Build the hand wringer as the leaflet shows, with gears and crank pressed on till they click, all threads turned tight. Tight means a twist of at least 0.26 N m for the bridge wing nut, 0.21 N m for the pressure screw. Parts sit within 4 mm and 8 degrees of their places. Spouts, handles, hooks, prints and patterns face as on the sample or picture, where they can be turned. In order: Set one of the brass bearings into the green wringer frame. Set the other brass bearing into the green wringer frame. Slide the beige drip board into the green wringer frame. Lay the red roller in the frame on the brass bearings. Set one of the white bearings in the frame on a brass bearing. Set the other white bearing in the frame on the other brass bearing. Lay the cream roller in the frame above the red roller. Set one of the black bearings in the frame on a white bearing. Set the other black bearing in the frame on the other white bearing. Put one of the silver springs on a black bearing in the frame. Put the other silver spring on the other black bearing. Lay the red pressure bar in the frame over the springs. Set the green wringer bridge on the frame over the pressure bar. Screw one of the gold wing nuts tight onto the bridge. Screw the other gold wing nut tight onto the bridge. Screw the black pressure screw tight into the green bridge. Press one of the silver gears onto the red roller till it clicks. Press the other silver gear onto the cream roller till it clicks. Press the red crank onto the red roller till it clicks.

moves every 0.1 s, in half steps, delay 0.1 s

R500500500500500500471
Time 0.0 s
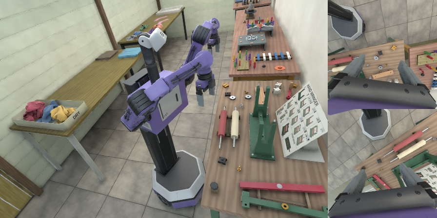C538 R520644441500600500566500575094e450599395 L561654593500600500566500575094e530587516

R499492497
R498482495
R495480475502508496500
R493486452505520494500
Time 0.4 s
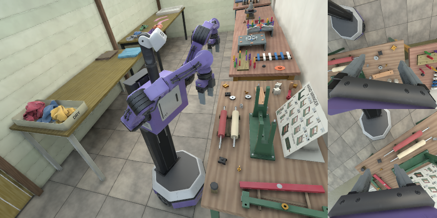C538 R519643440500600500566500575065e450598395 L561654593500600500566500575094e530587516

R489500429514540487500
R490510419523560482500
R490518414529576479500
R492522415535586480500
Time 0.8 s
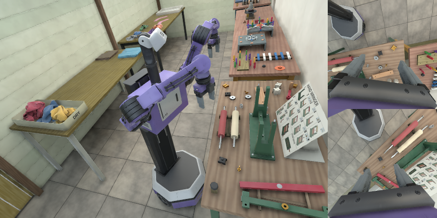C538 R518643430508599507580490558065e443601387 L561654593500600500566500575094e530587516

R491524417539588482500
R492526419544588484500
R492526419549588487500
R491526417552586491500
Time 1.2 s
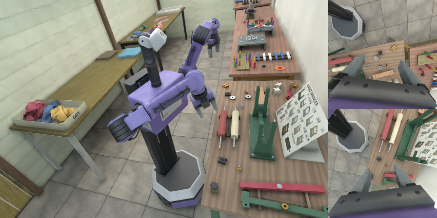C538 R517646417525595520596473511065e430610374 L561654593500600500566500575094e530587516

R491524417556584492500
R491524417558580496500
R491524417563578501500
R491524417566574502500
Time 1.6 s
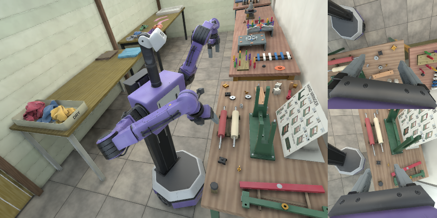C538 R515651402543584534585476454065e412625365 L561654593500600500566500575094e530587516

R491526417561566504500
R490526414553554502500
R489526420537536503500
R490522432521520502500
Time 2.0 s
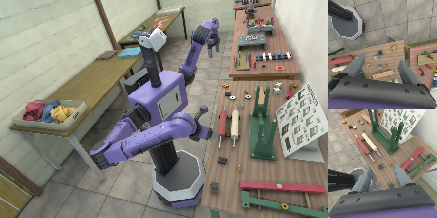C538 R514654390553573543567495426065e404633364 L561654593500600500566500575094e530587516

R491516455
R497510476
hold
hold
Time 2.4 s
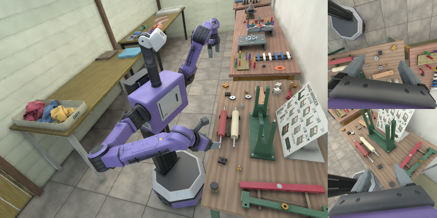C538 R513657383555571544563500422065e401636364 L561654593500600500566500575094e530587516

hold
hold
B501500504
B502500512
B504500521
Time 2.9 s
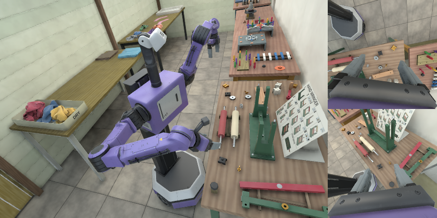C538 R514657383555571545563500423065e403636363 L560654594500600500565500576094e530587517

L499500502 B506500530
B508500537
R502500501 B510500545
R502500501 B511501552
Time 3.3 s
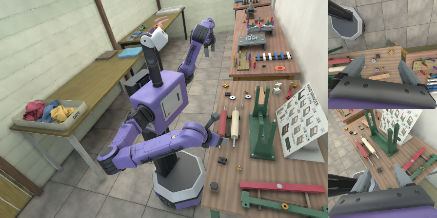C538 R524657388551571549569500428065e412636359 L553654601500600500559500581094e530586521

B512501559
L499500502 B513501566
R501500503 B515501571
B516501576
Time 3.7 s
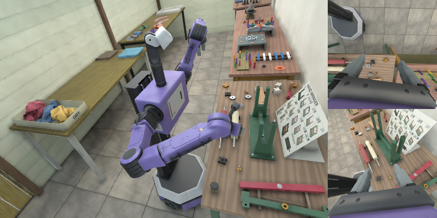C538 R545657399542571557580500441065e437636353 L537654615500600500545500590094e528586531

R502500501 B517501580
R502500501 B518501584
L499502502 B519501588
B519502590
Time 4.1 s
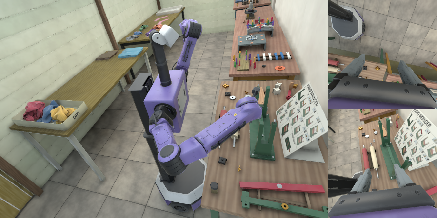C538 R571657423526571565593500463065e483636351 L509654630500600500521500598094e520586547

L499502502 B519502592
B519502592
B519502590
B519502590
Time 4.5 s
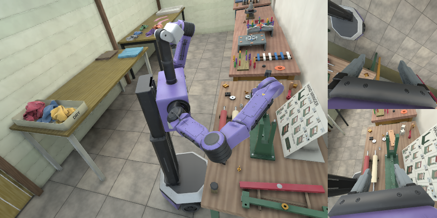C538 R589657449511571570599500484065e513636358 L482654637500600500498500600094e513586557

B519502588
B518502586
B517502582
B516502578
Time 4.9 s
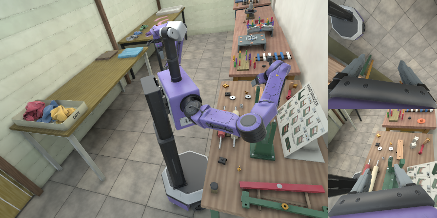C538 R601657481494571570600500509065e550636374 L452654637500600500474500597094e500586568

B515501573
B514501568
B513501563
B512501557
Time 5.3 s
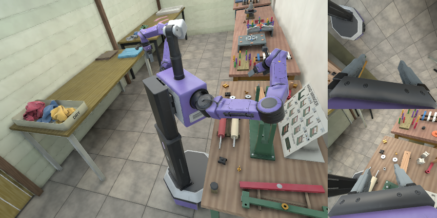C538 R604657511479571567595500530065e582636400 L425654631500600500454500589094e486586575

L502500501 B511501549
R499500497 B509501541
B507501534
B505501526
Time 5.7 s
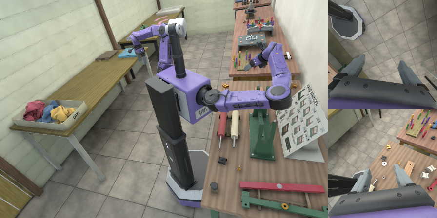C538 R604657527471571564591500541065e593636412 L412654626500600500444500583094e480586576

L501498498 B503501518
R500498496 L502498501
hold
hold
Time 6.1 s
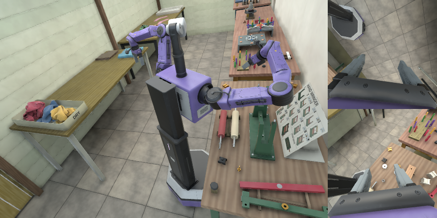C538 R603657532469571563590500545065e597636418 L408654624500600500441500580094e476586577

hold
hold
R497510510 B500500500
R495522522
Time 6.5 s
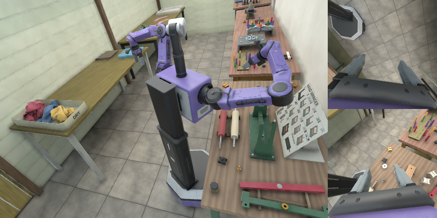C538 R603657532469571563590500544065e597636418 L408654624500600500441500580094e477586577

R490544546
R486564571
R480586596
R477600612
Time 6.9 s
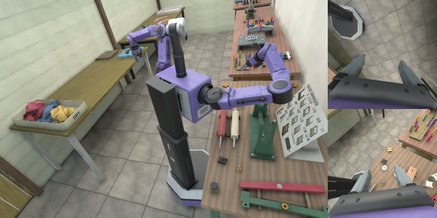C538 R601666541468571563589500545065e600637425 L408654624500600500441500580094e477586577

R475608620
R474610621
R474610621
R473610623
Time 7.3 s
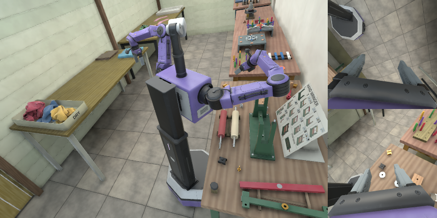C538 R598681558468571563589500545065e604638437 L408654624500600500441500581094e477586577

R473612623
R473612623
R474612621
R474612621
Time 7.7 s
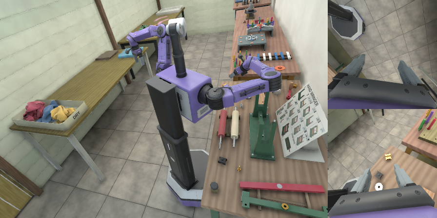C538 R593700579468571563589501545065e605647462 L408654624500600500441500581094e477586577

R474612621
R475614620
R476610609
R479604593
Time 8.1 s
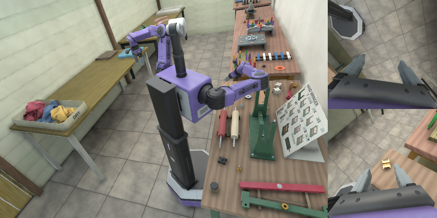C538 R589716596468571563589501545065e601656478 L408654624500600500441500581094e477586577

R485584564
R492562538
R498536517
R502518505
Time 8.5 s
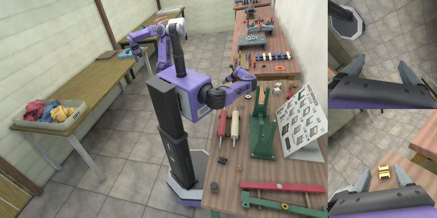C538 R587729606468571563589500545065e591666492 L408654624500600500441500580094e477586577

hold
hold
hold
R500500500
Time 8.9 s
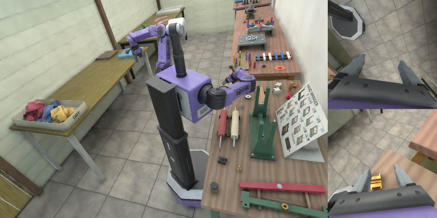C538 R587731607469571563590500545065e590668493 L408654624500600500441500581094e477586577

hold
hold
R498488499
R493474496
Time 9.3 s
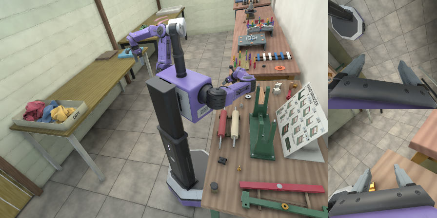C538 R587731607469571563590500544065e590668493 L408654624500600500441500580094e477586577

R472458484500498500500
R446446470
R416440453500494500500e542436454
R393438441500492500500e539426450
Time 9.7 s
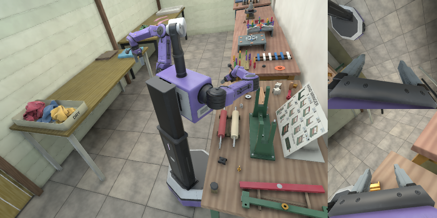C538 R581723603468571563589500545065e595661488 L408654624500600500441500580094e477586577

R380442432500490500500e533420454
R371444427499490502500e522420462
R369446426499490502500e512418472
R371448427499490502500e504416479
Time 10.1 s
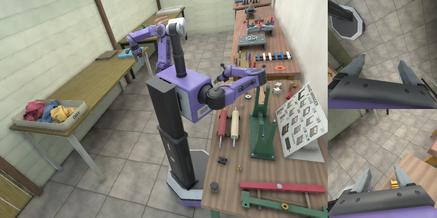C538 R564715594466571562587499549065e599652482 L408654624500600500441500581094e476586577

R380454432499490502500e495416488
R394458439e490424493
R418470454e487438500
R442478468
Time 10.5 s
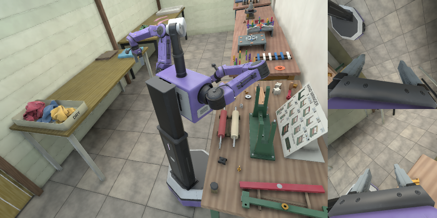C538 R544707582463570560585500553065e598636479 L408654624500600500441500580094e477586577

R469490482
R484496492
hold
hold
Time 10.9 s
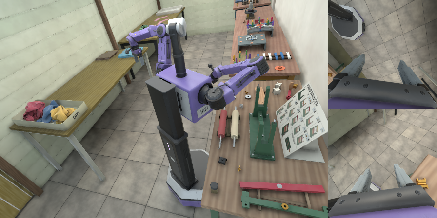C538 R540706580462571560585500553065e597632480 L408654624500600500441500581094e477586577

hold
B501500500
B508500497
B522500492
B539499484
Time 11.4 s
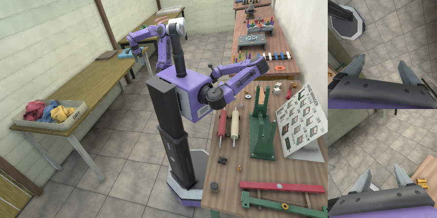C538 R541705581462571560585500553065e600632481 L409654624500600500441500581094e479586579

R509504505 B552499478
L514500507 B559498475
B561499477
R499498497 B558499478
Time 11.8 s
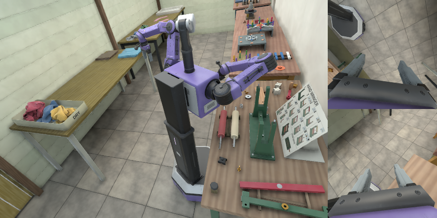C538 R560706589465571561587500549065e612632485 L430654639500600500445500583094e496586588

B549499483
R496498498 L495500497 B535499485
B519499492
hold
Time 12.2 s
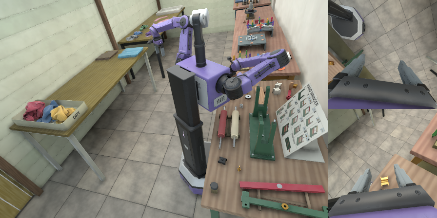C538 R584706596468571563590501544065e629632490 L457654654499600500450500586094e520586599

hold
hold
hold
hold
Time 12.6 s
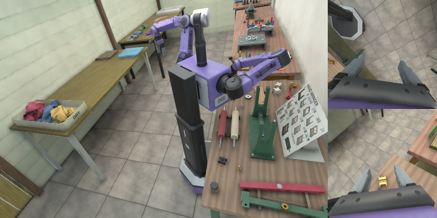C538 R583705596469571564590500544065e629632490 L456654653500600500450500586094e520586599

hold
hold
hold
hold
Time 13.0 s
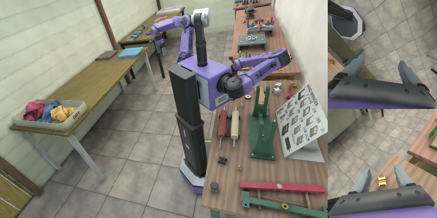C538 R583706596469571563590500544065e629632490 L457654653500600500450500586094e520586599

hold
R500512500
R498528499
R496560498
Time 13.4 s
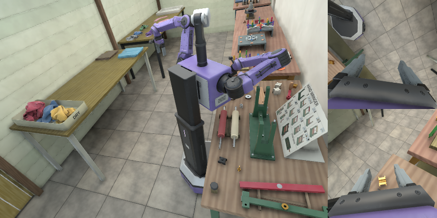C538 R583706596469571563590500544065e629632490 L457654653500600500450500586094e520586599

R498586499
R499608497
R497612496
R499594497
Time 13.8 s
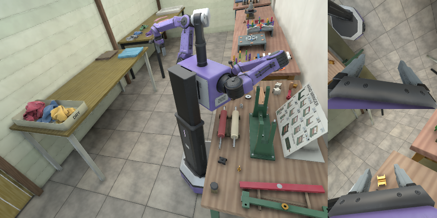C538 R583719596469571563590500544065e629640495 L457654653500600500450500586094e520586599

R496568498
R500538500
hold
hold
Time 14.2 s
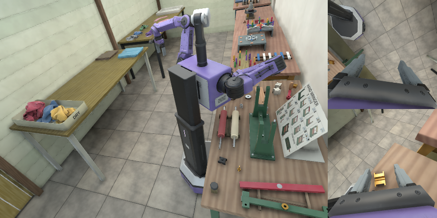C538 R582730596468571563590501544065e629645497 L457654653500600500450500586094e520586599

hold
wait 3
R497506489500500500481
R493518478
R490536468
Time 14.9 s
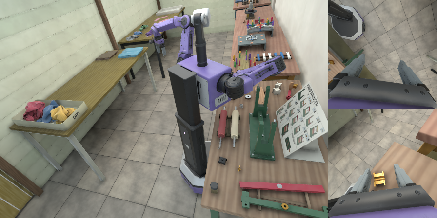C538 R582731595469571563590500544051e630647496 L456654653500600500450500586094e520586599

R489548465
R490550472
R495542484
R496526494
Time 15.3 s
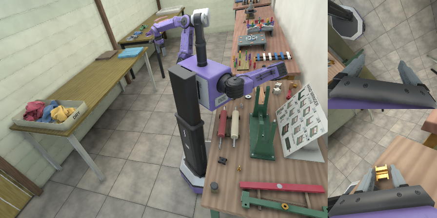C538 R581737591469571563590500544046e631654492 L457654653500600500450500586094e520586599

R499514497
hold
hold
hold
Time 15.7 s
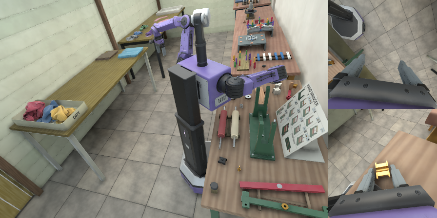C538 R580740590469571564590500544046e631657492 L456654653500600500450500586094e520586599

R500500500500498500475
hold
hold
hold
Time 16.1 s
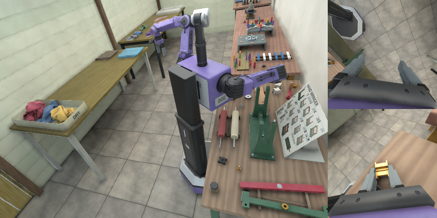C538 R580741590468571563589500545034e631657492 L457654653500600500450500586094e520586599

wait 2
R501484498
R503466495
R503434477
R505412455499498502500
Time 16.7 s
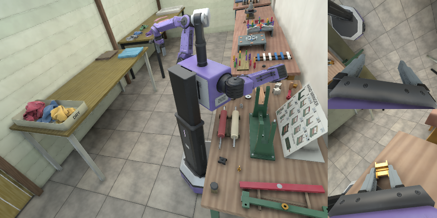C538 R581738589468571563589500545034e632653491 L457654653500600500450500586094e520586599

R509400435496496503500
R514404424493492505500e501382440
R520408418492490507500e504416412
R529406407488488510500e513468370
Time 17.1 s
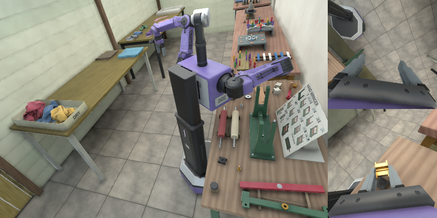C538 R582723580466572561588502547034e633636482 L456654653500600500450500586094e520586599

R542398396487484512500e512506336
R557390388486478513500e502524333
R571388388489472512500e488514348
R581388395494464508500e479504370
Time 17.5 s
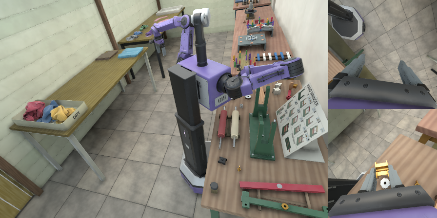C538 R590708564458574553584510553034e634637456 L457654653500600500450500586094e520586599

R589390401498460504500e473492399
R589392400502456501500
R588394394504454502500
R578396383505454503500
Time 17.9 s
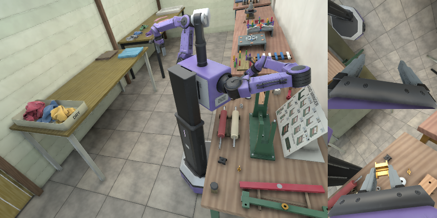C538 R602693550448574543573513567034e630636444 L456654653500600500450500586094e520586599

R566400372505454503500
R551406360505454503500
R536412350508456502500
R522422343511460501500
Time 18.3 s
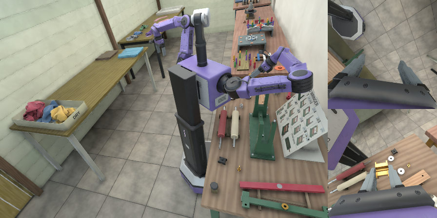C538 R614676528438572530552510585034e623635429 L457654653500600500450500586094e520586599

R512434340513466500500
R500452345514472498500
R495472360513480497500
R491504394508486497500
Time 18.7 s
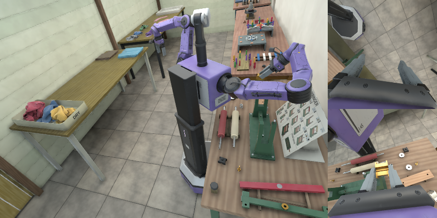C538 R616666506434571524538504593034e616639418 L457654653500600500450500586094e520586599

R493532431
R496548464
R498548486
R500532496
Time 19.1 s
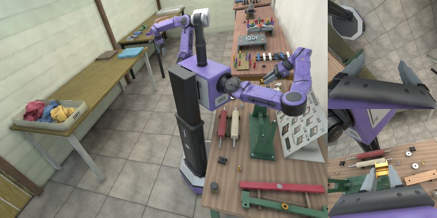C538 R615669492433571523532500595034e608647410 L456654653500600500450500586094e520586599

hold
hold
hold
R500500500
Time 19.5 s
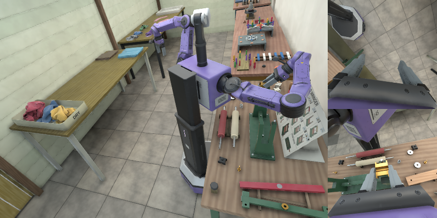C538 R615673492433571522532500595034e608648409 L456654653500600500450500586094e520586599

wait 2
R500500500502500501500
R501504503
R502508505503500504500
R502510505
R503512504
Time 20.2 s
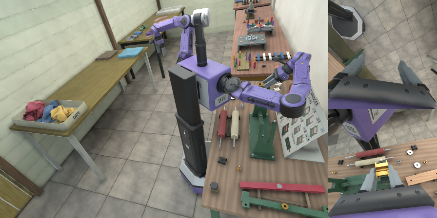C538 R615674492433571523532500595034e608648409 L456654653500600500450500586094e520586599

R502512501
R500512500
R500508500
hold
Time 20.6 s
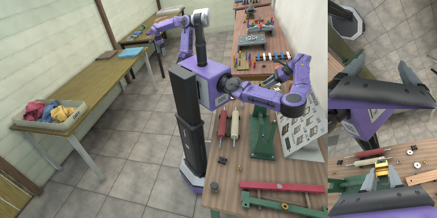C538 R615676492432570523532500595035e608648409 L457654653500600500450500586094e520586599

R497504501
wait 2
R497518501
R497534501
R497562501
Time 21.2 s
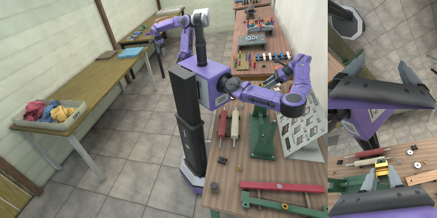C538 R615676492432569523532500595035e608648410 L456654653500600500450500586094e520586599

R501584498499500497500
R503592499
R501598498
R503600499
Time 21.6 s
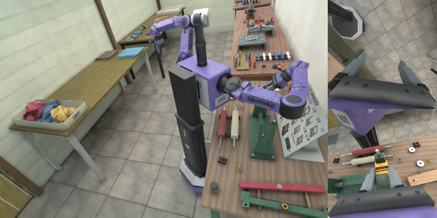C538 R615687492432570523531500595035e607650409 L456654653500600500450500586094e520586599

R501600498
R501592498
R501582498
R503560499
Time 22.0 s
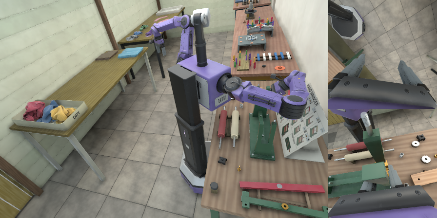C538 R615703492432570522531500595035e608651410 L456654653500600500450500586094e520586599

R502542501
R502522501
hold
hold
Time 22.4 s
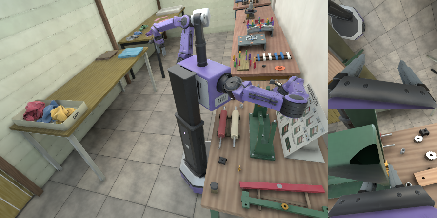C538 R615711492432570523531500595035e610651411 L456654653500600500450500586094e520586599

hold
R500500500 B500500500
hold
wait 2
R500500500500500500510
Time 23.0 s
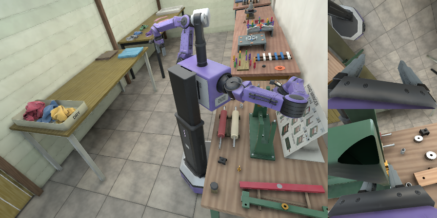C538 R615711492432570523531500595035e610651411 L456654653500600500450500586094e520586599

R500500500500500500507
hold
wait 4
L502502501500502500500
L506506505497508501500
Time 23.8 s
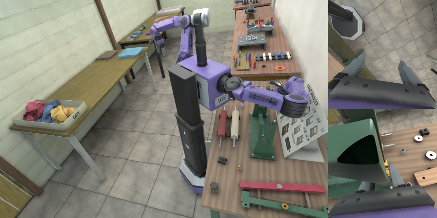C538 R615711492432570523531500595042e610651411 L456654653500600500450500586094e520586599

L512512513495514504500e496498500
L520520522493522505500e493498501
L527526530492530507500e489496499
L537530537489540508500e488498501
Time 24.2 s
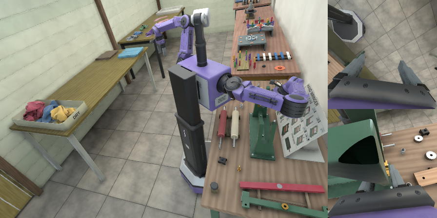C538 R615711492432570523531500595042e610651411 L459656656498600497458502591094e519586599

L547534544488548510500e488498501
L560536553489556512500e487496500
L575536561491566513500e486496497
L591534569495574513500e484494496
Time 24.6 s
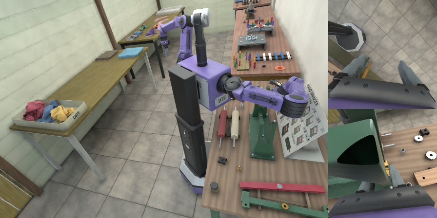C538 R615711492432570523531500595042e610651411 L466661662491599493481506598094e517586600

L608530575498582513500e481494497
L628526579500590513500e481494497
L650520581504596513500e479494498
L673510579510602512500e479496496
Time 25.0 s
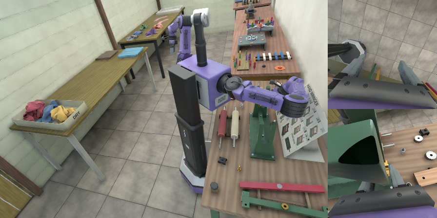C538 R615711492432570523531500595042e610651411 L483666674481598497526508596094e515585599

L697498572513606509500e477496497
L717490555515606506500e475496501
L730486530514604503500e471498508
L730490498509594500500e468504519
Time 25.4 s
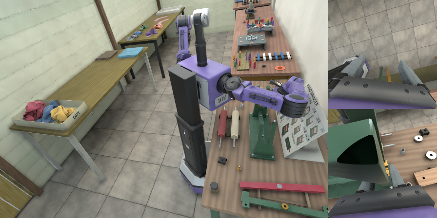C538 R615711492432570523531500595042e610651411 L514667685478596515574506567094e512585599

L719498463498584499500e465512534
L696504432489570499500e462520552
L669504411484556501500e458530564
L640494406483544503500e456538574
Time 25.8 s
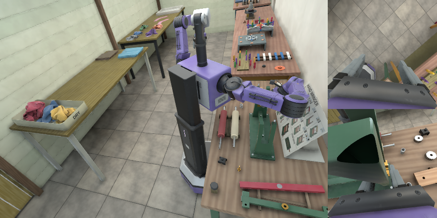C538 R615711492432570523531500595042e610651411 L548666680486597522596507528094e507586604

L614478408487536500500e454546577
L595458423493526496500e454552577
L581442443500510487500e455558576
L574434466505484473500e459562571
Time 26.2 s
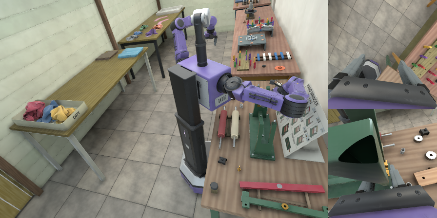C538 R615711492432570523531500595042e610651411 L567663666490598518599509508094e501592615

L567442487505458460500e466560561
L563458505500436453500e476552551
L557478516493424452500e486544540
L553490520488420453500e493536532
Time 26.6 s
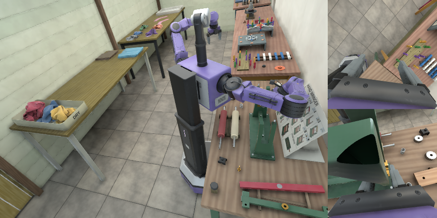C538 R615711492432570523531500595042e610651411 L578654663506598520595489529094e495601625

L548500520484422456500e496530525
L542504519484428461500e497524519
L536506518484436465500e499520515
L529506517485446472500e500516513
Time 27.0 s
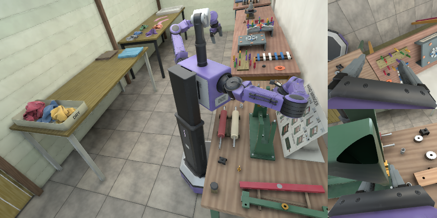C538 R615712492432570523531500595042e610651411 L585653667521596518570473566094e495606630

L525504513487458478500e499514511
L519502512490468484500
L512502508493480487500
hold
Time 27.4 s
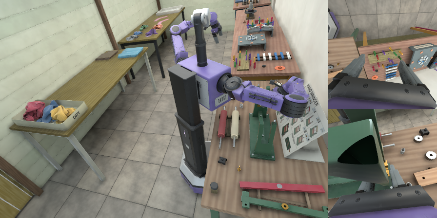C538 R615712492432570523531500595042e610651411 L589654669528594517548470582094e495608631

hold
L500500500
hold
hold
R512498495 L498488499500500500471
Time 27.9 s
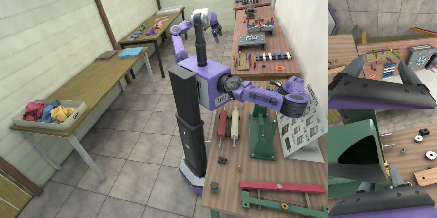C538 R615711492432570523531500595042e610651411 L590654669530594517545470584094e494609632

R525494490 L494478499500498500500
R549486483 L486474497497488501500
R568478476 L475482496495474502500
R575466476498502499500 L468490497491452500500
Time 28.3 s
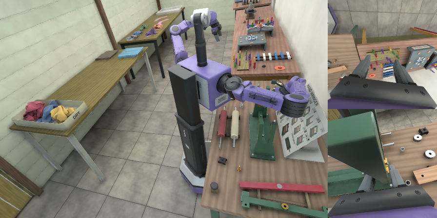C538 R618711491432570523531500595042e610651411 L589652669530594517544471585065e494608631

R573452481494508495500 L463498497488434501500e491474478
R565432495481522488500 L462502499487418500500e497468471
R560416510470538480500 L462504496487410500500e502462465
R564408524460556473500 L462506499488406496500e507458461
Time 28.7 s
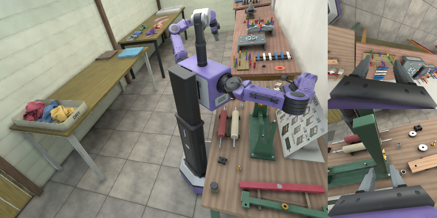C538 R630704488434572523535502594042e612649413 L584651669524595520516476596065e492604628

R574408531458568467500 L462506499491404495500e508456457
R586414535459576466500 L462508499494404495500e505470469
R595422533463582463500 L462508499496402495500e497488487
R604428529467584463500 L463510497498404495500e491506504
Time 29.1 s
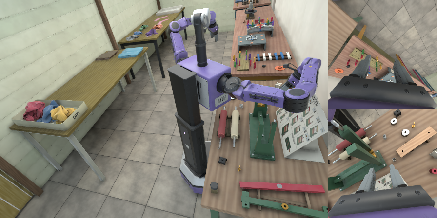C538 R641690492455586524565513575042e613645414 L578652668514596525466481592065e493598621

R612432523473588464500 L462510499499404493500e488514514
R616436510481588463500 L462510499503404490500e487516516
R617438495486590461500 L462510499505402489500e488516514
R609444466492590462500 L463510497508402488500e489514512
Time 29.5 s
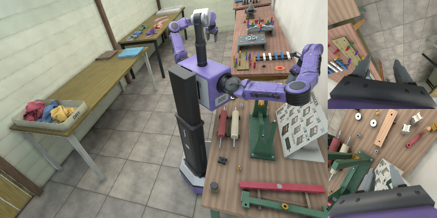C538 R660677496488597523595504530042e616637419 L571654668502596529419484557065e491600623

R596448439498588461500 L463510497511404488500e492514512
R566456415503580463500 L463510497514404487500e492512512
R537462402506568467500 L463508497516406486500e493512510
R516470412505548478500 L464508495518408487500e493512510
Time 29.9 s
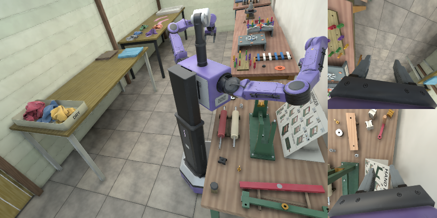C538 R674670489515597520598487488042e613638416 L566655668493594533402488514065e490601625

R505476433504528488500 L463508497518414487500e492516512
R504486462500512496500 L463510497517428489500e484526519
R502494483 L464512500514444489500e475540528
L462514499510466494500e466556536
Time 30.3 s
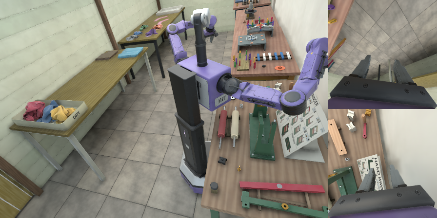C538 R676665477529594518592478467042e608645410 L560656667483592536406496466065e488604626

L463512497e463564537
L474508498e472550528
hold
R500500500 L496502500
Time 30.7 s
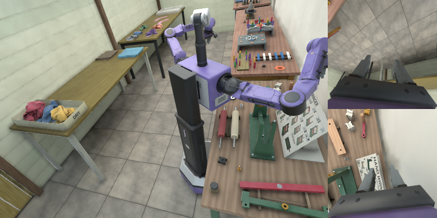C538 R676665476529594517592477467042e608645410 L555658667480591537412501452065e483613632

hold
hold
hold
B500500498
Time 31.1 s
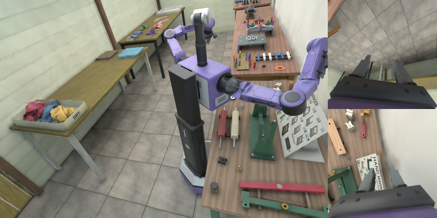C538 R676665476529594517592478467042e608645410 L554659667480591537412500452065e482614633

B500500493
B499500484
B498500474
R499500497 L502498496 B498500464
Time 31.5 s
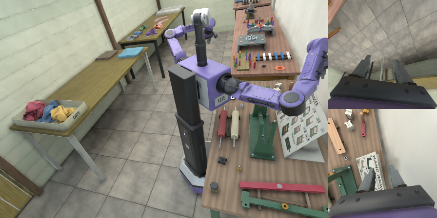C538 R675665474529594516591477466042e606645408 L557659666481591537411500454065e484614633

L502498496 B498500456
R500500496 B497500448
B496500442
B496500434
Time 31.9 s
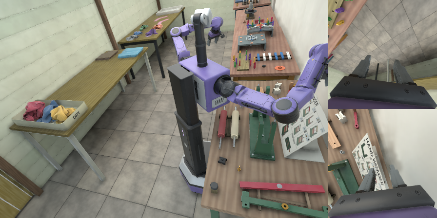C538 R669665456531594513587478456042e593645398 L574659660485591540407500464065e498614635

R497498496501502498500 L501498498 B496500428
B496500423
B495500419
R498500499500500500500 B495500415
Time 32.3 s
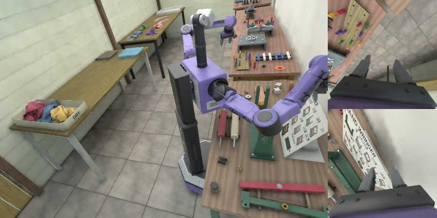C538 R654665426534594507576477439042e568645385 L600659646493591542401500483065e521613636

B495500411
L498500499 B495500409
B495500408
B494500408
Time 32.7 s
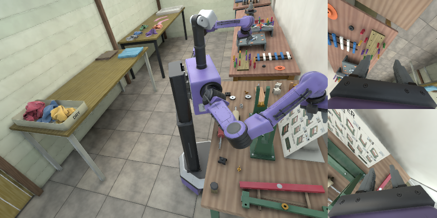C538 R628665395534594499560477423042e534646376 L628659621503591542400500507065e549613631

L500500500 B494500409
B494500411
B495500414
B495500417
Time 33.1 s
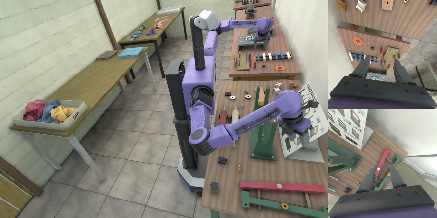C538 R594665371533594490539477411042e499646375 L650659590513591540405500531065e575613618

B496500422
L499500502 B496500427
B496500434
R502500501 B496500441
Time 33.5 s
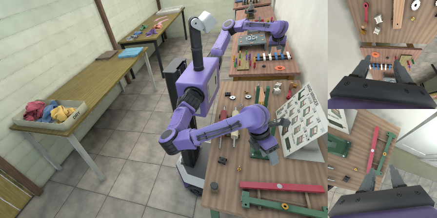C538 R560665356530594484518477404042e468646381 L662659558522591536414500551065e596613602

B497500449
L501500503 B497500457
B498500466
R504500502 L501500503 B498500474
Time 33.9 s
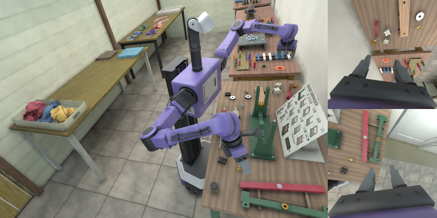C538 R536665351527594479504477403042e448645389 L666659536527591533422500563065e607613589

L500500504 B499500483
R504500500
hold
hold
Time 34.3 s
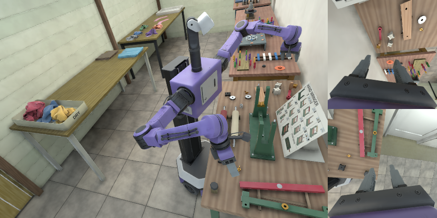C538 R527665350526594478499477403042e441645393 L667658528529591531426500567065e611613584

hold
hold
hold
L506510505
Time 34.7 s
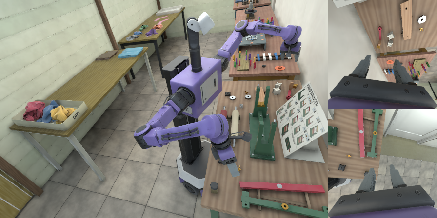C538 R528665350526594478499477403042e442645393 L667659528528591531426500567065e611614585

L515524514
L533552528
L549574541e522568527
L565598553e532606534
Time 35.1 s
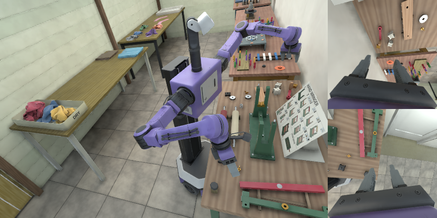C538 R528665350526594478499477403042e442645393 L669662530528591531426500567065e611616586

L575614563500502500500e533632537
L581624570e524626532
L583626576e512600524
L581626575
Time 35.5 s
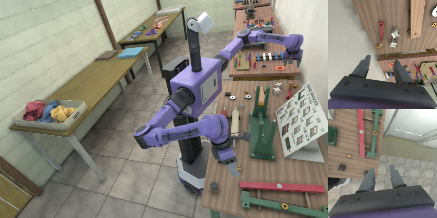C538 R528665350526594478499477403042e442645393 L680678539528591531426500568065e617633591

L582624573
L583626571501502498500
L583626571
L583628571
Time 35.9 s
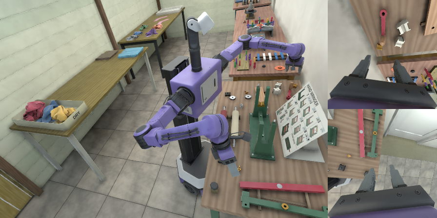C538 R528665350526594478499477403042e442645393 L692698550528591531426499567065e618642592

L580626568
L575620561499504497500
L564610551
L545588534
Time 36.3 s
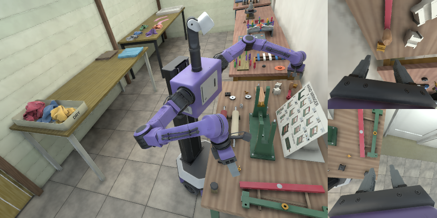C538 R528665350526594478499477403042e442645393 L705719561528591531426499568065e622642586

L528566521
L512538506
hold
hold
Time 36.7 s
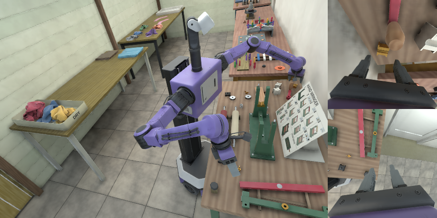C538 R528665350526594478499477403042e442645393 L711731566529591531427500569065e626644579

hold
hold
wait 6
L501510498500500500481
L501522498
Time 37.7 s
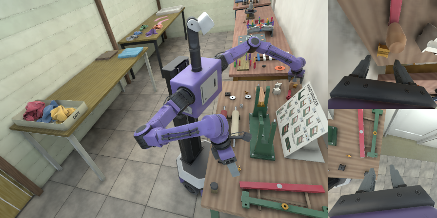C538 R528665350526594478499477403042e442645393 L711732566529591530428500569065e626644579

L500538496
L501546498
L501544498
L500536500
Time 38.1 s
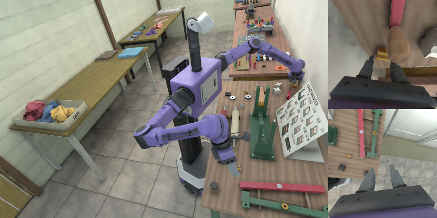C538 R528665350526594478499477403042e442645393 L711737566529591531428500569046e628645575

L500522500
L498512499
hold
hold
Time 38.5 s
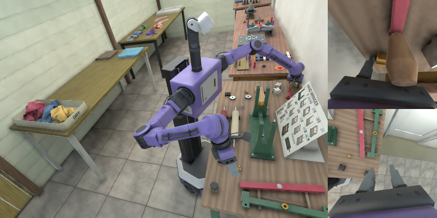C538 R528665350526594478499477403042e442645393 L711741566529591530428500569046e628646574

hold
L500500500500500500475
hold
hold
hold
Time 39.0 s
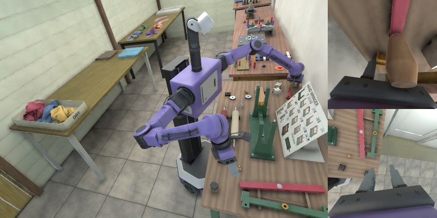C538 R528665350526594478499477403042e442645393 L711741566529591530428500569034e628646574

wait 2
L498484499
L496464500e490490524
L490428502500502500500e479480545
L481394502500508504500e466478566
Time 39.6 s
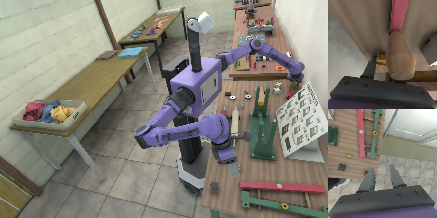C538 R528665350526594478499477403042e442645393 L711737566529591530428500569034e627645577

L469368491502526514500e461480572
L461358476505546525500e459488567
L457370453506566532500
L459388432507580539500
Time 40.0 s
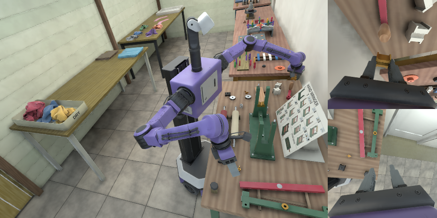C538 R528665350526594478499477403042e442645393 L705716563526593526443493582034e621643588

L458416411504588540500
L456436397502592539500
L450458387499594538500
L445476384498596535500
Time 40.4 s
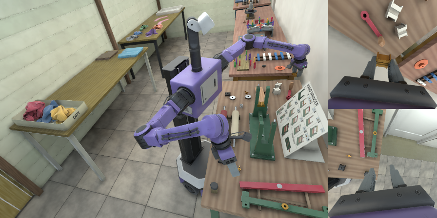C538 R528665350526594478499477403042e442645393 L700706550517597519483484597034e621639587

L434494388494596533500
L422506393491596531500e507498486
L411516403488596528500e503510499
L401522413486598527500e501520507
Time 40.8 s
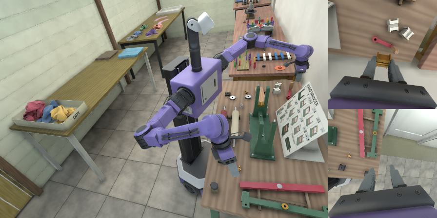C538 R528665350526594478499477403042e442645393 L688705531506599508542490590034e623637582

L394526426484598523500e495526518
L387530435480598521500e491530527
L382534449477598519500
L378536458476596517500
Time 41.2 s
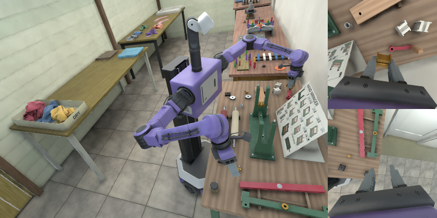C538 R528665350526594478499477403042e442645393 L673709521497600500579502562034e622640585

L377536468475596514500
L376536475471596512500
L374536483469596509500
L373536489467596508500
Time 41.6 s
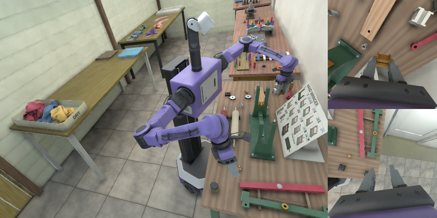C538 R528665350526594478499477403042e442645393 L652715516486598489599515506034e617647593

L372536495464594504500
L372538500462594503500
L369540505460592500500
L365544510458586499500
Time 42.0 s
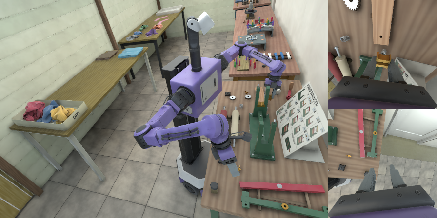C538 R528665350526594478499477403042e442645393 L632721515476595479588512453034e609656601

L367548515465570498500
L378552519474550498500e419560544
L411552515485530499500e441544528
L448546509
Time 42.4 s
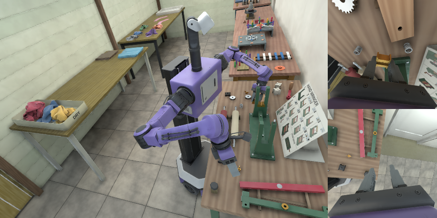C538 R528665350526594478499477403042e442645393 L612730518469591473568501427034e597666609

L478530504
L495516502
hold
hold
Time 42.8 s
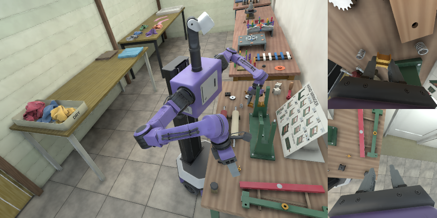C538 R528665350526594478499477403042e442645393 L609733518468591472566500425034e595667610

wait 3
L499508502501500498500
L501520503
L499532502499502497500
L500538500
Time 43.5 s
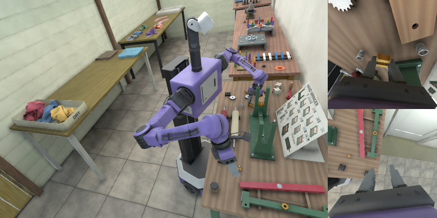C538 R528665350526594478499477403042e442645393 L609735518469591473566500425034e596667609

L500534500
L502526501500500500500
L500514500
L500506500
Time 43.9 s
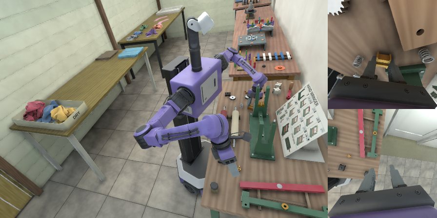C538 R528665350526594478499477403042e442645393 L609740518469591472565500424034e597667609

hold
hold
L500502500500500500510
L500502500500500500507
hold
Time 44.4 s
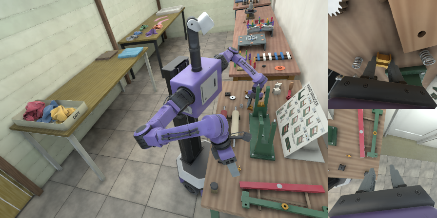C538 R528665350526594478499477403042e442645393 L609741518469591472566500425044e598666608

hold
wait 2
L500486500
L500470500
L500444500
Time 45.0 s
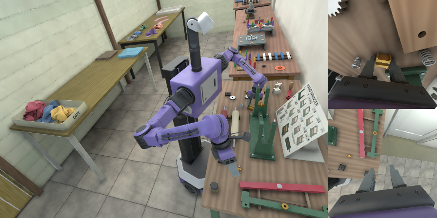C538 R528665350526594478499477403042e442645393 L609741518469591472566500425041e598666608

L500418500
L500386500
L500360500e485502508
L497340501
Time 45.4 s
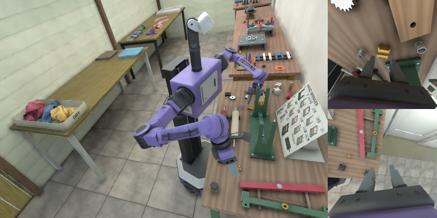C538 R528665350526594478499477403042e442645393 L610730518469591472566499425041e594667610

L497332501
L497328501
L498330499
L498338499
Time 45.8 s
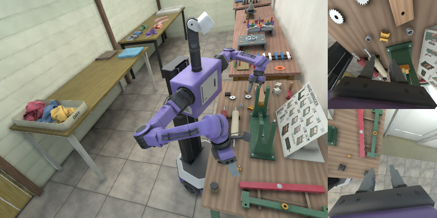C538 R528665350526594478499477403042e442645393 L609704518469591472566499425041e594666611

L498350499501500503500
L498374499503490504500
L498396499504478509523
L499418497510456516500
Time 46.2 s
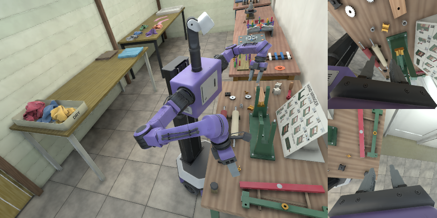C538 R528665350526594478499477403042e442645393 L609680518469591472567500425041e601660608

L499432497514438525500
L503444499517424529500
L505458503518420531500
L512484506518416534500
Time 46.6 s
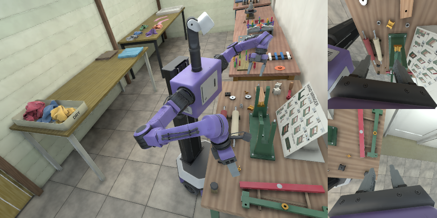C538 R528665350526594478499477403042e442645393 L609668518468590469584512447064e603656606

L519508512519416537500
L522528514521414538500
L526536515522414540500
L524540515522414540500
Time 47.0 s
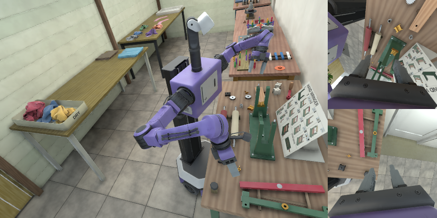C538 R528665350526594478499477403042e442645393 L612667519467587464594532492064e600657608

L524540515521414542500
L524542515523414543500
L524542515523416543500
L524542515524416546500
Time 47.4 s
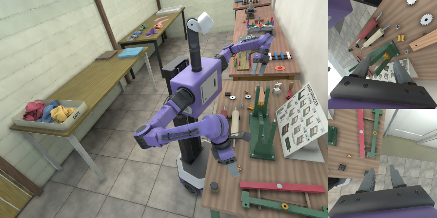C538 R528665350526594478499477403042e442645393 L616674522466584457573552544064e593660612

L524542515524418546500
L524540515523418548500
L523540516524418550500
L522540514524420550500
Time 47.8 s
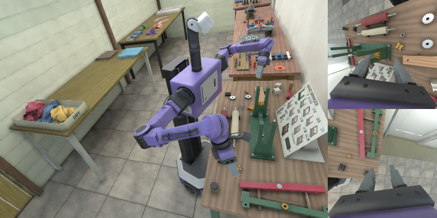C538 R528665350526594478499477403042e442645393 L619680524465581453536558573064e590659614

L522542514523420552500
L522542514525422553500
L522542514524422555500
L524542515525422556500e488488505
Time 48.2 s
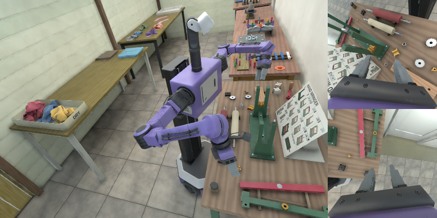C538 R528665350526594478499477403042e442645393 L623688526464577447478548585064e585657616

L524542515525424556500e491488504
L524542515525426557500e494488504
L523544516524430555500e494488504
L527548518520440548500
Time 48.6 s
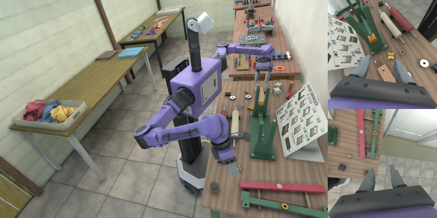C538 R528665350526594478499477403042e442645393 L627694528464574443438526574064e584656616

L528552519517452538500
L527552518510470525500
L523546516
L514530512
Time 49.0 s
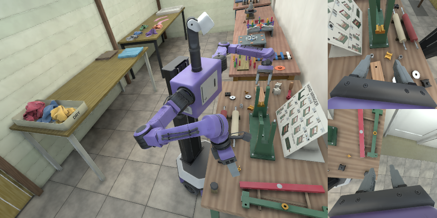C538 R528665350526594478499477403042e442645393 L631702532464571439415501552064e586654616

L508516506
hold
hold
hold
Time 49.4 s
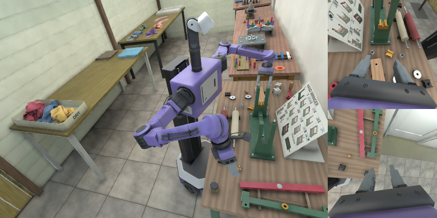C538 R528665350526594478499477403042e442645393 L633705533464570439414500551064e586654616

B499500499
B492500490
B479500474
R495498502 L497498501 B464502454
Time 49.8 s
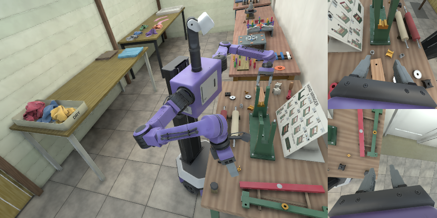C538 R523666351525594477497478403042e437645396 L632706531462571440415500553064e586654616

R487496504 B452503438
L493494501 B445504430
B444503432
B450503438
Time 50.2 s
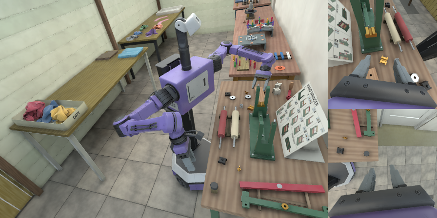C538 R477665366521594473479477405042e402645426 L618705523452571448427500568064e590654614

B460502450
B473501466
L504502497
R509502496 L504502500
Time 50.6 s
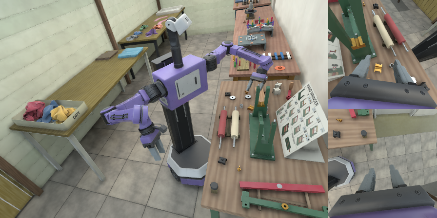C538 R453665379519594471469477408042e385646446 L609705520447571453434501575064e591654613

hold
hold
hold
hold
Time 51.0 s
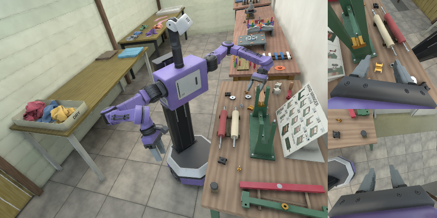C538 R455665378518594471470477407042e386645444 L610705520447571453434500575064e591654614

R498500499
hold
hold
hold
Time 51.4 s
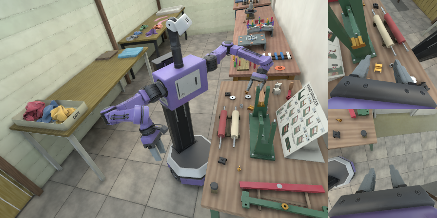C538 R455665378518594471470477407042e386645444 L610705520447571453434500575064e591654614

L499502502
L500512500
L501530498
L502558496
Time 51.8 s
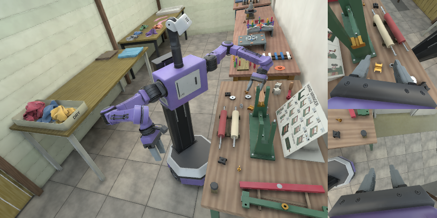C538 R455665378518594471470477407042e386645444 L610707520447571453434500575064e591654613

L502586496
L503606495500502500500
L505612496
L502594496
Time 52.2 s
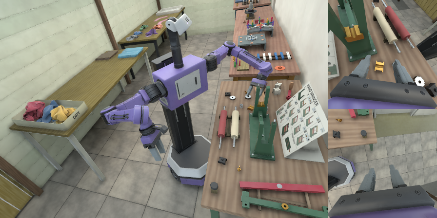C538 R455665378518594471470477407042e386645445 L611719520446570453434500575064e593655611

L501568498
L500538500
hold
hold
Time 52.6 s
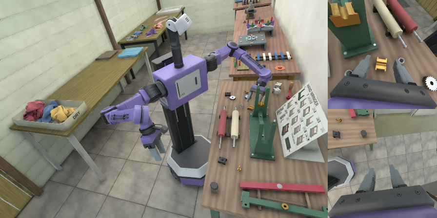C538 R455665378518594471470477407042e386645445 L611730519446570453434500576064e597655608

hold
hold
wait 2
L500510500500500500481
L500524500
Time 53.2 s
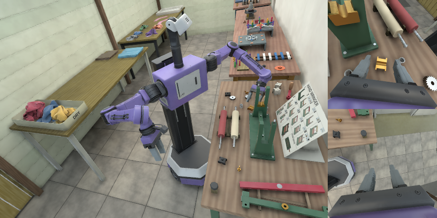C538 R455665378518594471470477407042e386645444 L611730519447571453434500575064e597655608

L500540500
L499550502
L499548502
L499538502
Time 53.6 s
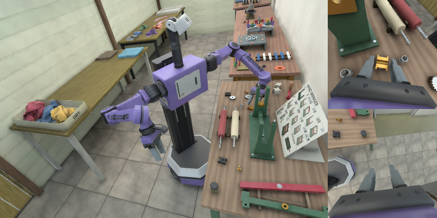C538 R455665378518594471470477407042e386645444 L611736519446570453434500576045e599656606

L500524500
hold
L500504500
hold
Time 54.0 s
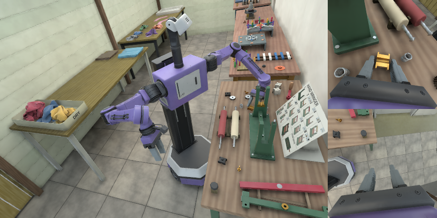C538 R455665378518594471470477407042e386645444 L611740519446570453434500575045e601656604

L500500500500498500475
hold
hold
hold
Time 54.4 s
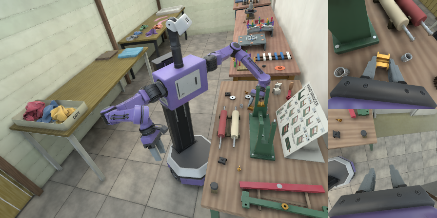C538 R455665378518594471470477407042e386645444 L611740519447570453434500575034e601656604

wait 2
L502486501
L508468497499502497500
L526440489494508495500
L547416474488516489500
L569398461476532481500
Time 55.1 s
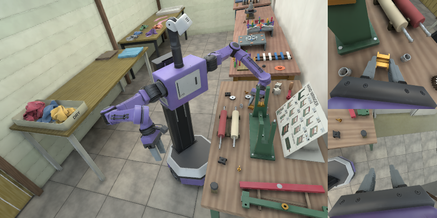C538 R455665378518594471470477407042e386645444 L612737519447571453435501576034e600656605

L582392450466546469500
L583398443457560462500
L577406443450566457500
L570412442449568456500
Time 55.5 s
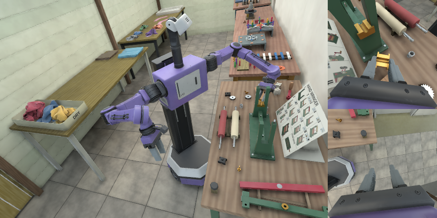C538 R455665378518594471470477407042e386645444 L625719511447571453458526587034e605655598

L564416441449568456500
L561418437449566454500
L559420433451566450500
L554422429452564444500
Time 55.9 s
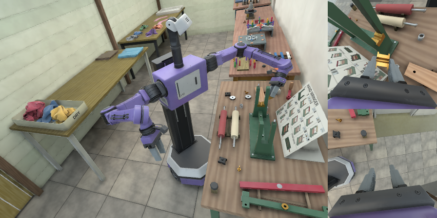C538 R455665378518594471470477407042e386645445 L635707503447571454496553585034e610653591

L551422427455562439500
L544426426459558434500
L539426423464556430500
L532428420469556428500
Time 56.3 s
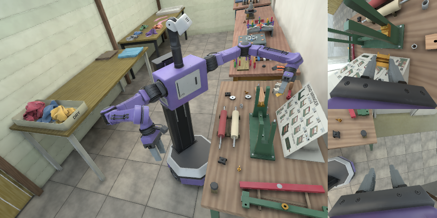C538 R455665378518594471470477407042e386645445 L644694490455576453547565560034e615649580

L527430417473558426500
L519432415477558426500
L511434413482560426500
L498436411485560427500
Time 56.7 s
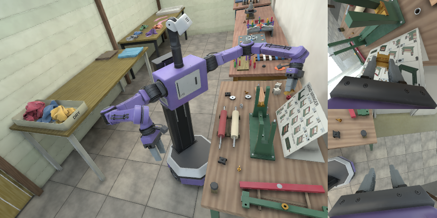C538 R455665378518594471470477407042e386645444 L648684479470583453581549534034e616645574

L490440410488562427500
L478444410493564427500
L469446410497564427500
L461452413503566428500e499476441
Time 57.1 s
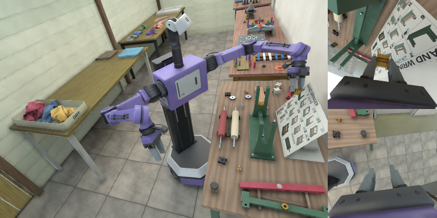C538 R455665378518594471470477407042e386645444 L647675465489588454599513500034e617640565

L453456416507566429500
L445460418511566429500
L440466420513566430500
L434468423517566432500
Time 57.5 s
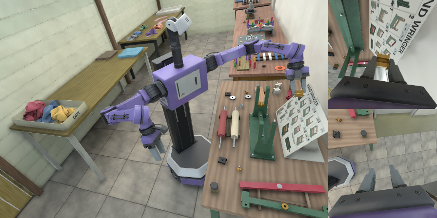C538 R455665378518594471470477407042e386645445 L640667450510590458587472460034e617634552

L429472428523564433500
L425476432527564433500
L423480436531562435500e472470418
L419484438535562437500e467472416
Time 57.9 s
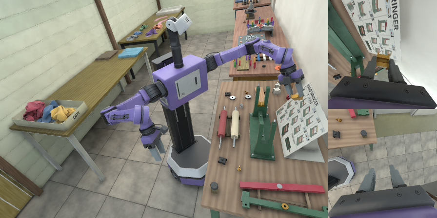C538 R455665378518594471470477407042e386645445 L630663439526588461557453433034e614630543

L416486441538562439500e461474413
L414488445544562440500e453472411
L410490447547560439500
L401494447551556441500
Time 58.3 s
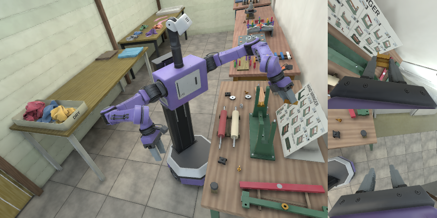C538 R455665378518594471470477407042e386645444 L617661430544584467514457411034e609625530

L391500444552550441500e419478396
L382508446548540450500
L381522451538530461500
L405540465524518474500
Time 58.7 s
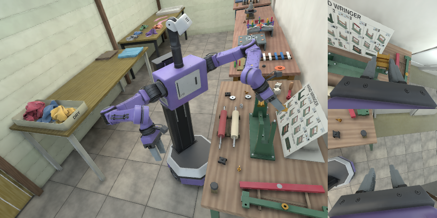C538 R455665378518594471470477407042e386645444 L601661421561575475477486404034e597621514

L436554481514510487500
L470560493e486524475
L489554499
L497536501
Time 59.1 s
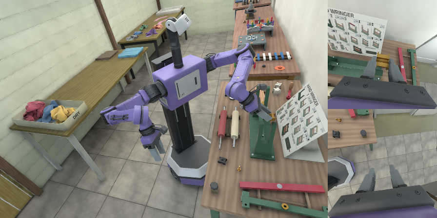C538 R455665378518594471470477407042e386645444 L588668416567570478468500405034e587622504

hold
hold
hold
hold
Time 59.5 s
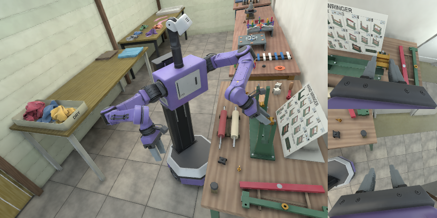C538 R455665378518594471470477407042e386645444 L588673416567571478468500405034e588624503

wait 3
L500498500
hold
L499502502
L500506504
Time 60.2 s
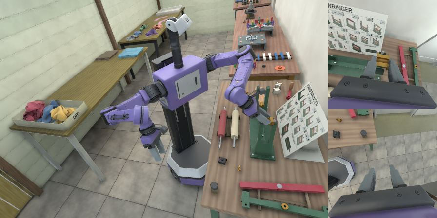C538 R455665378518594471470477407042e386645444 L588673416567571478468500405034e588624503

L499510506
L500510504
L501512503
L500512500
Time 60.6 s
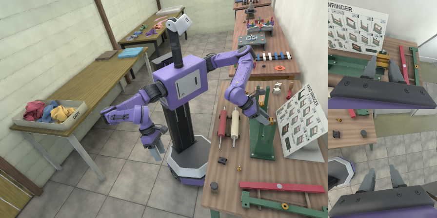C538 R455665378518594471470477407042e386645444 L588674417567571478468500405034e588625504

L500512500
hold
hold
hold
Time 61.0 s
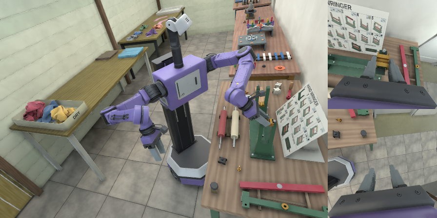C538 R455665378518594471470477407042e386645444 L588676417567571478468500405034e589625503

L499498502
hold
hold
hold
L501498503
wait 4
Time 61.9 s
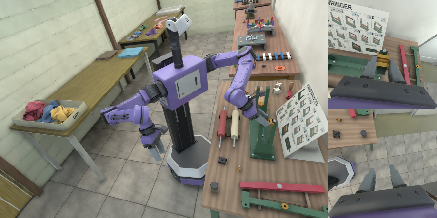C538 R455665378518594471470477407042e386645444 L588676417567571478468500405034e589625504

L499512502
L499528502
L499556502e506528492
L499578502e506540488
L499592502
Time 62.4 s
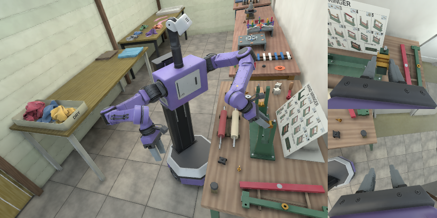C538 R455665378518594471470477407042e386645444 L588681417567571478468500405034e589626503

L499598502
L499600502
L499598502e500546487
L499592502e498548486
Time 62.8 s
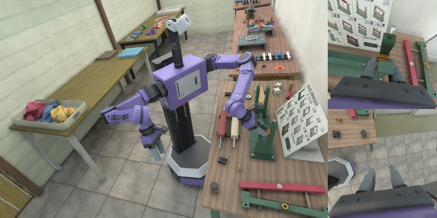C538 R455665378518594471470477407042e386645444 L588697417567571478468500405034e589633501

L499580502e499546488
L499562502
L499542502
hold
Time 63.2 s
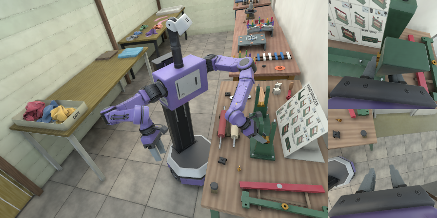C538 R455665378518594471470477407042e386645445 L588710417567571478468500405034e589641498

hold
L499500502
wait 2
L499500502499500502510
L499500502499500502507
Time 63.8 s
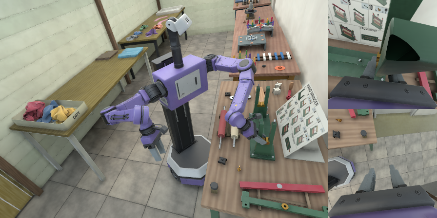C538 R455665378518594471470477407042e386645445 L588711417567571478468500405036e589642498

hold
L500498500500500500500
hold
hold
L500488500
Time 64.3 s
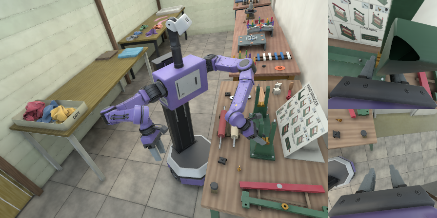C538 R455665378518594471470477407042e386645445 L588711417567571477468500405041e589642498

L502472501
L502442501
L500414500e506460514
L500380500e506446519
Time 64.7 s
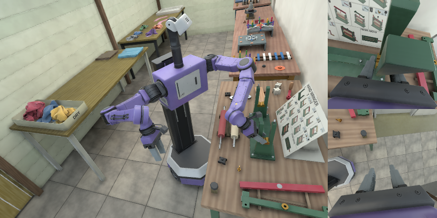C538 R455665378518594471470477407042e386645445 L588708417567571477468500405041e589640499

L500354500e502436521
L500338500e495426522
L501336503500500500540e493428523
L504354505500500500540e493440523
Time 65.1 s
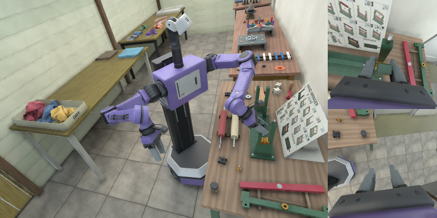C538 R455665378518594471470477407042e386645444 L588687417567571477468500405041e590630502

L514380512500500500534e501452525
L540414532501500503500e526466542
L570442556504500506500e552478565
L601468583504500513500e579492592
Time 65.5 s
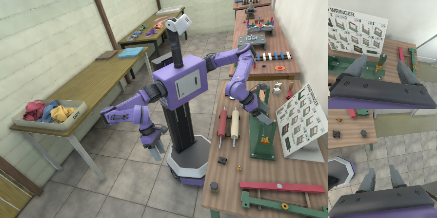C538 R455665378518594471470477407042e386645444 L590666418566571477468500405086e590622506

L618486603508500520500e589506611
L624504613509498527500e590522622
L623516619510496530500e583532628
L620528622503488533500e571540629
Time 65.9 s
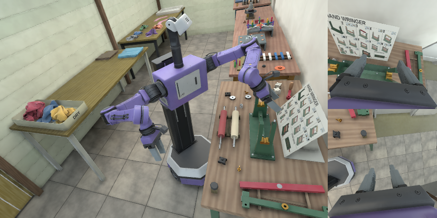C538 R455665378518594471470477407042e386645444 L609663435558579480468500405086e606623528

L614540624498476535500e559544627
L608550627490460537500e546548625
L601560628484446539500e535550621
L594570629482436540500e526554617
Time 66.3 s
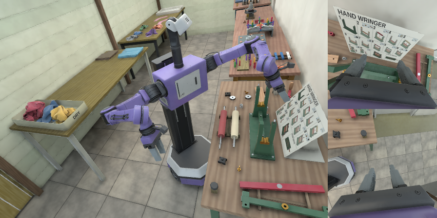C538 R455665378518594471470477407042e386645445 L627669455544588485482493402086e615630548

L584578630484430539500
L572590631487428538500
L560596634490426537500
L546604634493424537500
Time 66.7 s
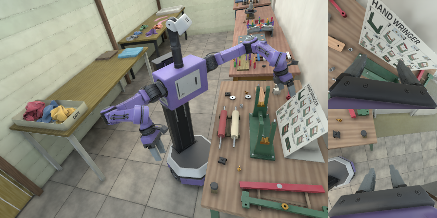C538 R455665378518594471470477407042e386645445 L639679472531595490516484403086e617636562

L532608635495424536500
L516610636500424536500
L504610637501424534500
L492606639503424529500
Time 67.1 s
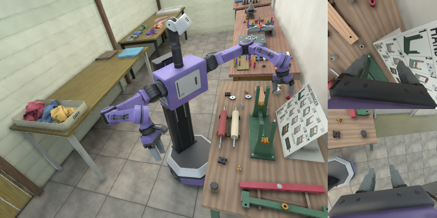C538 R455665378518594471470477407042e386645445 L645698497512599496561489422086e614647581

L482602641504424522500
L472590647503424515500
L466578651503428508500
L465556648501440503500e406554614
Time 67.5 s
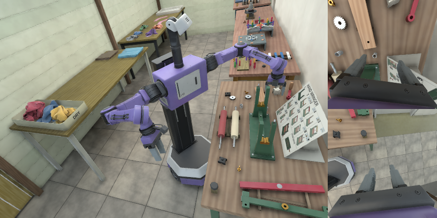C538 R455665378518594471470477407042e386645445 L643713516501600500586499449086e609654593

L469538639502456501500e404544599
L479524611500474500500e420528574
L489518580
L496512543
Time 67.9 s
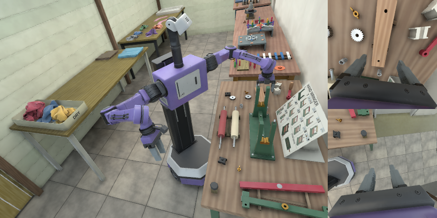C538 R455665378518594471470477407042e386645444 L638720539500600499597500476086e594662610

hold
hold
hold
hold
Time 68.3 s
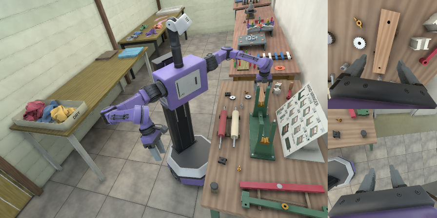C538 R455665378518594471470477407042e386645445 L638722544500600500597500478086e590664613

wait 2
L500510500500500500481
L500524500
L501548498
L500568496
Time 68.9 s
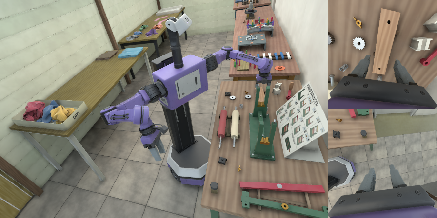C538 R455665378518594471470477407042e386645445 L638724544500600500597500478067e590664613

L499576497
L499572497
L500556500
L500540500
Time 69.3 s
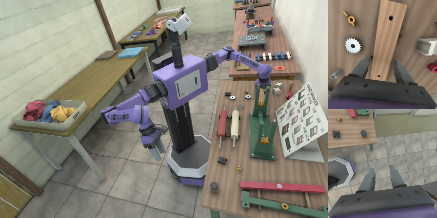C538 R455665378518594471470477407042e386645445 L638735543500600500597500478067e591664612

L500524500
hold
hold
hold
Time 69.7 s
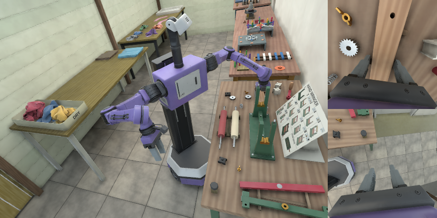C538 R455665378518594471470477407042e386645445 L638739543500600500597500478067e592664611

L500500500500500500475
hold
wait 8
L502486496
L503470490
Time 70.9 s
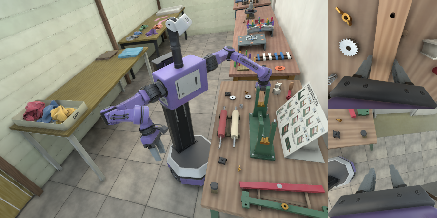C538 R455665378518594471470477407042e386645445 L638740543500600500597500478055e592664611

L508444466
L513422439
L520402409
L522390390
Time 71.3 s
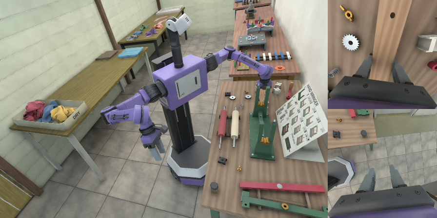C538 R455665378518594471470477407042e386645445 L639733540500600500597500478055e594663609

L521384380
L518382377
L515380375
L510380375
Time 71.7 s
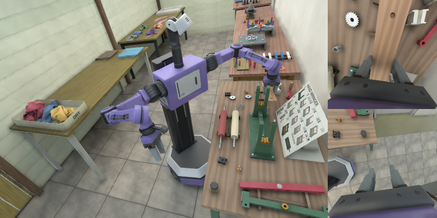C538 R455665378518594471470477407042e386645445 L643713519500600500597500478055e609654593

L504380374500502500500
L494380376500504500500
L484380377500506500500
L472382378
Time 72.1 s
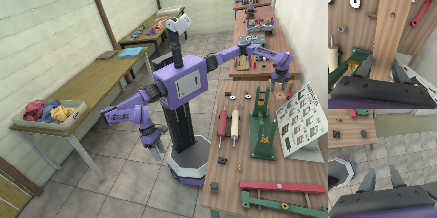C538 R455665378518594471470477407042e386645445 L643694499499600500597501477055e616644576

L455386382498506499500
L438392385498506499500
L413404393498506499500
L394416401500506500500
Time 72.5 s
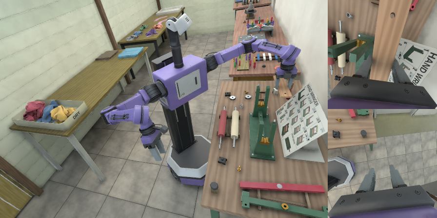C538 R455665378518594471470477407042e386645445 L638678483500600500597500474055e617635563

L373436410500506500500e481446423
L359454419500506500500e478454428
L349476427500506500500e478464433
L346494432e476468434
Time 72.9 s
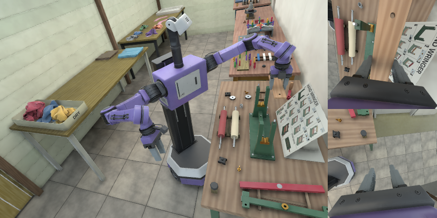C538 R455665378518594471470477407042e386645445 L619666468500600500596500471055e614626550

L352514438499504502500
L368530446
L404554460
L441576474
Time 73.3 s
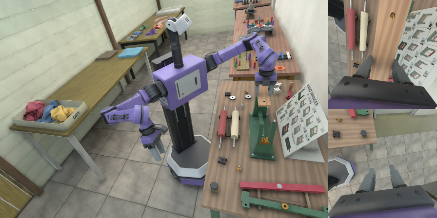C538 R455665378518594471470477407042e386645444 L596667457500600500595500469055e610621539

L472610488e514544482
L491636495e522562489
L500658500e523572489
L502664501e520572488
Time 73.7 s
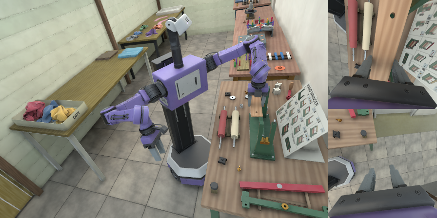C538 R455665378518594471470477407042e386645444 L588685454500600500595500469055e611628534

L502660501e514568485
L499644502e512566486
L499614502
L501582503
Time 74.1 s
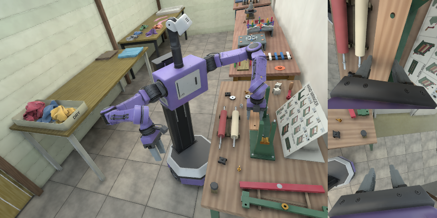C538 R455665378518594471470477407042e386645444 L588707454500600501595501469055e613636532

L502546501
hold
hold
hold
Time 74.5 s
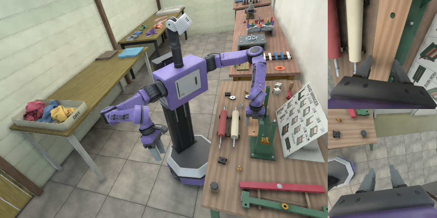C538 R455665378518594471470477407042e386645445 L588718454500600500595500469055e614641531

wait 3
L511498497
L526500493
L548500486501502498500
L561504482
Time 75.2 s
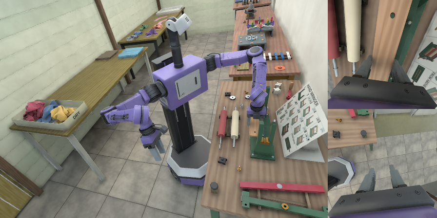C538 R455665378518594471470477407042e386645445 L591718453500600500595500468055e614641531

L559508481
L546512485
L527510491
hold
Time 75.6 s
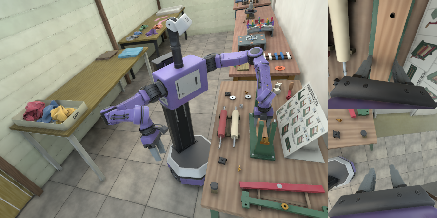C538 R455665378518594471470477407042e386645445 L599719451500600501595500468055e613642530

hold
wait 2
L500502500
L500506500
L500508500
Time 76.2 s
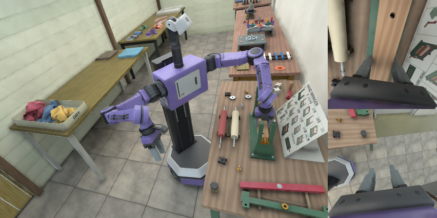C538 R455665378518594471470477407042e386645445 L600720450500600500595500468055e613643530

L500510500
hold
hold
hold
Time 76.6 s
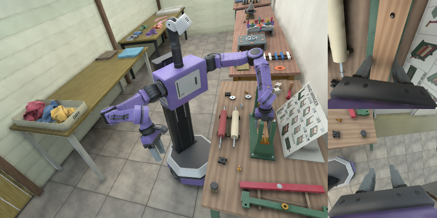C538 R455665378518594471470477407042e386645445 L600721450500600500595500468055e613643530

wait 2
L502504501
L502510501e502514501
L501514503e501514498
L499514502
L499512502
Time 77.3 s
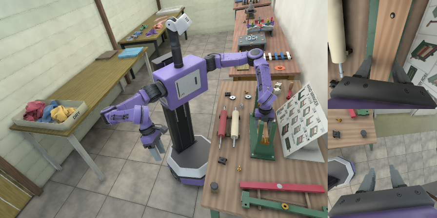C538 R455665378518594471470477407042e386645445 L600722450500600500595500468055e613645530

hold
hold
hold
hold
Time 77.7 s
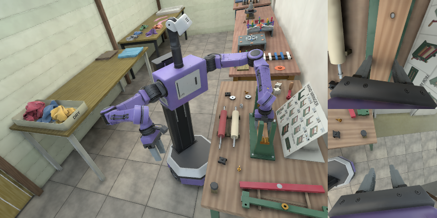C538 R455665378518594471470477407042e386645444 L600724450500600500595500468055e613645530

L502500501500500500510
L502500501500500500508
hold
L500500500
hold
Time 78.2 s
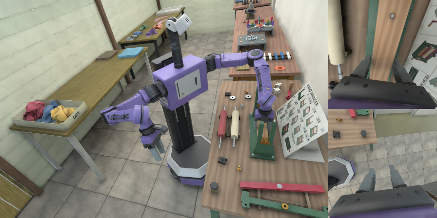C538 R455665378518594471470477407042e386645444 L600724450500600500595500468063e614645530

hold
L500486500
L499472502500500500511
L496448503
L489434508
L464430522e502464521
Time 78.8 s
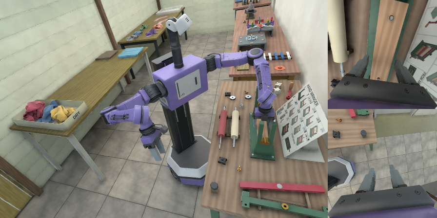C538 R455665378518594471470477407042e386645444 L600719450500600500595500468074e614644530

L436438541e505468530
L403444563e506466537
L379448578e505466539
L366448586
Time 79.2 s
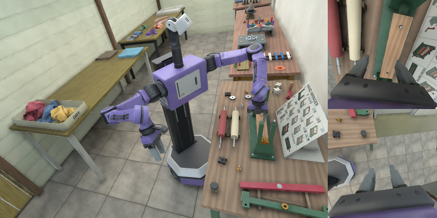C538 R455665378518594471470477407042e386645444 L590709457500600500595499468074e614638535

L359452592
L356456593e491456513
L358460594e487456503
L368470587e484460492
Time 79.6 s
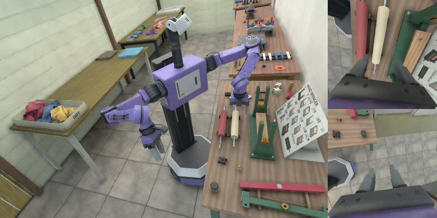C538 R455665378518594471470477407042e386645444 L565700472501600499595499468074e613630539

L385482576e482464482
L417502557
L447514534
L474516516501500503500
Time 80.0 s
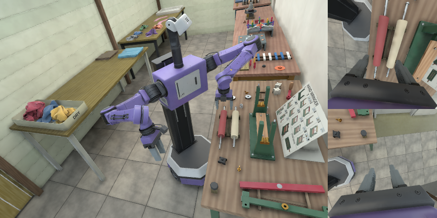C538 R455665378518594471470477407042e386645444 L551699482501600500595499468074e611625537

hold
hold
hold
hold
hold
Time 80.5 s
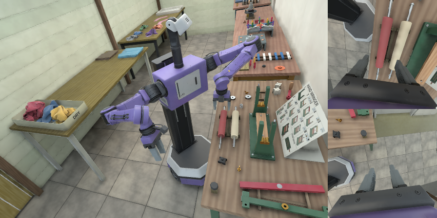C538 R455665378518594471470477407042e386645444 L548700483500600500595500468074e611625536

hold
L502512501500500500481
L502528501
L502556501
L500578500e506540476
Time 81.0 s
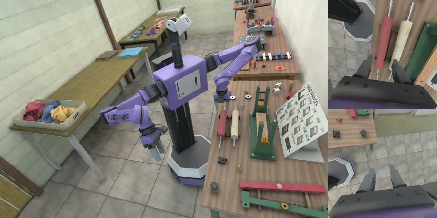C538 R455665378518594471470477407042e386645444 L549703483500600500595500468055e611626536

L501596498500498500500e507550470
L500606500e506558467
L500608500e505560469
L499608502e500560469
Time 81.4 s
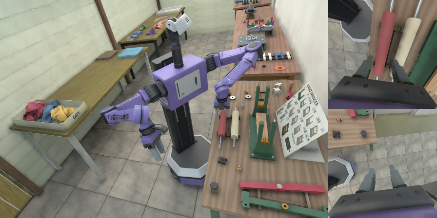C538 R455665378518594471470477407042e386645444 L549717483500600501595500469055e612633531

L500600500e498558472
L500588500e497552476
L500566500
L500548500
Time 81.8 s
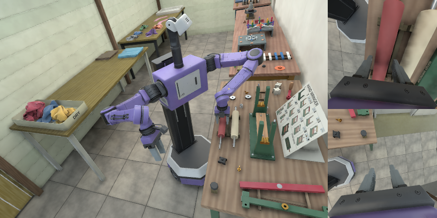C538 R455665378518594471470477407042e386645444 L549733483500600500595500469055e612642526

L500526500
hold
hold
hold
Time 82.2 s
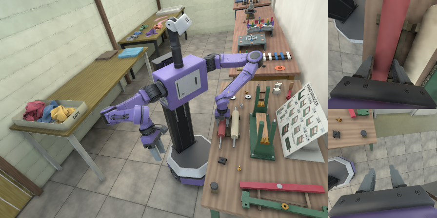C538 R455665378518594471470477407042e386645444 L549738483500600500595500469055e611645525

L499500502500500500475
hold
L500500500
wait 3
L499488502
L499474502
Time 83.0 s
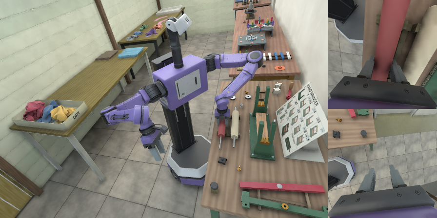C538 R455665378518594471470477407042e386645444 L549738483500600500595500469044e611645525

L505446498
L513422491e508458529
L534394477e510448546
L552378464e510446555
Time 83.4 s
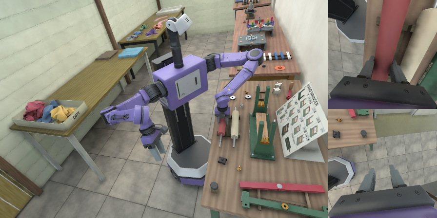C538 R455665378518594471470477407042e386645444 L549732483500600500595500469044e612642527

L571370449e510446559
L580368440
L583368435
L582366432
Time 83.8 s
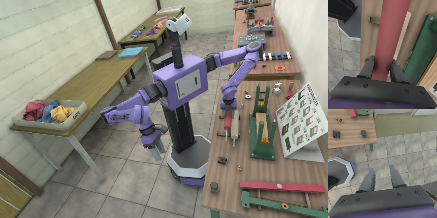C538 R455665378518594471470477407042e386645444 L559713476500600500595500468044e613634535

L580366431e491460513
L580366431
L581366434
L585368435
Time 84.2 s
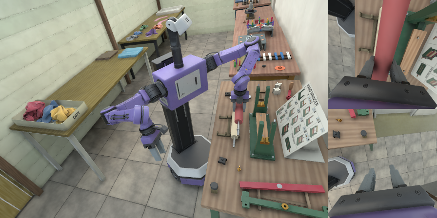C538 R455665378518594471470477407042e386645445 L572693466500600501595500469044e612627538

L593374442e480468486
L601386448
L608420461
L605458475
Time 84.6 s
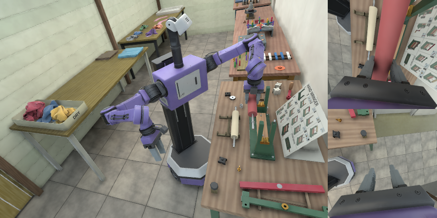C538 R455665378518594471470477407042e386645445 L586673456500600501595501468044e609621536

L579506486
L549542496
L521556499
L506554501e513530500
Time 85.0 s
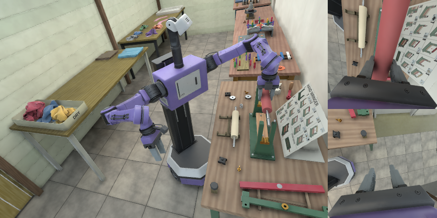C538 R455665378518594471470477407042e386645444 L600670452500600500595500468044e609622536

L500534500e509520500
hold
hold
hold
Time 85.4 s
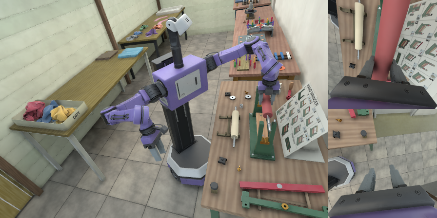C538 R455665378518594471470477407042e386645444 L601677452500600500595500469044e611626536

hold
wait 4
L498494504
hold
hold
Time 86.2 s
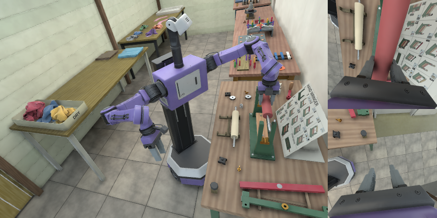C538 R455665378518594471470477407042e386645445 L601677452500600500595500469044e611626536

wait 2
L498512499
L498530499
L497558501
L499578502
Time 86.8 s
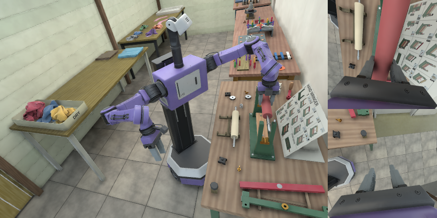C538 R455665378518594471470477407042e386645445 L600679452500600500595500469044e611626536

L499592502e513542500
L499598502
L499600502
L499598502
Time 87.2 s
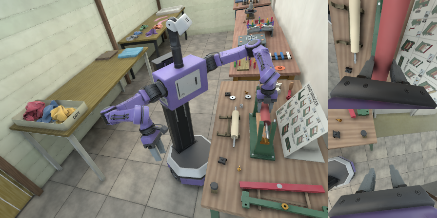C538 R455665378518594471470477407042e386645445 L600693452500600500595500468044e613632535

L499586502
L499572502e505532498
L499550502
L499532502
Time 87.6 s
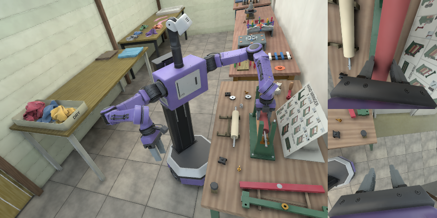C538 R455665378518594471470477407042e386645445 L601708453500600500595500469044e614638534

L500516500
hold
hold
hold
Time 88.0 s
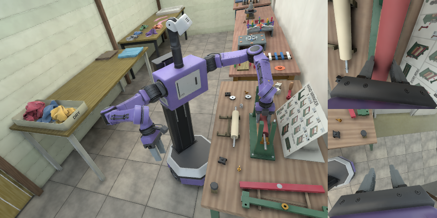C538 R455665378518594471470477407042e386645444 L601713453500600500595500469044e614640534

hold
L497500501498500499515
hold
hold
hold
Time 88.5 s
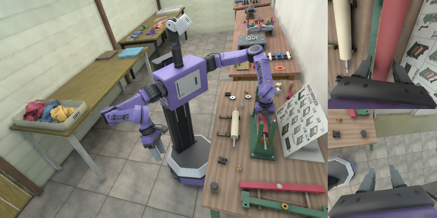C538 R455665378518594471470477407042e386645444 L600713452500600499595500468059e614640534

hold
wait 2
L500488500
L502472501500500500506
L502444501
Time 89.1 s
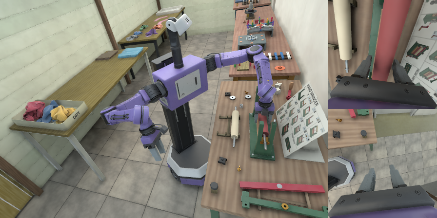C538 R455665378518594471470477407042e386645444 L600711453500600499595499469065e614639534

L505424503
L523418512500502500500e502474523
L550426525502506501500e507484539
L591442542502514501500e513498554
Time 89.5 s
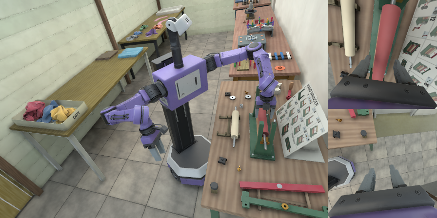C538 R455665378518594471470477407042e386645444 L602701453500600499595499468065e614636536

L624456557502522501500e516508562
L646470566500528500500e516518569
L652482576500530500500e515522568
L641502597504530497500e512526578
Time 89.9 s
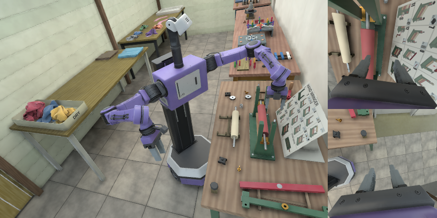C538 R455665378518594471470477407042e386645444 L621694462500600499590500457065e616636545

L624516617507530495500e509530588
L603532640516532486500
L591538652524532479500
L582544661532532473500
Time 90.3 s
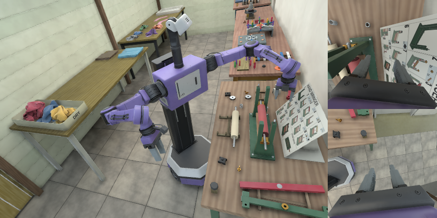C538 R455665378518594471470477407042e386645444 L640696480503600503582499443065e618641558

L576544663535528471500
L573546665538522470500
L573546665539514468500
L572546667537508467500
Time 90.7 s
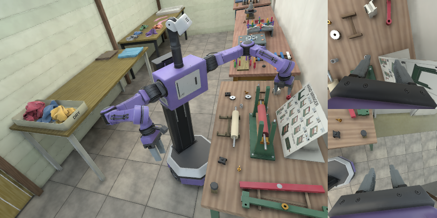C538 R455665378518594471470477407042e386645444 L654704509522595522571499430065e616647577

L571546664537504467500
L571546664535500466500
L569544663535500466500
L570546662533498465500
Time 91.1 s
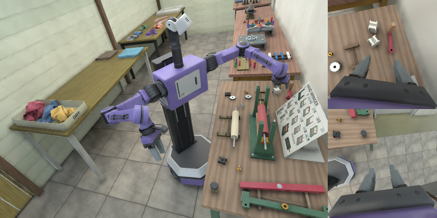C538 R455665378518594471470477407042e386645444 L666711535538584538570500429065e611653590

L569546659530500468500
L566550648523500476500e462518557
L558548633e463512551
L544544603
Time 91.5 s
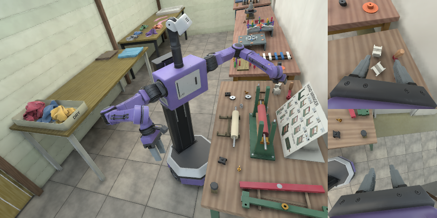C538 R455665378518594471470477407042e386645444 L675718557548573549571501429065e606657598

L532534570
L517522538
L508512515
hold
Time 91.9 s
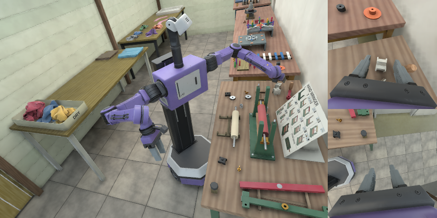C538 R455665378518594471470477407042e386645444 L680723568549571550571501429065e602657602

L500500500501500498500
hold
hold
hold
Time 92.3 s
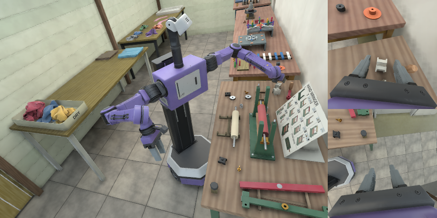C538 R455665378518594471470477407042e386645444 L680724568550571550570501429065e602657602

L499488497
L497476496500502500500
L493468487497516501500
L486470479496532503500
L477478466495556504500
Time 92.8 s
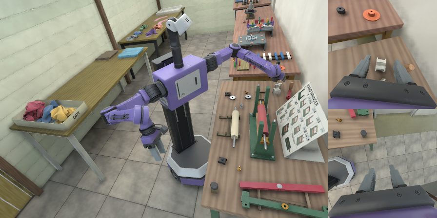C538 R455665378518594471470477407042e386645444 L679720567553571546566500425065e600658605

L470488453495574504500
L465498446497586501500
L464504443499588497500
L466510449501578494500
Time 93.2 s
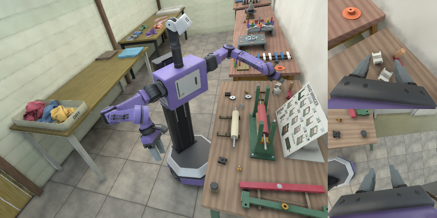C538 R455665378518594471470477407042e386645444 L675719560564573524535500406065e592660612

L471516456501562494500
L479526471500540496500
L487532482
L493528492
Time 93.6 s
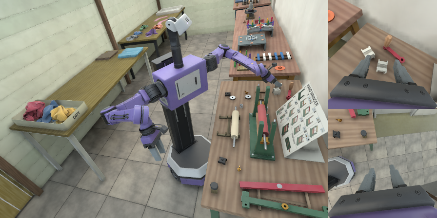C538 R455665378518594471470477407042e386645444 L670722554571571501502500400065e584660618

hold
hold
hold
hold
hold
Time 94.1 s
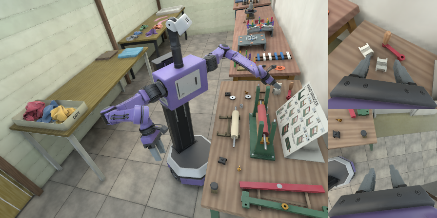C538 R455665378518594471470477407042e386645444 L670724553571571500501499400065e584660618

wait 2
L500510500500500500481
L499522497
L499538497500498500500
L500546496
L499546497
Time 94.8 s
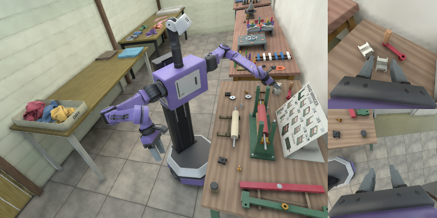C538 R455665378518594471470477407042e386645444 L670727553571571500501499400046e585660617

L498538499
L498524499
hold
hold
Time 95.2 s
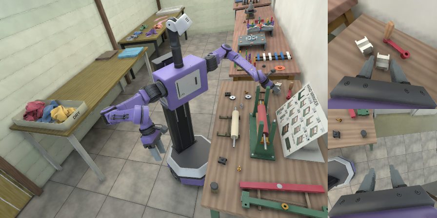C538 R455665378518594471470477407042e386645444 L670733552571571501502499400046e587661615

hold
L500500500500500500475
hold
hold
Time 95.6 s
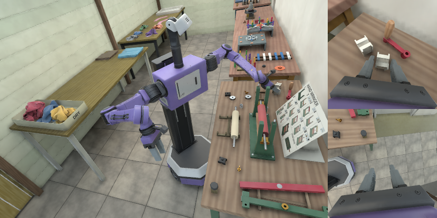C538 R455665378518594471470477407042e386645444 L670734552571571501502499400034e588661615

hold
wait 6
L501486494
L499470484
L499442459
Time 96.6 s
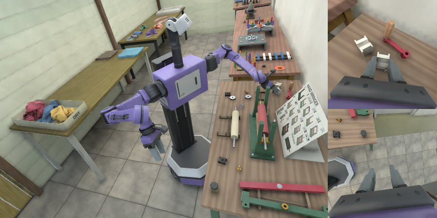C538 R455665378518594471470477407042e386645444 L670732552571571501502499400034e588660615

L495418430
L489398402
L481388383
L474386375
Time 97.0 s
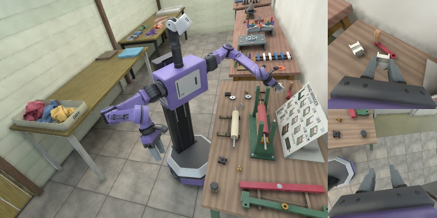C538 R455665378518594471470477407042e386645444 L669721541571571501502499400034e591660613

L466386368
L459388369503502499500
L453390368504504500500
L445394371506506501500
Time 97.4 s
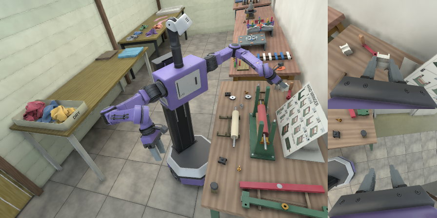C538 R455665378518594471470477407042e386645444 L664703521571571501502500400034e602657603

L438396372506508501500
L429400371503512499500
L422404371500516500500
L415408371497518501500
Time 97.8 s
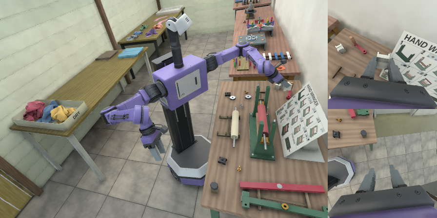C538 R455665378518594471470477407042e386645444 L652684498571571499496503400034e614648582

L410412373497518501500
L403416374497518501500
L397422376497520501500
L392428377496520500500
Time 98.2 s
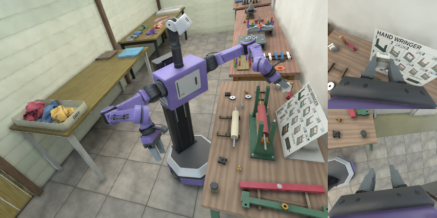C538 R455665378518594471470477407042e386645444 L638671477570571491486501401034e617638564

L387434377496520500500e486436383
L383442377496520500500e476440380
L381448376496520500500e466446377
L380456374497518501500e453448373
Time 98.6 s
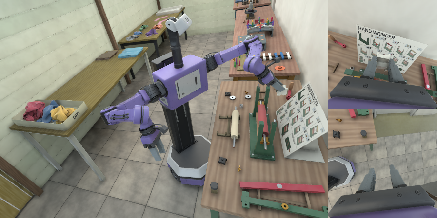C538 R455665378518594471470477407042e386645444 L622662460569571483477500403034e615630550

L381462372498514499500e441454369
L383472368500510500500e428462364
L389482365501508498500e415474362
L399496363e407490365
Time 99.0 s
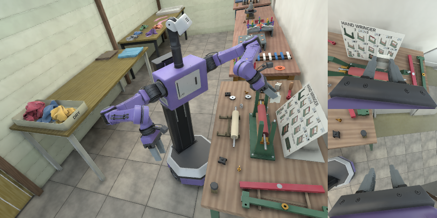C538 R455665378518594471470477407042e386645444 L601656437567571478470500405034e603621524

L413510368e406508376
L436532393e427524402
L460550424e451534432
L482558460e481534463
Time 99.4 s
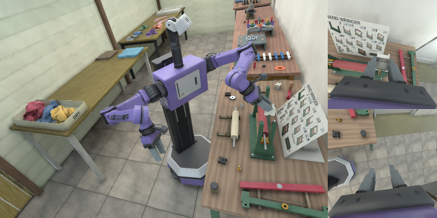C538 R455665378518594471470477407042e386645444 L588659419567571478468500405034e590623506

L497556483
L504540497
hold
hold
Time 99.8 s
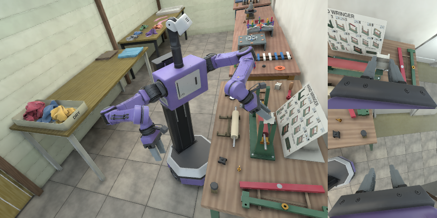C538 R455665378518594471470477407042e386645444 L588666417567570477468500405034e590626504

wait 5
L500500500
L500502500
L500506500501498503500
L500510500
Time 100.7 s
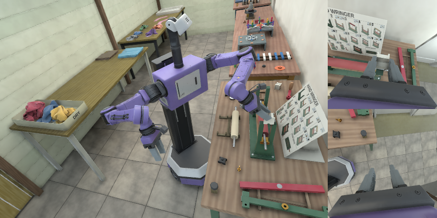C538 R455665378518594471470477407042e386645444 L588667417567571477468500405034e590626504

L500512500
L500512500500500500500
L500510500
L500508500
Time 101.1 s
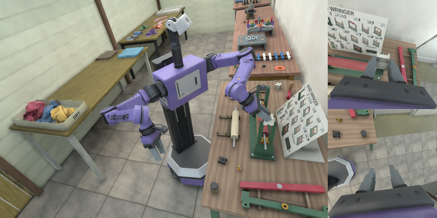C538 R455665378518594471470477407042e386645444 L588669417567571478469500405034e590627504

hold
hold
hold
hold
L499510502
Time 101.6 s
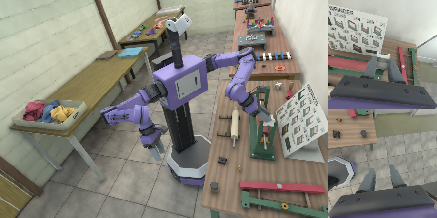C538 R455665378518594471470477407042e386645444 L588669417567571478469500405034e590627503

L499524502
L499548502
L500566500e508532493
L500580500e509542491
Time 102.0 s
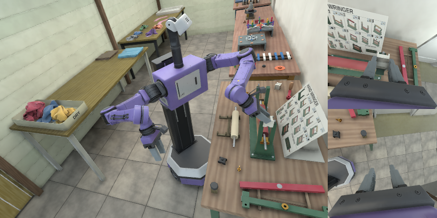C538 R455665378518594471470477407042e386645444 L588672417567571478469500405034e590628503

L500588500
L502590501
L500588500
L500578500e502538492
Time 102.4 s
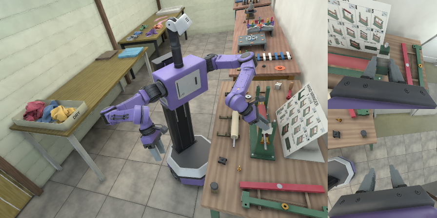C538 R455665378518594471470477407042e386645445 L588686417567571478469500405034e591634502

L499568502e502538492
L499550502e501528494
L500534500
L500518500
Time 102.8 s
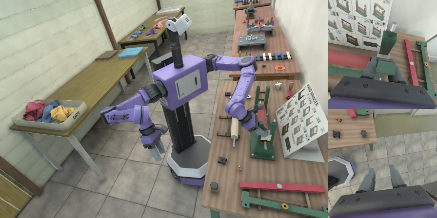C538 R455665378518594471470477407042e386645444 L588697417567571478469500405034e591640501

L500508500
hold
hold
hold
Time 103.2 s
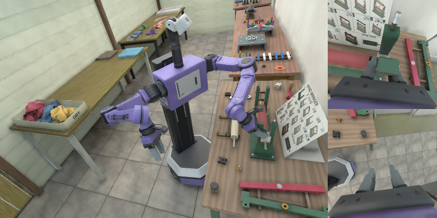C538 R455665378518594471470477407042e386645445 L588700417567571478469500405034e591641500

L500500500500500500510
L500500500500500500508
hold
hold
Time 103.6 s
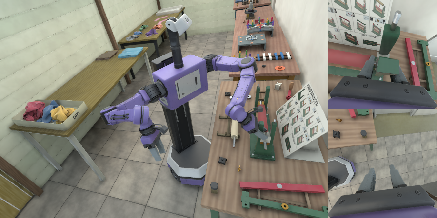C538 R455665378518594471470477407042e386645445 L588700417567571478469500405044e591641500

hold
hold
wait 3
L488496505
L474490511
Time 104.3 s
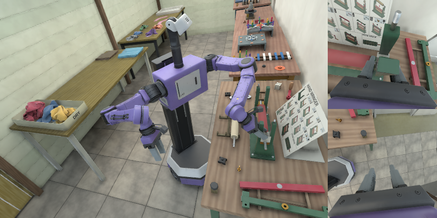C538 R455665378518594471470477407042e386645445 L588700417567571478469500405042e591641500

L448484518
L430476527500500500523e482476491
L427472541e487470498
L444466557e503462513
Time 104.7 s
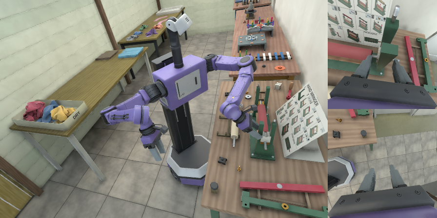C538 R455665378518594471470477407042e386645445 L580697420567571478469500405065e590638500

L482458587500498500500e532448543
L519450613497496501500e557440574
L553440633495490502500e577440604
L575436639493484505500e580444624
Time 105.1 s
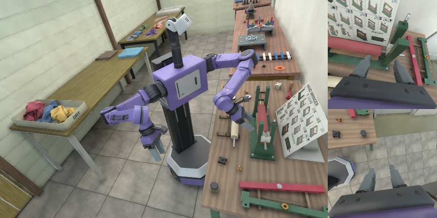C538 R455665378518594471470477407042e386645444 L577691433567571477469498405065e593631504

L594432638499472506500e570448628
L604432634504462509500e556452628
L614434628513452509500e538456618
L621436623520448510500e526460608
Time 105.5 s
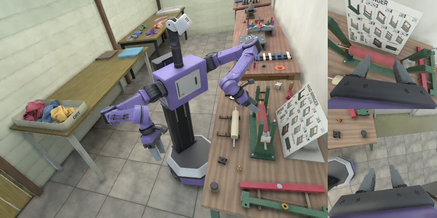C538 R455665378518594471470477407042e386645444 L593679457567573488486497401065e606621529

L630444618522444509500e516468596
L637452615525442508500e513476585
L641470615524442506500e509486574
L641486615525442504500e510496564
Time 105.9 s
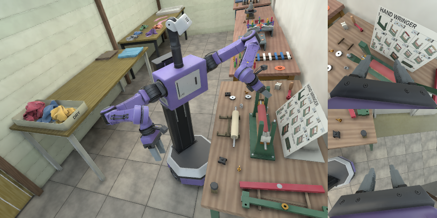C538 R455665378518594471470477407042e386645445 L611671473563576513512507401065e609618540

L637508619524442501500e510504555
L630528623523444498500e508504547
L624546626516452495500
L617560627508462493500
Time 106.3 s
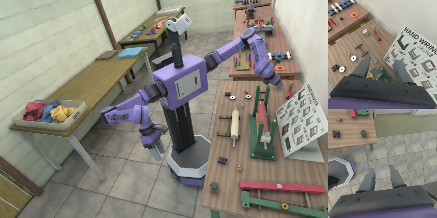C538 R455665378518594471470477407042e386645445 L632673491554573541541519411065e610618550

L609570630498470490500
L600578630493476487500
L595584631489478486500e517608621
L588586630488480485500
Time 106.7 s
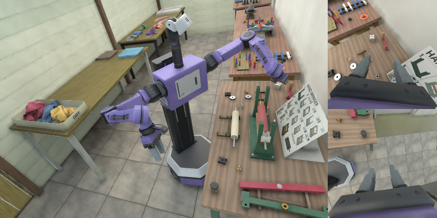C538 R455665378518594471470477407042e386645445 L649683511550571549556516419065e614626564

L583590632487480486500
L579592635487480486500
L575594635488482487500
L574596637490484488500
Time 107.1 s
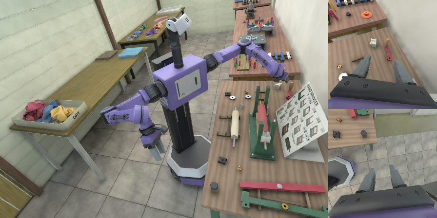C538 R455665378518594471470477407042e386645445 L663697531550571549565506425065e614645582

L569596637494488490500e444608584
L567596637e440592573
L561594632
L554588619
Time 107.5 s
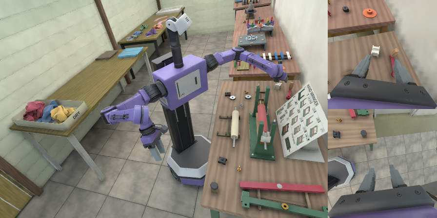C538 R455665378518594471470477407042e386645445 L674712552550571549570500429065e606662596

L542572593501500498500
L527554566
L515532537
hold
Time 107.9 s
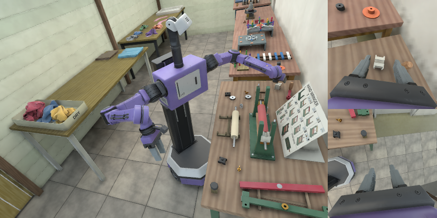C538 R455665378518594471470477407042e386645445 L680723566550571550571500429065e600669602

hold
L501502503
hold
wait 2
L499510502500500500481
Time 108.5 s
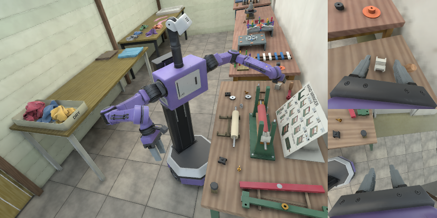C538 R455665378518594471470477407042e386645445 L680724567550571550570500429065e599669603

L499522502
L499538502
L499546502e509498491
L497546501
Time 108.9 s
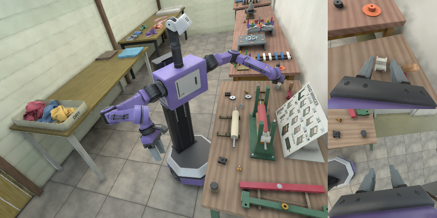C538 R455665378518594471470477407042e386645445 L680727568550571550571500429046e599669602

L497536501
L500522500
L500510500
hold
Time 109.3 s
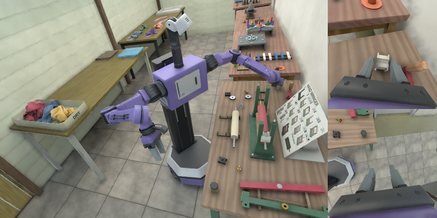C538 R455665378518594471470477407042e386645444 L680733568550571550571500429046e601668601

hold
L500500500500500500475
hold
hold
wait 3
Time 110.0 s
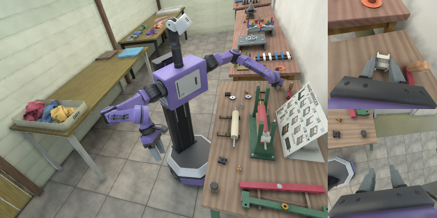C538 R455665378518594471470477407042e386645444 L680734568550571550570500429034e601668601

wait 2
L498486495
L495470484500498500500
L485440463496494503500
L474416442493488505500
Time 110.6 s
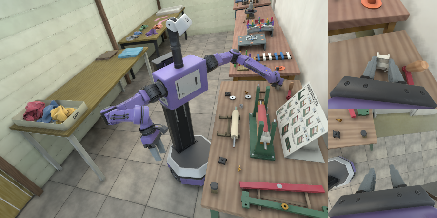C538 R455665378518594471470477407042e386645444 L680731567550571550571500429034e601668601

L458394420487474512500
L444384406483462516500
L432378400478450520500
L424376398476440521500
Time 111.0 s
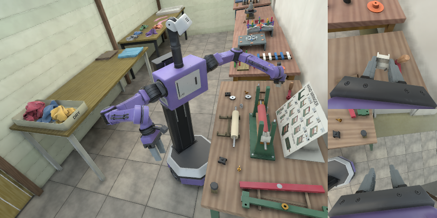C538 R455665378518594471470477407042e386645444 L675718557542576550578499437034e605664597

L416378396477434519500
L409380397480432521500
L404382397485430521500e525386421
L399382399486430522500e511374420
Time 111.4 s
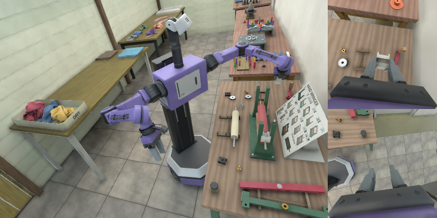C538 R455665378518594471470477407042e386645444 L660697539513586549595503470034e613645584

L394382401491428522500e496362419
L387382404494428521500e482360421
L382384406497426523500e468364421
L378388409502426523500e456372424
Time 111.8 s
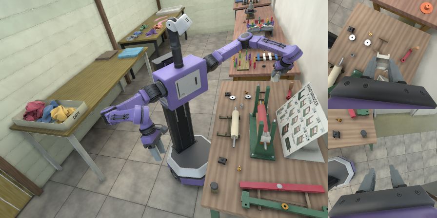C538 R455665378518594471470477407042e386645444 L646681525488588545599512502034e613629574

L374392409505426525500e447382424
L371394409509428527500e438392428
L366396411512430529500e434404432
L362398414515432528500e433416443
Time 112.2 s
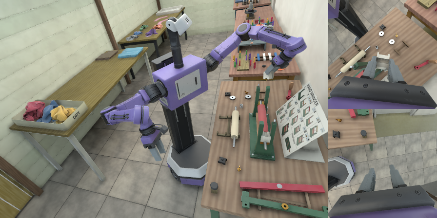C538 R455665378518594471470477407042e386645444 L624662509458583536586525544034e603606560

L358404418519436525500e432426454
L355410424523440521500e432436465
L357422432525448513500
L365434440527456505500
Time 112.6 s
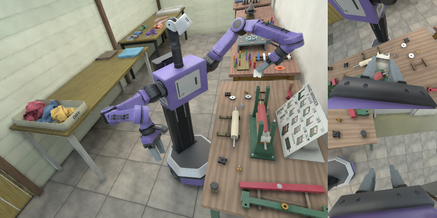C538 R455665378518594471470477407042e386645444 L605649498439575527566529569034e595598554

L389456454523466498500
L422480469520474497500
L475508487518478496500
L527532500518480496500
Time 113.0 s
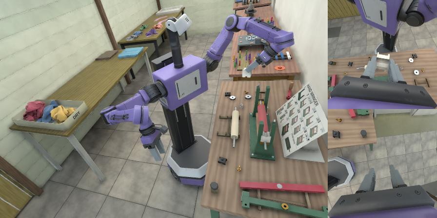C538 R455665378518594471470477407042e386645444 L585640489434571523549518585034e585590551

L581554512521478495500
L618566515522476493500
L637572518520476492500
L638574516517482493500
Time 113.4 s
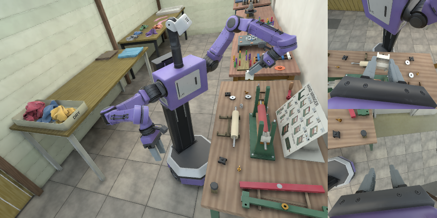C538 R455665378518594471470477407042e386645444 L597648490432570523538507592034e590594546

L610576513512488495500
L577576508
L541570503
L517558502
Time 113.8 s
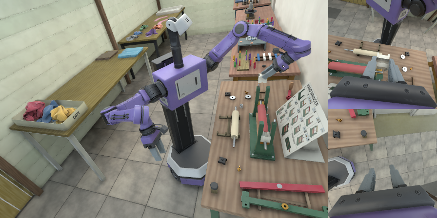C538 R455665378518594471470477407042e386645445 L613659492432570523532500595034e596600541

L506538501
hold
hold
hold
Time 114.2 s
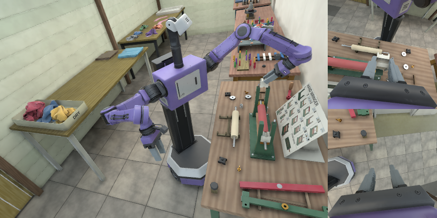C538 R455665378518594471470477407042e386645444 L615666492433570523532500595034e598603540

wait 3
L497502501
L496506500
L496510500499500502500
L497512501
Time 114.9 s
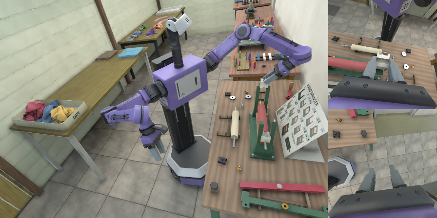C538 R455665378518594471470477407042e386645444 L615667492433571523532500595034e598603540

L498512499
L500512500
L500510500
hold
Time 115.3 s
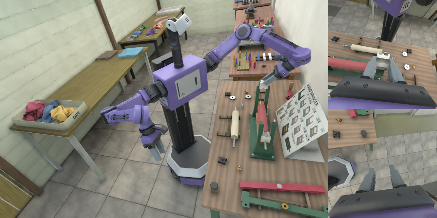C538 R455665378518594471470477407042e386645444 L614669492432570522532500595034e599604540

hold
hold
hold
L500510500
L500524500
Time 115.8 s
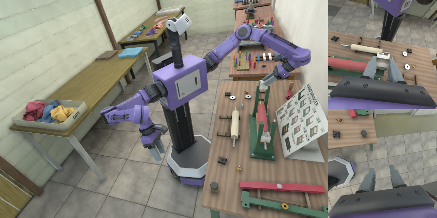C538 R455665378518594471470477407042e386645444 L614670492432570522532500595034e599604540

L500548500
L500566500e519524494
L500580500
L500586500
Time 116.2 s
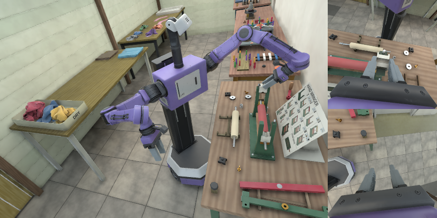C538 R455665378518594471470477407042e386645444 L614677492432570523532500595034e600606539

L500590500
L500588500
L500580500
L500568500
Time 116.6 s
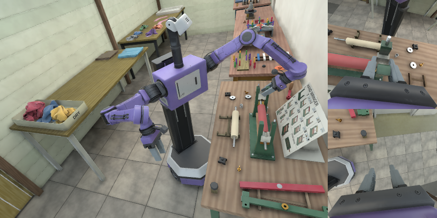C538 R455665378518594471470477407042e386645444 L614691492432570523532500595034e603611536

L500550500
L500534500
L500518500
hold
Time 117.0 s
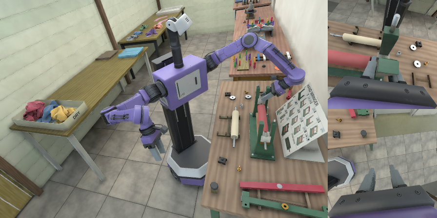C538 R455665378518594471470477407042e386645444 L614699492432570523532500595034e605615534

hold
hold
L500500500500500500510
L500500500500500500508
hold
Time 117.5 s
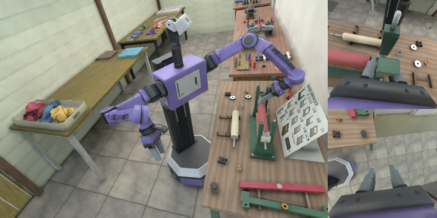C538 R455665378518594471470477407042e386645444 L614700492432570522532500595043e605616534

L499500502
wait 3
Le504504505
Le519516525
Le530528542
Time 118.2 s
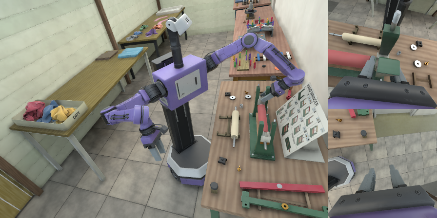C538 R455665378518594471470477407042e386645444 L614700492432570522532500595042e605616534

Le538540558
Le540550558
Le538558558
Le534562556
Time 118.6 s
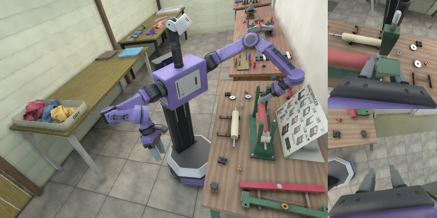C538 R455665378518594471470477407042e386645444 L614700493432570523532500595042e610621541

Le530564551
Le526564542
L502500501e519556532
Le511536517
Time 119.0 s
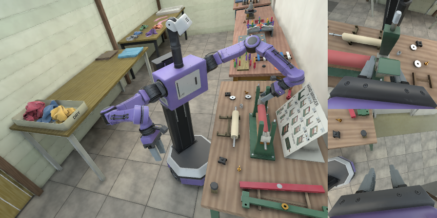C538 R455665378518594471470477407042e386645444 L614700492432570523532500595042e616633551

hold
hold
hold
L501498498
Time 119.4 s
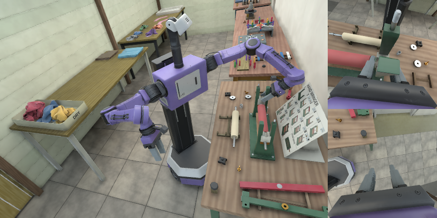C538 R455665378518594471470477407042e386645444 L614700492432570523532500595042e617635552

L511496497
L524492492
L546486485
L565478479500500500533
L565470477
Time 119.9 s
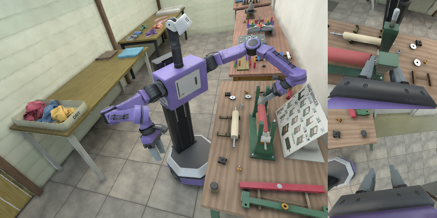C538 R455665378518594471470477407042e386645444 L617699492432570523532500595042e617635549

L554456483498502499500
L524430492491508495500e494476495
L497400501480518492500e494460538
L469374504463534488500e494448569
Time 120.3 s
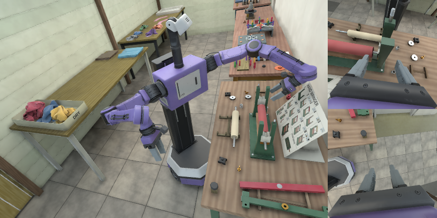C538 R455665378518594471470477407042e386645445 L627691488433571522534502594075e615632544

L449362503450552483500e491450583
L429362498443564480500e490458580
L414374488442572477500e490468564
L394408475445574476500e492482546
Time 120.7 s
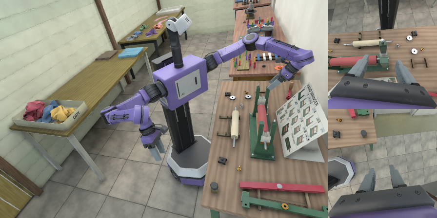C538 R455665378518594471470477407042e386645444 L619670489446582518558521579075e614625556

L380448463447576475500e497496523
L372506457453578474500e504512505
L373552453457580474500e510524489
L382592458461584471500e513534480
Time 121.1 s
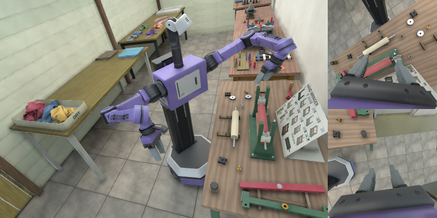C538 R455665378518594471470477407042e386645444 L600662483465593512587527541075e614625559

L391612462464586470500e513536471
L396624471469584468500e512536463
L400628480473578468500e509536455
L405626492481560472500
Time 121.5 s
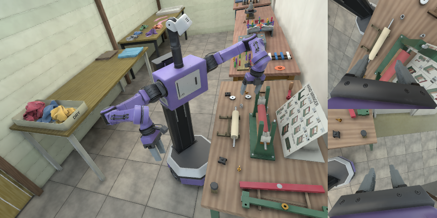C538 R455665378518594471470477407042e386645444 L583679477486599506599514493075e616630553

L414616501487542478500
L436592506492522485500
L458568508
L479540505
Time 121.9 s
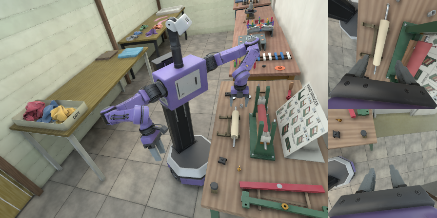C538 R455665378518594471470477407042e386645444 L570696477500600500595500469075e616633546

hold
L497508501
hold
hold
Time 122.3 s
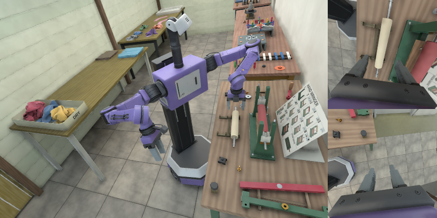C538 R455665378518594471470477407042e386645444 L569700478500600500595500469075e616634546

hold
hold
L500512500500500500481
L499528502
L499554502e505530491
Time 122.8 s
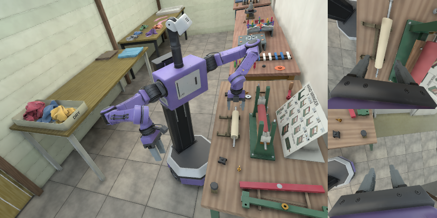C538 R455665378518594471470477407042e386645444 L569700477500600500595500469056e616634546

L499578502e507540490
L499596502e505550482
L499606502e506550485
L497608501e503550481
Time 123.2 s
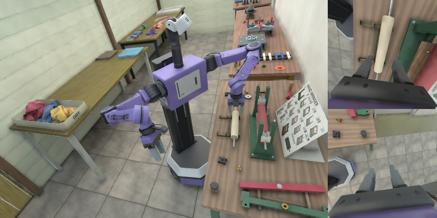C538 R455665378518594471470477407042e386645445 L568711478500600500595500469056e617639544

L497608501e501550480
L500600500e500546482
L500588500e499542484
L500568500
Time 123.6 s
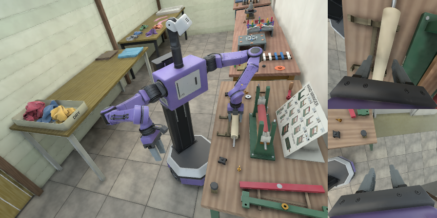C538 R455665378518594471470477407042e386645444 L568728478500600500595500469056e617647541

L500546500
L499526502
hold
hold
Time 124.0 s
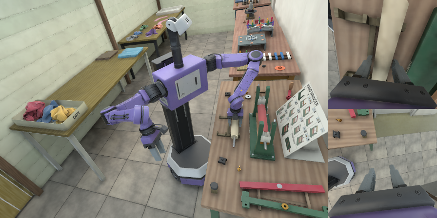C538 R455665378518594471470477407042e386645444 L568737478500600500595500469056e617652539

hold
hold
L501500498500500500475
hold
hold
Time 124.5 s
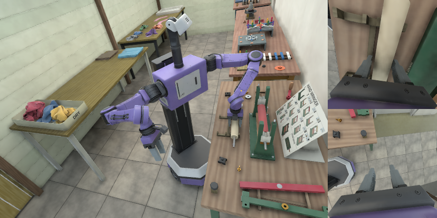C538 R455665378518594471470477407042e386645444 L568738478500600500595500469044e617652539

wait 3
L500488500
L500472500
L505444494
L513418488e502464514
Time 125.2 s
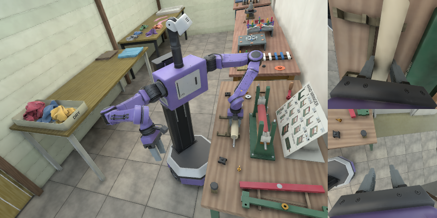C538 R455665378518594471470477407042e386645444 L568737478500600500595500469044e617651539

L524388470e499454511
L534368455e495446504
L537352440e491438495
L536344438e488434489
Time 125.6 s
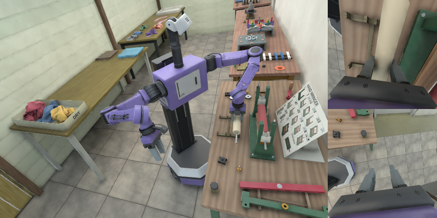C538 R455665378518594471470477407042e386645445 L571722474500600500595500469044e617645541

L532340438e485436486
L532340442
L539340446
L548344450
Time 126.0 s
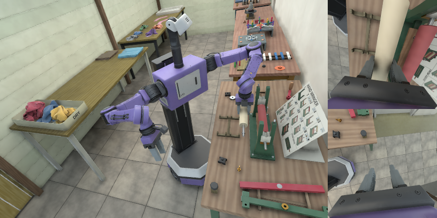C538 R455665378518594471470477407042e386645444 L577698464500600500595500469044e615635539

L567352453e478446486
L584368458
L600406466
L605448475
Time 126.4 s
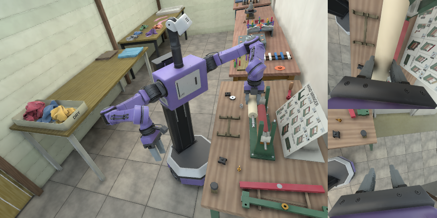C538 R455665378518594471470477407042e386645444 L586674457500600500595500469044e611625537

L582502486
L553538493
L523558498e514536503
L506554501e513532502
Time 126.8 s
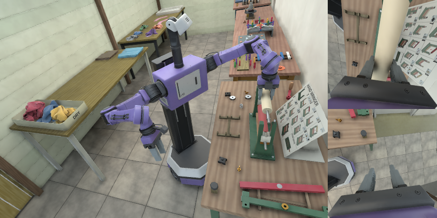C538 R455665378518594471470477407042e386645445 L600670453500600500595500469044e611625536

L500534500e508522502
L499516502
L499504502
hold
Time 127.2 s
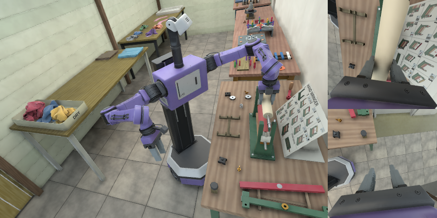C538 R455665378518594471470477407042e386645445 L601677453500600500595500469044e612629536

hold
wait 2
L499508502
L499524502
L499550502
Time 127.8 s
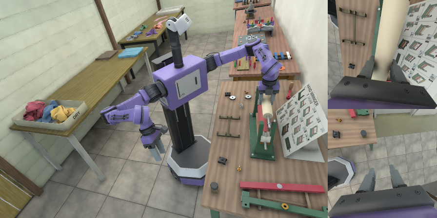C538 R455665378518594471470477407042e386645444 L601678453500600500595500469044e612629536

L499570502
L499584502
L499586502e510540498
L499574502
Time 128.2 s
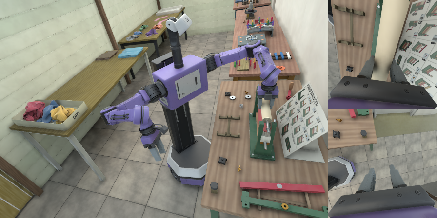C538 R455665378518594471470477407042e386645445 L601688453500600500595500469044e614633536

L499560502
L499540502
L499528502
hold
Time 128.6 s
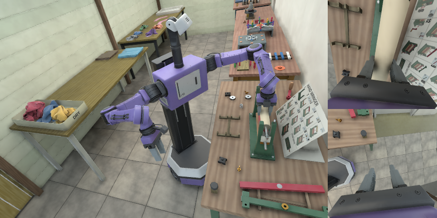C538 R455665378518594471470477407042e386645445 L601699453500600500595500469044e615639536

hold
hold
L499498502
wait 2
L500500500500500500515
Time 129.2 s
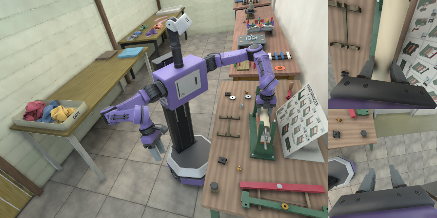C538 R455665378518594471470477407042e386645445 L601701454500600500595500469044e615639536

hold
hold
hold
hold
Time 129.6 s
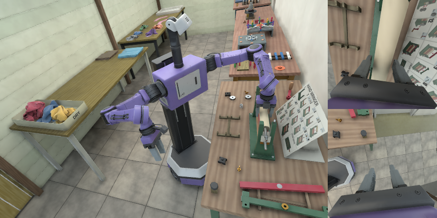C538 R455665378518594471470477407042e386645445 L601701453500600500595500469059e615639536

hold
hold
hold
hold
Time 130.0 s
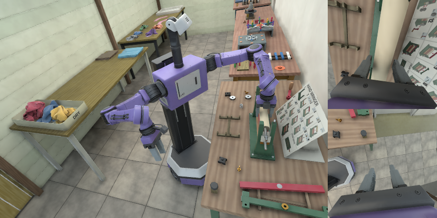C538 R455665378518594471470477407042e386645445 L601701453500600500595500469059e615639536

L500488500
L500472500500500500506
L500444500
L499420502e494468504
L494398504500494500500e490458502
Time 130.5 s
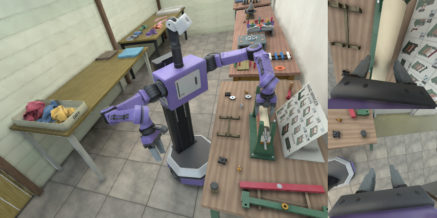C538 R455665378518594471470477407042e386645445 L601696453500600500595500469065e614636536

L485394508500488500500e488454505
L464416522502478501500e491456513
L442454542502470501500e497466528
L417496570504456505500e504478545
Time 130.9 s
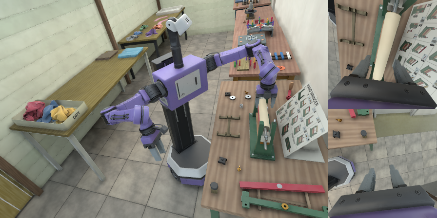C538 R455665378518594471470477407042e386645444 L599682454500600500597500474065e613631537

L404526595507444508500e508488558
L400546617512436511500e510498568
L404554631518432514500e511504575
L416556641520430514500e512516587
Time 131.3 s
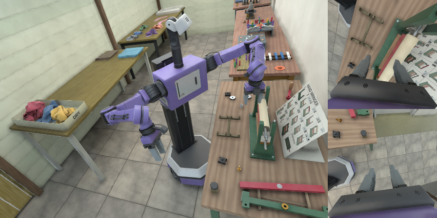C538 R455665378518594471470477407042e386645445 L586683467497600502600503500065e614628546

L432554650521430515500e510528599
L457554658524430515500e508546621
L485554661527430514500e501568640
L524552656529430510500e488596647
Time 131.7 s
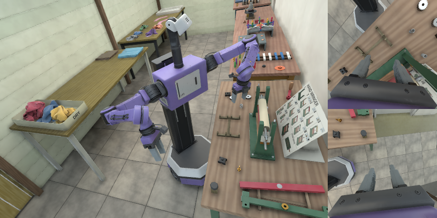C538 R455665378518594471470477407042e386645444 L574692490488599510592508538065e616631561

L555550643529432508500
L579546621528444507500
L589540599524456506500
L577532573516472504500
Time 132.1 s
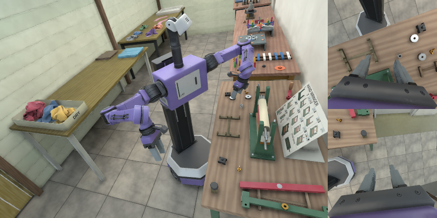C538 R455665378518594471470477407042e386645444 L580699513477596517572504570065e613648585

L557524551
L531514532
hold
L505502507503500499500
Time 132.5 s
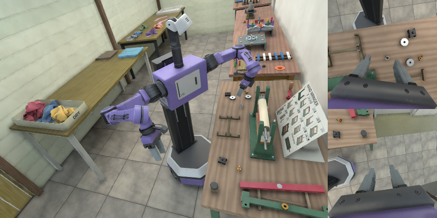C538 R455665378518594471470477407042e386645445 L590704523473594520562501578065e607658595

hold
hold
hold
B499500504
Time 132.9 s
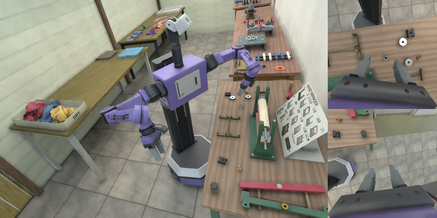C538 R455665378518594471470477407042e386645445 L591704523473594521562500578065e607658596

B498500515
L500500500 B495500532
R504498502 B493500550
L503502504 B490499563
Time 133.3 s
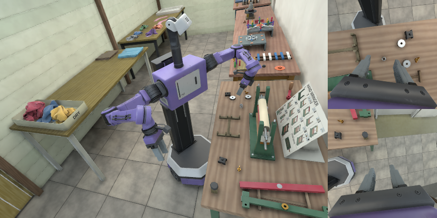C538 R460665377519594472473477406042e389645442 L591704528473594521560500580065e604658600

R505498503 B489499573
B487499577
B488499578
B488499574
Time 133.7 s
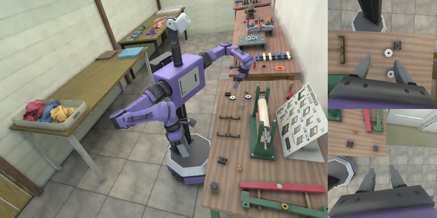C538 R488665379524594476491477403042e406645429 L589704551469594515544500590065e588658625

B490499565
B491500552
R498500499 B494500536
R496500498 L499498497 B497500518
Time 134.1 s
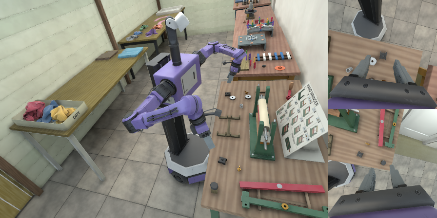C538 R515665386528594480508477403042e425645420 L582704573467594509527500596065e568658646

hold
R497502496 L500498496
hold
L500500500
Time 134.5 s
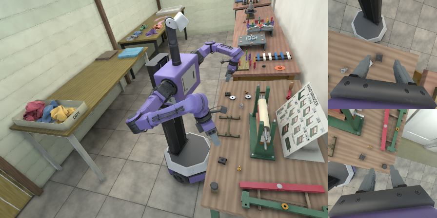C538 R519665387529594481512477403042e428645419 L581704577467594508524500597065e564658649

hold
hold
hold
L501512498
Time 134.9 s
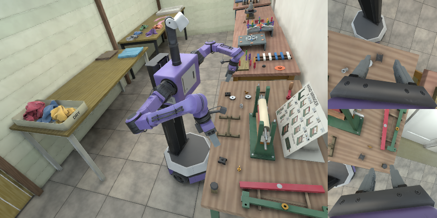C538 R519665387529594481511477403042e428645419 L581704577467594508524500597065e565658649

L501528498
L502560496500502500500
L503586495
L505606494500504500500
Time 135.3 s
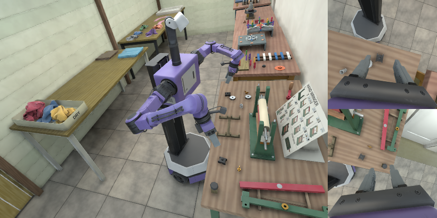C538 R518665387529594481511477403042e428645419 L581711576467594509524500597065e566658648

L506610492
L505594494
L503568495498502499500
L502540496
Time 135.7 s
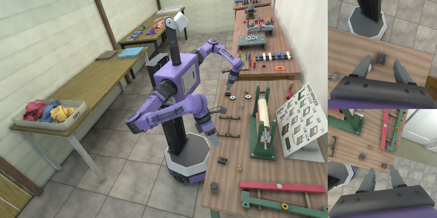C538 R519665387529594481511477403042e428645419 L582726575466594509526499597065e569656646

hold
hold
hold
hold
hold
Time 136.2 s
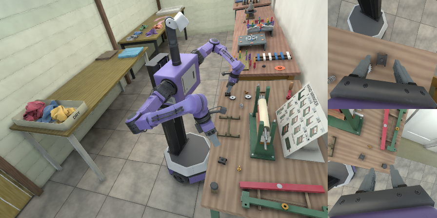C538 R519665387529594481511477403042e428645419 L582729575467594509526500597065e570655645

hold
L497512501500500500481
L497526501
L495546502
L496556503
L497554501
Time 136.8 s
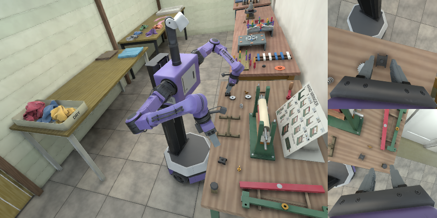C538 R518665387529594481511477403042e428645419 L581732575467594509526500597046e571654644

L497544501
L500526500
hold
hold
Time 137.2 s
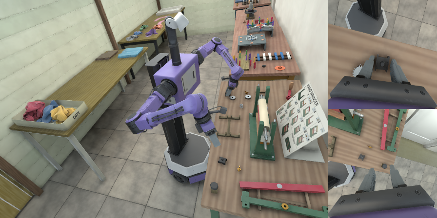C538 R519665387529594481511477403042e428645419 L581740575467594509526500597046e574653642

hold
L500500500500498500475
hold
hold
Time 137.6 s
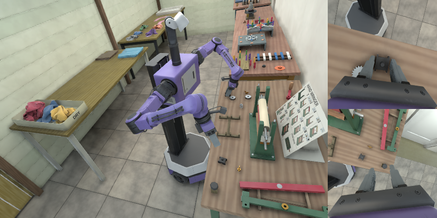C538 R519665387529594481511477403042e428645419 L581740575467594509526500597034e574652642

hold
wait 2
L502486496
L508470488
L518442469501502498500
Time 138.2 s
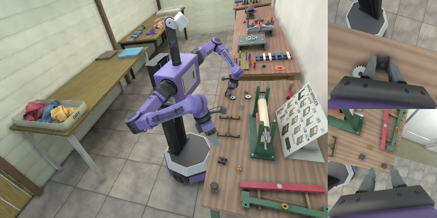C538 R519665387529594481511477403042e428645419 L581740575467594509525500597034e574653642

L529420447
L541398424
L551386409502504501500
L555380400502504501500
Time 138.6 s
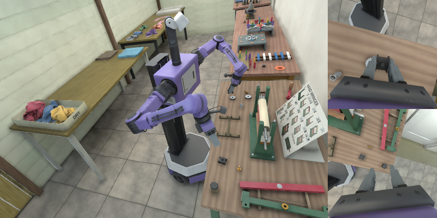C538 R519665387529594481511477403042e428645419 L587725565468594510526499596034e581644635

L555380396502504501500
L555380393e540418399
L556380391500502500500e531426399
L554380390498502499500e523434397
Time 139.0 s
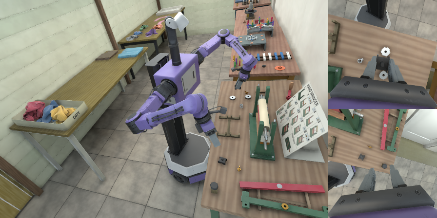C538 R519665387529594481511477403042e428645419 L595708550467594511528498596034e587633622

L554382390498504499500e515436391
L550382389497504501500e508440387
L549384386e503446380
L547386382e497454375
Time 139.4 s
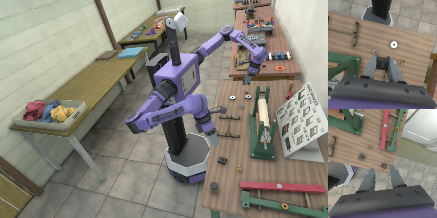C538 R519665387529594481511477403042e428645419 L604689533467594511530499595034e590622605

L544390379498502499500e490462365
L540396374498504499500e484474355
L535402370e476488344
L526424370
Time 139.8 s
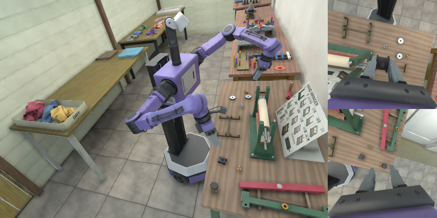C538 R519665387529594481511477403042e428645419 L611672514467594511531499595034e589616584

L516452376
L507498403498502499500
L501536436
L500558469
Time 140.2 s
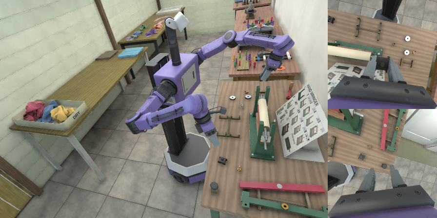C538 R518666387529594481511477403042e428645419 L613664495467594511532500595034e584618560

L503556490
L503540499
hold
hold
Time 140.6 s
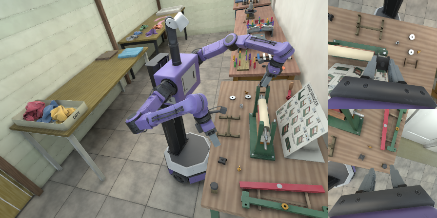C538 R519665387529594481511477403042e428645419 L613672492468594511533500595034e585622556

hold
hold
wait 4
L499504502502498501500
L499508506501498503500
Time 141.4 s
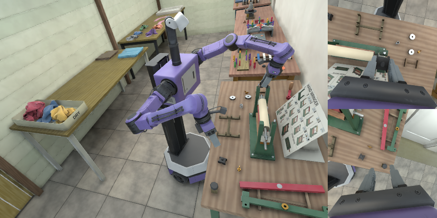C538 R518665387529594481511477403042e428645419 L613673492468594511532500595034e585622556

L499512506
L498512504
L499512502
L500512500
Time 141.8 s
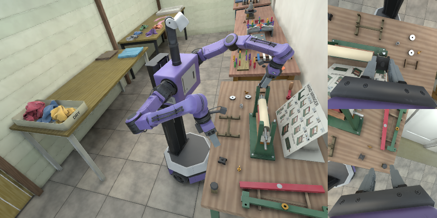C538 R519665387529594481511477403042e428645419 L613675493467594511532500595034e585622557

hold
hold
hold
hold
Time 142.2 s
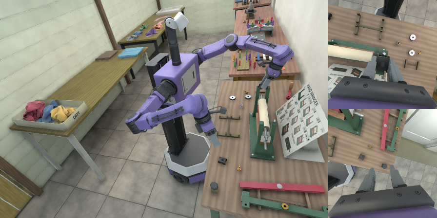C538 R519665387529594481511477403042e428645419 L613676493466594511532500595034e586623557

L500514500
L500530500e509514505
L499556502e514522507
L500574500e517530506
L500582500
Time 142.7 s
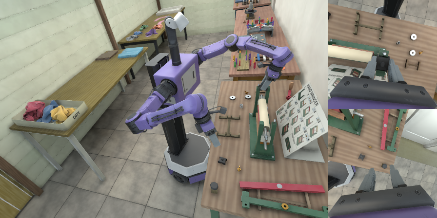C538 R518665387529594481511477403042e428645419 L613680493466594511532500595034e587624558

L500578500
L500560500
L500540500
L500522500
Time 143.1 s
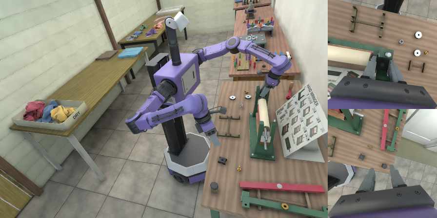C538 R519665387529594481511477403042e428645419 L613692493466593511532500595034e589629558

hold
hold
hold
L499500502500500500510
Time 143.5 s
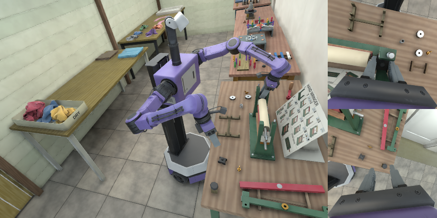C538 R518665387529594481511477403042e428645419 L613695493467594511532500595034e589630558

L499500502500500500508
hold
hold
hold
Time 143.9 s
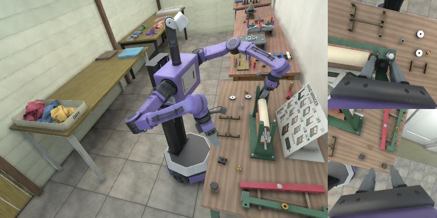C538 R518665387529594481511477403042e428645419 L613695493467594511532500595042e589630558

hold
R501492503500500500523 L500488500
R504490506 L500472500
R508506515502502501500 L500440500
R513536527504508502500 L500412500
R519578541511520505500 L500384500e483464494
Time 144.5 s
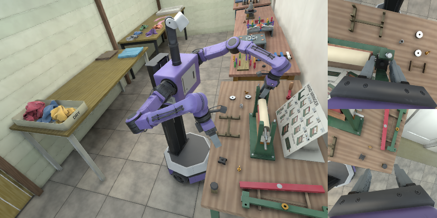C538 R519665388529594481511477403065e428644419 L613692493467594511532500595042e589628558

R523612552518532509500 L502368501e477462488
R525636560523544512500 L503376504e477468488
R526646563524552515500 L507398513e480470494
R525652565526556515500 L519432537498500495500e496466529
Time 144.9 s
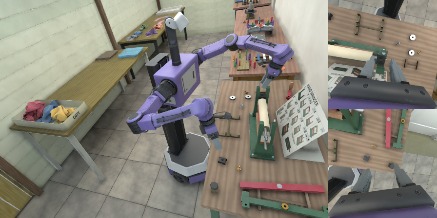C538 R523682396521597486495487401065e431645417 L613670493467594511532500595042e585621557

R525652565525556517500 L535458567495498488500e513462576
R525652565522556518500 L558482602488498476500e523456631
R526650563520556519500 L572492627482498464500e524462669
R525644557514548516500 L581500640480500456500e515476690
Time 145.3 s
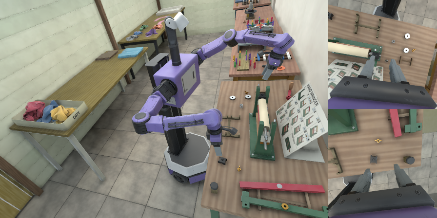C538 R526703405510599493469497405065e438643415 L618664501472596509531501595042e586616566

R520630548512536513500 L583504646477500452500e505496691
R515602532505522507500 L584504644477500452500e494516688
R507574517 L585504645477500452500e484536681
R504542506 L585504645478500451500e478556671
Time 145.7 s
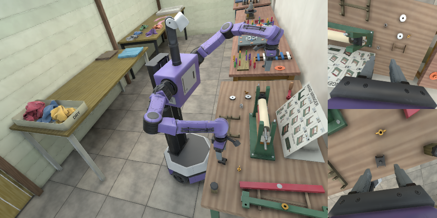C538 R530727414500600500448499415065e451644412 L633664526499600495531505595042e587615603

R501520503 L585504645479498453500e468570659
L578502637482498460500e468578632
L569502625488498471500
L551504598493500483500
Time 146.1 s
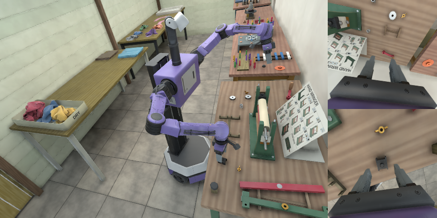C538 R530730414500600499447499415065e452645412 L646665549523596483532509594042e583627626

L536504570
L520504540
hold
hold
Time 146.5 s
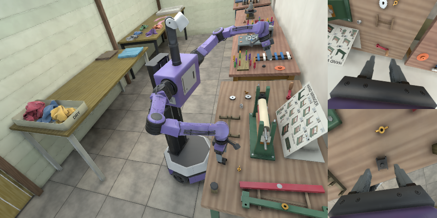C538 R530730414500600499447499415065e452645412 L652665560528594481533509594042e581631631

hold
hold
R497510501500500500481
R497524501
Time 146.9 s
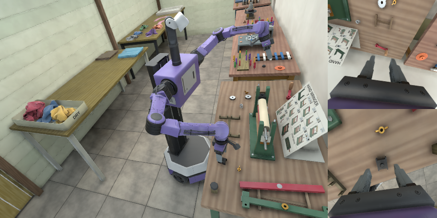C538 R530730414500600499447499415060e452645412 L652665560528594481533509594042e581631631

R497544501
R497556501
R497554501
R497542501
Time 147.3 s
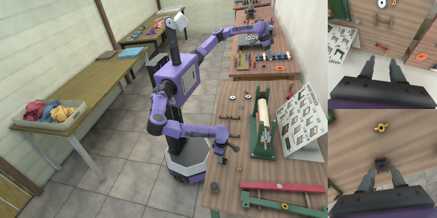C538 R530738414500600499447499415046e454647412 L652665560528594481533509594042e581631631

R500524500
R500512500
hold
hold
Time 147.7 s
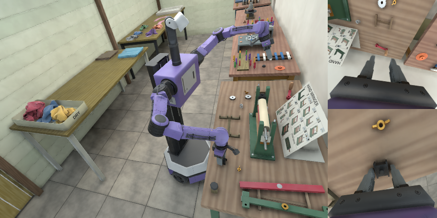C538 R530741414500600499447499415046e455648412 L652665560528594481533509594042e581631631

hold
R500500500500500500475
hold
hold
hold
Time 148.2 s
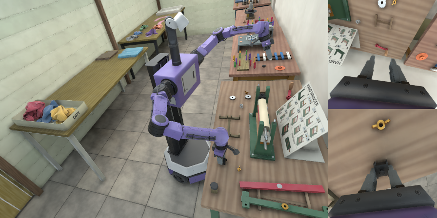C538 R530741414500600499447499415034e455648412 L652665560528594481533509594042e581631631

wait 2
R503486499
R505468498
R520438497
R534414495500498500500
R557388489500496500500
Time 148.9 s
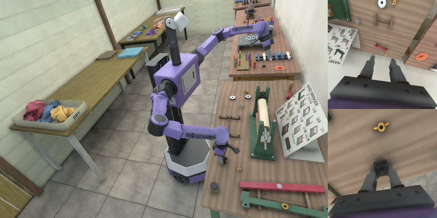C538 R531736414500600499447500415034e455646412 L652665560528594481533509594042e581631631

R573374484502492501500
R583366482502488501500
R587362479500486500500
R585362478500484500500
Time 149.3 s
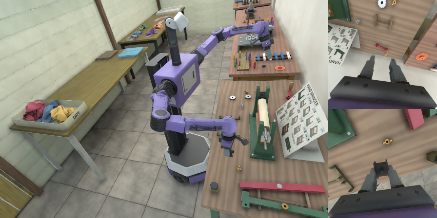C538 R542716412500600500451500413034e463638413 L652665560528594481533509594042e581631631

R583360475500484500500
R579358477500484500500
R577356481500484500500
R581358492500484500500
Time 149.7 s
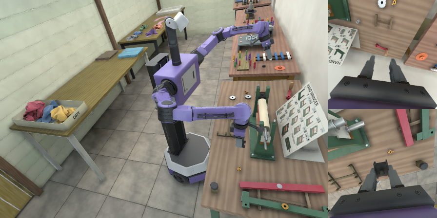C538 R556694408500600500459500409034e474629417 L652665560528594481533509594042e581631631

R587364506500484500500
R600382524498486499500
R611402541499490497500
R616432550
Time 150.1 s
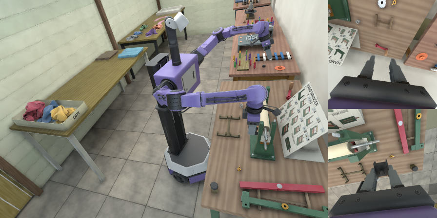C538 R567675408499600500466500406034e485622423 L652665560528594481533509594042e581631631

R607462550
R582498537
R551526524
R524542510500500500500
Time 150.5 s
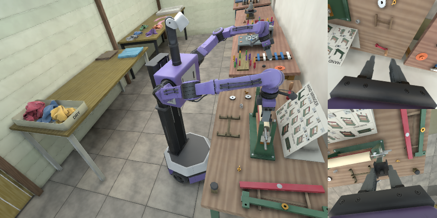C538 R585667416500600500468500405034e503621435 L652665560528594481533509594042e581631631

R508544502
R503530499
R500518500
hold
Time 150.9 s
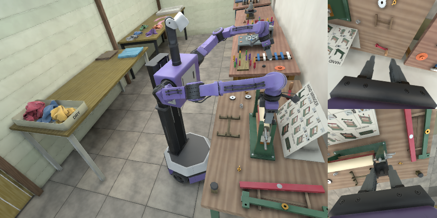C538 R588673417500600500468500405034e506625436 L652665560528594481533509594042e581631631

hold
hold
hold
hold
hold
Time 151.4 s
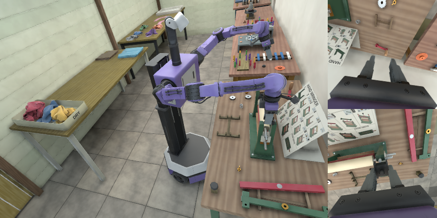C538 R588674417500600500468500405034e506625436 L652665560528594481533509594042e581631631

hold
R498504499499500497500
R498508499
R498512499
R498512499
R499512502
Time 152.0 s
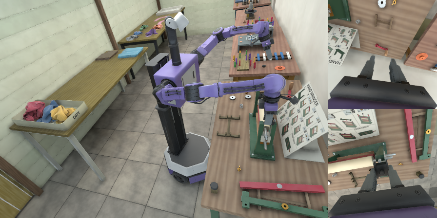C538 R588675417501600500468500405034e505625434 L652665560528594481533509594042e581631631

R500510500
hold
hold
hold
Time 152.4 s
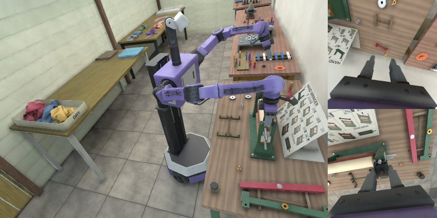C538 R588677417501600500468500405034e505626434 L652665560528594481533509594042e581631631

hold
R497514501
R497530501
R498556499
R500576500
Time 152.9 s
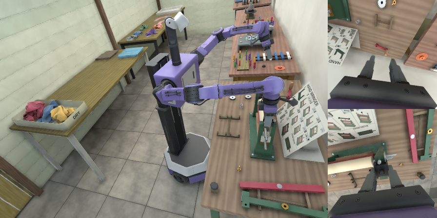C538 R587679417501600500468500405034e504627433 L652665560528594481533509594042e581631631

R501582498
R500578500
R500560500
R500542500
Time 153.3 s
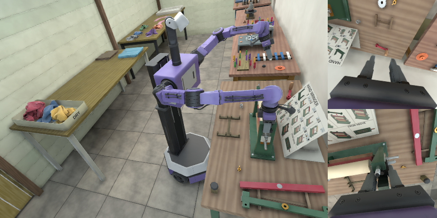C538 R587690417501600500468500405034e504631431 L652665560528594481533509594042e581631631

R500522500
R500510500
R500502500
hold
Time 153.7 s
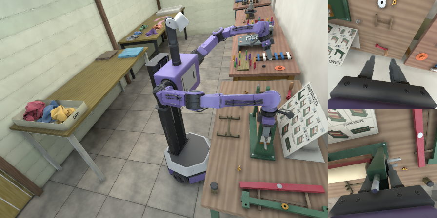C538 R587695417501600500468500405034e504634430 L652665560528594481533509594042e581631631

hold
R500500500500500500510
R500498500500500500508
hold
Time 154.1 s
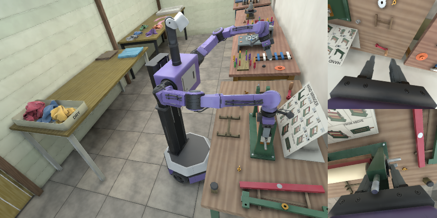C538 R587696417501600500468500405043e504634430 L652665560528594481533509594042e581631631

hold
R500500500
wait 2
R500488500 L496490498500500500510
R500470500 L489486495
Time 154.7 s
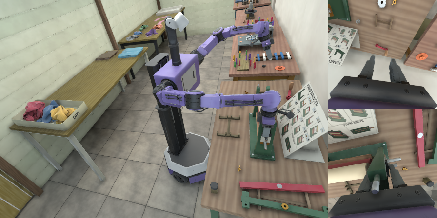C538 R587696417501600500468500405042e504634430 L652665560528594481533509594043e581631631

R500440500 L471500483
R498412499 L450528470501500503500
R497384501 L423566456505500507500
R497368501 L406596447509500513500
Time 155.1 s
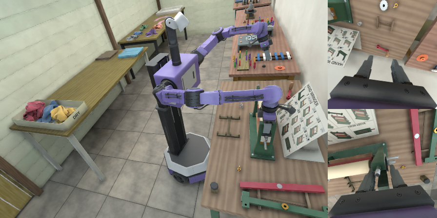C538 R587686417501600500468500405042e504631431 L647666557528594482533509594052e580631631

R495378497 L395614442511500517500
R487400491 L391624440511500519500
R462434474497500496500 L390626439512500520500e523498469
R434462453493500492500 L390628439512500520500e529496456
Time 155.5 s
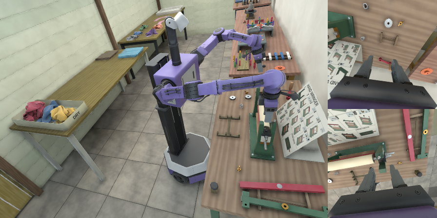C538 R586668416501600500468500405042e505623435 L631684548520597487532506595052e581631630

R400482431489500486500 L387626440512500520500e535496444
R379492416486500479500 L387626440512500520500
R368498408486500475500 L389626441512502520500
R364500406484500474500 L392628443511502519500
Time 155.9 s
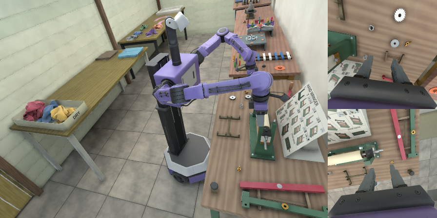C538 R569664404511599492468496405042e481619423 L611707538508600496531502595052e588630619

R366504407484500474500 L402624445508502515500e541512406
R367504409485500477500 L415616452505500512500e537522411
R373504415486500479500 L439594466503500508500e527524435
R383504422489500486500 L464570479e517522453
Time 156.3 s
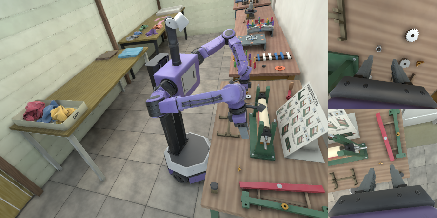C538 R550664390524596485467493406042e459623417 L598724530501600500532500595052e593631607

R408504439493500492500 L485540490e509516478
R434504457 L497520496
R464504477
R483502489
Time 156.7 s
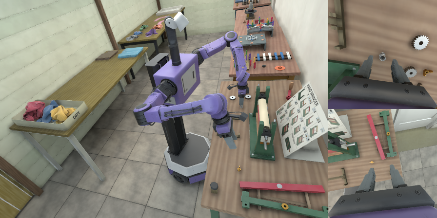C538 R536665381529594481467491406042e442631416 L595731529500600500532500595052e595634601

hold
hold
hold
hold
L500510500500500500481
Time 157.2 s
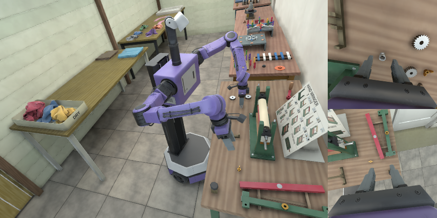C538 R534665380529594481467491406042e441632416 L595731529500600500532500595052e595634602

L500522500
L500540500
L500550500
L500548500
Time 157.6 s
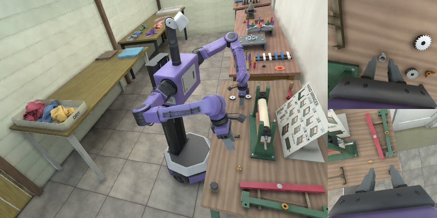C538 R534665380529594481467491406042e441632416 L595733529500600500532500595033e596635600

L500538500
L500522500
hold
hold
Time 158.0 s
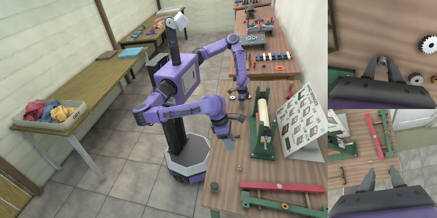C538 R534665380529594481467491406042e441632416 L595740528500600500532500595033e597638598

hold
L500500500500500500476
hold
hold
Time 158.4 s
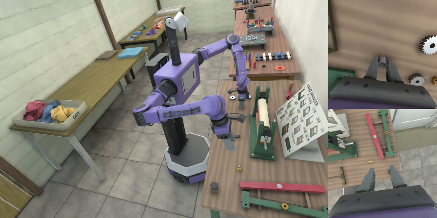C538 R534665380529594481467491406042e441632416 L595740529500600500532500595020e597638598

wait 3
L500486500e498500508
L503466499e495490513
L507432495e491474522
L512400490e486458522
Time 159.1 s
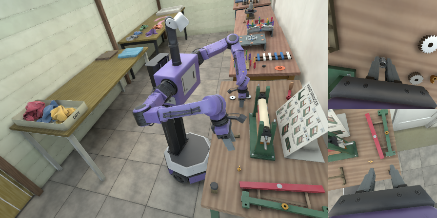C538 R534665380529594481467491406042e441632416 L596736528500600500532500595020e596636599

L523372481e483448520
L536354473e480442512
R500500500 L550348465e480442499
L557346459e482444486
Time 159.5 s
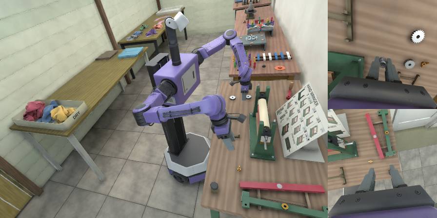C538 R534665380529594481467491406042e441632416 L599718525500600500532500595020e594630602

L561348455e484448474
L561348450e485450463
L560350445e485450450
L554352438e483450437
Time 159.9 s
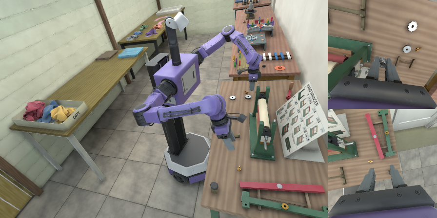C538 R534665380529594481467491406042e441632416 L609694518500600500532500595020e591622599

L543358425e481452418
L529368412e478458403
L512400398e477470392
L496438394e480486391
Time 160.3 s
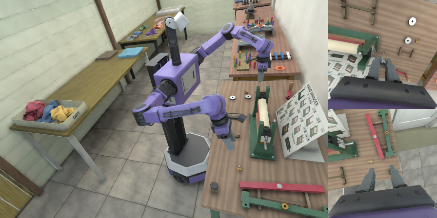C538 R534665380529594481467491406042e441632416 L616672506499600500532500595020e589614588

L486494414
L485536441
L490558470
L498556490
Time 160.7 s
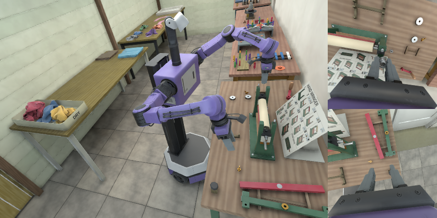C538 R534665380529594481467491406042e441632416 L614670493500600500532500595020e586613573

L500538500
hold
hold
hold
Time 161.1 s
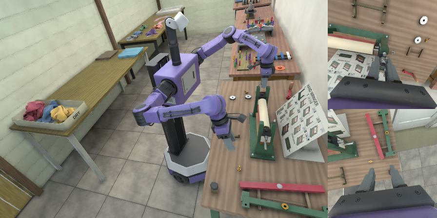C538 R535665380529594481467491406042e441632416 L614676492500600500532500595020e587615572

hold
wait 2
L500510500
L500520500
L500540500e511518501
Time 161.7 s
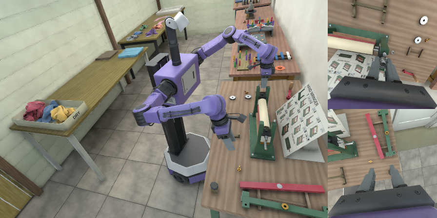C538 R534665380529594481467491406042e441632416 L614676492500600500532500595020e587615572

L502552501e513522500
L500552500e513524500
L500544500
L500526500
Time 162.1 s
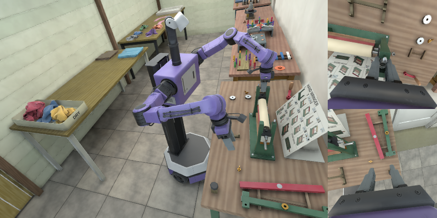C538 R535665380529594481467491406042e441632416 L614684492500600500532500595020e589618572

hold
hold
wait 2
L500502500
L500504500
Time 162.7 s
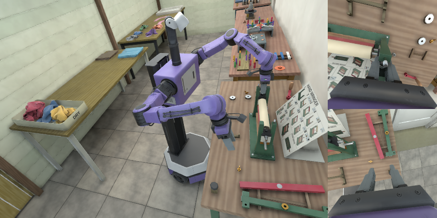C538 R534665380529594481467491406042e441632416 L614686492500600500532500595020e590619572

L500508500
L500510500
hold
L500506500
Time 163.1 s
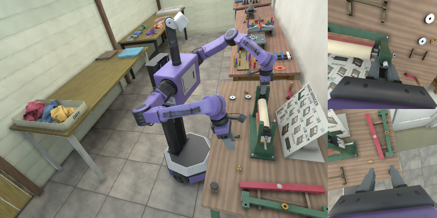C538 R534665380529594481467491406042e441632416 L614688492500600500532500595020e590620572

hold
hold
hold
L500504500
L500508500
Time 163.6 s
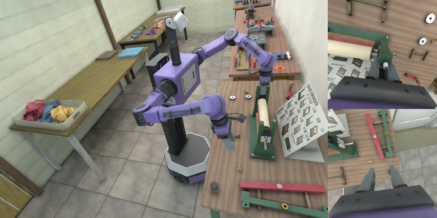C538 R534665380529594481467491406042e441632416 L614688492500600500532500595020e590620572

L499512502
L499512502
hold
L500504500
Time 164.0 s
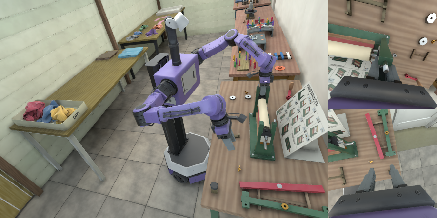C538 R534665380529594481467491406042e441632416 L614690493500600500532500595020e590621572

hold
hold
L500500500500500500510
L500500500500500500509
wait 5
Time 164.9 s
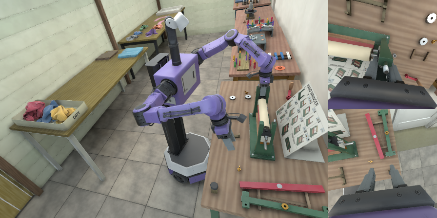C538 R534665380529594481467491406042e441632416 L614690492500600500532500595029e590621572

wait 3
L500488500
L500474500
L500448500
L499426502e487474503
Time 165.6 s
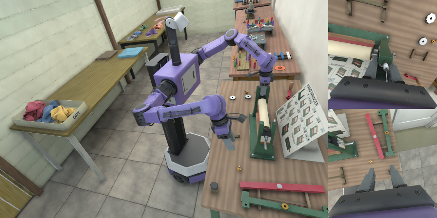C538 R535665380529594481467491406042e441632416 L614688492500600500532500595029e590620572

L499404502e484468501
L500396504500500500523e481466502
L503412520e486470515
L508438542e493476537
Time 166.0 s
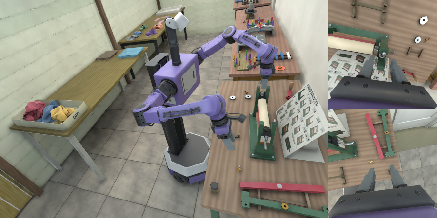C538 R534665380529594481467491406042e441632416 L614674493500600500532500595052e588615572

L514472582e504486576
L520496616e510496608
L520520641e510508633
L518536653e507524645
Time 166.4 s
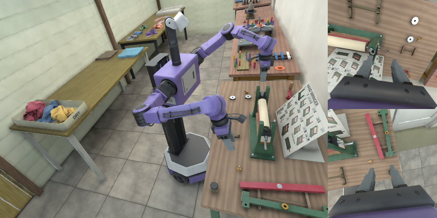C538 R534665380529594481467491406042e441632416 L617669508500600499532500595052e588613587

L513554655e501538647
L509564653e494550643
L506574651e487562639
L507578649e479572633
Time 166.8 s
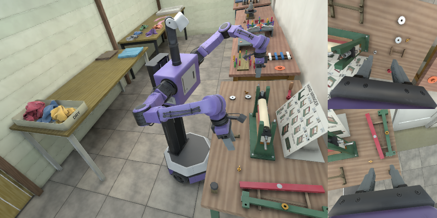C538 R534665380529594481467491406042e441632416 L619676529500600499532501595052e588617605

L507580649e470584629
L509580649e460592621
L511576649e449602618
L513572650
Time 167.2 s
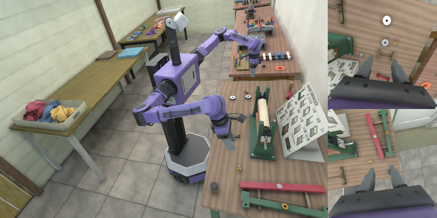C538 R534665380529594481467491406042e441632416 L620690556500600499532501595052e582633631

L514568653
L517564652
L516558645
L516552632503498499500
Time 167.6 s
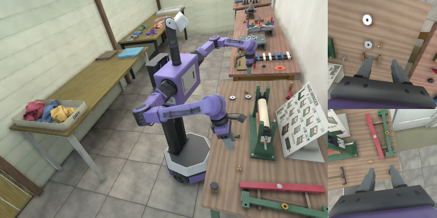C538 R534665380529594481467491406042e441632416 L622699576500600499532501595052e574648642

L512540605
L509528574e461542518
L505516543e480520508
Le491504504
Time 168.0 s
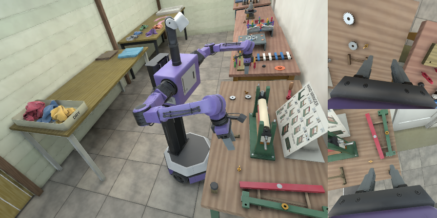C538 R534665380529594481467491406042e441632416 L624705592500600499531501595052e564663649

hold
hold
hold
B500500499
B501500492
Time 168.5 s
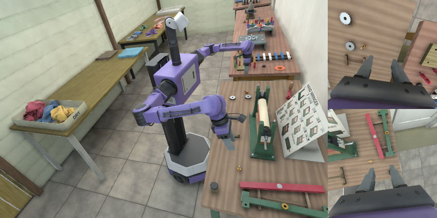C538 R534665380529594481467491406042e441632416 L624706594500600500531500595052e562663649

B503500479
R498500499 B505500462
R497502496 B507500447
L500498496 B509499436
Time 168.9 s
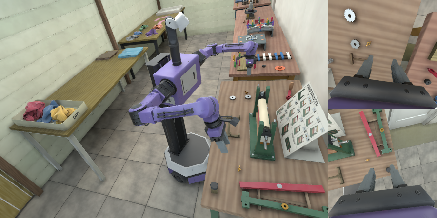C538 R521665375527594479459491409042e431632419 L630706580500600500539500592052e572663640

R495500497 L500498496 B510499427
L500500496500502500500 B511499422
B511499420
B510499422
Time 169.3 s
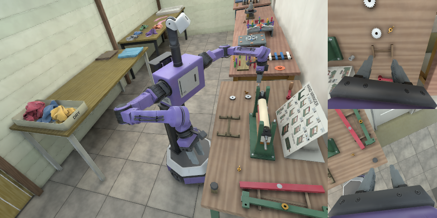C538 R487665367522594474441491420042e409633429 L637706544500600500558500581052e594663616

B509499427
B508499436
B508500448
R502500501 L501500503 B506500463
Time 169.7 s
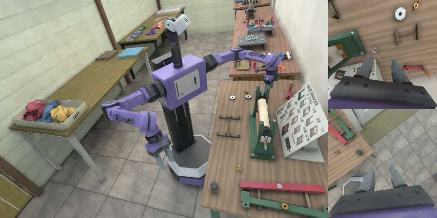C538 R460665366517594470428491431042e394633439 L636706516500600500571500570052e605663596

R504500500 B503500479
L502500505
R505498503 L501500507500498500500
hold
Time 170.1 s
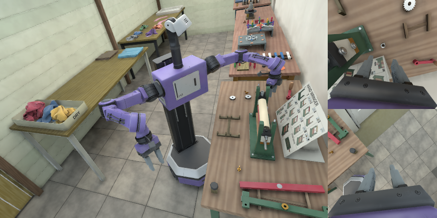C538 R451665366516594469425491435042e388632444 L636706507500600500575500566052e610663586

R503500499
L501500498
hold
hold
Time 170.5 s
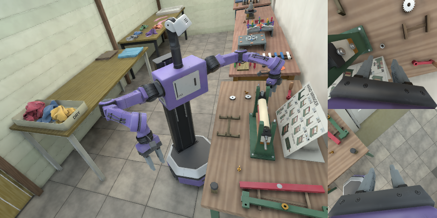C538 R452665366515594469425491435042e389632444 L636706508500600500574500567052e609663586

hold
L500512500
L501528498
L499560497
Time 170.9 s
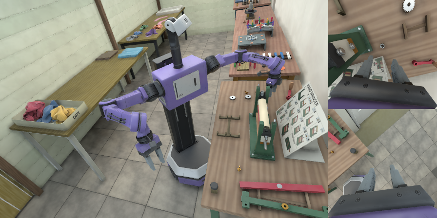C538 R452665366515594469425491435042e389632444 L636706508500600500574500567052e609663586

L500586496500502500500
L500606496
L501610494
L500592496
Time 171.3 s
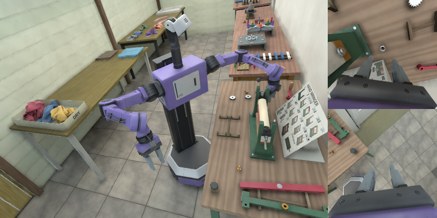C538 R452665366515594469425491435042e389632444 L636720507500600500574500567052e609664586

L500568496498502499500e503502495
L499538497e500504500
Le499508497
hold
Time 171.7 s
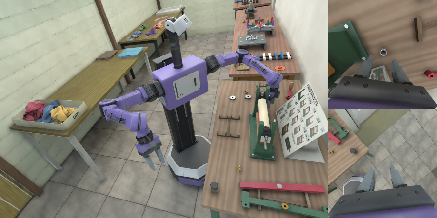C538 R452665366515594469425491435042e389632444 L636730506500600500575500566052e610664585

hold
hold
hold
hold
L495508506500500500481
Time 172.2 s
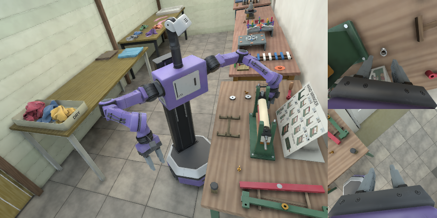C538 R452665366515594469425491435042e389632444 L636731506500600500575500566052e610664585

L492520512500498500500
L489538517
L489548517
L491548513
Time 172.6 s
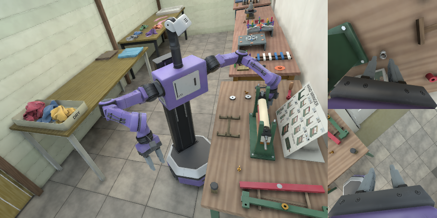C538 R452665366515594469425491435042e389632444 L635734508500600500575500567033e609666586

L496540507
L498524504
hold
hold
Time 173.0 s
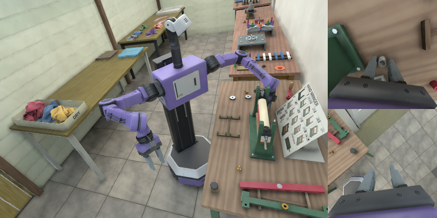C538 R452665366515594469425491435042e389632444 L634740509500600500574500567033e608667587

hold
L500500500500498500476
hold
hold
L500500500500500500500
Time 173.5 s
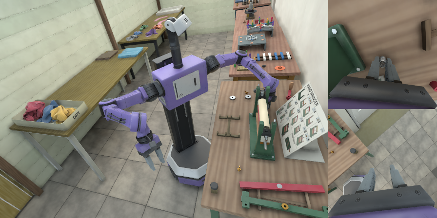C538 R452665366515594469425491435042e389632444 L634740509500600500574500567020e608667587

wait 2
L504486497
L511470492
L527442478
L544418462
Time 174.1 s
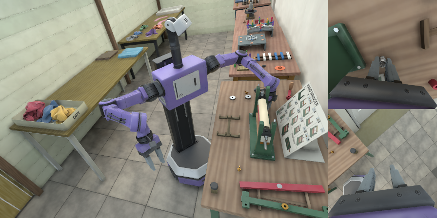C538 R452665366515594469425491435042e389632444 L635738509500600500574500567020e608667587

L554394442
L554378424
L540370408500496500500
L519370397500492500500
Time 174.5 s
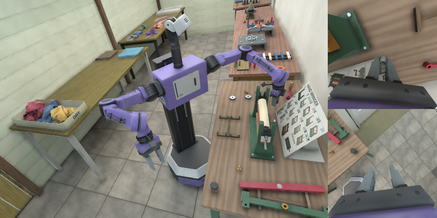C538 R452665366515594469425491435042e389632444 L644719498500600500574500567020e615650576

L487378390500484500500
L455390385498478499500
L427404384498472499500
L407416387498470499500
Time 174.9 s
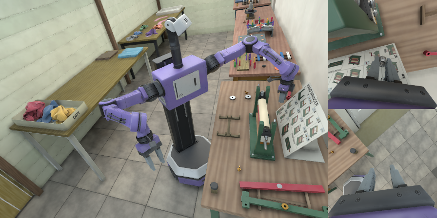C538 R452665366515594469425491435042e389632444 L640701480501600500566499575020e617631560

L392428391499468502500e475420409
L386436394499468502500e469428408
L380440396499468502500e461434406
L380442396499468502500e453436404
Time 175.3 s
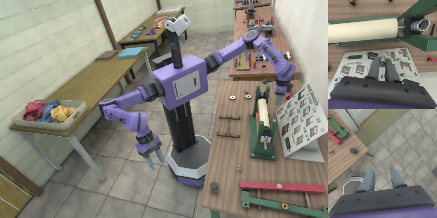C538 R452665366515594469425491435042e389632444 L625691465501600500554500584020e614621548

L381440394499468502500e444440399
L385436392499470502500e437448396
L391432388500474500500e430456395
L398430383500480500500e425470392
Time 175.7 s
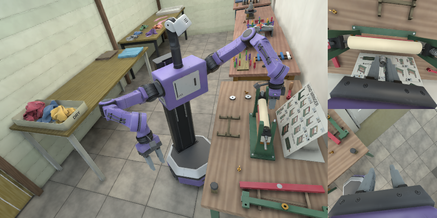C538 R452665366515594469425491435042e389632444 L606681448500600500539500592020e605611532

L412426378
L425428374497494501500
L445438380
L462460393
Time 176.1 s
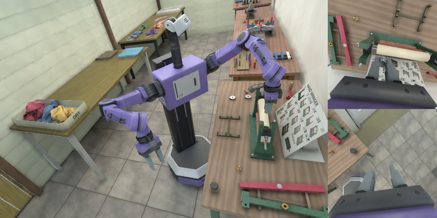C538 R452665366515594469425491435042e389632444 L591669426500600501532499595020e589608510

L480502425
L494538454
L501558480
L505556494e512522490
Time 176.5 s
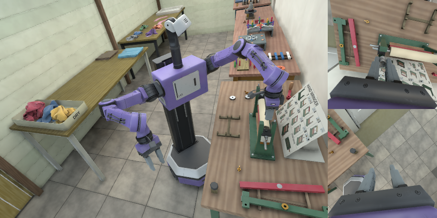C538 R452665366515594469425491435042e389632444 L588670417500600500532500595020e583612501

L503538499
hold
hold
hold
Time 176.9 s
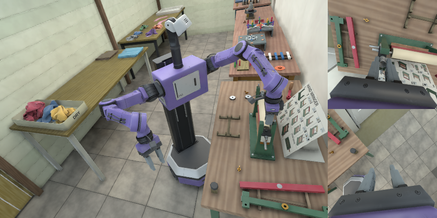C538 R452665366515594469425491435042e389632444 L589676416500600500532500595020e585615500

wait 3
L504508502
L505520503
L505540503502500501500
L504554502
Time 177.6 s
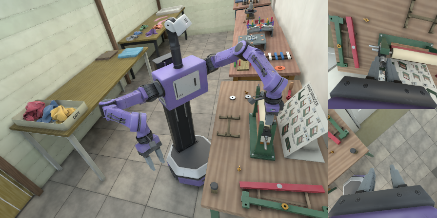C538 R452665366515594469425491435042e389632444 L589677416500600500532500595020e585616500

L502554501
L502544501
L502526501
hold
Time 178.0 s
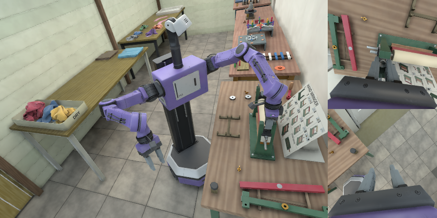C538 R452665366515594469425491435042e389632444 L589685416500600501532500595020e586618499

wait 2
L500500500
L500504500
L500506500
L500510500
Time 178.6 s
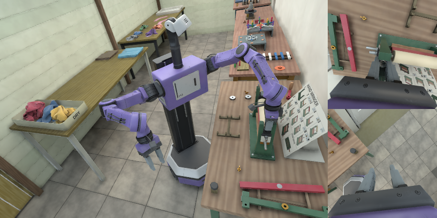C538 R452665366515594469425491435042e389632444 L590687416500600500532500595020e586618499

L500510500
hold
hold
hold
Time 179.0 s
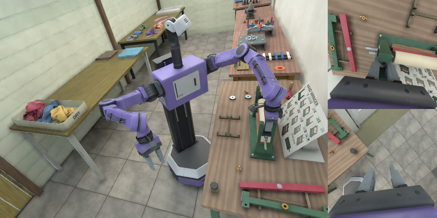C538 R452665366515594469425491435042e389632444 L590688416500600500532500595020e586619499

hold
L500504500
L500508500
L500512500
L499512502
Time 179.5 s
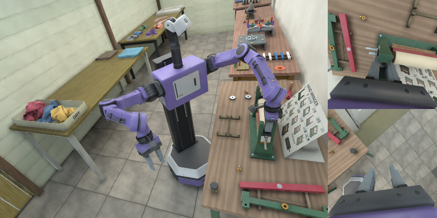C538 R452665366515594469425491435042e389632444 L590689416500600500532500595020e586619499

hold
hold
L500502500
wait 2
L500502500500500500510
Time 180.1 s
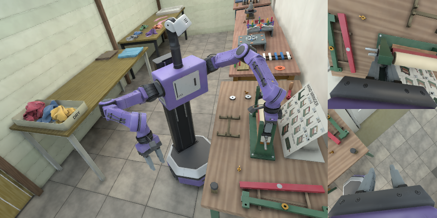C538 R452665366515594469425491435042e389632444 L589690417500600500532500595020e587619499

L500502500500500500509
hold
hold
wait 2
R498490499500500500520 L500486500
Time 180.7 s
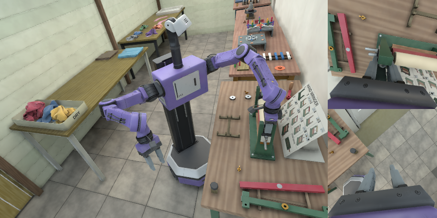C538 R452665366515594469425491435042e389632444 L589690416500600500532500595029e587619499

R492486498 L500470500e501494503
R476496494502502501500 L500438500e496484507
R457520492504502502500 L500410500e492478507
R432554488510508503500 L500388500
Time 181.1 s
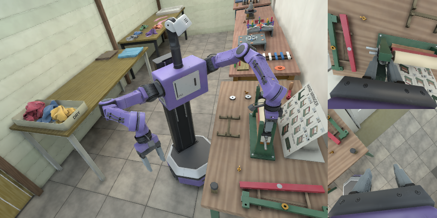C538 R450664366515594470425491435062e389632444 L589685416500600500532500595029e586618499

R413582485516512504500 L501382503
R401602483524518506500 L512402513
R395614482528522507500 L530430529498498499500
R395618482527522509500 L561460556491498495500e545464570
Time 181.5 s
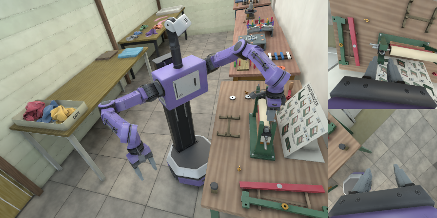C538 R437677363512597478420495440062e386636445 L590668417500600500532500595029e584613500

R395618485526522511500 L591478580486500493500e570462605
R395618485526522511500 L613490600480500490500e586468636
R397614486526522511500 L621496611477500488500e585480649
R403608484520518510500 L624500613475500487500e582498656
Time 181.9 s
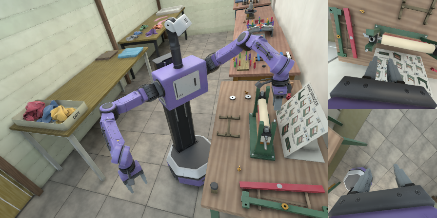C538 R420696361505600492414500449062e387639444 L604664429504600492532506595029e593608514

R414596483513514509500 L624502613475500487500e574516659
R435574487 L624502613475500487500e567536655
R455552491503504504500 L624504613475500487500e556552650
R478528495 L618504607480500487500e545562635
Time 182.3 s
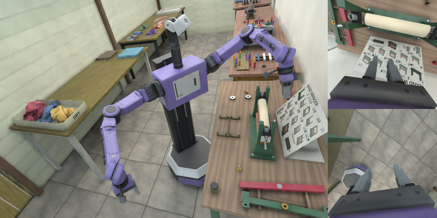C538 R406711358500600500410500456062e391642439 L626664449512596476532519593029e607611546

R489512499 L606504599485500490500e535566612
L583504579
R498502499 L559504555
L534504531
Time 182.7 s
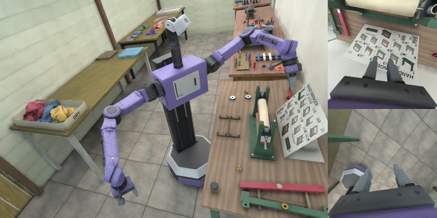C538 R405713358500600500410500456062e391643439 L640665462515594469534524591029e612619559

hold
L506500505
L502500501500500500500
hold
L500500500
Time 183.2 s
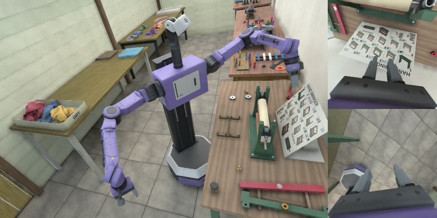C538 R405713358500600500410500456062e391643439 L643665465516594470534524591029e612621562

B500500502
B500500509
B501500520
R503498499 L501500503 B501500532
R504498500 B502500542
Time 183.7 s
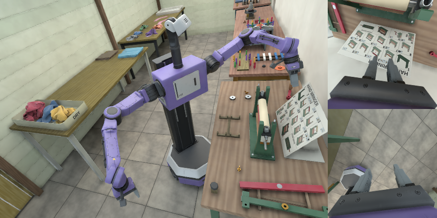C538 R411713355500600500412500453062e396643435 L645665470517594470531524592029e611621568

L504502505 B502500552
R504498500 B502500561
B502500568
L501498503 B503500574
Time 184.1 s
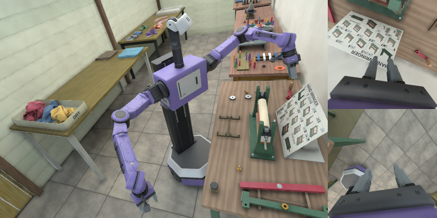C538 R435713346500600500418500443062e408643425 L653665490520594472519524595029e607621582

B503500580
R502500501 L501500503 B503500585
R502500501 B503500587
L498500504500498500500 B504500588
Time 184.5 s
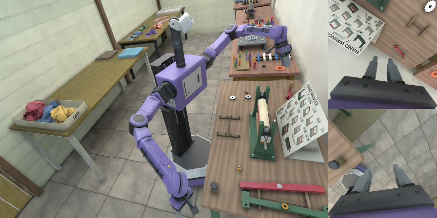C538 R478713339500600500432500426062e435643410 L660665527526594477498524597029e596622606

B503500588
B503500586
B503500583
B503500578
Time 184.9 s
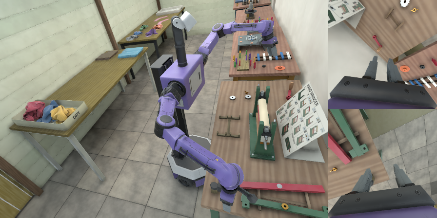C538 R533713344500600500454500411062e476643400 L657665573531594485471524593029e572622635

B503500573
B502500565
R498500499 L501498498 B502500557
B502500547
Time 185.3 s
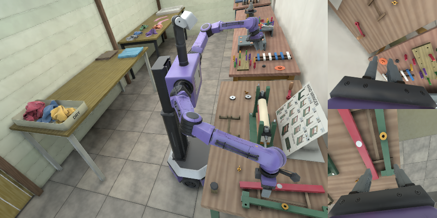C538 R566713355500600499471499404062e497643400 L649665602533594491456524586029e557622646

R496500498 B502500537
L500500496 B501500527
R497502496 L500500496500502500500 B500500516
R495500497 L500500496
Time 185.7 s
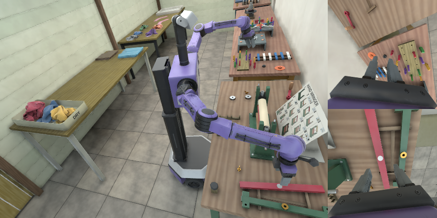C538 R588713365500600499482499402062e514643402 L641665620534594495446524580029e543621653

hold
hold
hold
hold
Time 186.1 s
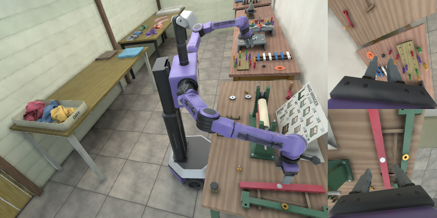C538 R588713365500600499483499402062e514643402 L640665621534594495446524581029e544621653

hold
hold
hold
R500512500
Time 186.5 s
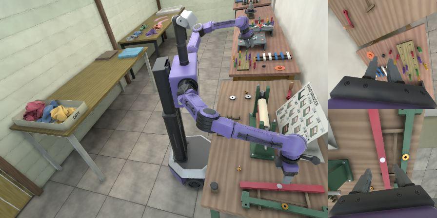C538 R588713365500600499483499402062e513643402 L640665621534594495446524581029e544621653

R498524499
R498548499
R499562497
R498564499
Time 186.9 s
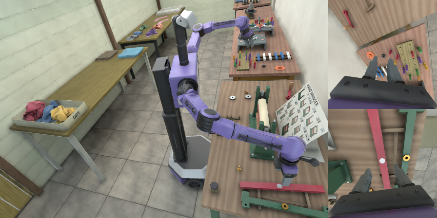C538 R587719365500600500483500402062e514644402 L640665621534594495446524581029e544621653

R498552499500502500500
R498532499
hold
hold
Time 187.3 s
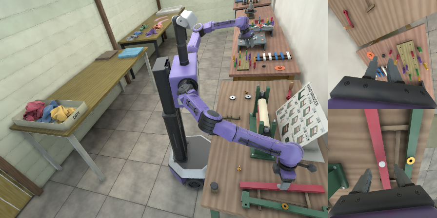C538 R587726365500600500482500402062e516646402 L641665621534594495446524581029e544621653

hold
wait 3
R500514500500500500481
R502534501
R502560501
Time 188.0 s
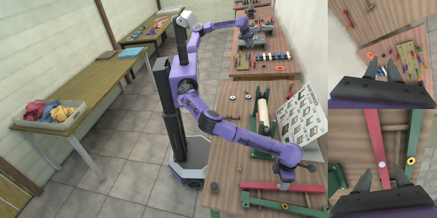C538 R587726365500600500482500402045e516646402 L640665621534594495446524581029e544621653

R502578501
R500574500
R500558500
R500534500
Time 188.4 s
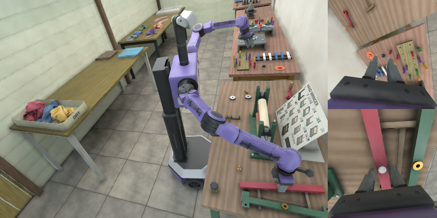C538 R587737365499600500482500402043e520650403 L641665621534594495446524581029e544621653

hold
hold
hold
R498500499500500500475
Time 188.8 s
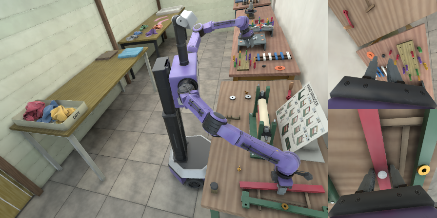C538 R588741365500600500482500402043e521652403 L641665621534594495446524581029e544621653

hold
hold
hold
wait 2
R500488500
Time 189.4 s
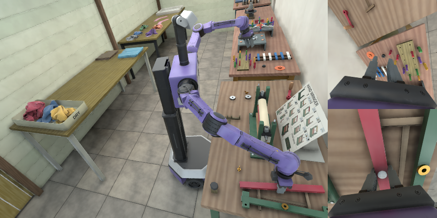C538 R587741365500600500482500402032e521652403 L641665621534594495446524581029e544621653

R499472502
R501446507
R505418516
R510386532
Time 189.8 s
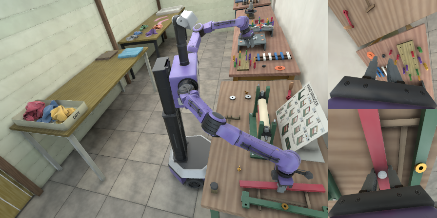C538 R587737365499600500482500402032e520650403 L641665620534594495446524581029e544621653

R517364547
R520350557
R521346565
R523346570
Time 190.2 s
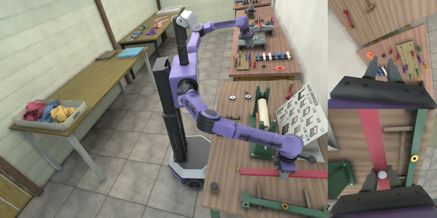C538 R590714373500600499482499402032e513642401 L641665620534594495446524581029e544621653

R523348574501498498500
R523350577501492498500
R524354580500482500500
R523358586500460500500
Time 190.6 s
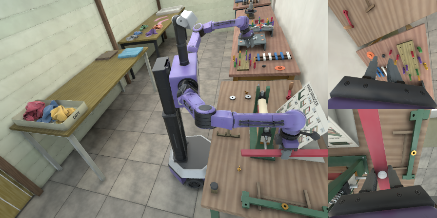C538 R593694383500600500483500401032e511637402 L641665620534594495446524581029e544621653

R524362593500438500500
R523370604500420500500
R524378616500412500500
R522398633500408500500
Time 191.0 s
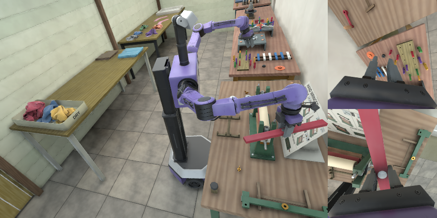C538 R597673397500600500516500401032e513628405 L641665620534594495446524581029e544621653

R520422645500408500500
R517454657500408500500
R512482661502410501500
R508502664502410501500
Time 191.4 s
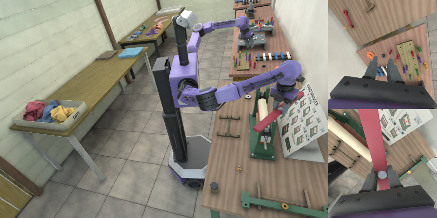C538 R600662420500600499563499422032e517620410 L641665621534594495446524581029e544621653

R505514662502412501500
R504516650503426499500
R504518632501444498500e543496522
R503532596501468498500
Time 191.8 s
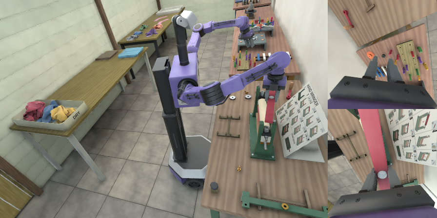C538 R601664444500600499591500458032e523616413 L641665621534594495446524581029e544621653

R501546559
R501554525
R500550509502498501500
R499532502
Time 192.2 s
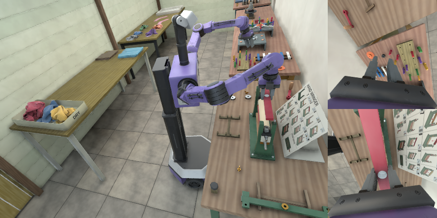C538 R602672454500600500595500468032e528619414 L641665621534594495446524581029e544621653

hold
hold
hold
hold
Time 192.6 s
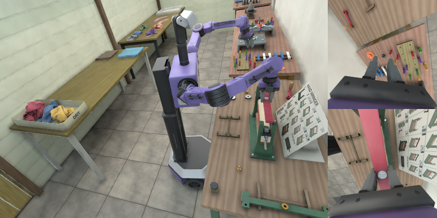C538 R602674454500600500595500468032e528620414 L641665621534594495446524581029e544621653

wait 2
R499498502
R497502501
R496506503
R497510501
R499510502
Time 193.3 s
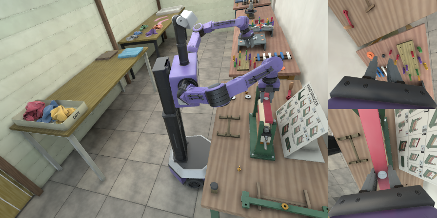C538 R602675454500600500595500468032e528620414 L641665621534594495446524581029e544621653

R499510502
R499510502
R497510501
R498510499
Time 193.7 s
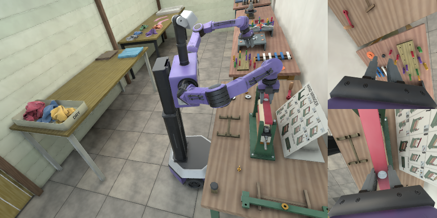C538 R602677455500600500595500468032e528621414 L641665621534594495446524581029e544621653

R498508499
R500506500
hold
hold
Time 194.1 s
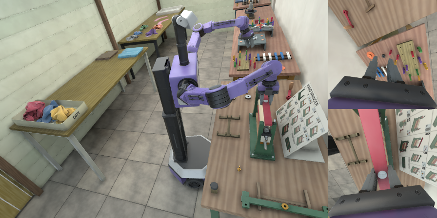C538 R601679455500600500595500468032e528622413 L641665621534594495446524581029e544621653

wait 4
R497496501
hold
hold
hold
R497506501
R499516502
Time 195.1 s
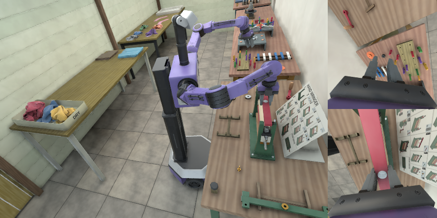C538 R601680455500600500595500468032e528622413 L641665621534594495446524581029e544621653

R497526501
R500528500
R500526500
R500520500
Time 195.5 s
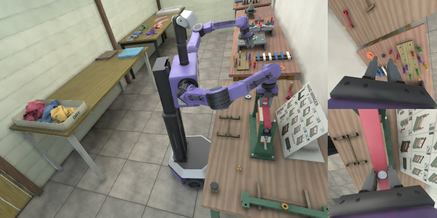C538 R601684455500600500595500468032e529623413 L641665621534594495446524581029e544621653

hold
hold
hold
hold
R497500501500500500510
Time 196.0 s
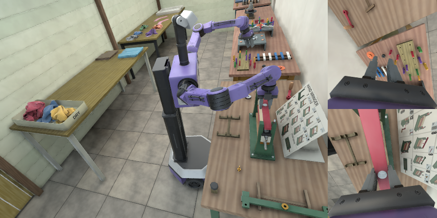C538 R601686455500600500595500468032e529624413 L641665621534594495446524581029e544621653

R497500501500500500507
hold
R500502500
hold
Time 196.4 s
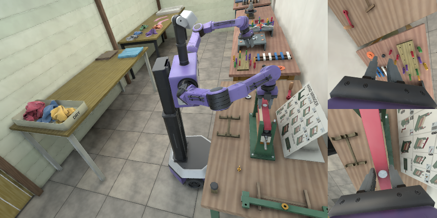C538 R601686455500600500595500468039e529624412 L640665621534594495446524581029e544621653

hold
hold
R500486500
R499472497500502500518
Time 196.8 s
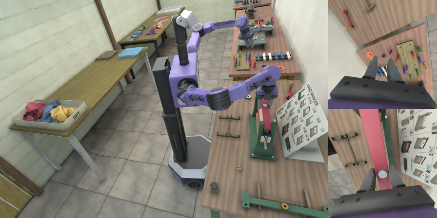C538 R601686455500600500595500468039e529624413 L641665621534594495446524581029e544621653

R502452492
R506440479500504500500
R519440445499510497500
R532448406499522497500
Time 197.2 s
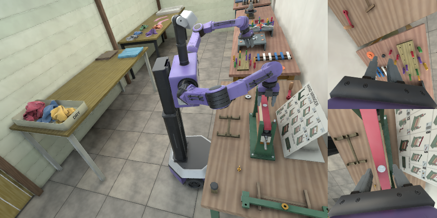C538 R602678452500600500594500466057e528621413 L640665621534594495446524581029e544621653

R546466371499540493500
R552484349498554490500
R553506339498566486500
R546524335497570483500
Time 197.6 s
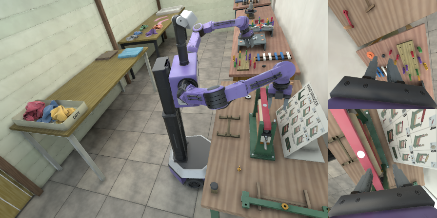C538 R609674434504600500585497448057e526622412 L641665621534594495446524581029e544621653

R532544337498572481500
R517562340499572479500
R496578345501572480500
R477588351504572479500
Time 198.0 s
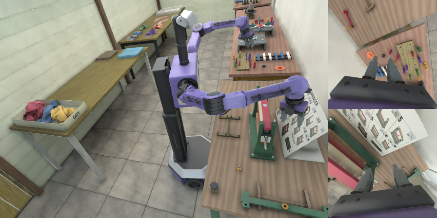C538 R614680408512599496559490420057e524627409 L641665621534594494446524581029e544621653

R458592357506572479500
R446592364507572477500
R435590368509572478500
R429588371510570476500
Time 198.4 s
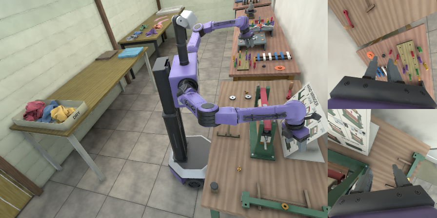C538 R608694386522597493522488403057e515636403 L641665621534594494446524581029e544621653

R424586371512568477500
R422584372513566480500
R420582371513556484500
R420580371510544489500
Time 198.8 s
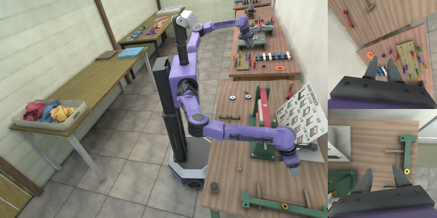C538 R596708365530595490483495402057e502646399 L640665621534594494446524581029e544621653

R424576380508526493500
R432570391504514497500
R448558417
R466546444
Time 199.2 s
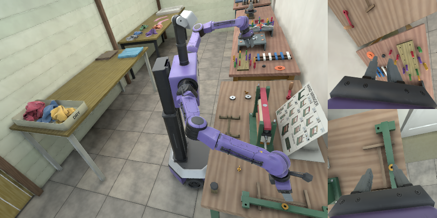C538 R585720347532594490468501405057e499650399 L640665621534594495446524581029e544621653

R481528470498500499500
hold
hold
hold
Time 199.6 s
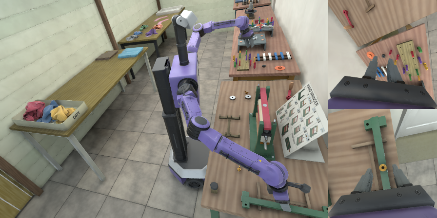C538 R581725341533594489468500405057e502650399 L641665621534594495446524581029e544621653

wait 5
R502500501
hold
hold
hold
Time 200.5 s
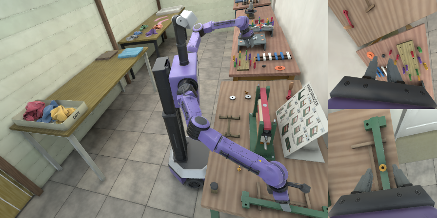C538 R581725341532594489468500405057e502650399 L641665621534594495446524581029e544621653

R500508500500500500481
R502520501
R504542500
R504560500
R504566500
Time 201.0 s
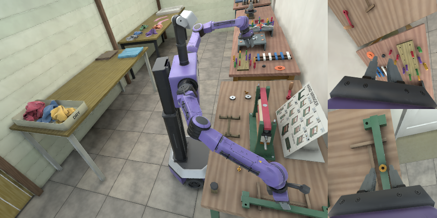C538 R582728341532594489468500405038e503650399 L640665621534594495446524581029e544621653

R503562499
R502548501
R500534500
R500520500
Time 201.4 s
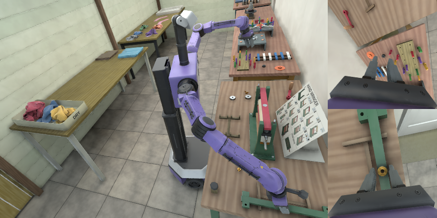C538 R582738341532594489468500405038e508653400 L641665621534594495446524581029e544621653

hold
hold
R500500500
R500500500500500500475
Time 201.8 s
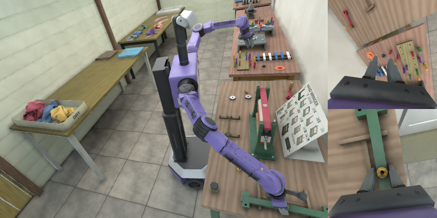C538 R582740341532594489468500405038e509653400 L641665621534594495446524581029e544621653

hold
hold
hold
hold
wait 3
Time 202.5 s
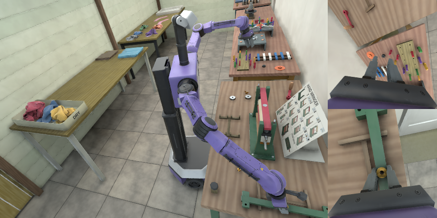C538 R582740341532594489468500405027e510654400 L640665621534594495446524581029e544621653

R499486502
R499468506500498500500
R502438521501494503500
R505410543504488505500
R509384570507476508500
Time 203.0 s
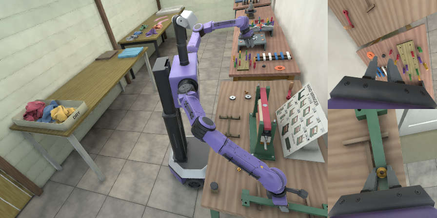C538 R582736343532594490470500405027e507652400 L641665620534594495446524581029e544621653

R513370590511462510500
R517366603512450511500
R519366608514442512500
R520368611515438510500
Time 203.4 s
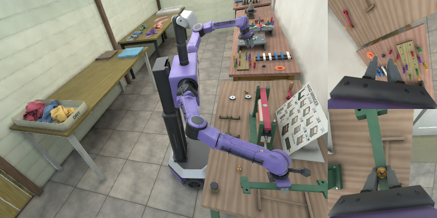C538 R585714358526597503493505400027e499649399 L641665620534594495446524581029e544621653

R520368614514436507500
R522368615516436504500
R521368616517438502500
R523368617518438500500
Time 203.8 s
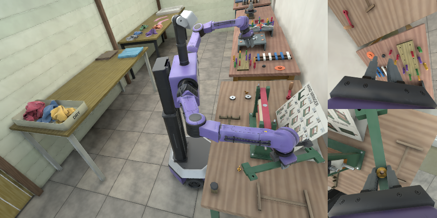C538 R587696374519597517523512404027e500645399 L641665620534594495446524581029e544621653

R526370617516438499500e537458510
R529372618512438495500e541454512
R530378621507440490500
R532394631503444486500
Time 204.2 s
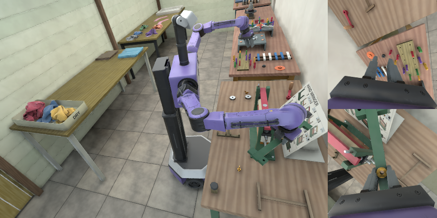C538 R591676391512595529554518418027e505639400 L641665620534594495446524581029e544621653

R534414641499446484500
R530442652496446482500
R526466659496446482500
R524486665494446481500
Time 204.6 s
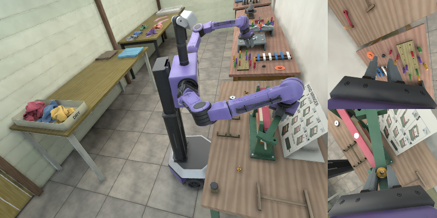C538 R597664413511594532577512438027e509633402 L641665621534594495446524581029e544621653

R519498665496448482500
R516504661497456485500
R514508653497466487500
R512514625499478493500
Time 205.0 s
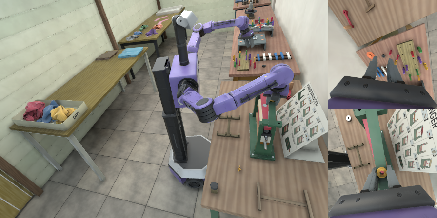C538 R600663442511594532593502463027e515629405 L641665621534594495446524581029e544621653

R507522596500488496500
R505530556
R502534528
R501526507
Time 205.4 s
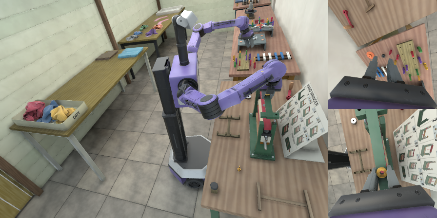C538 R601668454511594532595500468027e518629406 L641665621534594495446524581029e544621653

hold
R498504499
hold
hold
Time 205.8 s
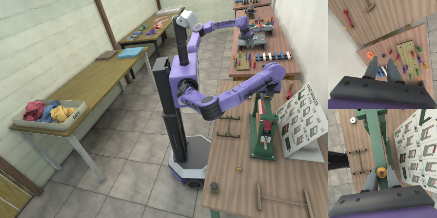C538 R601670454511594532595500468027e518630406 L641665621534594495446524581029e544621653

hold
R500498500
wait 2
R500500500
R499502502498498499500
R499506502
R499510502
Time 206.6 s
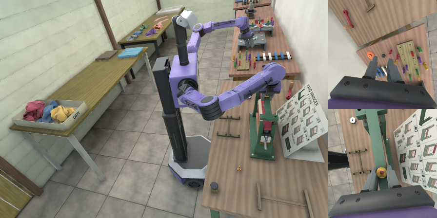C538 R601670454511594532595500468027e518630406 L641665621534594495446524581029e544621653

R500510500
R500510500
R500508500
hold
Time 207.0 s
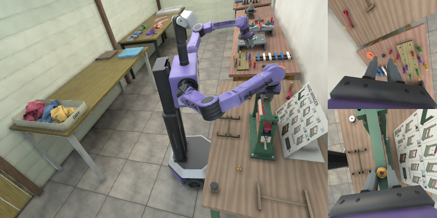C538 R602672455511594532595500468027e518630406 L641665621534594495446524581029e544621653

hold
hold
hold
R498502499
R498508499
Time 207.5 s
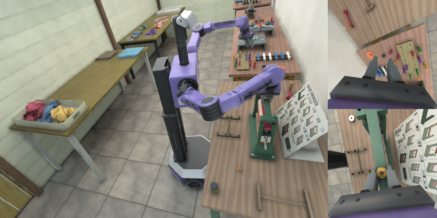C538 R602673455511594532595500468027e518630406 L641665621534594495446524581029e544621653

R498516499
R497520501
R500520500
R500518500
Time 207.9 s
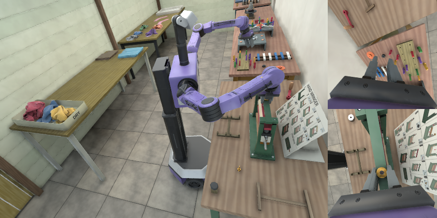C538 R601676455511594532595500468027e518631405 L641665621534594495446524581029e544621653

R500512500
hold
hold
hold
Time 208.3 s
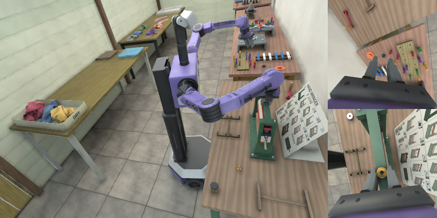C538 R601678455511594532595500468027e518632405 L641665621534594495446524581029e544621653

hold
R500498500500500500510
R500498500500500500507
hold
hold
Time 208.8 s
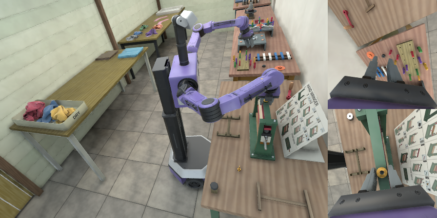C538 R601678455511594532595500468034e518632405 L640665621534594495446524581029e544621653

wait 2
R498488499
R498474499500500500513
R498452495
R497434485
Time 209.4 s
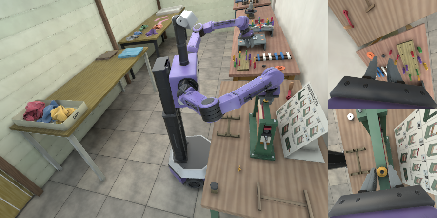C538 R601676454511594532595500468046e518632405 L641665621534594495446524581029e544621653

R493424452
R487424415
R482442376
R476462353
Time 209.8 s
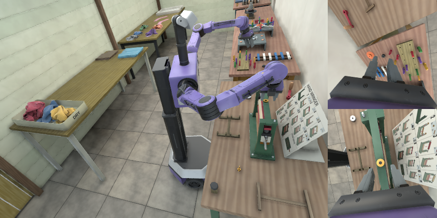C538 R600664447511594532595499468047e516629405 L641665621534594494446524581029e544621653

R474490341499500502500
R471512337495500502500
R469536341491500504500
R466556343487500504500
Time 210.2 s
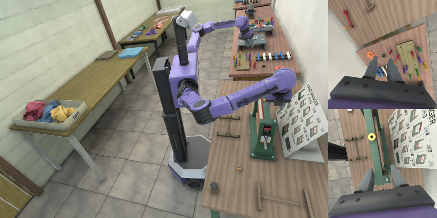C538 R596662422511594531595500468047e510631403 L640665621534594495446524581029e544621653

R462574350486500506500
R457588357484502505500
R450600369483502507500
R446612382483504507500
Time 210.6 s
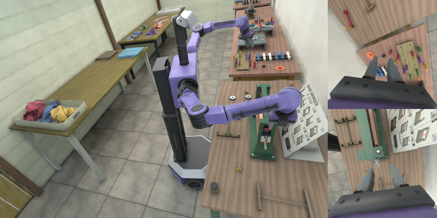C538 R591673399509597525595500468047e506635401 L641665621534594495446524581029e544621653

R439622399483504507500
R434632414483506507500
R425636437483506507500
R418640458483506507500
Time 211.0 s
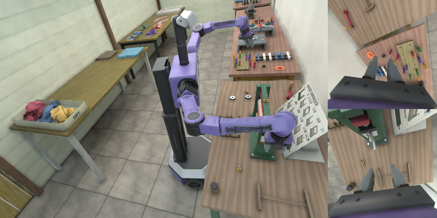C538 R581692383506599516594500466047e499643399 L641665621534594495446524581029e544621653

R412636487483506507500
R408632513484506505500e410590514
R404620543486506506500
R402608564486506506500
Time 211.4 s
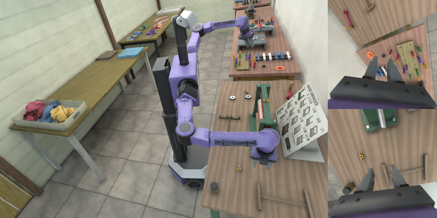C538 R565717381502600506593500462047e483660401 L641665621534594495446524581029e544621653

R408590579488506505500
R421574583492504503500
R442554569
R463540551
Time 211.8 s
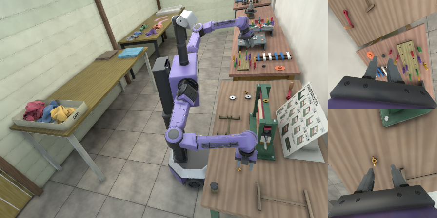C538 R553729392500600500592500460047e472669405 L640665621534594495446524581029e544621653

R481522528
R491512513
hold
hold
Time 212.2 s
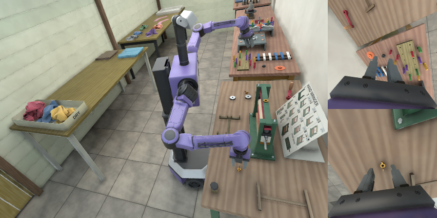C538 R550733397500600500592500460047e466672408 L641665621534594495446524581029e544621653

hold
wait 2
R501510498499502502481
R501524498
R501540498
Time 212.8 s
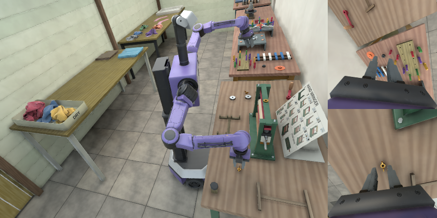C538 R550733397500600500591500459028e467672408 L640665621534594495446524581029e544621653

R501550498
R501548498
R500540500
R500524500
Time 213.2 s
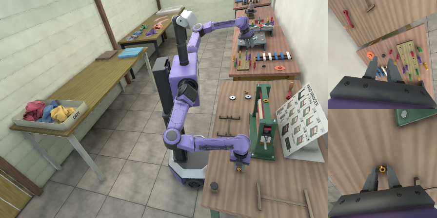C538 R550741397499600500591501459028e468672408 L641665621534594495446524581029e544621653

hold
hold
hold
R500500500501502498478
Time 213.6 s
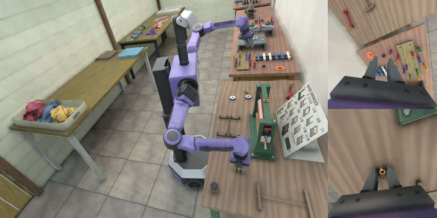C538 R550743397500600500591500459028e468673408 L640665621534594495446524581029e544621653

hold
hold
R500500500500500500500
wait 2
R502488505
R505476516
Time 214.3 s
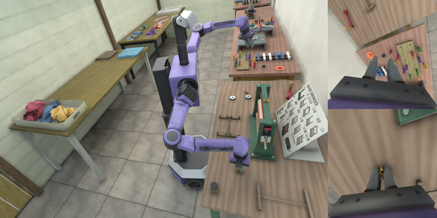C538 R550743397500600500591500458015e468673408 L641665621534594495446524581029e544621653

R515456541500496500500
R525444569500492500500
R538428598500486500500
R546420616500480500500
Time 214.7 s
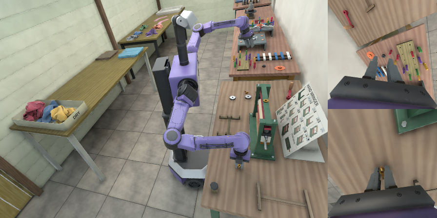C538 R552736403500600500592500460015e470671407 L640665621534594495446524581029e544621653

R550414627500474500500
R552410627500472500500
R552406627502470501500
R552402623502470501500
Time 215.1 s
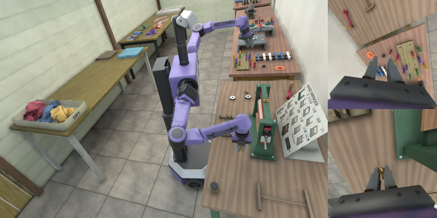C538 R559725420500600499596500471015e477665403 L640665621534594495446524581029e544621653

R552396619502470501500
R552390610500472500500
R552380596503472499500
R552370583503472499500
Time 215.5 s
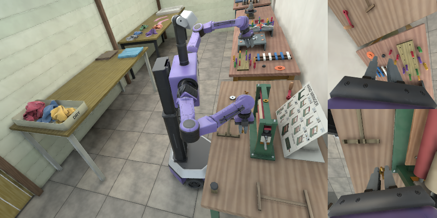C538 R567709439500600499599500487015e494650399 L641665621534594495446524581029e544621653

R551358553503470499500
R550352521502470501500
R546354476500470500500
R541366438500472500500
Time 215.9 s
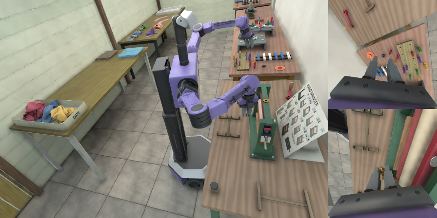C538 R575688449500600499600500503015e506633402 L641665621534594495446524581029e544621653

R539384401501476498500
R540402379500482500500
R545424364500488500500
R553444361
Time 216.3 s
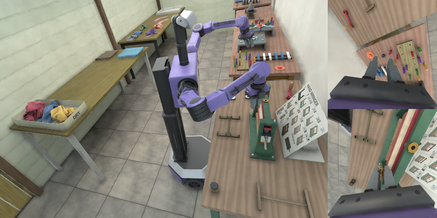C538 R582668437500600500599500517015e506627404 L640665621534594495446524581029e544621653

R561472381
R565496408
R551518443
R533530470
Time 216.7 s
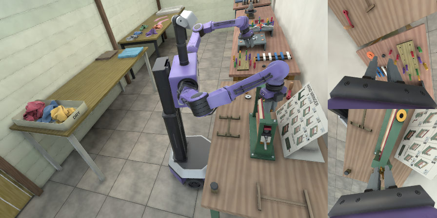C538 R591661418500600501598500520015e509622406 L640665621534594495446524581029e544621653

R514526489
hold
R499506497
hold
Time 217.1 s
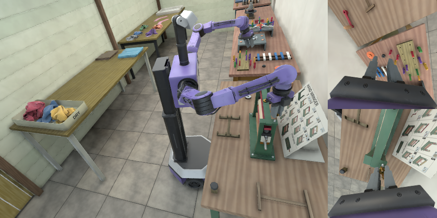C538 R595665414500600500598500520015e512622407 L641665621534594495446524581029e544621653

R500502500
hold
hold
hold
R500500500
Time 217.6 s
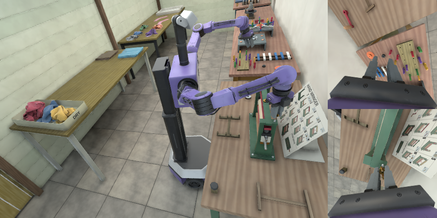C538 R595665414500600500598500520015e512623407 L640665621534594495446524581029e544621653

R502504501
R503508499
R503512499
R502514501
R500516500
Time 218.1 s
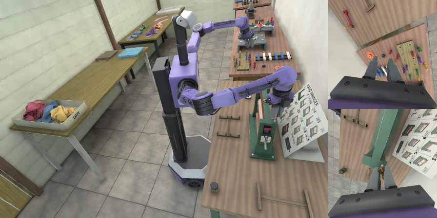C538 R595666414500600500598500520015e512623407 L641665621534594495446524581029e544621653

R500516500
R500516500
R500514500
R500514500
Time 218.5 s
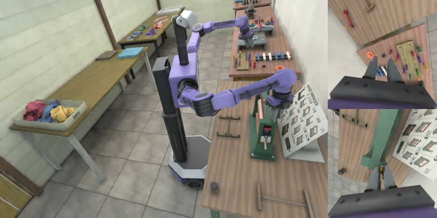C538 R595669414500600500598500520015e512624406 L641665621534594495446524581029e544621653

R500514500
R500516500
R500516500
R500516500
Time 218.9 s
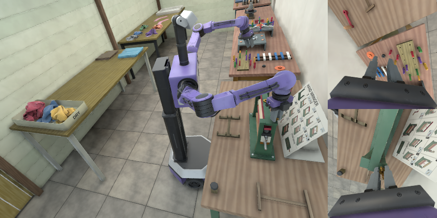C538 R595672414500600500598500520015e512625406 L640665621534594495446524581029e544621653

R500516500
R500514500
R500500500
hold
hold
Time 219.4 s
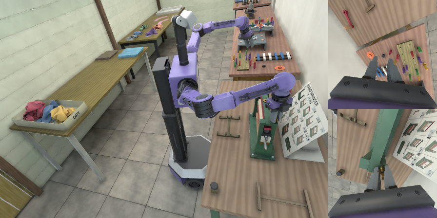C538 R595673414500600500598500520015e512626405 L640665621534594495446524581029e544621653

hold
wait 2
R502502501502544501500
R502504501502590501500
R502504501502628501500
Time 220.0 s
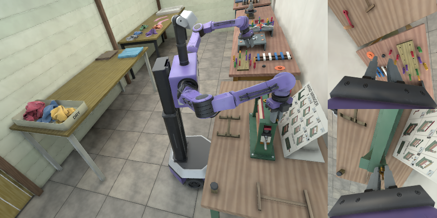C538 R595673414500600500599500517015e512626405 L640665621534594495446524581029e544621653

R502504501500640500500
R502504501500644500500
R502504501500640500500
R502504501500616500500
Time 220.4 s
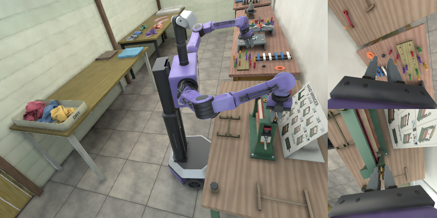C538 R595673414500600500585500448015e512627405 L640665621534594495446524581029e544621653

R502504501500588500500
R503504499500564500500
R503504499500554500500
R503504499500550500500
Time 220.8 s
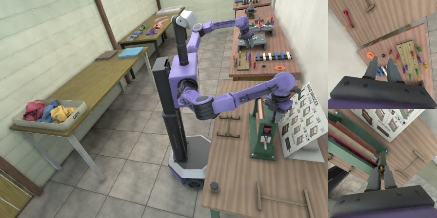C538 R595673414500600500541500409015e512628405 L640665621534594495446524581029e544621653

R503504499500554500500
R503504499500578500500
R503504499500606500500
R503504499501630498500
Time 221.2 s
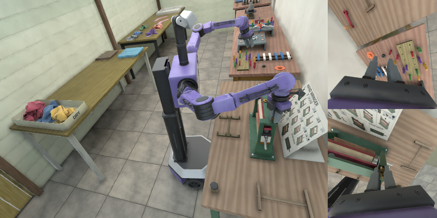C538 R595673414500600500509500400015e512628405 L640665621534594495446524581029e544621653

R503504499501642498500
R503504499500644500500
R503504499500646500500
R503504499500646500500
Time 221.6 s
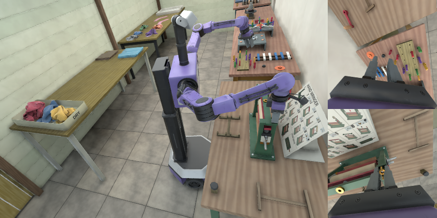C538 R595673414501600500446500416015e512629404 L640665621534594495446524581029e544621653

R503504499500646500500
R504504497500646500500
R502504496500646500500e502514496
R501504498500646500500
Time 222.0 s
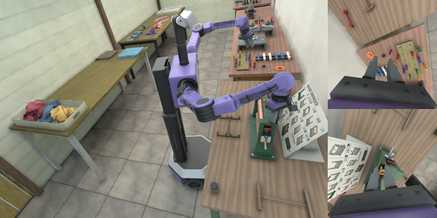C538 R595673415500600499402500479015e513630404 L640665621534594495446524581029e544621653

R501504498500646500500
R501504498501646498500
R501504498501646498500
R501504498500646500500
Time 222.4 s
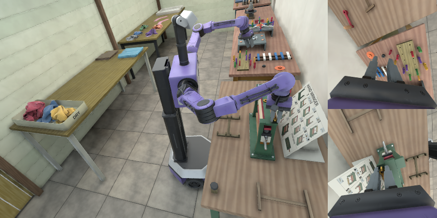C538 R595673415500600499417500555015e513632404 L640665621534594495446524581029e544621653

R501504498500642500500
R501504498500624500500
R501504498500600500500
R501504498500564500500
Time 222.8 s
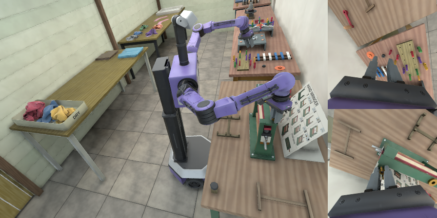C538 R595673414500600499486501599015e514633403 L640665621534594495446524581029e544621653

hold
hold
hold
hold
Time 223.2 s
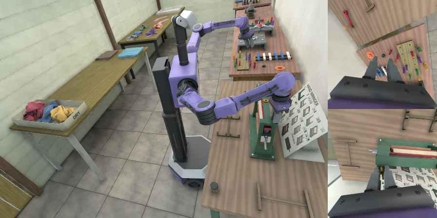C538 R595673414500600499507501600015e514634403 L640665621534594495446524581029e544621653

R500500500500494500531
R500496500500482500500
R500496500500442500500
R500494500500402500500
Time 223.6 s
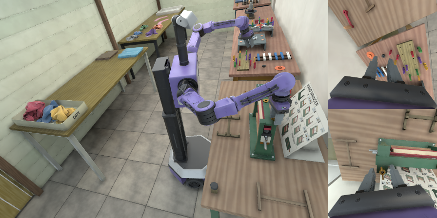C538 R595673414500600499502501600046e514633403 L641665621534594495446524581029e544621653

R500498500500370500500
R500500500500356500500
R500500500500350500500
R500500500500350500500
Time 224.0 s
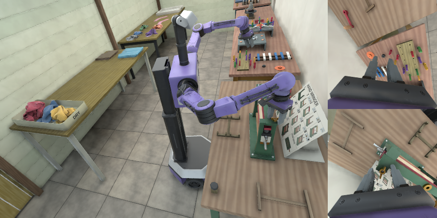C538 R595673414500600500448501585046e513632404 L640665621534594495446524581029e544621653

R500500500500350500500
R500498500500350500500
R498500499500350500500
R500498500500350500500e496498500
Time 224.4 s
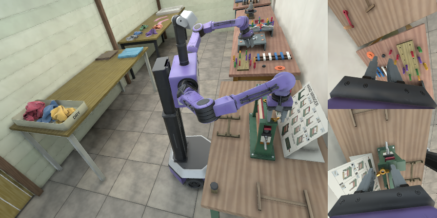C538 R596673414500600500400500509046e513630404 L640665621534594495446524581029e544621653

R500500500498350499500
R500500500498348499500
R500500500500348500500
R500500500500352500500
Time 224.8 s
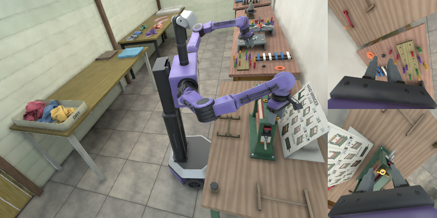C538 R595673414501600500419500441046e513630404 L641665621534594495446524581029e544621653

R500500500500372500500
R500500500500400500460
hold
R500500500500486500500
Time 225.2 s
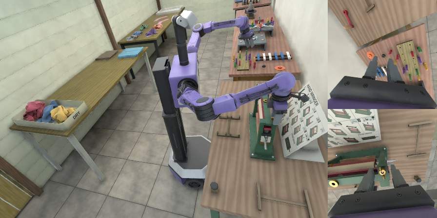C538 R595673414501600500479500402042e512629404 L641665621534594495446524581029e544621653

R500500500500544500500
R500500500500594500500
R500500500500630500500
R500500500500646500500
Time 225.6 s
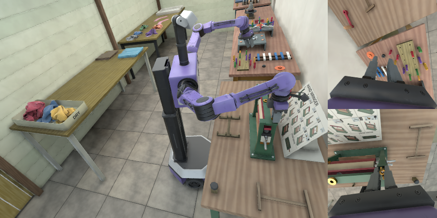C538 R595673414500600500471500404015e513629404 L640665621534594495446524581029e544621653

R500500500500650500500
R500500500500650500500
R500500500500650500500
R500500500500650500500
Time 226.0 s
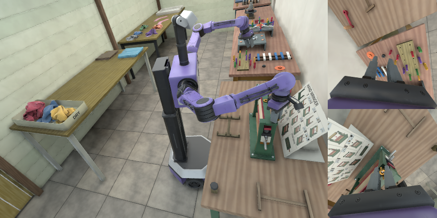C538 R595673414500600500411500454015e513630404 L640665621534594495446524581029e544621653

R500500500500650500500
R502500501500650500500
R502500501500652500500
R502500501500652500500
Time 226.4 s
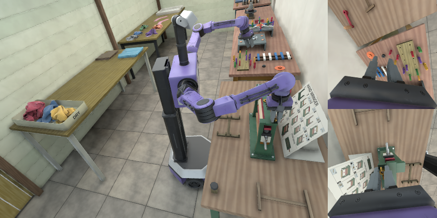C538 R595673414500600499406500534015e513631404 L640665621534594495446524581029e544621653

R502500501500652500500
R502500501500646500500
R503500499501628498500
R503500499501602498500
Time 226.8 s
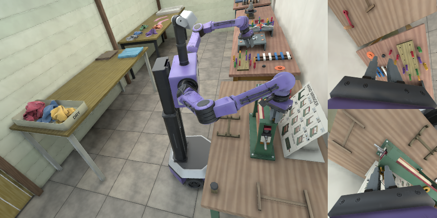C538 R595673414499600500461500592015e513632404 L640665621534594495446524581029e544621653

R503500499501564498500
hold
R503500499500512500500
hold
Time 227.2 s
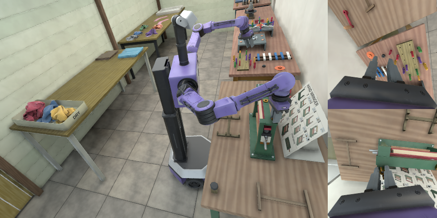C538 R595673414500600500505500600015e513633403 L640665621534594495446524581029e544621653

hold
hold
R500500500
hold
hold
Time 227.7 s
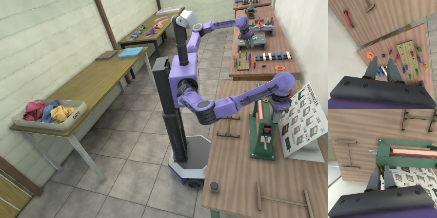C538 R595673414500600500507500600015e513633403 L640665621534594495446524581029e544621653

hold
R503500499500494500531
R503500499500480500500
R503500499500442500500
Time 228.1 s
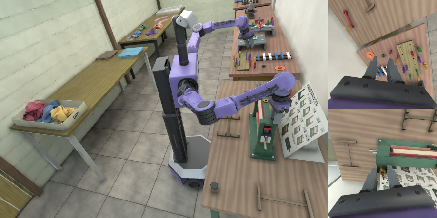C538 R595673414500600500506500600044e513633403 L640665621534594495446524581029e544621653

R501500498500402500500
R500500500498370499500
R500498500498356499500
R500500500498352499500
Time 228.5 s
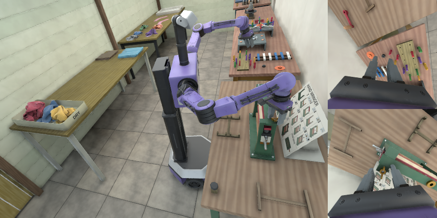C538 R595673414500600499456500590046e513632404 L641665621534594495446524581029e544621653

R500500500500350500500
R500500500500350500500
R500500500500348500500
R500498500500350500500
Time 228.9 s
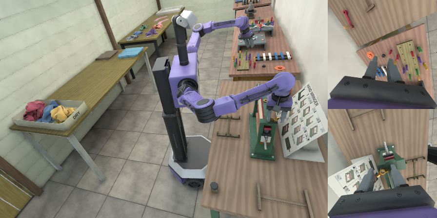C538 R595673414501600499404501530046e513631404 L641665621534594495446524581029e544621653

R500500500500350500500
R500498500500350500500
R500500500500350500500
R500500500500348500500
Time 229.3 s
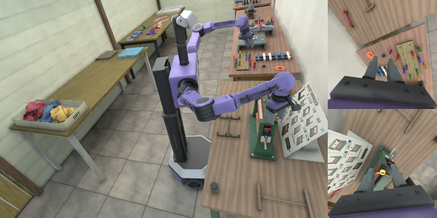C538 R595673414501600500413500450046e512629404 L641665621534594495446524581029e544621653

R500500500500352500500
R500500500500372500500
R500498500500400500460
hold
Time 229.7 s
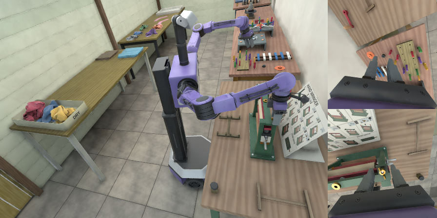C538 R595673414500600500479500402036e512627405 L641665621534594495446524581029e544621653

R500500500500486500500
R500500500500544500500
R500500500500594500500
R500500500500630500500
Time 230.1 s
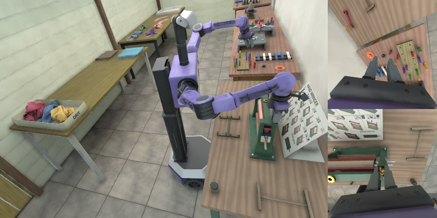C538 R595673414500600500478500402015e512627405 L640665621534594495446524581029e544621653

R500500500500646500500
R500500500500650500500
R500500500500650500500
R500500500500650500500e505516496
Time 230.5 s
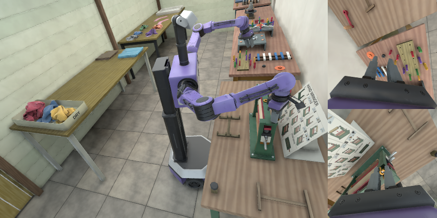C538 R595673414501600500416500446015e512628405 L640665621534594495446524581029e544621653

R500500500500650500500
R500500500500650500500
R500500500500650500500
R502500501500650500500
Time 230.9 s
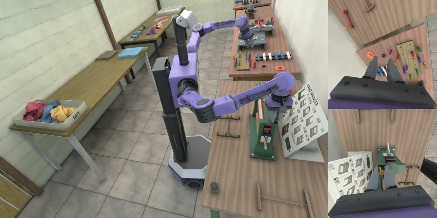C538 R595673414500600500403501524015e513631404 L640665621534594495446524581029e544621653

R502500501500652500500
R502500501500652500500
R503500499500648500500
R501500498500628500500
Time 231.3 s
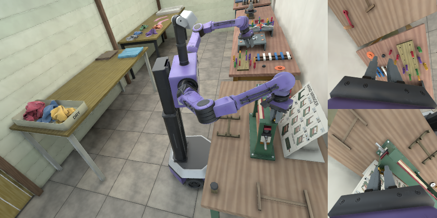C538 R595673414500600499452501588015e513632404 L640665621534594495446524581029e544621653

R501500498500602500500
R501500498500564500500
hold
hold
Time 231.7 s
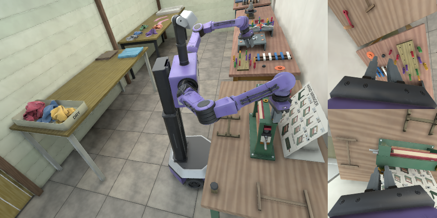C538 R595673414499600500504500600015e514633403 L640665621534594495446524581029e544621653

hold
hold
R501500498500494500532
R501500498500482500500
R501500498500442500500
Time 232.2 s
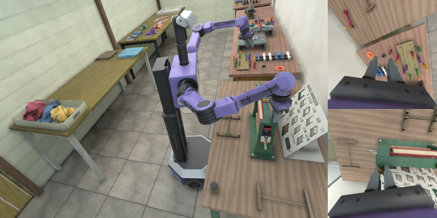C538 R595673414499600500506500600032e514633403 L640665621534594495446524581029e544621653

R500500500500402500500
R500500500501368498500
R500500500499356497500
R500500500500350500500
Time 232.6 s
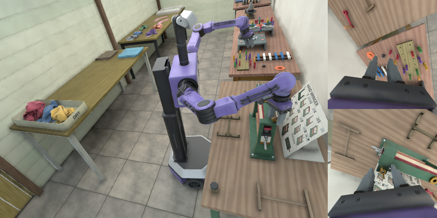C538 R595673414500600500466500594047e513632404 L641665621534594495446524581029e544621653

R500500500498350499500
R500500500500350500500
R500500500500350500500
R499500502500350500500
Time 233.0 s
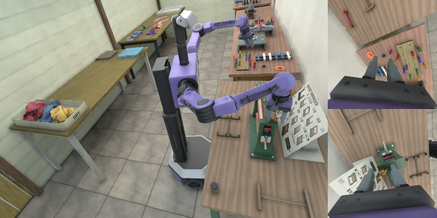C538 R595673414500600499408501539047e513631404 L641665621534594495446524581029e544621653

R500500500498350499500
R500500500500350500500
R500500500500350500500
R500498500500350500500
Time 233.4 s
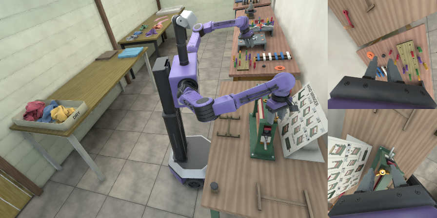C538 R595673414501600500409500459047e512629404 L641665621534594495446524581029e544621653

R500498500500352500500
R500500500500372500500
R500500500500398500460
hold
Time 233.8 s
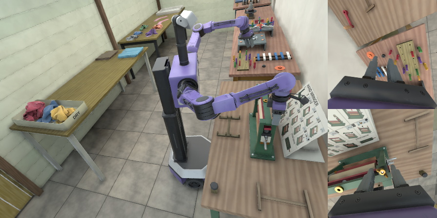C538 R595673414500600500473500404047e512627405 L640665621534594495446524581029e544621653

R500500500500484500500
R500500500500544500500
R500500500500596500500
R500500500500630500500
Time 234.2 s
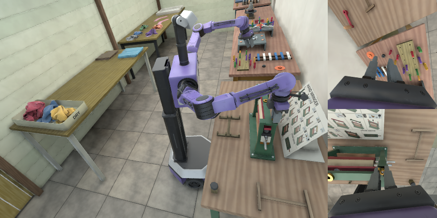C538 R595673414500600500485500401015e512627405 L640665621534594495446524581029e544621653

R500500500500646500500e498516495
R500500500500650500500
R500500500500650500500
R500500500500650500500
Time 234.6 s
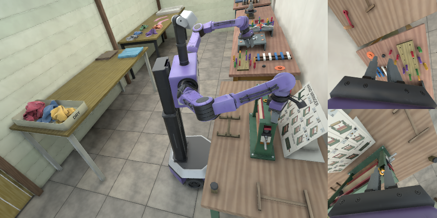C538 R595673414500600500416500446015e512629404 L641665621534594495446524581029e544621653

R500500500500650500500
R500500500500650500500
R500500500500650500500
R500500500500652500500
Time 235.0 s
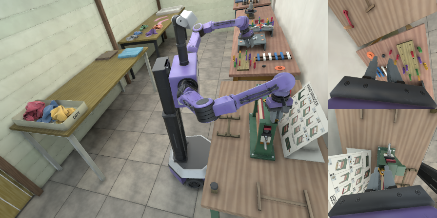C538 R595673414500600500401500514015e513630404 L640665621534594495446524581029e544621653

R502500501500652500500
R502500501500652500500
R503500499500646500500
R503500499500628500500
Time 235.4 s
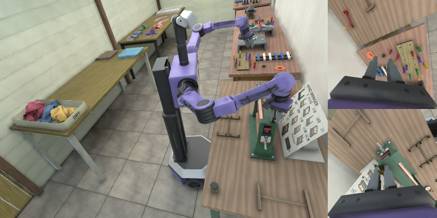C538 R595673414500600500443500582015e513632404 L640665621534594495446524581029e544621653

R503500499500602500500
R503500499500564500500
hold
R503500499500512500500
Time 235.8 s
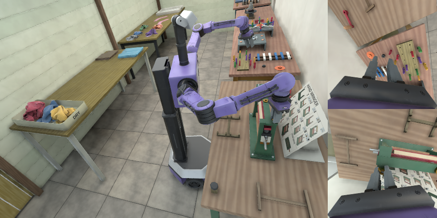C538 R595673414500600500502500600015e513633403 L640665621534594495446524581029e544621653

hold
hold
hold
R503500499500492500532
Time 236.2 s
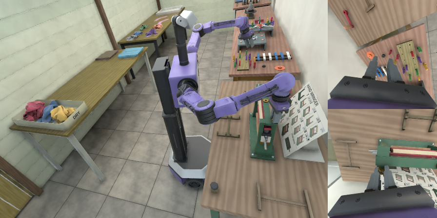C538 R595673414500600500507500600015e513633403 L640665621534594495446524581029e544621653

R503500499500480500500
R503500499500442500500
R500500500500402500500
R498498499500370500500
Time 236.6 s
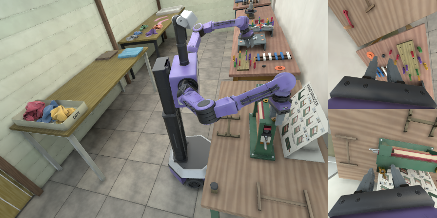C538 R596673414500600500491500600047e514632404 L641665621534594495446524581029e544621653

R498498499500356500500
R500500500500352500500
R500500500498350499500
R500500500500350500500
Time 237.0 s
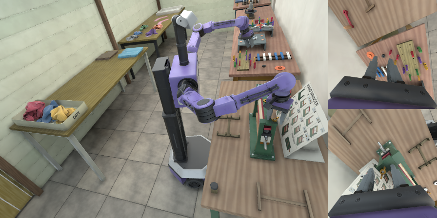C538 R595673414500600500424500565047e513631404 L640665621534594495446524581029e544621653

R500498500500348500500
R500500500500348500500
R500500500500348500500
R499500502500350500500e498500499
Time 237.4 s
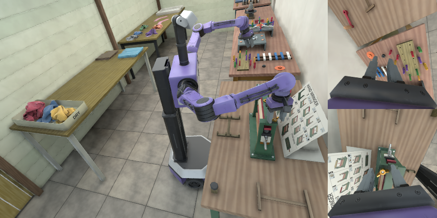C538 R595673414500600500401500488047e513629404 L640665621534594495446524581029e544621653

R500500500500350500500
R500498500501350498500
R500500500500354500500
R500500500500372500500
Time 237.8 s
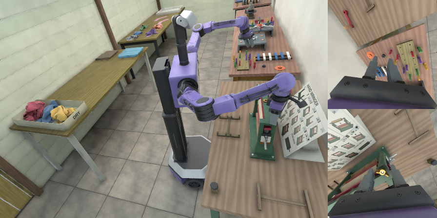C538 R595673414500600500441500419047e512629404 L641665621534594495446524581029e544621653

R500500500500400500460
R500500500
R500498500500486500500
R500500500500544500500
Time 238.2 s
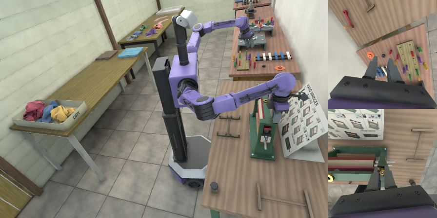C538 R595673414500600500489500401015e512628405 L641665621534594495446524581029e544621653

R500500500500594500500
R500500500500630500500
R500500500500646500500
R500500500500650500500
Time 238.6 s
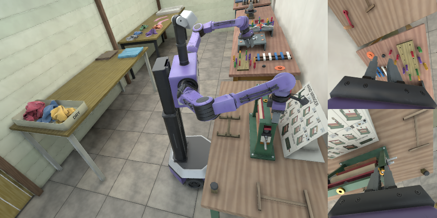C538 R595673414500600500445500417015e512628404 L640665621534594495446524581029e544621653

R500500500500650500500
R500500500500650500500
R500500500500650500500
R500500500500650500500
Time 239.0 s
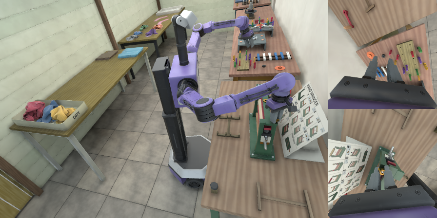C538 R595673414500600500401500484015e513630404 L640665621534594495446524581029e544621653

R500500500500650500500
R502500501500650500500
R502500501500652500500
R502500501500652500500
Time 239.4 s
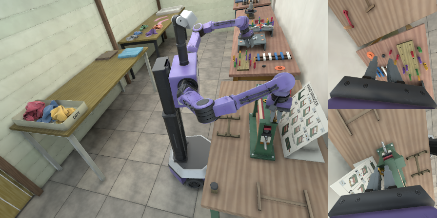C538 R595673414500600500421500561015e513631404 L640665621534594495446524581029e544621653

R503500499500648500500
R503500499500628500500
R503500499500602500500
R503500499500564500500
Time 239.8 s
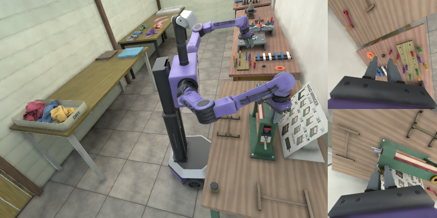C538 R595673414500600500486500599015e513632404 L640665621534594495446524581029e544621653

hold
hold
hold
hold
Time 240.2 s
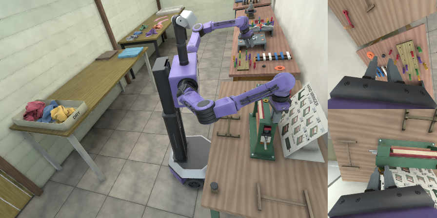C538 R595673414499600500507500600015e513632403 L640665621534594495446524581029e544621653

R500500500500500500500
hold
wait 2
R503500499500494500532
R503500499500480500500
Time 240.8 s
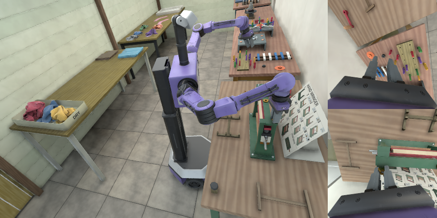C538 R595673414499600500507500600015e513632403 L640665621534594495446524581029e544621653

R503500499500442500500
R501500498500402500500
R500498500500370500500
R500498500500356500500
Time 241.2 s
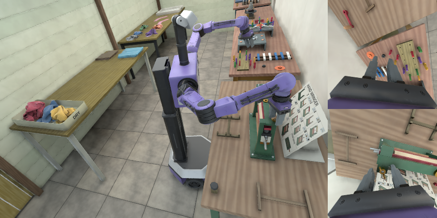C538 R595673414500600500483500599047e513632404 L641665621534594495446524581029e544621653

R500500500501352498500
R500500500501350498500
R500500500500350500500
R500500500498348499500
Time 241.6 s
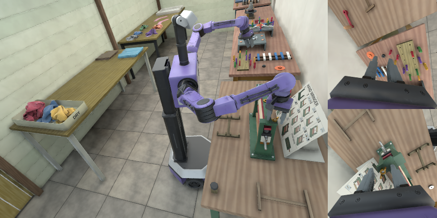C538 R595673414500600500418500557047e513631404 L641665621534594495446524581029e544621653

R500500500498350499500
R499500502500350500500
R500498500500350500500
R500500500500350500500
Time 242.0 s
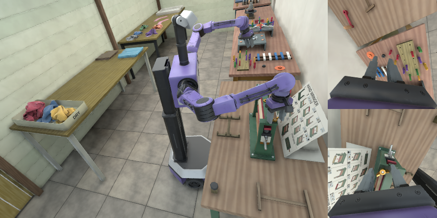C538 R595673414500600500405500469047e512629404 L641665621534594495446524581029e544621653

R500498500500348500500
R500500500500352500500
R500498500500372500500
R500500500500400500460
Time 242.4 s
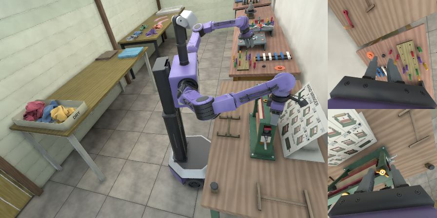C538 R595673414500600500449500414047e512627405 L641665621534594495446524581029e544621653

hold
R500500500500486500500
R500500500500544500500
R500500500500594500500
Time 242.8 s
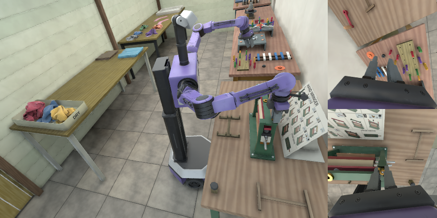C538 R595673414500600500489500401015e512627405 L641665621534594495446524581029e544621653

R500500500500630500500
R500500500500646500500
R500500500500650500500
R500500500500650500500
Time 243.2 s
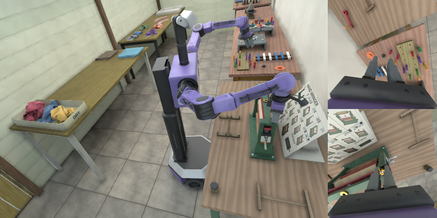C538 R595673414500600500437500423015e512627405 L640665621534594495446524581029e544621653

R500500500500650500500
R500500500500650500500
R500500500500650500500e505516496
R502500501500650500500
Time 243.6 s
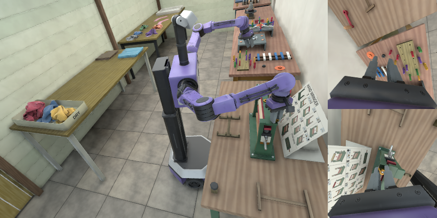C538 R595673414500600500400500494015e512629404 L640665621534594495446524581029e544621653

R502500501500650500500
R502500501500652500500
R502500501500652500500
R502500501500648500500
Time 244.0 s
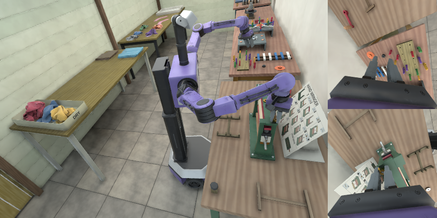C538 R595673414500600500427500569015e513631404 L640665621534594495446524581029e544621653

R503500499500628500500
R503500499500602500500
R503500499500564500500
hold
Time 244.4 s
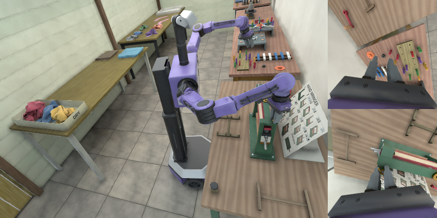C538 R595673414499600500492500600015e513632404 L640665621534594495446524581029e544621653

hold
hold
hold
R500500500500500500500
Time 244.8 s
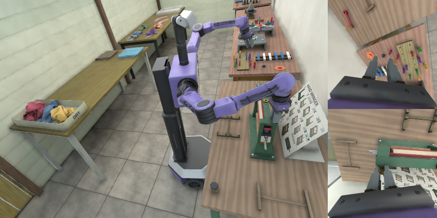C538 R595673414499600500507500600015e513632403 L640665621534594495446524581029e544621653

hold
hold
hold
R503500499500494500532
R503500499498480499500
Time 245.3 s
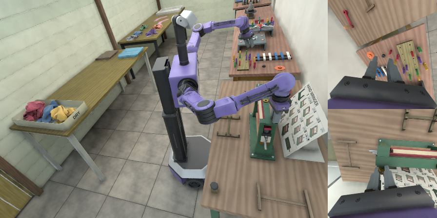C538 R595673414499600500507500600015e513632403 L640665621534594495446524581029e544621653

R503500499498442499500
R501500498500402500500
R500500500500370500500
R500500500500356500500
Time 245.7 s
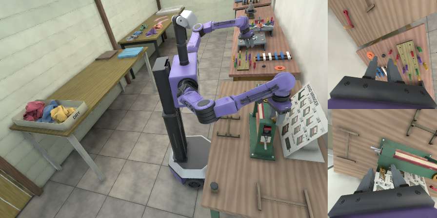C538 R595673414500600499475501597047e513632404 L641665621534594495446524581029e544621653

R500500500500350500500
R500500500500350500500
R500500500500350500500
R500500500500350500500
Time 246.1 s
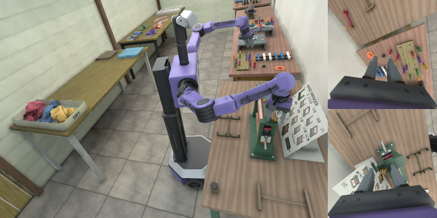C538 R595673414500600499408500539047e513630404 L641665621534594495446524581029e544621653

R500500500500350500500
R500500500500350500500
R500500500500350500500
R500498500500350500500
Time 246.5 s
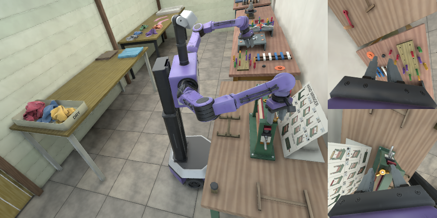C538 R595674414500600500409500459047e512629404 L641665621534594495446524581029e544621653

R500498500500350500500
R500500500500352500500
R500500500500372500500
R500500500500398500460
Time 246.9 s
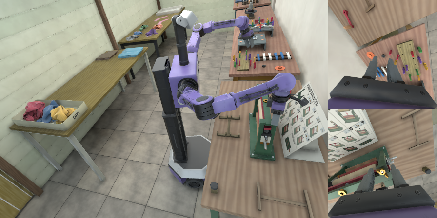C538 R595673414500600500458500409047e512627405 L641665621534594495446524581029e544621653

hold
R500500500500486500500
R500500500501544498500
R500500500501596498500
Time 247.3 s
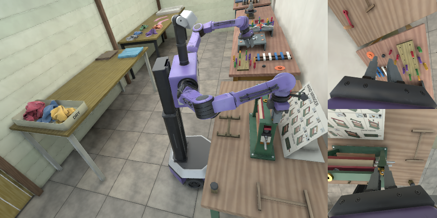C538 R595673414500600500488500401015e512627405 L640665621534594495446524581029e544621653

R500500500500630500500
R500500500500646500500
R500500500500648500500
R500500500500650500500
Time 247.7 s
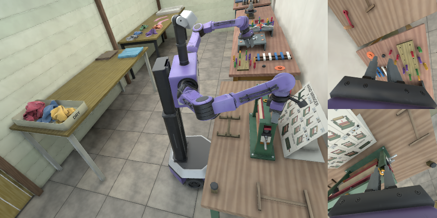C538 R595673414501600500422500437015e512628405 L640665621534594495446524581029e544621653

R500500500500650500500
R500500500500650500500
R500500500500650500500e505516496
R500500500500650500500
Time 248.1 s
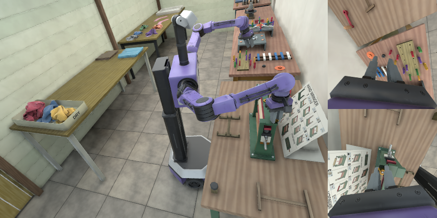C538 R595673414500600499400500504015e512629404 L640665621534594495446524581029e544621653

R502500501500652500500
R502500501501652498500
R502500501501652498500
R502500501501646498500
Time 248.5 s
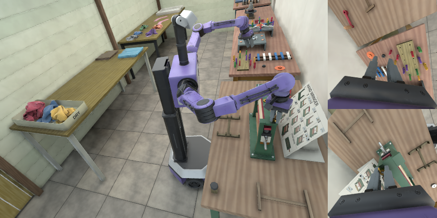C538 R595673414500600499435500576015e513631404 L640665621534594495446524581029e544621653

R503500499501628498500
R503500499501602498500
R503500499500564500500
hold
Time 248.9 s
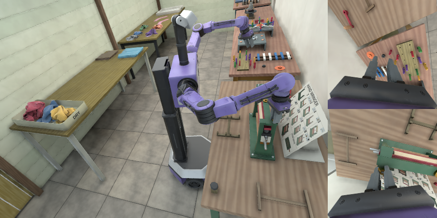C538 R595674414500600500498500600015e513632403 L640665621534594495446524581029e544621653

R503500499500512500500
hold
hold
hold
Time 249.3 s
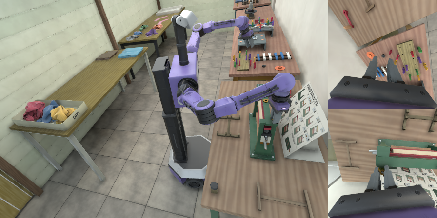C538 R595674414499600500507500600015e513632403 L640665621534594495446524581029e544621653

R500500500
hold
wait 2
R503500499500494500532
R503500499500482500500
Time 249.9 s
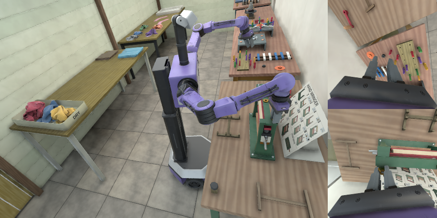C538 R595674414500600500507500600015e513632403 L640665621534594495446524581029e544621653

R503500499500442500500
R503500499500402500500
R500498500501370498500
R500500500500356500500
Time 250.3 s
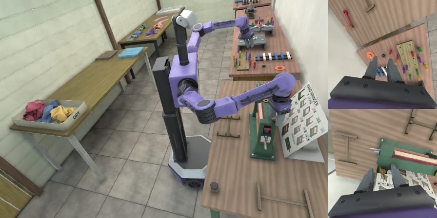C538 R595674414499600500484500599047e513632404 L641665621534594495446524581029e544621653

R500500500500350500500
R500500500498350499500
R500500500500350500500
R500500500500350500500
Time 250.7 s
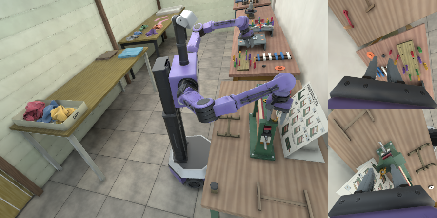C538 R595674414500600500418500557047e513630404 L640665621534594495446524581029e544621653

R500500500500350500500
R500500500500348500500
R500498500501348498500
R500500500500348500500
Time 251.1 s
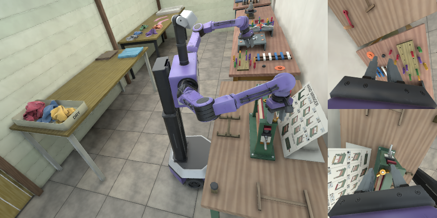C538 R595674414500600500405500469047e512629404 L641665621534594495446524581029e544621653

R500498500500350500500
R500500500500354500500
R500498500500374500500
R500500500500400500460
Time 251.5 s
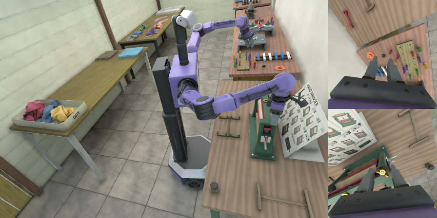C538 R595673414500600500449500414047e512627405 L640665621534594495446524581029e544621653

hold
R498500499500484500500
R498500499500544500500
R498500499500594500500
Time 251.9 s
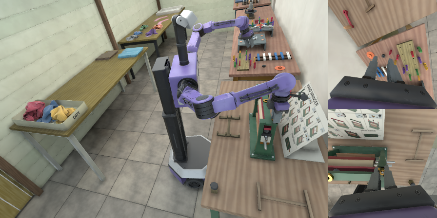C538 R596673414500600500488500401015e512627405 L641665621534594495446524581029e544621653

R498500499500630500500
R500500500500646500500
R500500500500650500500
R500500500500650500500
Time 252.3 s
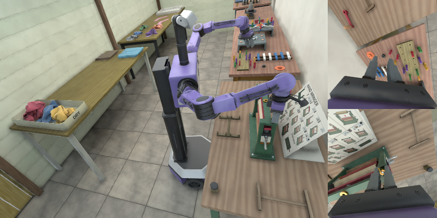C538 R595673414500600500429500430015e512628405 L641665621534594495446524581029e544621653

R500500500500650500500
R500500500500650500500
R500500500500650500500e505516496
R502500501500650500500
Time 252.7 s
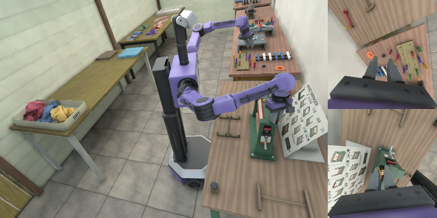C538 R595673414500600500400500494015e512629404 L640665621534594495446524581029e544621653

R502500501500650500500
R502500501500652500500
R502500501500652500500
R502500501500648500500
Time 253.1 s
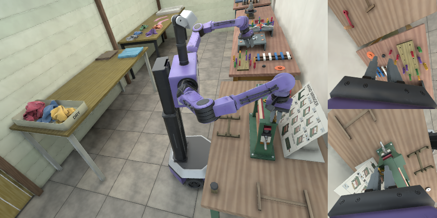C538 R595674414500600500435500576015e513631404 L640665621534594495446524581029e544621653

R503500499500628500500
R503500499500602500500
R503500499500564500500
hold
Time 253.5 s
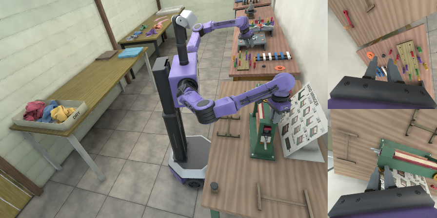C538 R595674414499600500492500600015e513632403 L640665621534594495446524581029e544621653

hold
hold
hold
R500500500500500500500
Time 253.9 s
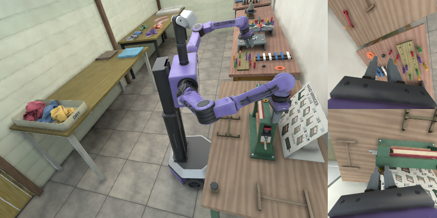C538 R595674414499600500507500600015e513632403 L640665621534594495446524581029e544621653

hold
hold
hold
R503500499500494500532
R503500499498482499500
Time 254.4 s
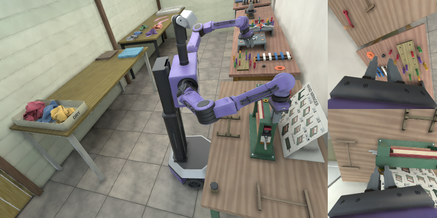C538 R595674414499600500507500600015e513632403 L640665621534594495446524581029e544621653

R503500499498442499500
R503500499498402499500
R500500500500370500500
R500500500500356500500
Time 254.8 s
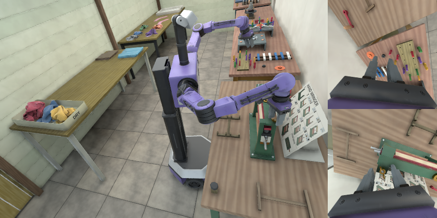C538 R595674414500600499475501597047e513632403 L641665621534594495446524581029e544621653

R500500500500350500500
R500500500500350500500
R500500500500350500500
R500500500500350500500
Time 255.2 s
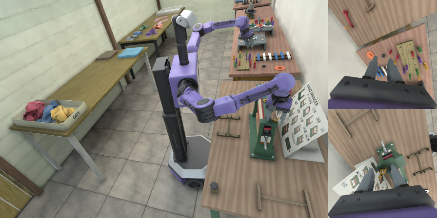C538 R595674414500600499408501539047e513630404 L641665621534594495446524581029e544621653

R500500500500350500500
R500500500500350500500
R500498500500350500500
R500500500500348500500
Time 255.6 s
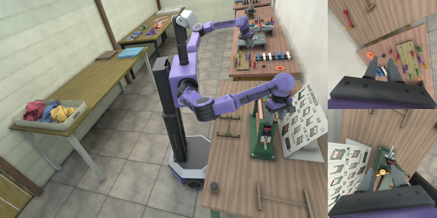C538 R595674414501600500409500459047e512629404 L641665621534594495446524581029e544621653

R500498500500348500500
R500500500500352500500
R500498500500372500500
R500500500500400500460
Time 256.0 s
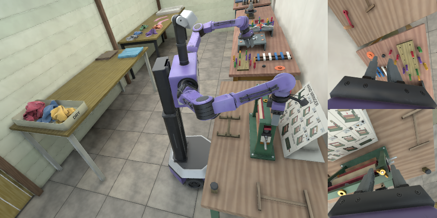C538 R595674414500600500466500406047e512627405 L641665621534594495446524581029e544621653

hold
R500500500500486500500
R498500499500544500500
R498500499500594500500
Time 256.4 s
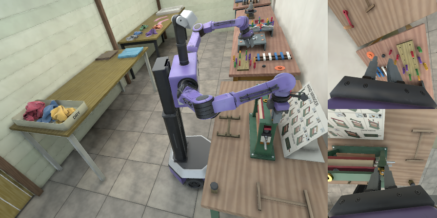C538 R595674414500600500485500401015e512627405 L640665621534594495446524581029e544621653

R500500500500630500500
R500500500500492500500
hold
hold
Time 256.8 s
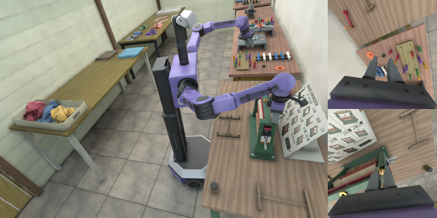C538 R595674414500600500451500413015e512627405 L640665621534594495446524581029e544621653

hold
hold
R500500500500510500500
R500500500500522500500
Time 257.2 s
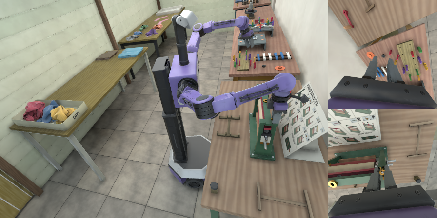C538 R595674414500600500474500403015e512627405 L641665621534594495446524581029e544621653

R500500500500534500500
R500500500500538500500
R500500500500538500500
R500500500500538500500
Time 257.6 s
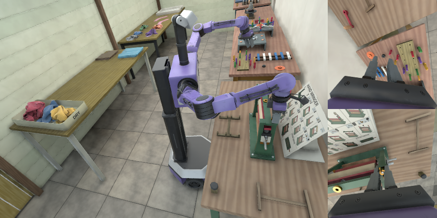C538 R596674414500600500458500409015e512627405 L641665621534594495446524581029e544621653

R500500500500538500500
R499500502500538500500
R499500502500540500500
R500500500500498500500
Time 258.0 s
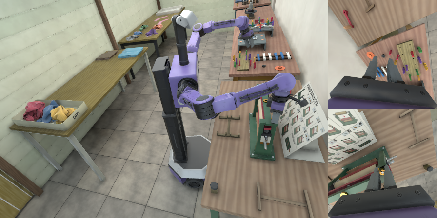C538 R595674414500600499442499419015e512627405 L640665621534594495446524581029e544621653

hold
hold
hold
hold
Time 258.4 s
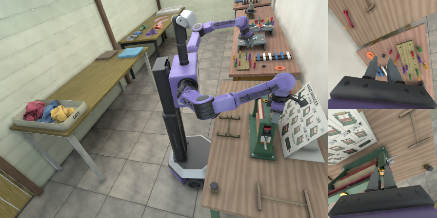C538 R595674414500600499443499418015e512627405 L640665621534594495446524581029e544621653

R500500500500504500500
R500500500500508500500
R500500500500510500500
hold
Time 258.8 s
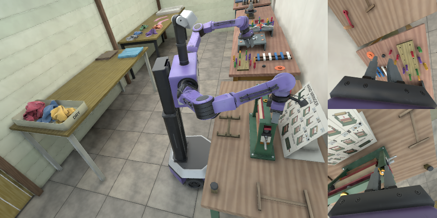C538 R595674414500600499442499418015e512627405 L640665621534594495446524581029e544621653

hold
hold
R500500500500504500500
R500500500500508500500
hold
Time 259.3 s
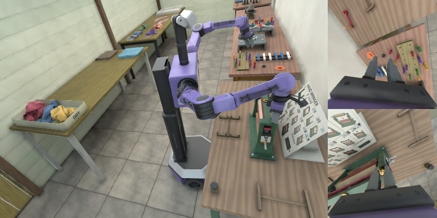C538 R595674414500600499441499420015e512627405 L640665621534594495446524581029e544621653

hold
hold
hold
R500500500501504498526
hold
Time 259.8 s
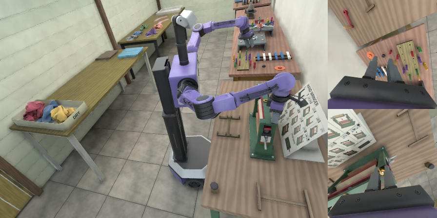C538 R595674414500600499439499421019e512627405 L640665621534594495446524581029e544621653

hold
hold
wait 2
R500486500 L503504490500500500518
R500470500 L505512478497496501500
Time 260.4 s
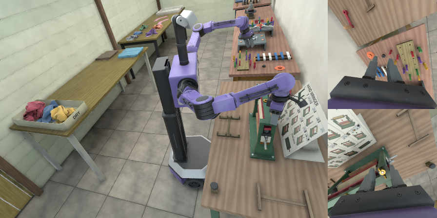C538 R595674414501600499438500422041e512627405 L641665621534594495446524581029e544621653

R502448501 L508536454492486503500
R505436498500500496500 L509562435484474505500
R520442492498500479500 L507590416473456509500
R538460483493500461500 L504610405464440513500e540498474
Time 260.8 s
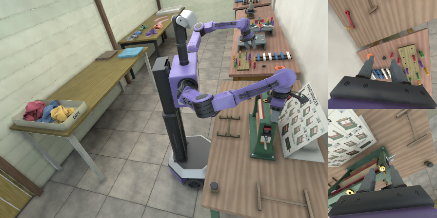C538 R596667414501600499438500422041e512625406 L641669615533594493441526577047e546619651

R551486475491500448500 L496620399457428518500e543502473
R555502472492500446500 L487626399453422521500e545506474
R552514473493500461500 L476628402454420524500e543504473
R543516477 L465628406456420525500e541506472
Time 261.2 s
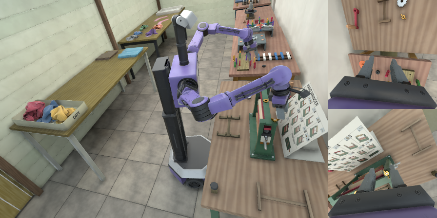C538 R602663411524597495439511421041e508629403 L642687600529595485417532545047e553619646

R528514485498500490500 L450626409457420527500
R515508492 L435624415458422530500
L420616419459422533500
L410608420460424534500e533486456
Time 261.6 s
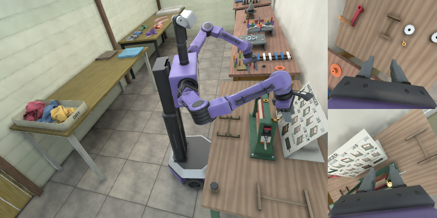C538 R608665408533594494441516421041e508631403 L635707586524594475403524498047e559619642

L420598423468436531500e543476434
L441592431477450524500e554478417
L468576448486468515500e552490421
L486558466494482508500e541500438
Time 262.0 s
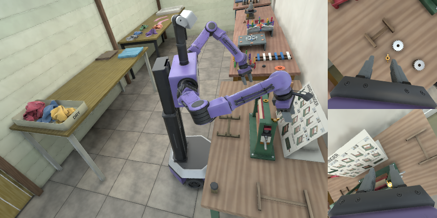C538 R608665408534594494441516421041e508631403 L623724573519592465408504460047e566616633

L496534482e524504463
Le511502483
hold
hold
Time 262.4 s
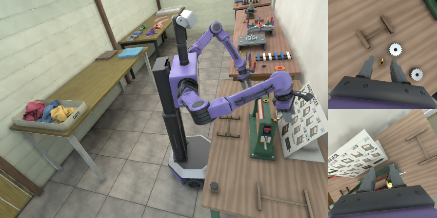C538 R608665408534594494441516421041e508631403 L621731569519592464412500453047e571616625

hold
R500500500
hold
hold
L497510501500498500481
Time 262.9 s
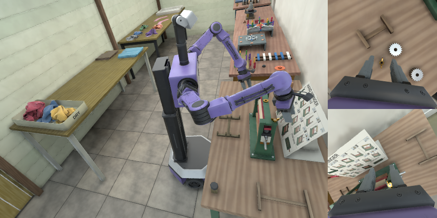C538 R608665408534594494441516421041e508631403 L621731569519591464412500453047e571616625

L496522503500496500500
L496540503e520514479
L496550503500496500500e523522476
L497550501e523524481
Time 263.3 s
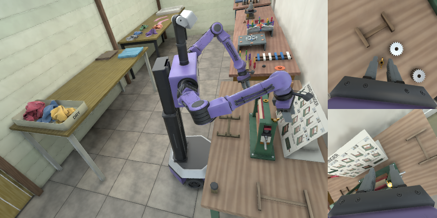C538 R608665408534594494441516421041e508631403 L620736569519592465413500451028e573618622

L497540501e518522487
L500524500e511514492
L500512500
hold
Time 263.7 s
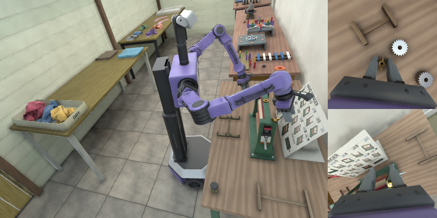C538 R608665408534594494441516421041e508631403 L620741569520592465413500451028e575621621

hold
hold
L500500500500500500478
hold
hold
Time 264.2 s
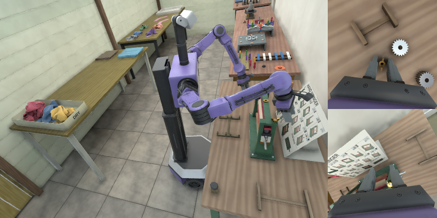C538 R608665408534594494441516421041e508631403 L620742569520592465413500451020e576621620

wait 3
L500486500
L499470497
L497444483500502500500
L493424465500506500500
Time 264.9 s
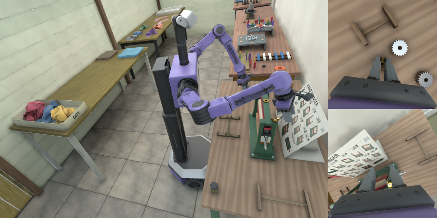C538 R608665408534594494441516421041e508631403 L620739569520591465413500451015e574619620

L488404435502514501500
L486392414502524501500
L483384397504534502500
L481382392504538502500
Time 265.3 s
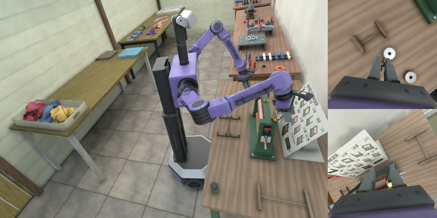C538 R608665408534594494441516421041e508631403 L619727561518592464410500456015e571611617

L480382389504542502500
L479382388502542501500
L480382386502542501500
L480384386499542502500
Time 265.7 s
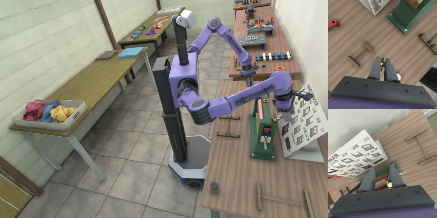C538 R608665408534594494441516421041e508631403 L616708544509593463403500476015e567604612

L480384386499542502500e503492463
L480384386497542501500e507496461
L480384386497542501500e510500454
L480382386496542500500
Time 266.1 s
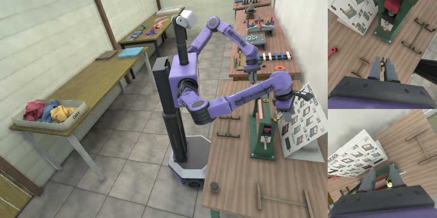C538 R608665408534594494441516421041e508631403 L613690526500593463400500499015e567602606

L480384386495542502500
L480386386495540502500
L482398394496532500500
L483414406496522500500
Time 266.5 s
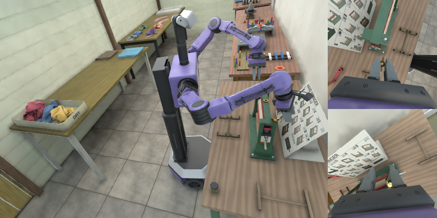C538 R608665408534594494441516421041e508631403 L610671508491592462402500522015e569602596

L487446428e502506443
L490478450497506501500e505510460
L496508473e508512480
L499526488e509512491
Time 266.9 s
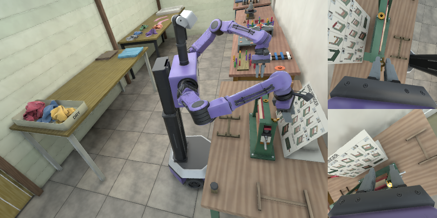C538 R608665408534594494441516421041e508631403 L608660495487591462405500531015e569603586

L502524496
L500516500
hold
hold
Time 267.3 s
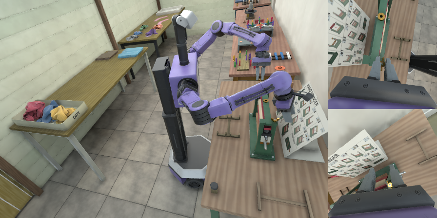C538 R608665408534594494441516421041e508631403 L607664493487591461405500532015e570604585

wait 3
L500502500
L499506502501500498500
L499510502
L499514502
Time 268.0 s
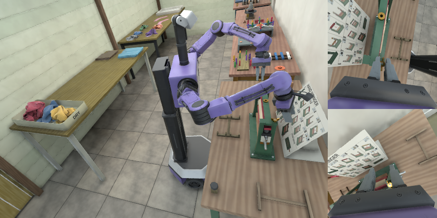C538 R608665408534594494441516421041e508631403 L608664493487591461405500532015e570604585

L499514502
L499514502
L500514500
L500514500
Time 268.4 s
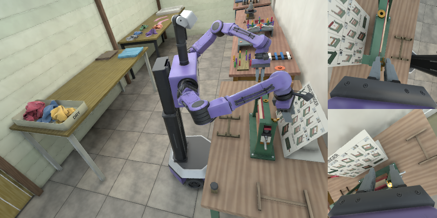C538 R608665408534594494441516421041e508631403 L607666493487591462405500532015e570604585

L500514500
L500514500
L500512500
L500512500
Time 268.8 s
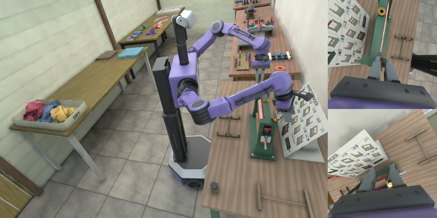C538 R608665408534594494441516421041e508631403 L607669493487591462405500532015e571605585

L500514500
L499514502
L499514502
L500518500
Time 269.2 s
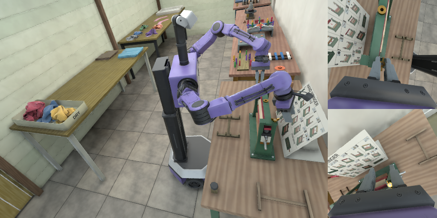C538 R608665408534594494441516421041e508631403 L607670493487591461405500532015e571605585

L501512498
hold
L500500500
hold
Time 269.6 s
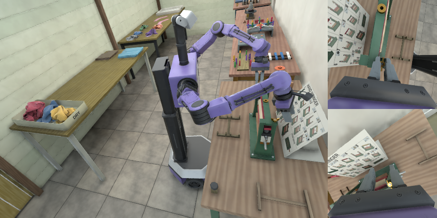C538 R608665408534594494441516421041e508631403 L607672493488591461405501532015e571605585

hold
hold
hold
hold
L500500500500500500513
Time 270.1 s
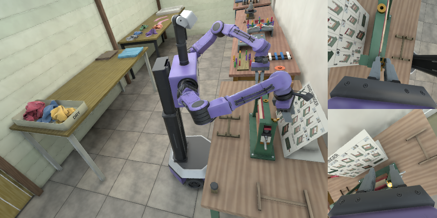C538 R608665408534594494441516421041e508631403 L607672493488591462405500532015e571605585

hold
hold
hold
L500500500503500499500
L500500500508500497500
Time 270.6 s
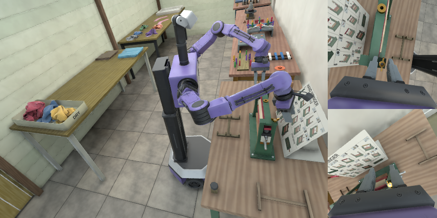C538 R608665408534594494441516421041e508631403 L607672493488592462405500532028e571605585

L502502501519500494500
L501504503532498490500
L502504505543498486500
L501504507551498483500
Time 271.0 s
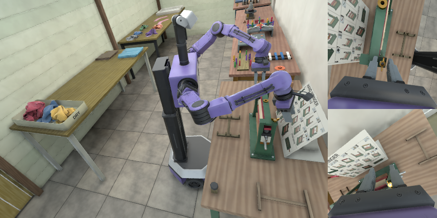C538 R608665408534594494441516421041e508631403 L608672494492596475405500531028e568604577

L501502507548500484500
L500502504539500486500
L501502503525500490500
L501500503
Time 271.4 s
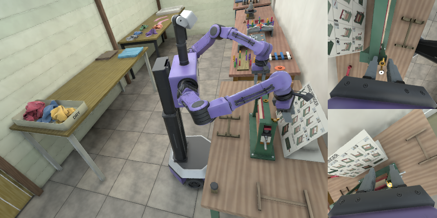C538 R608665408534594494441516421041e508631403 L608672494499600496405500531028e564604567

L501500503505500498478
hold
hold
hold
hold
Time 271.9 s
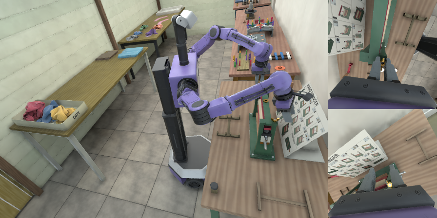C538 R608665408534594494441516421041e508631403 L608672494500600500405500531015e563604564

hold
L502500501500544500500e517512511
L502500501500590500500
L502500501500630500500
L502500501500644500500e537528524
L502500501500646500500
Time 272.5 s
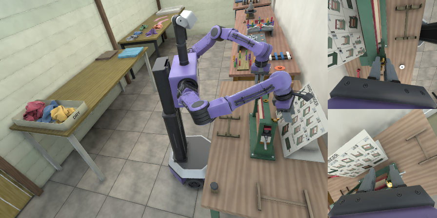C538 R608665408534594494441516421041e508631403 L608673494500600500422500563015e565606566

L502500501500646500500e539536524
L503500499500648500500
L503500499500648500500
L503500499500648500500e532542516
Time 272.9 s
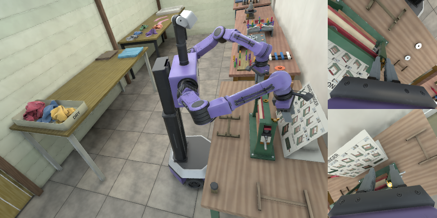C538 R608665408534594494441516421041e508631403 L607673495500600500491500600015e571611570

L503500499500648500500
L503500499500648500500e531546514
L503500499500648500500
L503500499498648499500e528546507
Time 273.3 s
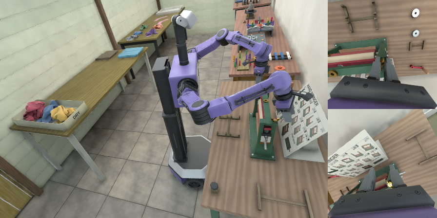C538 R608665408534594494441516421041e508631403 L608673495500600500566500575015e576617572

L501500498498648499500
L501500498498648499500e524552506
L501500498500648500500
L501500498500648500500
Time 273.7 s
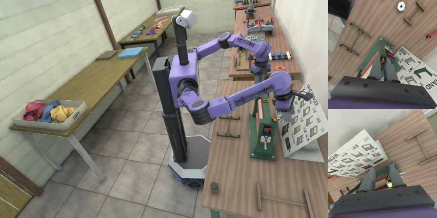C538 R608665408534594494441516421041e508631403 L608673495500600500600500493015e581627574

L501500498500648500500e514548494
L501500498500648500500
L501500498500648500500e512554490
L501500498499648502500
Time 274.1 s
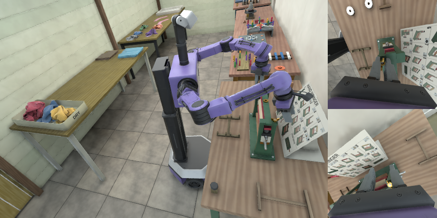C538 R608665408534594494441516421041e508631403 L608673495500600500564500423015e583634573

L501500498499648502500e506554488
L500500500499648502500
L500500500498648499500
L500500500498648499500
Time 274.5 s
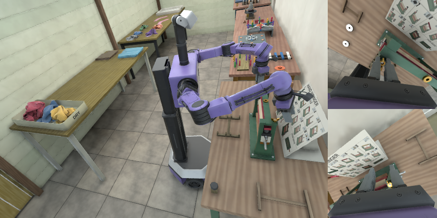C538 R608665408534594494441516421041e508631403 L608673495499600501498501400015e583640572

L500500500498648499500e502518492
L500500500500648500500e499508497
L500500500500648500500e499500502
L500500500500648500500e500498500
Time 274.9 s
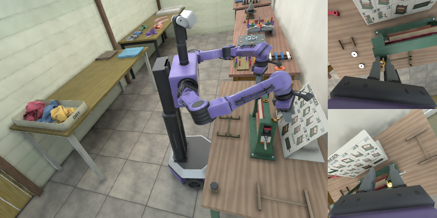C538 R608665408534594494441516421041e508631403 L608673494500600500420500440015e584644570

L502500501500644500500
L501500503500624500500
L502500501500600500500
L502500501500562500500
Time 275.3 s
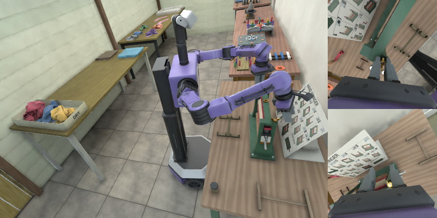C538 R608665408534594494441516421041e508631403 L608673494500600500400500504015e584645570

L502500501500534500500
L502500501500512500500
hold
hold
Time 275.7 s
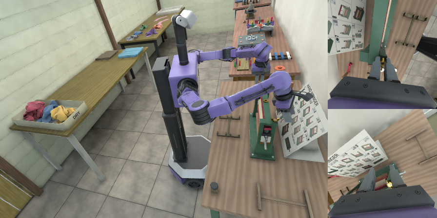C538 R608665408534594494441516421041e508631403 L608673494500600500405500532015e583647569

L502500501500492500531
L502500501500480500500
L502500501500442500500
L500500500500402500500e500472513
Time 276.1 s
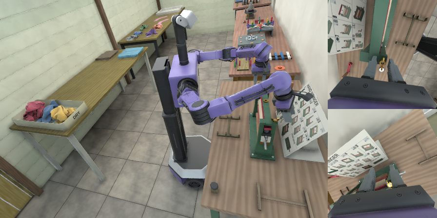C538 R608665408534594494441516421041e508631403 L608673494500600500404500527046e584646570

L499498502500370500500
L499498502500356500500
L500498500500352500500e495452513
L500500500500350500500
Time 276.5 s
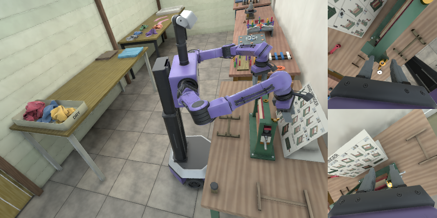C538 R608665408534594494441516421041e508631403 L608673495500600500405500470046e584641571

L500500500500350500500
L500500500500350500500e489450508
L500498500498350499500
L500498500498350499500e488458505
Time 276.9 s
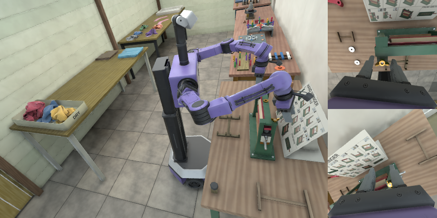C538 R608665408534594494441516421041e508631403 L608673494500600501457500410046e582632573

L499498502500350500500
L499500502500350500500
L500500500499350502500e481454497
L500500500500354500500
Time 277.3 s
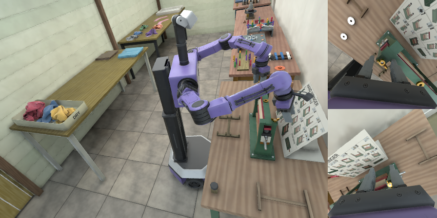C538 R608665408534594494441516421041e508631403 L608673495500600500537500407046e580625573

L500498500500372500500
L500498500500400500460e483472494
hold
L500500500500486500500
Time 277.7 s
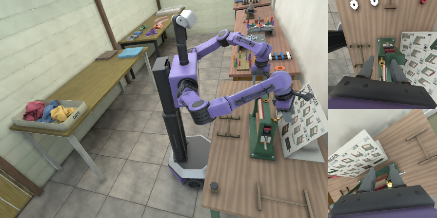C538 R608665408534594494441516421041e508631403 L608673494500600500592500460029e576618572

L502500501500544500500
L502500501500594500500e517530506
L502500501500630500500
L502500501500646500500
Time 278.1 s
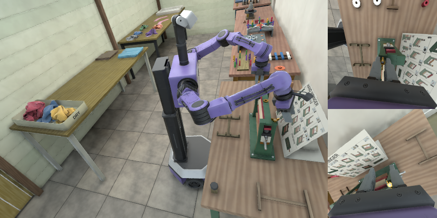C538 R608665408534594494441516421041e508631403 L608673494500600500581500441015e578621573

L502500501500650500500e522550505
L502500501498650499500
L503500499498650499500
L503500499498650499500e516552499
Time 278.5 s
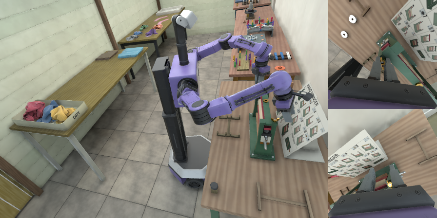C538 R608665408534594494441516421041e508631403 L608673495500600501522501402014e581627573

L503500499500650500500
L503500499500650500500e511556492
L503500499500650500500
L503502499500650500500
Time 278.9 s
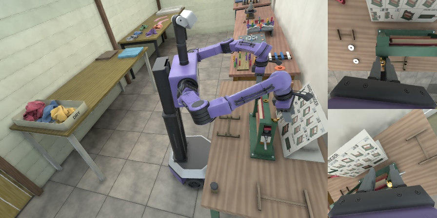C538 R608665408534594494441516421041e508631403 L608673495500600501444500417014e583634573

L503502499500650500500e504552488
L503502499500648500500
L503502499500628500500
L503502499500602500500
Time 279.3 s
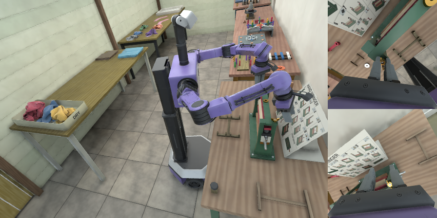C538 R608665408534594494441516421041e508631403 L608673495500600501400500495014e584644571

L503500499500564500500e498526490
hold
hold
hold
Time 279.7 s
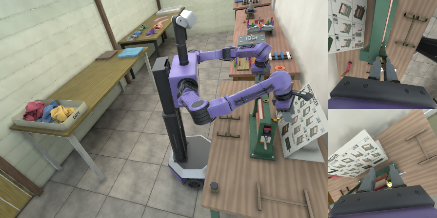C538 R608665408534594494441516421041e508631403 L608673495500600501405500530014e583646569

hold
L502500501500500500500
hold
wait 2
L502500501500492500532
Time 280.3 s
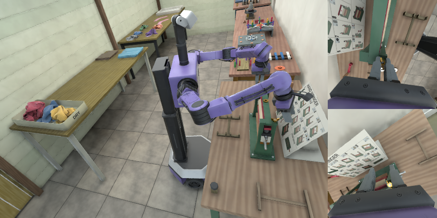C538 R608665408534594494441516421041e508631403 L608673495500600500405500532014e584647569

L503500499500480500500
L501500498500442500500
L498500499500402500500e500468513
L498500499500370500500
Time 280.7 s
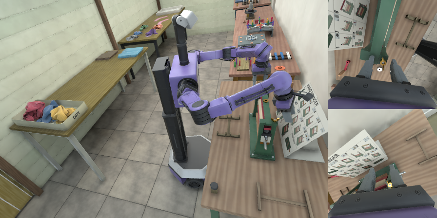C538 R608665408534594494441516421041e508631403 L608673494500600501401500517046e583646570

L499500502498356499500e500456518
L500500500498350499500
L500498500498350499500e495454513
L500498500499350502500
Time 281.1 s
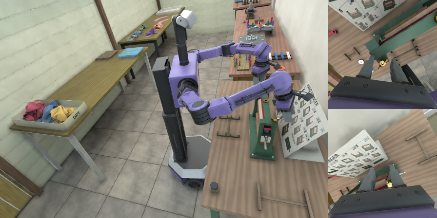C538 R608665408534594494441516421041e508631403 L608673494500600500425500434046e583637572

L500498500499350502500
L499500502499350502500e488452505
L499500502500350500500
L499500502500350500500e486458502
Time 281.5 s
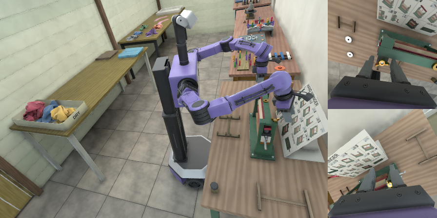C538 R608665408534594494441516421041e508631403 L608673494500600500487500401046e582631573

L500498500500350500500
L500498500500350500500
L500498500500354500500e479456494
L500500500500372500500
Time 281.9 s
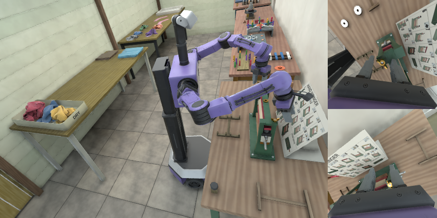C538 R608665408534594494441516421041e508631403 L608673494500600500564500423046e579623573

L500500500500400500460
hold
L500500500500486500500
L500500500500544500500
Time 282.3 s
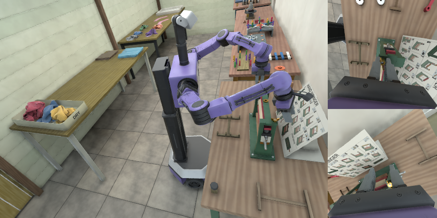C538 R608665408534594494441516421041e508631403 L608673495500600500594500465015e576618572

L502500501500596500500e519532507
L502500501500630500500
L502500501500646500500
L502500501500650500500e522550505
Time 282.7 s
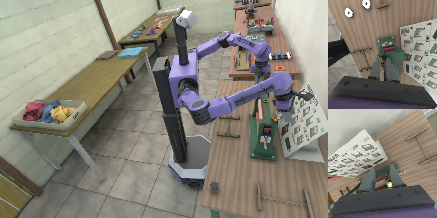C538 R608665408534594494441516421041e508631403 L608673495500600500568500426014e578621573

L502500501500652500500
L502500501500652500500e520554501
L503500499500650500500
L503500499500650500500e513552493
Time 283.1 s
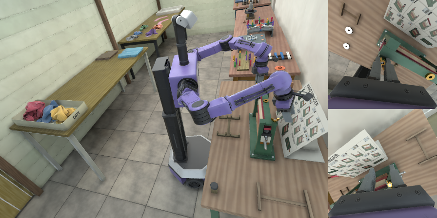C538 R608665408534594494441516421041e508631403 L608673495500600500491500400014e581629573

L503500499500650500500
L503500499500650500500e508556493
L503500499500650500500
L503500499499650502500
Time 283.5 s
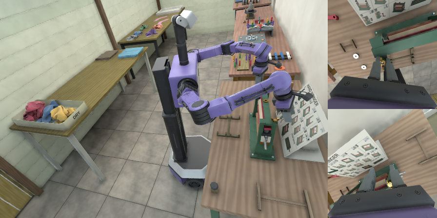C538 R608665408534594494441516421041e508631403 L608673495500600501415500447014e583639572

L503500499499646502500e501552485
L503500499500628500500
L503500499498602499500
L503500499498564499500
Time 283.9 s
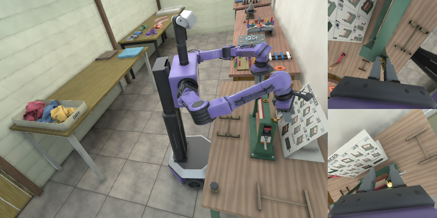C538 R608665408534594494441516421041e508631403 L608673495500600501401500517014e584646570

hold
L503500499500512500500
hold
hold
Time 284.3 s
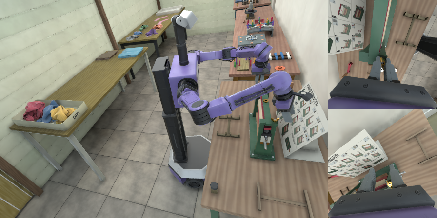C538 R608665408534594494441516421041e508631403 L608673495500600501405500531014e583647569

hold
L502500501500500500500
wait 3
L503500499500492500532
L501500498500480500500
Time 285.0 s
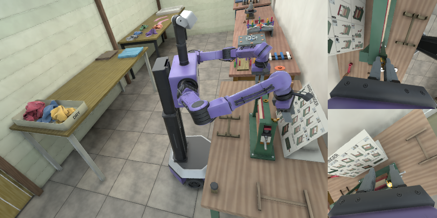C538 R608665408534594494441516421041e508631403 L608673495500600501405500532014e584647570

L501500498500442500500
L498498499498402499500e502468510
L499498502500370500500
L499498502498354499500
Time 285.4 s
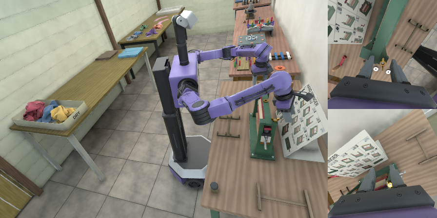C538 R608665408534594494441516421041e508631403 L608673494500600500400500490046e584643571

L499500502500350500500e496452512
L500500500498350499500
L500500500499350502500
L500498500500350500500e489452508
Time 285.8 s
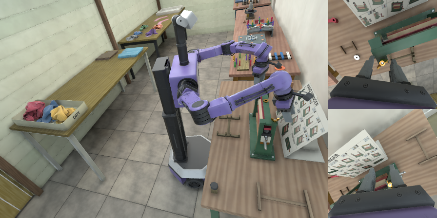C538 R608665408534594494441516421041e508631403 L608673494500600500432500427046e583637572

L500498500500350500500
L500498500500350500500e487456500
L500500500500350500500
L500500500500350500500
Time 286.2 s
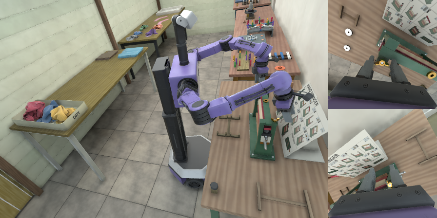C538 R608665408534594494441516421041e508631403 L608673494500600500507500400046e581629573

L500498500500350500500e479456501
L500498500500354500500
L500498500498372499500
L500500500500400500460
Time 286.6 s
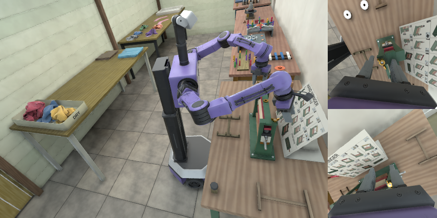C538 R608665408534594494441516421041e508631403 L608673494500600500577500437046e578622573

hold
L499500502500486500500
L502500501500544500500e511518505
L502500501500596500500
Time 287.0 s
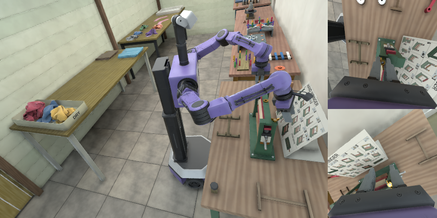C538 R608665408534594494441516421041e508631403 L608673494500600500593500464015e576618572

L502500501500630500500
L502500501498646499500e524548510
L502500501498650499500
L502500501498650499500
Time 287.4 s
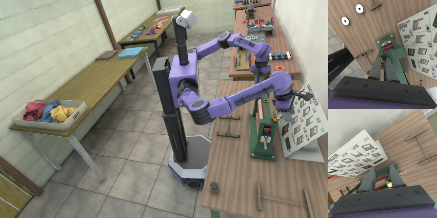C538 R608665408534594494441516421041e508631403 L607673495500600500551500414014e579623573

L502500501500650500500e518550500
L503500499500650500500
L503500499500650500500e513554496
L503500499498650499500
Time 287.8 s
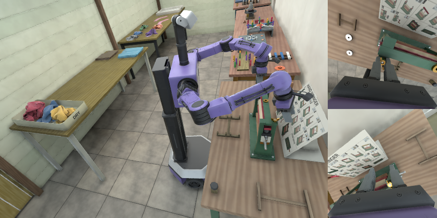C538 R608665408534594494441516421041e508631403 L607673495500600501471501404014e582630573

L503500499498650499500e511554492
L503500499497650501500
L503500499499650502500e505554487
L503500499499646502500
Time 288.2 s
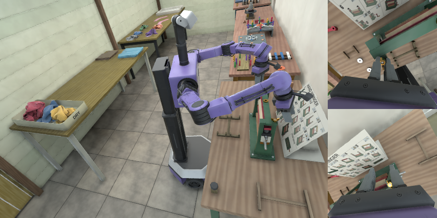C538 R608665408534594494441516421041e508631403 L608673495500600501406500465014e584640572

L503500499500628500500
L503500499498602499500
L501500498498564499500
hold
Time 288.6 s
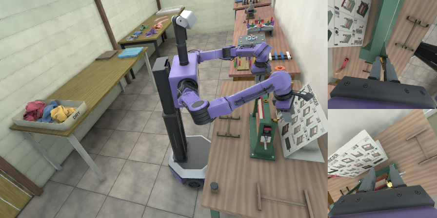C538 R608665408534594494441516421041e508631403 L608673495500600501402500522014e584645570

L501500498500512500500
hold
hold
hold
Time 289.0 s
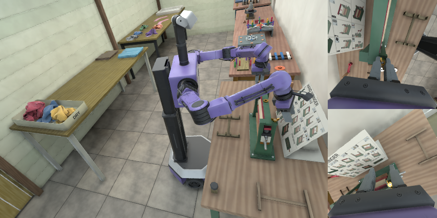C538 R608665408534594494441516421041e508631403 L608673495500600501405500532014e584646570

L500500500500500500500
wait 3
L501500498500492500532
L501500498500480500500
L501500498500442500500
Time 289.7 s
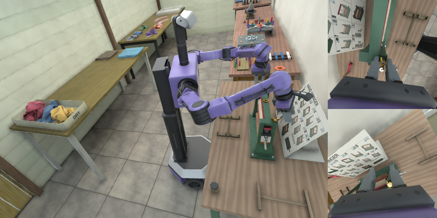C538 R608665408534594494441516421041e508631403 L608673495500600501405500530037e584646570

L500498500498402499500e501468512
L500498500498370499500
L499498502498356499500e498454513
L500500500499352502500
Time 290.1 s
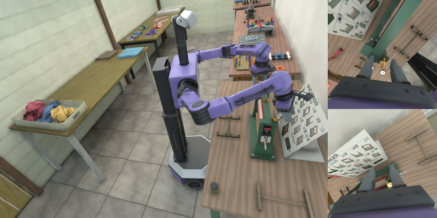C538 R608665408534594494441516421041e508631403 L608673495500600500402500480046e584642571

L500500500499350502500e493454510
L500500500499350502500
L500498500500350500500e489454503
L500498500500350500500
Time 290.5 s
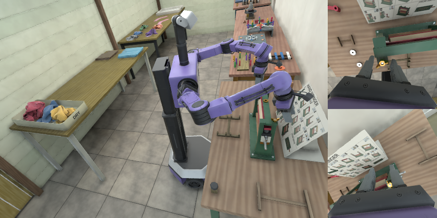C538 R608665408534594494441516421041e508631403 L608673494499600500457500410046e582632573

L500498500500350500500
L500500500500350500500e482452500
L499500502500350500500
L499500502500350500500e481458497
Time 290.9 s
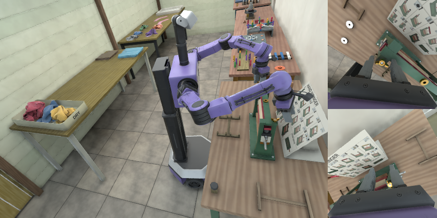C538 R608665408534594494441516421041e508631403 L608673494500600500537500407046e579624573

L499498502500354500500
L500498500500372500500
L500498500500400500460
L500500500
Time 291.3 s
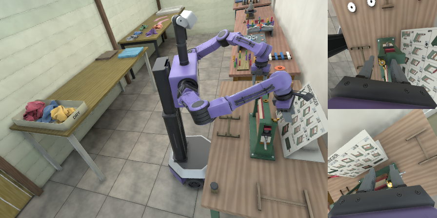C538 R608665408534594494441516421041e508631403 L608673495500600500587500450046e577619573

L500500500500486500500
L502500501500544500500e512520504
L502500501500594500500
L502500501500630500500
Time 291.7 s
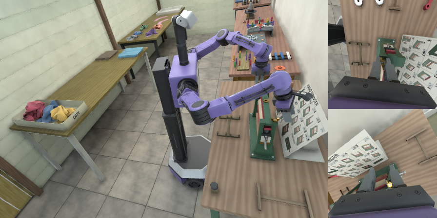C538 R608665408534594494441516421041e508631403 L608673495500600500589500455014e576617572

L502500501500646500500e525546508
L502500501500650500500
L502500501500650500500
L503500499500650500500e517550502
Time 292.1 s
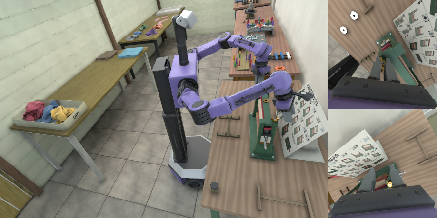C538 R608665408534594494441516421041e508631403 L608673495500600500532500405014e579624573

L503500499500650500500
L503500499500650500500e514556498
L503500499500650500500
L503500499500650500500
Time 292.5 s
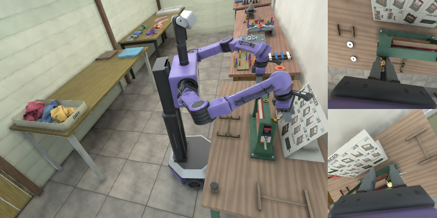C538 R608665408534594494441516421041e508631403 L608673495500600501444501417014e582633573

L503500499499650502500e507550490
L503500499499650502500
L503500499499646502500e504554488
L503500499498628499500
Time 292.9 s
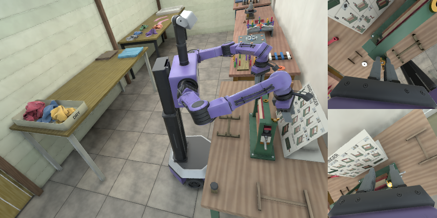C538 R608665408534594494441516421041e508631403 L608673495500600501403500475014e583639572

L503500499498602499500
L503500499498564499500
hold
hold
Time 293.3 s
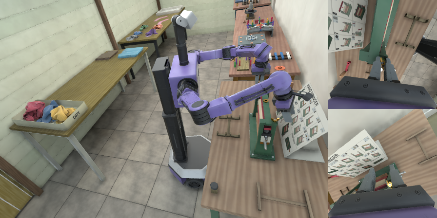C538 R608665408534594494441516421041e508631403 L608673495500600501404500528014e584645570

hold
hold
L502500501500500500500
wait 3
L501500498500494500532
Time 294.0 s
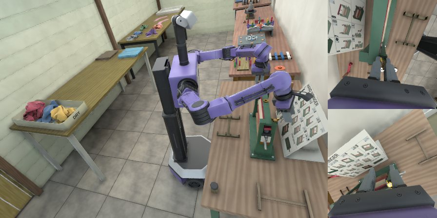C538 R608665408534594494441516421041e508631403 L608673495500600501405500532014e584645570

L501500498500480500500
L501500498500442500500
L498500499498402499500e501468512
L499498502498370499500
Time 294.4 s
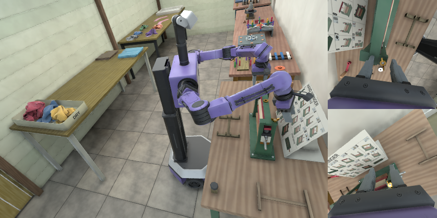C538 R608665408534594494441516421041e508631403 L608674494500600501403500523046e584644570

L499498502498356499500e497456514
L499500502499352502500
L500500500499350502500
L500500500499350502500e490452506
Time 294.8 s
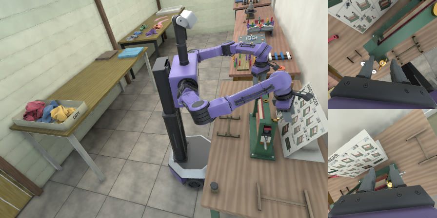C538 R608665408534594494441516421041e508631403 L608673495500600500413500452046e583637573

L500498500500350500500
L500498500500350500500e487456503
L500498500500350500500
L500500500500350500500
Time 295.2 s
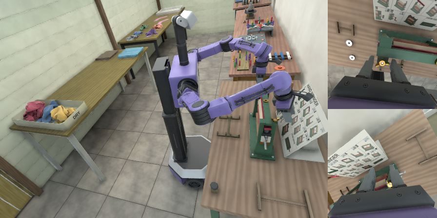C538 R608665408534594494441516421041e508631403 L608673495500600500486500401046e581627573

L500500500500350500500e481456497
L500500500500350500500
L500498500500354500500
L500498500500372500500
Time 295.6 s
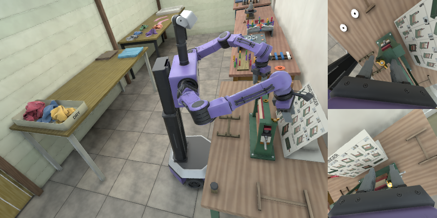C538 R608665408534594494441516421041e508631403 L608674494500600500563500423046e577620573

L499498502500400500460e483474494
hold
L499500502500486500500
L500500500500544500500
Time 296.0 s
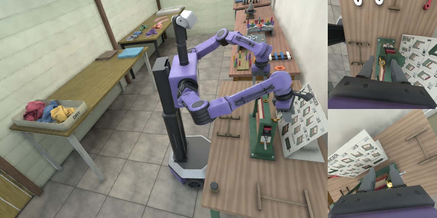C538 R608665408534594494441516421041e508631403 L608673494500600500593500464046e575617572

L500500500500594500500
L500500500500630500500e523540507
L500500500500646500500
L502500501500650500500
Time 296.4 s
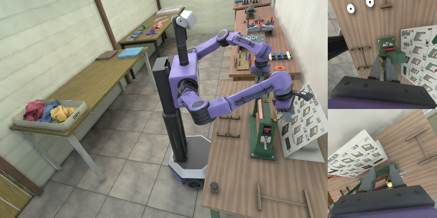C538 R608665408534594494441516421041e508631403 L608673495500600500574500433014e577619573

L502500501500650500500e522550505
L502500501500650500500
L503500499500650500500
L503500499500650500500e514550498
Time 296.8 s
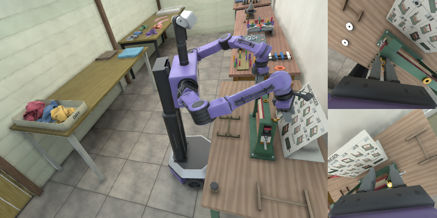C538 R608665408534594494441516421041e508631403 L608673495500600500502500400014e581627573

L503500499500650500500
L503500499500650500500e512554495
L503500499499650502500
L503500499499650502500e506554492
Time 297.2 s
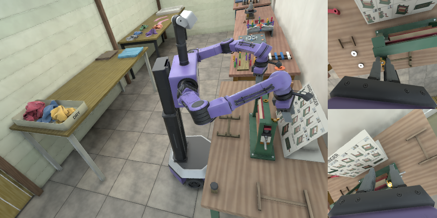C538 R608665408534594494441516421041e508631403 L608673495500600501428501431014e583634573

L503500499499646502500
L503500499498628499500
L503500499498602499500e502536487
L503500499498564499500
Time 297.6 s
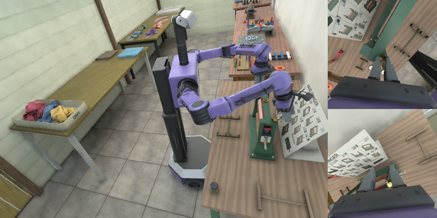C538 R608665408534594494441516421041e508631403 L608673495500600501400500503014e584642571

hold
hold
hold
L503500499500500500500
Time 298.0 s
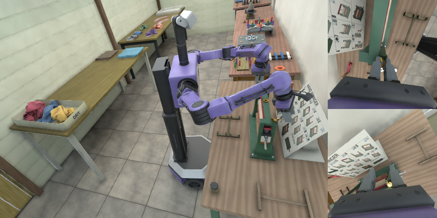C538 R608665408534594494441516421041e508631403 L608673495500600500405500531014e584645570

hold
hold
hold
L502500501500500500500
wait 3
L503500499500492500532
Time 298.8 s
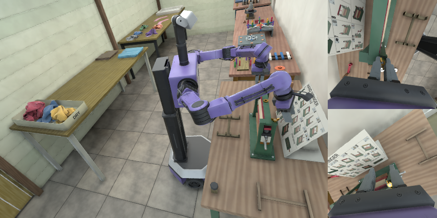C538 R608665408534594494441516421041e508631403 L608673495500600500405500532014e584645570

L503500499500480500500
L501500498500442500500
L498500499500402500500e499468511
L497500501500370500500
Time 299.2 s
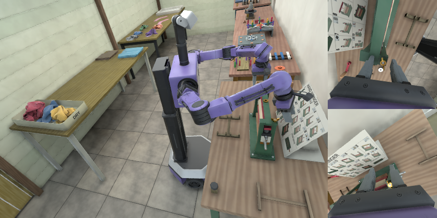C538 R608665408534594494441516421041e508631403 L608674494500600500403500523046e584644570

L497500501500354500500e496456512
L499500502500350500500
L500500500500350500500
L502498501500350500500e489452508
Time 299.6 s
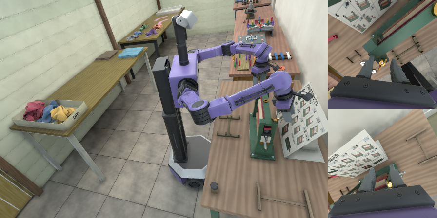C538 R608665408534594494441516421041e508631403 L608674495500600501418500442046e583635573

L500498500498350499500
L500498500498350499500
L500498500500350500500e484454501
L500500500500350500500
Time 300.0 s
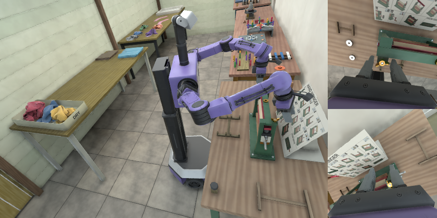C538 R608665408534594494441516421041e508631403 L608674494500600500477500403046e581629574

L500500500500350500500
L500500500500350500500e479458496
L499498502500354500500
L499498502499374502500
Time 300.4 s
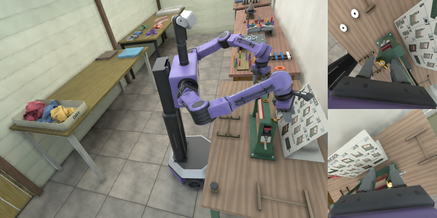C538 R608665408534594494441516421041e508631403 L608674494500600500555500417046e578621573

L500498500500400500460
hold
L500500500500484500500
L500500500500544500500e511516505
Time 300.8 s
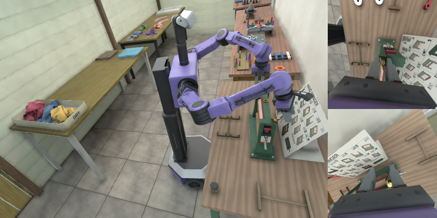C538 R608665408534594494441516421041e508631403 L608674495500600500593500464014e575616572

L500500500500594500500
L500500500500632500500
L502500501500646500500e525546508
L502500501500650500500
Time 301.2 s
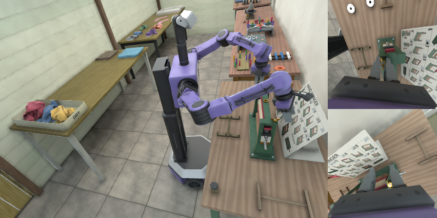C538 R608665408534594494441516421041e508631403 L608674495500600500575500433014e577619573

L502500501500650500500e524552506
L503500499500650500500
L503500499500650500500
L503500499499650502500e514552498
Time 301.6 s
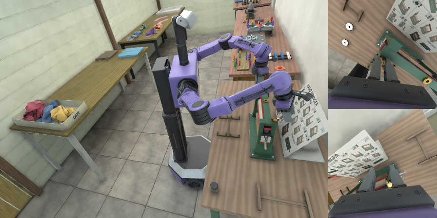C538 R608665408534594494441516421041e508631403 L608674495500600501491501400014e581629573

L503500499499650502500
L503500499499650502500e511556497
L503500499498650499500
L503500499498650499500e508554488
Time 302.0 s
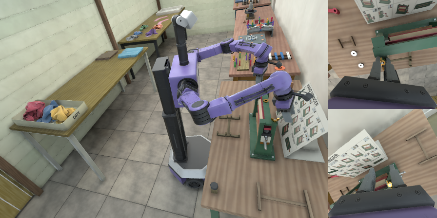C538 R608665408534594494441516421041e508631403 L608674495500600501428500431014e583634573

L503500499498646499500
L503500499498628499500
L503500499498602499500
L503500499500564500500
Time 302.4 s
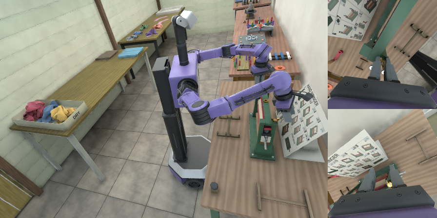C538 R608665408534594494441516421041e508631403 L608674495500600501400500503014e584642571

hold
L503500499500512500500
hold
hold
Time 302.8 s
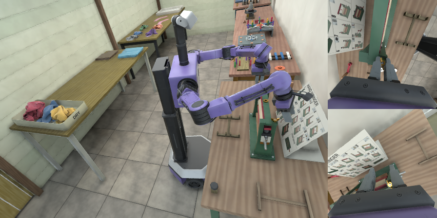C538 R608665408534594494441516421041e508631403 L608674495500600501405500531014e584644571

hold
L502500501500500500500
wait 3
L503500499500492500532
L501500498500480500500
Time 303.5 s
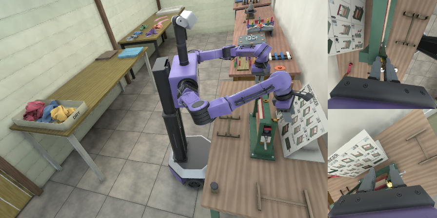C538 R608665408534594494441516421041e508631403 L608674495500600501405500532014e584644571

L501500498500442500500
L498500499500402500500e498468508
L499498502500370500500
L499498502498354499500
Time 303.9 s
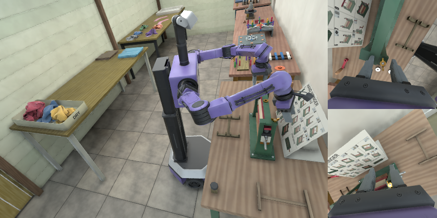C538 R608665408534594494441516421041e508631403 L608674494500600501400500500046e583640572

L500498500498350499500e494452512
L500500500498350499500
L498500499499350502500
L500500500499350502500e487454504
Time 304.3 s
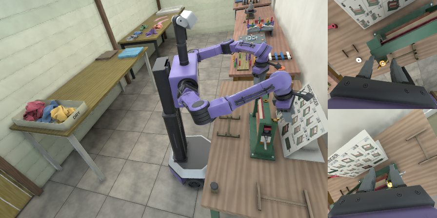C538 R608665408534594494441516421041e508631403 L608674495500600500425500434046e583634573

L500498500500350500500
L500498500500350500500e484458501
L500498500500350500500
L499500502500350500500
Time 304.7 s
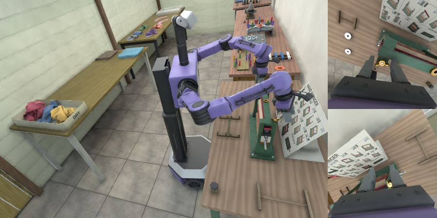C538 R608665408534594494441516421041e508631403 L608674494500600500507500400046e580625573

L499500502500350500500e478456495
L499500502500354500500
L500498500500372500500
L500500500500400500460
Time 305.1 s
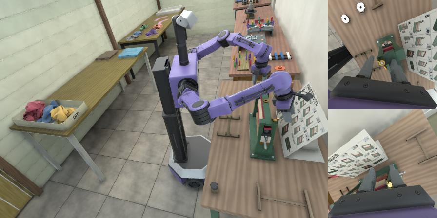C538 R608665408534594494441516421041e508631403 L608674495500600500571500430046e577619573

hold
L500500500500486500500
L500498500500544500500e512518506
L502498501500596500500
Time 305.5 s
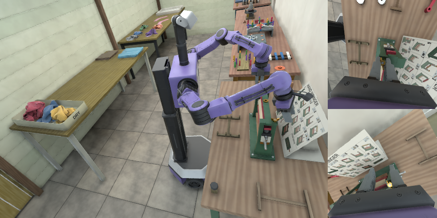C538 R608665408534594494441516421041e508631403 L608674494500600500594500465015e574615571

L502498501500630500500
L502498501500646500500
L502498501500650500500e524548506
L502498501500650500500
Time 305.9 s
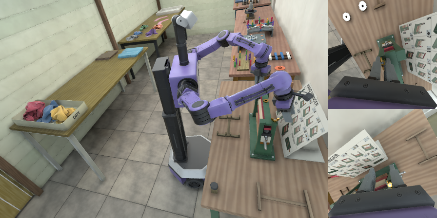C538 R608665408534594494441516421041e508631403 L608674495500600500559500420014e577620573

L503498499498650499500
L503498499497650501500e519550503
L503498499497650501500
L503498499497650501500e517554497
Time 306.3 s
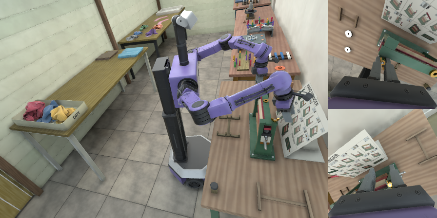C538 R608665408534594494441516421041e508631403 L607674495500600501471501404014e581630573

L503498499498650499500
L503498499498652499500e512554495
L503498499498652499500
R500500500 L500500500500472500500
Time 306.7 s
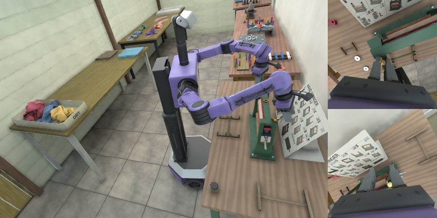C538 R608665408534594494441516421041e508631403 L608674495500600501411500455014e583638573

hold
hold
hold
hold
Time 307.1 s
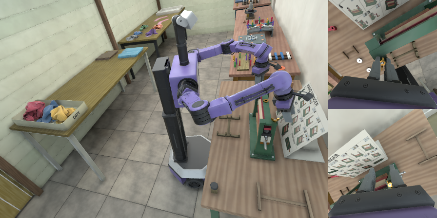C538 R608665408534594494441516421041e508631403 L608674495499600501419500441016e583634573

L500500500500508500500
L500500500500522500500e503514499
L500500500500534500500
L500500500500538500500
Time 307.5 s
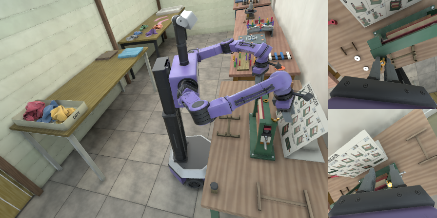C538 R608665408534594494441516421041e508631403 L608674495500600501419500441015e583635573

L499500502500540500500
L499500502500540500500
L499500502500540500500
L500500500500538500500
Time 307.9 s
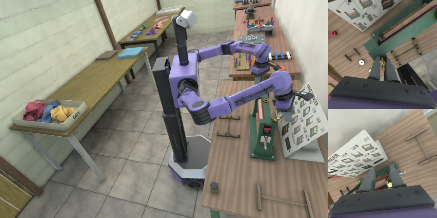C538 R608665408534594494441516421041e508631403 L608674495500600501410500457015e583636573

L500500500500538500500
L500500500500536500500
L500500500500538500500e502518496
L500500500500498500500
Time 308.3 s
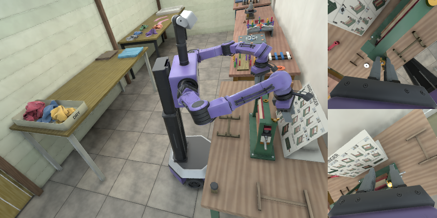C538 R608665408534594494441516421041e508631403 L608674495500600501403500475015e583638572

hold
hold
hold
hold
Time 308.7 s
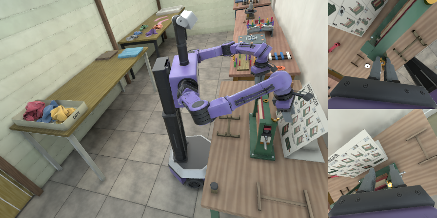C538 R608665408534594494441516421041e508631403 L608674495500600501403500476014e583638572

L500500500500504500500
L500500500500508500500
L500500500500510500500
hold
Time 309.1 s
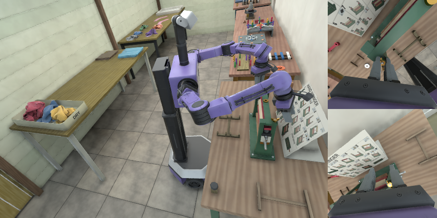C538 R608665408534594494441516421041e508631403 L608674495500600501403500477014e583638572

hold
hold
L499500502500506500500
L499500502500508500500
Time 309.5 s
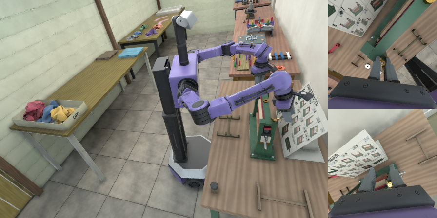C538 R608665408534594494441516421041e508631403 L608674495500600501402500478014e583638572

hold
hold
hold
L499500502500504500526
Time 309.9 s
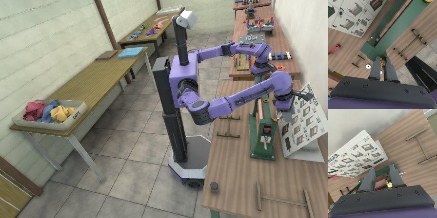C538 R608665408534594494441516421041e508631403 L608674495500600501402500480014e583638572

hold
hold
hold
hold
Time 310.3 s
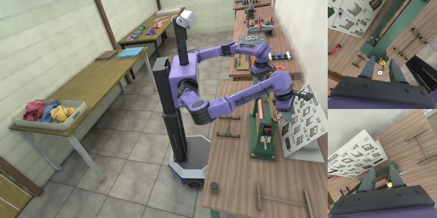C538 R608665408534594494441516421041e508631403 L607674495500600501402500482040e583639572

hold
R497500489500500500529 L500488500
R492506476500498500500 L500472500
R485528450496490503500 L500450500
R476554427493478505500 L500436504
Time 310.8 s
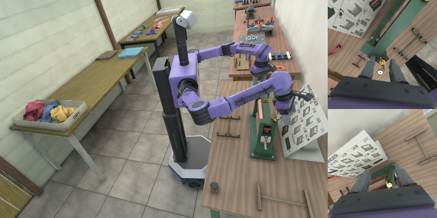C538 R608665407534594494441516421070e507632403 L608673495500600501402500482040e583638572

R466584413487456512500 L505440525500496500500
R456608406484438519500 L513454554499488497500
R444620411481422524500 L525474591500470496500e515482589
R433626421480414526500 L534486623497450492500e518488624
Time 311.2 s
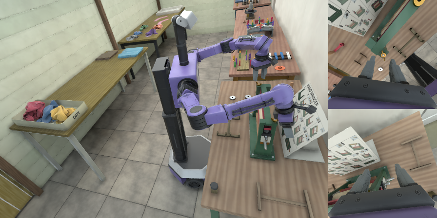C538 R603676394530595495456510411070e504637401 L608664497500600501402501480040e582632574

R418622431482408527500 L537494643496430491500
R404620442485406526500 L538498650494416490500
R390612453489406526500 L535502651492408489500
R376604461492406525500 L536504649492406489500e476490640
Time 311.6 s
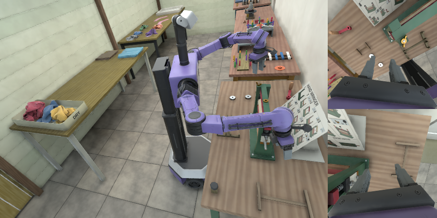C538 R592696382518598497502497400070e499644399 L614662518505600499413504450040e584629595

R364590471494406524500 L536504649489406490500e468496634
R353576479495406522500 L538506650488406489500e461506628
R346562484498404517500 L538504650485404490500
R340550488499404511500 L538506650485406490500
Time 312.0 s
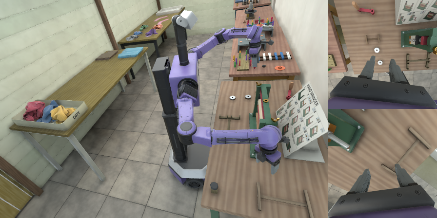C538 R571711377506600499552496415070e487658400 L620663541512599498449504414040e580628617

R336538488499404506500 L539504648483406489500
R331530488498404504500 L539504648480408490500e438518599
R329522487499406502500 L539504648479408489500e437526593
R332516486499410502500 L539504648478408491500e438530583
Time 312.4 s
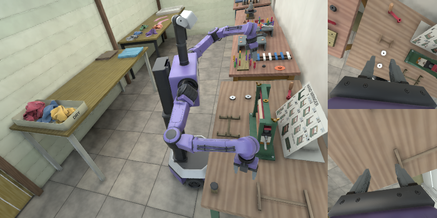C538 R546719375502600501588499453070e468670407 L626663564519598497499497400040e571630635

R342512484499426502500 L539504648476408490500
R359512486499444502500 L539504648473410491500
R390514487499466502500e434474550 L538504650473412491500
R426514491499482502500e457470532 L540504651473418491500
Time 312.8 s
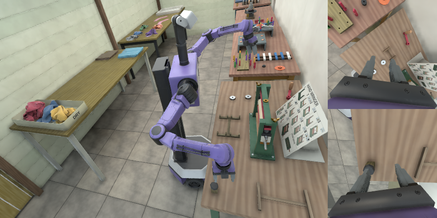C538 R521722373501600501600499494070e450671419 L632664588527596495547483413040e561634648

R461510493 L538506645479436494500
R482506495 L535508633486456497500
L525506605492478498500
L518504574
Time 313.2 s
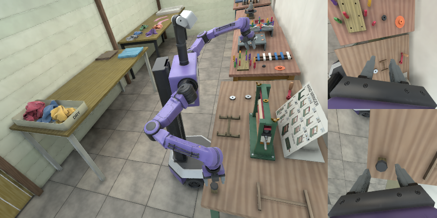C538 R511724372501600500600499502070e444667423 L639665613532594494576470442040e551639656

R500500500 L509500540
L503500520
L502500505
hold
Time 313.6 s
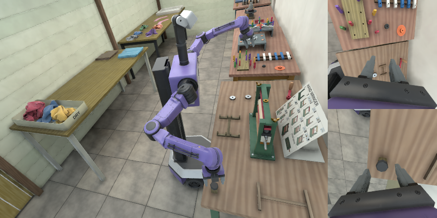C538 R511724372501600500600499502070e444667423 L640665621533594494577469444040e549640657

hold
hold
R500510500500498500481
R500522500500496500500e498494499
R498538499500494500500e500488496
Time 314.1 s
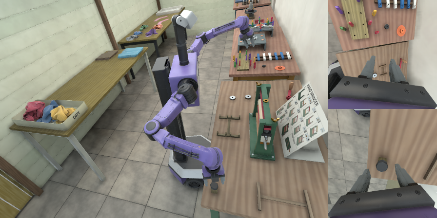C538 R511724372501600500600499503051e445667423 L641665621533594494577469444040e549640656

R498546499
R498546499500496500500
R500536500e501498498
R500522500
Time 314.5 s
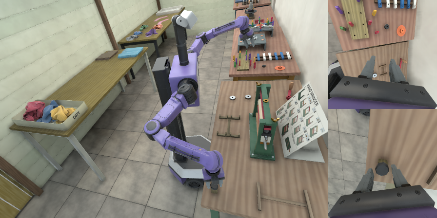C538 R511730371500600501600500505051e445666422 L641665621533594494577469444040e550640656

R500510500
hold
hold
hold
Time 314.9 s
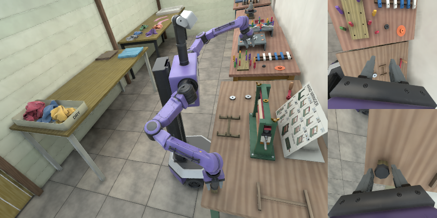C538 R511733371501600500600499506051e445665422 L641665621533594494577469444040e550640656

R500500500500500500475
hold
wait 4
R500488500
R500472500
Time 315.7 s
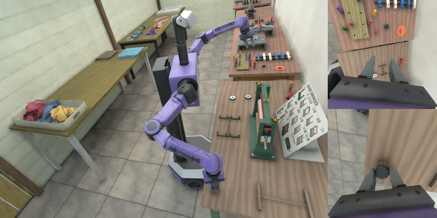C538 R511733371501600500600499506039e445665422 L641665621533594494577469444040e550640656

R500444500
R502420501
R511410510
R524412523500498500500
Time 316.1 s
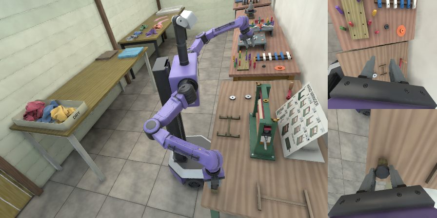C538 R511727371501600500600499505039e444663422 L641665621533594494577469444040e550640656

R551416546500492500500
R575418568502486501500
R595418587502480501500
R606418597502474501500
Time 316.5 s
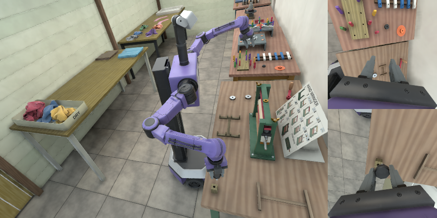C538 R517713377501600500600499509039e445659421 L640665621533594494577469444040e550640656

R608420600500470500500
R610420601500468500500
R610422601501466498500
R612422602501466498500
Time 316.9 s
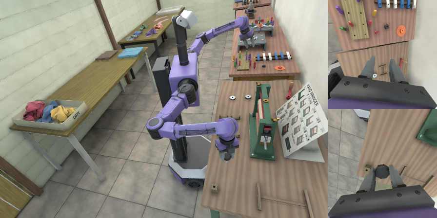C538 R534700392500600500597500523039e453655413 L641665621533594494577469444040e550640656

R610422601501466498500
R611420604500466500500
R610420601502468501500
R612420602502468501500
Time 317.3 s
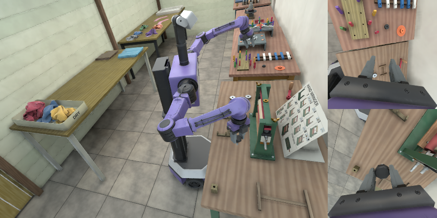C538 R551687408500600500591500541039e469652404 L641665621533594494577469444040e550640656

R610422601501468498500
R610422601501466498500
R609422603501466498500
R611420604501466498500e654448520
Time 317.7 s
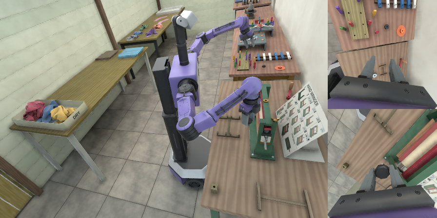C538 R569675424500600501583500556039e494648399 L641665621533594494577469444040e550640656

R611422604501468498500e644430535
R610424601501470498500e629412550
R604430596501476498500e613410560
R597440588501482498500e597416565
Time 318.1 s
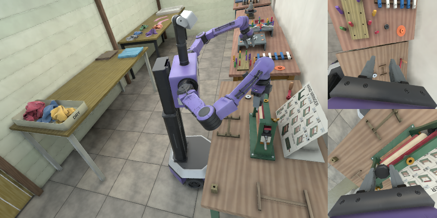C538 R589661443499600501569500572039e522635406 L641665621533594494577469444040e550640656

R576464570
R556488549
R530516524
R513532509
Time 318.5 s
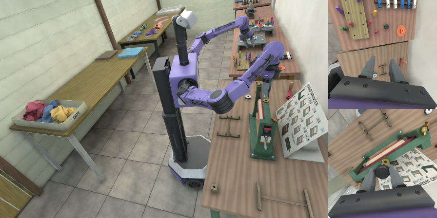C538 R600655453499600501565500576039e531628413 L641665621533594494577469444040e550640656

R504528502500500500500
hold
hold
R500500500
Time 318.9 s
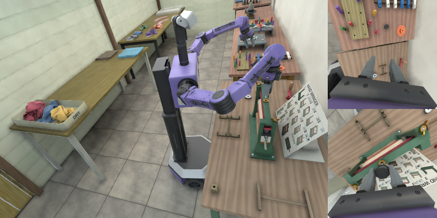C538 R602659454500600501565499576039e533629413 L641665620533594494577469444040e550640656

hold
hold
hold
hold
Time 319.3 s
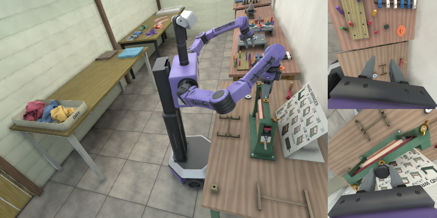C538 R602659455500600501565499576039e533629413 L641665621533594494577469444040e550640656

hold
R500502500498500499500
R499506497
R500512496498502499500
R500514496498502499500
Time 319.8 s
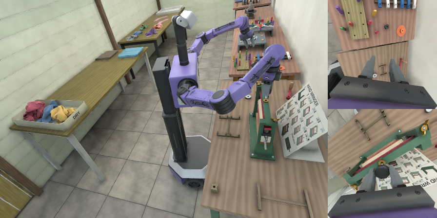C538 R602660454500600500565500576039e533630413 L641665621533594494577469444040e550640656

R499514497
R498514499
R498514499
R500516500
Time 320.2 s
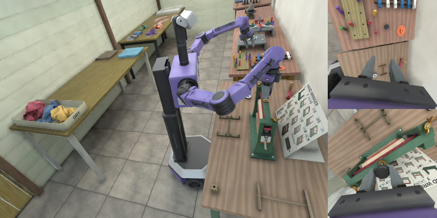C538 R602662454500600500566500575039e533631412 L641665621533594494577469444040e550640656

R500516500
R500516500
R500500500
hold
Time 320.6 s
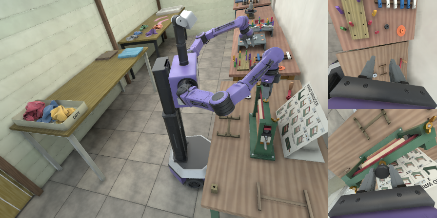C538 R601663454501600499566500575039e532631412 L640665621533594494577469444040e550640656

hold
hold
hold
hold
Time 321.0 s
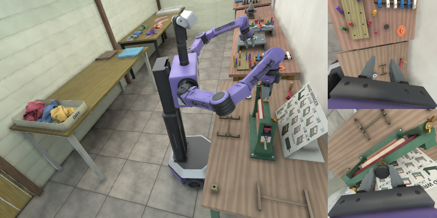C538 R602663454500600500566500575039e532631412 L641665621533594494577469444040e550640656

hold
R500504500
R500510500498502499500
R500514500
R500520500
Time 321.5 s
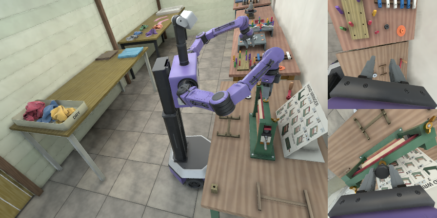C538 R601663454501600499566500575039e532631412 L640665621533594494577469444040e550640656

R501524498
R504500497
R504500497
R505500496
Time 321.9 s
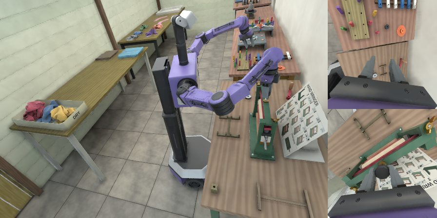C538 R601663454501600499566500575039e532631412 L640665621533594494577469444040e550640656

hold
hold
hold
hold
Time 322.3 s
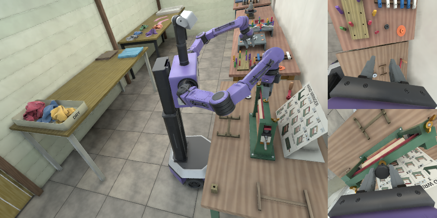C538 R602663454501600499566500575039e532631412 L640665621533594494577469444040e550640656

R498506499499500502500
R498510499
R498514499
R498520499
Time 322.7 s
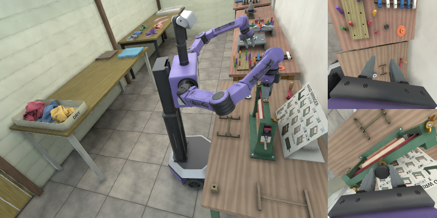C538 R602663454501600499566501575039e532631412 L640665621533594494577469444040e550640656

R498524499
R499528497
R502500496
hold
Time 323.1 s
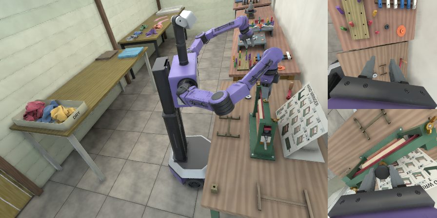C538 R601664455501600498566501575040e532631412 L640665621533594494577469444040e550640656

hold
hold
hold
hold
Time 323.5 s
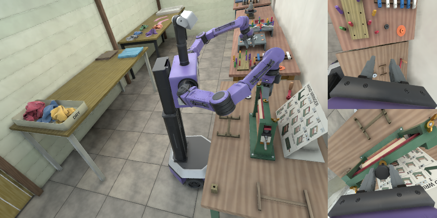C538 R601664454500600499566501575039e532631412 L641665620533594494577469444040e550640656

R500500500
R500504500
R498508499
R498508499
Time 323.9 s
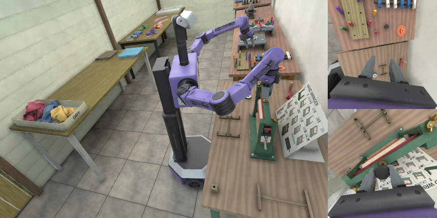C538 R601664454500600499566501575039e532631412 L641665621533594494577469444040e550640656

R498510499
hold
R500508500
R498508499
hold
R500508500
R502506501
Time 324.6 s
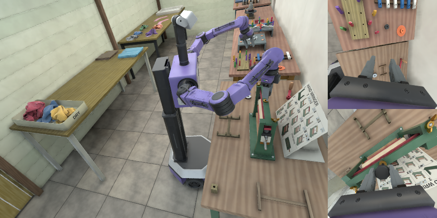C538 R601664454501600498566501575039e532631412 L640665621533594494577469444040e550640656

R501506498
hold
R500508496
R499508497
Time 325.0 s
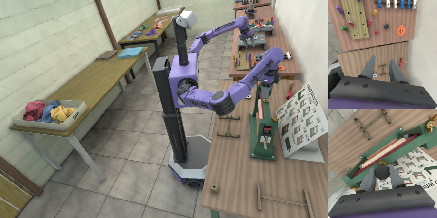C538 R601664454500600499566501575039e532631412 L640665621533594494577469444040e550640656

hold
R497506496
R496506498
R496508498
R497508501
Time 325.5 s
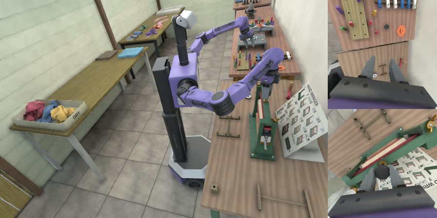C538 R601664454501600499566500575039e532631412 L641665621533594494577469444040e550640656

hold
R498506504
R500508504
R503508504
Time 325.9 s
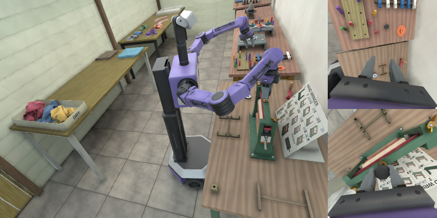C538 R601664454501600498566501575039e532631412 L640665621533594494577469444040e550640656

R505506503
R505506498
R505506498
R506508496
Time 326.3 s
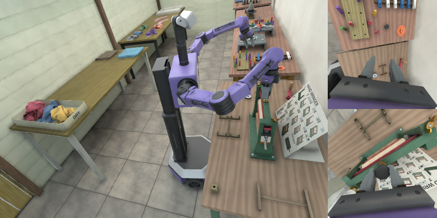C538 R601664454500600498566501575039e533631412 L640665621533594494577469444040e550640656

R505508494
R505506491
R503508490
R503508490
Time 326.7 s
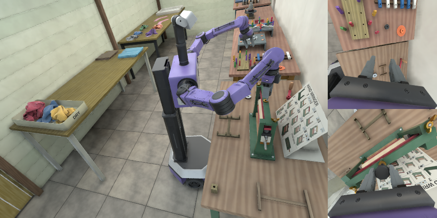C538 R602664454500600499566501575039e533631412 L640665621533594494577469444040e550640656

hold
R499508493
R497508492
R494508495
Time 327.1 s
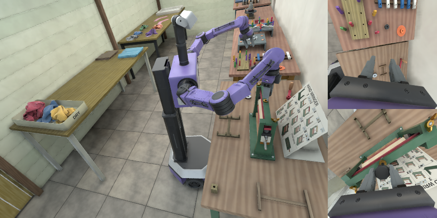C538 R602664453500600499566501575039e532631412 L640665621533594494577469444040e549640656

hold
R494506499
R495506502
R495508504
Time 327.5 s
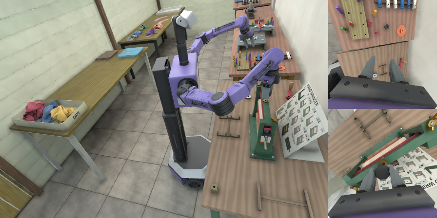C538 R601664453501600499566500575039e532631411 L640665621533594494577469444040e550640656

R495508506
R496506507
R498506508
R501506503
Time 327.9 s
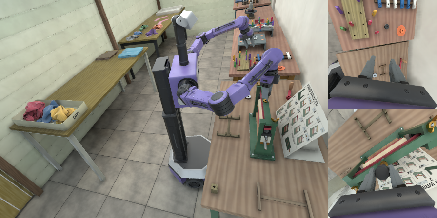C538 R600664454501600498566501575039e531631411 L640665621533594494577469444040e550640656

hold
R501506498
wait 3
R504508502
R504508505
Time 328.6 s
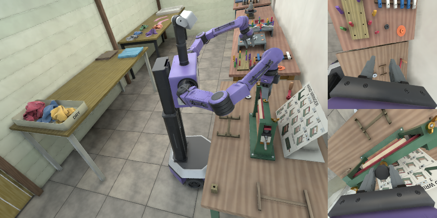C538 R600664454500600499566501575039e532631412 L640665621533594494577469444040e550640656

hold
R507506504
R507506504
hold
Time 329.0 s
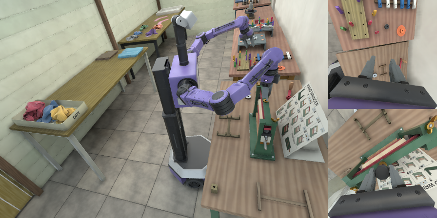C538 R601664454500600498566501575039e532630412 L640665621533594494577469444040e550640656

R504508500
R504508497
R505506496
R507506495
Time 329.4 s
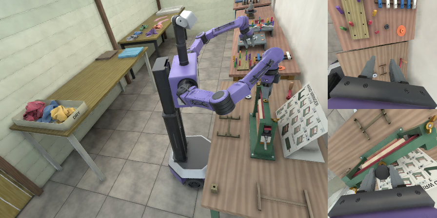C538 R601664455500600499566501575039e533630412 L640665621533594494577469444040e550640656

hold
R506508492
R504508493
R501508494
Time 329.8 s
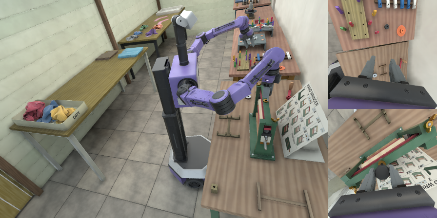C538 R602664454500600499566501575039e533630412 L640665621533594494577469444040e550640656

R499508493
R497506492
R496508494
R496508494
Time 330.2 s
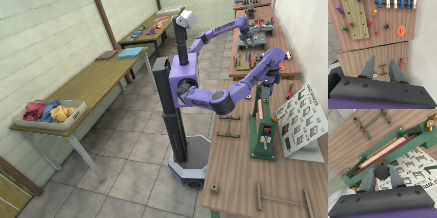C538 R602664453501600499566501575039e532630412 L640665621533594494577469444040e550640656

R496508495
R493506496
hold
R496508500
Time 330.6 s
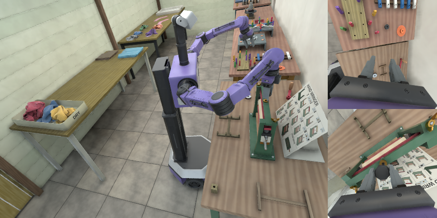C538 R601664453501600499566501575039e532631412 L640665621533594494577469444040e550640656

R496508503
R495508504
R495506504
R497506505
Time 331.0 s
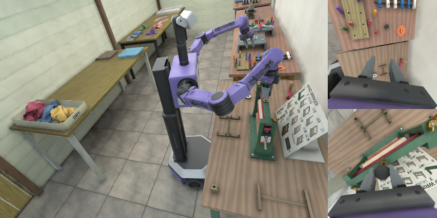C538 R601664453501600498566501575039e531631411 L640665621533594494577469444040e550640656

R501506503
R502506501
hold
hold
hold
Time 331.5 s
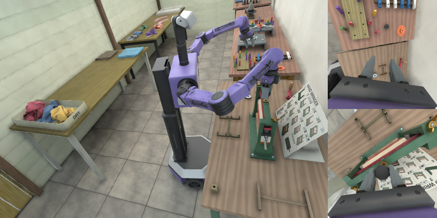C538 R601664453500600498566501575039e532630412 L640665621533594494577469444040e550640656

R502508501
R503508504
R504506506
R506506505
R507508504
R504508500
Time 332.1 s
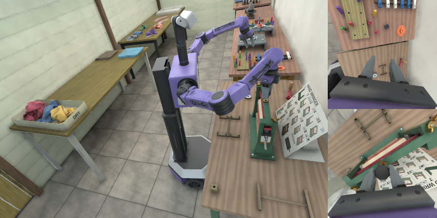C538 R601664454500600498566501575039e532630412 L640665621533594494577469444040e550640656

R502506496
R500506496502504501500
hold
R500508496500500500500
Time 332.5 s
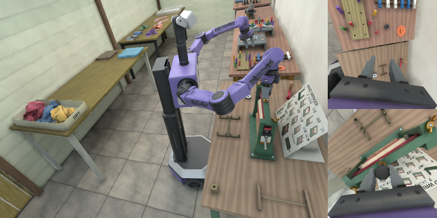C538 R601664454500600499566501575039e532630412 L640665621533594494577469444040e550640656

R500508496500494500500
hold
R500508496499498502500
R500506496499504502500
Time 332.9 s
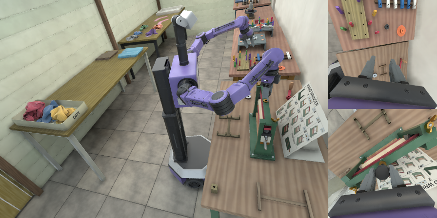C538 R601664454501600499565500576039e532631412 L640665621533594494577469444040e549640656

R500508496499506502500
R500508496499502502500
R499508497499496502500
R499506497499492502500
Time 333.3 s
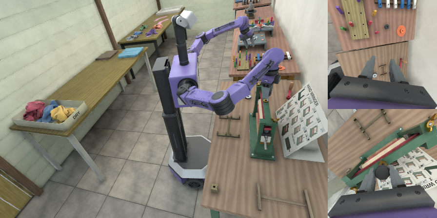C538 R601664454500600499567500574039e532630412 L640665621533594494577469444040e550640656

R498506499499496502500
R498508499499504502500
R500508500500508500500
R500508500500504500500
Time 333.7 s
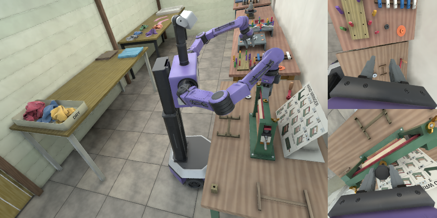C538 R601664454500600499565501576039e532630412 L641665621533594494577469444040e550640656

R499506502501496503500
R500506500501492503500
R502508501501496503500
R502508501502502501500
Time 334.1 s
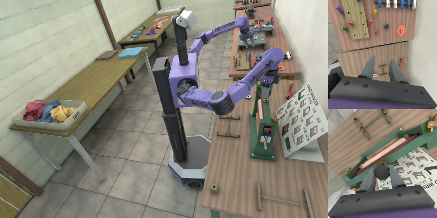C538 R601664454500600498566501575039e532630412 L640665621533594494577469444040e550640656

R502506501500508500500
R503506499500506500500
R503506499502498501500
R503508499502492501500
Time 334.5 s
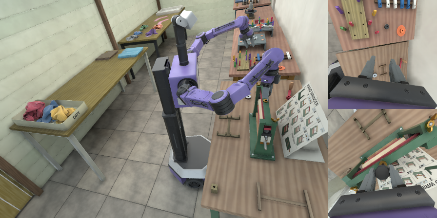C538 R601664454500600498567501574039e532630412 L640665621533594494577469444040e550640656

R501508498
R499506497500500500500
R499506497500506500500
hold
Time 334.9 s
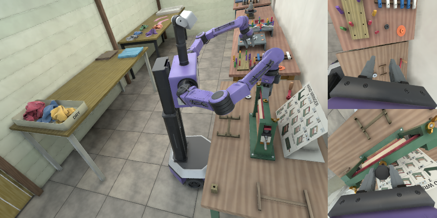C538 R601664454500600499565501576039e532630412 L640665621533594494577469444040e550640656

R498508499499502502500
R498508499499494502500
R497506501
R497506501501498503500
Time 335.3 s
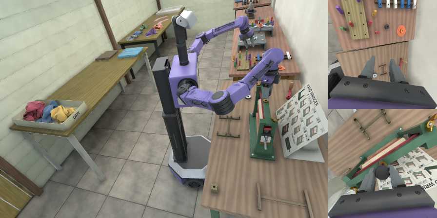C538 R601664454501600499567501575039e532630412 L640665621533594494577469444040e549640656

R497508501501504503500
R499508502502508501500
R502506501500504500500
R502506501500496500500
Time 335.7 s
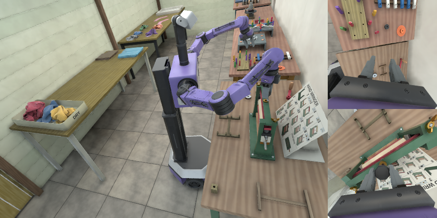C538 R601664454500600499567501574039e532630412 L640665621533594494577469444040e550640656

R504506500501492503500
R504508500501494503500
R505508498502502501500
R506506496500508500500
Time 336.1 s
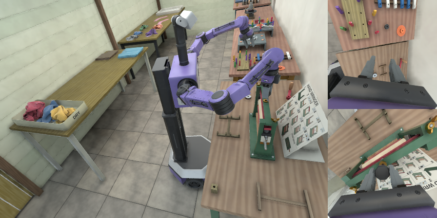C538 R601664454500600499565501576039e532630412 L640665621533594494577469444040e550640656

R505506496500506500500
R505506496500498500500
R501508494500492500500
hold
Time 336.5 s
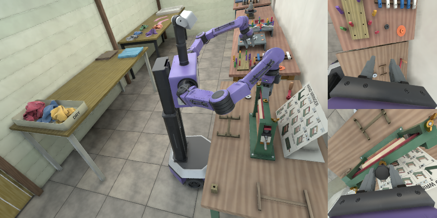C538 R602664454500600499567501574039e532630412 L640665621533594494577469444040e550640656

R499506493500500500500
R498506495500508500500
R496508495
R495508497500502500500
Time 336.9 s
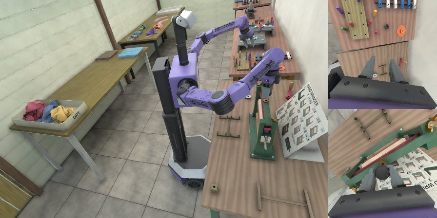C538 R602664453500600499566501575039e532630412 L640665621533594494577469444040e549640656

R496506498499494502500
R496506500
R496508503501498503500
R495508504501504503500
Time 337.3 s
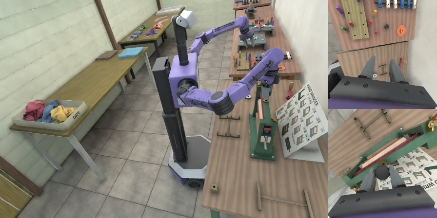C538 R601664453501600499565501576039e531630412 L640665621533594494577469444040e550640656

R497506505501506503500
R498506504499502502500
R500506500
hold
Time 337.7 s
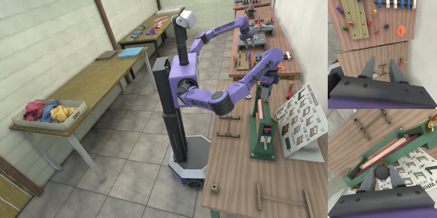C538 R601664454500600498567501574039e531630412 L640665621533594494577469444040e550640656

R501506498502498501500
hold
R501508498
hold
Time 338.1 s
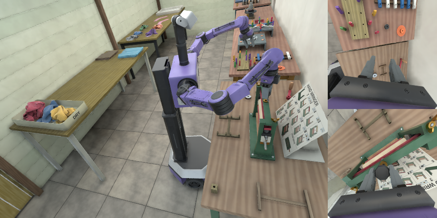C538 R601664454500600499566501575039e531630412 L640665621533594494577469444040e550640656

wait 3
R502506501500496500500
R504506505
R504508505500498500500
R506508505502504501500
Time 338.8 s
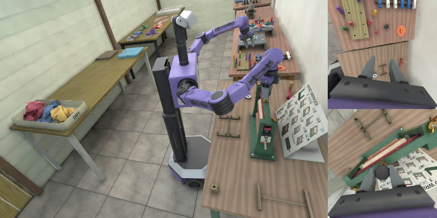C538 R601664454501600498565501576039e532630412 L640665621533594494577469444040e550640656

R505506503501506503500
hold
R504508502502496501500
R504508500500492500500
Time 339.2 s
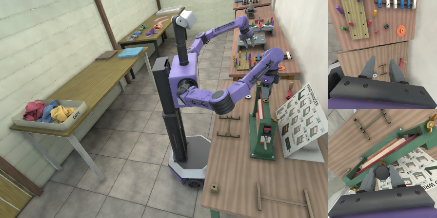C538 R601664454500600498567501574039e532630412 L640665621533594494577469444040e550640656

R504506497500494500500
R504506497500502500500
R505508496502508501500
R505508496502506501500
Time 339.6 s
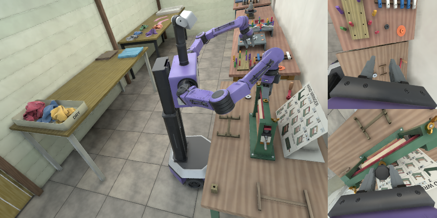C538 R602664454500600498565501576039e532629412 L640665621533594494577469444040e550640656

R504508493502498501500
R498502499500494500500
R496500503
R495502504
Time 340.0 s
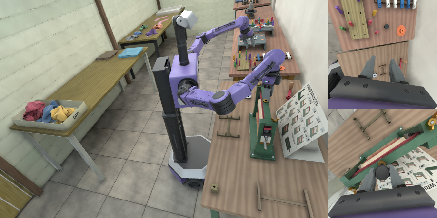C538 R602665454500600499566501575039e532630412 L641665621533594494577469444040e550640656

R497506501
R497510501
R500510500
R500510500500500500500
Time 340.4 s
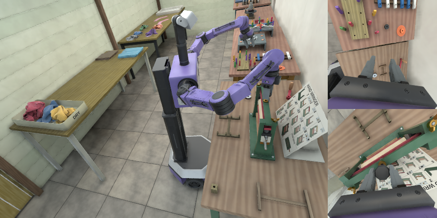C538 R602666454501600498565501576039e532630412 L641665621533594494577469444040e550640656

hold
R501510498498500499500
R498504499
R498502499
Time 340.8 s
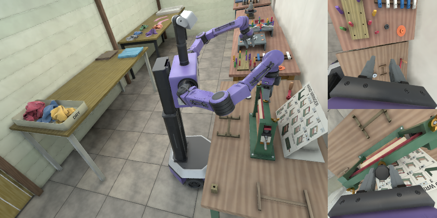C538 R602667454501600498565501576039e532631412 L641665621533594494577469444040e550640656

R497502501
R500506500498500499500
R500508500
R500508500
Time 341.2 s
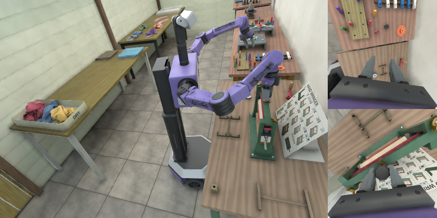C538 R602667454502600497565501576039e532631412 L641665621533594494577469444040e550640656

R500506500501498498500
hold
R500504500499500497500
R500504500
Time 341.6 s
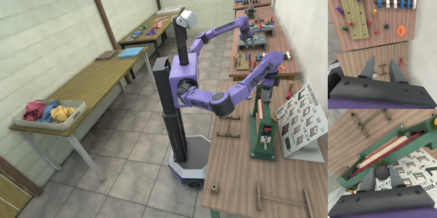C538 R603668453503600497565500576039e532631411 L641665621533594494577469444040e550640656

R500506500
hold
R500504500501500498500
hold
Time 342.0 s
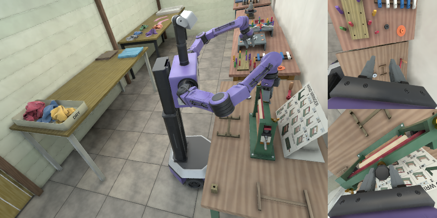C538 R603669453504600496565501576039e532632411 L641665621533594494577469444040e550640656

R500504500499498497500
hold
R500504500
R500504500
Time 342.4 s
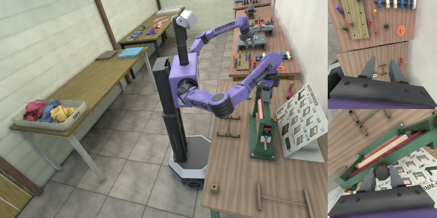C538 R603670453506600495565500576039e531632411 L641665621533594494577469444040e550640656

R500504500500500500500
R498504499
R498504499498500499500
R498504499
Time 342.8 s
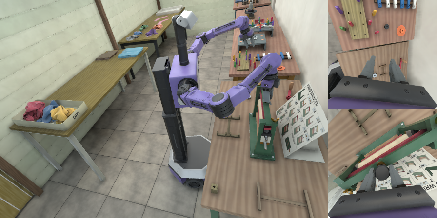C538 R603670453506600495565500576039e531632411 L641665621533594494577469444040e550640656

R500504500
R500504500
R500504500498500499500
R500504500
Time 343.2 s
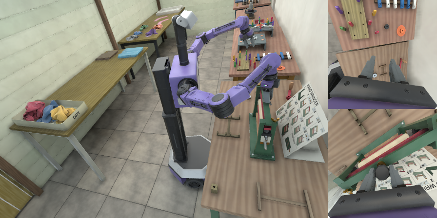C538 R603671453506600494564500576039e531632411 L641665621533594494577469444040e550640656

R500504500499500497500
R500504500
R501504498
R501504498498500499500
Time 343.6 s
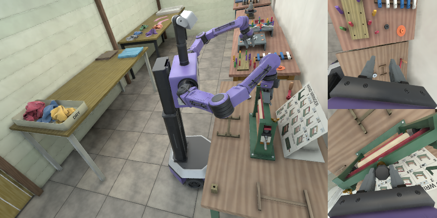C538 R604671453508599494564500576039e531633410 L641665621533594494577469444040e550640656

R500504500
R500506500
R503506499
R503508499
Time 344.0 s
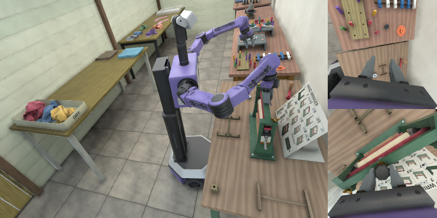C538 R604672453508599493564500576039e531633410 L640665621533594494577469444040e550640656

hold
hold
hold
R501508498
hold
R503500499
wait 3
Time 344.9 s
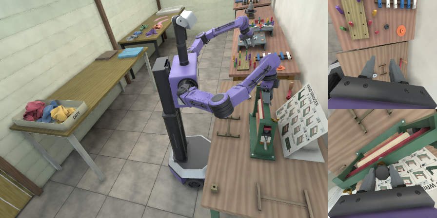C538 R604672453508599493564500577039e531633411 L640665621533594494577469444040e550640656

hold
R500494500
R500486500
R500474500
R500464500500502500500
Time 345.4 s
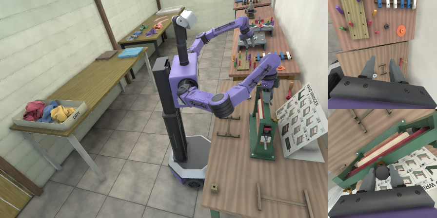C538 R604670452508599493564500576039e531632411 L641665621533594494577469444040e550640656

R497460501504510502500
R497462501504522505500
R497472501510544507500
R496484503515566510500
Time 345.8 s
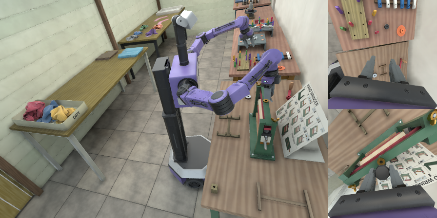C538 R604665453506600494569500572039e531630412 L641665621533594494577469444040e550640656

R495492502521588511500
R494498504526602511500
R494498504530614507500e491540482
R493500505532620503500
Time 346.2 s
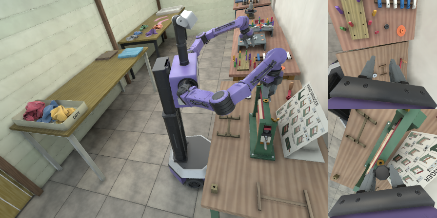C538 R603663453500600506597499525039e532632411 L641665621533594494577469444040e550640656

R494500504533622497500
R495500504532620494500
R496498503530610490500
R498498504524598488500
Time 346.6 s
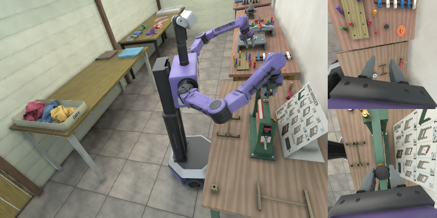C538 R602663454509598519595497468039e528638408 L641665621533594494577469444040e550640656

R499498502517576489500
R499498502512554490500
R499498502507532495500
hold
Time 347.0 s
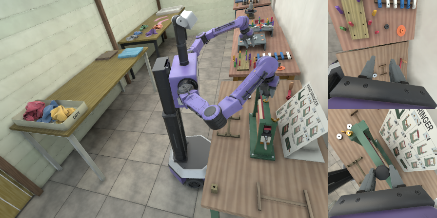C538 R602663454524595522573497432039e522643404 L641665621533594494577469444040e550640656

hold
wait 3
R500500500501500498500
R500502500504500497500
R500502500505500496500
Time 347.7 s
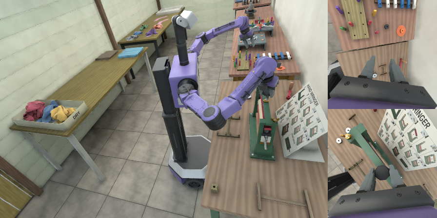C538 R602663454526594522570497429039e521643404 L641665621533594494577469444040e550640656

hold
R500502500
hold
R500504500
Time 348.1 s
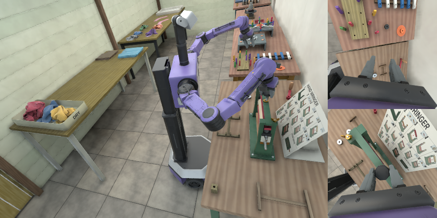C538 R602663454527593524570497429039e519644403 L641665621533594494577469444040e550640656

hold
R498504499
hold
R500506500
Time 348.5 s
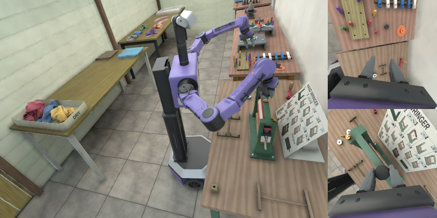C538 R602664454528593524570497429039e519644403 L641665621533594494577469444040e550640656

R500508500
hold
R500500500
hold
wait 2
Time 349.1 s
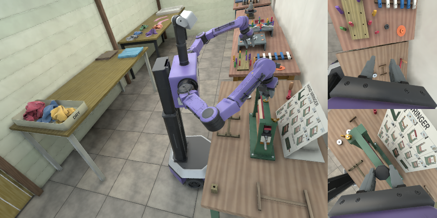C538 R602664454528593524570497429039e519644403 L641665621533594494577469444040e550640656

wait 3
R499500502
R499502502499498502500
hold
R499502502
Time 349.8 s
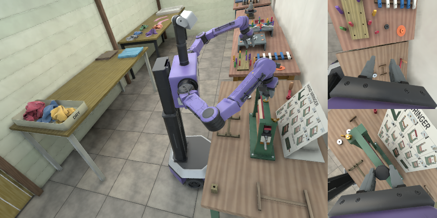C538 R602664454527593524571497429039e519644403 L641665621533594494577469444040e550640656

R499502502500500500500
hold
R499502502
hold
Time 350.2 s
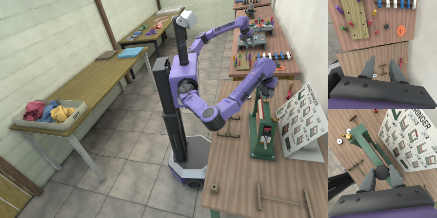C538 R602664455527593523571497429039e519644403 L641665621533594494577469444040e550640656

hold
hold
R501500498
hold
R502498496
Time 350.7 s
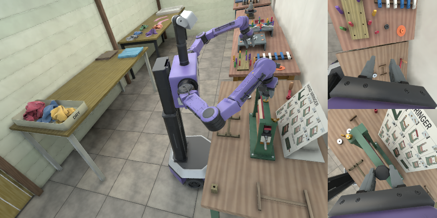C538 R602664455527593524571498429039e519644403 L641665621533594494577469444040e550640656

hold
hold
R501500494
hold
hold
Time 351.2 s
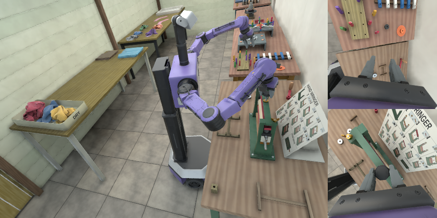C538 R602664455526593524571498430039e519644403 L641665621533594494577469444040e550640656

hold
R502500492
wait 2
R503500495
R502502496
R501502498
R500504500
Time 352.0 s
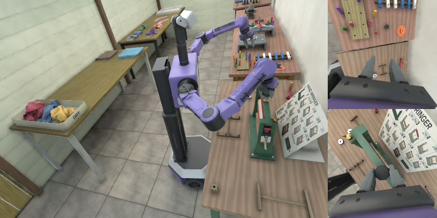C538 R602664455526593525571499430039e519644403 L640665621533594494577469444040e550640656

R500506500
R500506500
hold
R500502500
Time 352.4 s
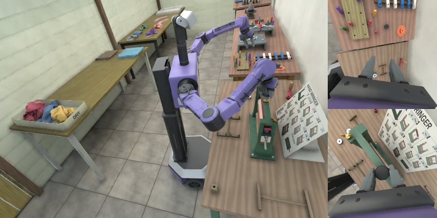C538 R602665455527593524571498429039e519644403 L641665621533594494577469444040e550640656

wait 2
R500502500
R500506500
R500510500
R500514500
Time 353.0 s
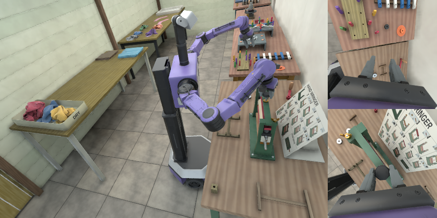C538 R602666455527593523571498429039e519644403 L641665621533594494577469444040e550640656

R498514499
R498514499
R498512499
R500510500
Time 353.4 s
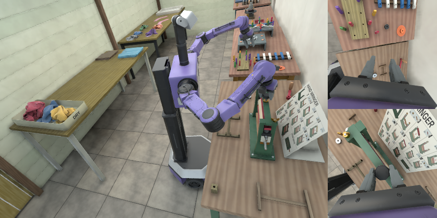C538 R602668455527593524571498429039e518645403 L641665621533594494577469444040e550640656

R500508500
R501506498
R500506500
R500506500
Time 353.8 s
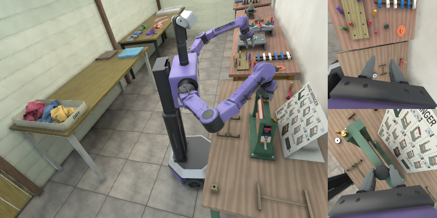C538 R602669455527593523571497429039e518645403 L641665621533594494577469444040e550640656

R500506500
R500508500
hold
R500500500
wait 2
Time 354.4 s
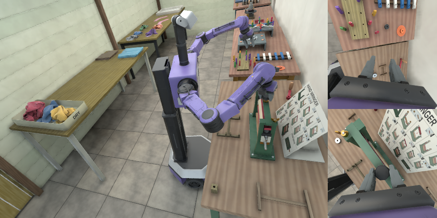C538 R602669455527593524571498429039e518645403 L640665621533594494577469444040e550640656

hold
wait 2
R500500500500500500512
hold
hold
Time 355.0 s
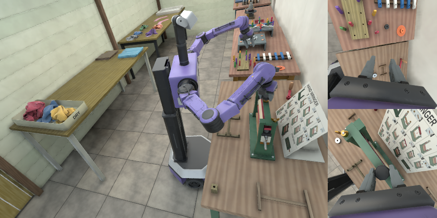C538 R602669455527593524571498429052e518645403 L641665621533594494577469444040e550640656

hold
R498500499499500502500
R498500499495502504500
R498498499490504511500
R498498499483506520500
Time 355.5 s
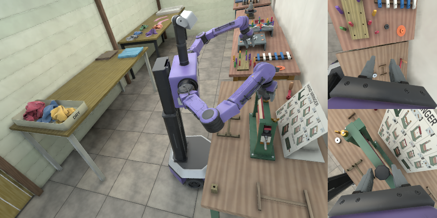C538 R602670455526594523571498429051e518645403 L641665621533594494577469444040e550640656

R498498499476506530500
R499498497470508536500
R498496499471508535500
R498494499476508528500
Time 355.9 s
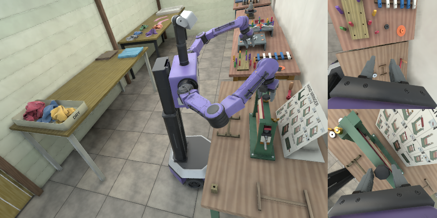C538 R602669454514598512569499427051e526641406 L641665621533594494577469444040e550640656

R498494499484506519500
R498496499490504511500
hold
hold
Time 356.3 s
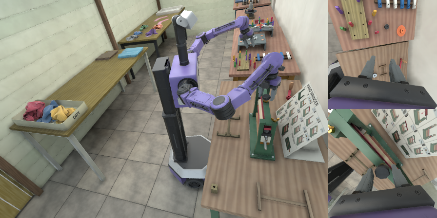C538 R601669454501600501566500425051e532636411 L641665621533594494577469444040e550640656

hold
R500500500500500500474
hold
hold
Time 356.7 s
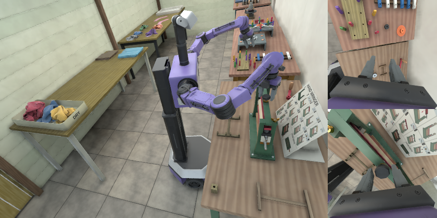C538 R601668454500600500565500424040e533635411 L641665621533594494577469444040e550640656

hold
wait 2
R500500500500542500500
R500502500500584500500
R500502500500622500500
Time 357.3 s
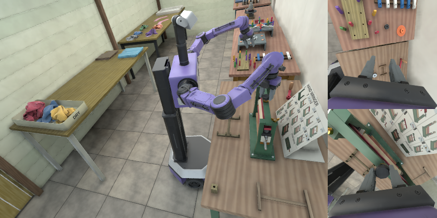C538 R601669454500600500552500415039e533636411 L641665621533594494577469444040e550640656

R500502500500636500500e507522499
R500502500500640500500
R500502500500640500500
R500502500500640500500
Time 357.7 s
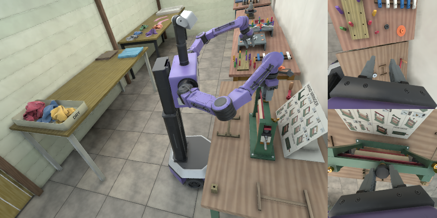C538 R601669454500600500480500402039e534639411 L641665621533594494577469444040e550640656

R500502500500640500500
R500502500500642500500
R500502500500642500500e512524504
R500502500500642500500
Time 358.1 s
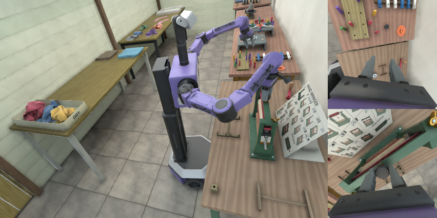C538 R601669454500600500423500436039e535641411 L641665621533594494577469444040e550640656

R500502500500640500500
R500502500500640500500
R498502499500640500500
R498502499500640500500e504506502
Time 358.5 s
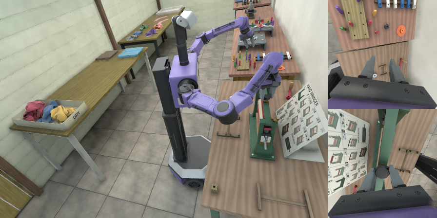C538 R601669454500600500401500517039e537646411 L641665621533594494577469444040e550640656

R498502499500642500500
R498502499500642500500e500500500
R498502499500638500500
R498502499500620500500
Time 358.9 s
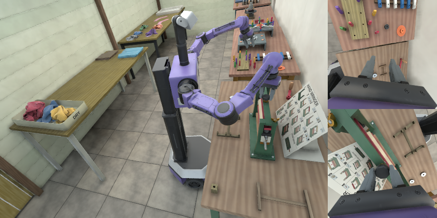C538 R601669454500600500434500575039e537646411 L641665621533594494577469444040e550640656

R498502499500594500500
R498500499500560500500
hold
hold
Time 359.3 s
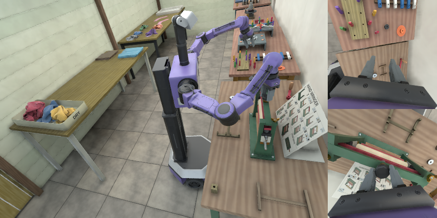C538 R601669454500600500480500598039e537648412 L641665621533594494577469444040e550640656

hold
hold
R498500499500494500511
R498500499500480500500
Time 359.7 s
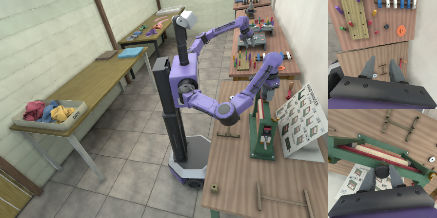C538 R601669454500600500481500598051e537648412 L641665621533594494577469444040e550640656

R498500499500444500500
R500500500500406500500
R500500500500376500500
R500500500500362500500
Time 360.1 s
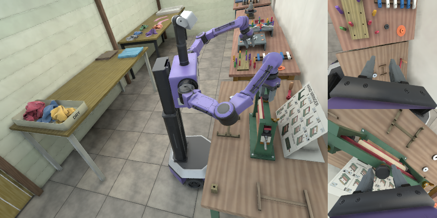C538 R601669454500600500444500583050e536646411 L641665621533594494577469444040e550640656

R500500500500358500500
R500500500500356500500
R500500500500356500500
R500500500500356500500
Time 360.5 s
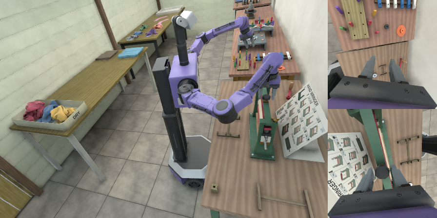C538 R601669454500600500404500529050e535643411 L641665621533594494577469444040e550640656

R500498500500356500500
R500498500500356500500
R500498500500358500500e494484499
R500500500500358500500
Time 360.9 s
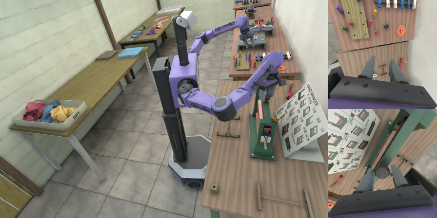C538 R601669454500600500412500452050e534639411 L641665621533594494577469444040e550640656

R500500500502358501500
R500500500500356500500
R500500500500356500500
R500500500500356500500
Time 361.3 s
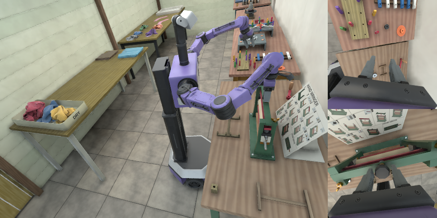C538 R601669454500600500481500402050e533635411 L641665621533594494577469444040e550640656

R500500500500356500500
R498500499502356501500e496490500
R500500500502356501500
R498498499500356500500
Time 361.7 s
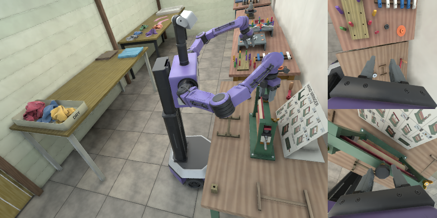C538 R601669454500600500548500412050e532633411 L641665621533594494577469444040e550640656

R500500500500356500500
R500500500500356500500
R500500500500356500500
R500498500500356500500
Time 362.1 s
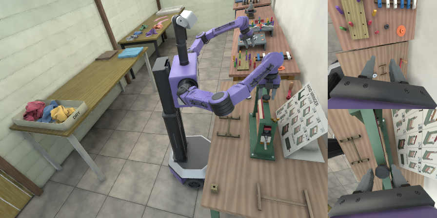C538 R601669454500600500596500472050e531631411 L641665621533594494577469444040e550640656

R500500500500358500500e496494500
R500500500502358501500
R500500500502356501500
R500500500500360500500
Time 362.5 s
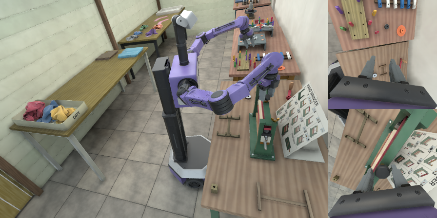C538 R601669454500600500588500548050e531629412 L641665621533594494577469444040e550640656

R500498500500378500500
R500498500500404500475
hold
R500500500500486500500
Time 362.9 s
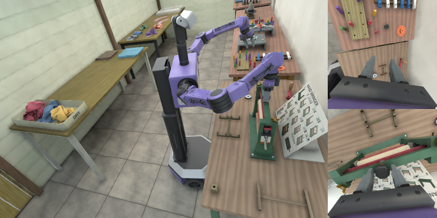C538 R601669454500600500537500593039e530627412 L641665621533594494577469444040e550640656

R500500500500542500500
R500500500500592500500
R500502500500624500500
R500502500500640500500e505518496
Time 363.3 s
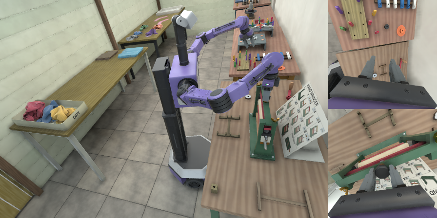C538 R601669454500600500567500574039e530627412 L641665621533594494577469444040e550640656

R500502500500642500500
R500502500500644500500
R498502499500644500500
R498502499500644500500
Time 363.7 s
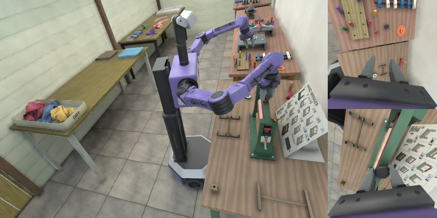C538 R601669454500600500599500516039e531629411 L641665621533594494577469444040e550640656

R498502499500644500500
R498502499500644500500e505516498
R498502499500644500500
R498502499500644500500
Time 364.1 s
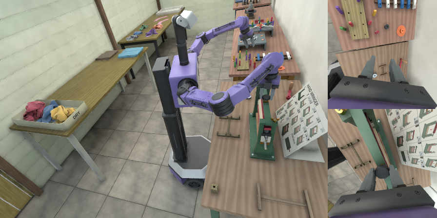C538 R601669454500600500581500441039e531631411 L641665621533594494577469444040e549640656

R498502499500644500500
R498502499500644500500e507518499
R498502499500644500500
R498502499500644500500
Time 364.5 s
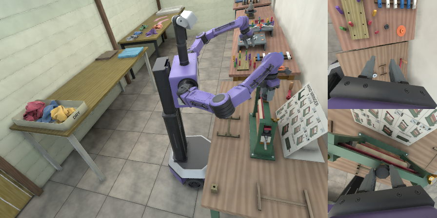C538 R601669454500600500515500401039e532634411 L641665621533594494577469444040e550640656

R498502499500644500500
R498502499500644500500e511520501
R498502499500644500500
R498502499500644500500
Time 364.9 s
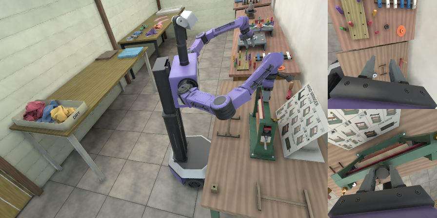C538 R601669454500600500441500420039e533636411 L641665621533594494577469444040e550640656

R498502499500642500500
R498502499500642500500
R500502500500644500500e507528499
R500502500500644500500
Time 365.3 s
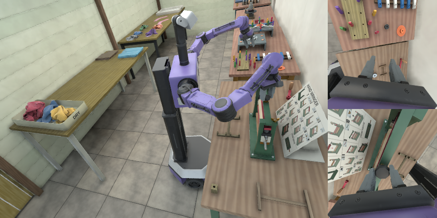C538 R601669454500600500401500485039e534639411 L641665621533594494577469444040e550640656

R500502500500644500500
R500502500500644500500
R500502500500644500500
R500502500500640500500
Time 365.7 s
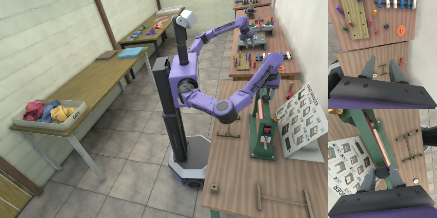C538 R601670454500600500426500567039e536644411 L641665621533594494577469444040e549640656

R500502500500622500500
R500502500500596500500
R500502500500562500500
hold
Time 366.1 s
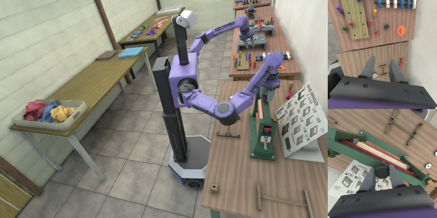C538 R601670454500600500472500596039e537647411 L641665621533594494577469444040e549640656

hold
hold
hold
R500500500500492500511
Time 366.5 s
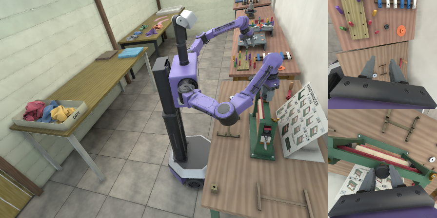C538 R601670454500600500481500598039e537647411 L641665621533594494577469444040e549640656

R500500500500480500500
R500500500500444500500
R500500500500406500500
R498500499500376500500
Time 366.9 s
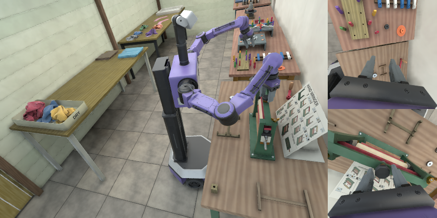C538 R601670454500600500467500594050e537647411 L641665621533594494577469444040e549640656

R498500499501362498500
R500500500501358498500
R500498500500356500500e494482499
R500498500500356500500
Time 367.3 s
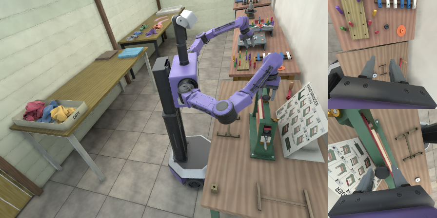C538 R601670454500600500408500538050e535642411 L641665621533594494577469444040e549640656

R500498500500356500500
R500500500500356500500
R500500500500356500500
R500500500500356500500
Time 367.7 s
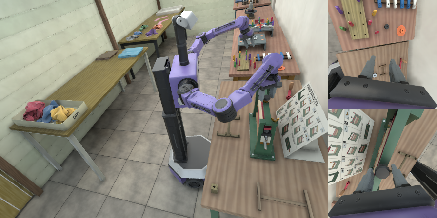C538 R601670454500600500405500470050e534640411 L641665621533594494577469444040e550640656

R500500500500356500500
R500500500500358500500
R498500499500358500500
R498500499500358500500e494488499
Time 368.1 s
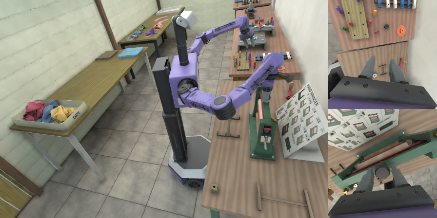C538 R601670454500600500462500407050e533636411 L641665621533594494577469444040e550640656

R500500500500356500500
R500500500502356501500
R500500500502356501500
R500498500500356500500
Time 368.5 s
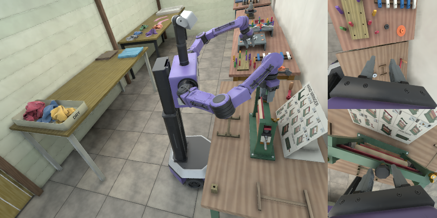C538 R601670454500600500539500408050e532633411 L641665621533594494577469444040e550640656

R500498500500356500500
R500498500501356498500
R500500500500356500500e496492500
R500500500500356500500
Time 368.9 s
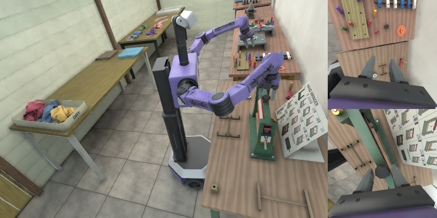C538 R601670454500600500593500463050e531631411 L641665621533594494577469444040e550640656

R500500500500356500500
R500500500500356500500
R500500500502356501500
R500500500500356500500
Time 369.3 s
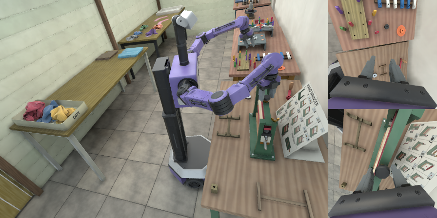C538 R601670454500600500592500540050e530629411 L641665621533594494577469444040e550640656

R500500500500360500500
R500498500500378500500
R498500499500404500475
R500500500500446500500
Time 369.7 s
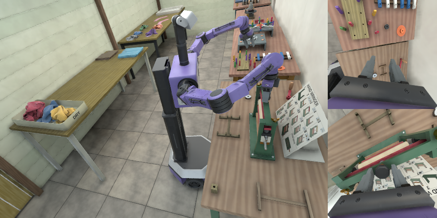C538 R601670454500600500550500587048e530627412 L641665621533594494577469444040e550640656

R500500500500488500500e503506499
R500500500500544500500
R500500500500590500500
R500500500500624500500
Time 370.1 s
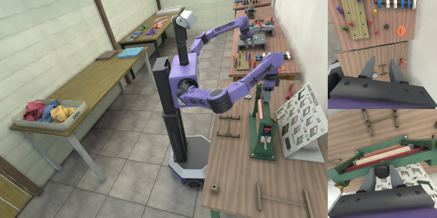C538 R601670454500600500546500589039e530627412 L641665621533594494577469444040e550640656

R500502500500638500500
R498502499500642500500
R498502499500644500500e506518496
R498502499500644500500
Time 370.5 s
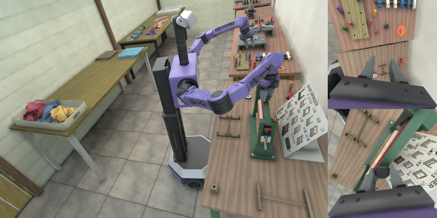C538 R601670454500600500594500535039e530629412 L641665621533594494577469444040e550640656

R498502499500644500500
R498502499500644500500
R500502500500644500500
R500502500500644500500
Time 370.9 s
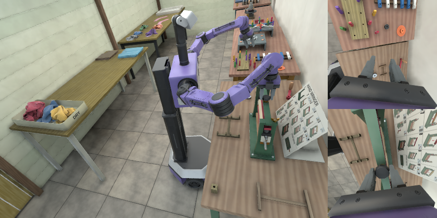C538 R601670454500600500591500458039e531631411 L641665621533594494577469444040e550640656

R500502500500644500500
R498502499500644500500e505518498
R498502499500644500500
R498502499500644500500
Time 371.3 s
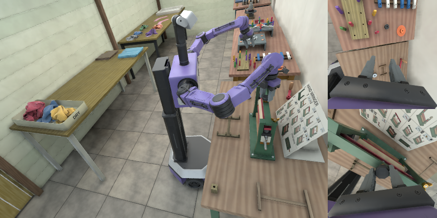C538 R601670454500600500534500406039e532633411 L641665621533594494577469444040e550640656

R498502499500644500500
R498502499500644500500
R498502499500644500500e509522500
R498502499500644500500
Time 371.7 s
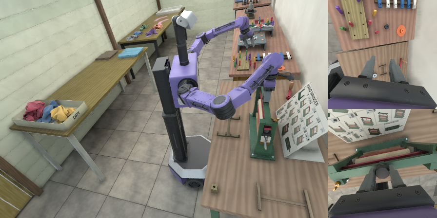C538 R601670454500600500449500414039e533636411 L641665621533594494577469444040e550640656

R500502500500644500500
R500502500500644500500
R500502500500644500500
R500502500500642500500
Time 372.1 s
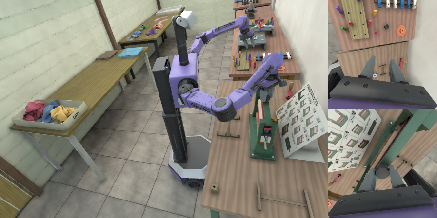C538 R601670454500600500406500466039e534639411 L641665621533594494577469444040e550640656

R498502499500642500500
R498502499500642500500e509530500
R498502499500644500500
R500502500500644500500
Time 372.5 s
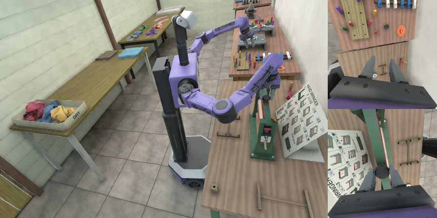C538 R601670454500600500409500542039e535642411 L641665621533594494577469444040e550640656

R500502500500640500500
R500502500500622500500
R500502500500598500500
R500500500500562500500
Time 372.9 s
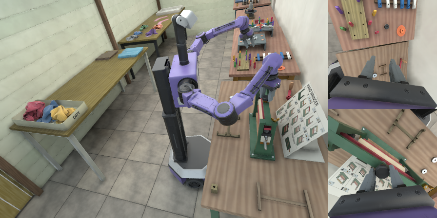C538 R601670454500600500461500592039e536646411 L641665621533594494577469444040e549640657

hold
hold
hold
hold
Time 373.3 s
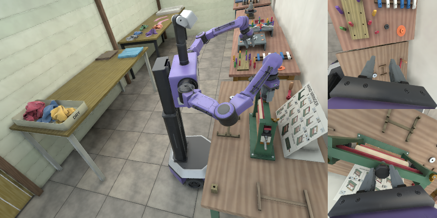C538 R601670454500600500481500598039e537648411 L641665621533594494577469444040e549640657

R498500499500494500511
R498500499500482500500
R498500499500446500500
R500500500500406500500
R500500500500376500500
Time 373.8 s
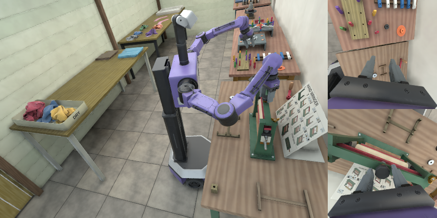C538 R601670454500600500472500596050e537647411 L641665621533594494577469444040e549640657

R500500500500362500500
R500500500500358500500
R500500500500356500500
R500500500500356500500
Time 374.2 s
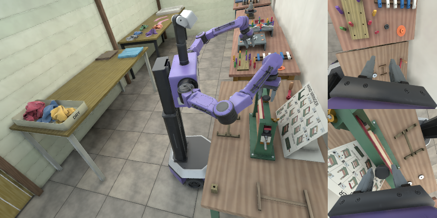C538 R601670454500600500417500555050e535643411 L641665621533594494577469444040e549640657

R500500500500356500500
R500498500500358500500e492486498
R500498500500358500500
R500498500500358500500
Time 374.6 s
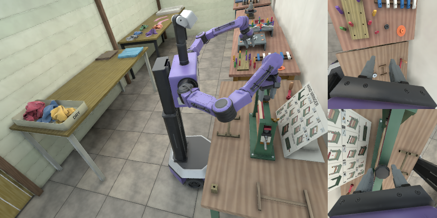C538 R601670454500600500402500480050e534640411 L641665621533594494577469444040e549640657

R500500500500356500500
R500500500500356500500
R498500499502356501500
R498500499502356501500
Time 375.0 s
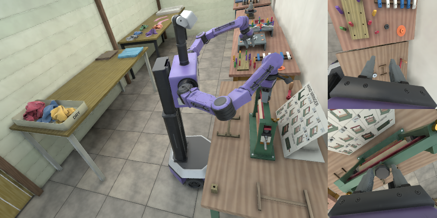C538 R601670454500600500453499412050e533636411 L641665621533594494577469444040e549640656

R500500500502356501500
R500500500501356498500e496490500
R500500500501356498500
R500500500500356500500
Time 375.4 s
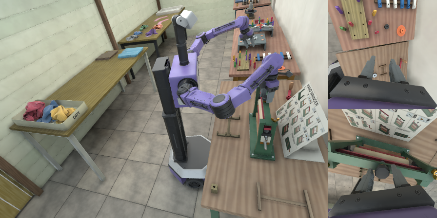C538 R601670454500600500530500405050e532634411 L641665621533594494577469444040e549640656

R500500500500356500500
R500498500500356500500
R500498500500356500500
R500498500500358500500
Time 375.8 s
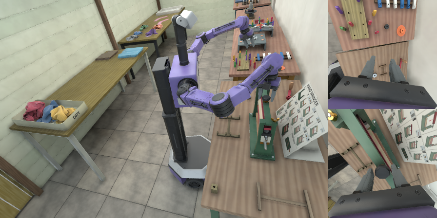C538 R601671454500600500584500446050e531632411 L641665621533594494577469444040e549640656

R500500500500358500500e496490503
R500500500500356500500
R500500500500356500500
R500500500500356500500
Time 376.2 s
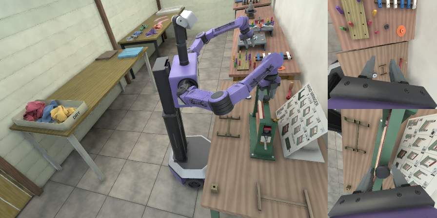C538 R601670454500600500598500520050e531630411 L641665621533594494577469444040e550640656

R500500500500360500500
R500500500500378500500
R500500500500404500475
hold
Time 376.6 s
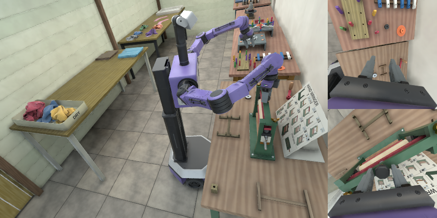C538 R601670454501600500550500586050e530627412 L641665621533594494577469444040e550640656

R498500499500486500500
R498500499500542500500e504510497
R498500499500590500500
R498500499500624500500
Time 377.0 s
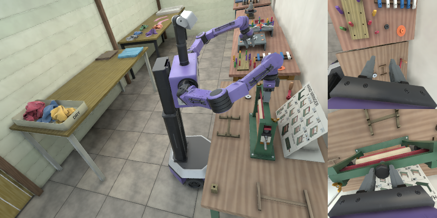C538 R601670454500600500545500589039e530628412 L641665621533594494577469444040e550640656

R498500499500640500500
R500500500500644500500
R500500500500644500500
R500500500500644500500e506520496
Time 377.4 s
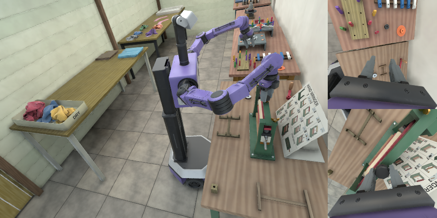C538 R601671454500600500590500544039e530629411 L641665621533594494577469444040e550640656

R500500500500644500500
R500500500500644500500
R500500500500644500500
R498500499500644500500
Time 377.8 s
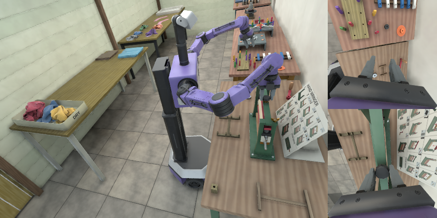C538 R601671454500600499594500467039e531632411 L641665621533594494577469444040e550640656

R500500500500644500500
R500500500500644500500
R500500500500644500500
R500500500500644500500
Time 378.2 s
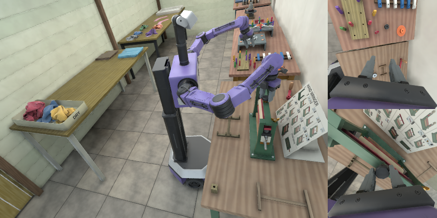C538 R601671454500600500543500410039e532633411 L641665621533594494577469444040e550640656

R500500500500644500500e505520498
R500500500500644500500
R500500500500642500500
R500500500500642500500
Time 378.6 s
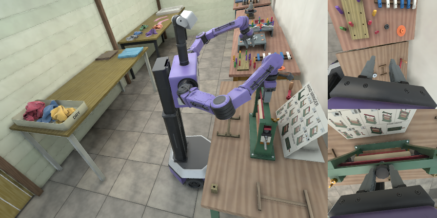C538 R601671454500600500466500406039e533636411 L641665621533594494577469444040e550640656

R500500500500644500500
R500500500500644500500e507524499
R500500500500644500500
R498500499500644500500
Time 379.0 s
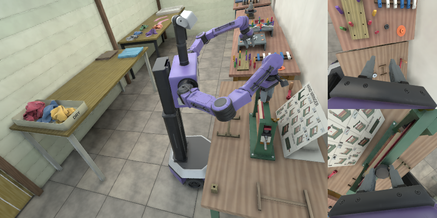C538 R601671454500600500410500457039e534639410 L641665621533594494577469444040e550640656

R498500499500644500500
R498500499500644500500
R498500499500644500500
R500500500500644500500
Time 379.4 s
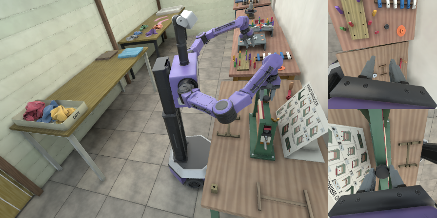C538 R601671454500600500406500534039e535643410 L641665621533594494577469444040e549640656

R498500499500640500500
R498500499500622500500
R498500499500596500500
R498500499500560500500e507514504
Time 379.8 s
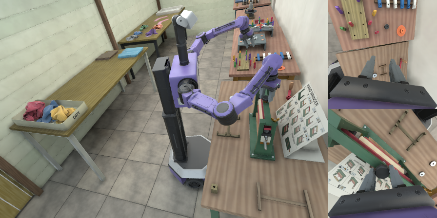C538 R601671454500600500455500589039e536646411 L641665621533594494577469444040e549640656

hold
R498500499500512500500
hold
hold
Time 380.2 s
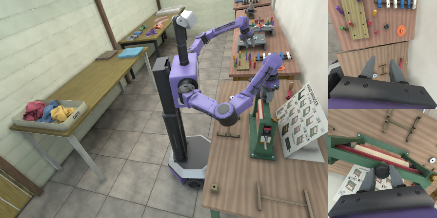C538 R601671454501600500481500598039e536648411 L641665621533594494577469444040e550640656

hold
R498500499500494500511
R498500499500482500500
R498500499500444500500
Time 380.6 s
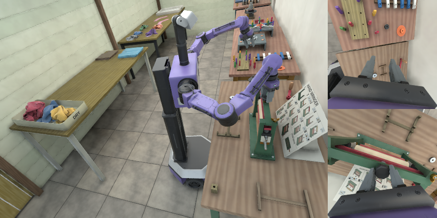C538 R601671454501600500478500598039e536648411 L641665621533594494577469444040e550640656

R498500499500406500500
R498500499500374500500
R500500500500362500500
R500500500500358500500
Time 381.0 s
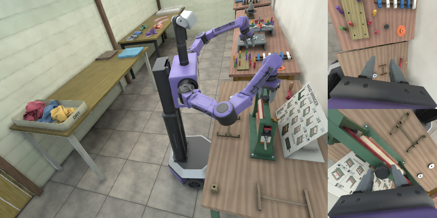C538 R601671454500600500436500577050e535646411 L641665621533594494577469444040e550640656

R500498500500356500500
R500498500500356500500
R500498500500356500500
R500500500500358500500e496484500
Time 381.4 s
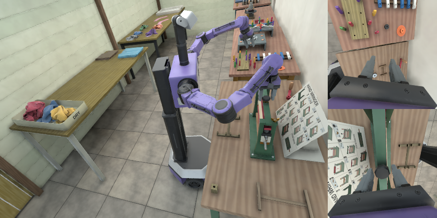C538 R601671454500600500400500509050e534642410 L641665621533594494577469444040e550640656

R500500500500356500500
R500500500500356500500
R500500500501356498500
R500500500501356498500
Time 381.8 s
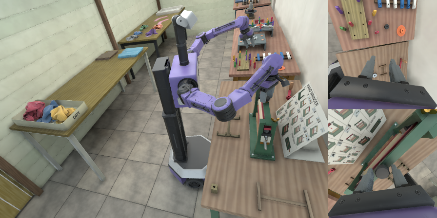C538 R601671454499600500423500436050e534639411 L641665621533594494577469444040e550640656

R498500499501356498500
R500500500500356500500
R500500500500358500500e496484503
R500498500500358500500
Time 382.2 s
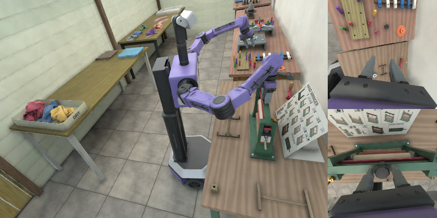C538 R601671454500600500491500400050e532635410 L641665621533594494577469444040e550640656

R500498500500358500500
R500500500500356500500
R500500500500356500500e497490501
R500500500500356500500
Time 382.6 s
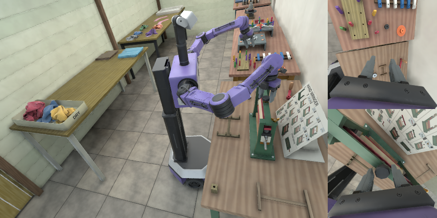C538 R601671454500600500564500423050e532633411 L641665621533594494577469444040e550640656

R500500500500356500500
R498500499500356500500
R498500499500356500500
R500498500500356500500
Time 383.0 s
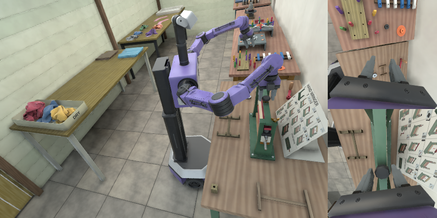C538 R601671454500600499600500491050e531631411 L641665621533594494577469444040e550640656

R500500500500356500500
R500500500500356500500e497492501
R500500500500360500500
R500500500500378500500
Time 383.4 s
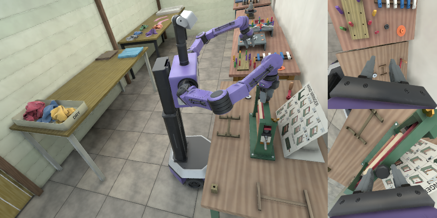C538 R601671454500600500576500565050e530628411 L641665621533594494577469444040e550640656

R500500500500404500475
hold
R500498500500486500500
R500500500500544500500
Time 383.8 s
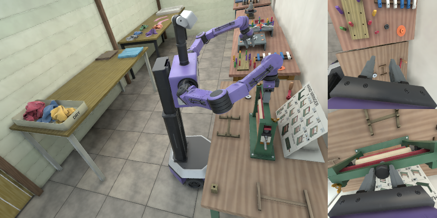C538 R601671454501600500536500593039e530627412 L641665621533594494577469444040e549640656

R500500500500592500500
R500500500500624500500
R500500500500638500500e505516498
R500500500500642500500
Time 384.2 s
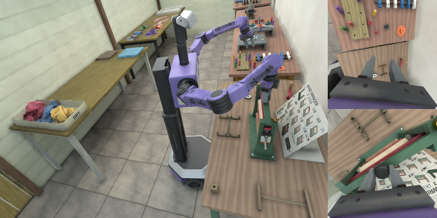C538 R601671454500600500574500568039e530628411 L641665621533594494577469444040e549640656

R500500500502644501500
R498500499502644501500
R498500499500644500500
R498500499500644500500
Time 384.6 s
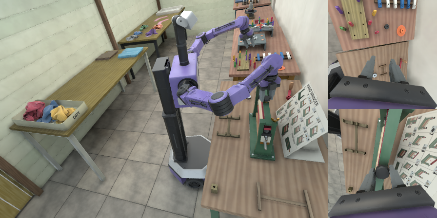C538 R601671454500600500600500496039e531630411 L641665621533594494577469444040e550640656

R498500499500644500500
R498500499500644500500e506520496
R498500499500644500500
R498500499500644500500
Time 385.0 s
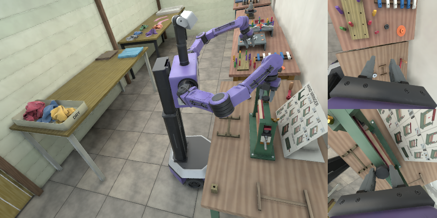C538 R601671454500600500568500427039e531632411 L641665621533594494577469444040e550640656

R498500499500644500500
R498500499500644500500
R498500499500644500500
R498500499500644500500
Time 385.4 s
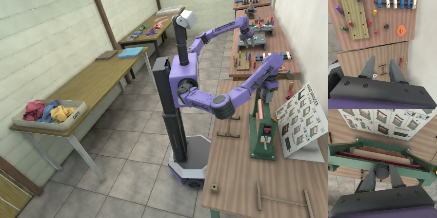C538 R601671454500600500496500400039e532635410 L641665621533594494577469444040e550640656

R498500499500644500500e507522499
R498500499500644500500
R498500499500644500500
R498500499500644500500
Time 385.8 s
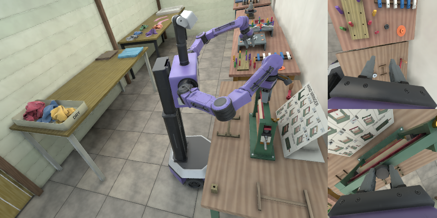C538 R601672454500600500420500440039e533639410 L641665621533594494577469444040e550640656

R498500499500640500500
R498500499500470500500
hold
hold
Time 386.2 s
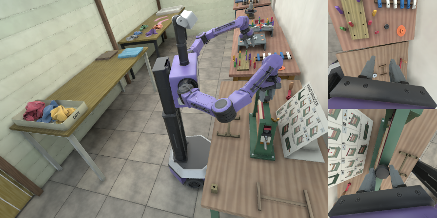C538 R601672454500600500406500465039e533639410 L641665621533594494577469444040e550640656

hold
R498500499500484500500
R498500499500500500504
R498500499500514500500
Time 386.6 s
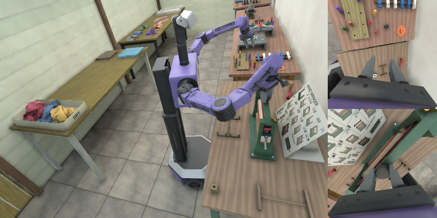C538 R601672454500600500416500445039e533638410 L641665621533594494577469444040e550640656

R498500499500520500500
R498500499500518500500
hold
hold
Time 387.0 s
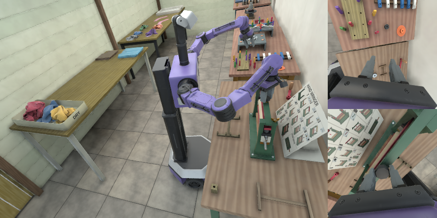C538 R601672454500600500412500453040e533639410 L641665621533594494577469444040e550640656

hold
R498500499500512500500
R498500499500522500500
R498500499500522500500
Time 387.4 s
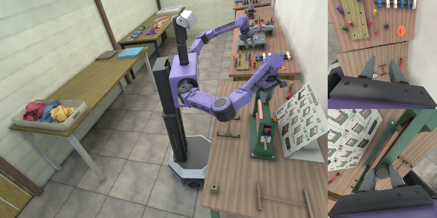C538 R601672454500600500410500456040e533639410 L641665621533594494577469444040e550640656

hold
hold
hold
hold
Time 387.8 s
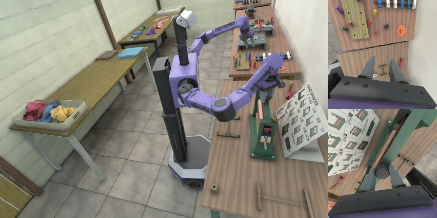C538 R601672454500600500407500463040e533639410 L641665621533594494577469444040e550640656

R498500499500512500500
R498500499500522500500
R498500499500522500500
hold
hold
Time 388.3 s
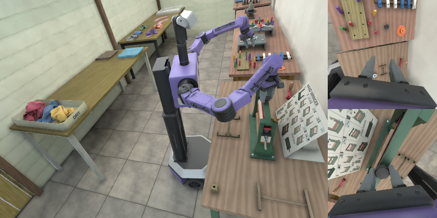C538 R601672454500600500404500472040e533639410 L641665621533594494577469444040e550640656

hold
hold
R498500499500514500500
R498500499500522500500
R498500499500524500500
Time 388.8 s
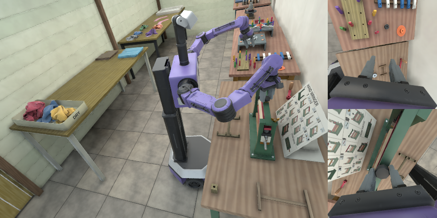C538 R601672454500600500403500475040e533640410 L641665621533594494577469444040e550640656

hold
hold
hold
hold
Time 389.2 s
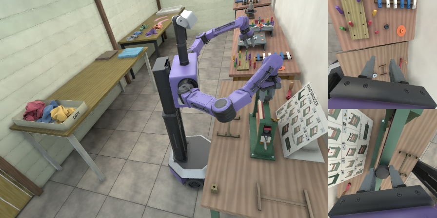C538 R601672454500600500401500483040e533640410 L641665621533594494577469444040e550640656

R498500499500512500492
R498500499500522500500e503512499
R498500499500522500500
hold
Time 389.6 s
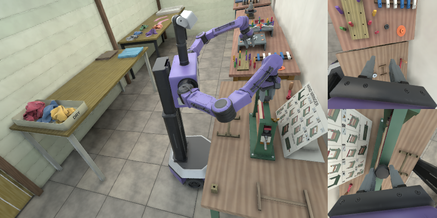C538 R601672454500600500400500490040e534641410 L641665621533594494577469444040e549640656

hold
hold
hold
R498500499500510500500
R498500499500518500500
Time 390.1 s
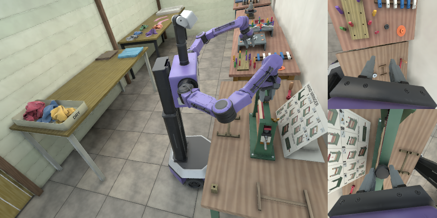C538 R601672454500600500400500493040e534641410 L641665621533594494577469444040e549640656

hold
hold
R498500499500506500500
hold
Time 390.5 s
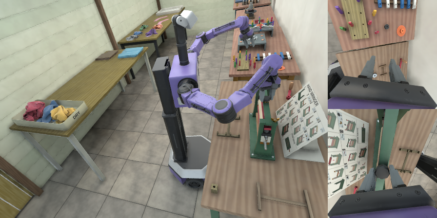C538 R601672454500600500400500500040e534641410 L641665621533594494577469444040e549640656

hold
hold
R498500499500510500490
R498500499500516500500
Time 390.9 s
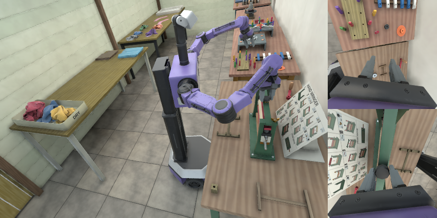C538 R601672454500600500400500500039e534642410 L641665621533594494577469444040e549640656

hold
hold
R498500499500506500500
hold
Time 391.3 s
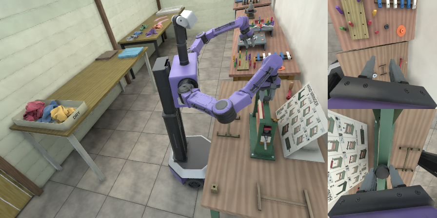C538 R601672454500600500400500506039e534642410 L641665621533594494577469444040e549640656

hold
hold
R498500499500502500510
hold
hold
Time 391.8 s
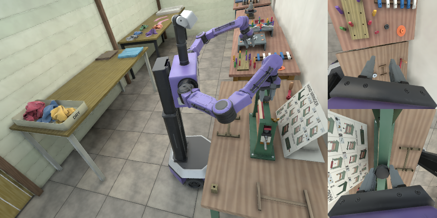C538 R601672454500600500400500507047e534642410 L641665621533594494577469444040e549640656

hold
hold
hold
R500486500
R499472502500500500524
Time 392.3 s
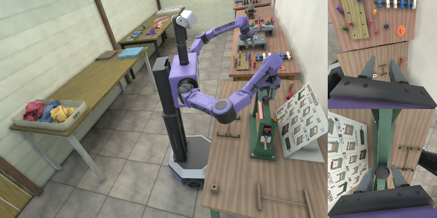C538 R601672454500600500400500508049e534642410 L641665621533594494577469444040e549640656

R495450506
R486440518500496500500
R467452551502484496500
R452478585505470494500
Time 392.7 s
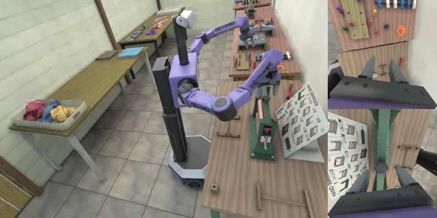C538 R600663456501600500400501506073e535637411 L641665621533594494577469444040e549640656

R443514617508446488500
R444544631508426484500
R450564636508410480500
R459578638508404475500
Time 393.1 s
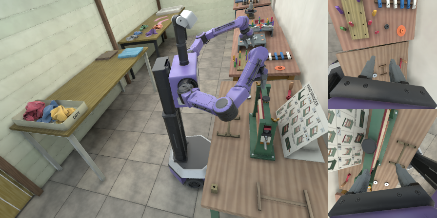C538 R592666473506600504403507478073e536640412 L640665621533594494577469444040e549640656

R466586637506402474500
R471590636506402471500
R478594635502402470500e545558534 Le500502500
R484596633499402466500
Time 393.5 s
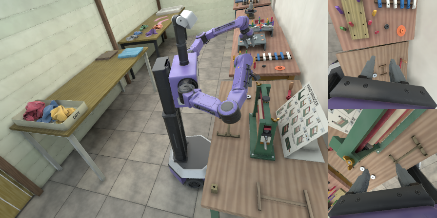C538 R586681497517598514434522428073e543649416 L641665621533594494577469444040e549640656

R488598633498404465500
R492598631495404461500
R496600631491406460500
R499602630491406457500
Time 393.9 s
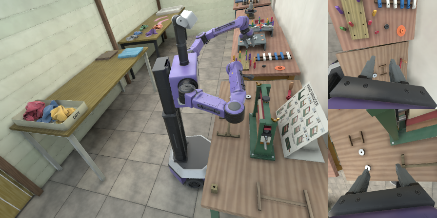C538 R585695515525594521477527407073e549655422 L641665621533594494577469444040e550640656

R503602630487408455500
R505602631485410454500
R510602631480410456500
R511604632476414459500e549530610
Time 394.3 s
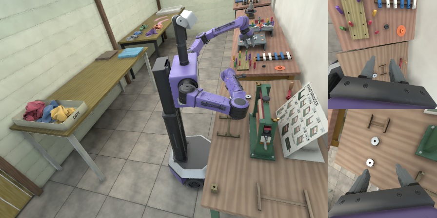C538 R586711535534589530530519407073e557661433 L641665621533594494577469444040e550640656

R516600627476426468500e543532618
R517592616481444477500
R517576590488464485500
R513558558
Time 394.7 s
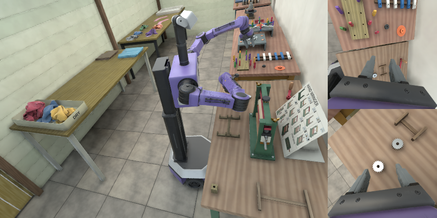C538 R588727557537587532567499426073e566667456 L641665621533594494577469444040e550640656

R508536529
R503518511
hold
hold
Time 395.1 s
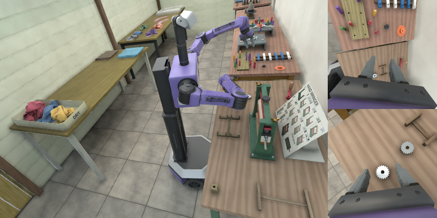C538 R589732560537587533569498428073e566669459 L641665621533594494577469444040e550640656

hold
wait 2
R500510500500502500481
R501522503502504501500
R500538504504506502500
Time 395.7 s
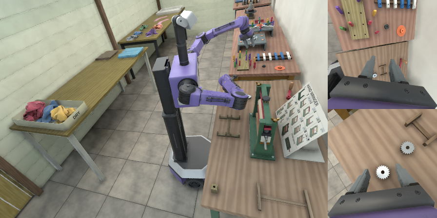C538 R589733560537587533569498428055e566670460 L641665621533594494577469444040e550640656

R500546504504508502500
R499546502
R500536500
R500522500
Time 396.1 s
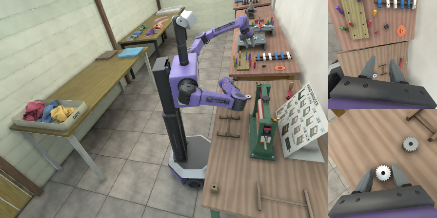C538 R589739561538586533567500425054e565673461 L641665621533594494577469444040e550640656

R500510500
hold
hold
R500500500500500500475
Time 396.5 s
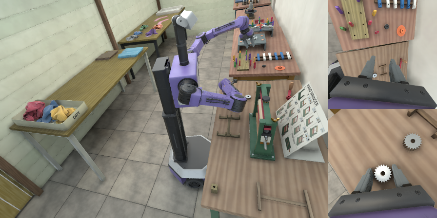C538 R589741561538586533566500425054e564675461 L641665621533594494577469444040e550640656

hold
hold
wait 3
R500486500
R504466497
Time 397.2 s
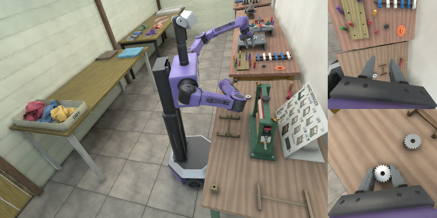C538 R589741561538586533566500425044e564675461 L641665621533594494577469444040e550640656

R515430492502502501500
R531400484503506504500
R551376470504512505500
R567364458508516506500
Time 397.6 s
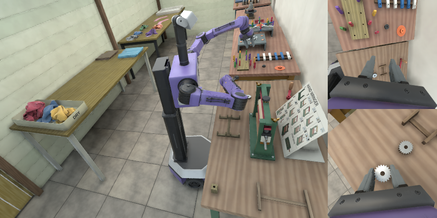C538 R592731560538587533565501424044e565670459 L641665621533594494577469444040e550640656

R581362443511524510500
R588366433514530512500
R592374421515536514500
R591380414518540514500e486464448
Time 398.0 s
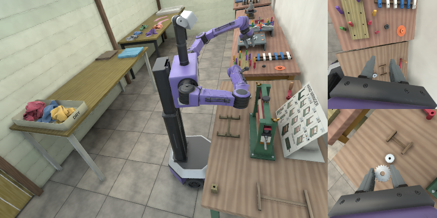C538 R606707549537587533552510415044e565659449 L641665621533594494577469444040e550640656

R591388405519544516500e483470449
R589394397519544516500e481474450
R588398390519544516500
R585406382519544516500
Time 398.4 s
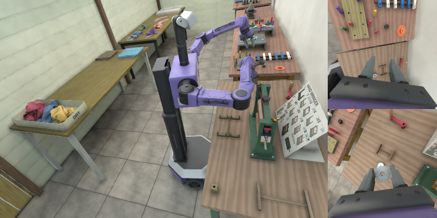C538 R619692536537587533532522408044e563655443 L641665621533594494577469444040e550641656

R580412375519544516500
R575418367519544516500
R569424360519544516500
R563432355519544516500
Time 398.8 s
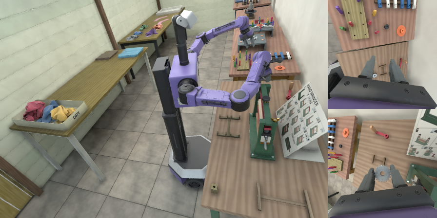C538 R633677513537587533504534406044e559650434 L641665621533594494577469444040e550640656

R556440347519546516500
R547448342519544516500
R536456337520544514500
R528464335522542514500
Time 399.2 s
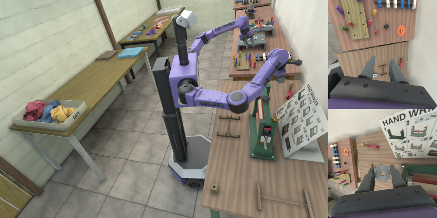C538 R641668489537587533478543413044e554646427 L641665621533594494577469444040e550640656

R516474333530542511500e456512446
R507484333537540510500e446528443
R493496333543538508500
R482504333546536506500
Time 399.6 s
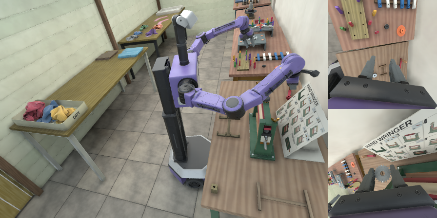C538 R644665466540583539459554426044e548648421 L641665621533594494577469444040e550640656

R470512339548534507500
R458520341550532508500
R445530348551530510500
R436538353553528511500
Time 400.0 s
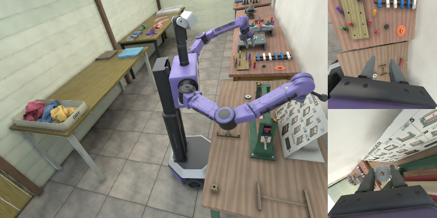C538 R638668437545571554443570456044e533655409 L641665621533594494577469444040e550641656

R427548362554526514500
R420554367553526516500
R411560376553524516500
R403564383554522518500
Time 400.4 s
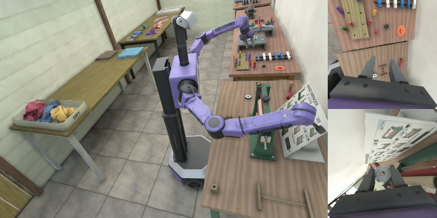C538 R628675418549559564435573482044e523659404 L641665621533594494577469444040e550641656

R396570391550520521500
R391576397546520524500
R387582409538520526500
R383590418530518529500
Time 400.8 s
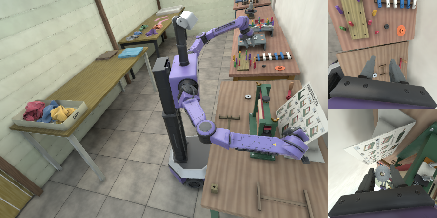C538 R611686400551546573426567510044e511661401 L641665621533594494577469444040e550641656

R376594430522516527500
R376598443516512522500
R386594469510508516500
R402584495506504510500
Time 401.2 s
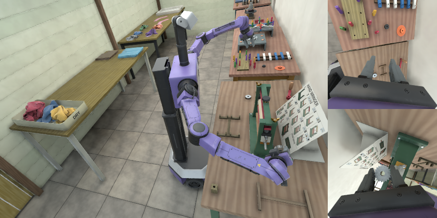C538 R590703388552543574419553526044e499659399 L641665621533594494577469444040e550641656

R436560519504502506500
R466536532
R488516528
R497506519
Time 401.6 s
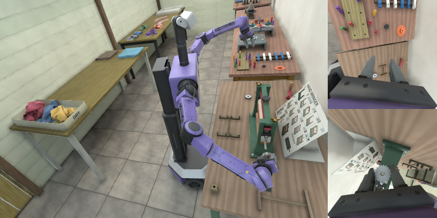C538 R582711391551543574418550527044e493656399 L641665621533594494577469444040e550641656

hold
hold
R500498500
hold
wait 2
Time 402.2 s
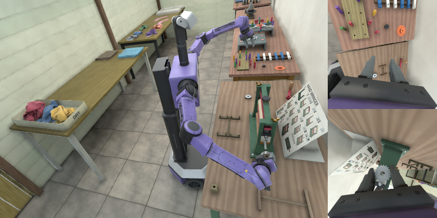C538 R582711392551544574418550527044e492655399 L641665621533594494577469444040e550641656

R501498507
R503498513
R504498518
R504498518
R503500513
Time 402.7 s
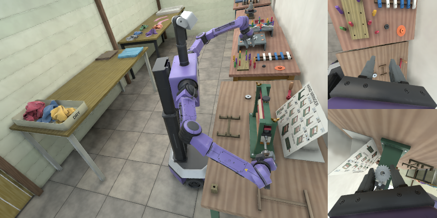C538 R582711394551543574418550527044e492655399 L641665621533594494577469444040e550641656

hold
hold
R500498500
hold
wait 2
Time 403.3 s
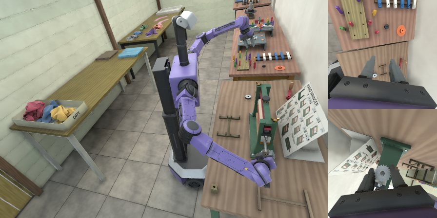C538 R583711395551544574418550527044e491655399 L641665621533594494577469444040e550641656

hold
R502500505
R502500510
R504498513
R503498515
R505498516
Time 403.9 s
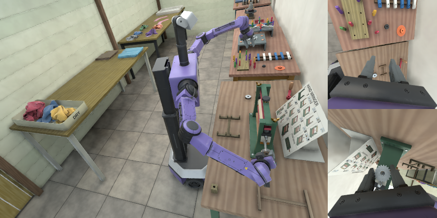C538 R583711396551544574418550527044e491654399 L641665621533594494577469444040e550641656

R505498516
R505498516
R503498515
R503500511
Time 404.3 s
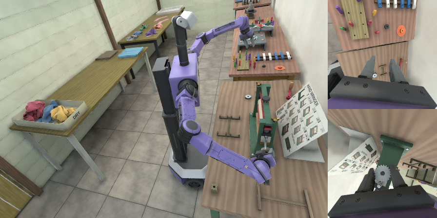C538 R584711399551544574418550527044e490654399 L641665621533594494577469444040e550641656

hold
hold
hold
hold
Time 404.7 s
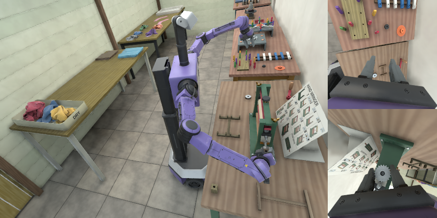C538 R584711400551543574418550527044e490654399 L641665621533594494577469444040e550641656

R503500511
R507500522
R511500535
R515500541
R513500540
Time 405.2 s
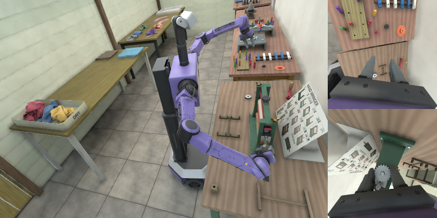C538 R586711404551543574418550527044e490653399 L641665621533594494577469444040e550641656

R511500535
R509500527
R505500521
R504500513
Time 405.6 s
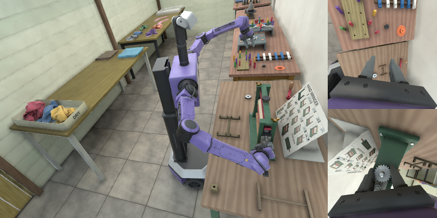C538 R587711409551544574418550527043e489653399 L641665621533594494577469444040e550641656

R503500511502500501500
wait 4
R503500515
R506500519
R506500523
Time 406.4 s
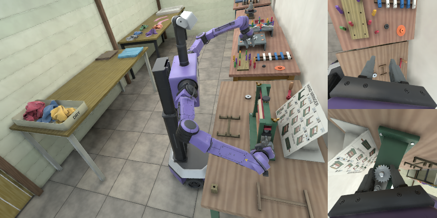C538 R587711409551544574418550528043e489652399 L640665620533594494577469444040e550641656

R509500527
hold
R508500524
hold
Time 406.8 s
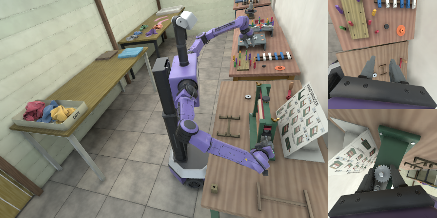C538 R588711410552544574418550528044e489652399 L640665620533594494577469444040e550641656

hold
R503500515
R503500508
R499500502
R496500494
R495500488
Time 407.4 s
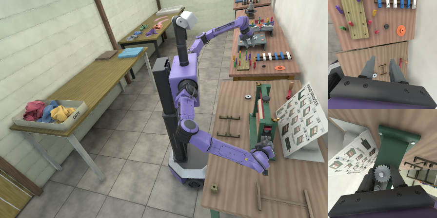C538 R588711410552544574418550528043e489652399 L640665620533594494577469444040e550641656

R495500484
R495500484
R495500488 L499498497
L501500498
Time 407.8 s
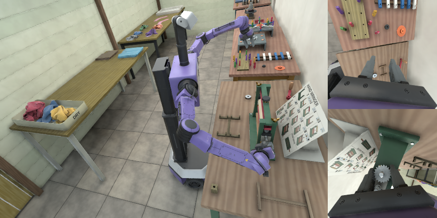C538 R587711408551543574418550527043e490653399 L640665621533594494577469444040e549641656

hold
hold
hold
R497500496
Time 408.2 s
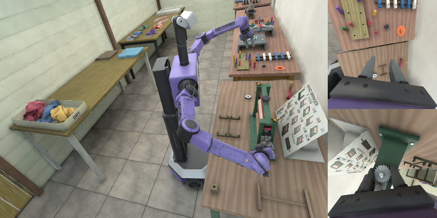C538 R587711408551543574418550527043e489653399 L641666621533594494577469444040e550641656

R500500500
R503500504 L498498499
R503500508
hold
R501500507500500500510
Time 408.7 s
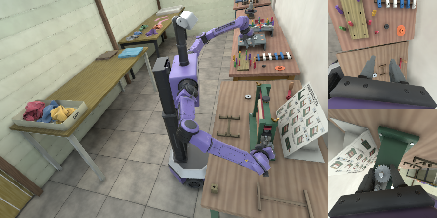C538 R587711408551543574418550528043e489653399 L641665620533594494577469444040e550641656

hold
R503500504 L499500502
R502500501
R500500500
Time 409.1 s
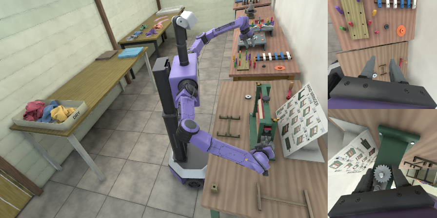C538 R587711409551543574418550528053e489653399 L641665621533594494577469444040e550641656

hold
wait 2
R495498488
R489494474500500500520
R476488450e496490498
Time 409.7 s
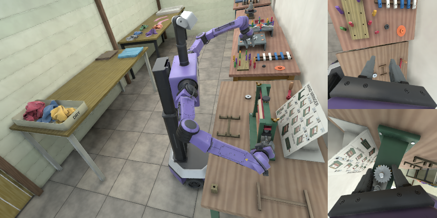C538 R587711409551543574418550527053e489653399 L640665621533594494577469444040e550641656

R469478433e496490498
R475456422497502501500e499490502
R490432423e503496499
R520398438495504502500e507498499
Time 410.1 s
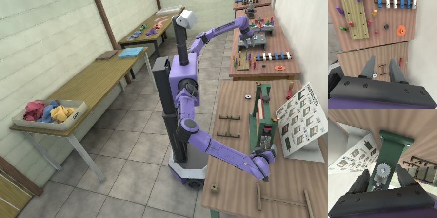C538 R583708400551543574418550528073e489651399 L640665621533594494577469444040e549640656

R549376457491506504500
R573362484484510505500
R589360503478512507500
R598366523476514508500 L500500500
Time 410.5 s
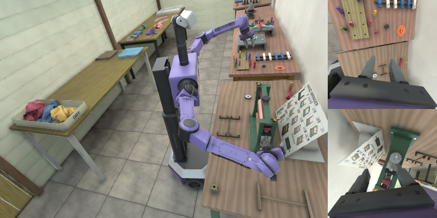C538 R590688392553549570418549527073e492651399 L640665621533594494577469444040e549640656

R603372537475516510500
R609382551473516509500
R609392563473518509500
R610404579473516509500
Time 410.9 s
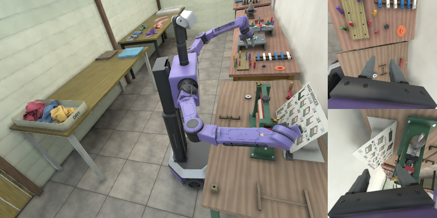C538 R604670397554559560417549527073e500653399 L640665621533594494577469444040e549640656

R610416592471516508500
R608430605465508502500
R607444615457498496500
R602460626446482491500
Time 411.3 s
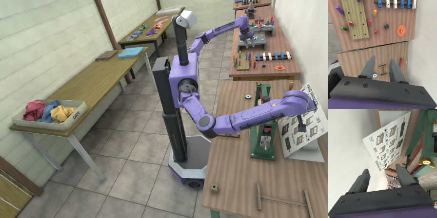C538 R622656410555570545417549526073e516652402 L640665621533594494577469444040e549640656

R595476634438468486500
R587492641431458485500
R581508645429452486500
R570524648429450490500
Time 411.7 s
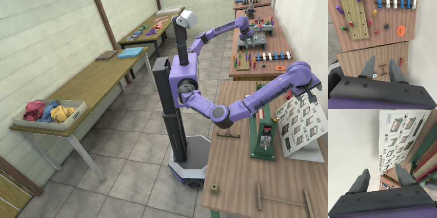C538 R637651430555578529419558498073e533647409 L641665621533594494577469444040e549640656

R563538649429450493500
R552550648431448498500
R543562648432448501500
R532572644433448504500
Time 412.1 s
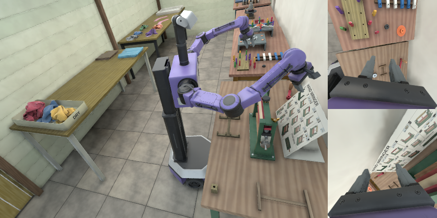C538 R648655454553584512428552455073e546642420 L641665621533594494577469444040e549640656

R524582642434450507500
R512592634441460510500
R503600630452474511500
R491610623461492511500
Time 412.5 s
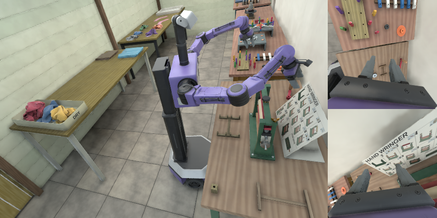C538 R653670479548587492445523420073e560638438 L641665621533594494577469444040e549640656

R478616617470504510500
R461624606476510508500
R448626593481512506500
R435622570486510506500
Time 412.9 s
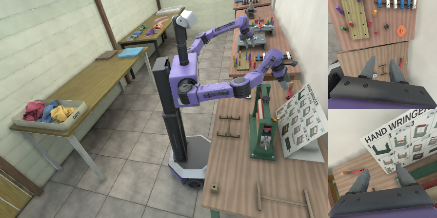C538 R650688497543587477444506418073e566642453 L641665621533594494577469444040e549640656

R429608547489506503500
R435580525
R451552513
R470524505
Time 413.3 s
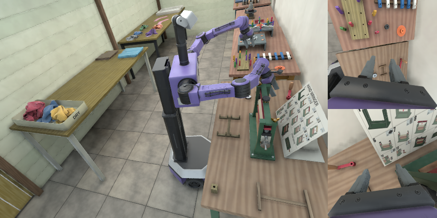C538 R640704505541586470441500419073e567646455 L641665621533594494577469444040e549640656

hold
hold
hold
R500500500
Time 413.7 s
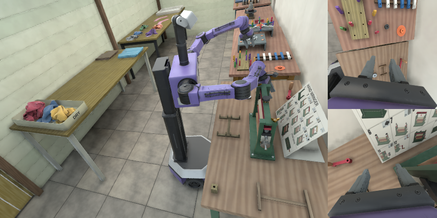C538 R637707506540586470441500419073e567647454 L641665621533594494577469444040e549640656

hold
B498500504
B493500517
R499500502 B485500536
L495498506 B477499554
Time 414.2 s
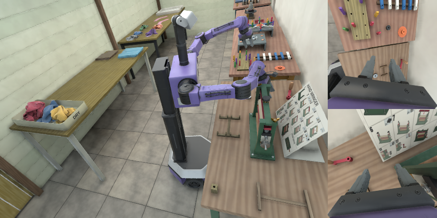C538 R636707509541587472443500418073e567647455 L637666624533594495578470446040e547640657

R494494508 B471498566
B469498572
L495498502 B471498568
B474499559
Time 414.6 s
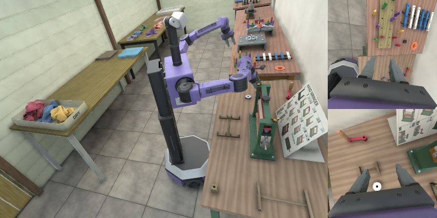C538 R625707542546586480461500408073e569647475 L602665655534594501588469463040e506640668

L503500495 B480499545
L505500496 B488499527
R504502497 L505500496
R505504496 L509502496
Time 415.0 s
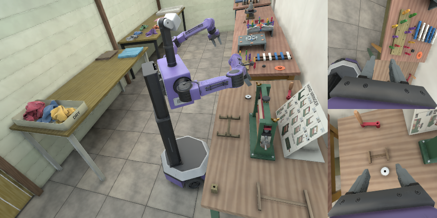C538 R618706554548586484469500405073e569647483 L585665665534594505590469471040e489640670

hold
hold
hold
hold
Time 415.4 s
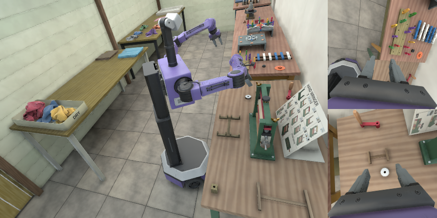C538 R619707553548587484469500405073e569647482 L587665664533594505591469471040e489640669

hold
hold
hold
hold
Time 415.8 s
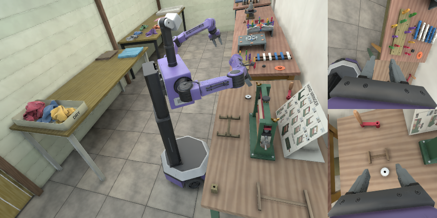C538 R619707553548587484469500405073e569647482 L587665664533594505591469471040e489640669

hold
R500512500
R500530500
R498560499
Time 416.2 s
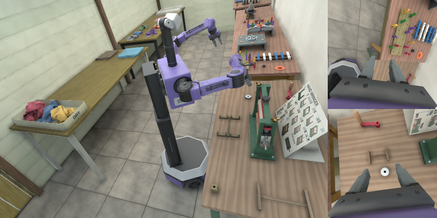C538 R619708553548587484469500405073e569648482 L587665664533594505591469471040e489640669

R498586499
R499606497
R499610497
R498592499
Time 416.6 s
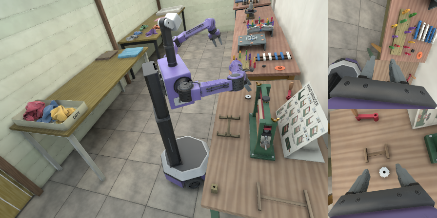C538 R619721553547587484469500405073e569654483 L587665664533594505591469471040e489640669

R498568499500502500500
R498538499
hold
hold
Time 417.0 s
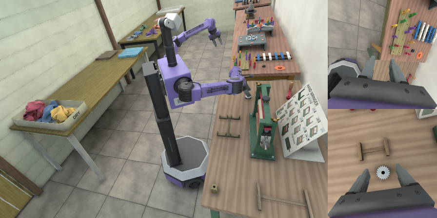C538 R618732553547587484468500405073e568661485 L587665664533594505591469471040e489640669

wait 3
R500500500
hold
hold
R500510500500500500481
R499522502
R499538502
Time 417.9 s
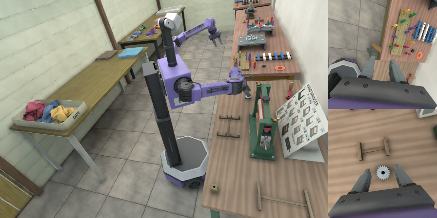C538 R618732553547587484468500405054e568661485 L587665664533594505591469471040e489640669

R501548503
R502546501
R500536500
R500522500
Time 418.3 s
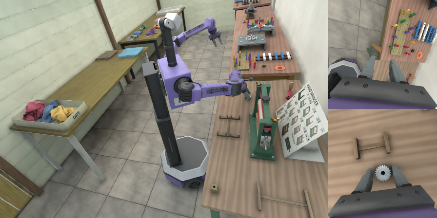C538 R619739554547587483468499405054e567665487 L587665664533594505591469471040e489640669

hold
hold
hold
R498500499500500500475
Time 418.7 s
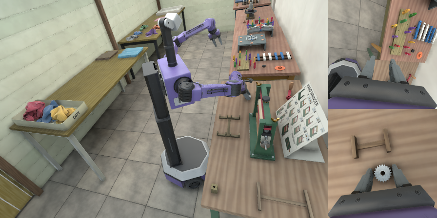C538 R619741554547587484468500405054e566667487 L587665664533594505591469471040e489640669

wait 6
R501500498
hold
hold
R500486496
R500468491
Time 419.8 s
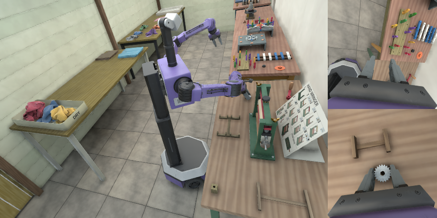C538 R619741553547587484468500405044e567667487 L587665664533594505591469471040e489640669

R504438479504502500500
R507410465509506500500
R511384447523516503500
R513368435539528507500
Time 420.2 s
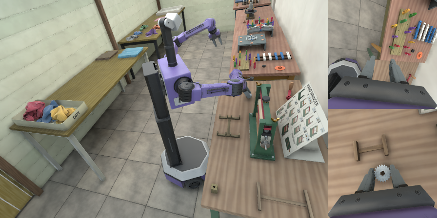C538 R619734551547587485467501406044e568662483 L587665664533594505591469471040e489640669

R513360426556538513500
R512358423567544518500
R511358420571548523500
R511358418573548528500
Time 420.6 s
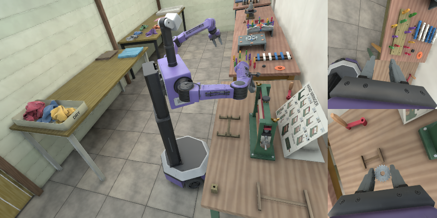C538 R621714540541591500451522416044e567656463 L587665664533594504591469471040e489640669

R510360415570550534500e455502390
R509360412568548539500e454502405
R504362408565548544500e459500423
R502364404565546549500
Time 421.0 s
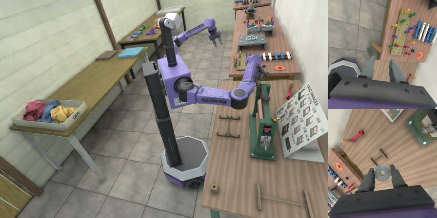C538 R622692528529592526427539444044e561655444 L587665664533594505591469471040e489640669

R496368399562546554500
R492374393559542557500
R483384384554534557500
R477396374550522552500
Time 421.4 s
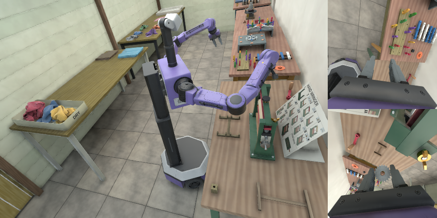C538 R622669510512583554405526481044e553654432 L587665664533594505591469471040e489640669

R466412364548506542500
R458426357548492534500
R454436353547484526500
R452442352543482522500
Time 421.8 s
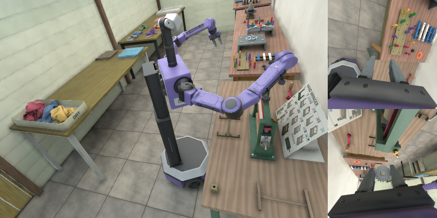C538 R618656492498570571401509490044e547652425 L587665664533594505591469471040e489640669

R457444361534484517500
R463444375525488513500
R475452404516492508500
R484460434
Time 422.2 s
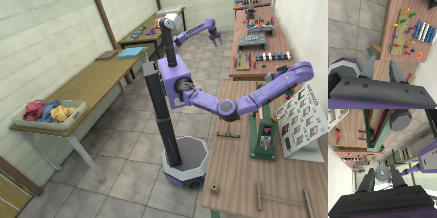C538 R611648469485554583402501482044e541650420 L587665664533594505591469471040e489640669

R493476465
hold
R500494496
hold
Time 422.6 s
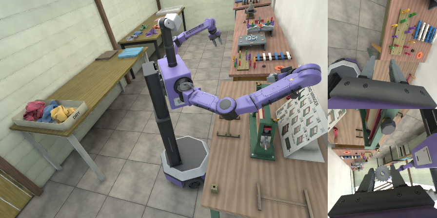C538 R609643461483550585402500480044e541647420 L587665664533594505591469471040e489640669

hold
hold
B501500496
B505500486
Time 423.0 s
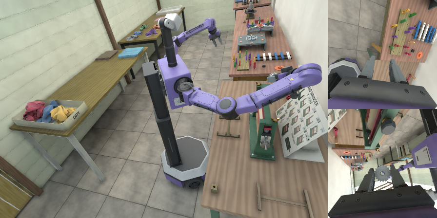C538 R609642461483550585402500480044e541647420 L587665664533594505591469471040e489640669

B512500471
R502502496 L505500496 B519499457
R504504493 B524499447
R503504495502500501500 B527499440
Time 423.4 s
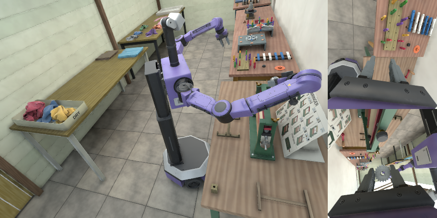C538 R605642447492550586400500490044e536647415 L605665651534594501587469461040e504640668

B530499434
B532498428
R498498499 L501500498 B532498427
L502500496 B530499430
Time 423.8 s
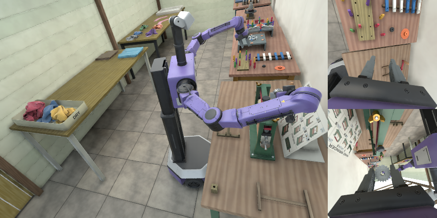C538 R597642422509550586401500511044e523647405 L638665622533594494577469445040e541640659

B527499439
B522499447
B517500458
R497496505 L495498504 B511500473
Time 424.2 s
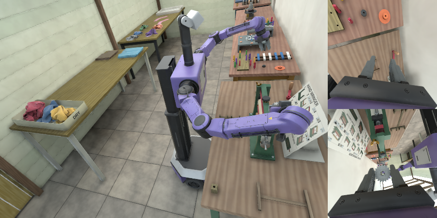C538 R586643400525550583404500529044e507647397 L662666590531594489566470431040e579640641

L497498505
R502498505 L496500507
hold
hold
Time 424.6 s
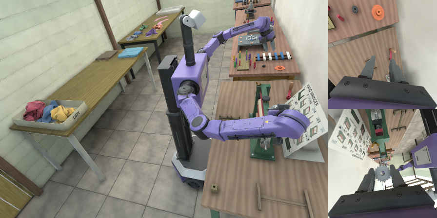C538 R585643399526550583405500530044e506647397 L664666587531594488565470430040e582640640

L500498500
hold
hold
hold
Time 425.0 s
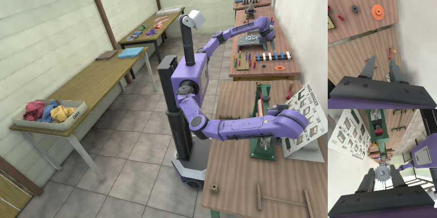C538 R584643399526550583405500530044e506647397 L664665587531594488565469430040e582640640

L499500502
hold
R500498500
hold
hold
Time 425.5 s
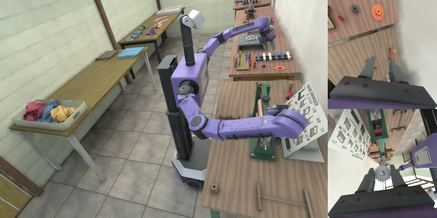C538 R584643399526550583405500530044e505647397 L664665587531594488565469430040e582640639

R498512499
R497530496
R495564493
R494594490
R491626487
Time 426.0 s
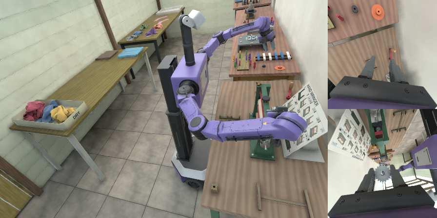C538 R584646398526550583405500530044e504649397 L664665587531594488565469430040e582640639

R492646485500502500500
R490658484
R490662484
R490658488
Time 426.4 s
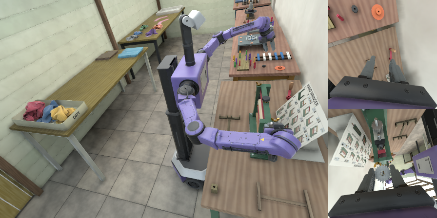C538 R583671396527550583405500531044e498656396 L664665587531594488565469430040e582640639

R491652491
R496628500
R500600509
R504560522e494522504
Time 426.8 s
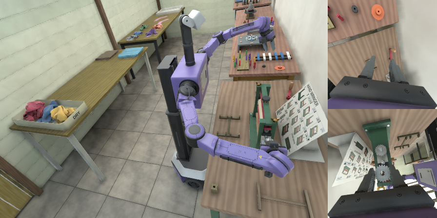C538 R582692395527550583405500531044e498659396 L664665587531594488565469430040e582640639

R507530530
R507508526
hold
hold
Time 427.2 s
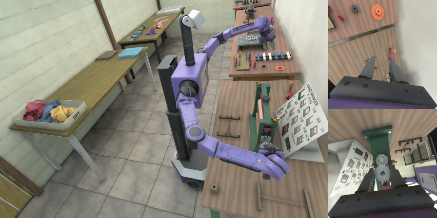C538 R583700398527550582405500531044e497662397 L664665587531594488565469430040e582640639

hold
R500498500
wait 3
R503498508500502500500
R503496515
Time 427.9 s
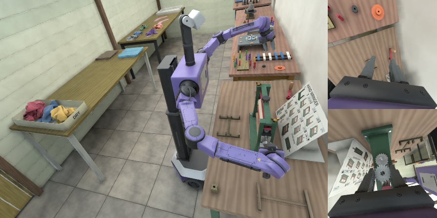C538 R583700399527550582405500531044e497662397 L664665587531594488565469430040e582640639

R505496521
R505496521
R503498515
hold
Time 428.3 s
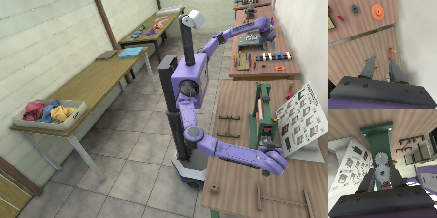C538 R584700402528550582405500532044e495662396 L664665587531594488565469430040e582640639

hold
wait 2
R502500505
R504500509
R504498513
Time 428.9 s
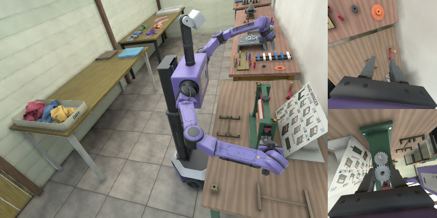C538 R584700403528550582405500532044e495662396 L664665587531594488565469430040e582640639

R505498516
R505498516
R505500516
R503498515
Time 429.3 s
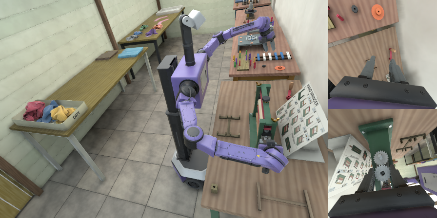C538 R585700405528550582405500532044e495662396 L664665587531594488565469430040e582640639

R504498513
R502498510
hold
hold
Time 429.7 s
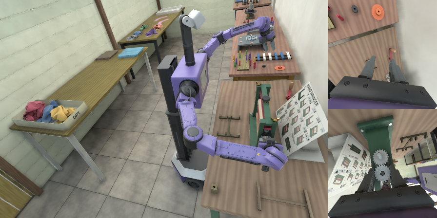C538 R586700407528550582405500532044e494662396 L664665587531594488565469430040e582640639

hold
R502498505
R505498512
R506498519
R507500522
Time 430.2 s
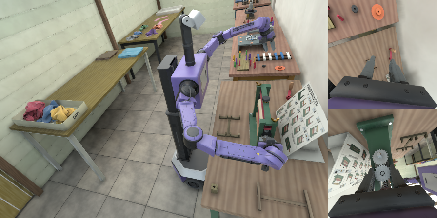C538 R586700408528550582405500532044e494662396 L664665587531594488565469430040e582640639

R505500521
R507498522
R507498522
hold
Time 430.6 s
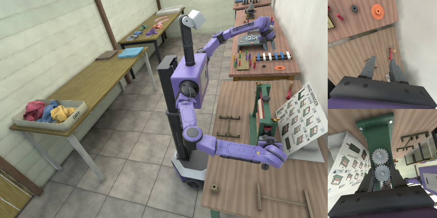C538 R586700409528550582406500533044e494662396 L664665586531594488564469430040e582640639

hold
R506498519 L501502507
hold
hold
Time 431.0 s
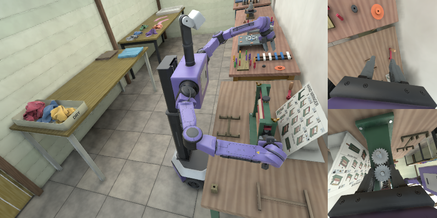C538 R587700410528551582405500533044e494662396 L664665586531594488565469430040e582640639

R503498508 L502502505
R498498499
R496498491
R493498483501500498500
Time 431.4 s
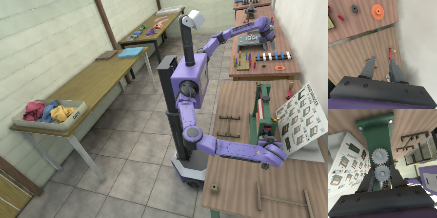C538 R587700410528550582405500532044e494662396 L664665587531594488565469430040e582640640

R493498483
R494498486 L500498496
R495498493
hold
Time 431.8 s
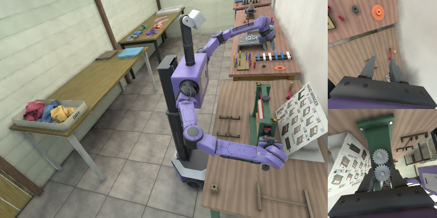C538 R586700408528550582405500532044e494662396 L664665587531594488565469430040e582640640

L499500497
hold
R496498494
R499498497 L498498499
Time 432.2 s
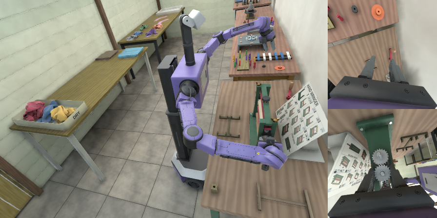C538 R586700408528550582405500532044e494662396 L664666587531594488565469430040e582640639

R502498501
R504498506 L497498501
hold
R503498508
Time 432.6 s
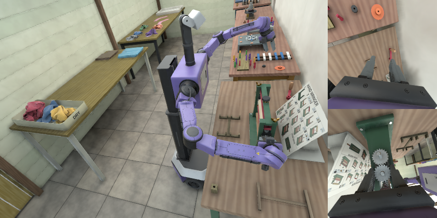C538 R586700408528550582405500532044e494662396 L664665586531594488565469430040e582640639

R502500505500500500510
hold
hold
hold
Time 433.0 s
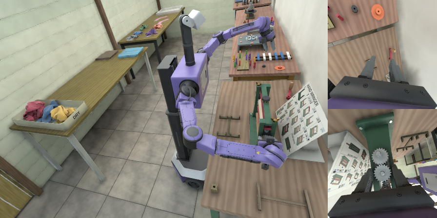C538 R586700409528550582405500532054e494662396 L664665587531594488565469430040e582640639

L500500500
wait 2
R497496489 L499492502500500500516
R492492476 L500488504
R483486453 L499502515504496502500
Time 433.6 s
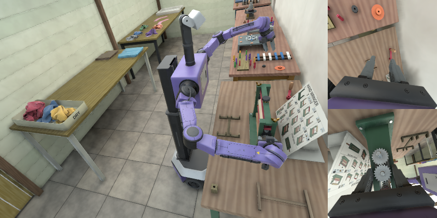C538 R586700409528550582405500532054e494662396 L664665587531594488565469430048e582640639

R477480435 L498528526509488505500
R476474427497500501500 L497564541520470510500
R481470432491502500500 L496590552529454513500
R492466444473506500500 L494610560539438516500
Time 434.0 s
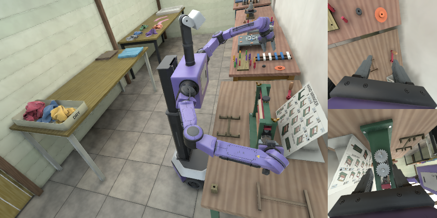C538 R583697400528550582405500532054e495661396 L664668590530595493569473433056e582641640

R504458457455510500500 L491618565547432513500
R515448467434514498500 L490620567551428510500
R519440472420516499500 L491616565551432506500e539512464
R523432473412516500500 L492606559544442502500
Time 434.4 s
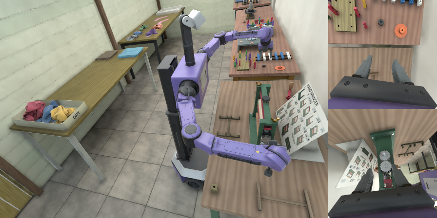C538 R583691392531565569407507535054e493657396 L663686600519595524590492457056e585641637

R525428472409516503500 L495596549534458499500
R525426472408516505500 L497576537521474498500
R524426474410514505500e520484497 L497556523
R521428477423512506500 L497532514504496500500
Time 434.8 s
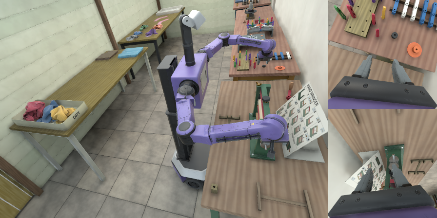C538 R587679388534591522410526535054e490651396 L662703609509587548599500483056e590644632

R521430481439510505500
R518438487462506503500 L499506502
R515450492
R509468496
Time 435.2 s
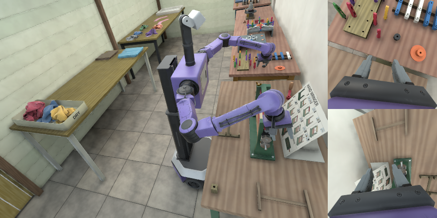C538 R590669385533594491411534530054e495649396 L662706610508587549599500484056e590645632

hold
hold
hold
R500500500
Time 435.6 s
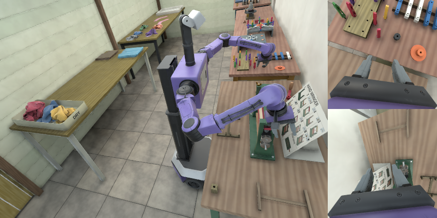C538 R591665385532594489411534529054e497648396 L662706610508587549599500484056e590645632

hold
B500500496
B501500485
B503500468
R497500496500502500500 L500498496 B504500450
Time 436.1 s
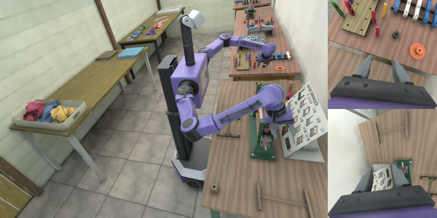C538 R588665383532594488411534531054e496648396 L664706607509587549598500482056e592645631

L501498494 B505500436
R496502495 L501498494 B506500427
L500498496 B507500424
R497500501 B507500424
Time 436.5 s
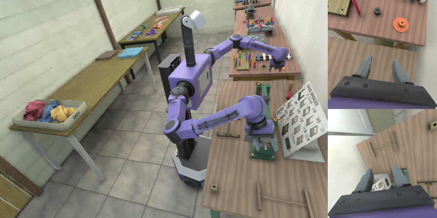C538 R562665368529594482419534547054e476648397 L676706575517587547594500465056e608644614

B506500429
B505500438
B504500452
R501498503 L500500504 B503500470
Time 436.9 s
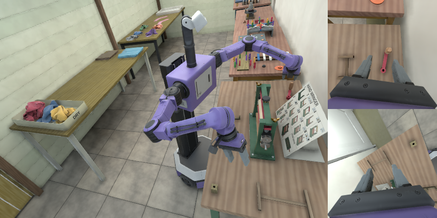C538 R532665358526594477429534561054e452648403 L683706540526587543586500448056e624644589

R504498502 B501500487
R507498504 L503502508
R505498503
hold
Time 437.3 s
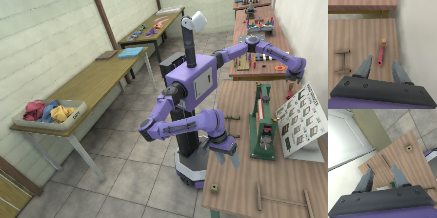C538 R527665357525594476431534564054e445648406 L684706534527587542583500445056e627644583

hold
L498498499
hold
hold
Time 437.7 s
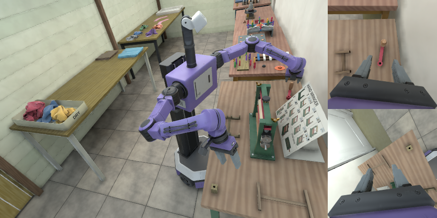C538 R527665357525594476431534564054e446648406 L683706534527587542584500445056e627644583

hold
L500500500
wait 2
L500512500
L500528500
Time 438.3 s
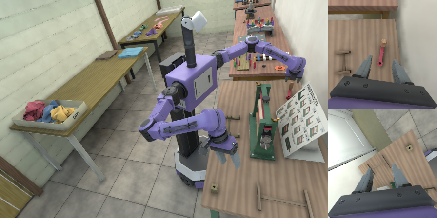C538 R527665357525594476431534564054e446648406 L683706534527587542584500445056e627644583

L499560497
L500586496
L500606496
L500610496
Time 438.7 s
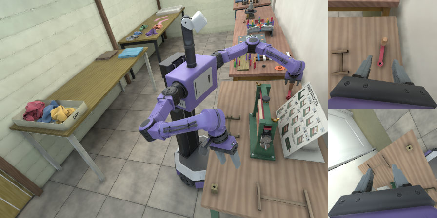C538 R527665357525594476431534564054e446648406 L683713534527587542584500445056e628646581

L499594497e507532481
L499568497
L498538499
hold
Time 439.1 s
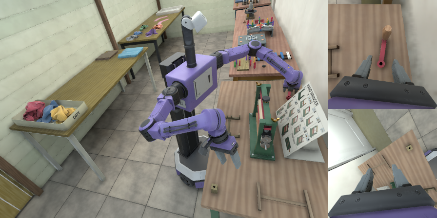C538 R527665357525594476431534564054e446648406 L683730533527586542584500445056e629651577

hold
hold
L500500500
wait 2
L500512500500500500481
L500524500
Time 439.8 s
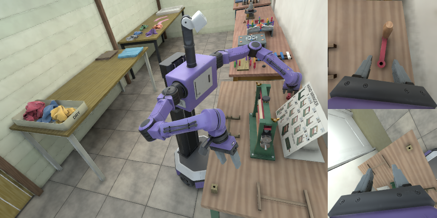C538 R527665357525594476431534564054e446648406 L683731533527587542584500445056e629652577

L500540500
L500550500
L500548500
L500538500
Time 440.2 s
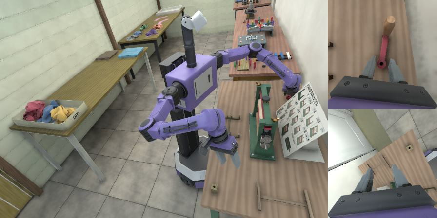C538 R527665357525594476431534564054e446648406 L683737533527587542584500445037e629654575

L500524500
hold
L500504500
hold
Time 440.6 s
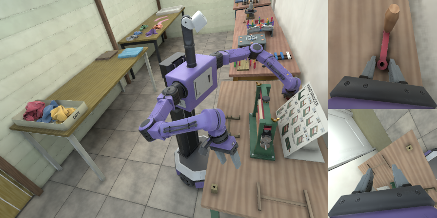C538 R527665357525594476431534564054e446648406 L683741533527587542584500445037e629655574

L500500500500500500475
hold
hold
hold
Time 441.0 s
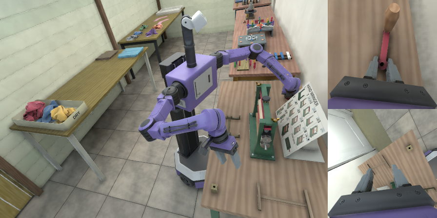C538 R527665357525594476431534564054e446648406 L683741533527587542584500445026e630655574

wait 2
L497484496
L490466493
L475432483499500502500
L459404475496500503500e495468527
L440378463494498504500e493462532
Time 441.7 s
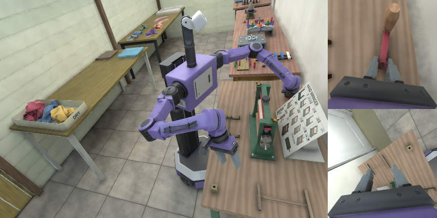C538 R527665357525594476431534564054e446648406 L681733531527587541584500445026e629651576

L427364454490494506500e492460529
L418356449486486506500
L410356447479474505500
L406358447475458501500
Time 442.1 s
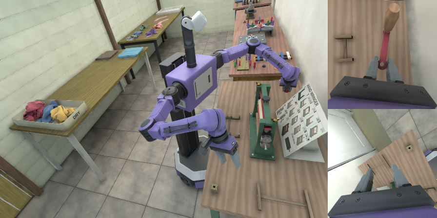C538 R527665357525594476431534564054e446648406 L670715524524590537586499448026e628647580

L399360446471444499500
L396362445470432498500
L391366444471426499500e485432494
L388370443471420499500e482430491
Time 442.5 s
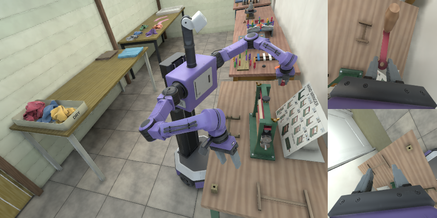C538 R527665357525594476431534564054e446648406 L655693516515595527597491477026e626637582

L382376442475420501500e480426486
L376382439476418503500e476420481
L369388435478418504500e472418476
L363402430478418507500
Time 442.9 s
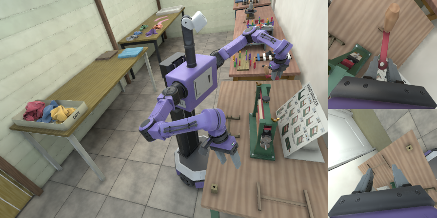C538 R527665357525594476431534564054e446648406 L634671505504599516596491526026e622622580

L357416424480416508500
L351436417483416511500e464424457
L349456409484416514500e464432448
L349484400486418515500e469442437
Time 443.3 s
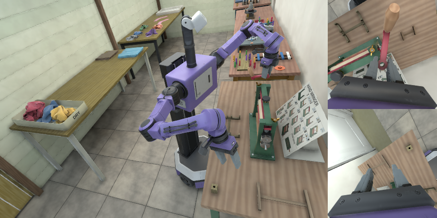C538 R527665357525594476431534564054e446648406 L614660495496600507578498562026e618613575

L352508395486418518500e469450428
L359534390488418519500e472460418
L370554386489418521500e473470412
L381574385492418525500e475482404
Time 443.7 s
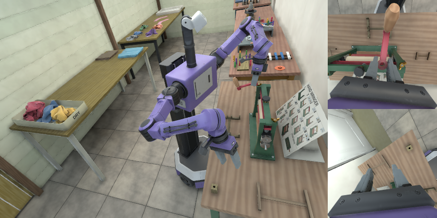C538 R527665357525594476431534564054e446648406 L592662478487599497543508590026e613604565

L390590385493418528500e476490398
L401602386496418529500e476500393
L409610388496420529500e475508391
L418618393499420533500e474520388
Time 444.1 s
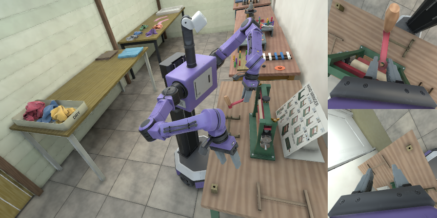C538 R527665357525594476431534564054e446648406 L573678458476596486493513599026e607602544

L425626396501422534500e472532387
L433634403502426535500e475546386
L442642407501432534500e478562390
L450650418501442530500e482578394
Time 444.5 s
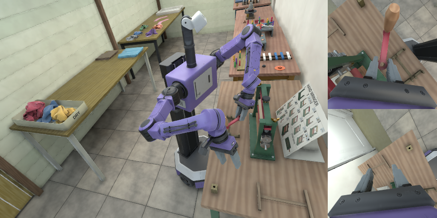C538 R527665357525594476431534564054e446648406 L563696445468592477457508590026e604605531

L458654429499454524500
L469652446498472517500
L479644462496484512500
L488616480
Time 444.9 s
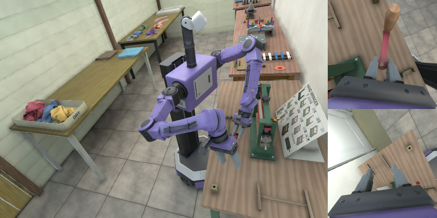C538 R527665357525594476431534564054e446648406 L557719434463588469436500577026e601618514

L494584490
L497548496
hold
hold
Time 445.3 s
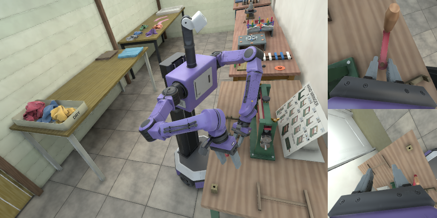C538 R527665357525594476431534564054e446648406 L555733432462587467435500576026e600629508

hold
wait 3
L498510499499500502500
L500522500
L500534500499502502500
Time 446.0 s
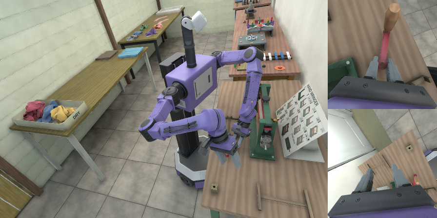C538 R527665357525594476431534564054e446648406 L555734432462587467435500576026e600631507

L500540500
L500536500
L500528500
L499516502
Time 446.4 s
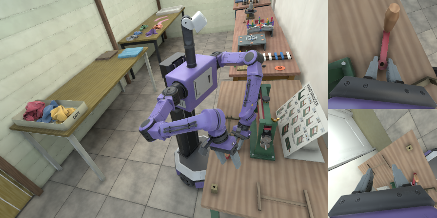C538 R527665357525594476431534564054e446648406 L555739432461586467436500576026e601634506

hold
hold
hold
L500502500500500500511
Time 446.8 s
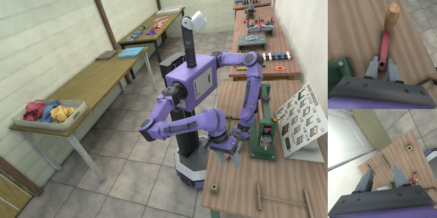C538 R527665357525594476431534564054e446648406 L555741432462586467435500576026e601636505

hold
hold
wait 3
R500490504500500500504 L500488500
R501484512 L502472501e508484511
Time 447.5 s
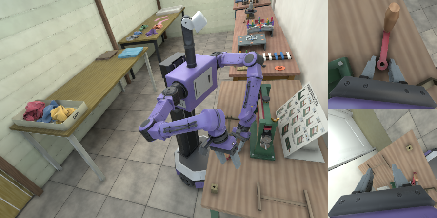C538 R527665357525594476431534564054e446648406 L555741432462586467435500576037e600636505

R502490535501502503500 L500444504
R503508560501504507500 L501418512
R502534593501510516500 L501392534501498498500
R502556615501516525500 L506372559501498494500
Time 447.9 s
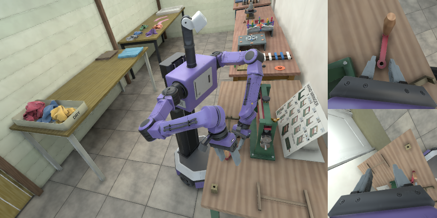C538 R527665363523594476431533565058e444648406 L555733432462586467435500576037e601627509

R501574631501522534500 L516364582501500489500
R500582637500526540500 L528364595501502485500e492366608
R499586639499526542500 L544368599499508479500e495382623
R499586639499526542500 L558372597499512475500e498400636
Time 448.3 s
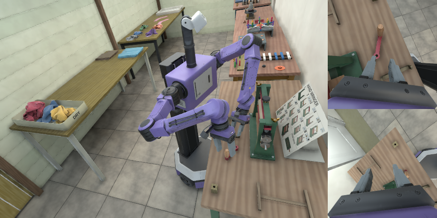C538 R527676383503597474434521573058e447648405 L558712444467588467435504576037e600606524

R499588639499526542500 L573374594498518472500
R498586640499526542500e587486479 L583376588498520472500
R498586640496526543500e606474482 L596380580499522470500
R500582637495526540500e618470489 L606384574499524470500
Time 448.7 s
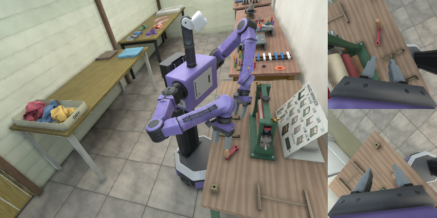C538 R527690404477594475442508581058e460647402 L569691459477592468443515581037e601595548

R500578628494522533500e617478495 L617388569499524470500
R501570613497516523500e603490501 L624394565499524470500
R500554588498508513500e575502502 L633400561502524470500e519522604
R502540562 L639408558502524470500e539548590
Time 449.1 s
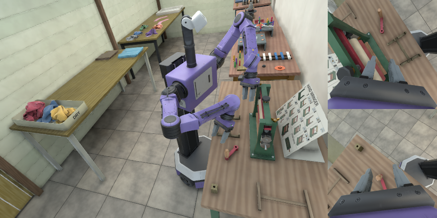C538 R527701423459588475451501587058e474644401 L585676469487594468455523587037e602594564

R502522535 L650420554505524469500e547560576
L660434552504524471500e551568562
R502504505 L669452552507522470500e546566550
L669470555507522470500e539560542
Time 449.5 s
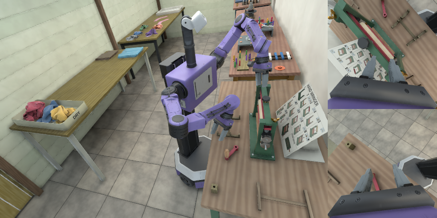C538 R527706430456587475452501588058e480645401 L607662477498595470471528592037e608602577

L669492560507522470500e533556537
L668512563508524471500e527554536
L664532570508524471500e526558538
L660544577510524471500e522562540
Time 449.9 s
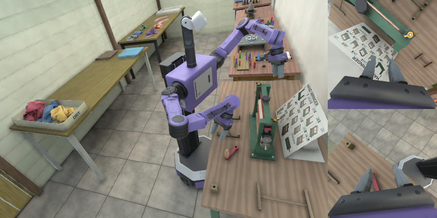C538 R527706431457587476452500588058e480646401 L636659487510596473490528595037e615614585

L654550585510522471500e519566546
L647546591508520475500e513566545
L635530592508516480500e509558540
L622512587507512486500
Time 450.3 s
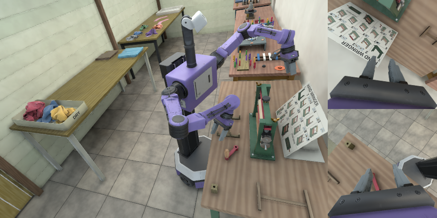C538 R527706431457587476452500588058e480646401 L657665498520595474504525597037e617621591

L596496572
L568488551
L539490529
L518494514501500498500
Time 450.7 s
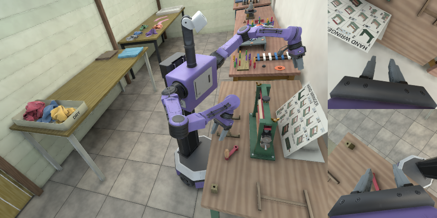C538 R528706431457587476452500588058e480646401 L674666510524594476511522597037e618627595

hold
L502500501
hold
hold
B502500505
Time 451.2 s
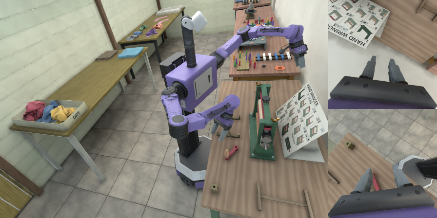C538 R527706431457587476452500588058e480646401 L676665512524594476511522597037e618627595

B506500519
B513500539
R504500500 L504502502 B518501555
L504504505 B520501561
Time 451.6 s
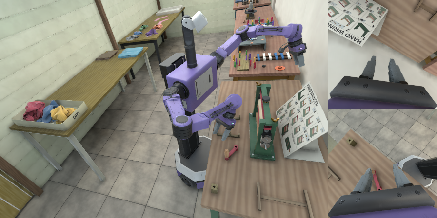C538 R533706430458587474448501585058e488646399 L678665518526594477507522597037e616627598

B519501557
B514501542
R496498500500500500500 B508500523
L496496495
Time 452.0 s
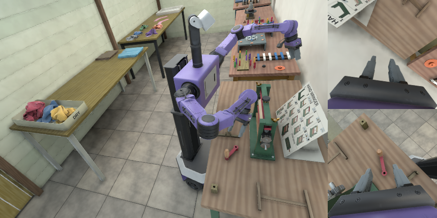C538 R555706432462587468435500576058e514646394 L684666541528594481491522597037e610627611

R495500497
hold
L501500498
hold
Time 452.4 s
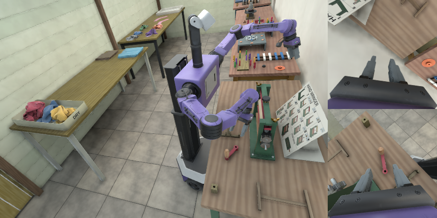C538 R556706432463587467434500576058e516646393 L684665542529594482491522597037e609627611

hold
hold
R500512500
R500528500
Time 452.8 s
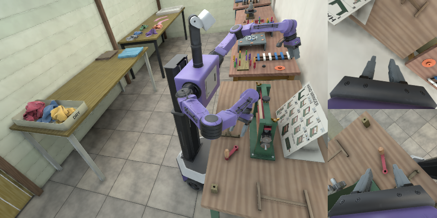C538 R556706432462587467435500576058e515646393 L684665542529594482490522597037e610627611

R500560500
R500586500
R500606500
R502610501500500500500
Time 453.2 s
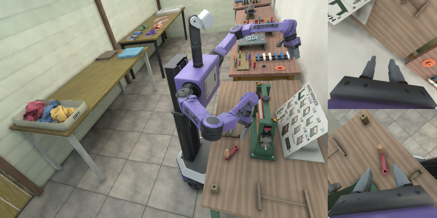C538 R556713432462587467435500576058e516650393 L684665542529594482490522597037e610627611

R501594503
R499568502
R499538502
hold
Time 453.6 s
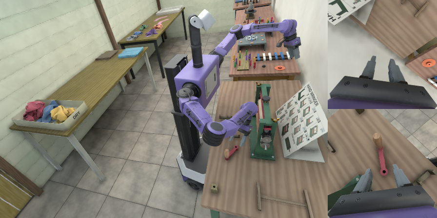C538 R556730432462586467435500576058e518660394 L684665542529594482490522597037e610627611

R500506500
hold
hold
hold
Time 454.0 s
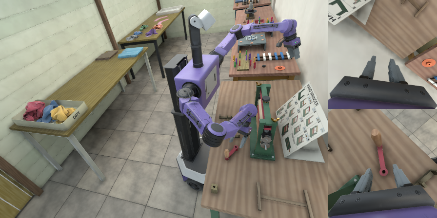C538 R556731432462587467435500576058e518660394 L684665542529594482490522597037e610627611

hold
R498510499500500500481
R498522499
R496540498
R496550498
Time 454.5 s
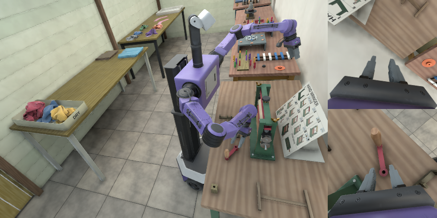C538 R556734432462587467435500576039e518662395 L684665542529594482490522597037e610627611

R496548498
R498540499
R500524500
R500512500
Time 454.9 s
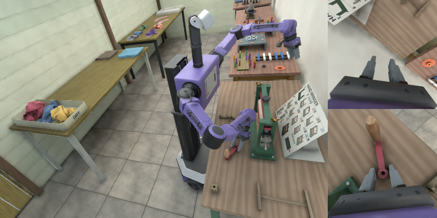C538 R555740432462586467435500576039e518665395 L684665542529594482490522597037e610627611

hold
hold
R500500500500498500475
hold
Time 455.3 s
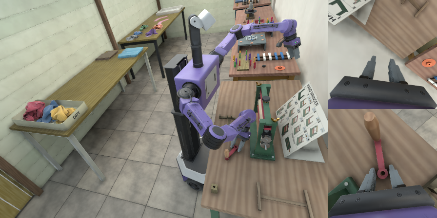C538 R555741432462587467435500576039e518666395 L684665542529594482490522597037e610627611

hold
R500500500500500500500
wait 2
R498486499
R496470500503500499500
R483446503513498497500
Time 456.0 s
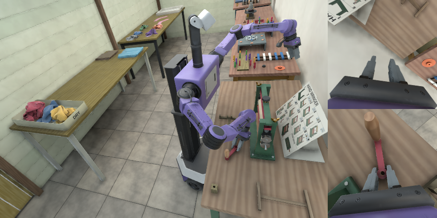C538 R555741432462587467434500575026e518666395 L684665542529594482490522597037e610627611

R470430502524496492500
R455430486542492488500
R454438463556488483500
R475444435568484476500
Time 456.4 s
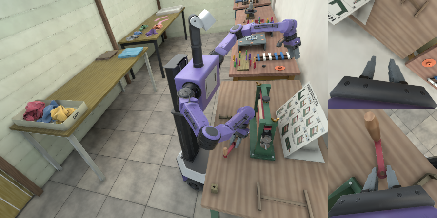C538 R551730431467592479432492573026e501660390 L684666542529594482490522597037e610627611

R503442414576480469500
R535436401580480462500
R557432397581480456500
R572432400579480451500
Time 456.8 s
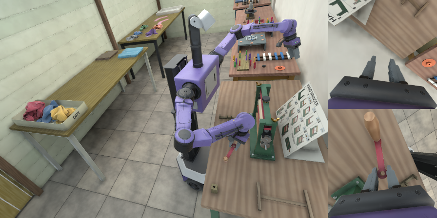C538 R551721418483597517422476558026e478656391 L684665542529594482491522597037e610627611

R580430400577482445500
R587432401576484440500
R590434402572486438500
R593450410565488439500e581532492
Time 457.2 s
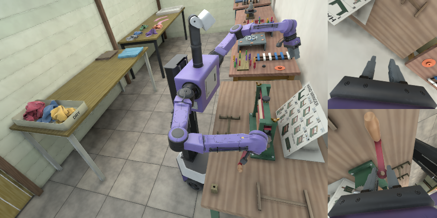C538 R564710402506583556411479540026e480656391 L684665542529594482490522597037e610627611

R592468421559492442500e597538495
R577502450546496454500
R560530479532498467500
R537542510519500480500
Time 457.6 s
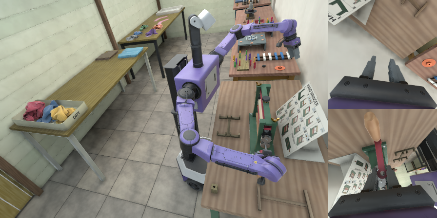C538 R577706390524557579405496532026e494662390 L684665542529594482490522597037e610627611

R520536526
R509522527
hold
hold
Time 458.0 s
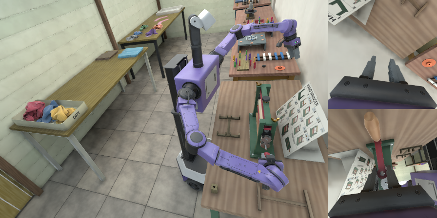C538 R581711393528550582405500532026e496665391 L684665542529594482490522597037e610627611

hold
hold
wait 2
R501500507
R504500513
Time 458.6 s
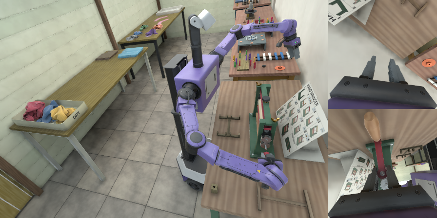C538 R581711393528550582405500532026e496665391 L684665542529594482490522597037e610627611

R505500521
R505498521
R503498515501500498500
hold
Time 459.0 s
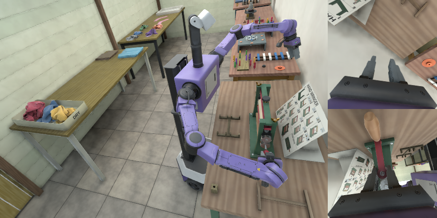C538 R582711396528550582405500532026e495665391 L684665542529594482490522597037e610627611

hold
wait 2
R502500505
R502500510
R504500513
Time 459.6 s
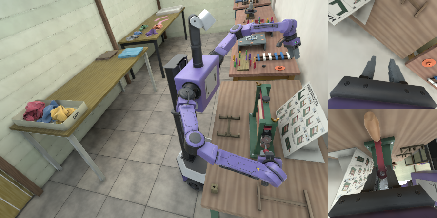C538 R582711397528550582405501532026e495665391 L684665542529594482490522597037e610627611

R504500513
R505500516
R505500516
R505500516
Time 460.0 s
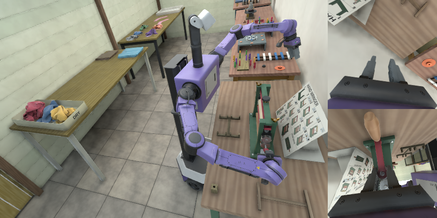C538 R583711399528550582405501532026e494665391 L684665542529594482490522597037e610627611

R503500515
hold
R502500505
hold
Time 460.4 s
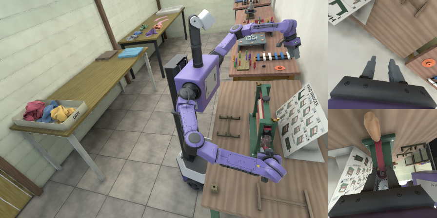C538 R584711401528550582405501532026e494665391 L684665542529594482490522597037e610627611

hold
R503500511
R505500521
R508500529
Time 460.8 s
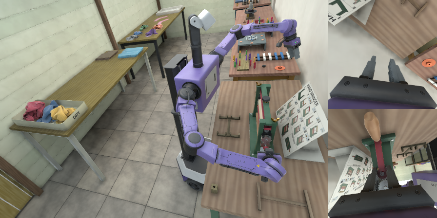C538 R584711402528550582405501532026e494665391 L684665542529594482490522597037e610627611

R510500530
R509500527
R507500522
R506500519
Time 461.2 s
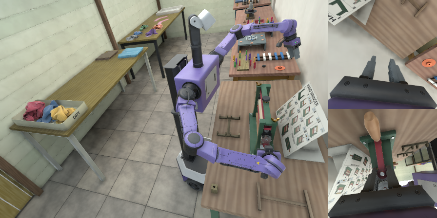C538 R585711405528550582405501532026e493666391 L684665542529594482491522597037e610627611

hold
hold
hold
hold
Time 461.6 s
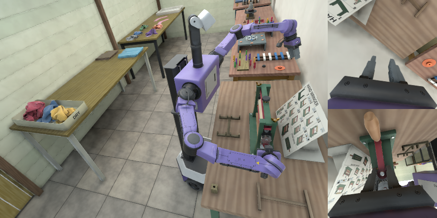C538 R585711405528550582405501532026e493665391 L684665542529594482491522597037e610627611

hold
R503502508
R498502499
R497502489
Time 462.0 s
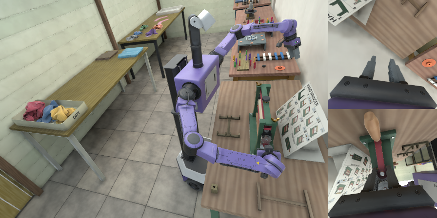C538 R585711405528550582405501532026e493665391 L684665542529594482490522597037e610627611

R494500481
R494500481
hold
R496500491 L500498496
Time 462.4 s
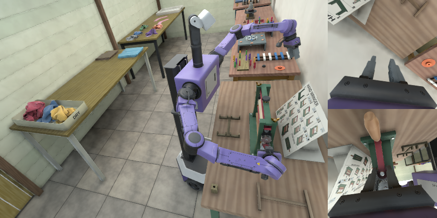C538 R585711404528550582405501531026e494665391 L684665543529594482490522597037e609627611

hold
hold
hold
R496502495
R498502499
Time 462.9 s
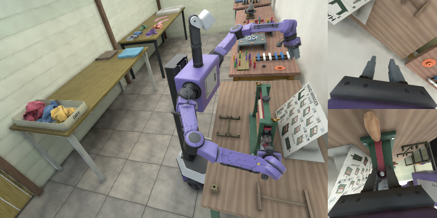C538 R585711404528550582405501532026e494665391 L684665543529594482490522597037e610626611

R499502502 L496500498
R502502505 L497500501
R501502507
R501502507499500502511
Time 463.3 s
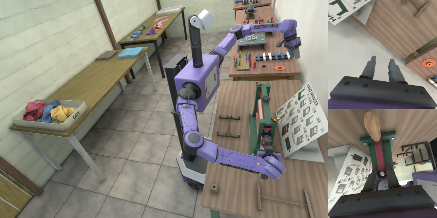C538 R584711404528550582405501532026e494665391 L684665542529594482491522597037e610627611

R502502505
hold
hold
hold
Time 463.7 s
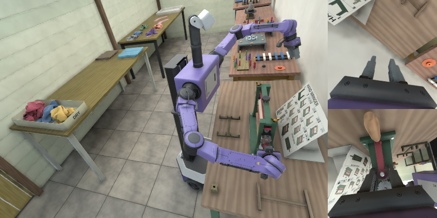C538 R585711405528550582405500532037e493665391 L684665542529594482491522597037e610627611

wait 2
R497496489
R490492475
R481484445
R471474425
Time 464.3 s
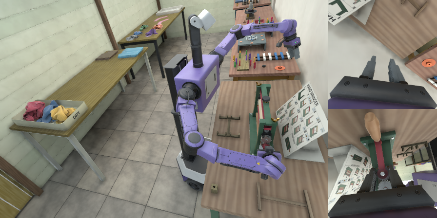C538 R584711404528550582405500532037e494665391 L684665542529594482490522597037e609627611

R453456416
R435438420
R420420432
R414414445
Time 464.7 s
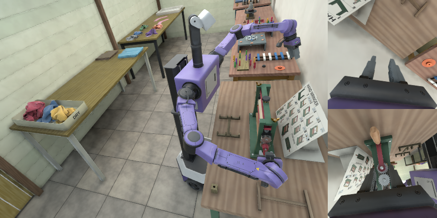C538 R578705391528550582405500532037e493662390 L684666542529594482490522597037e609627611

R426426460
R444446474
R469470486
R486484493
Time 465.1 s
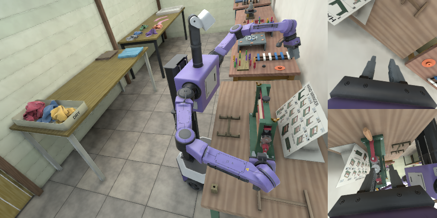C538 R566693384528550582405501532037e485657390 L684665542529594482490522597037e610627611

hold
R498498499
hold
hold
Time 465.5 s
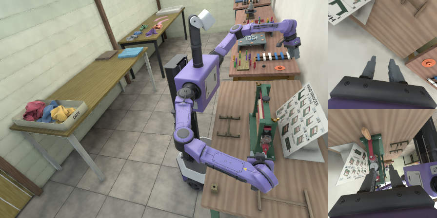C538 R564691383528550582405500532037e484656390 L684665542529594482490522597037e610627611

hold
hold
hold
hold
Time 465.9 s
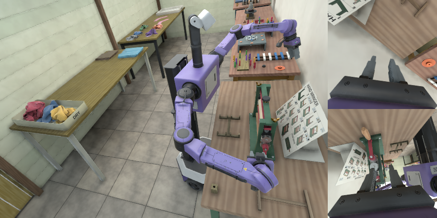C538 R564692383527550582405500532037e484656390 L684665542529594482490522597037e610627611

hold
hold
hold
hold
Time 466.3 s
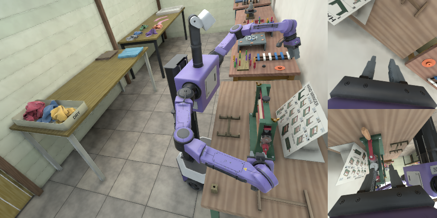C538 R564692383527550582405500532037e484656390 L684665542529594482490522597037e610627611

done
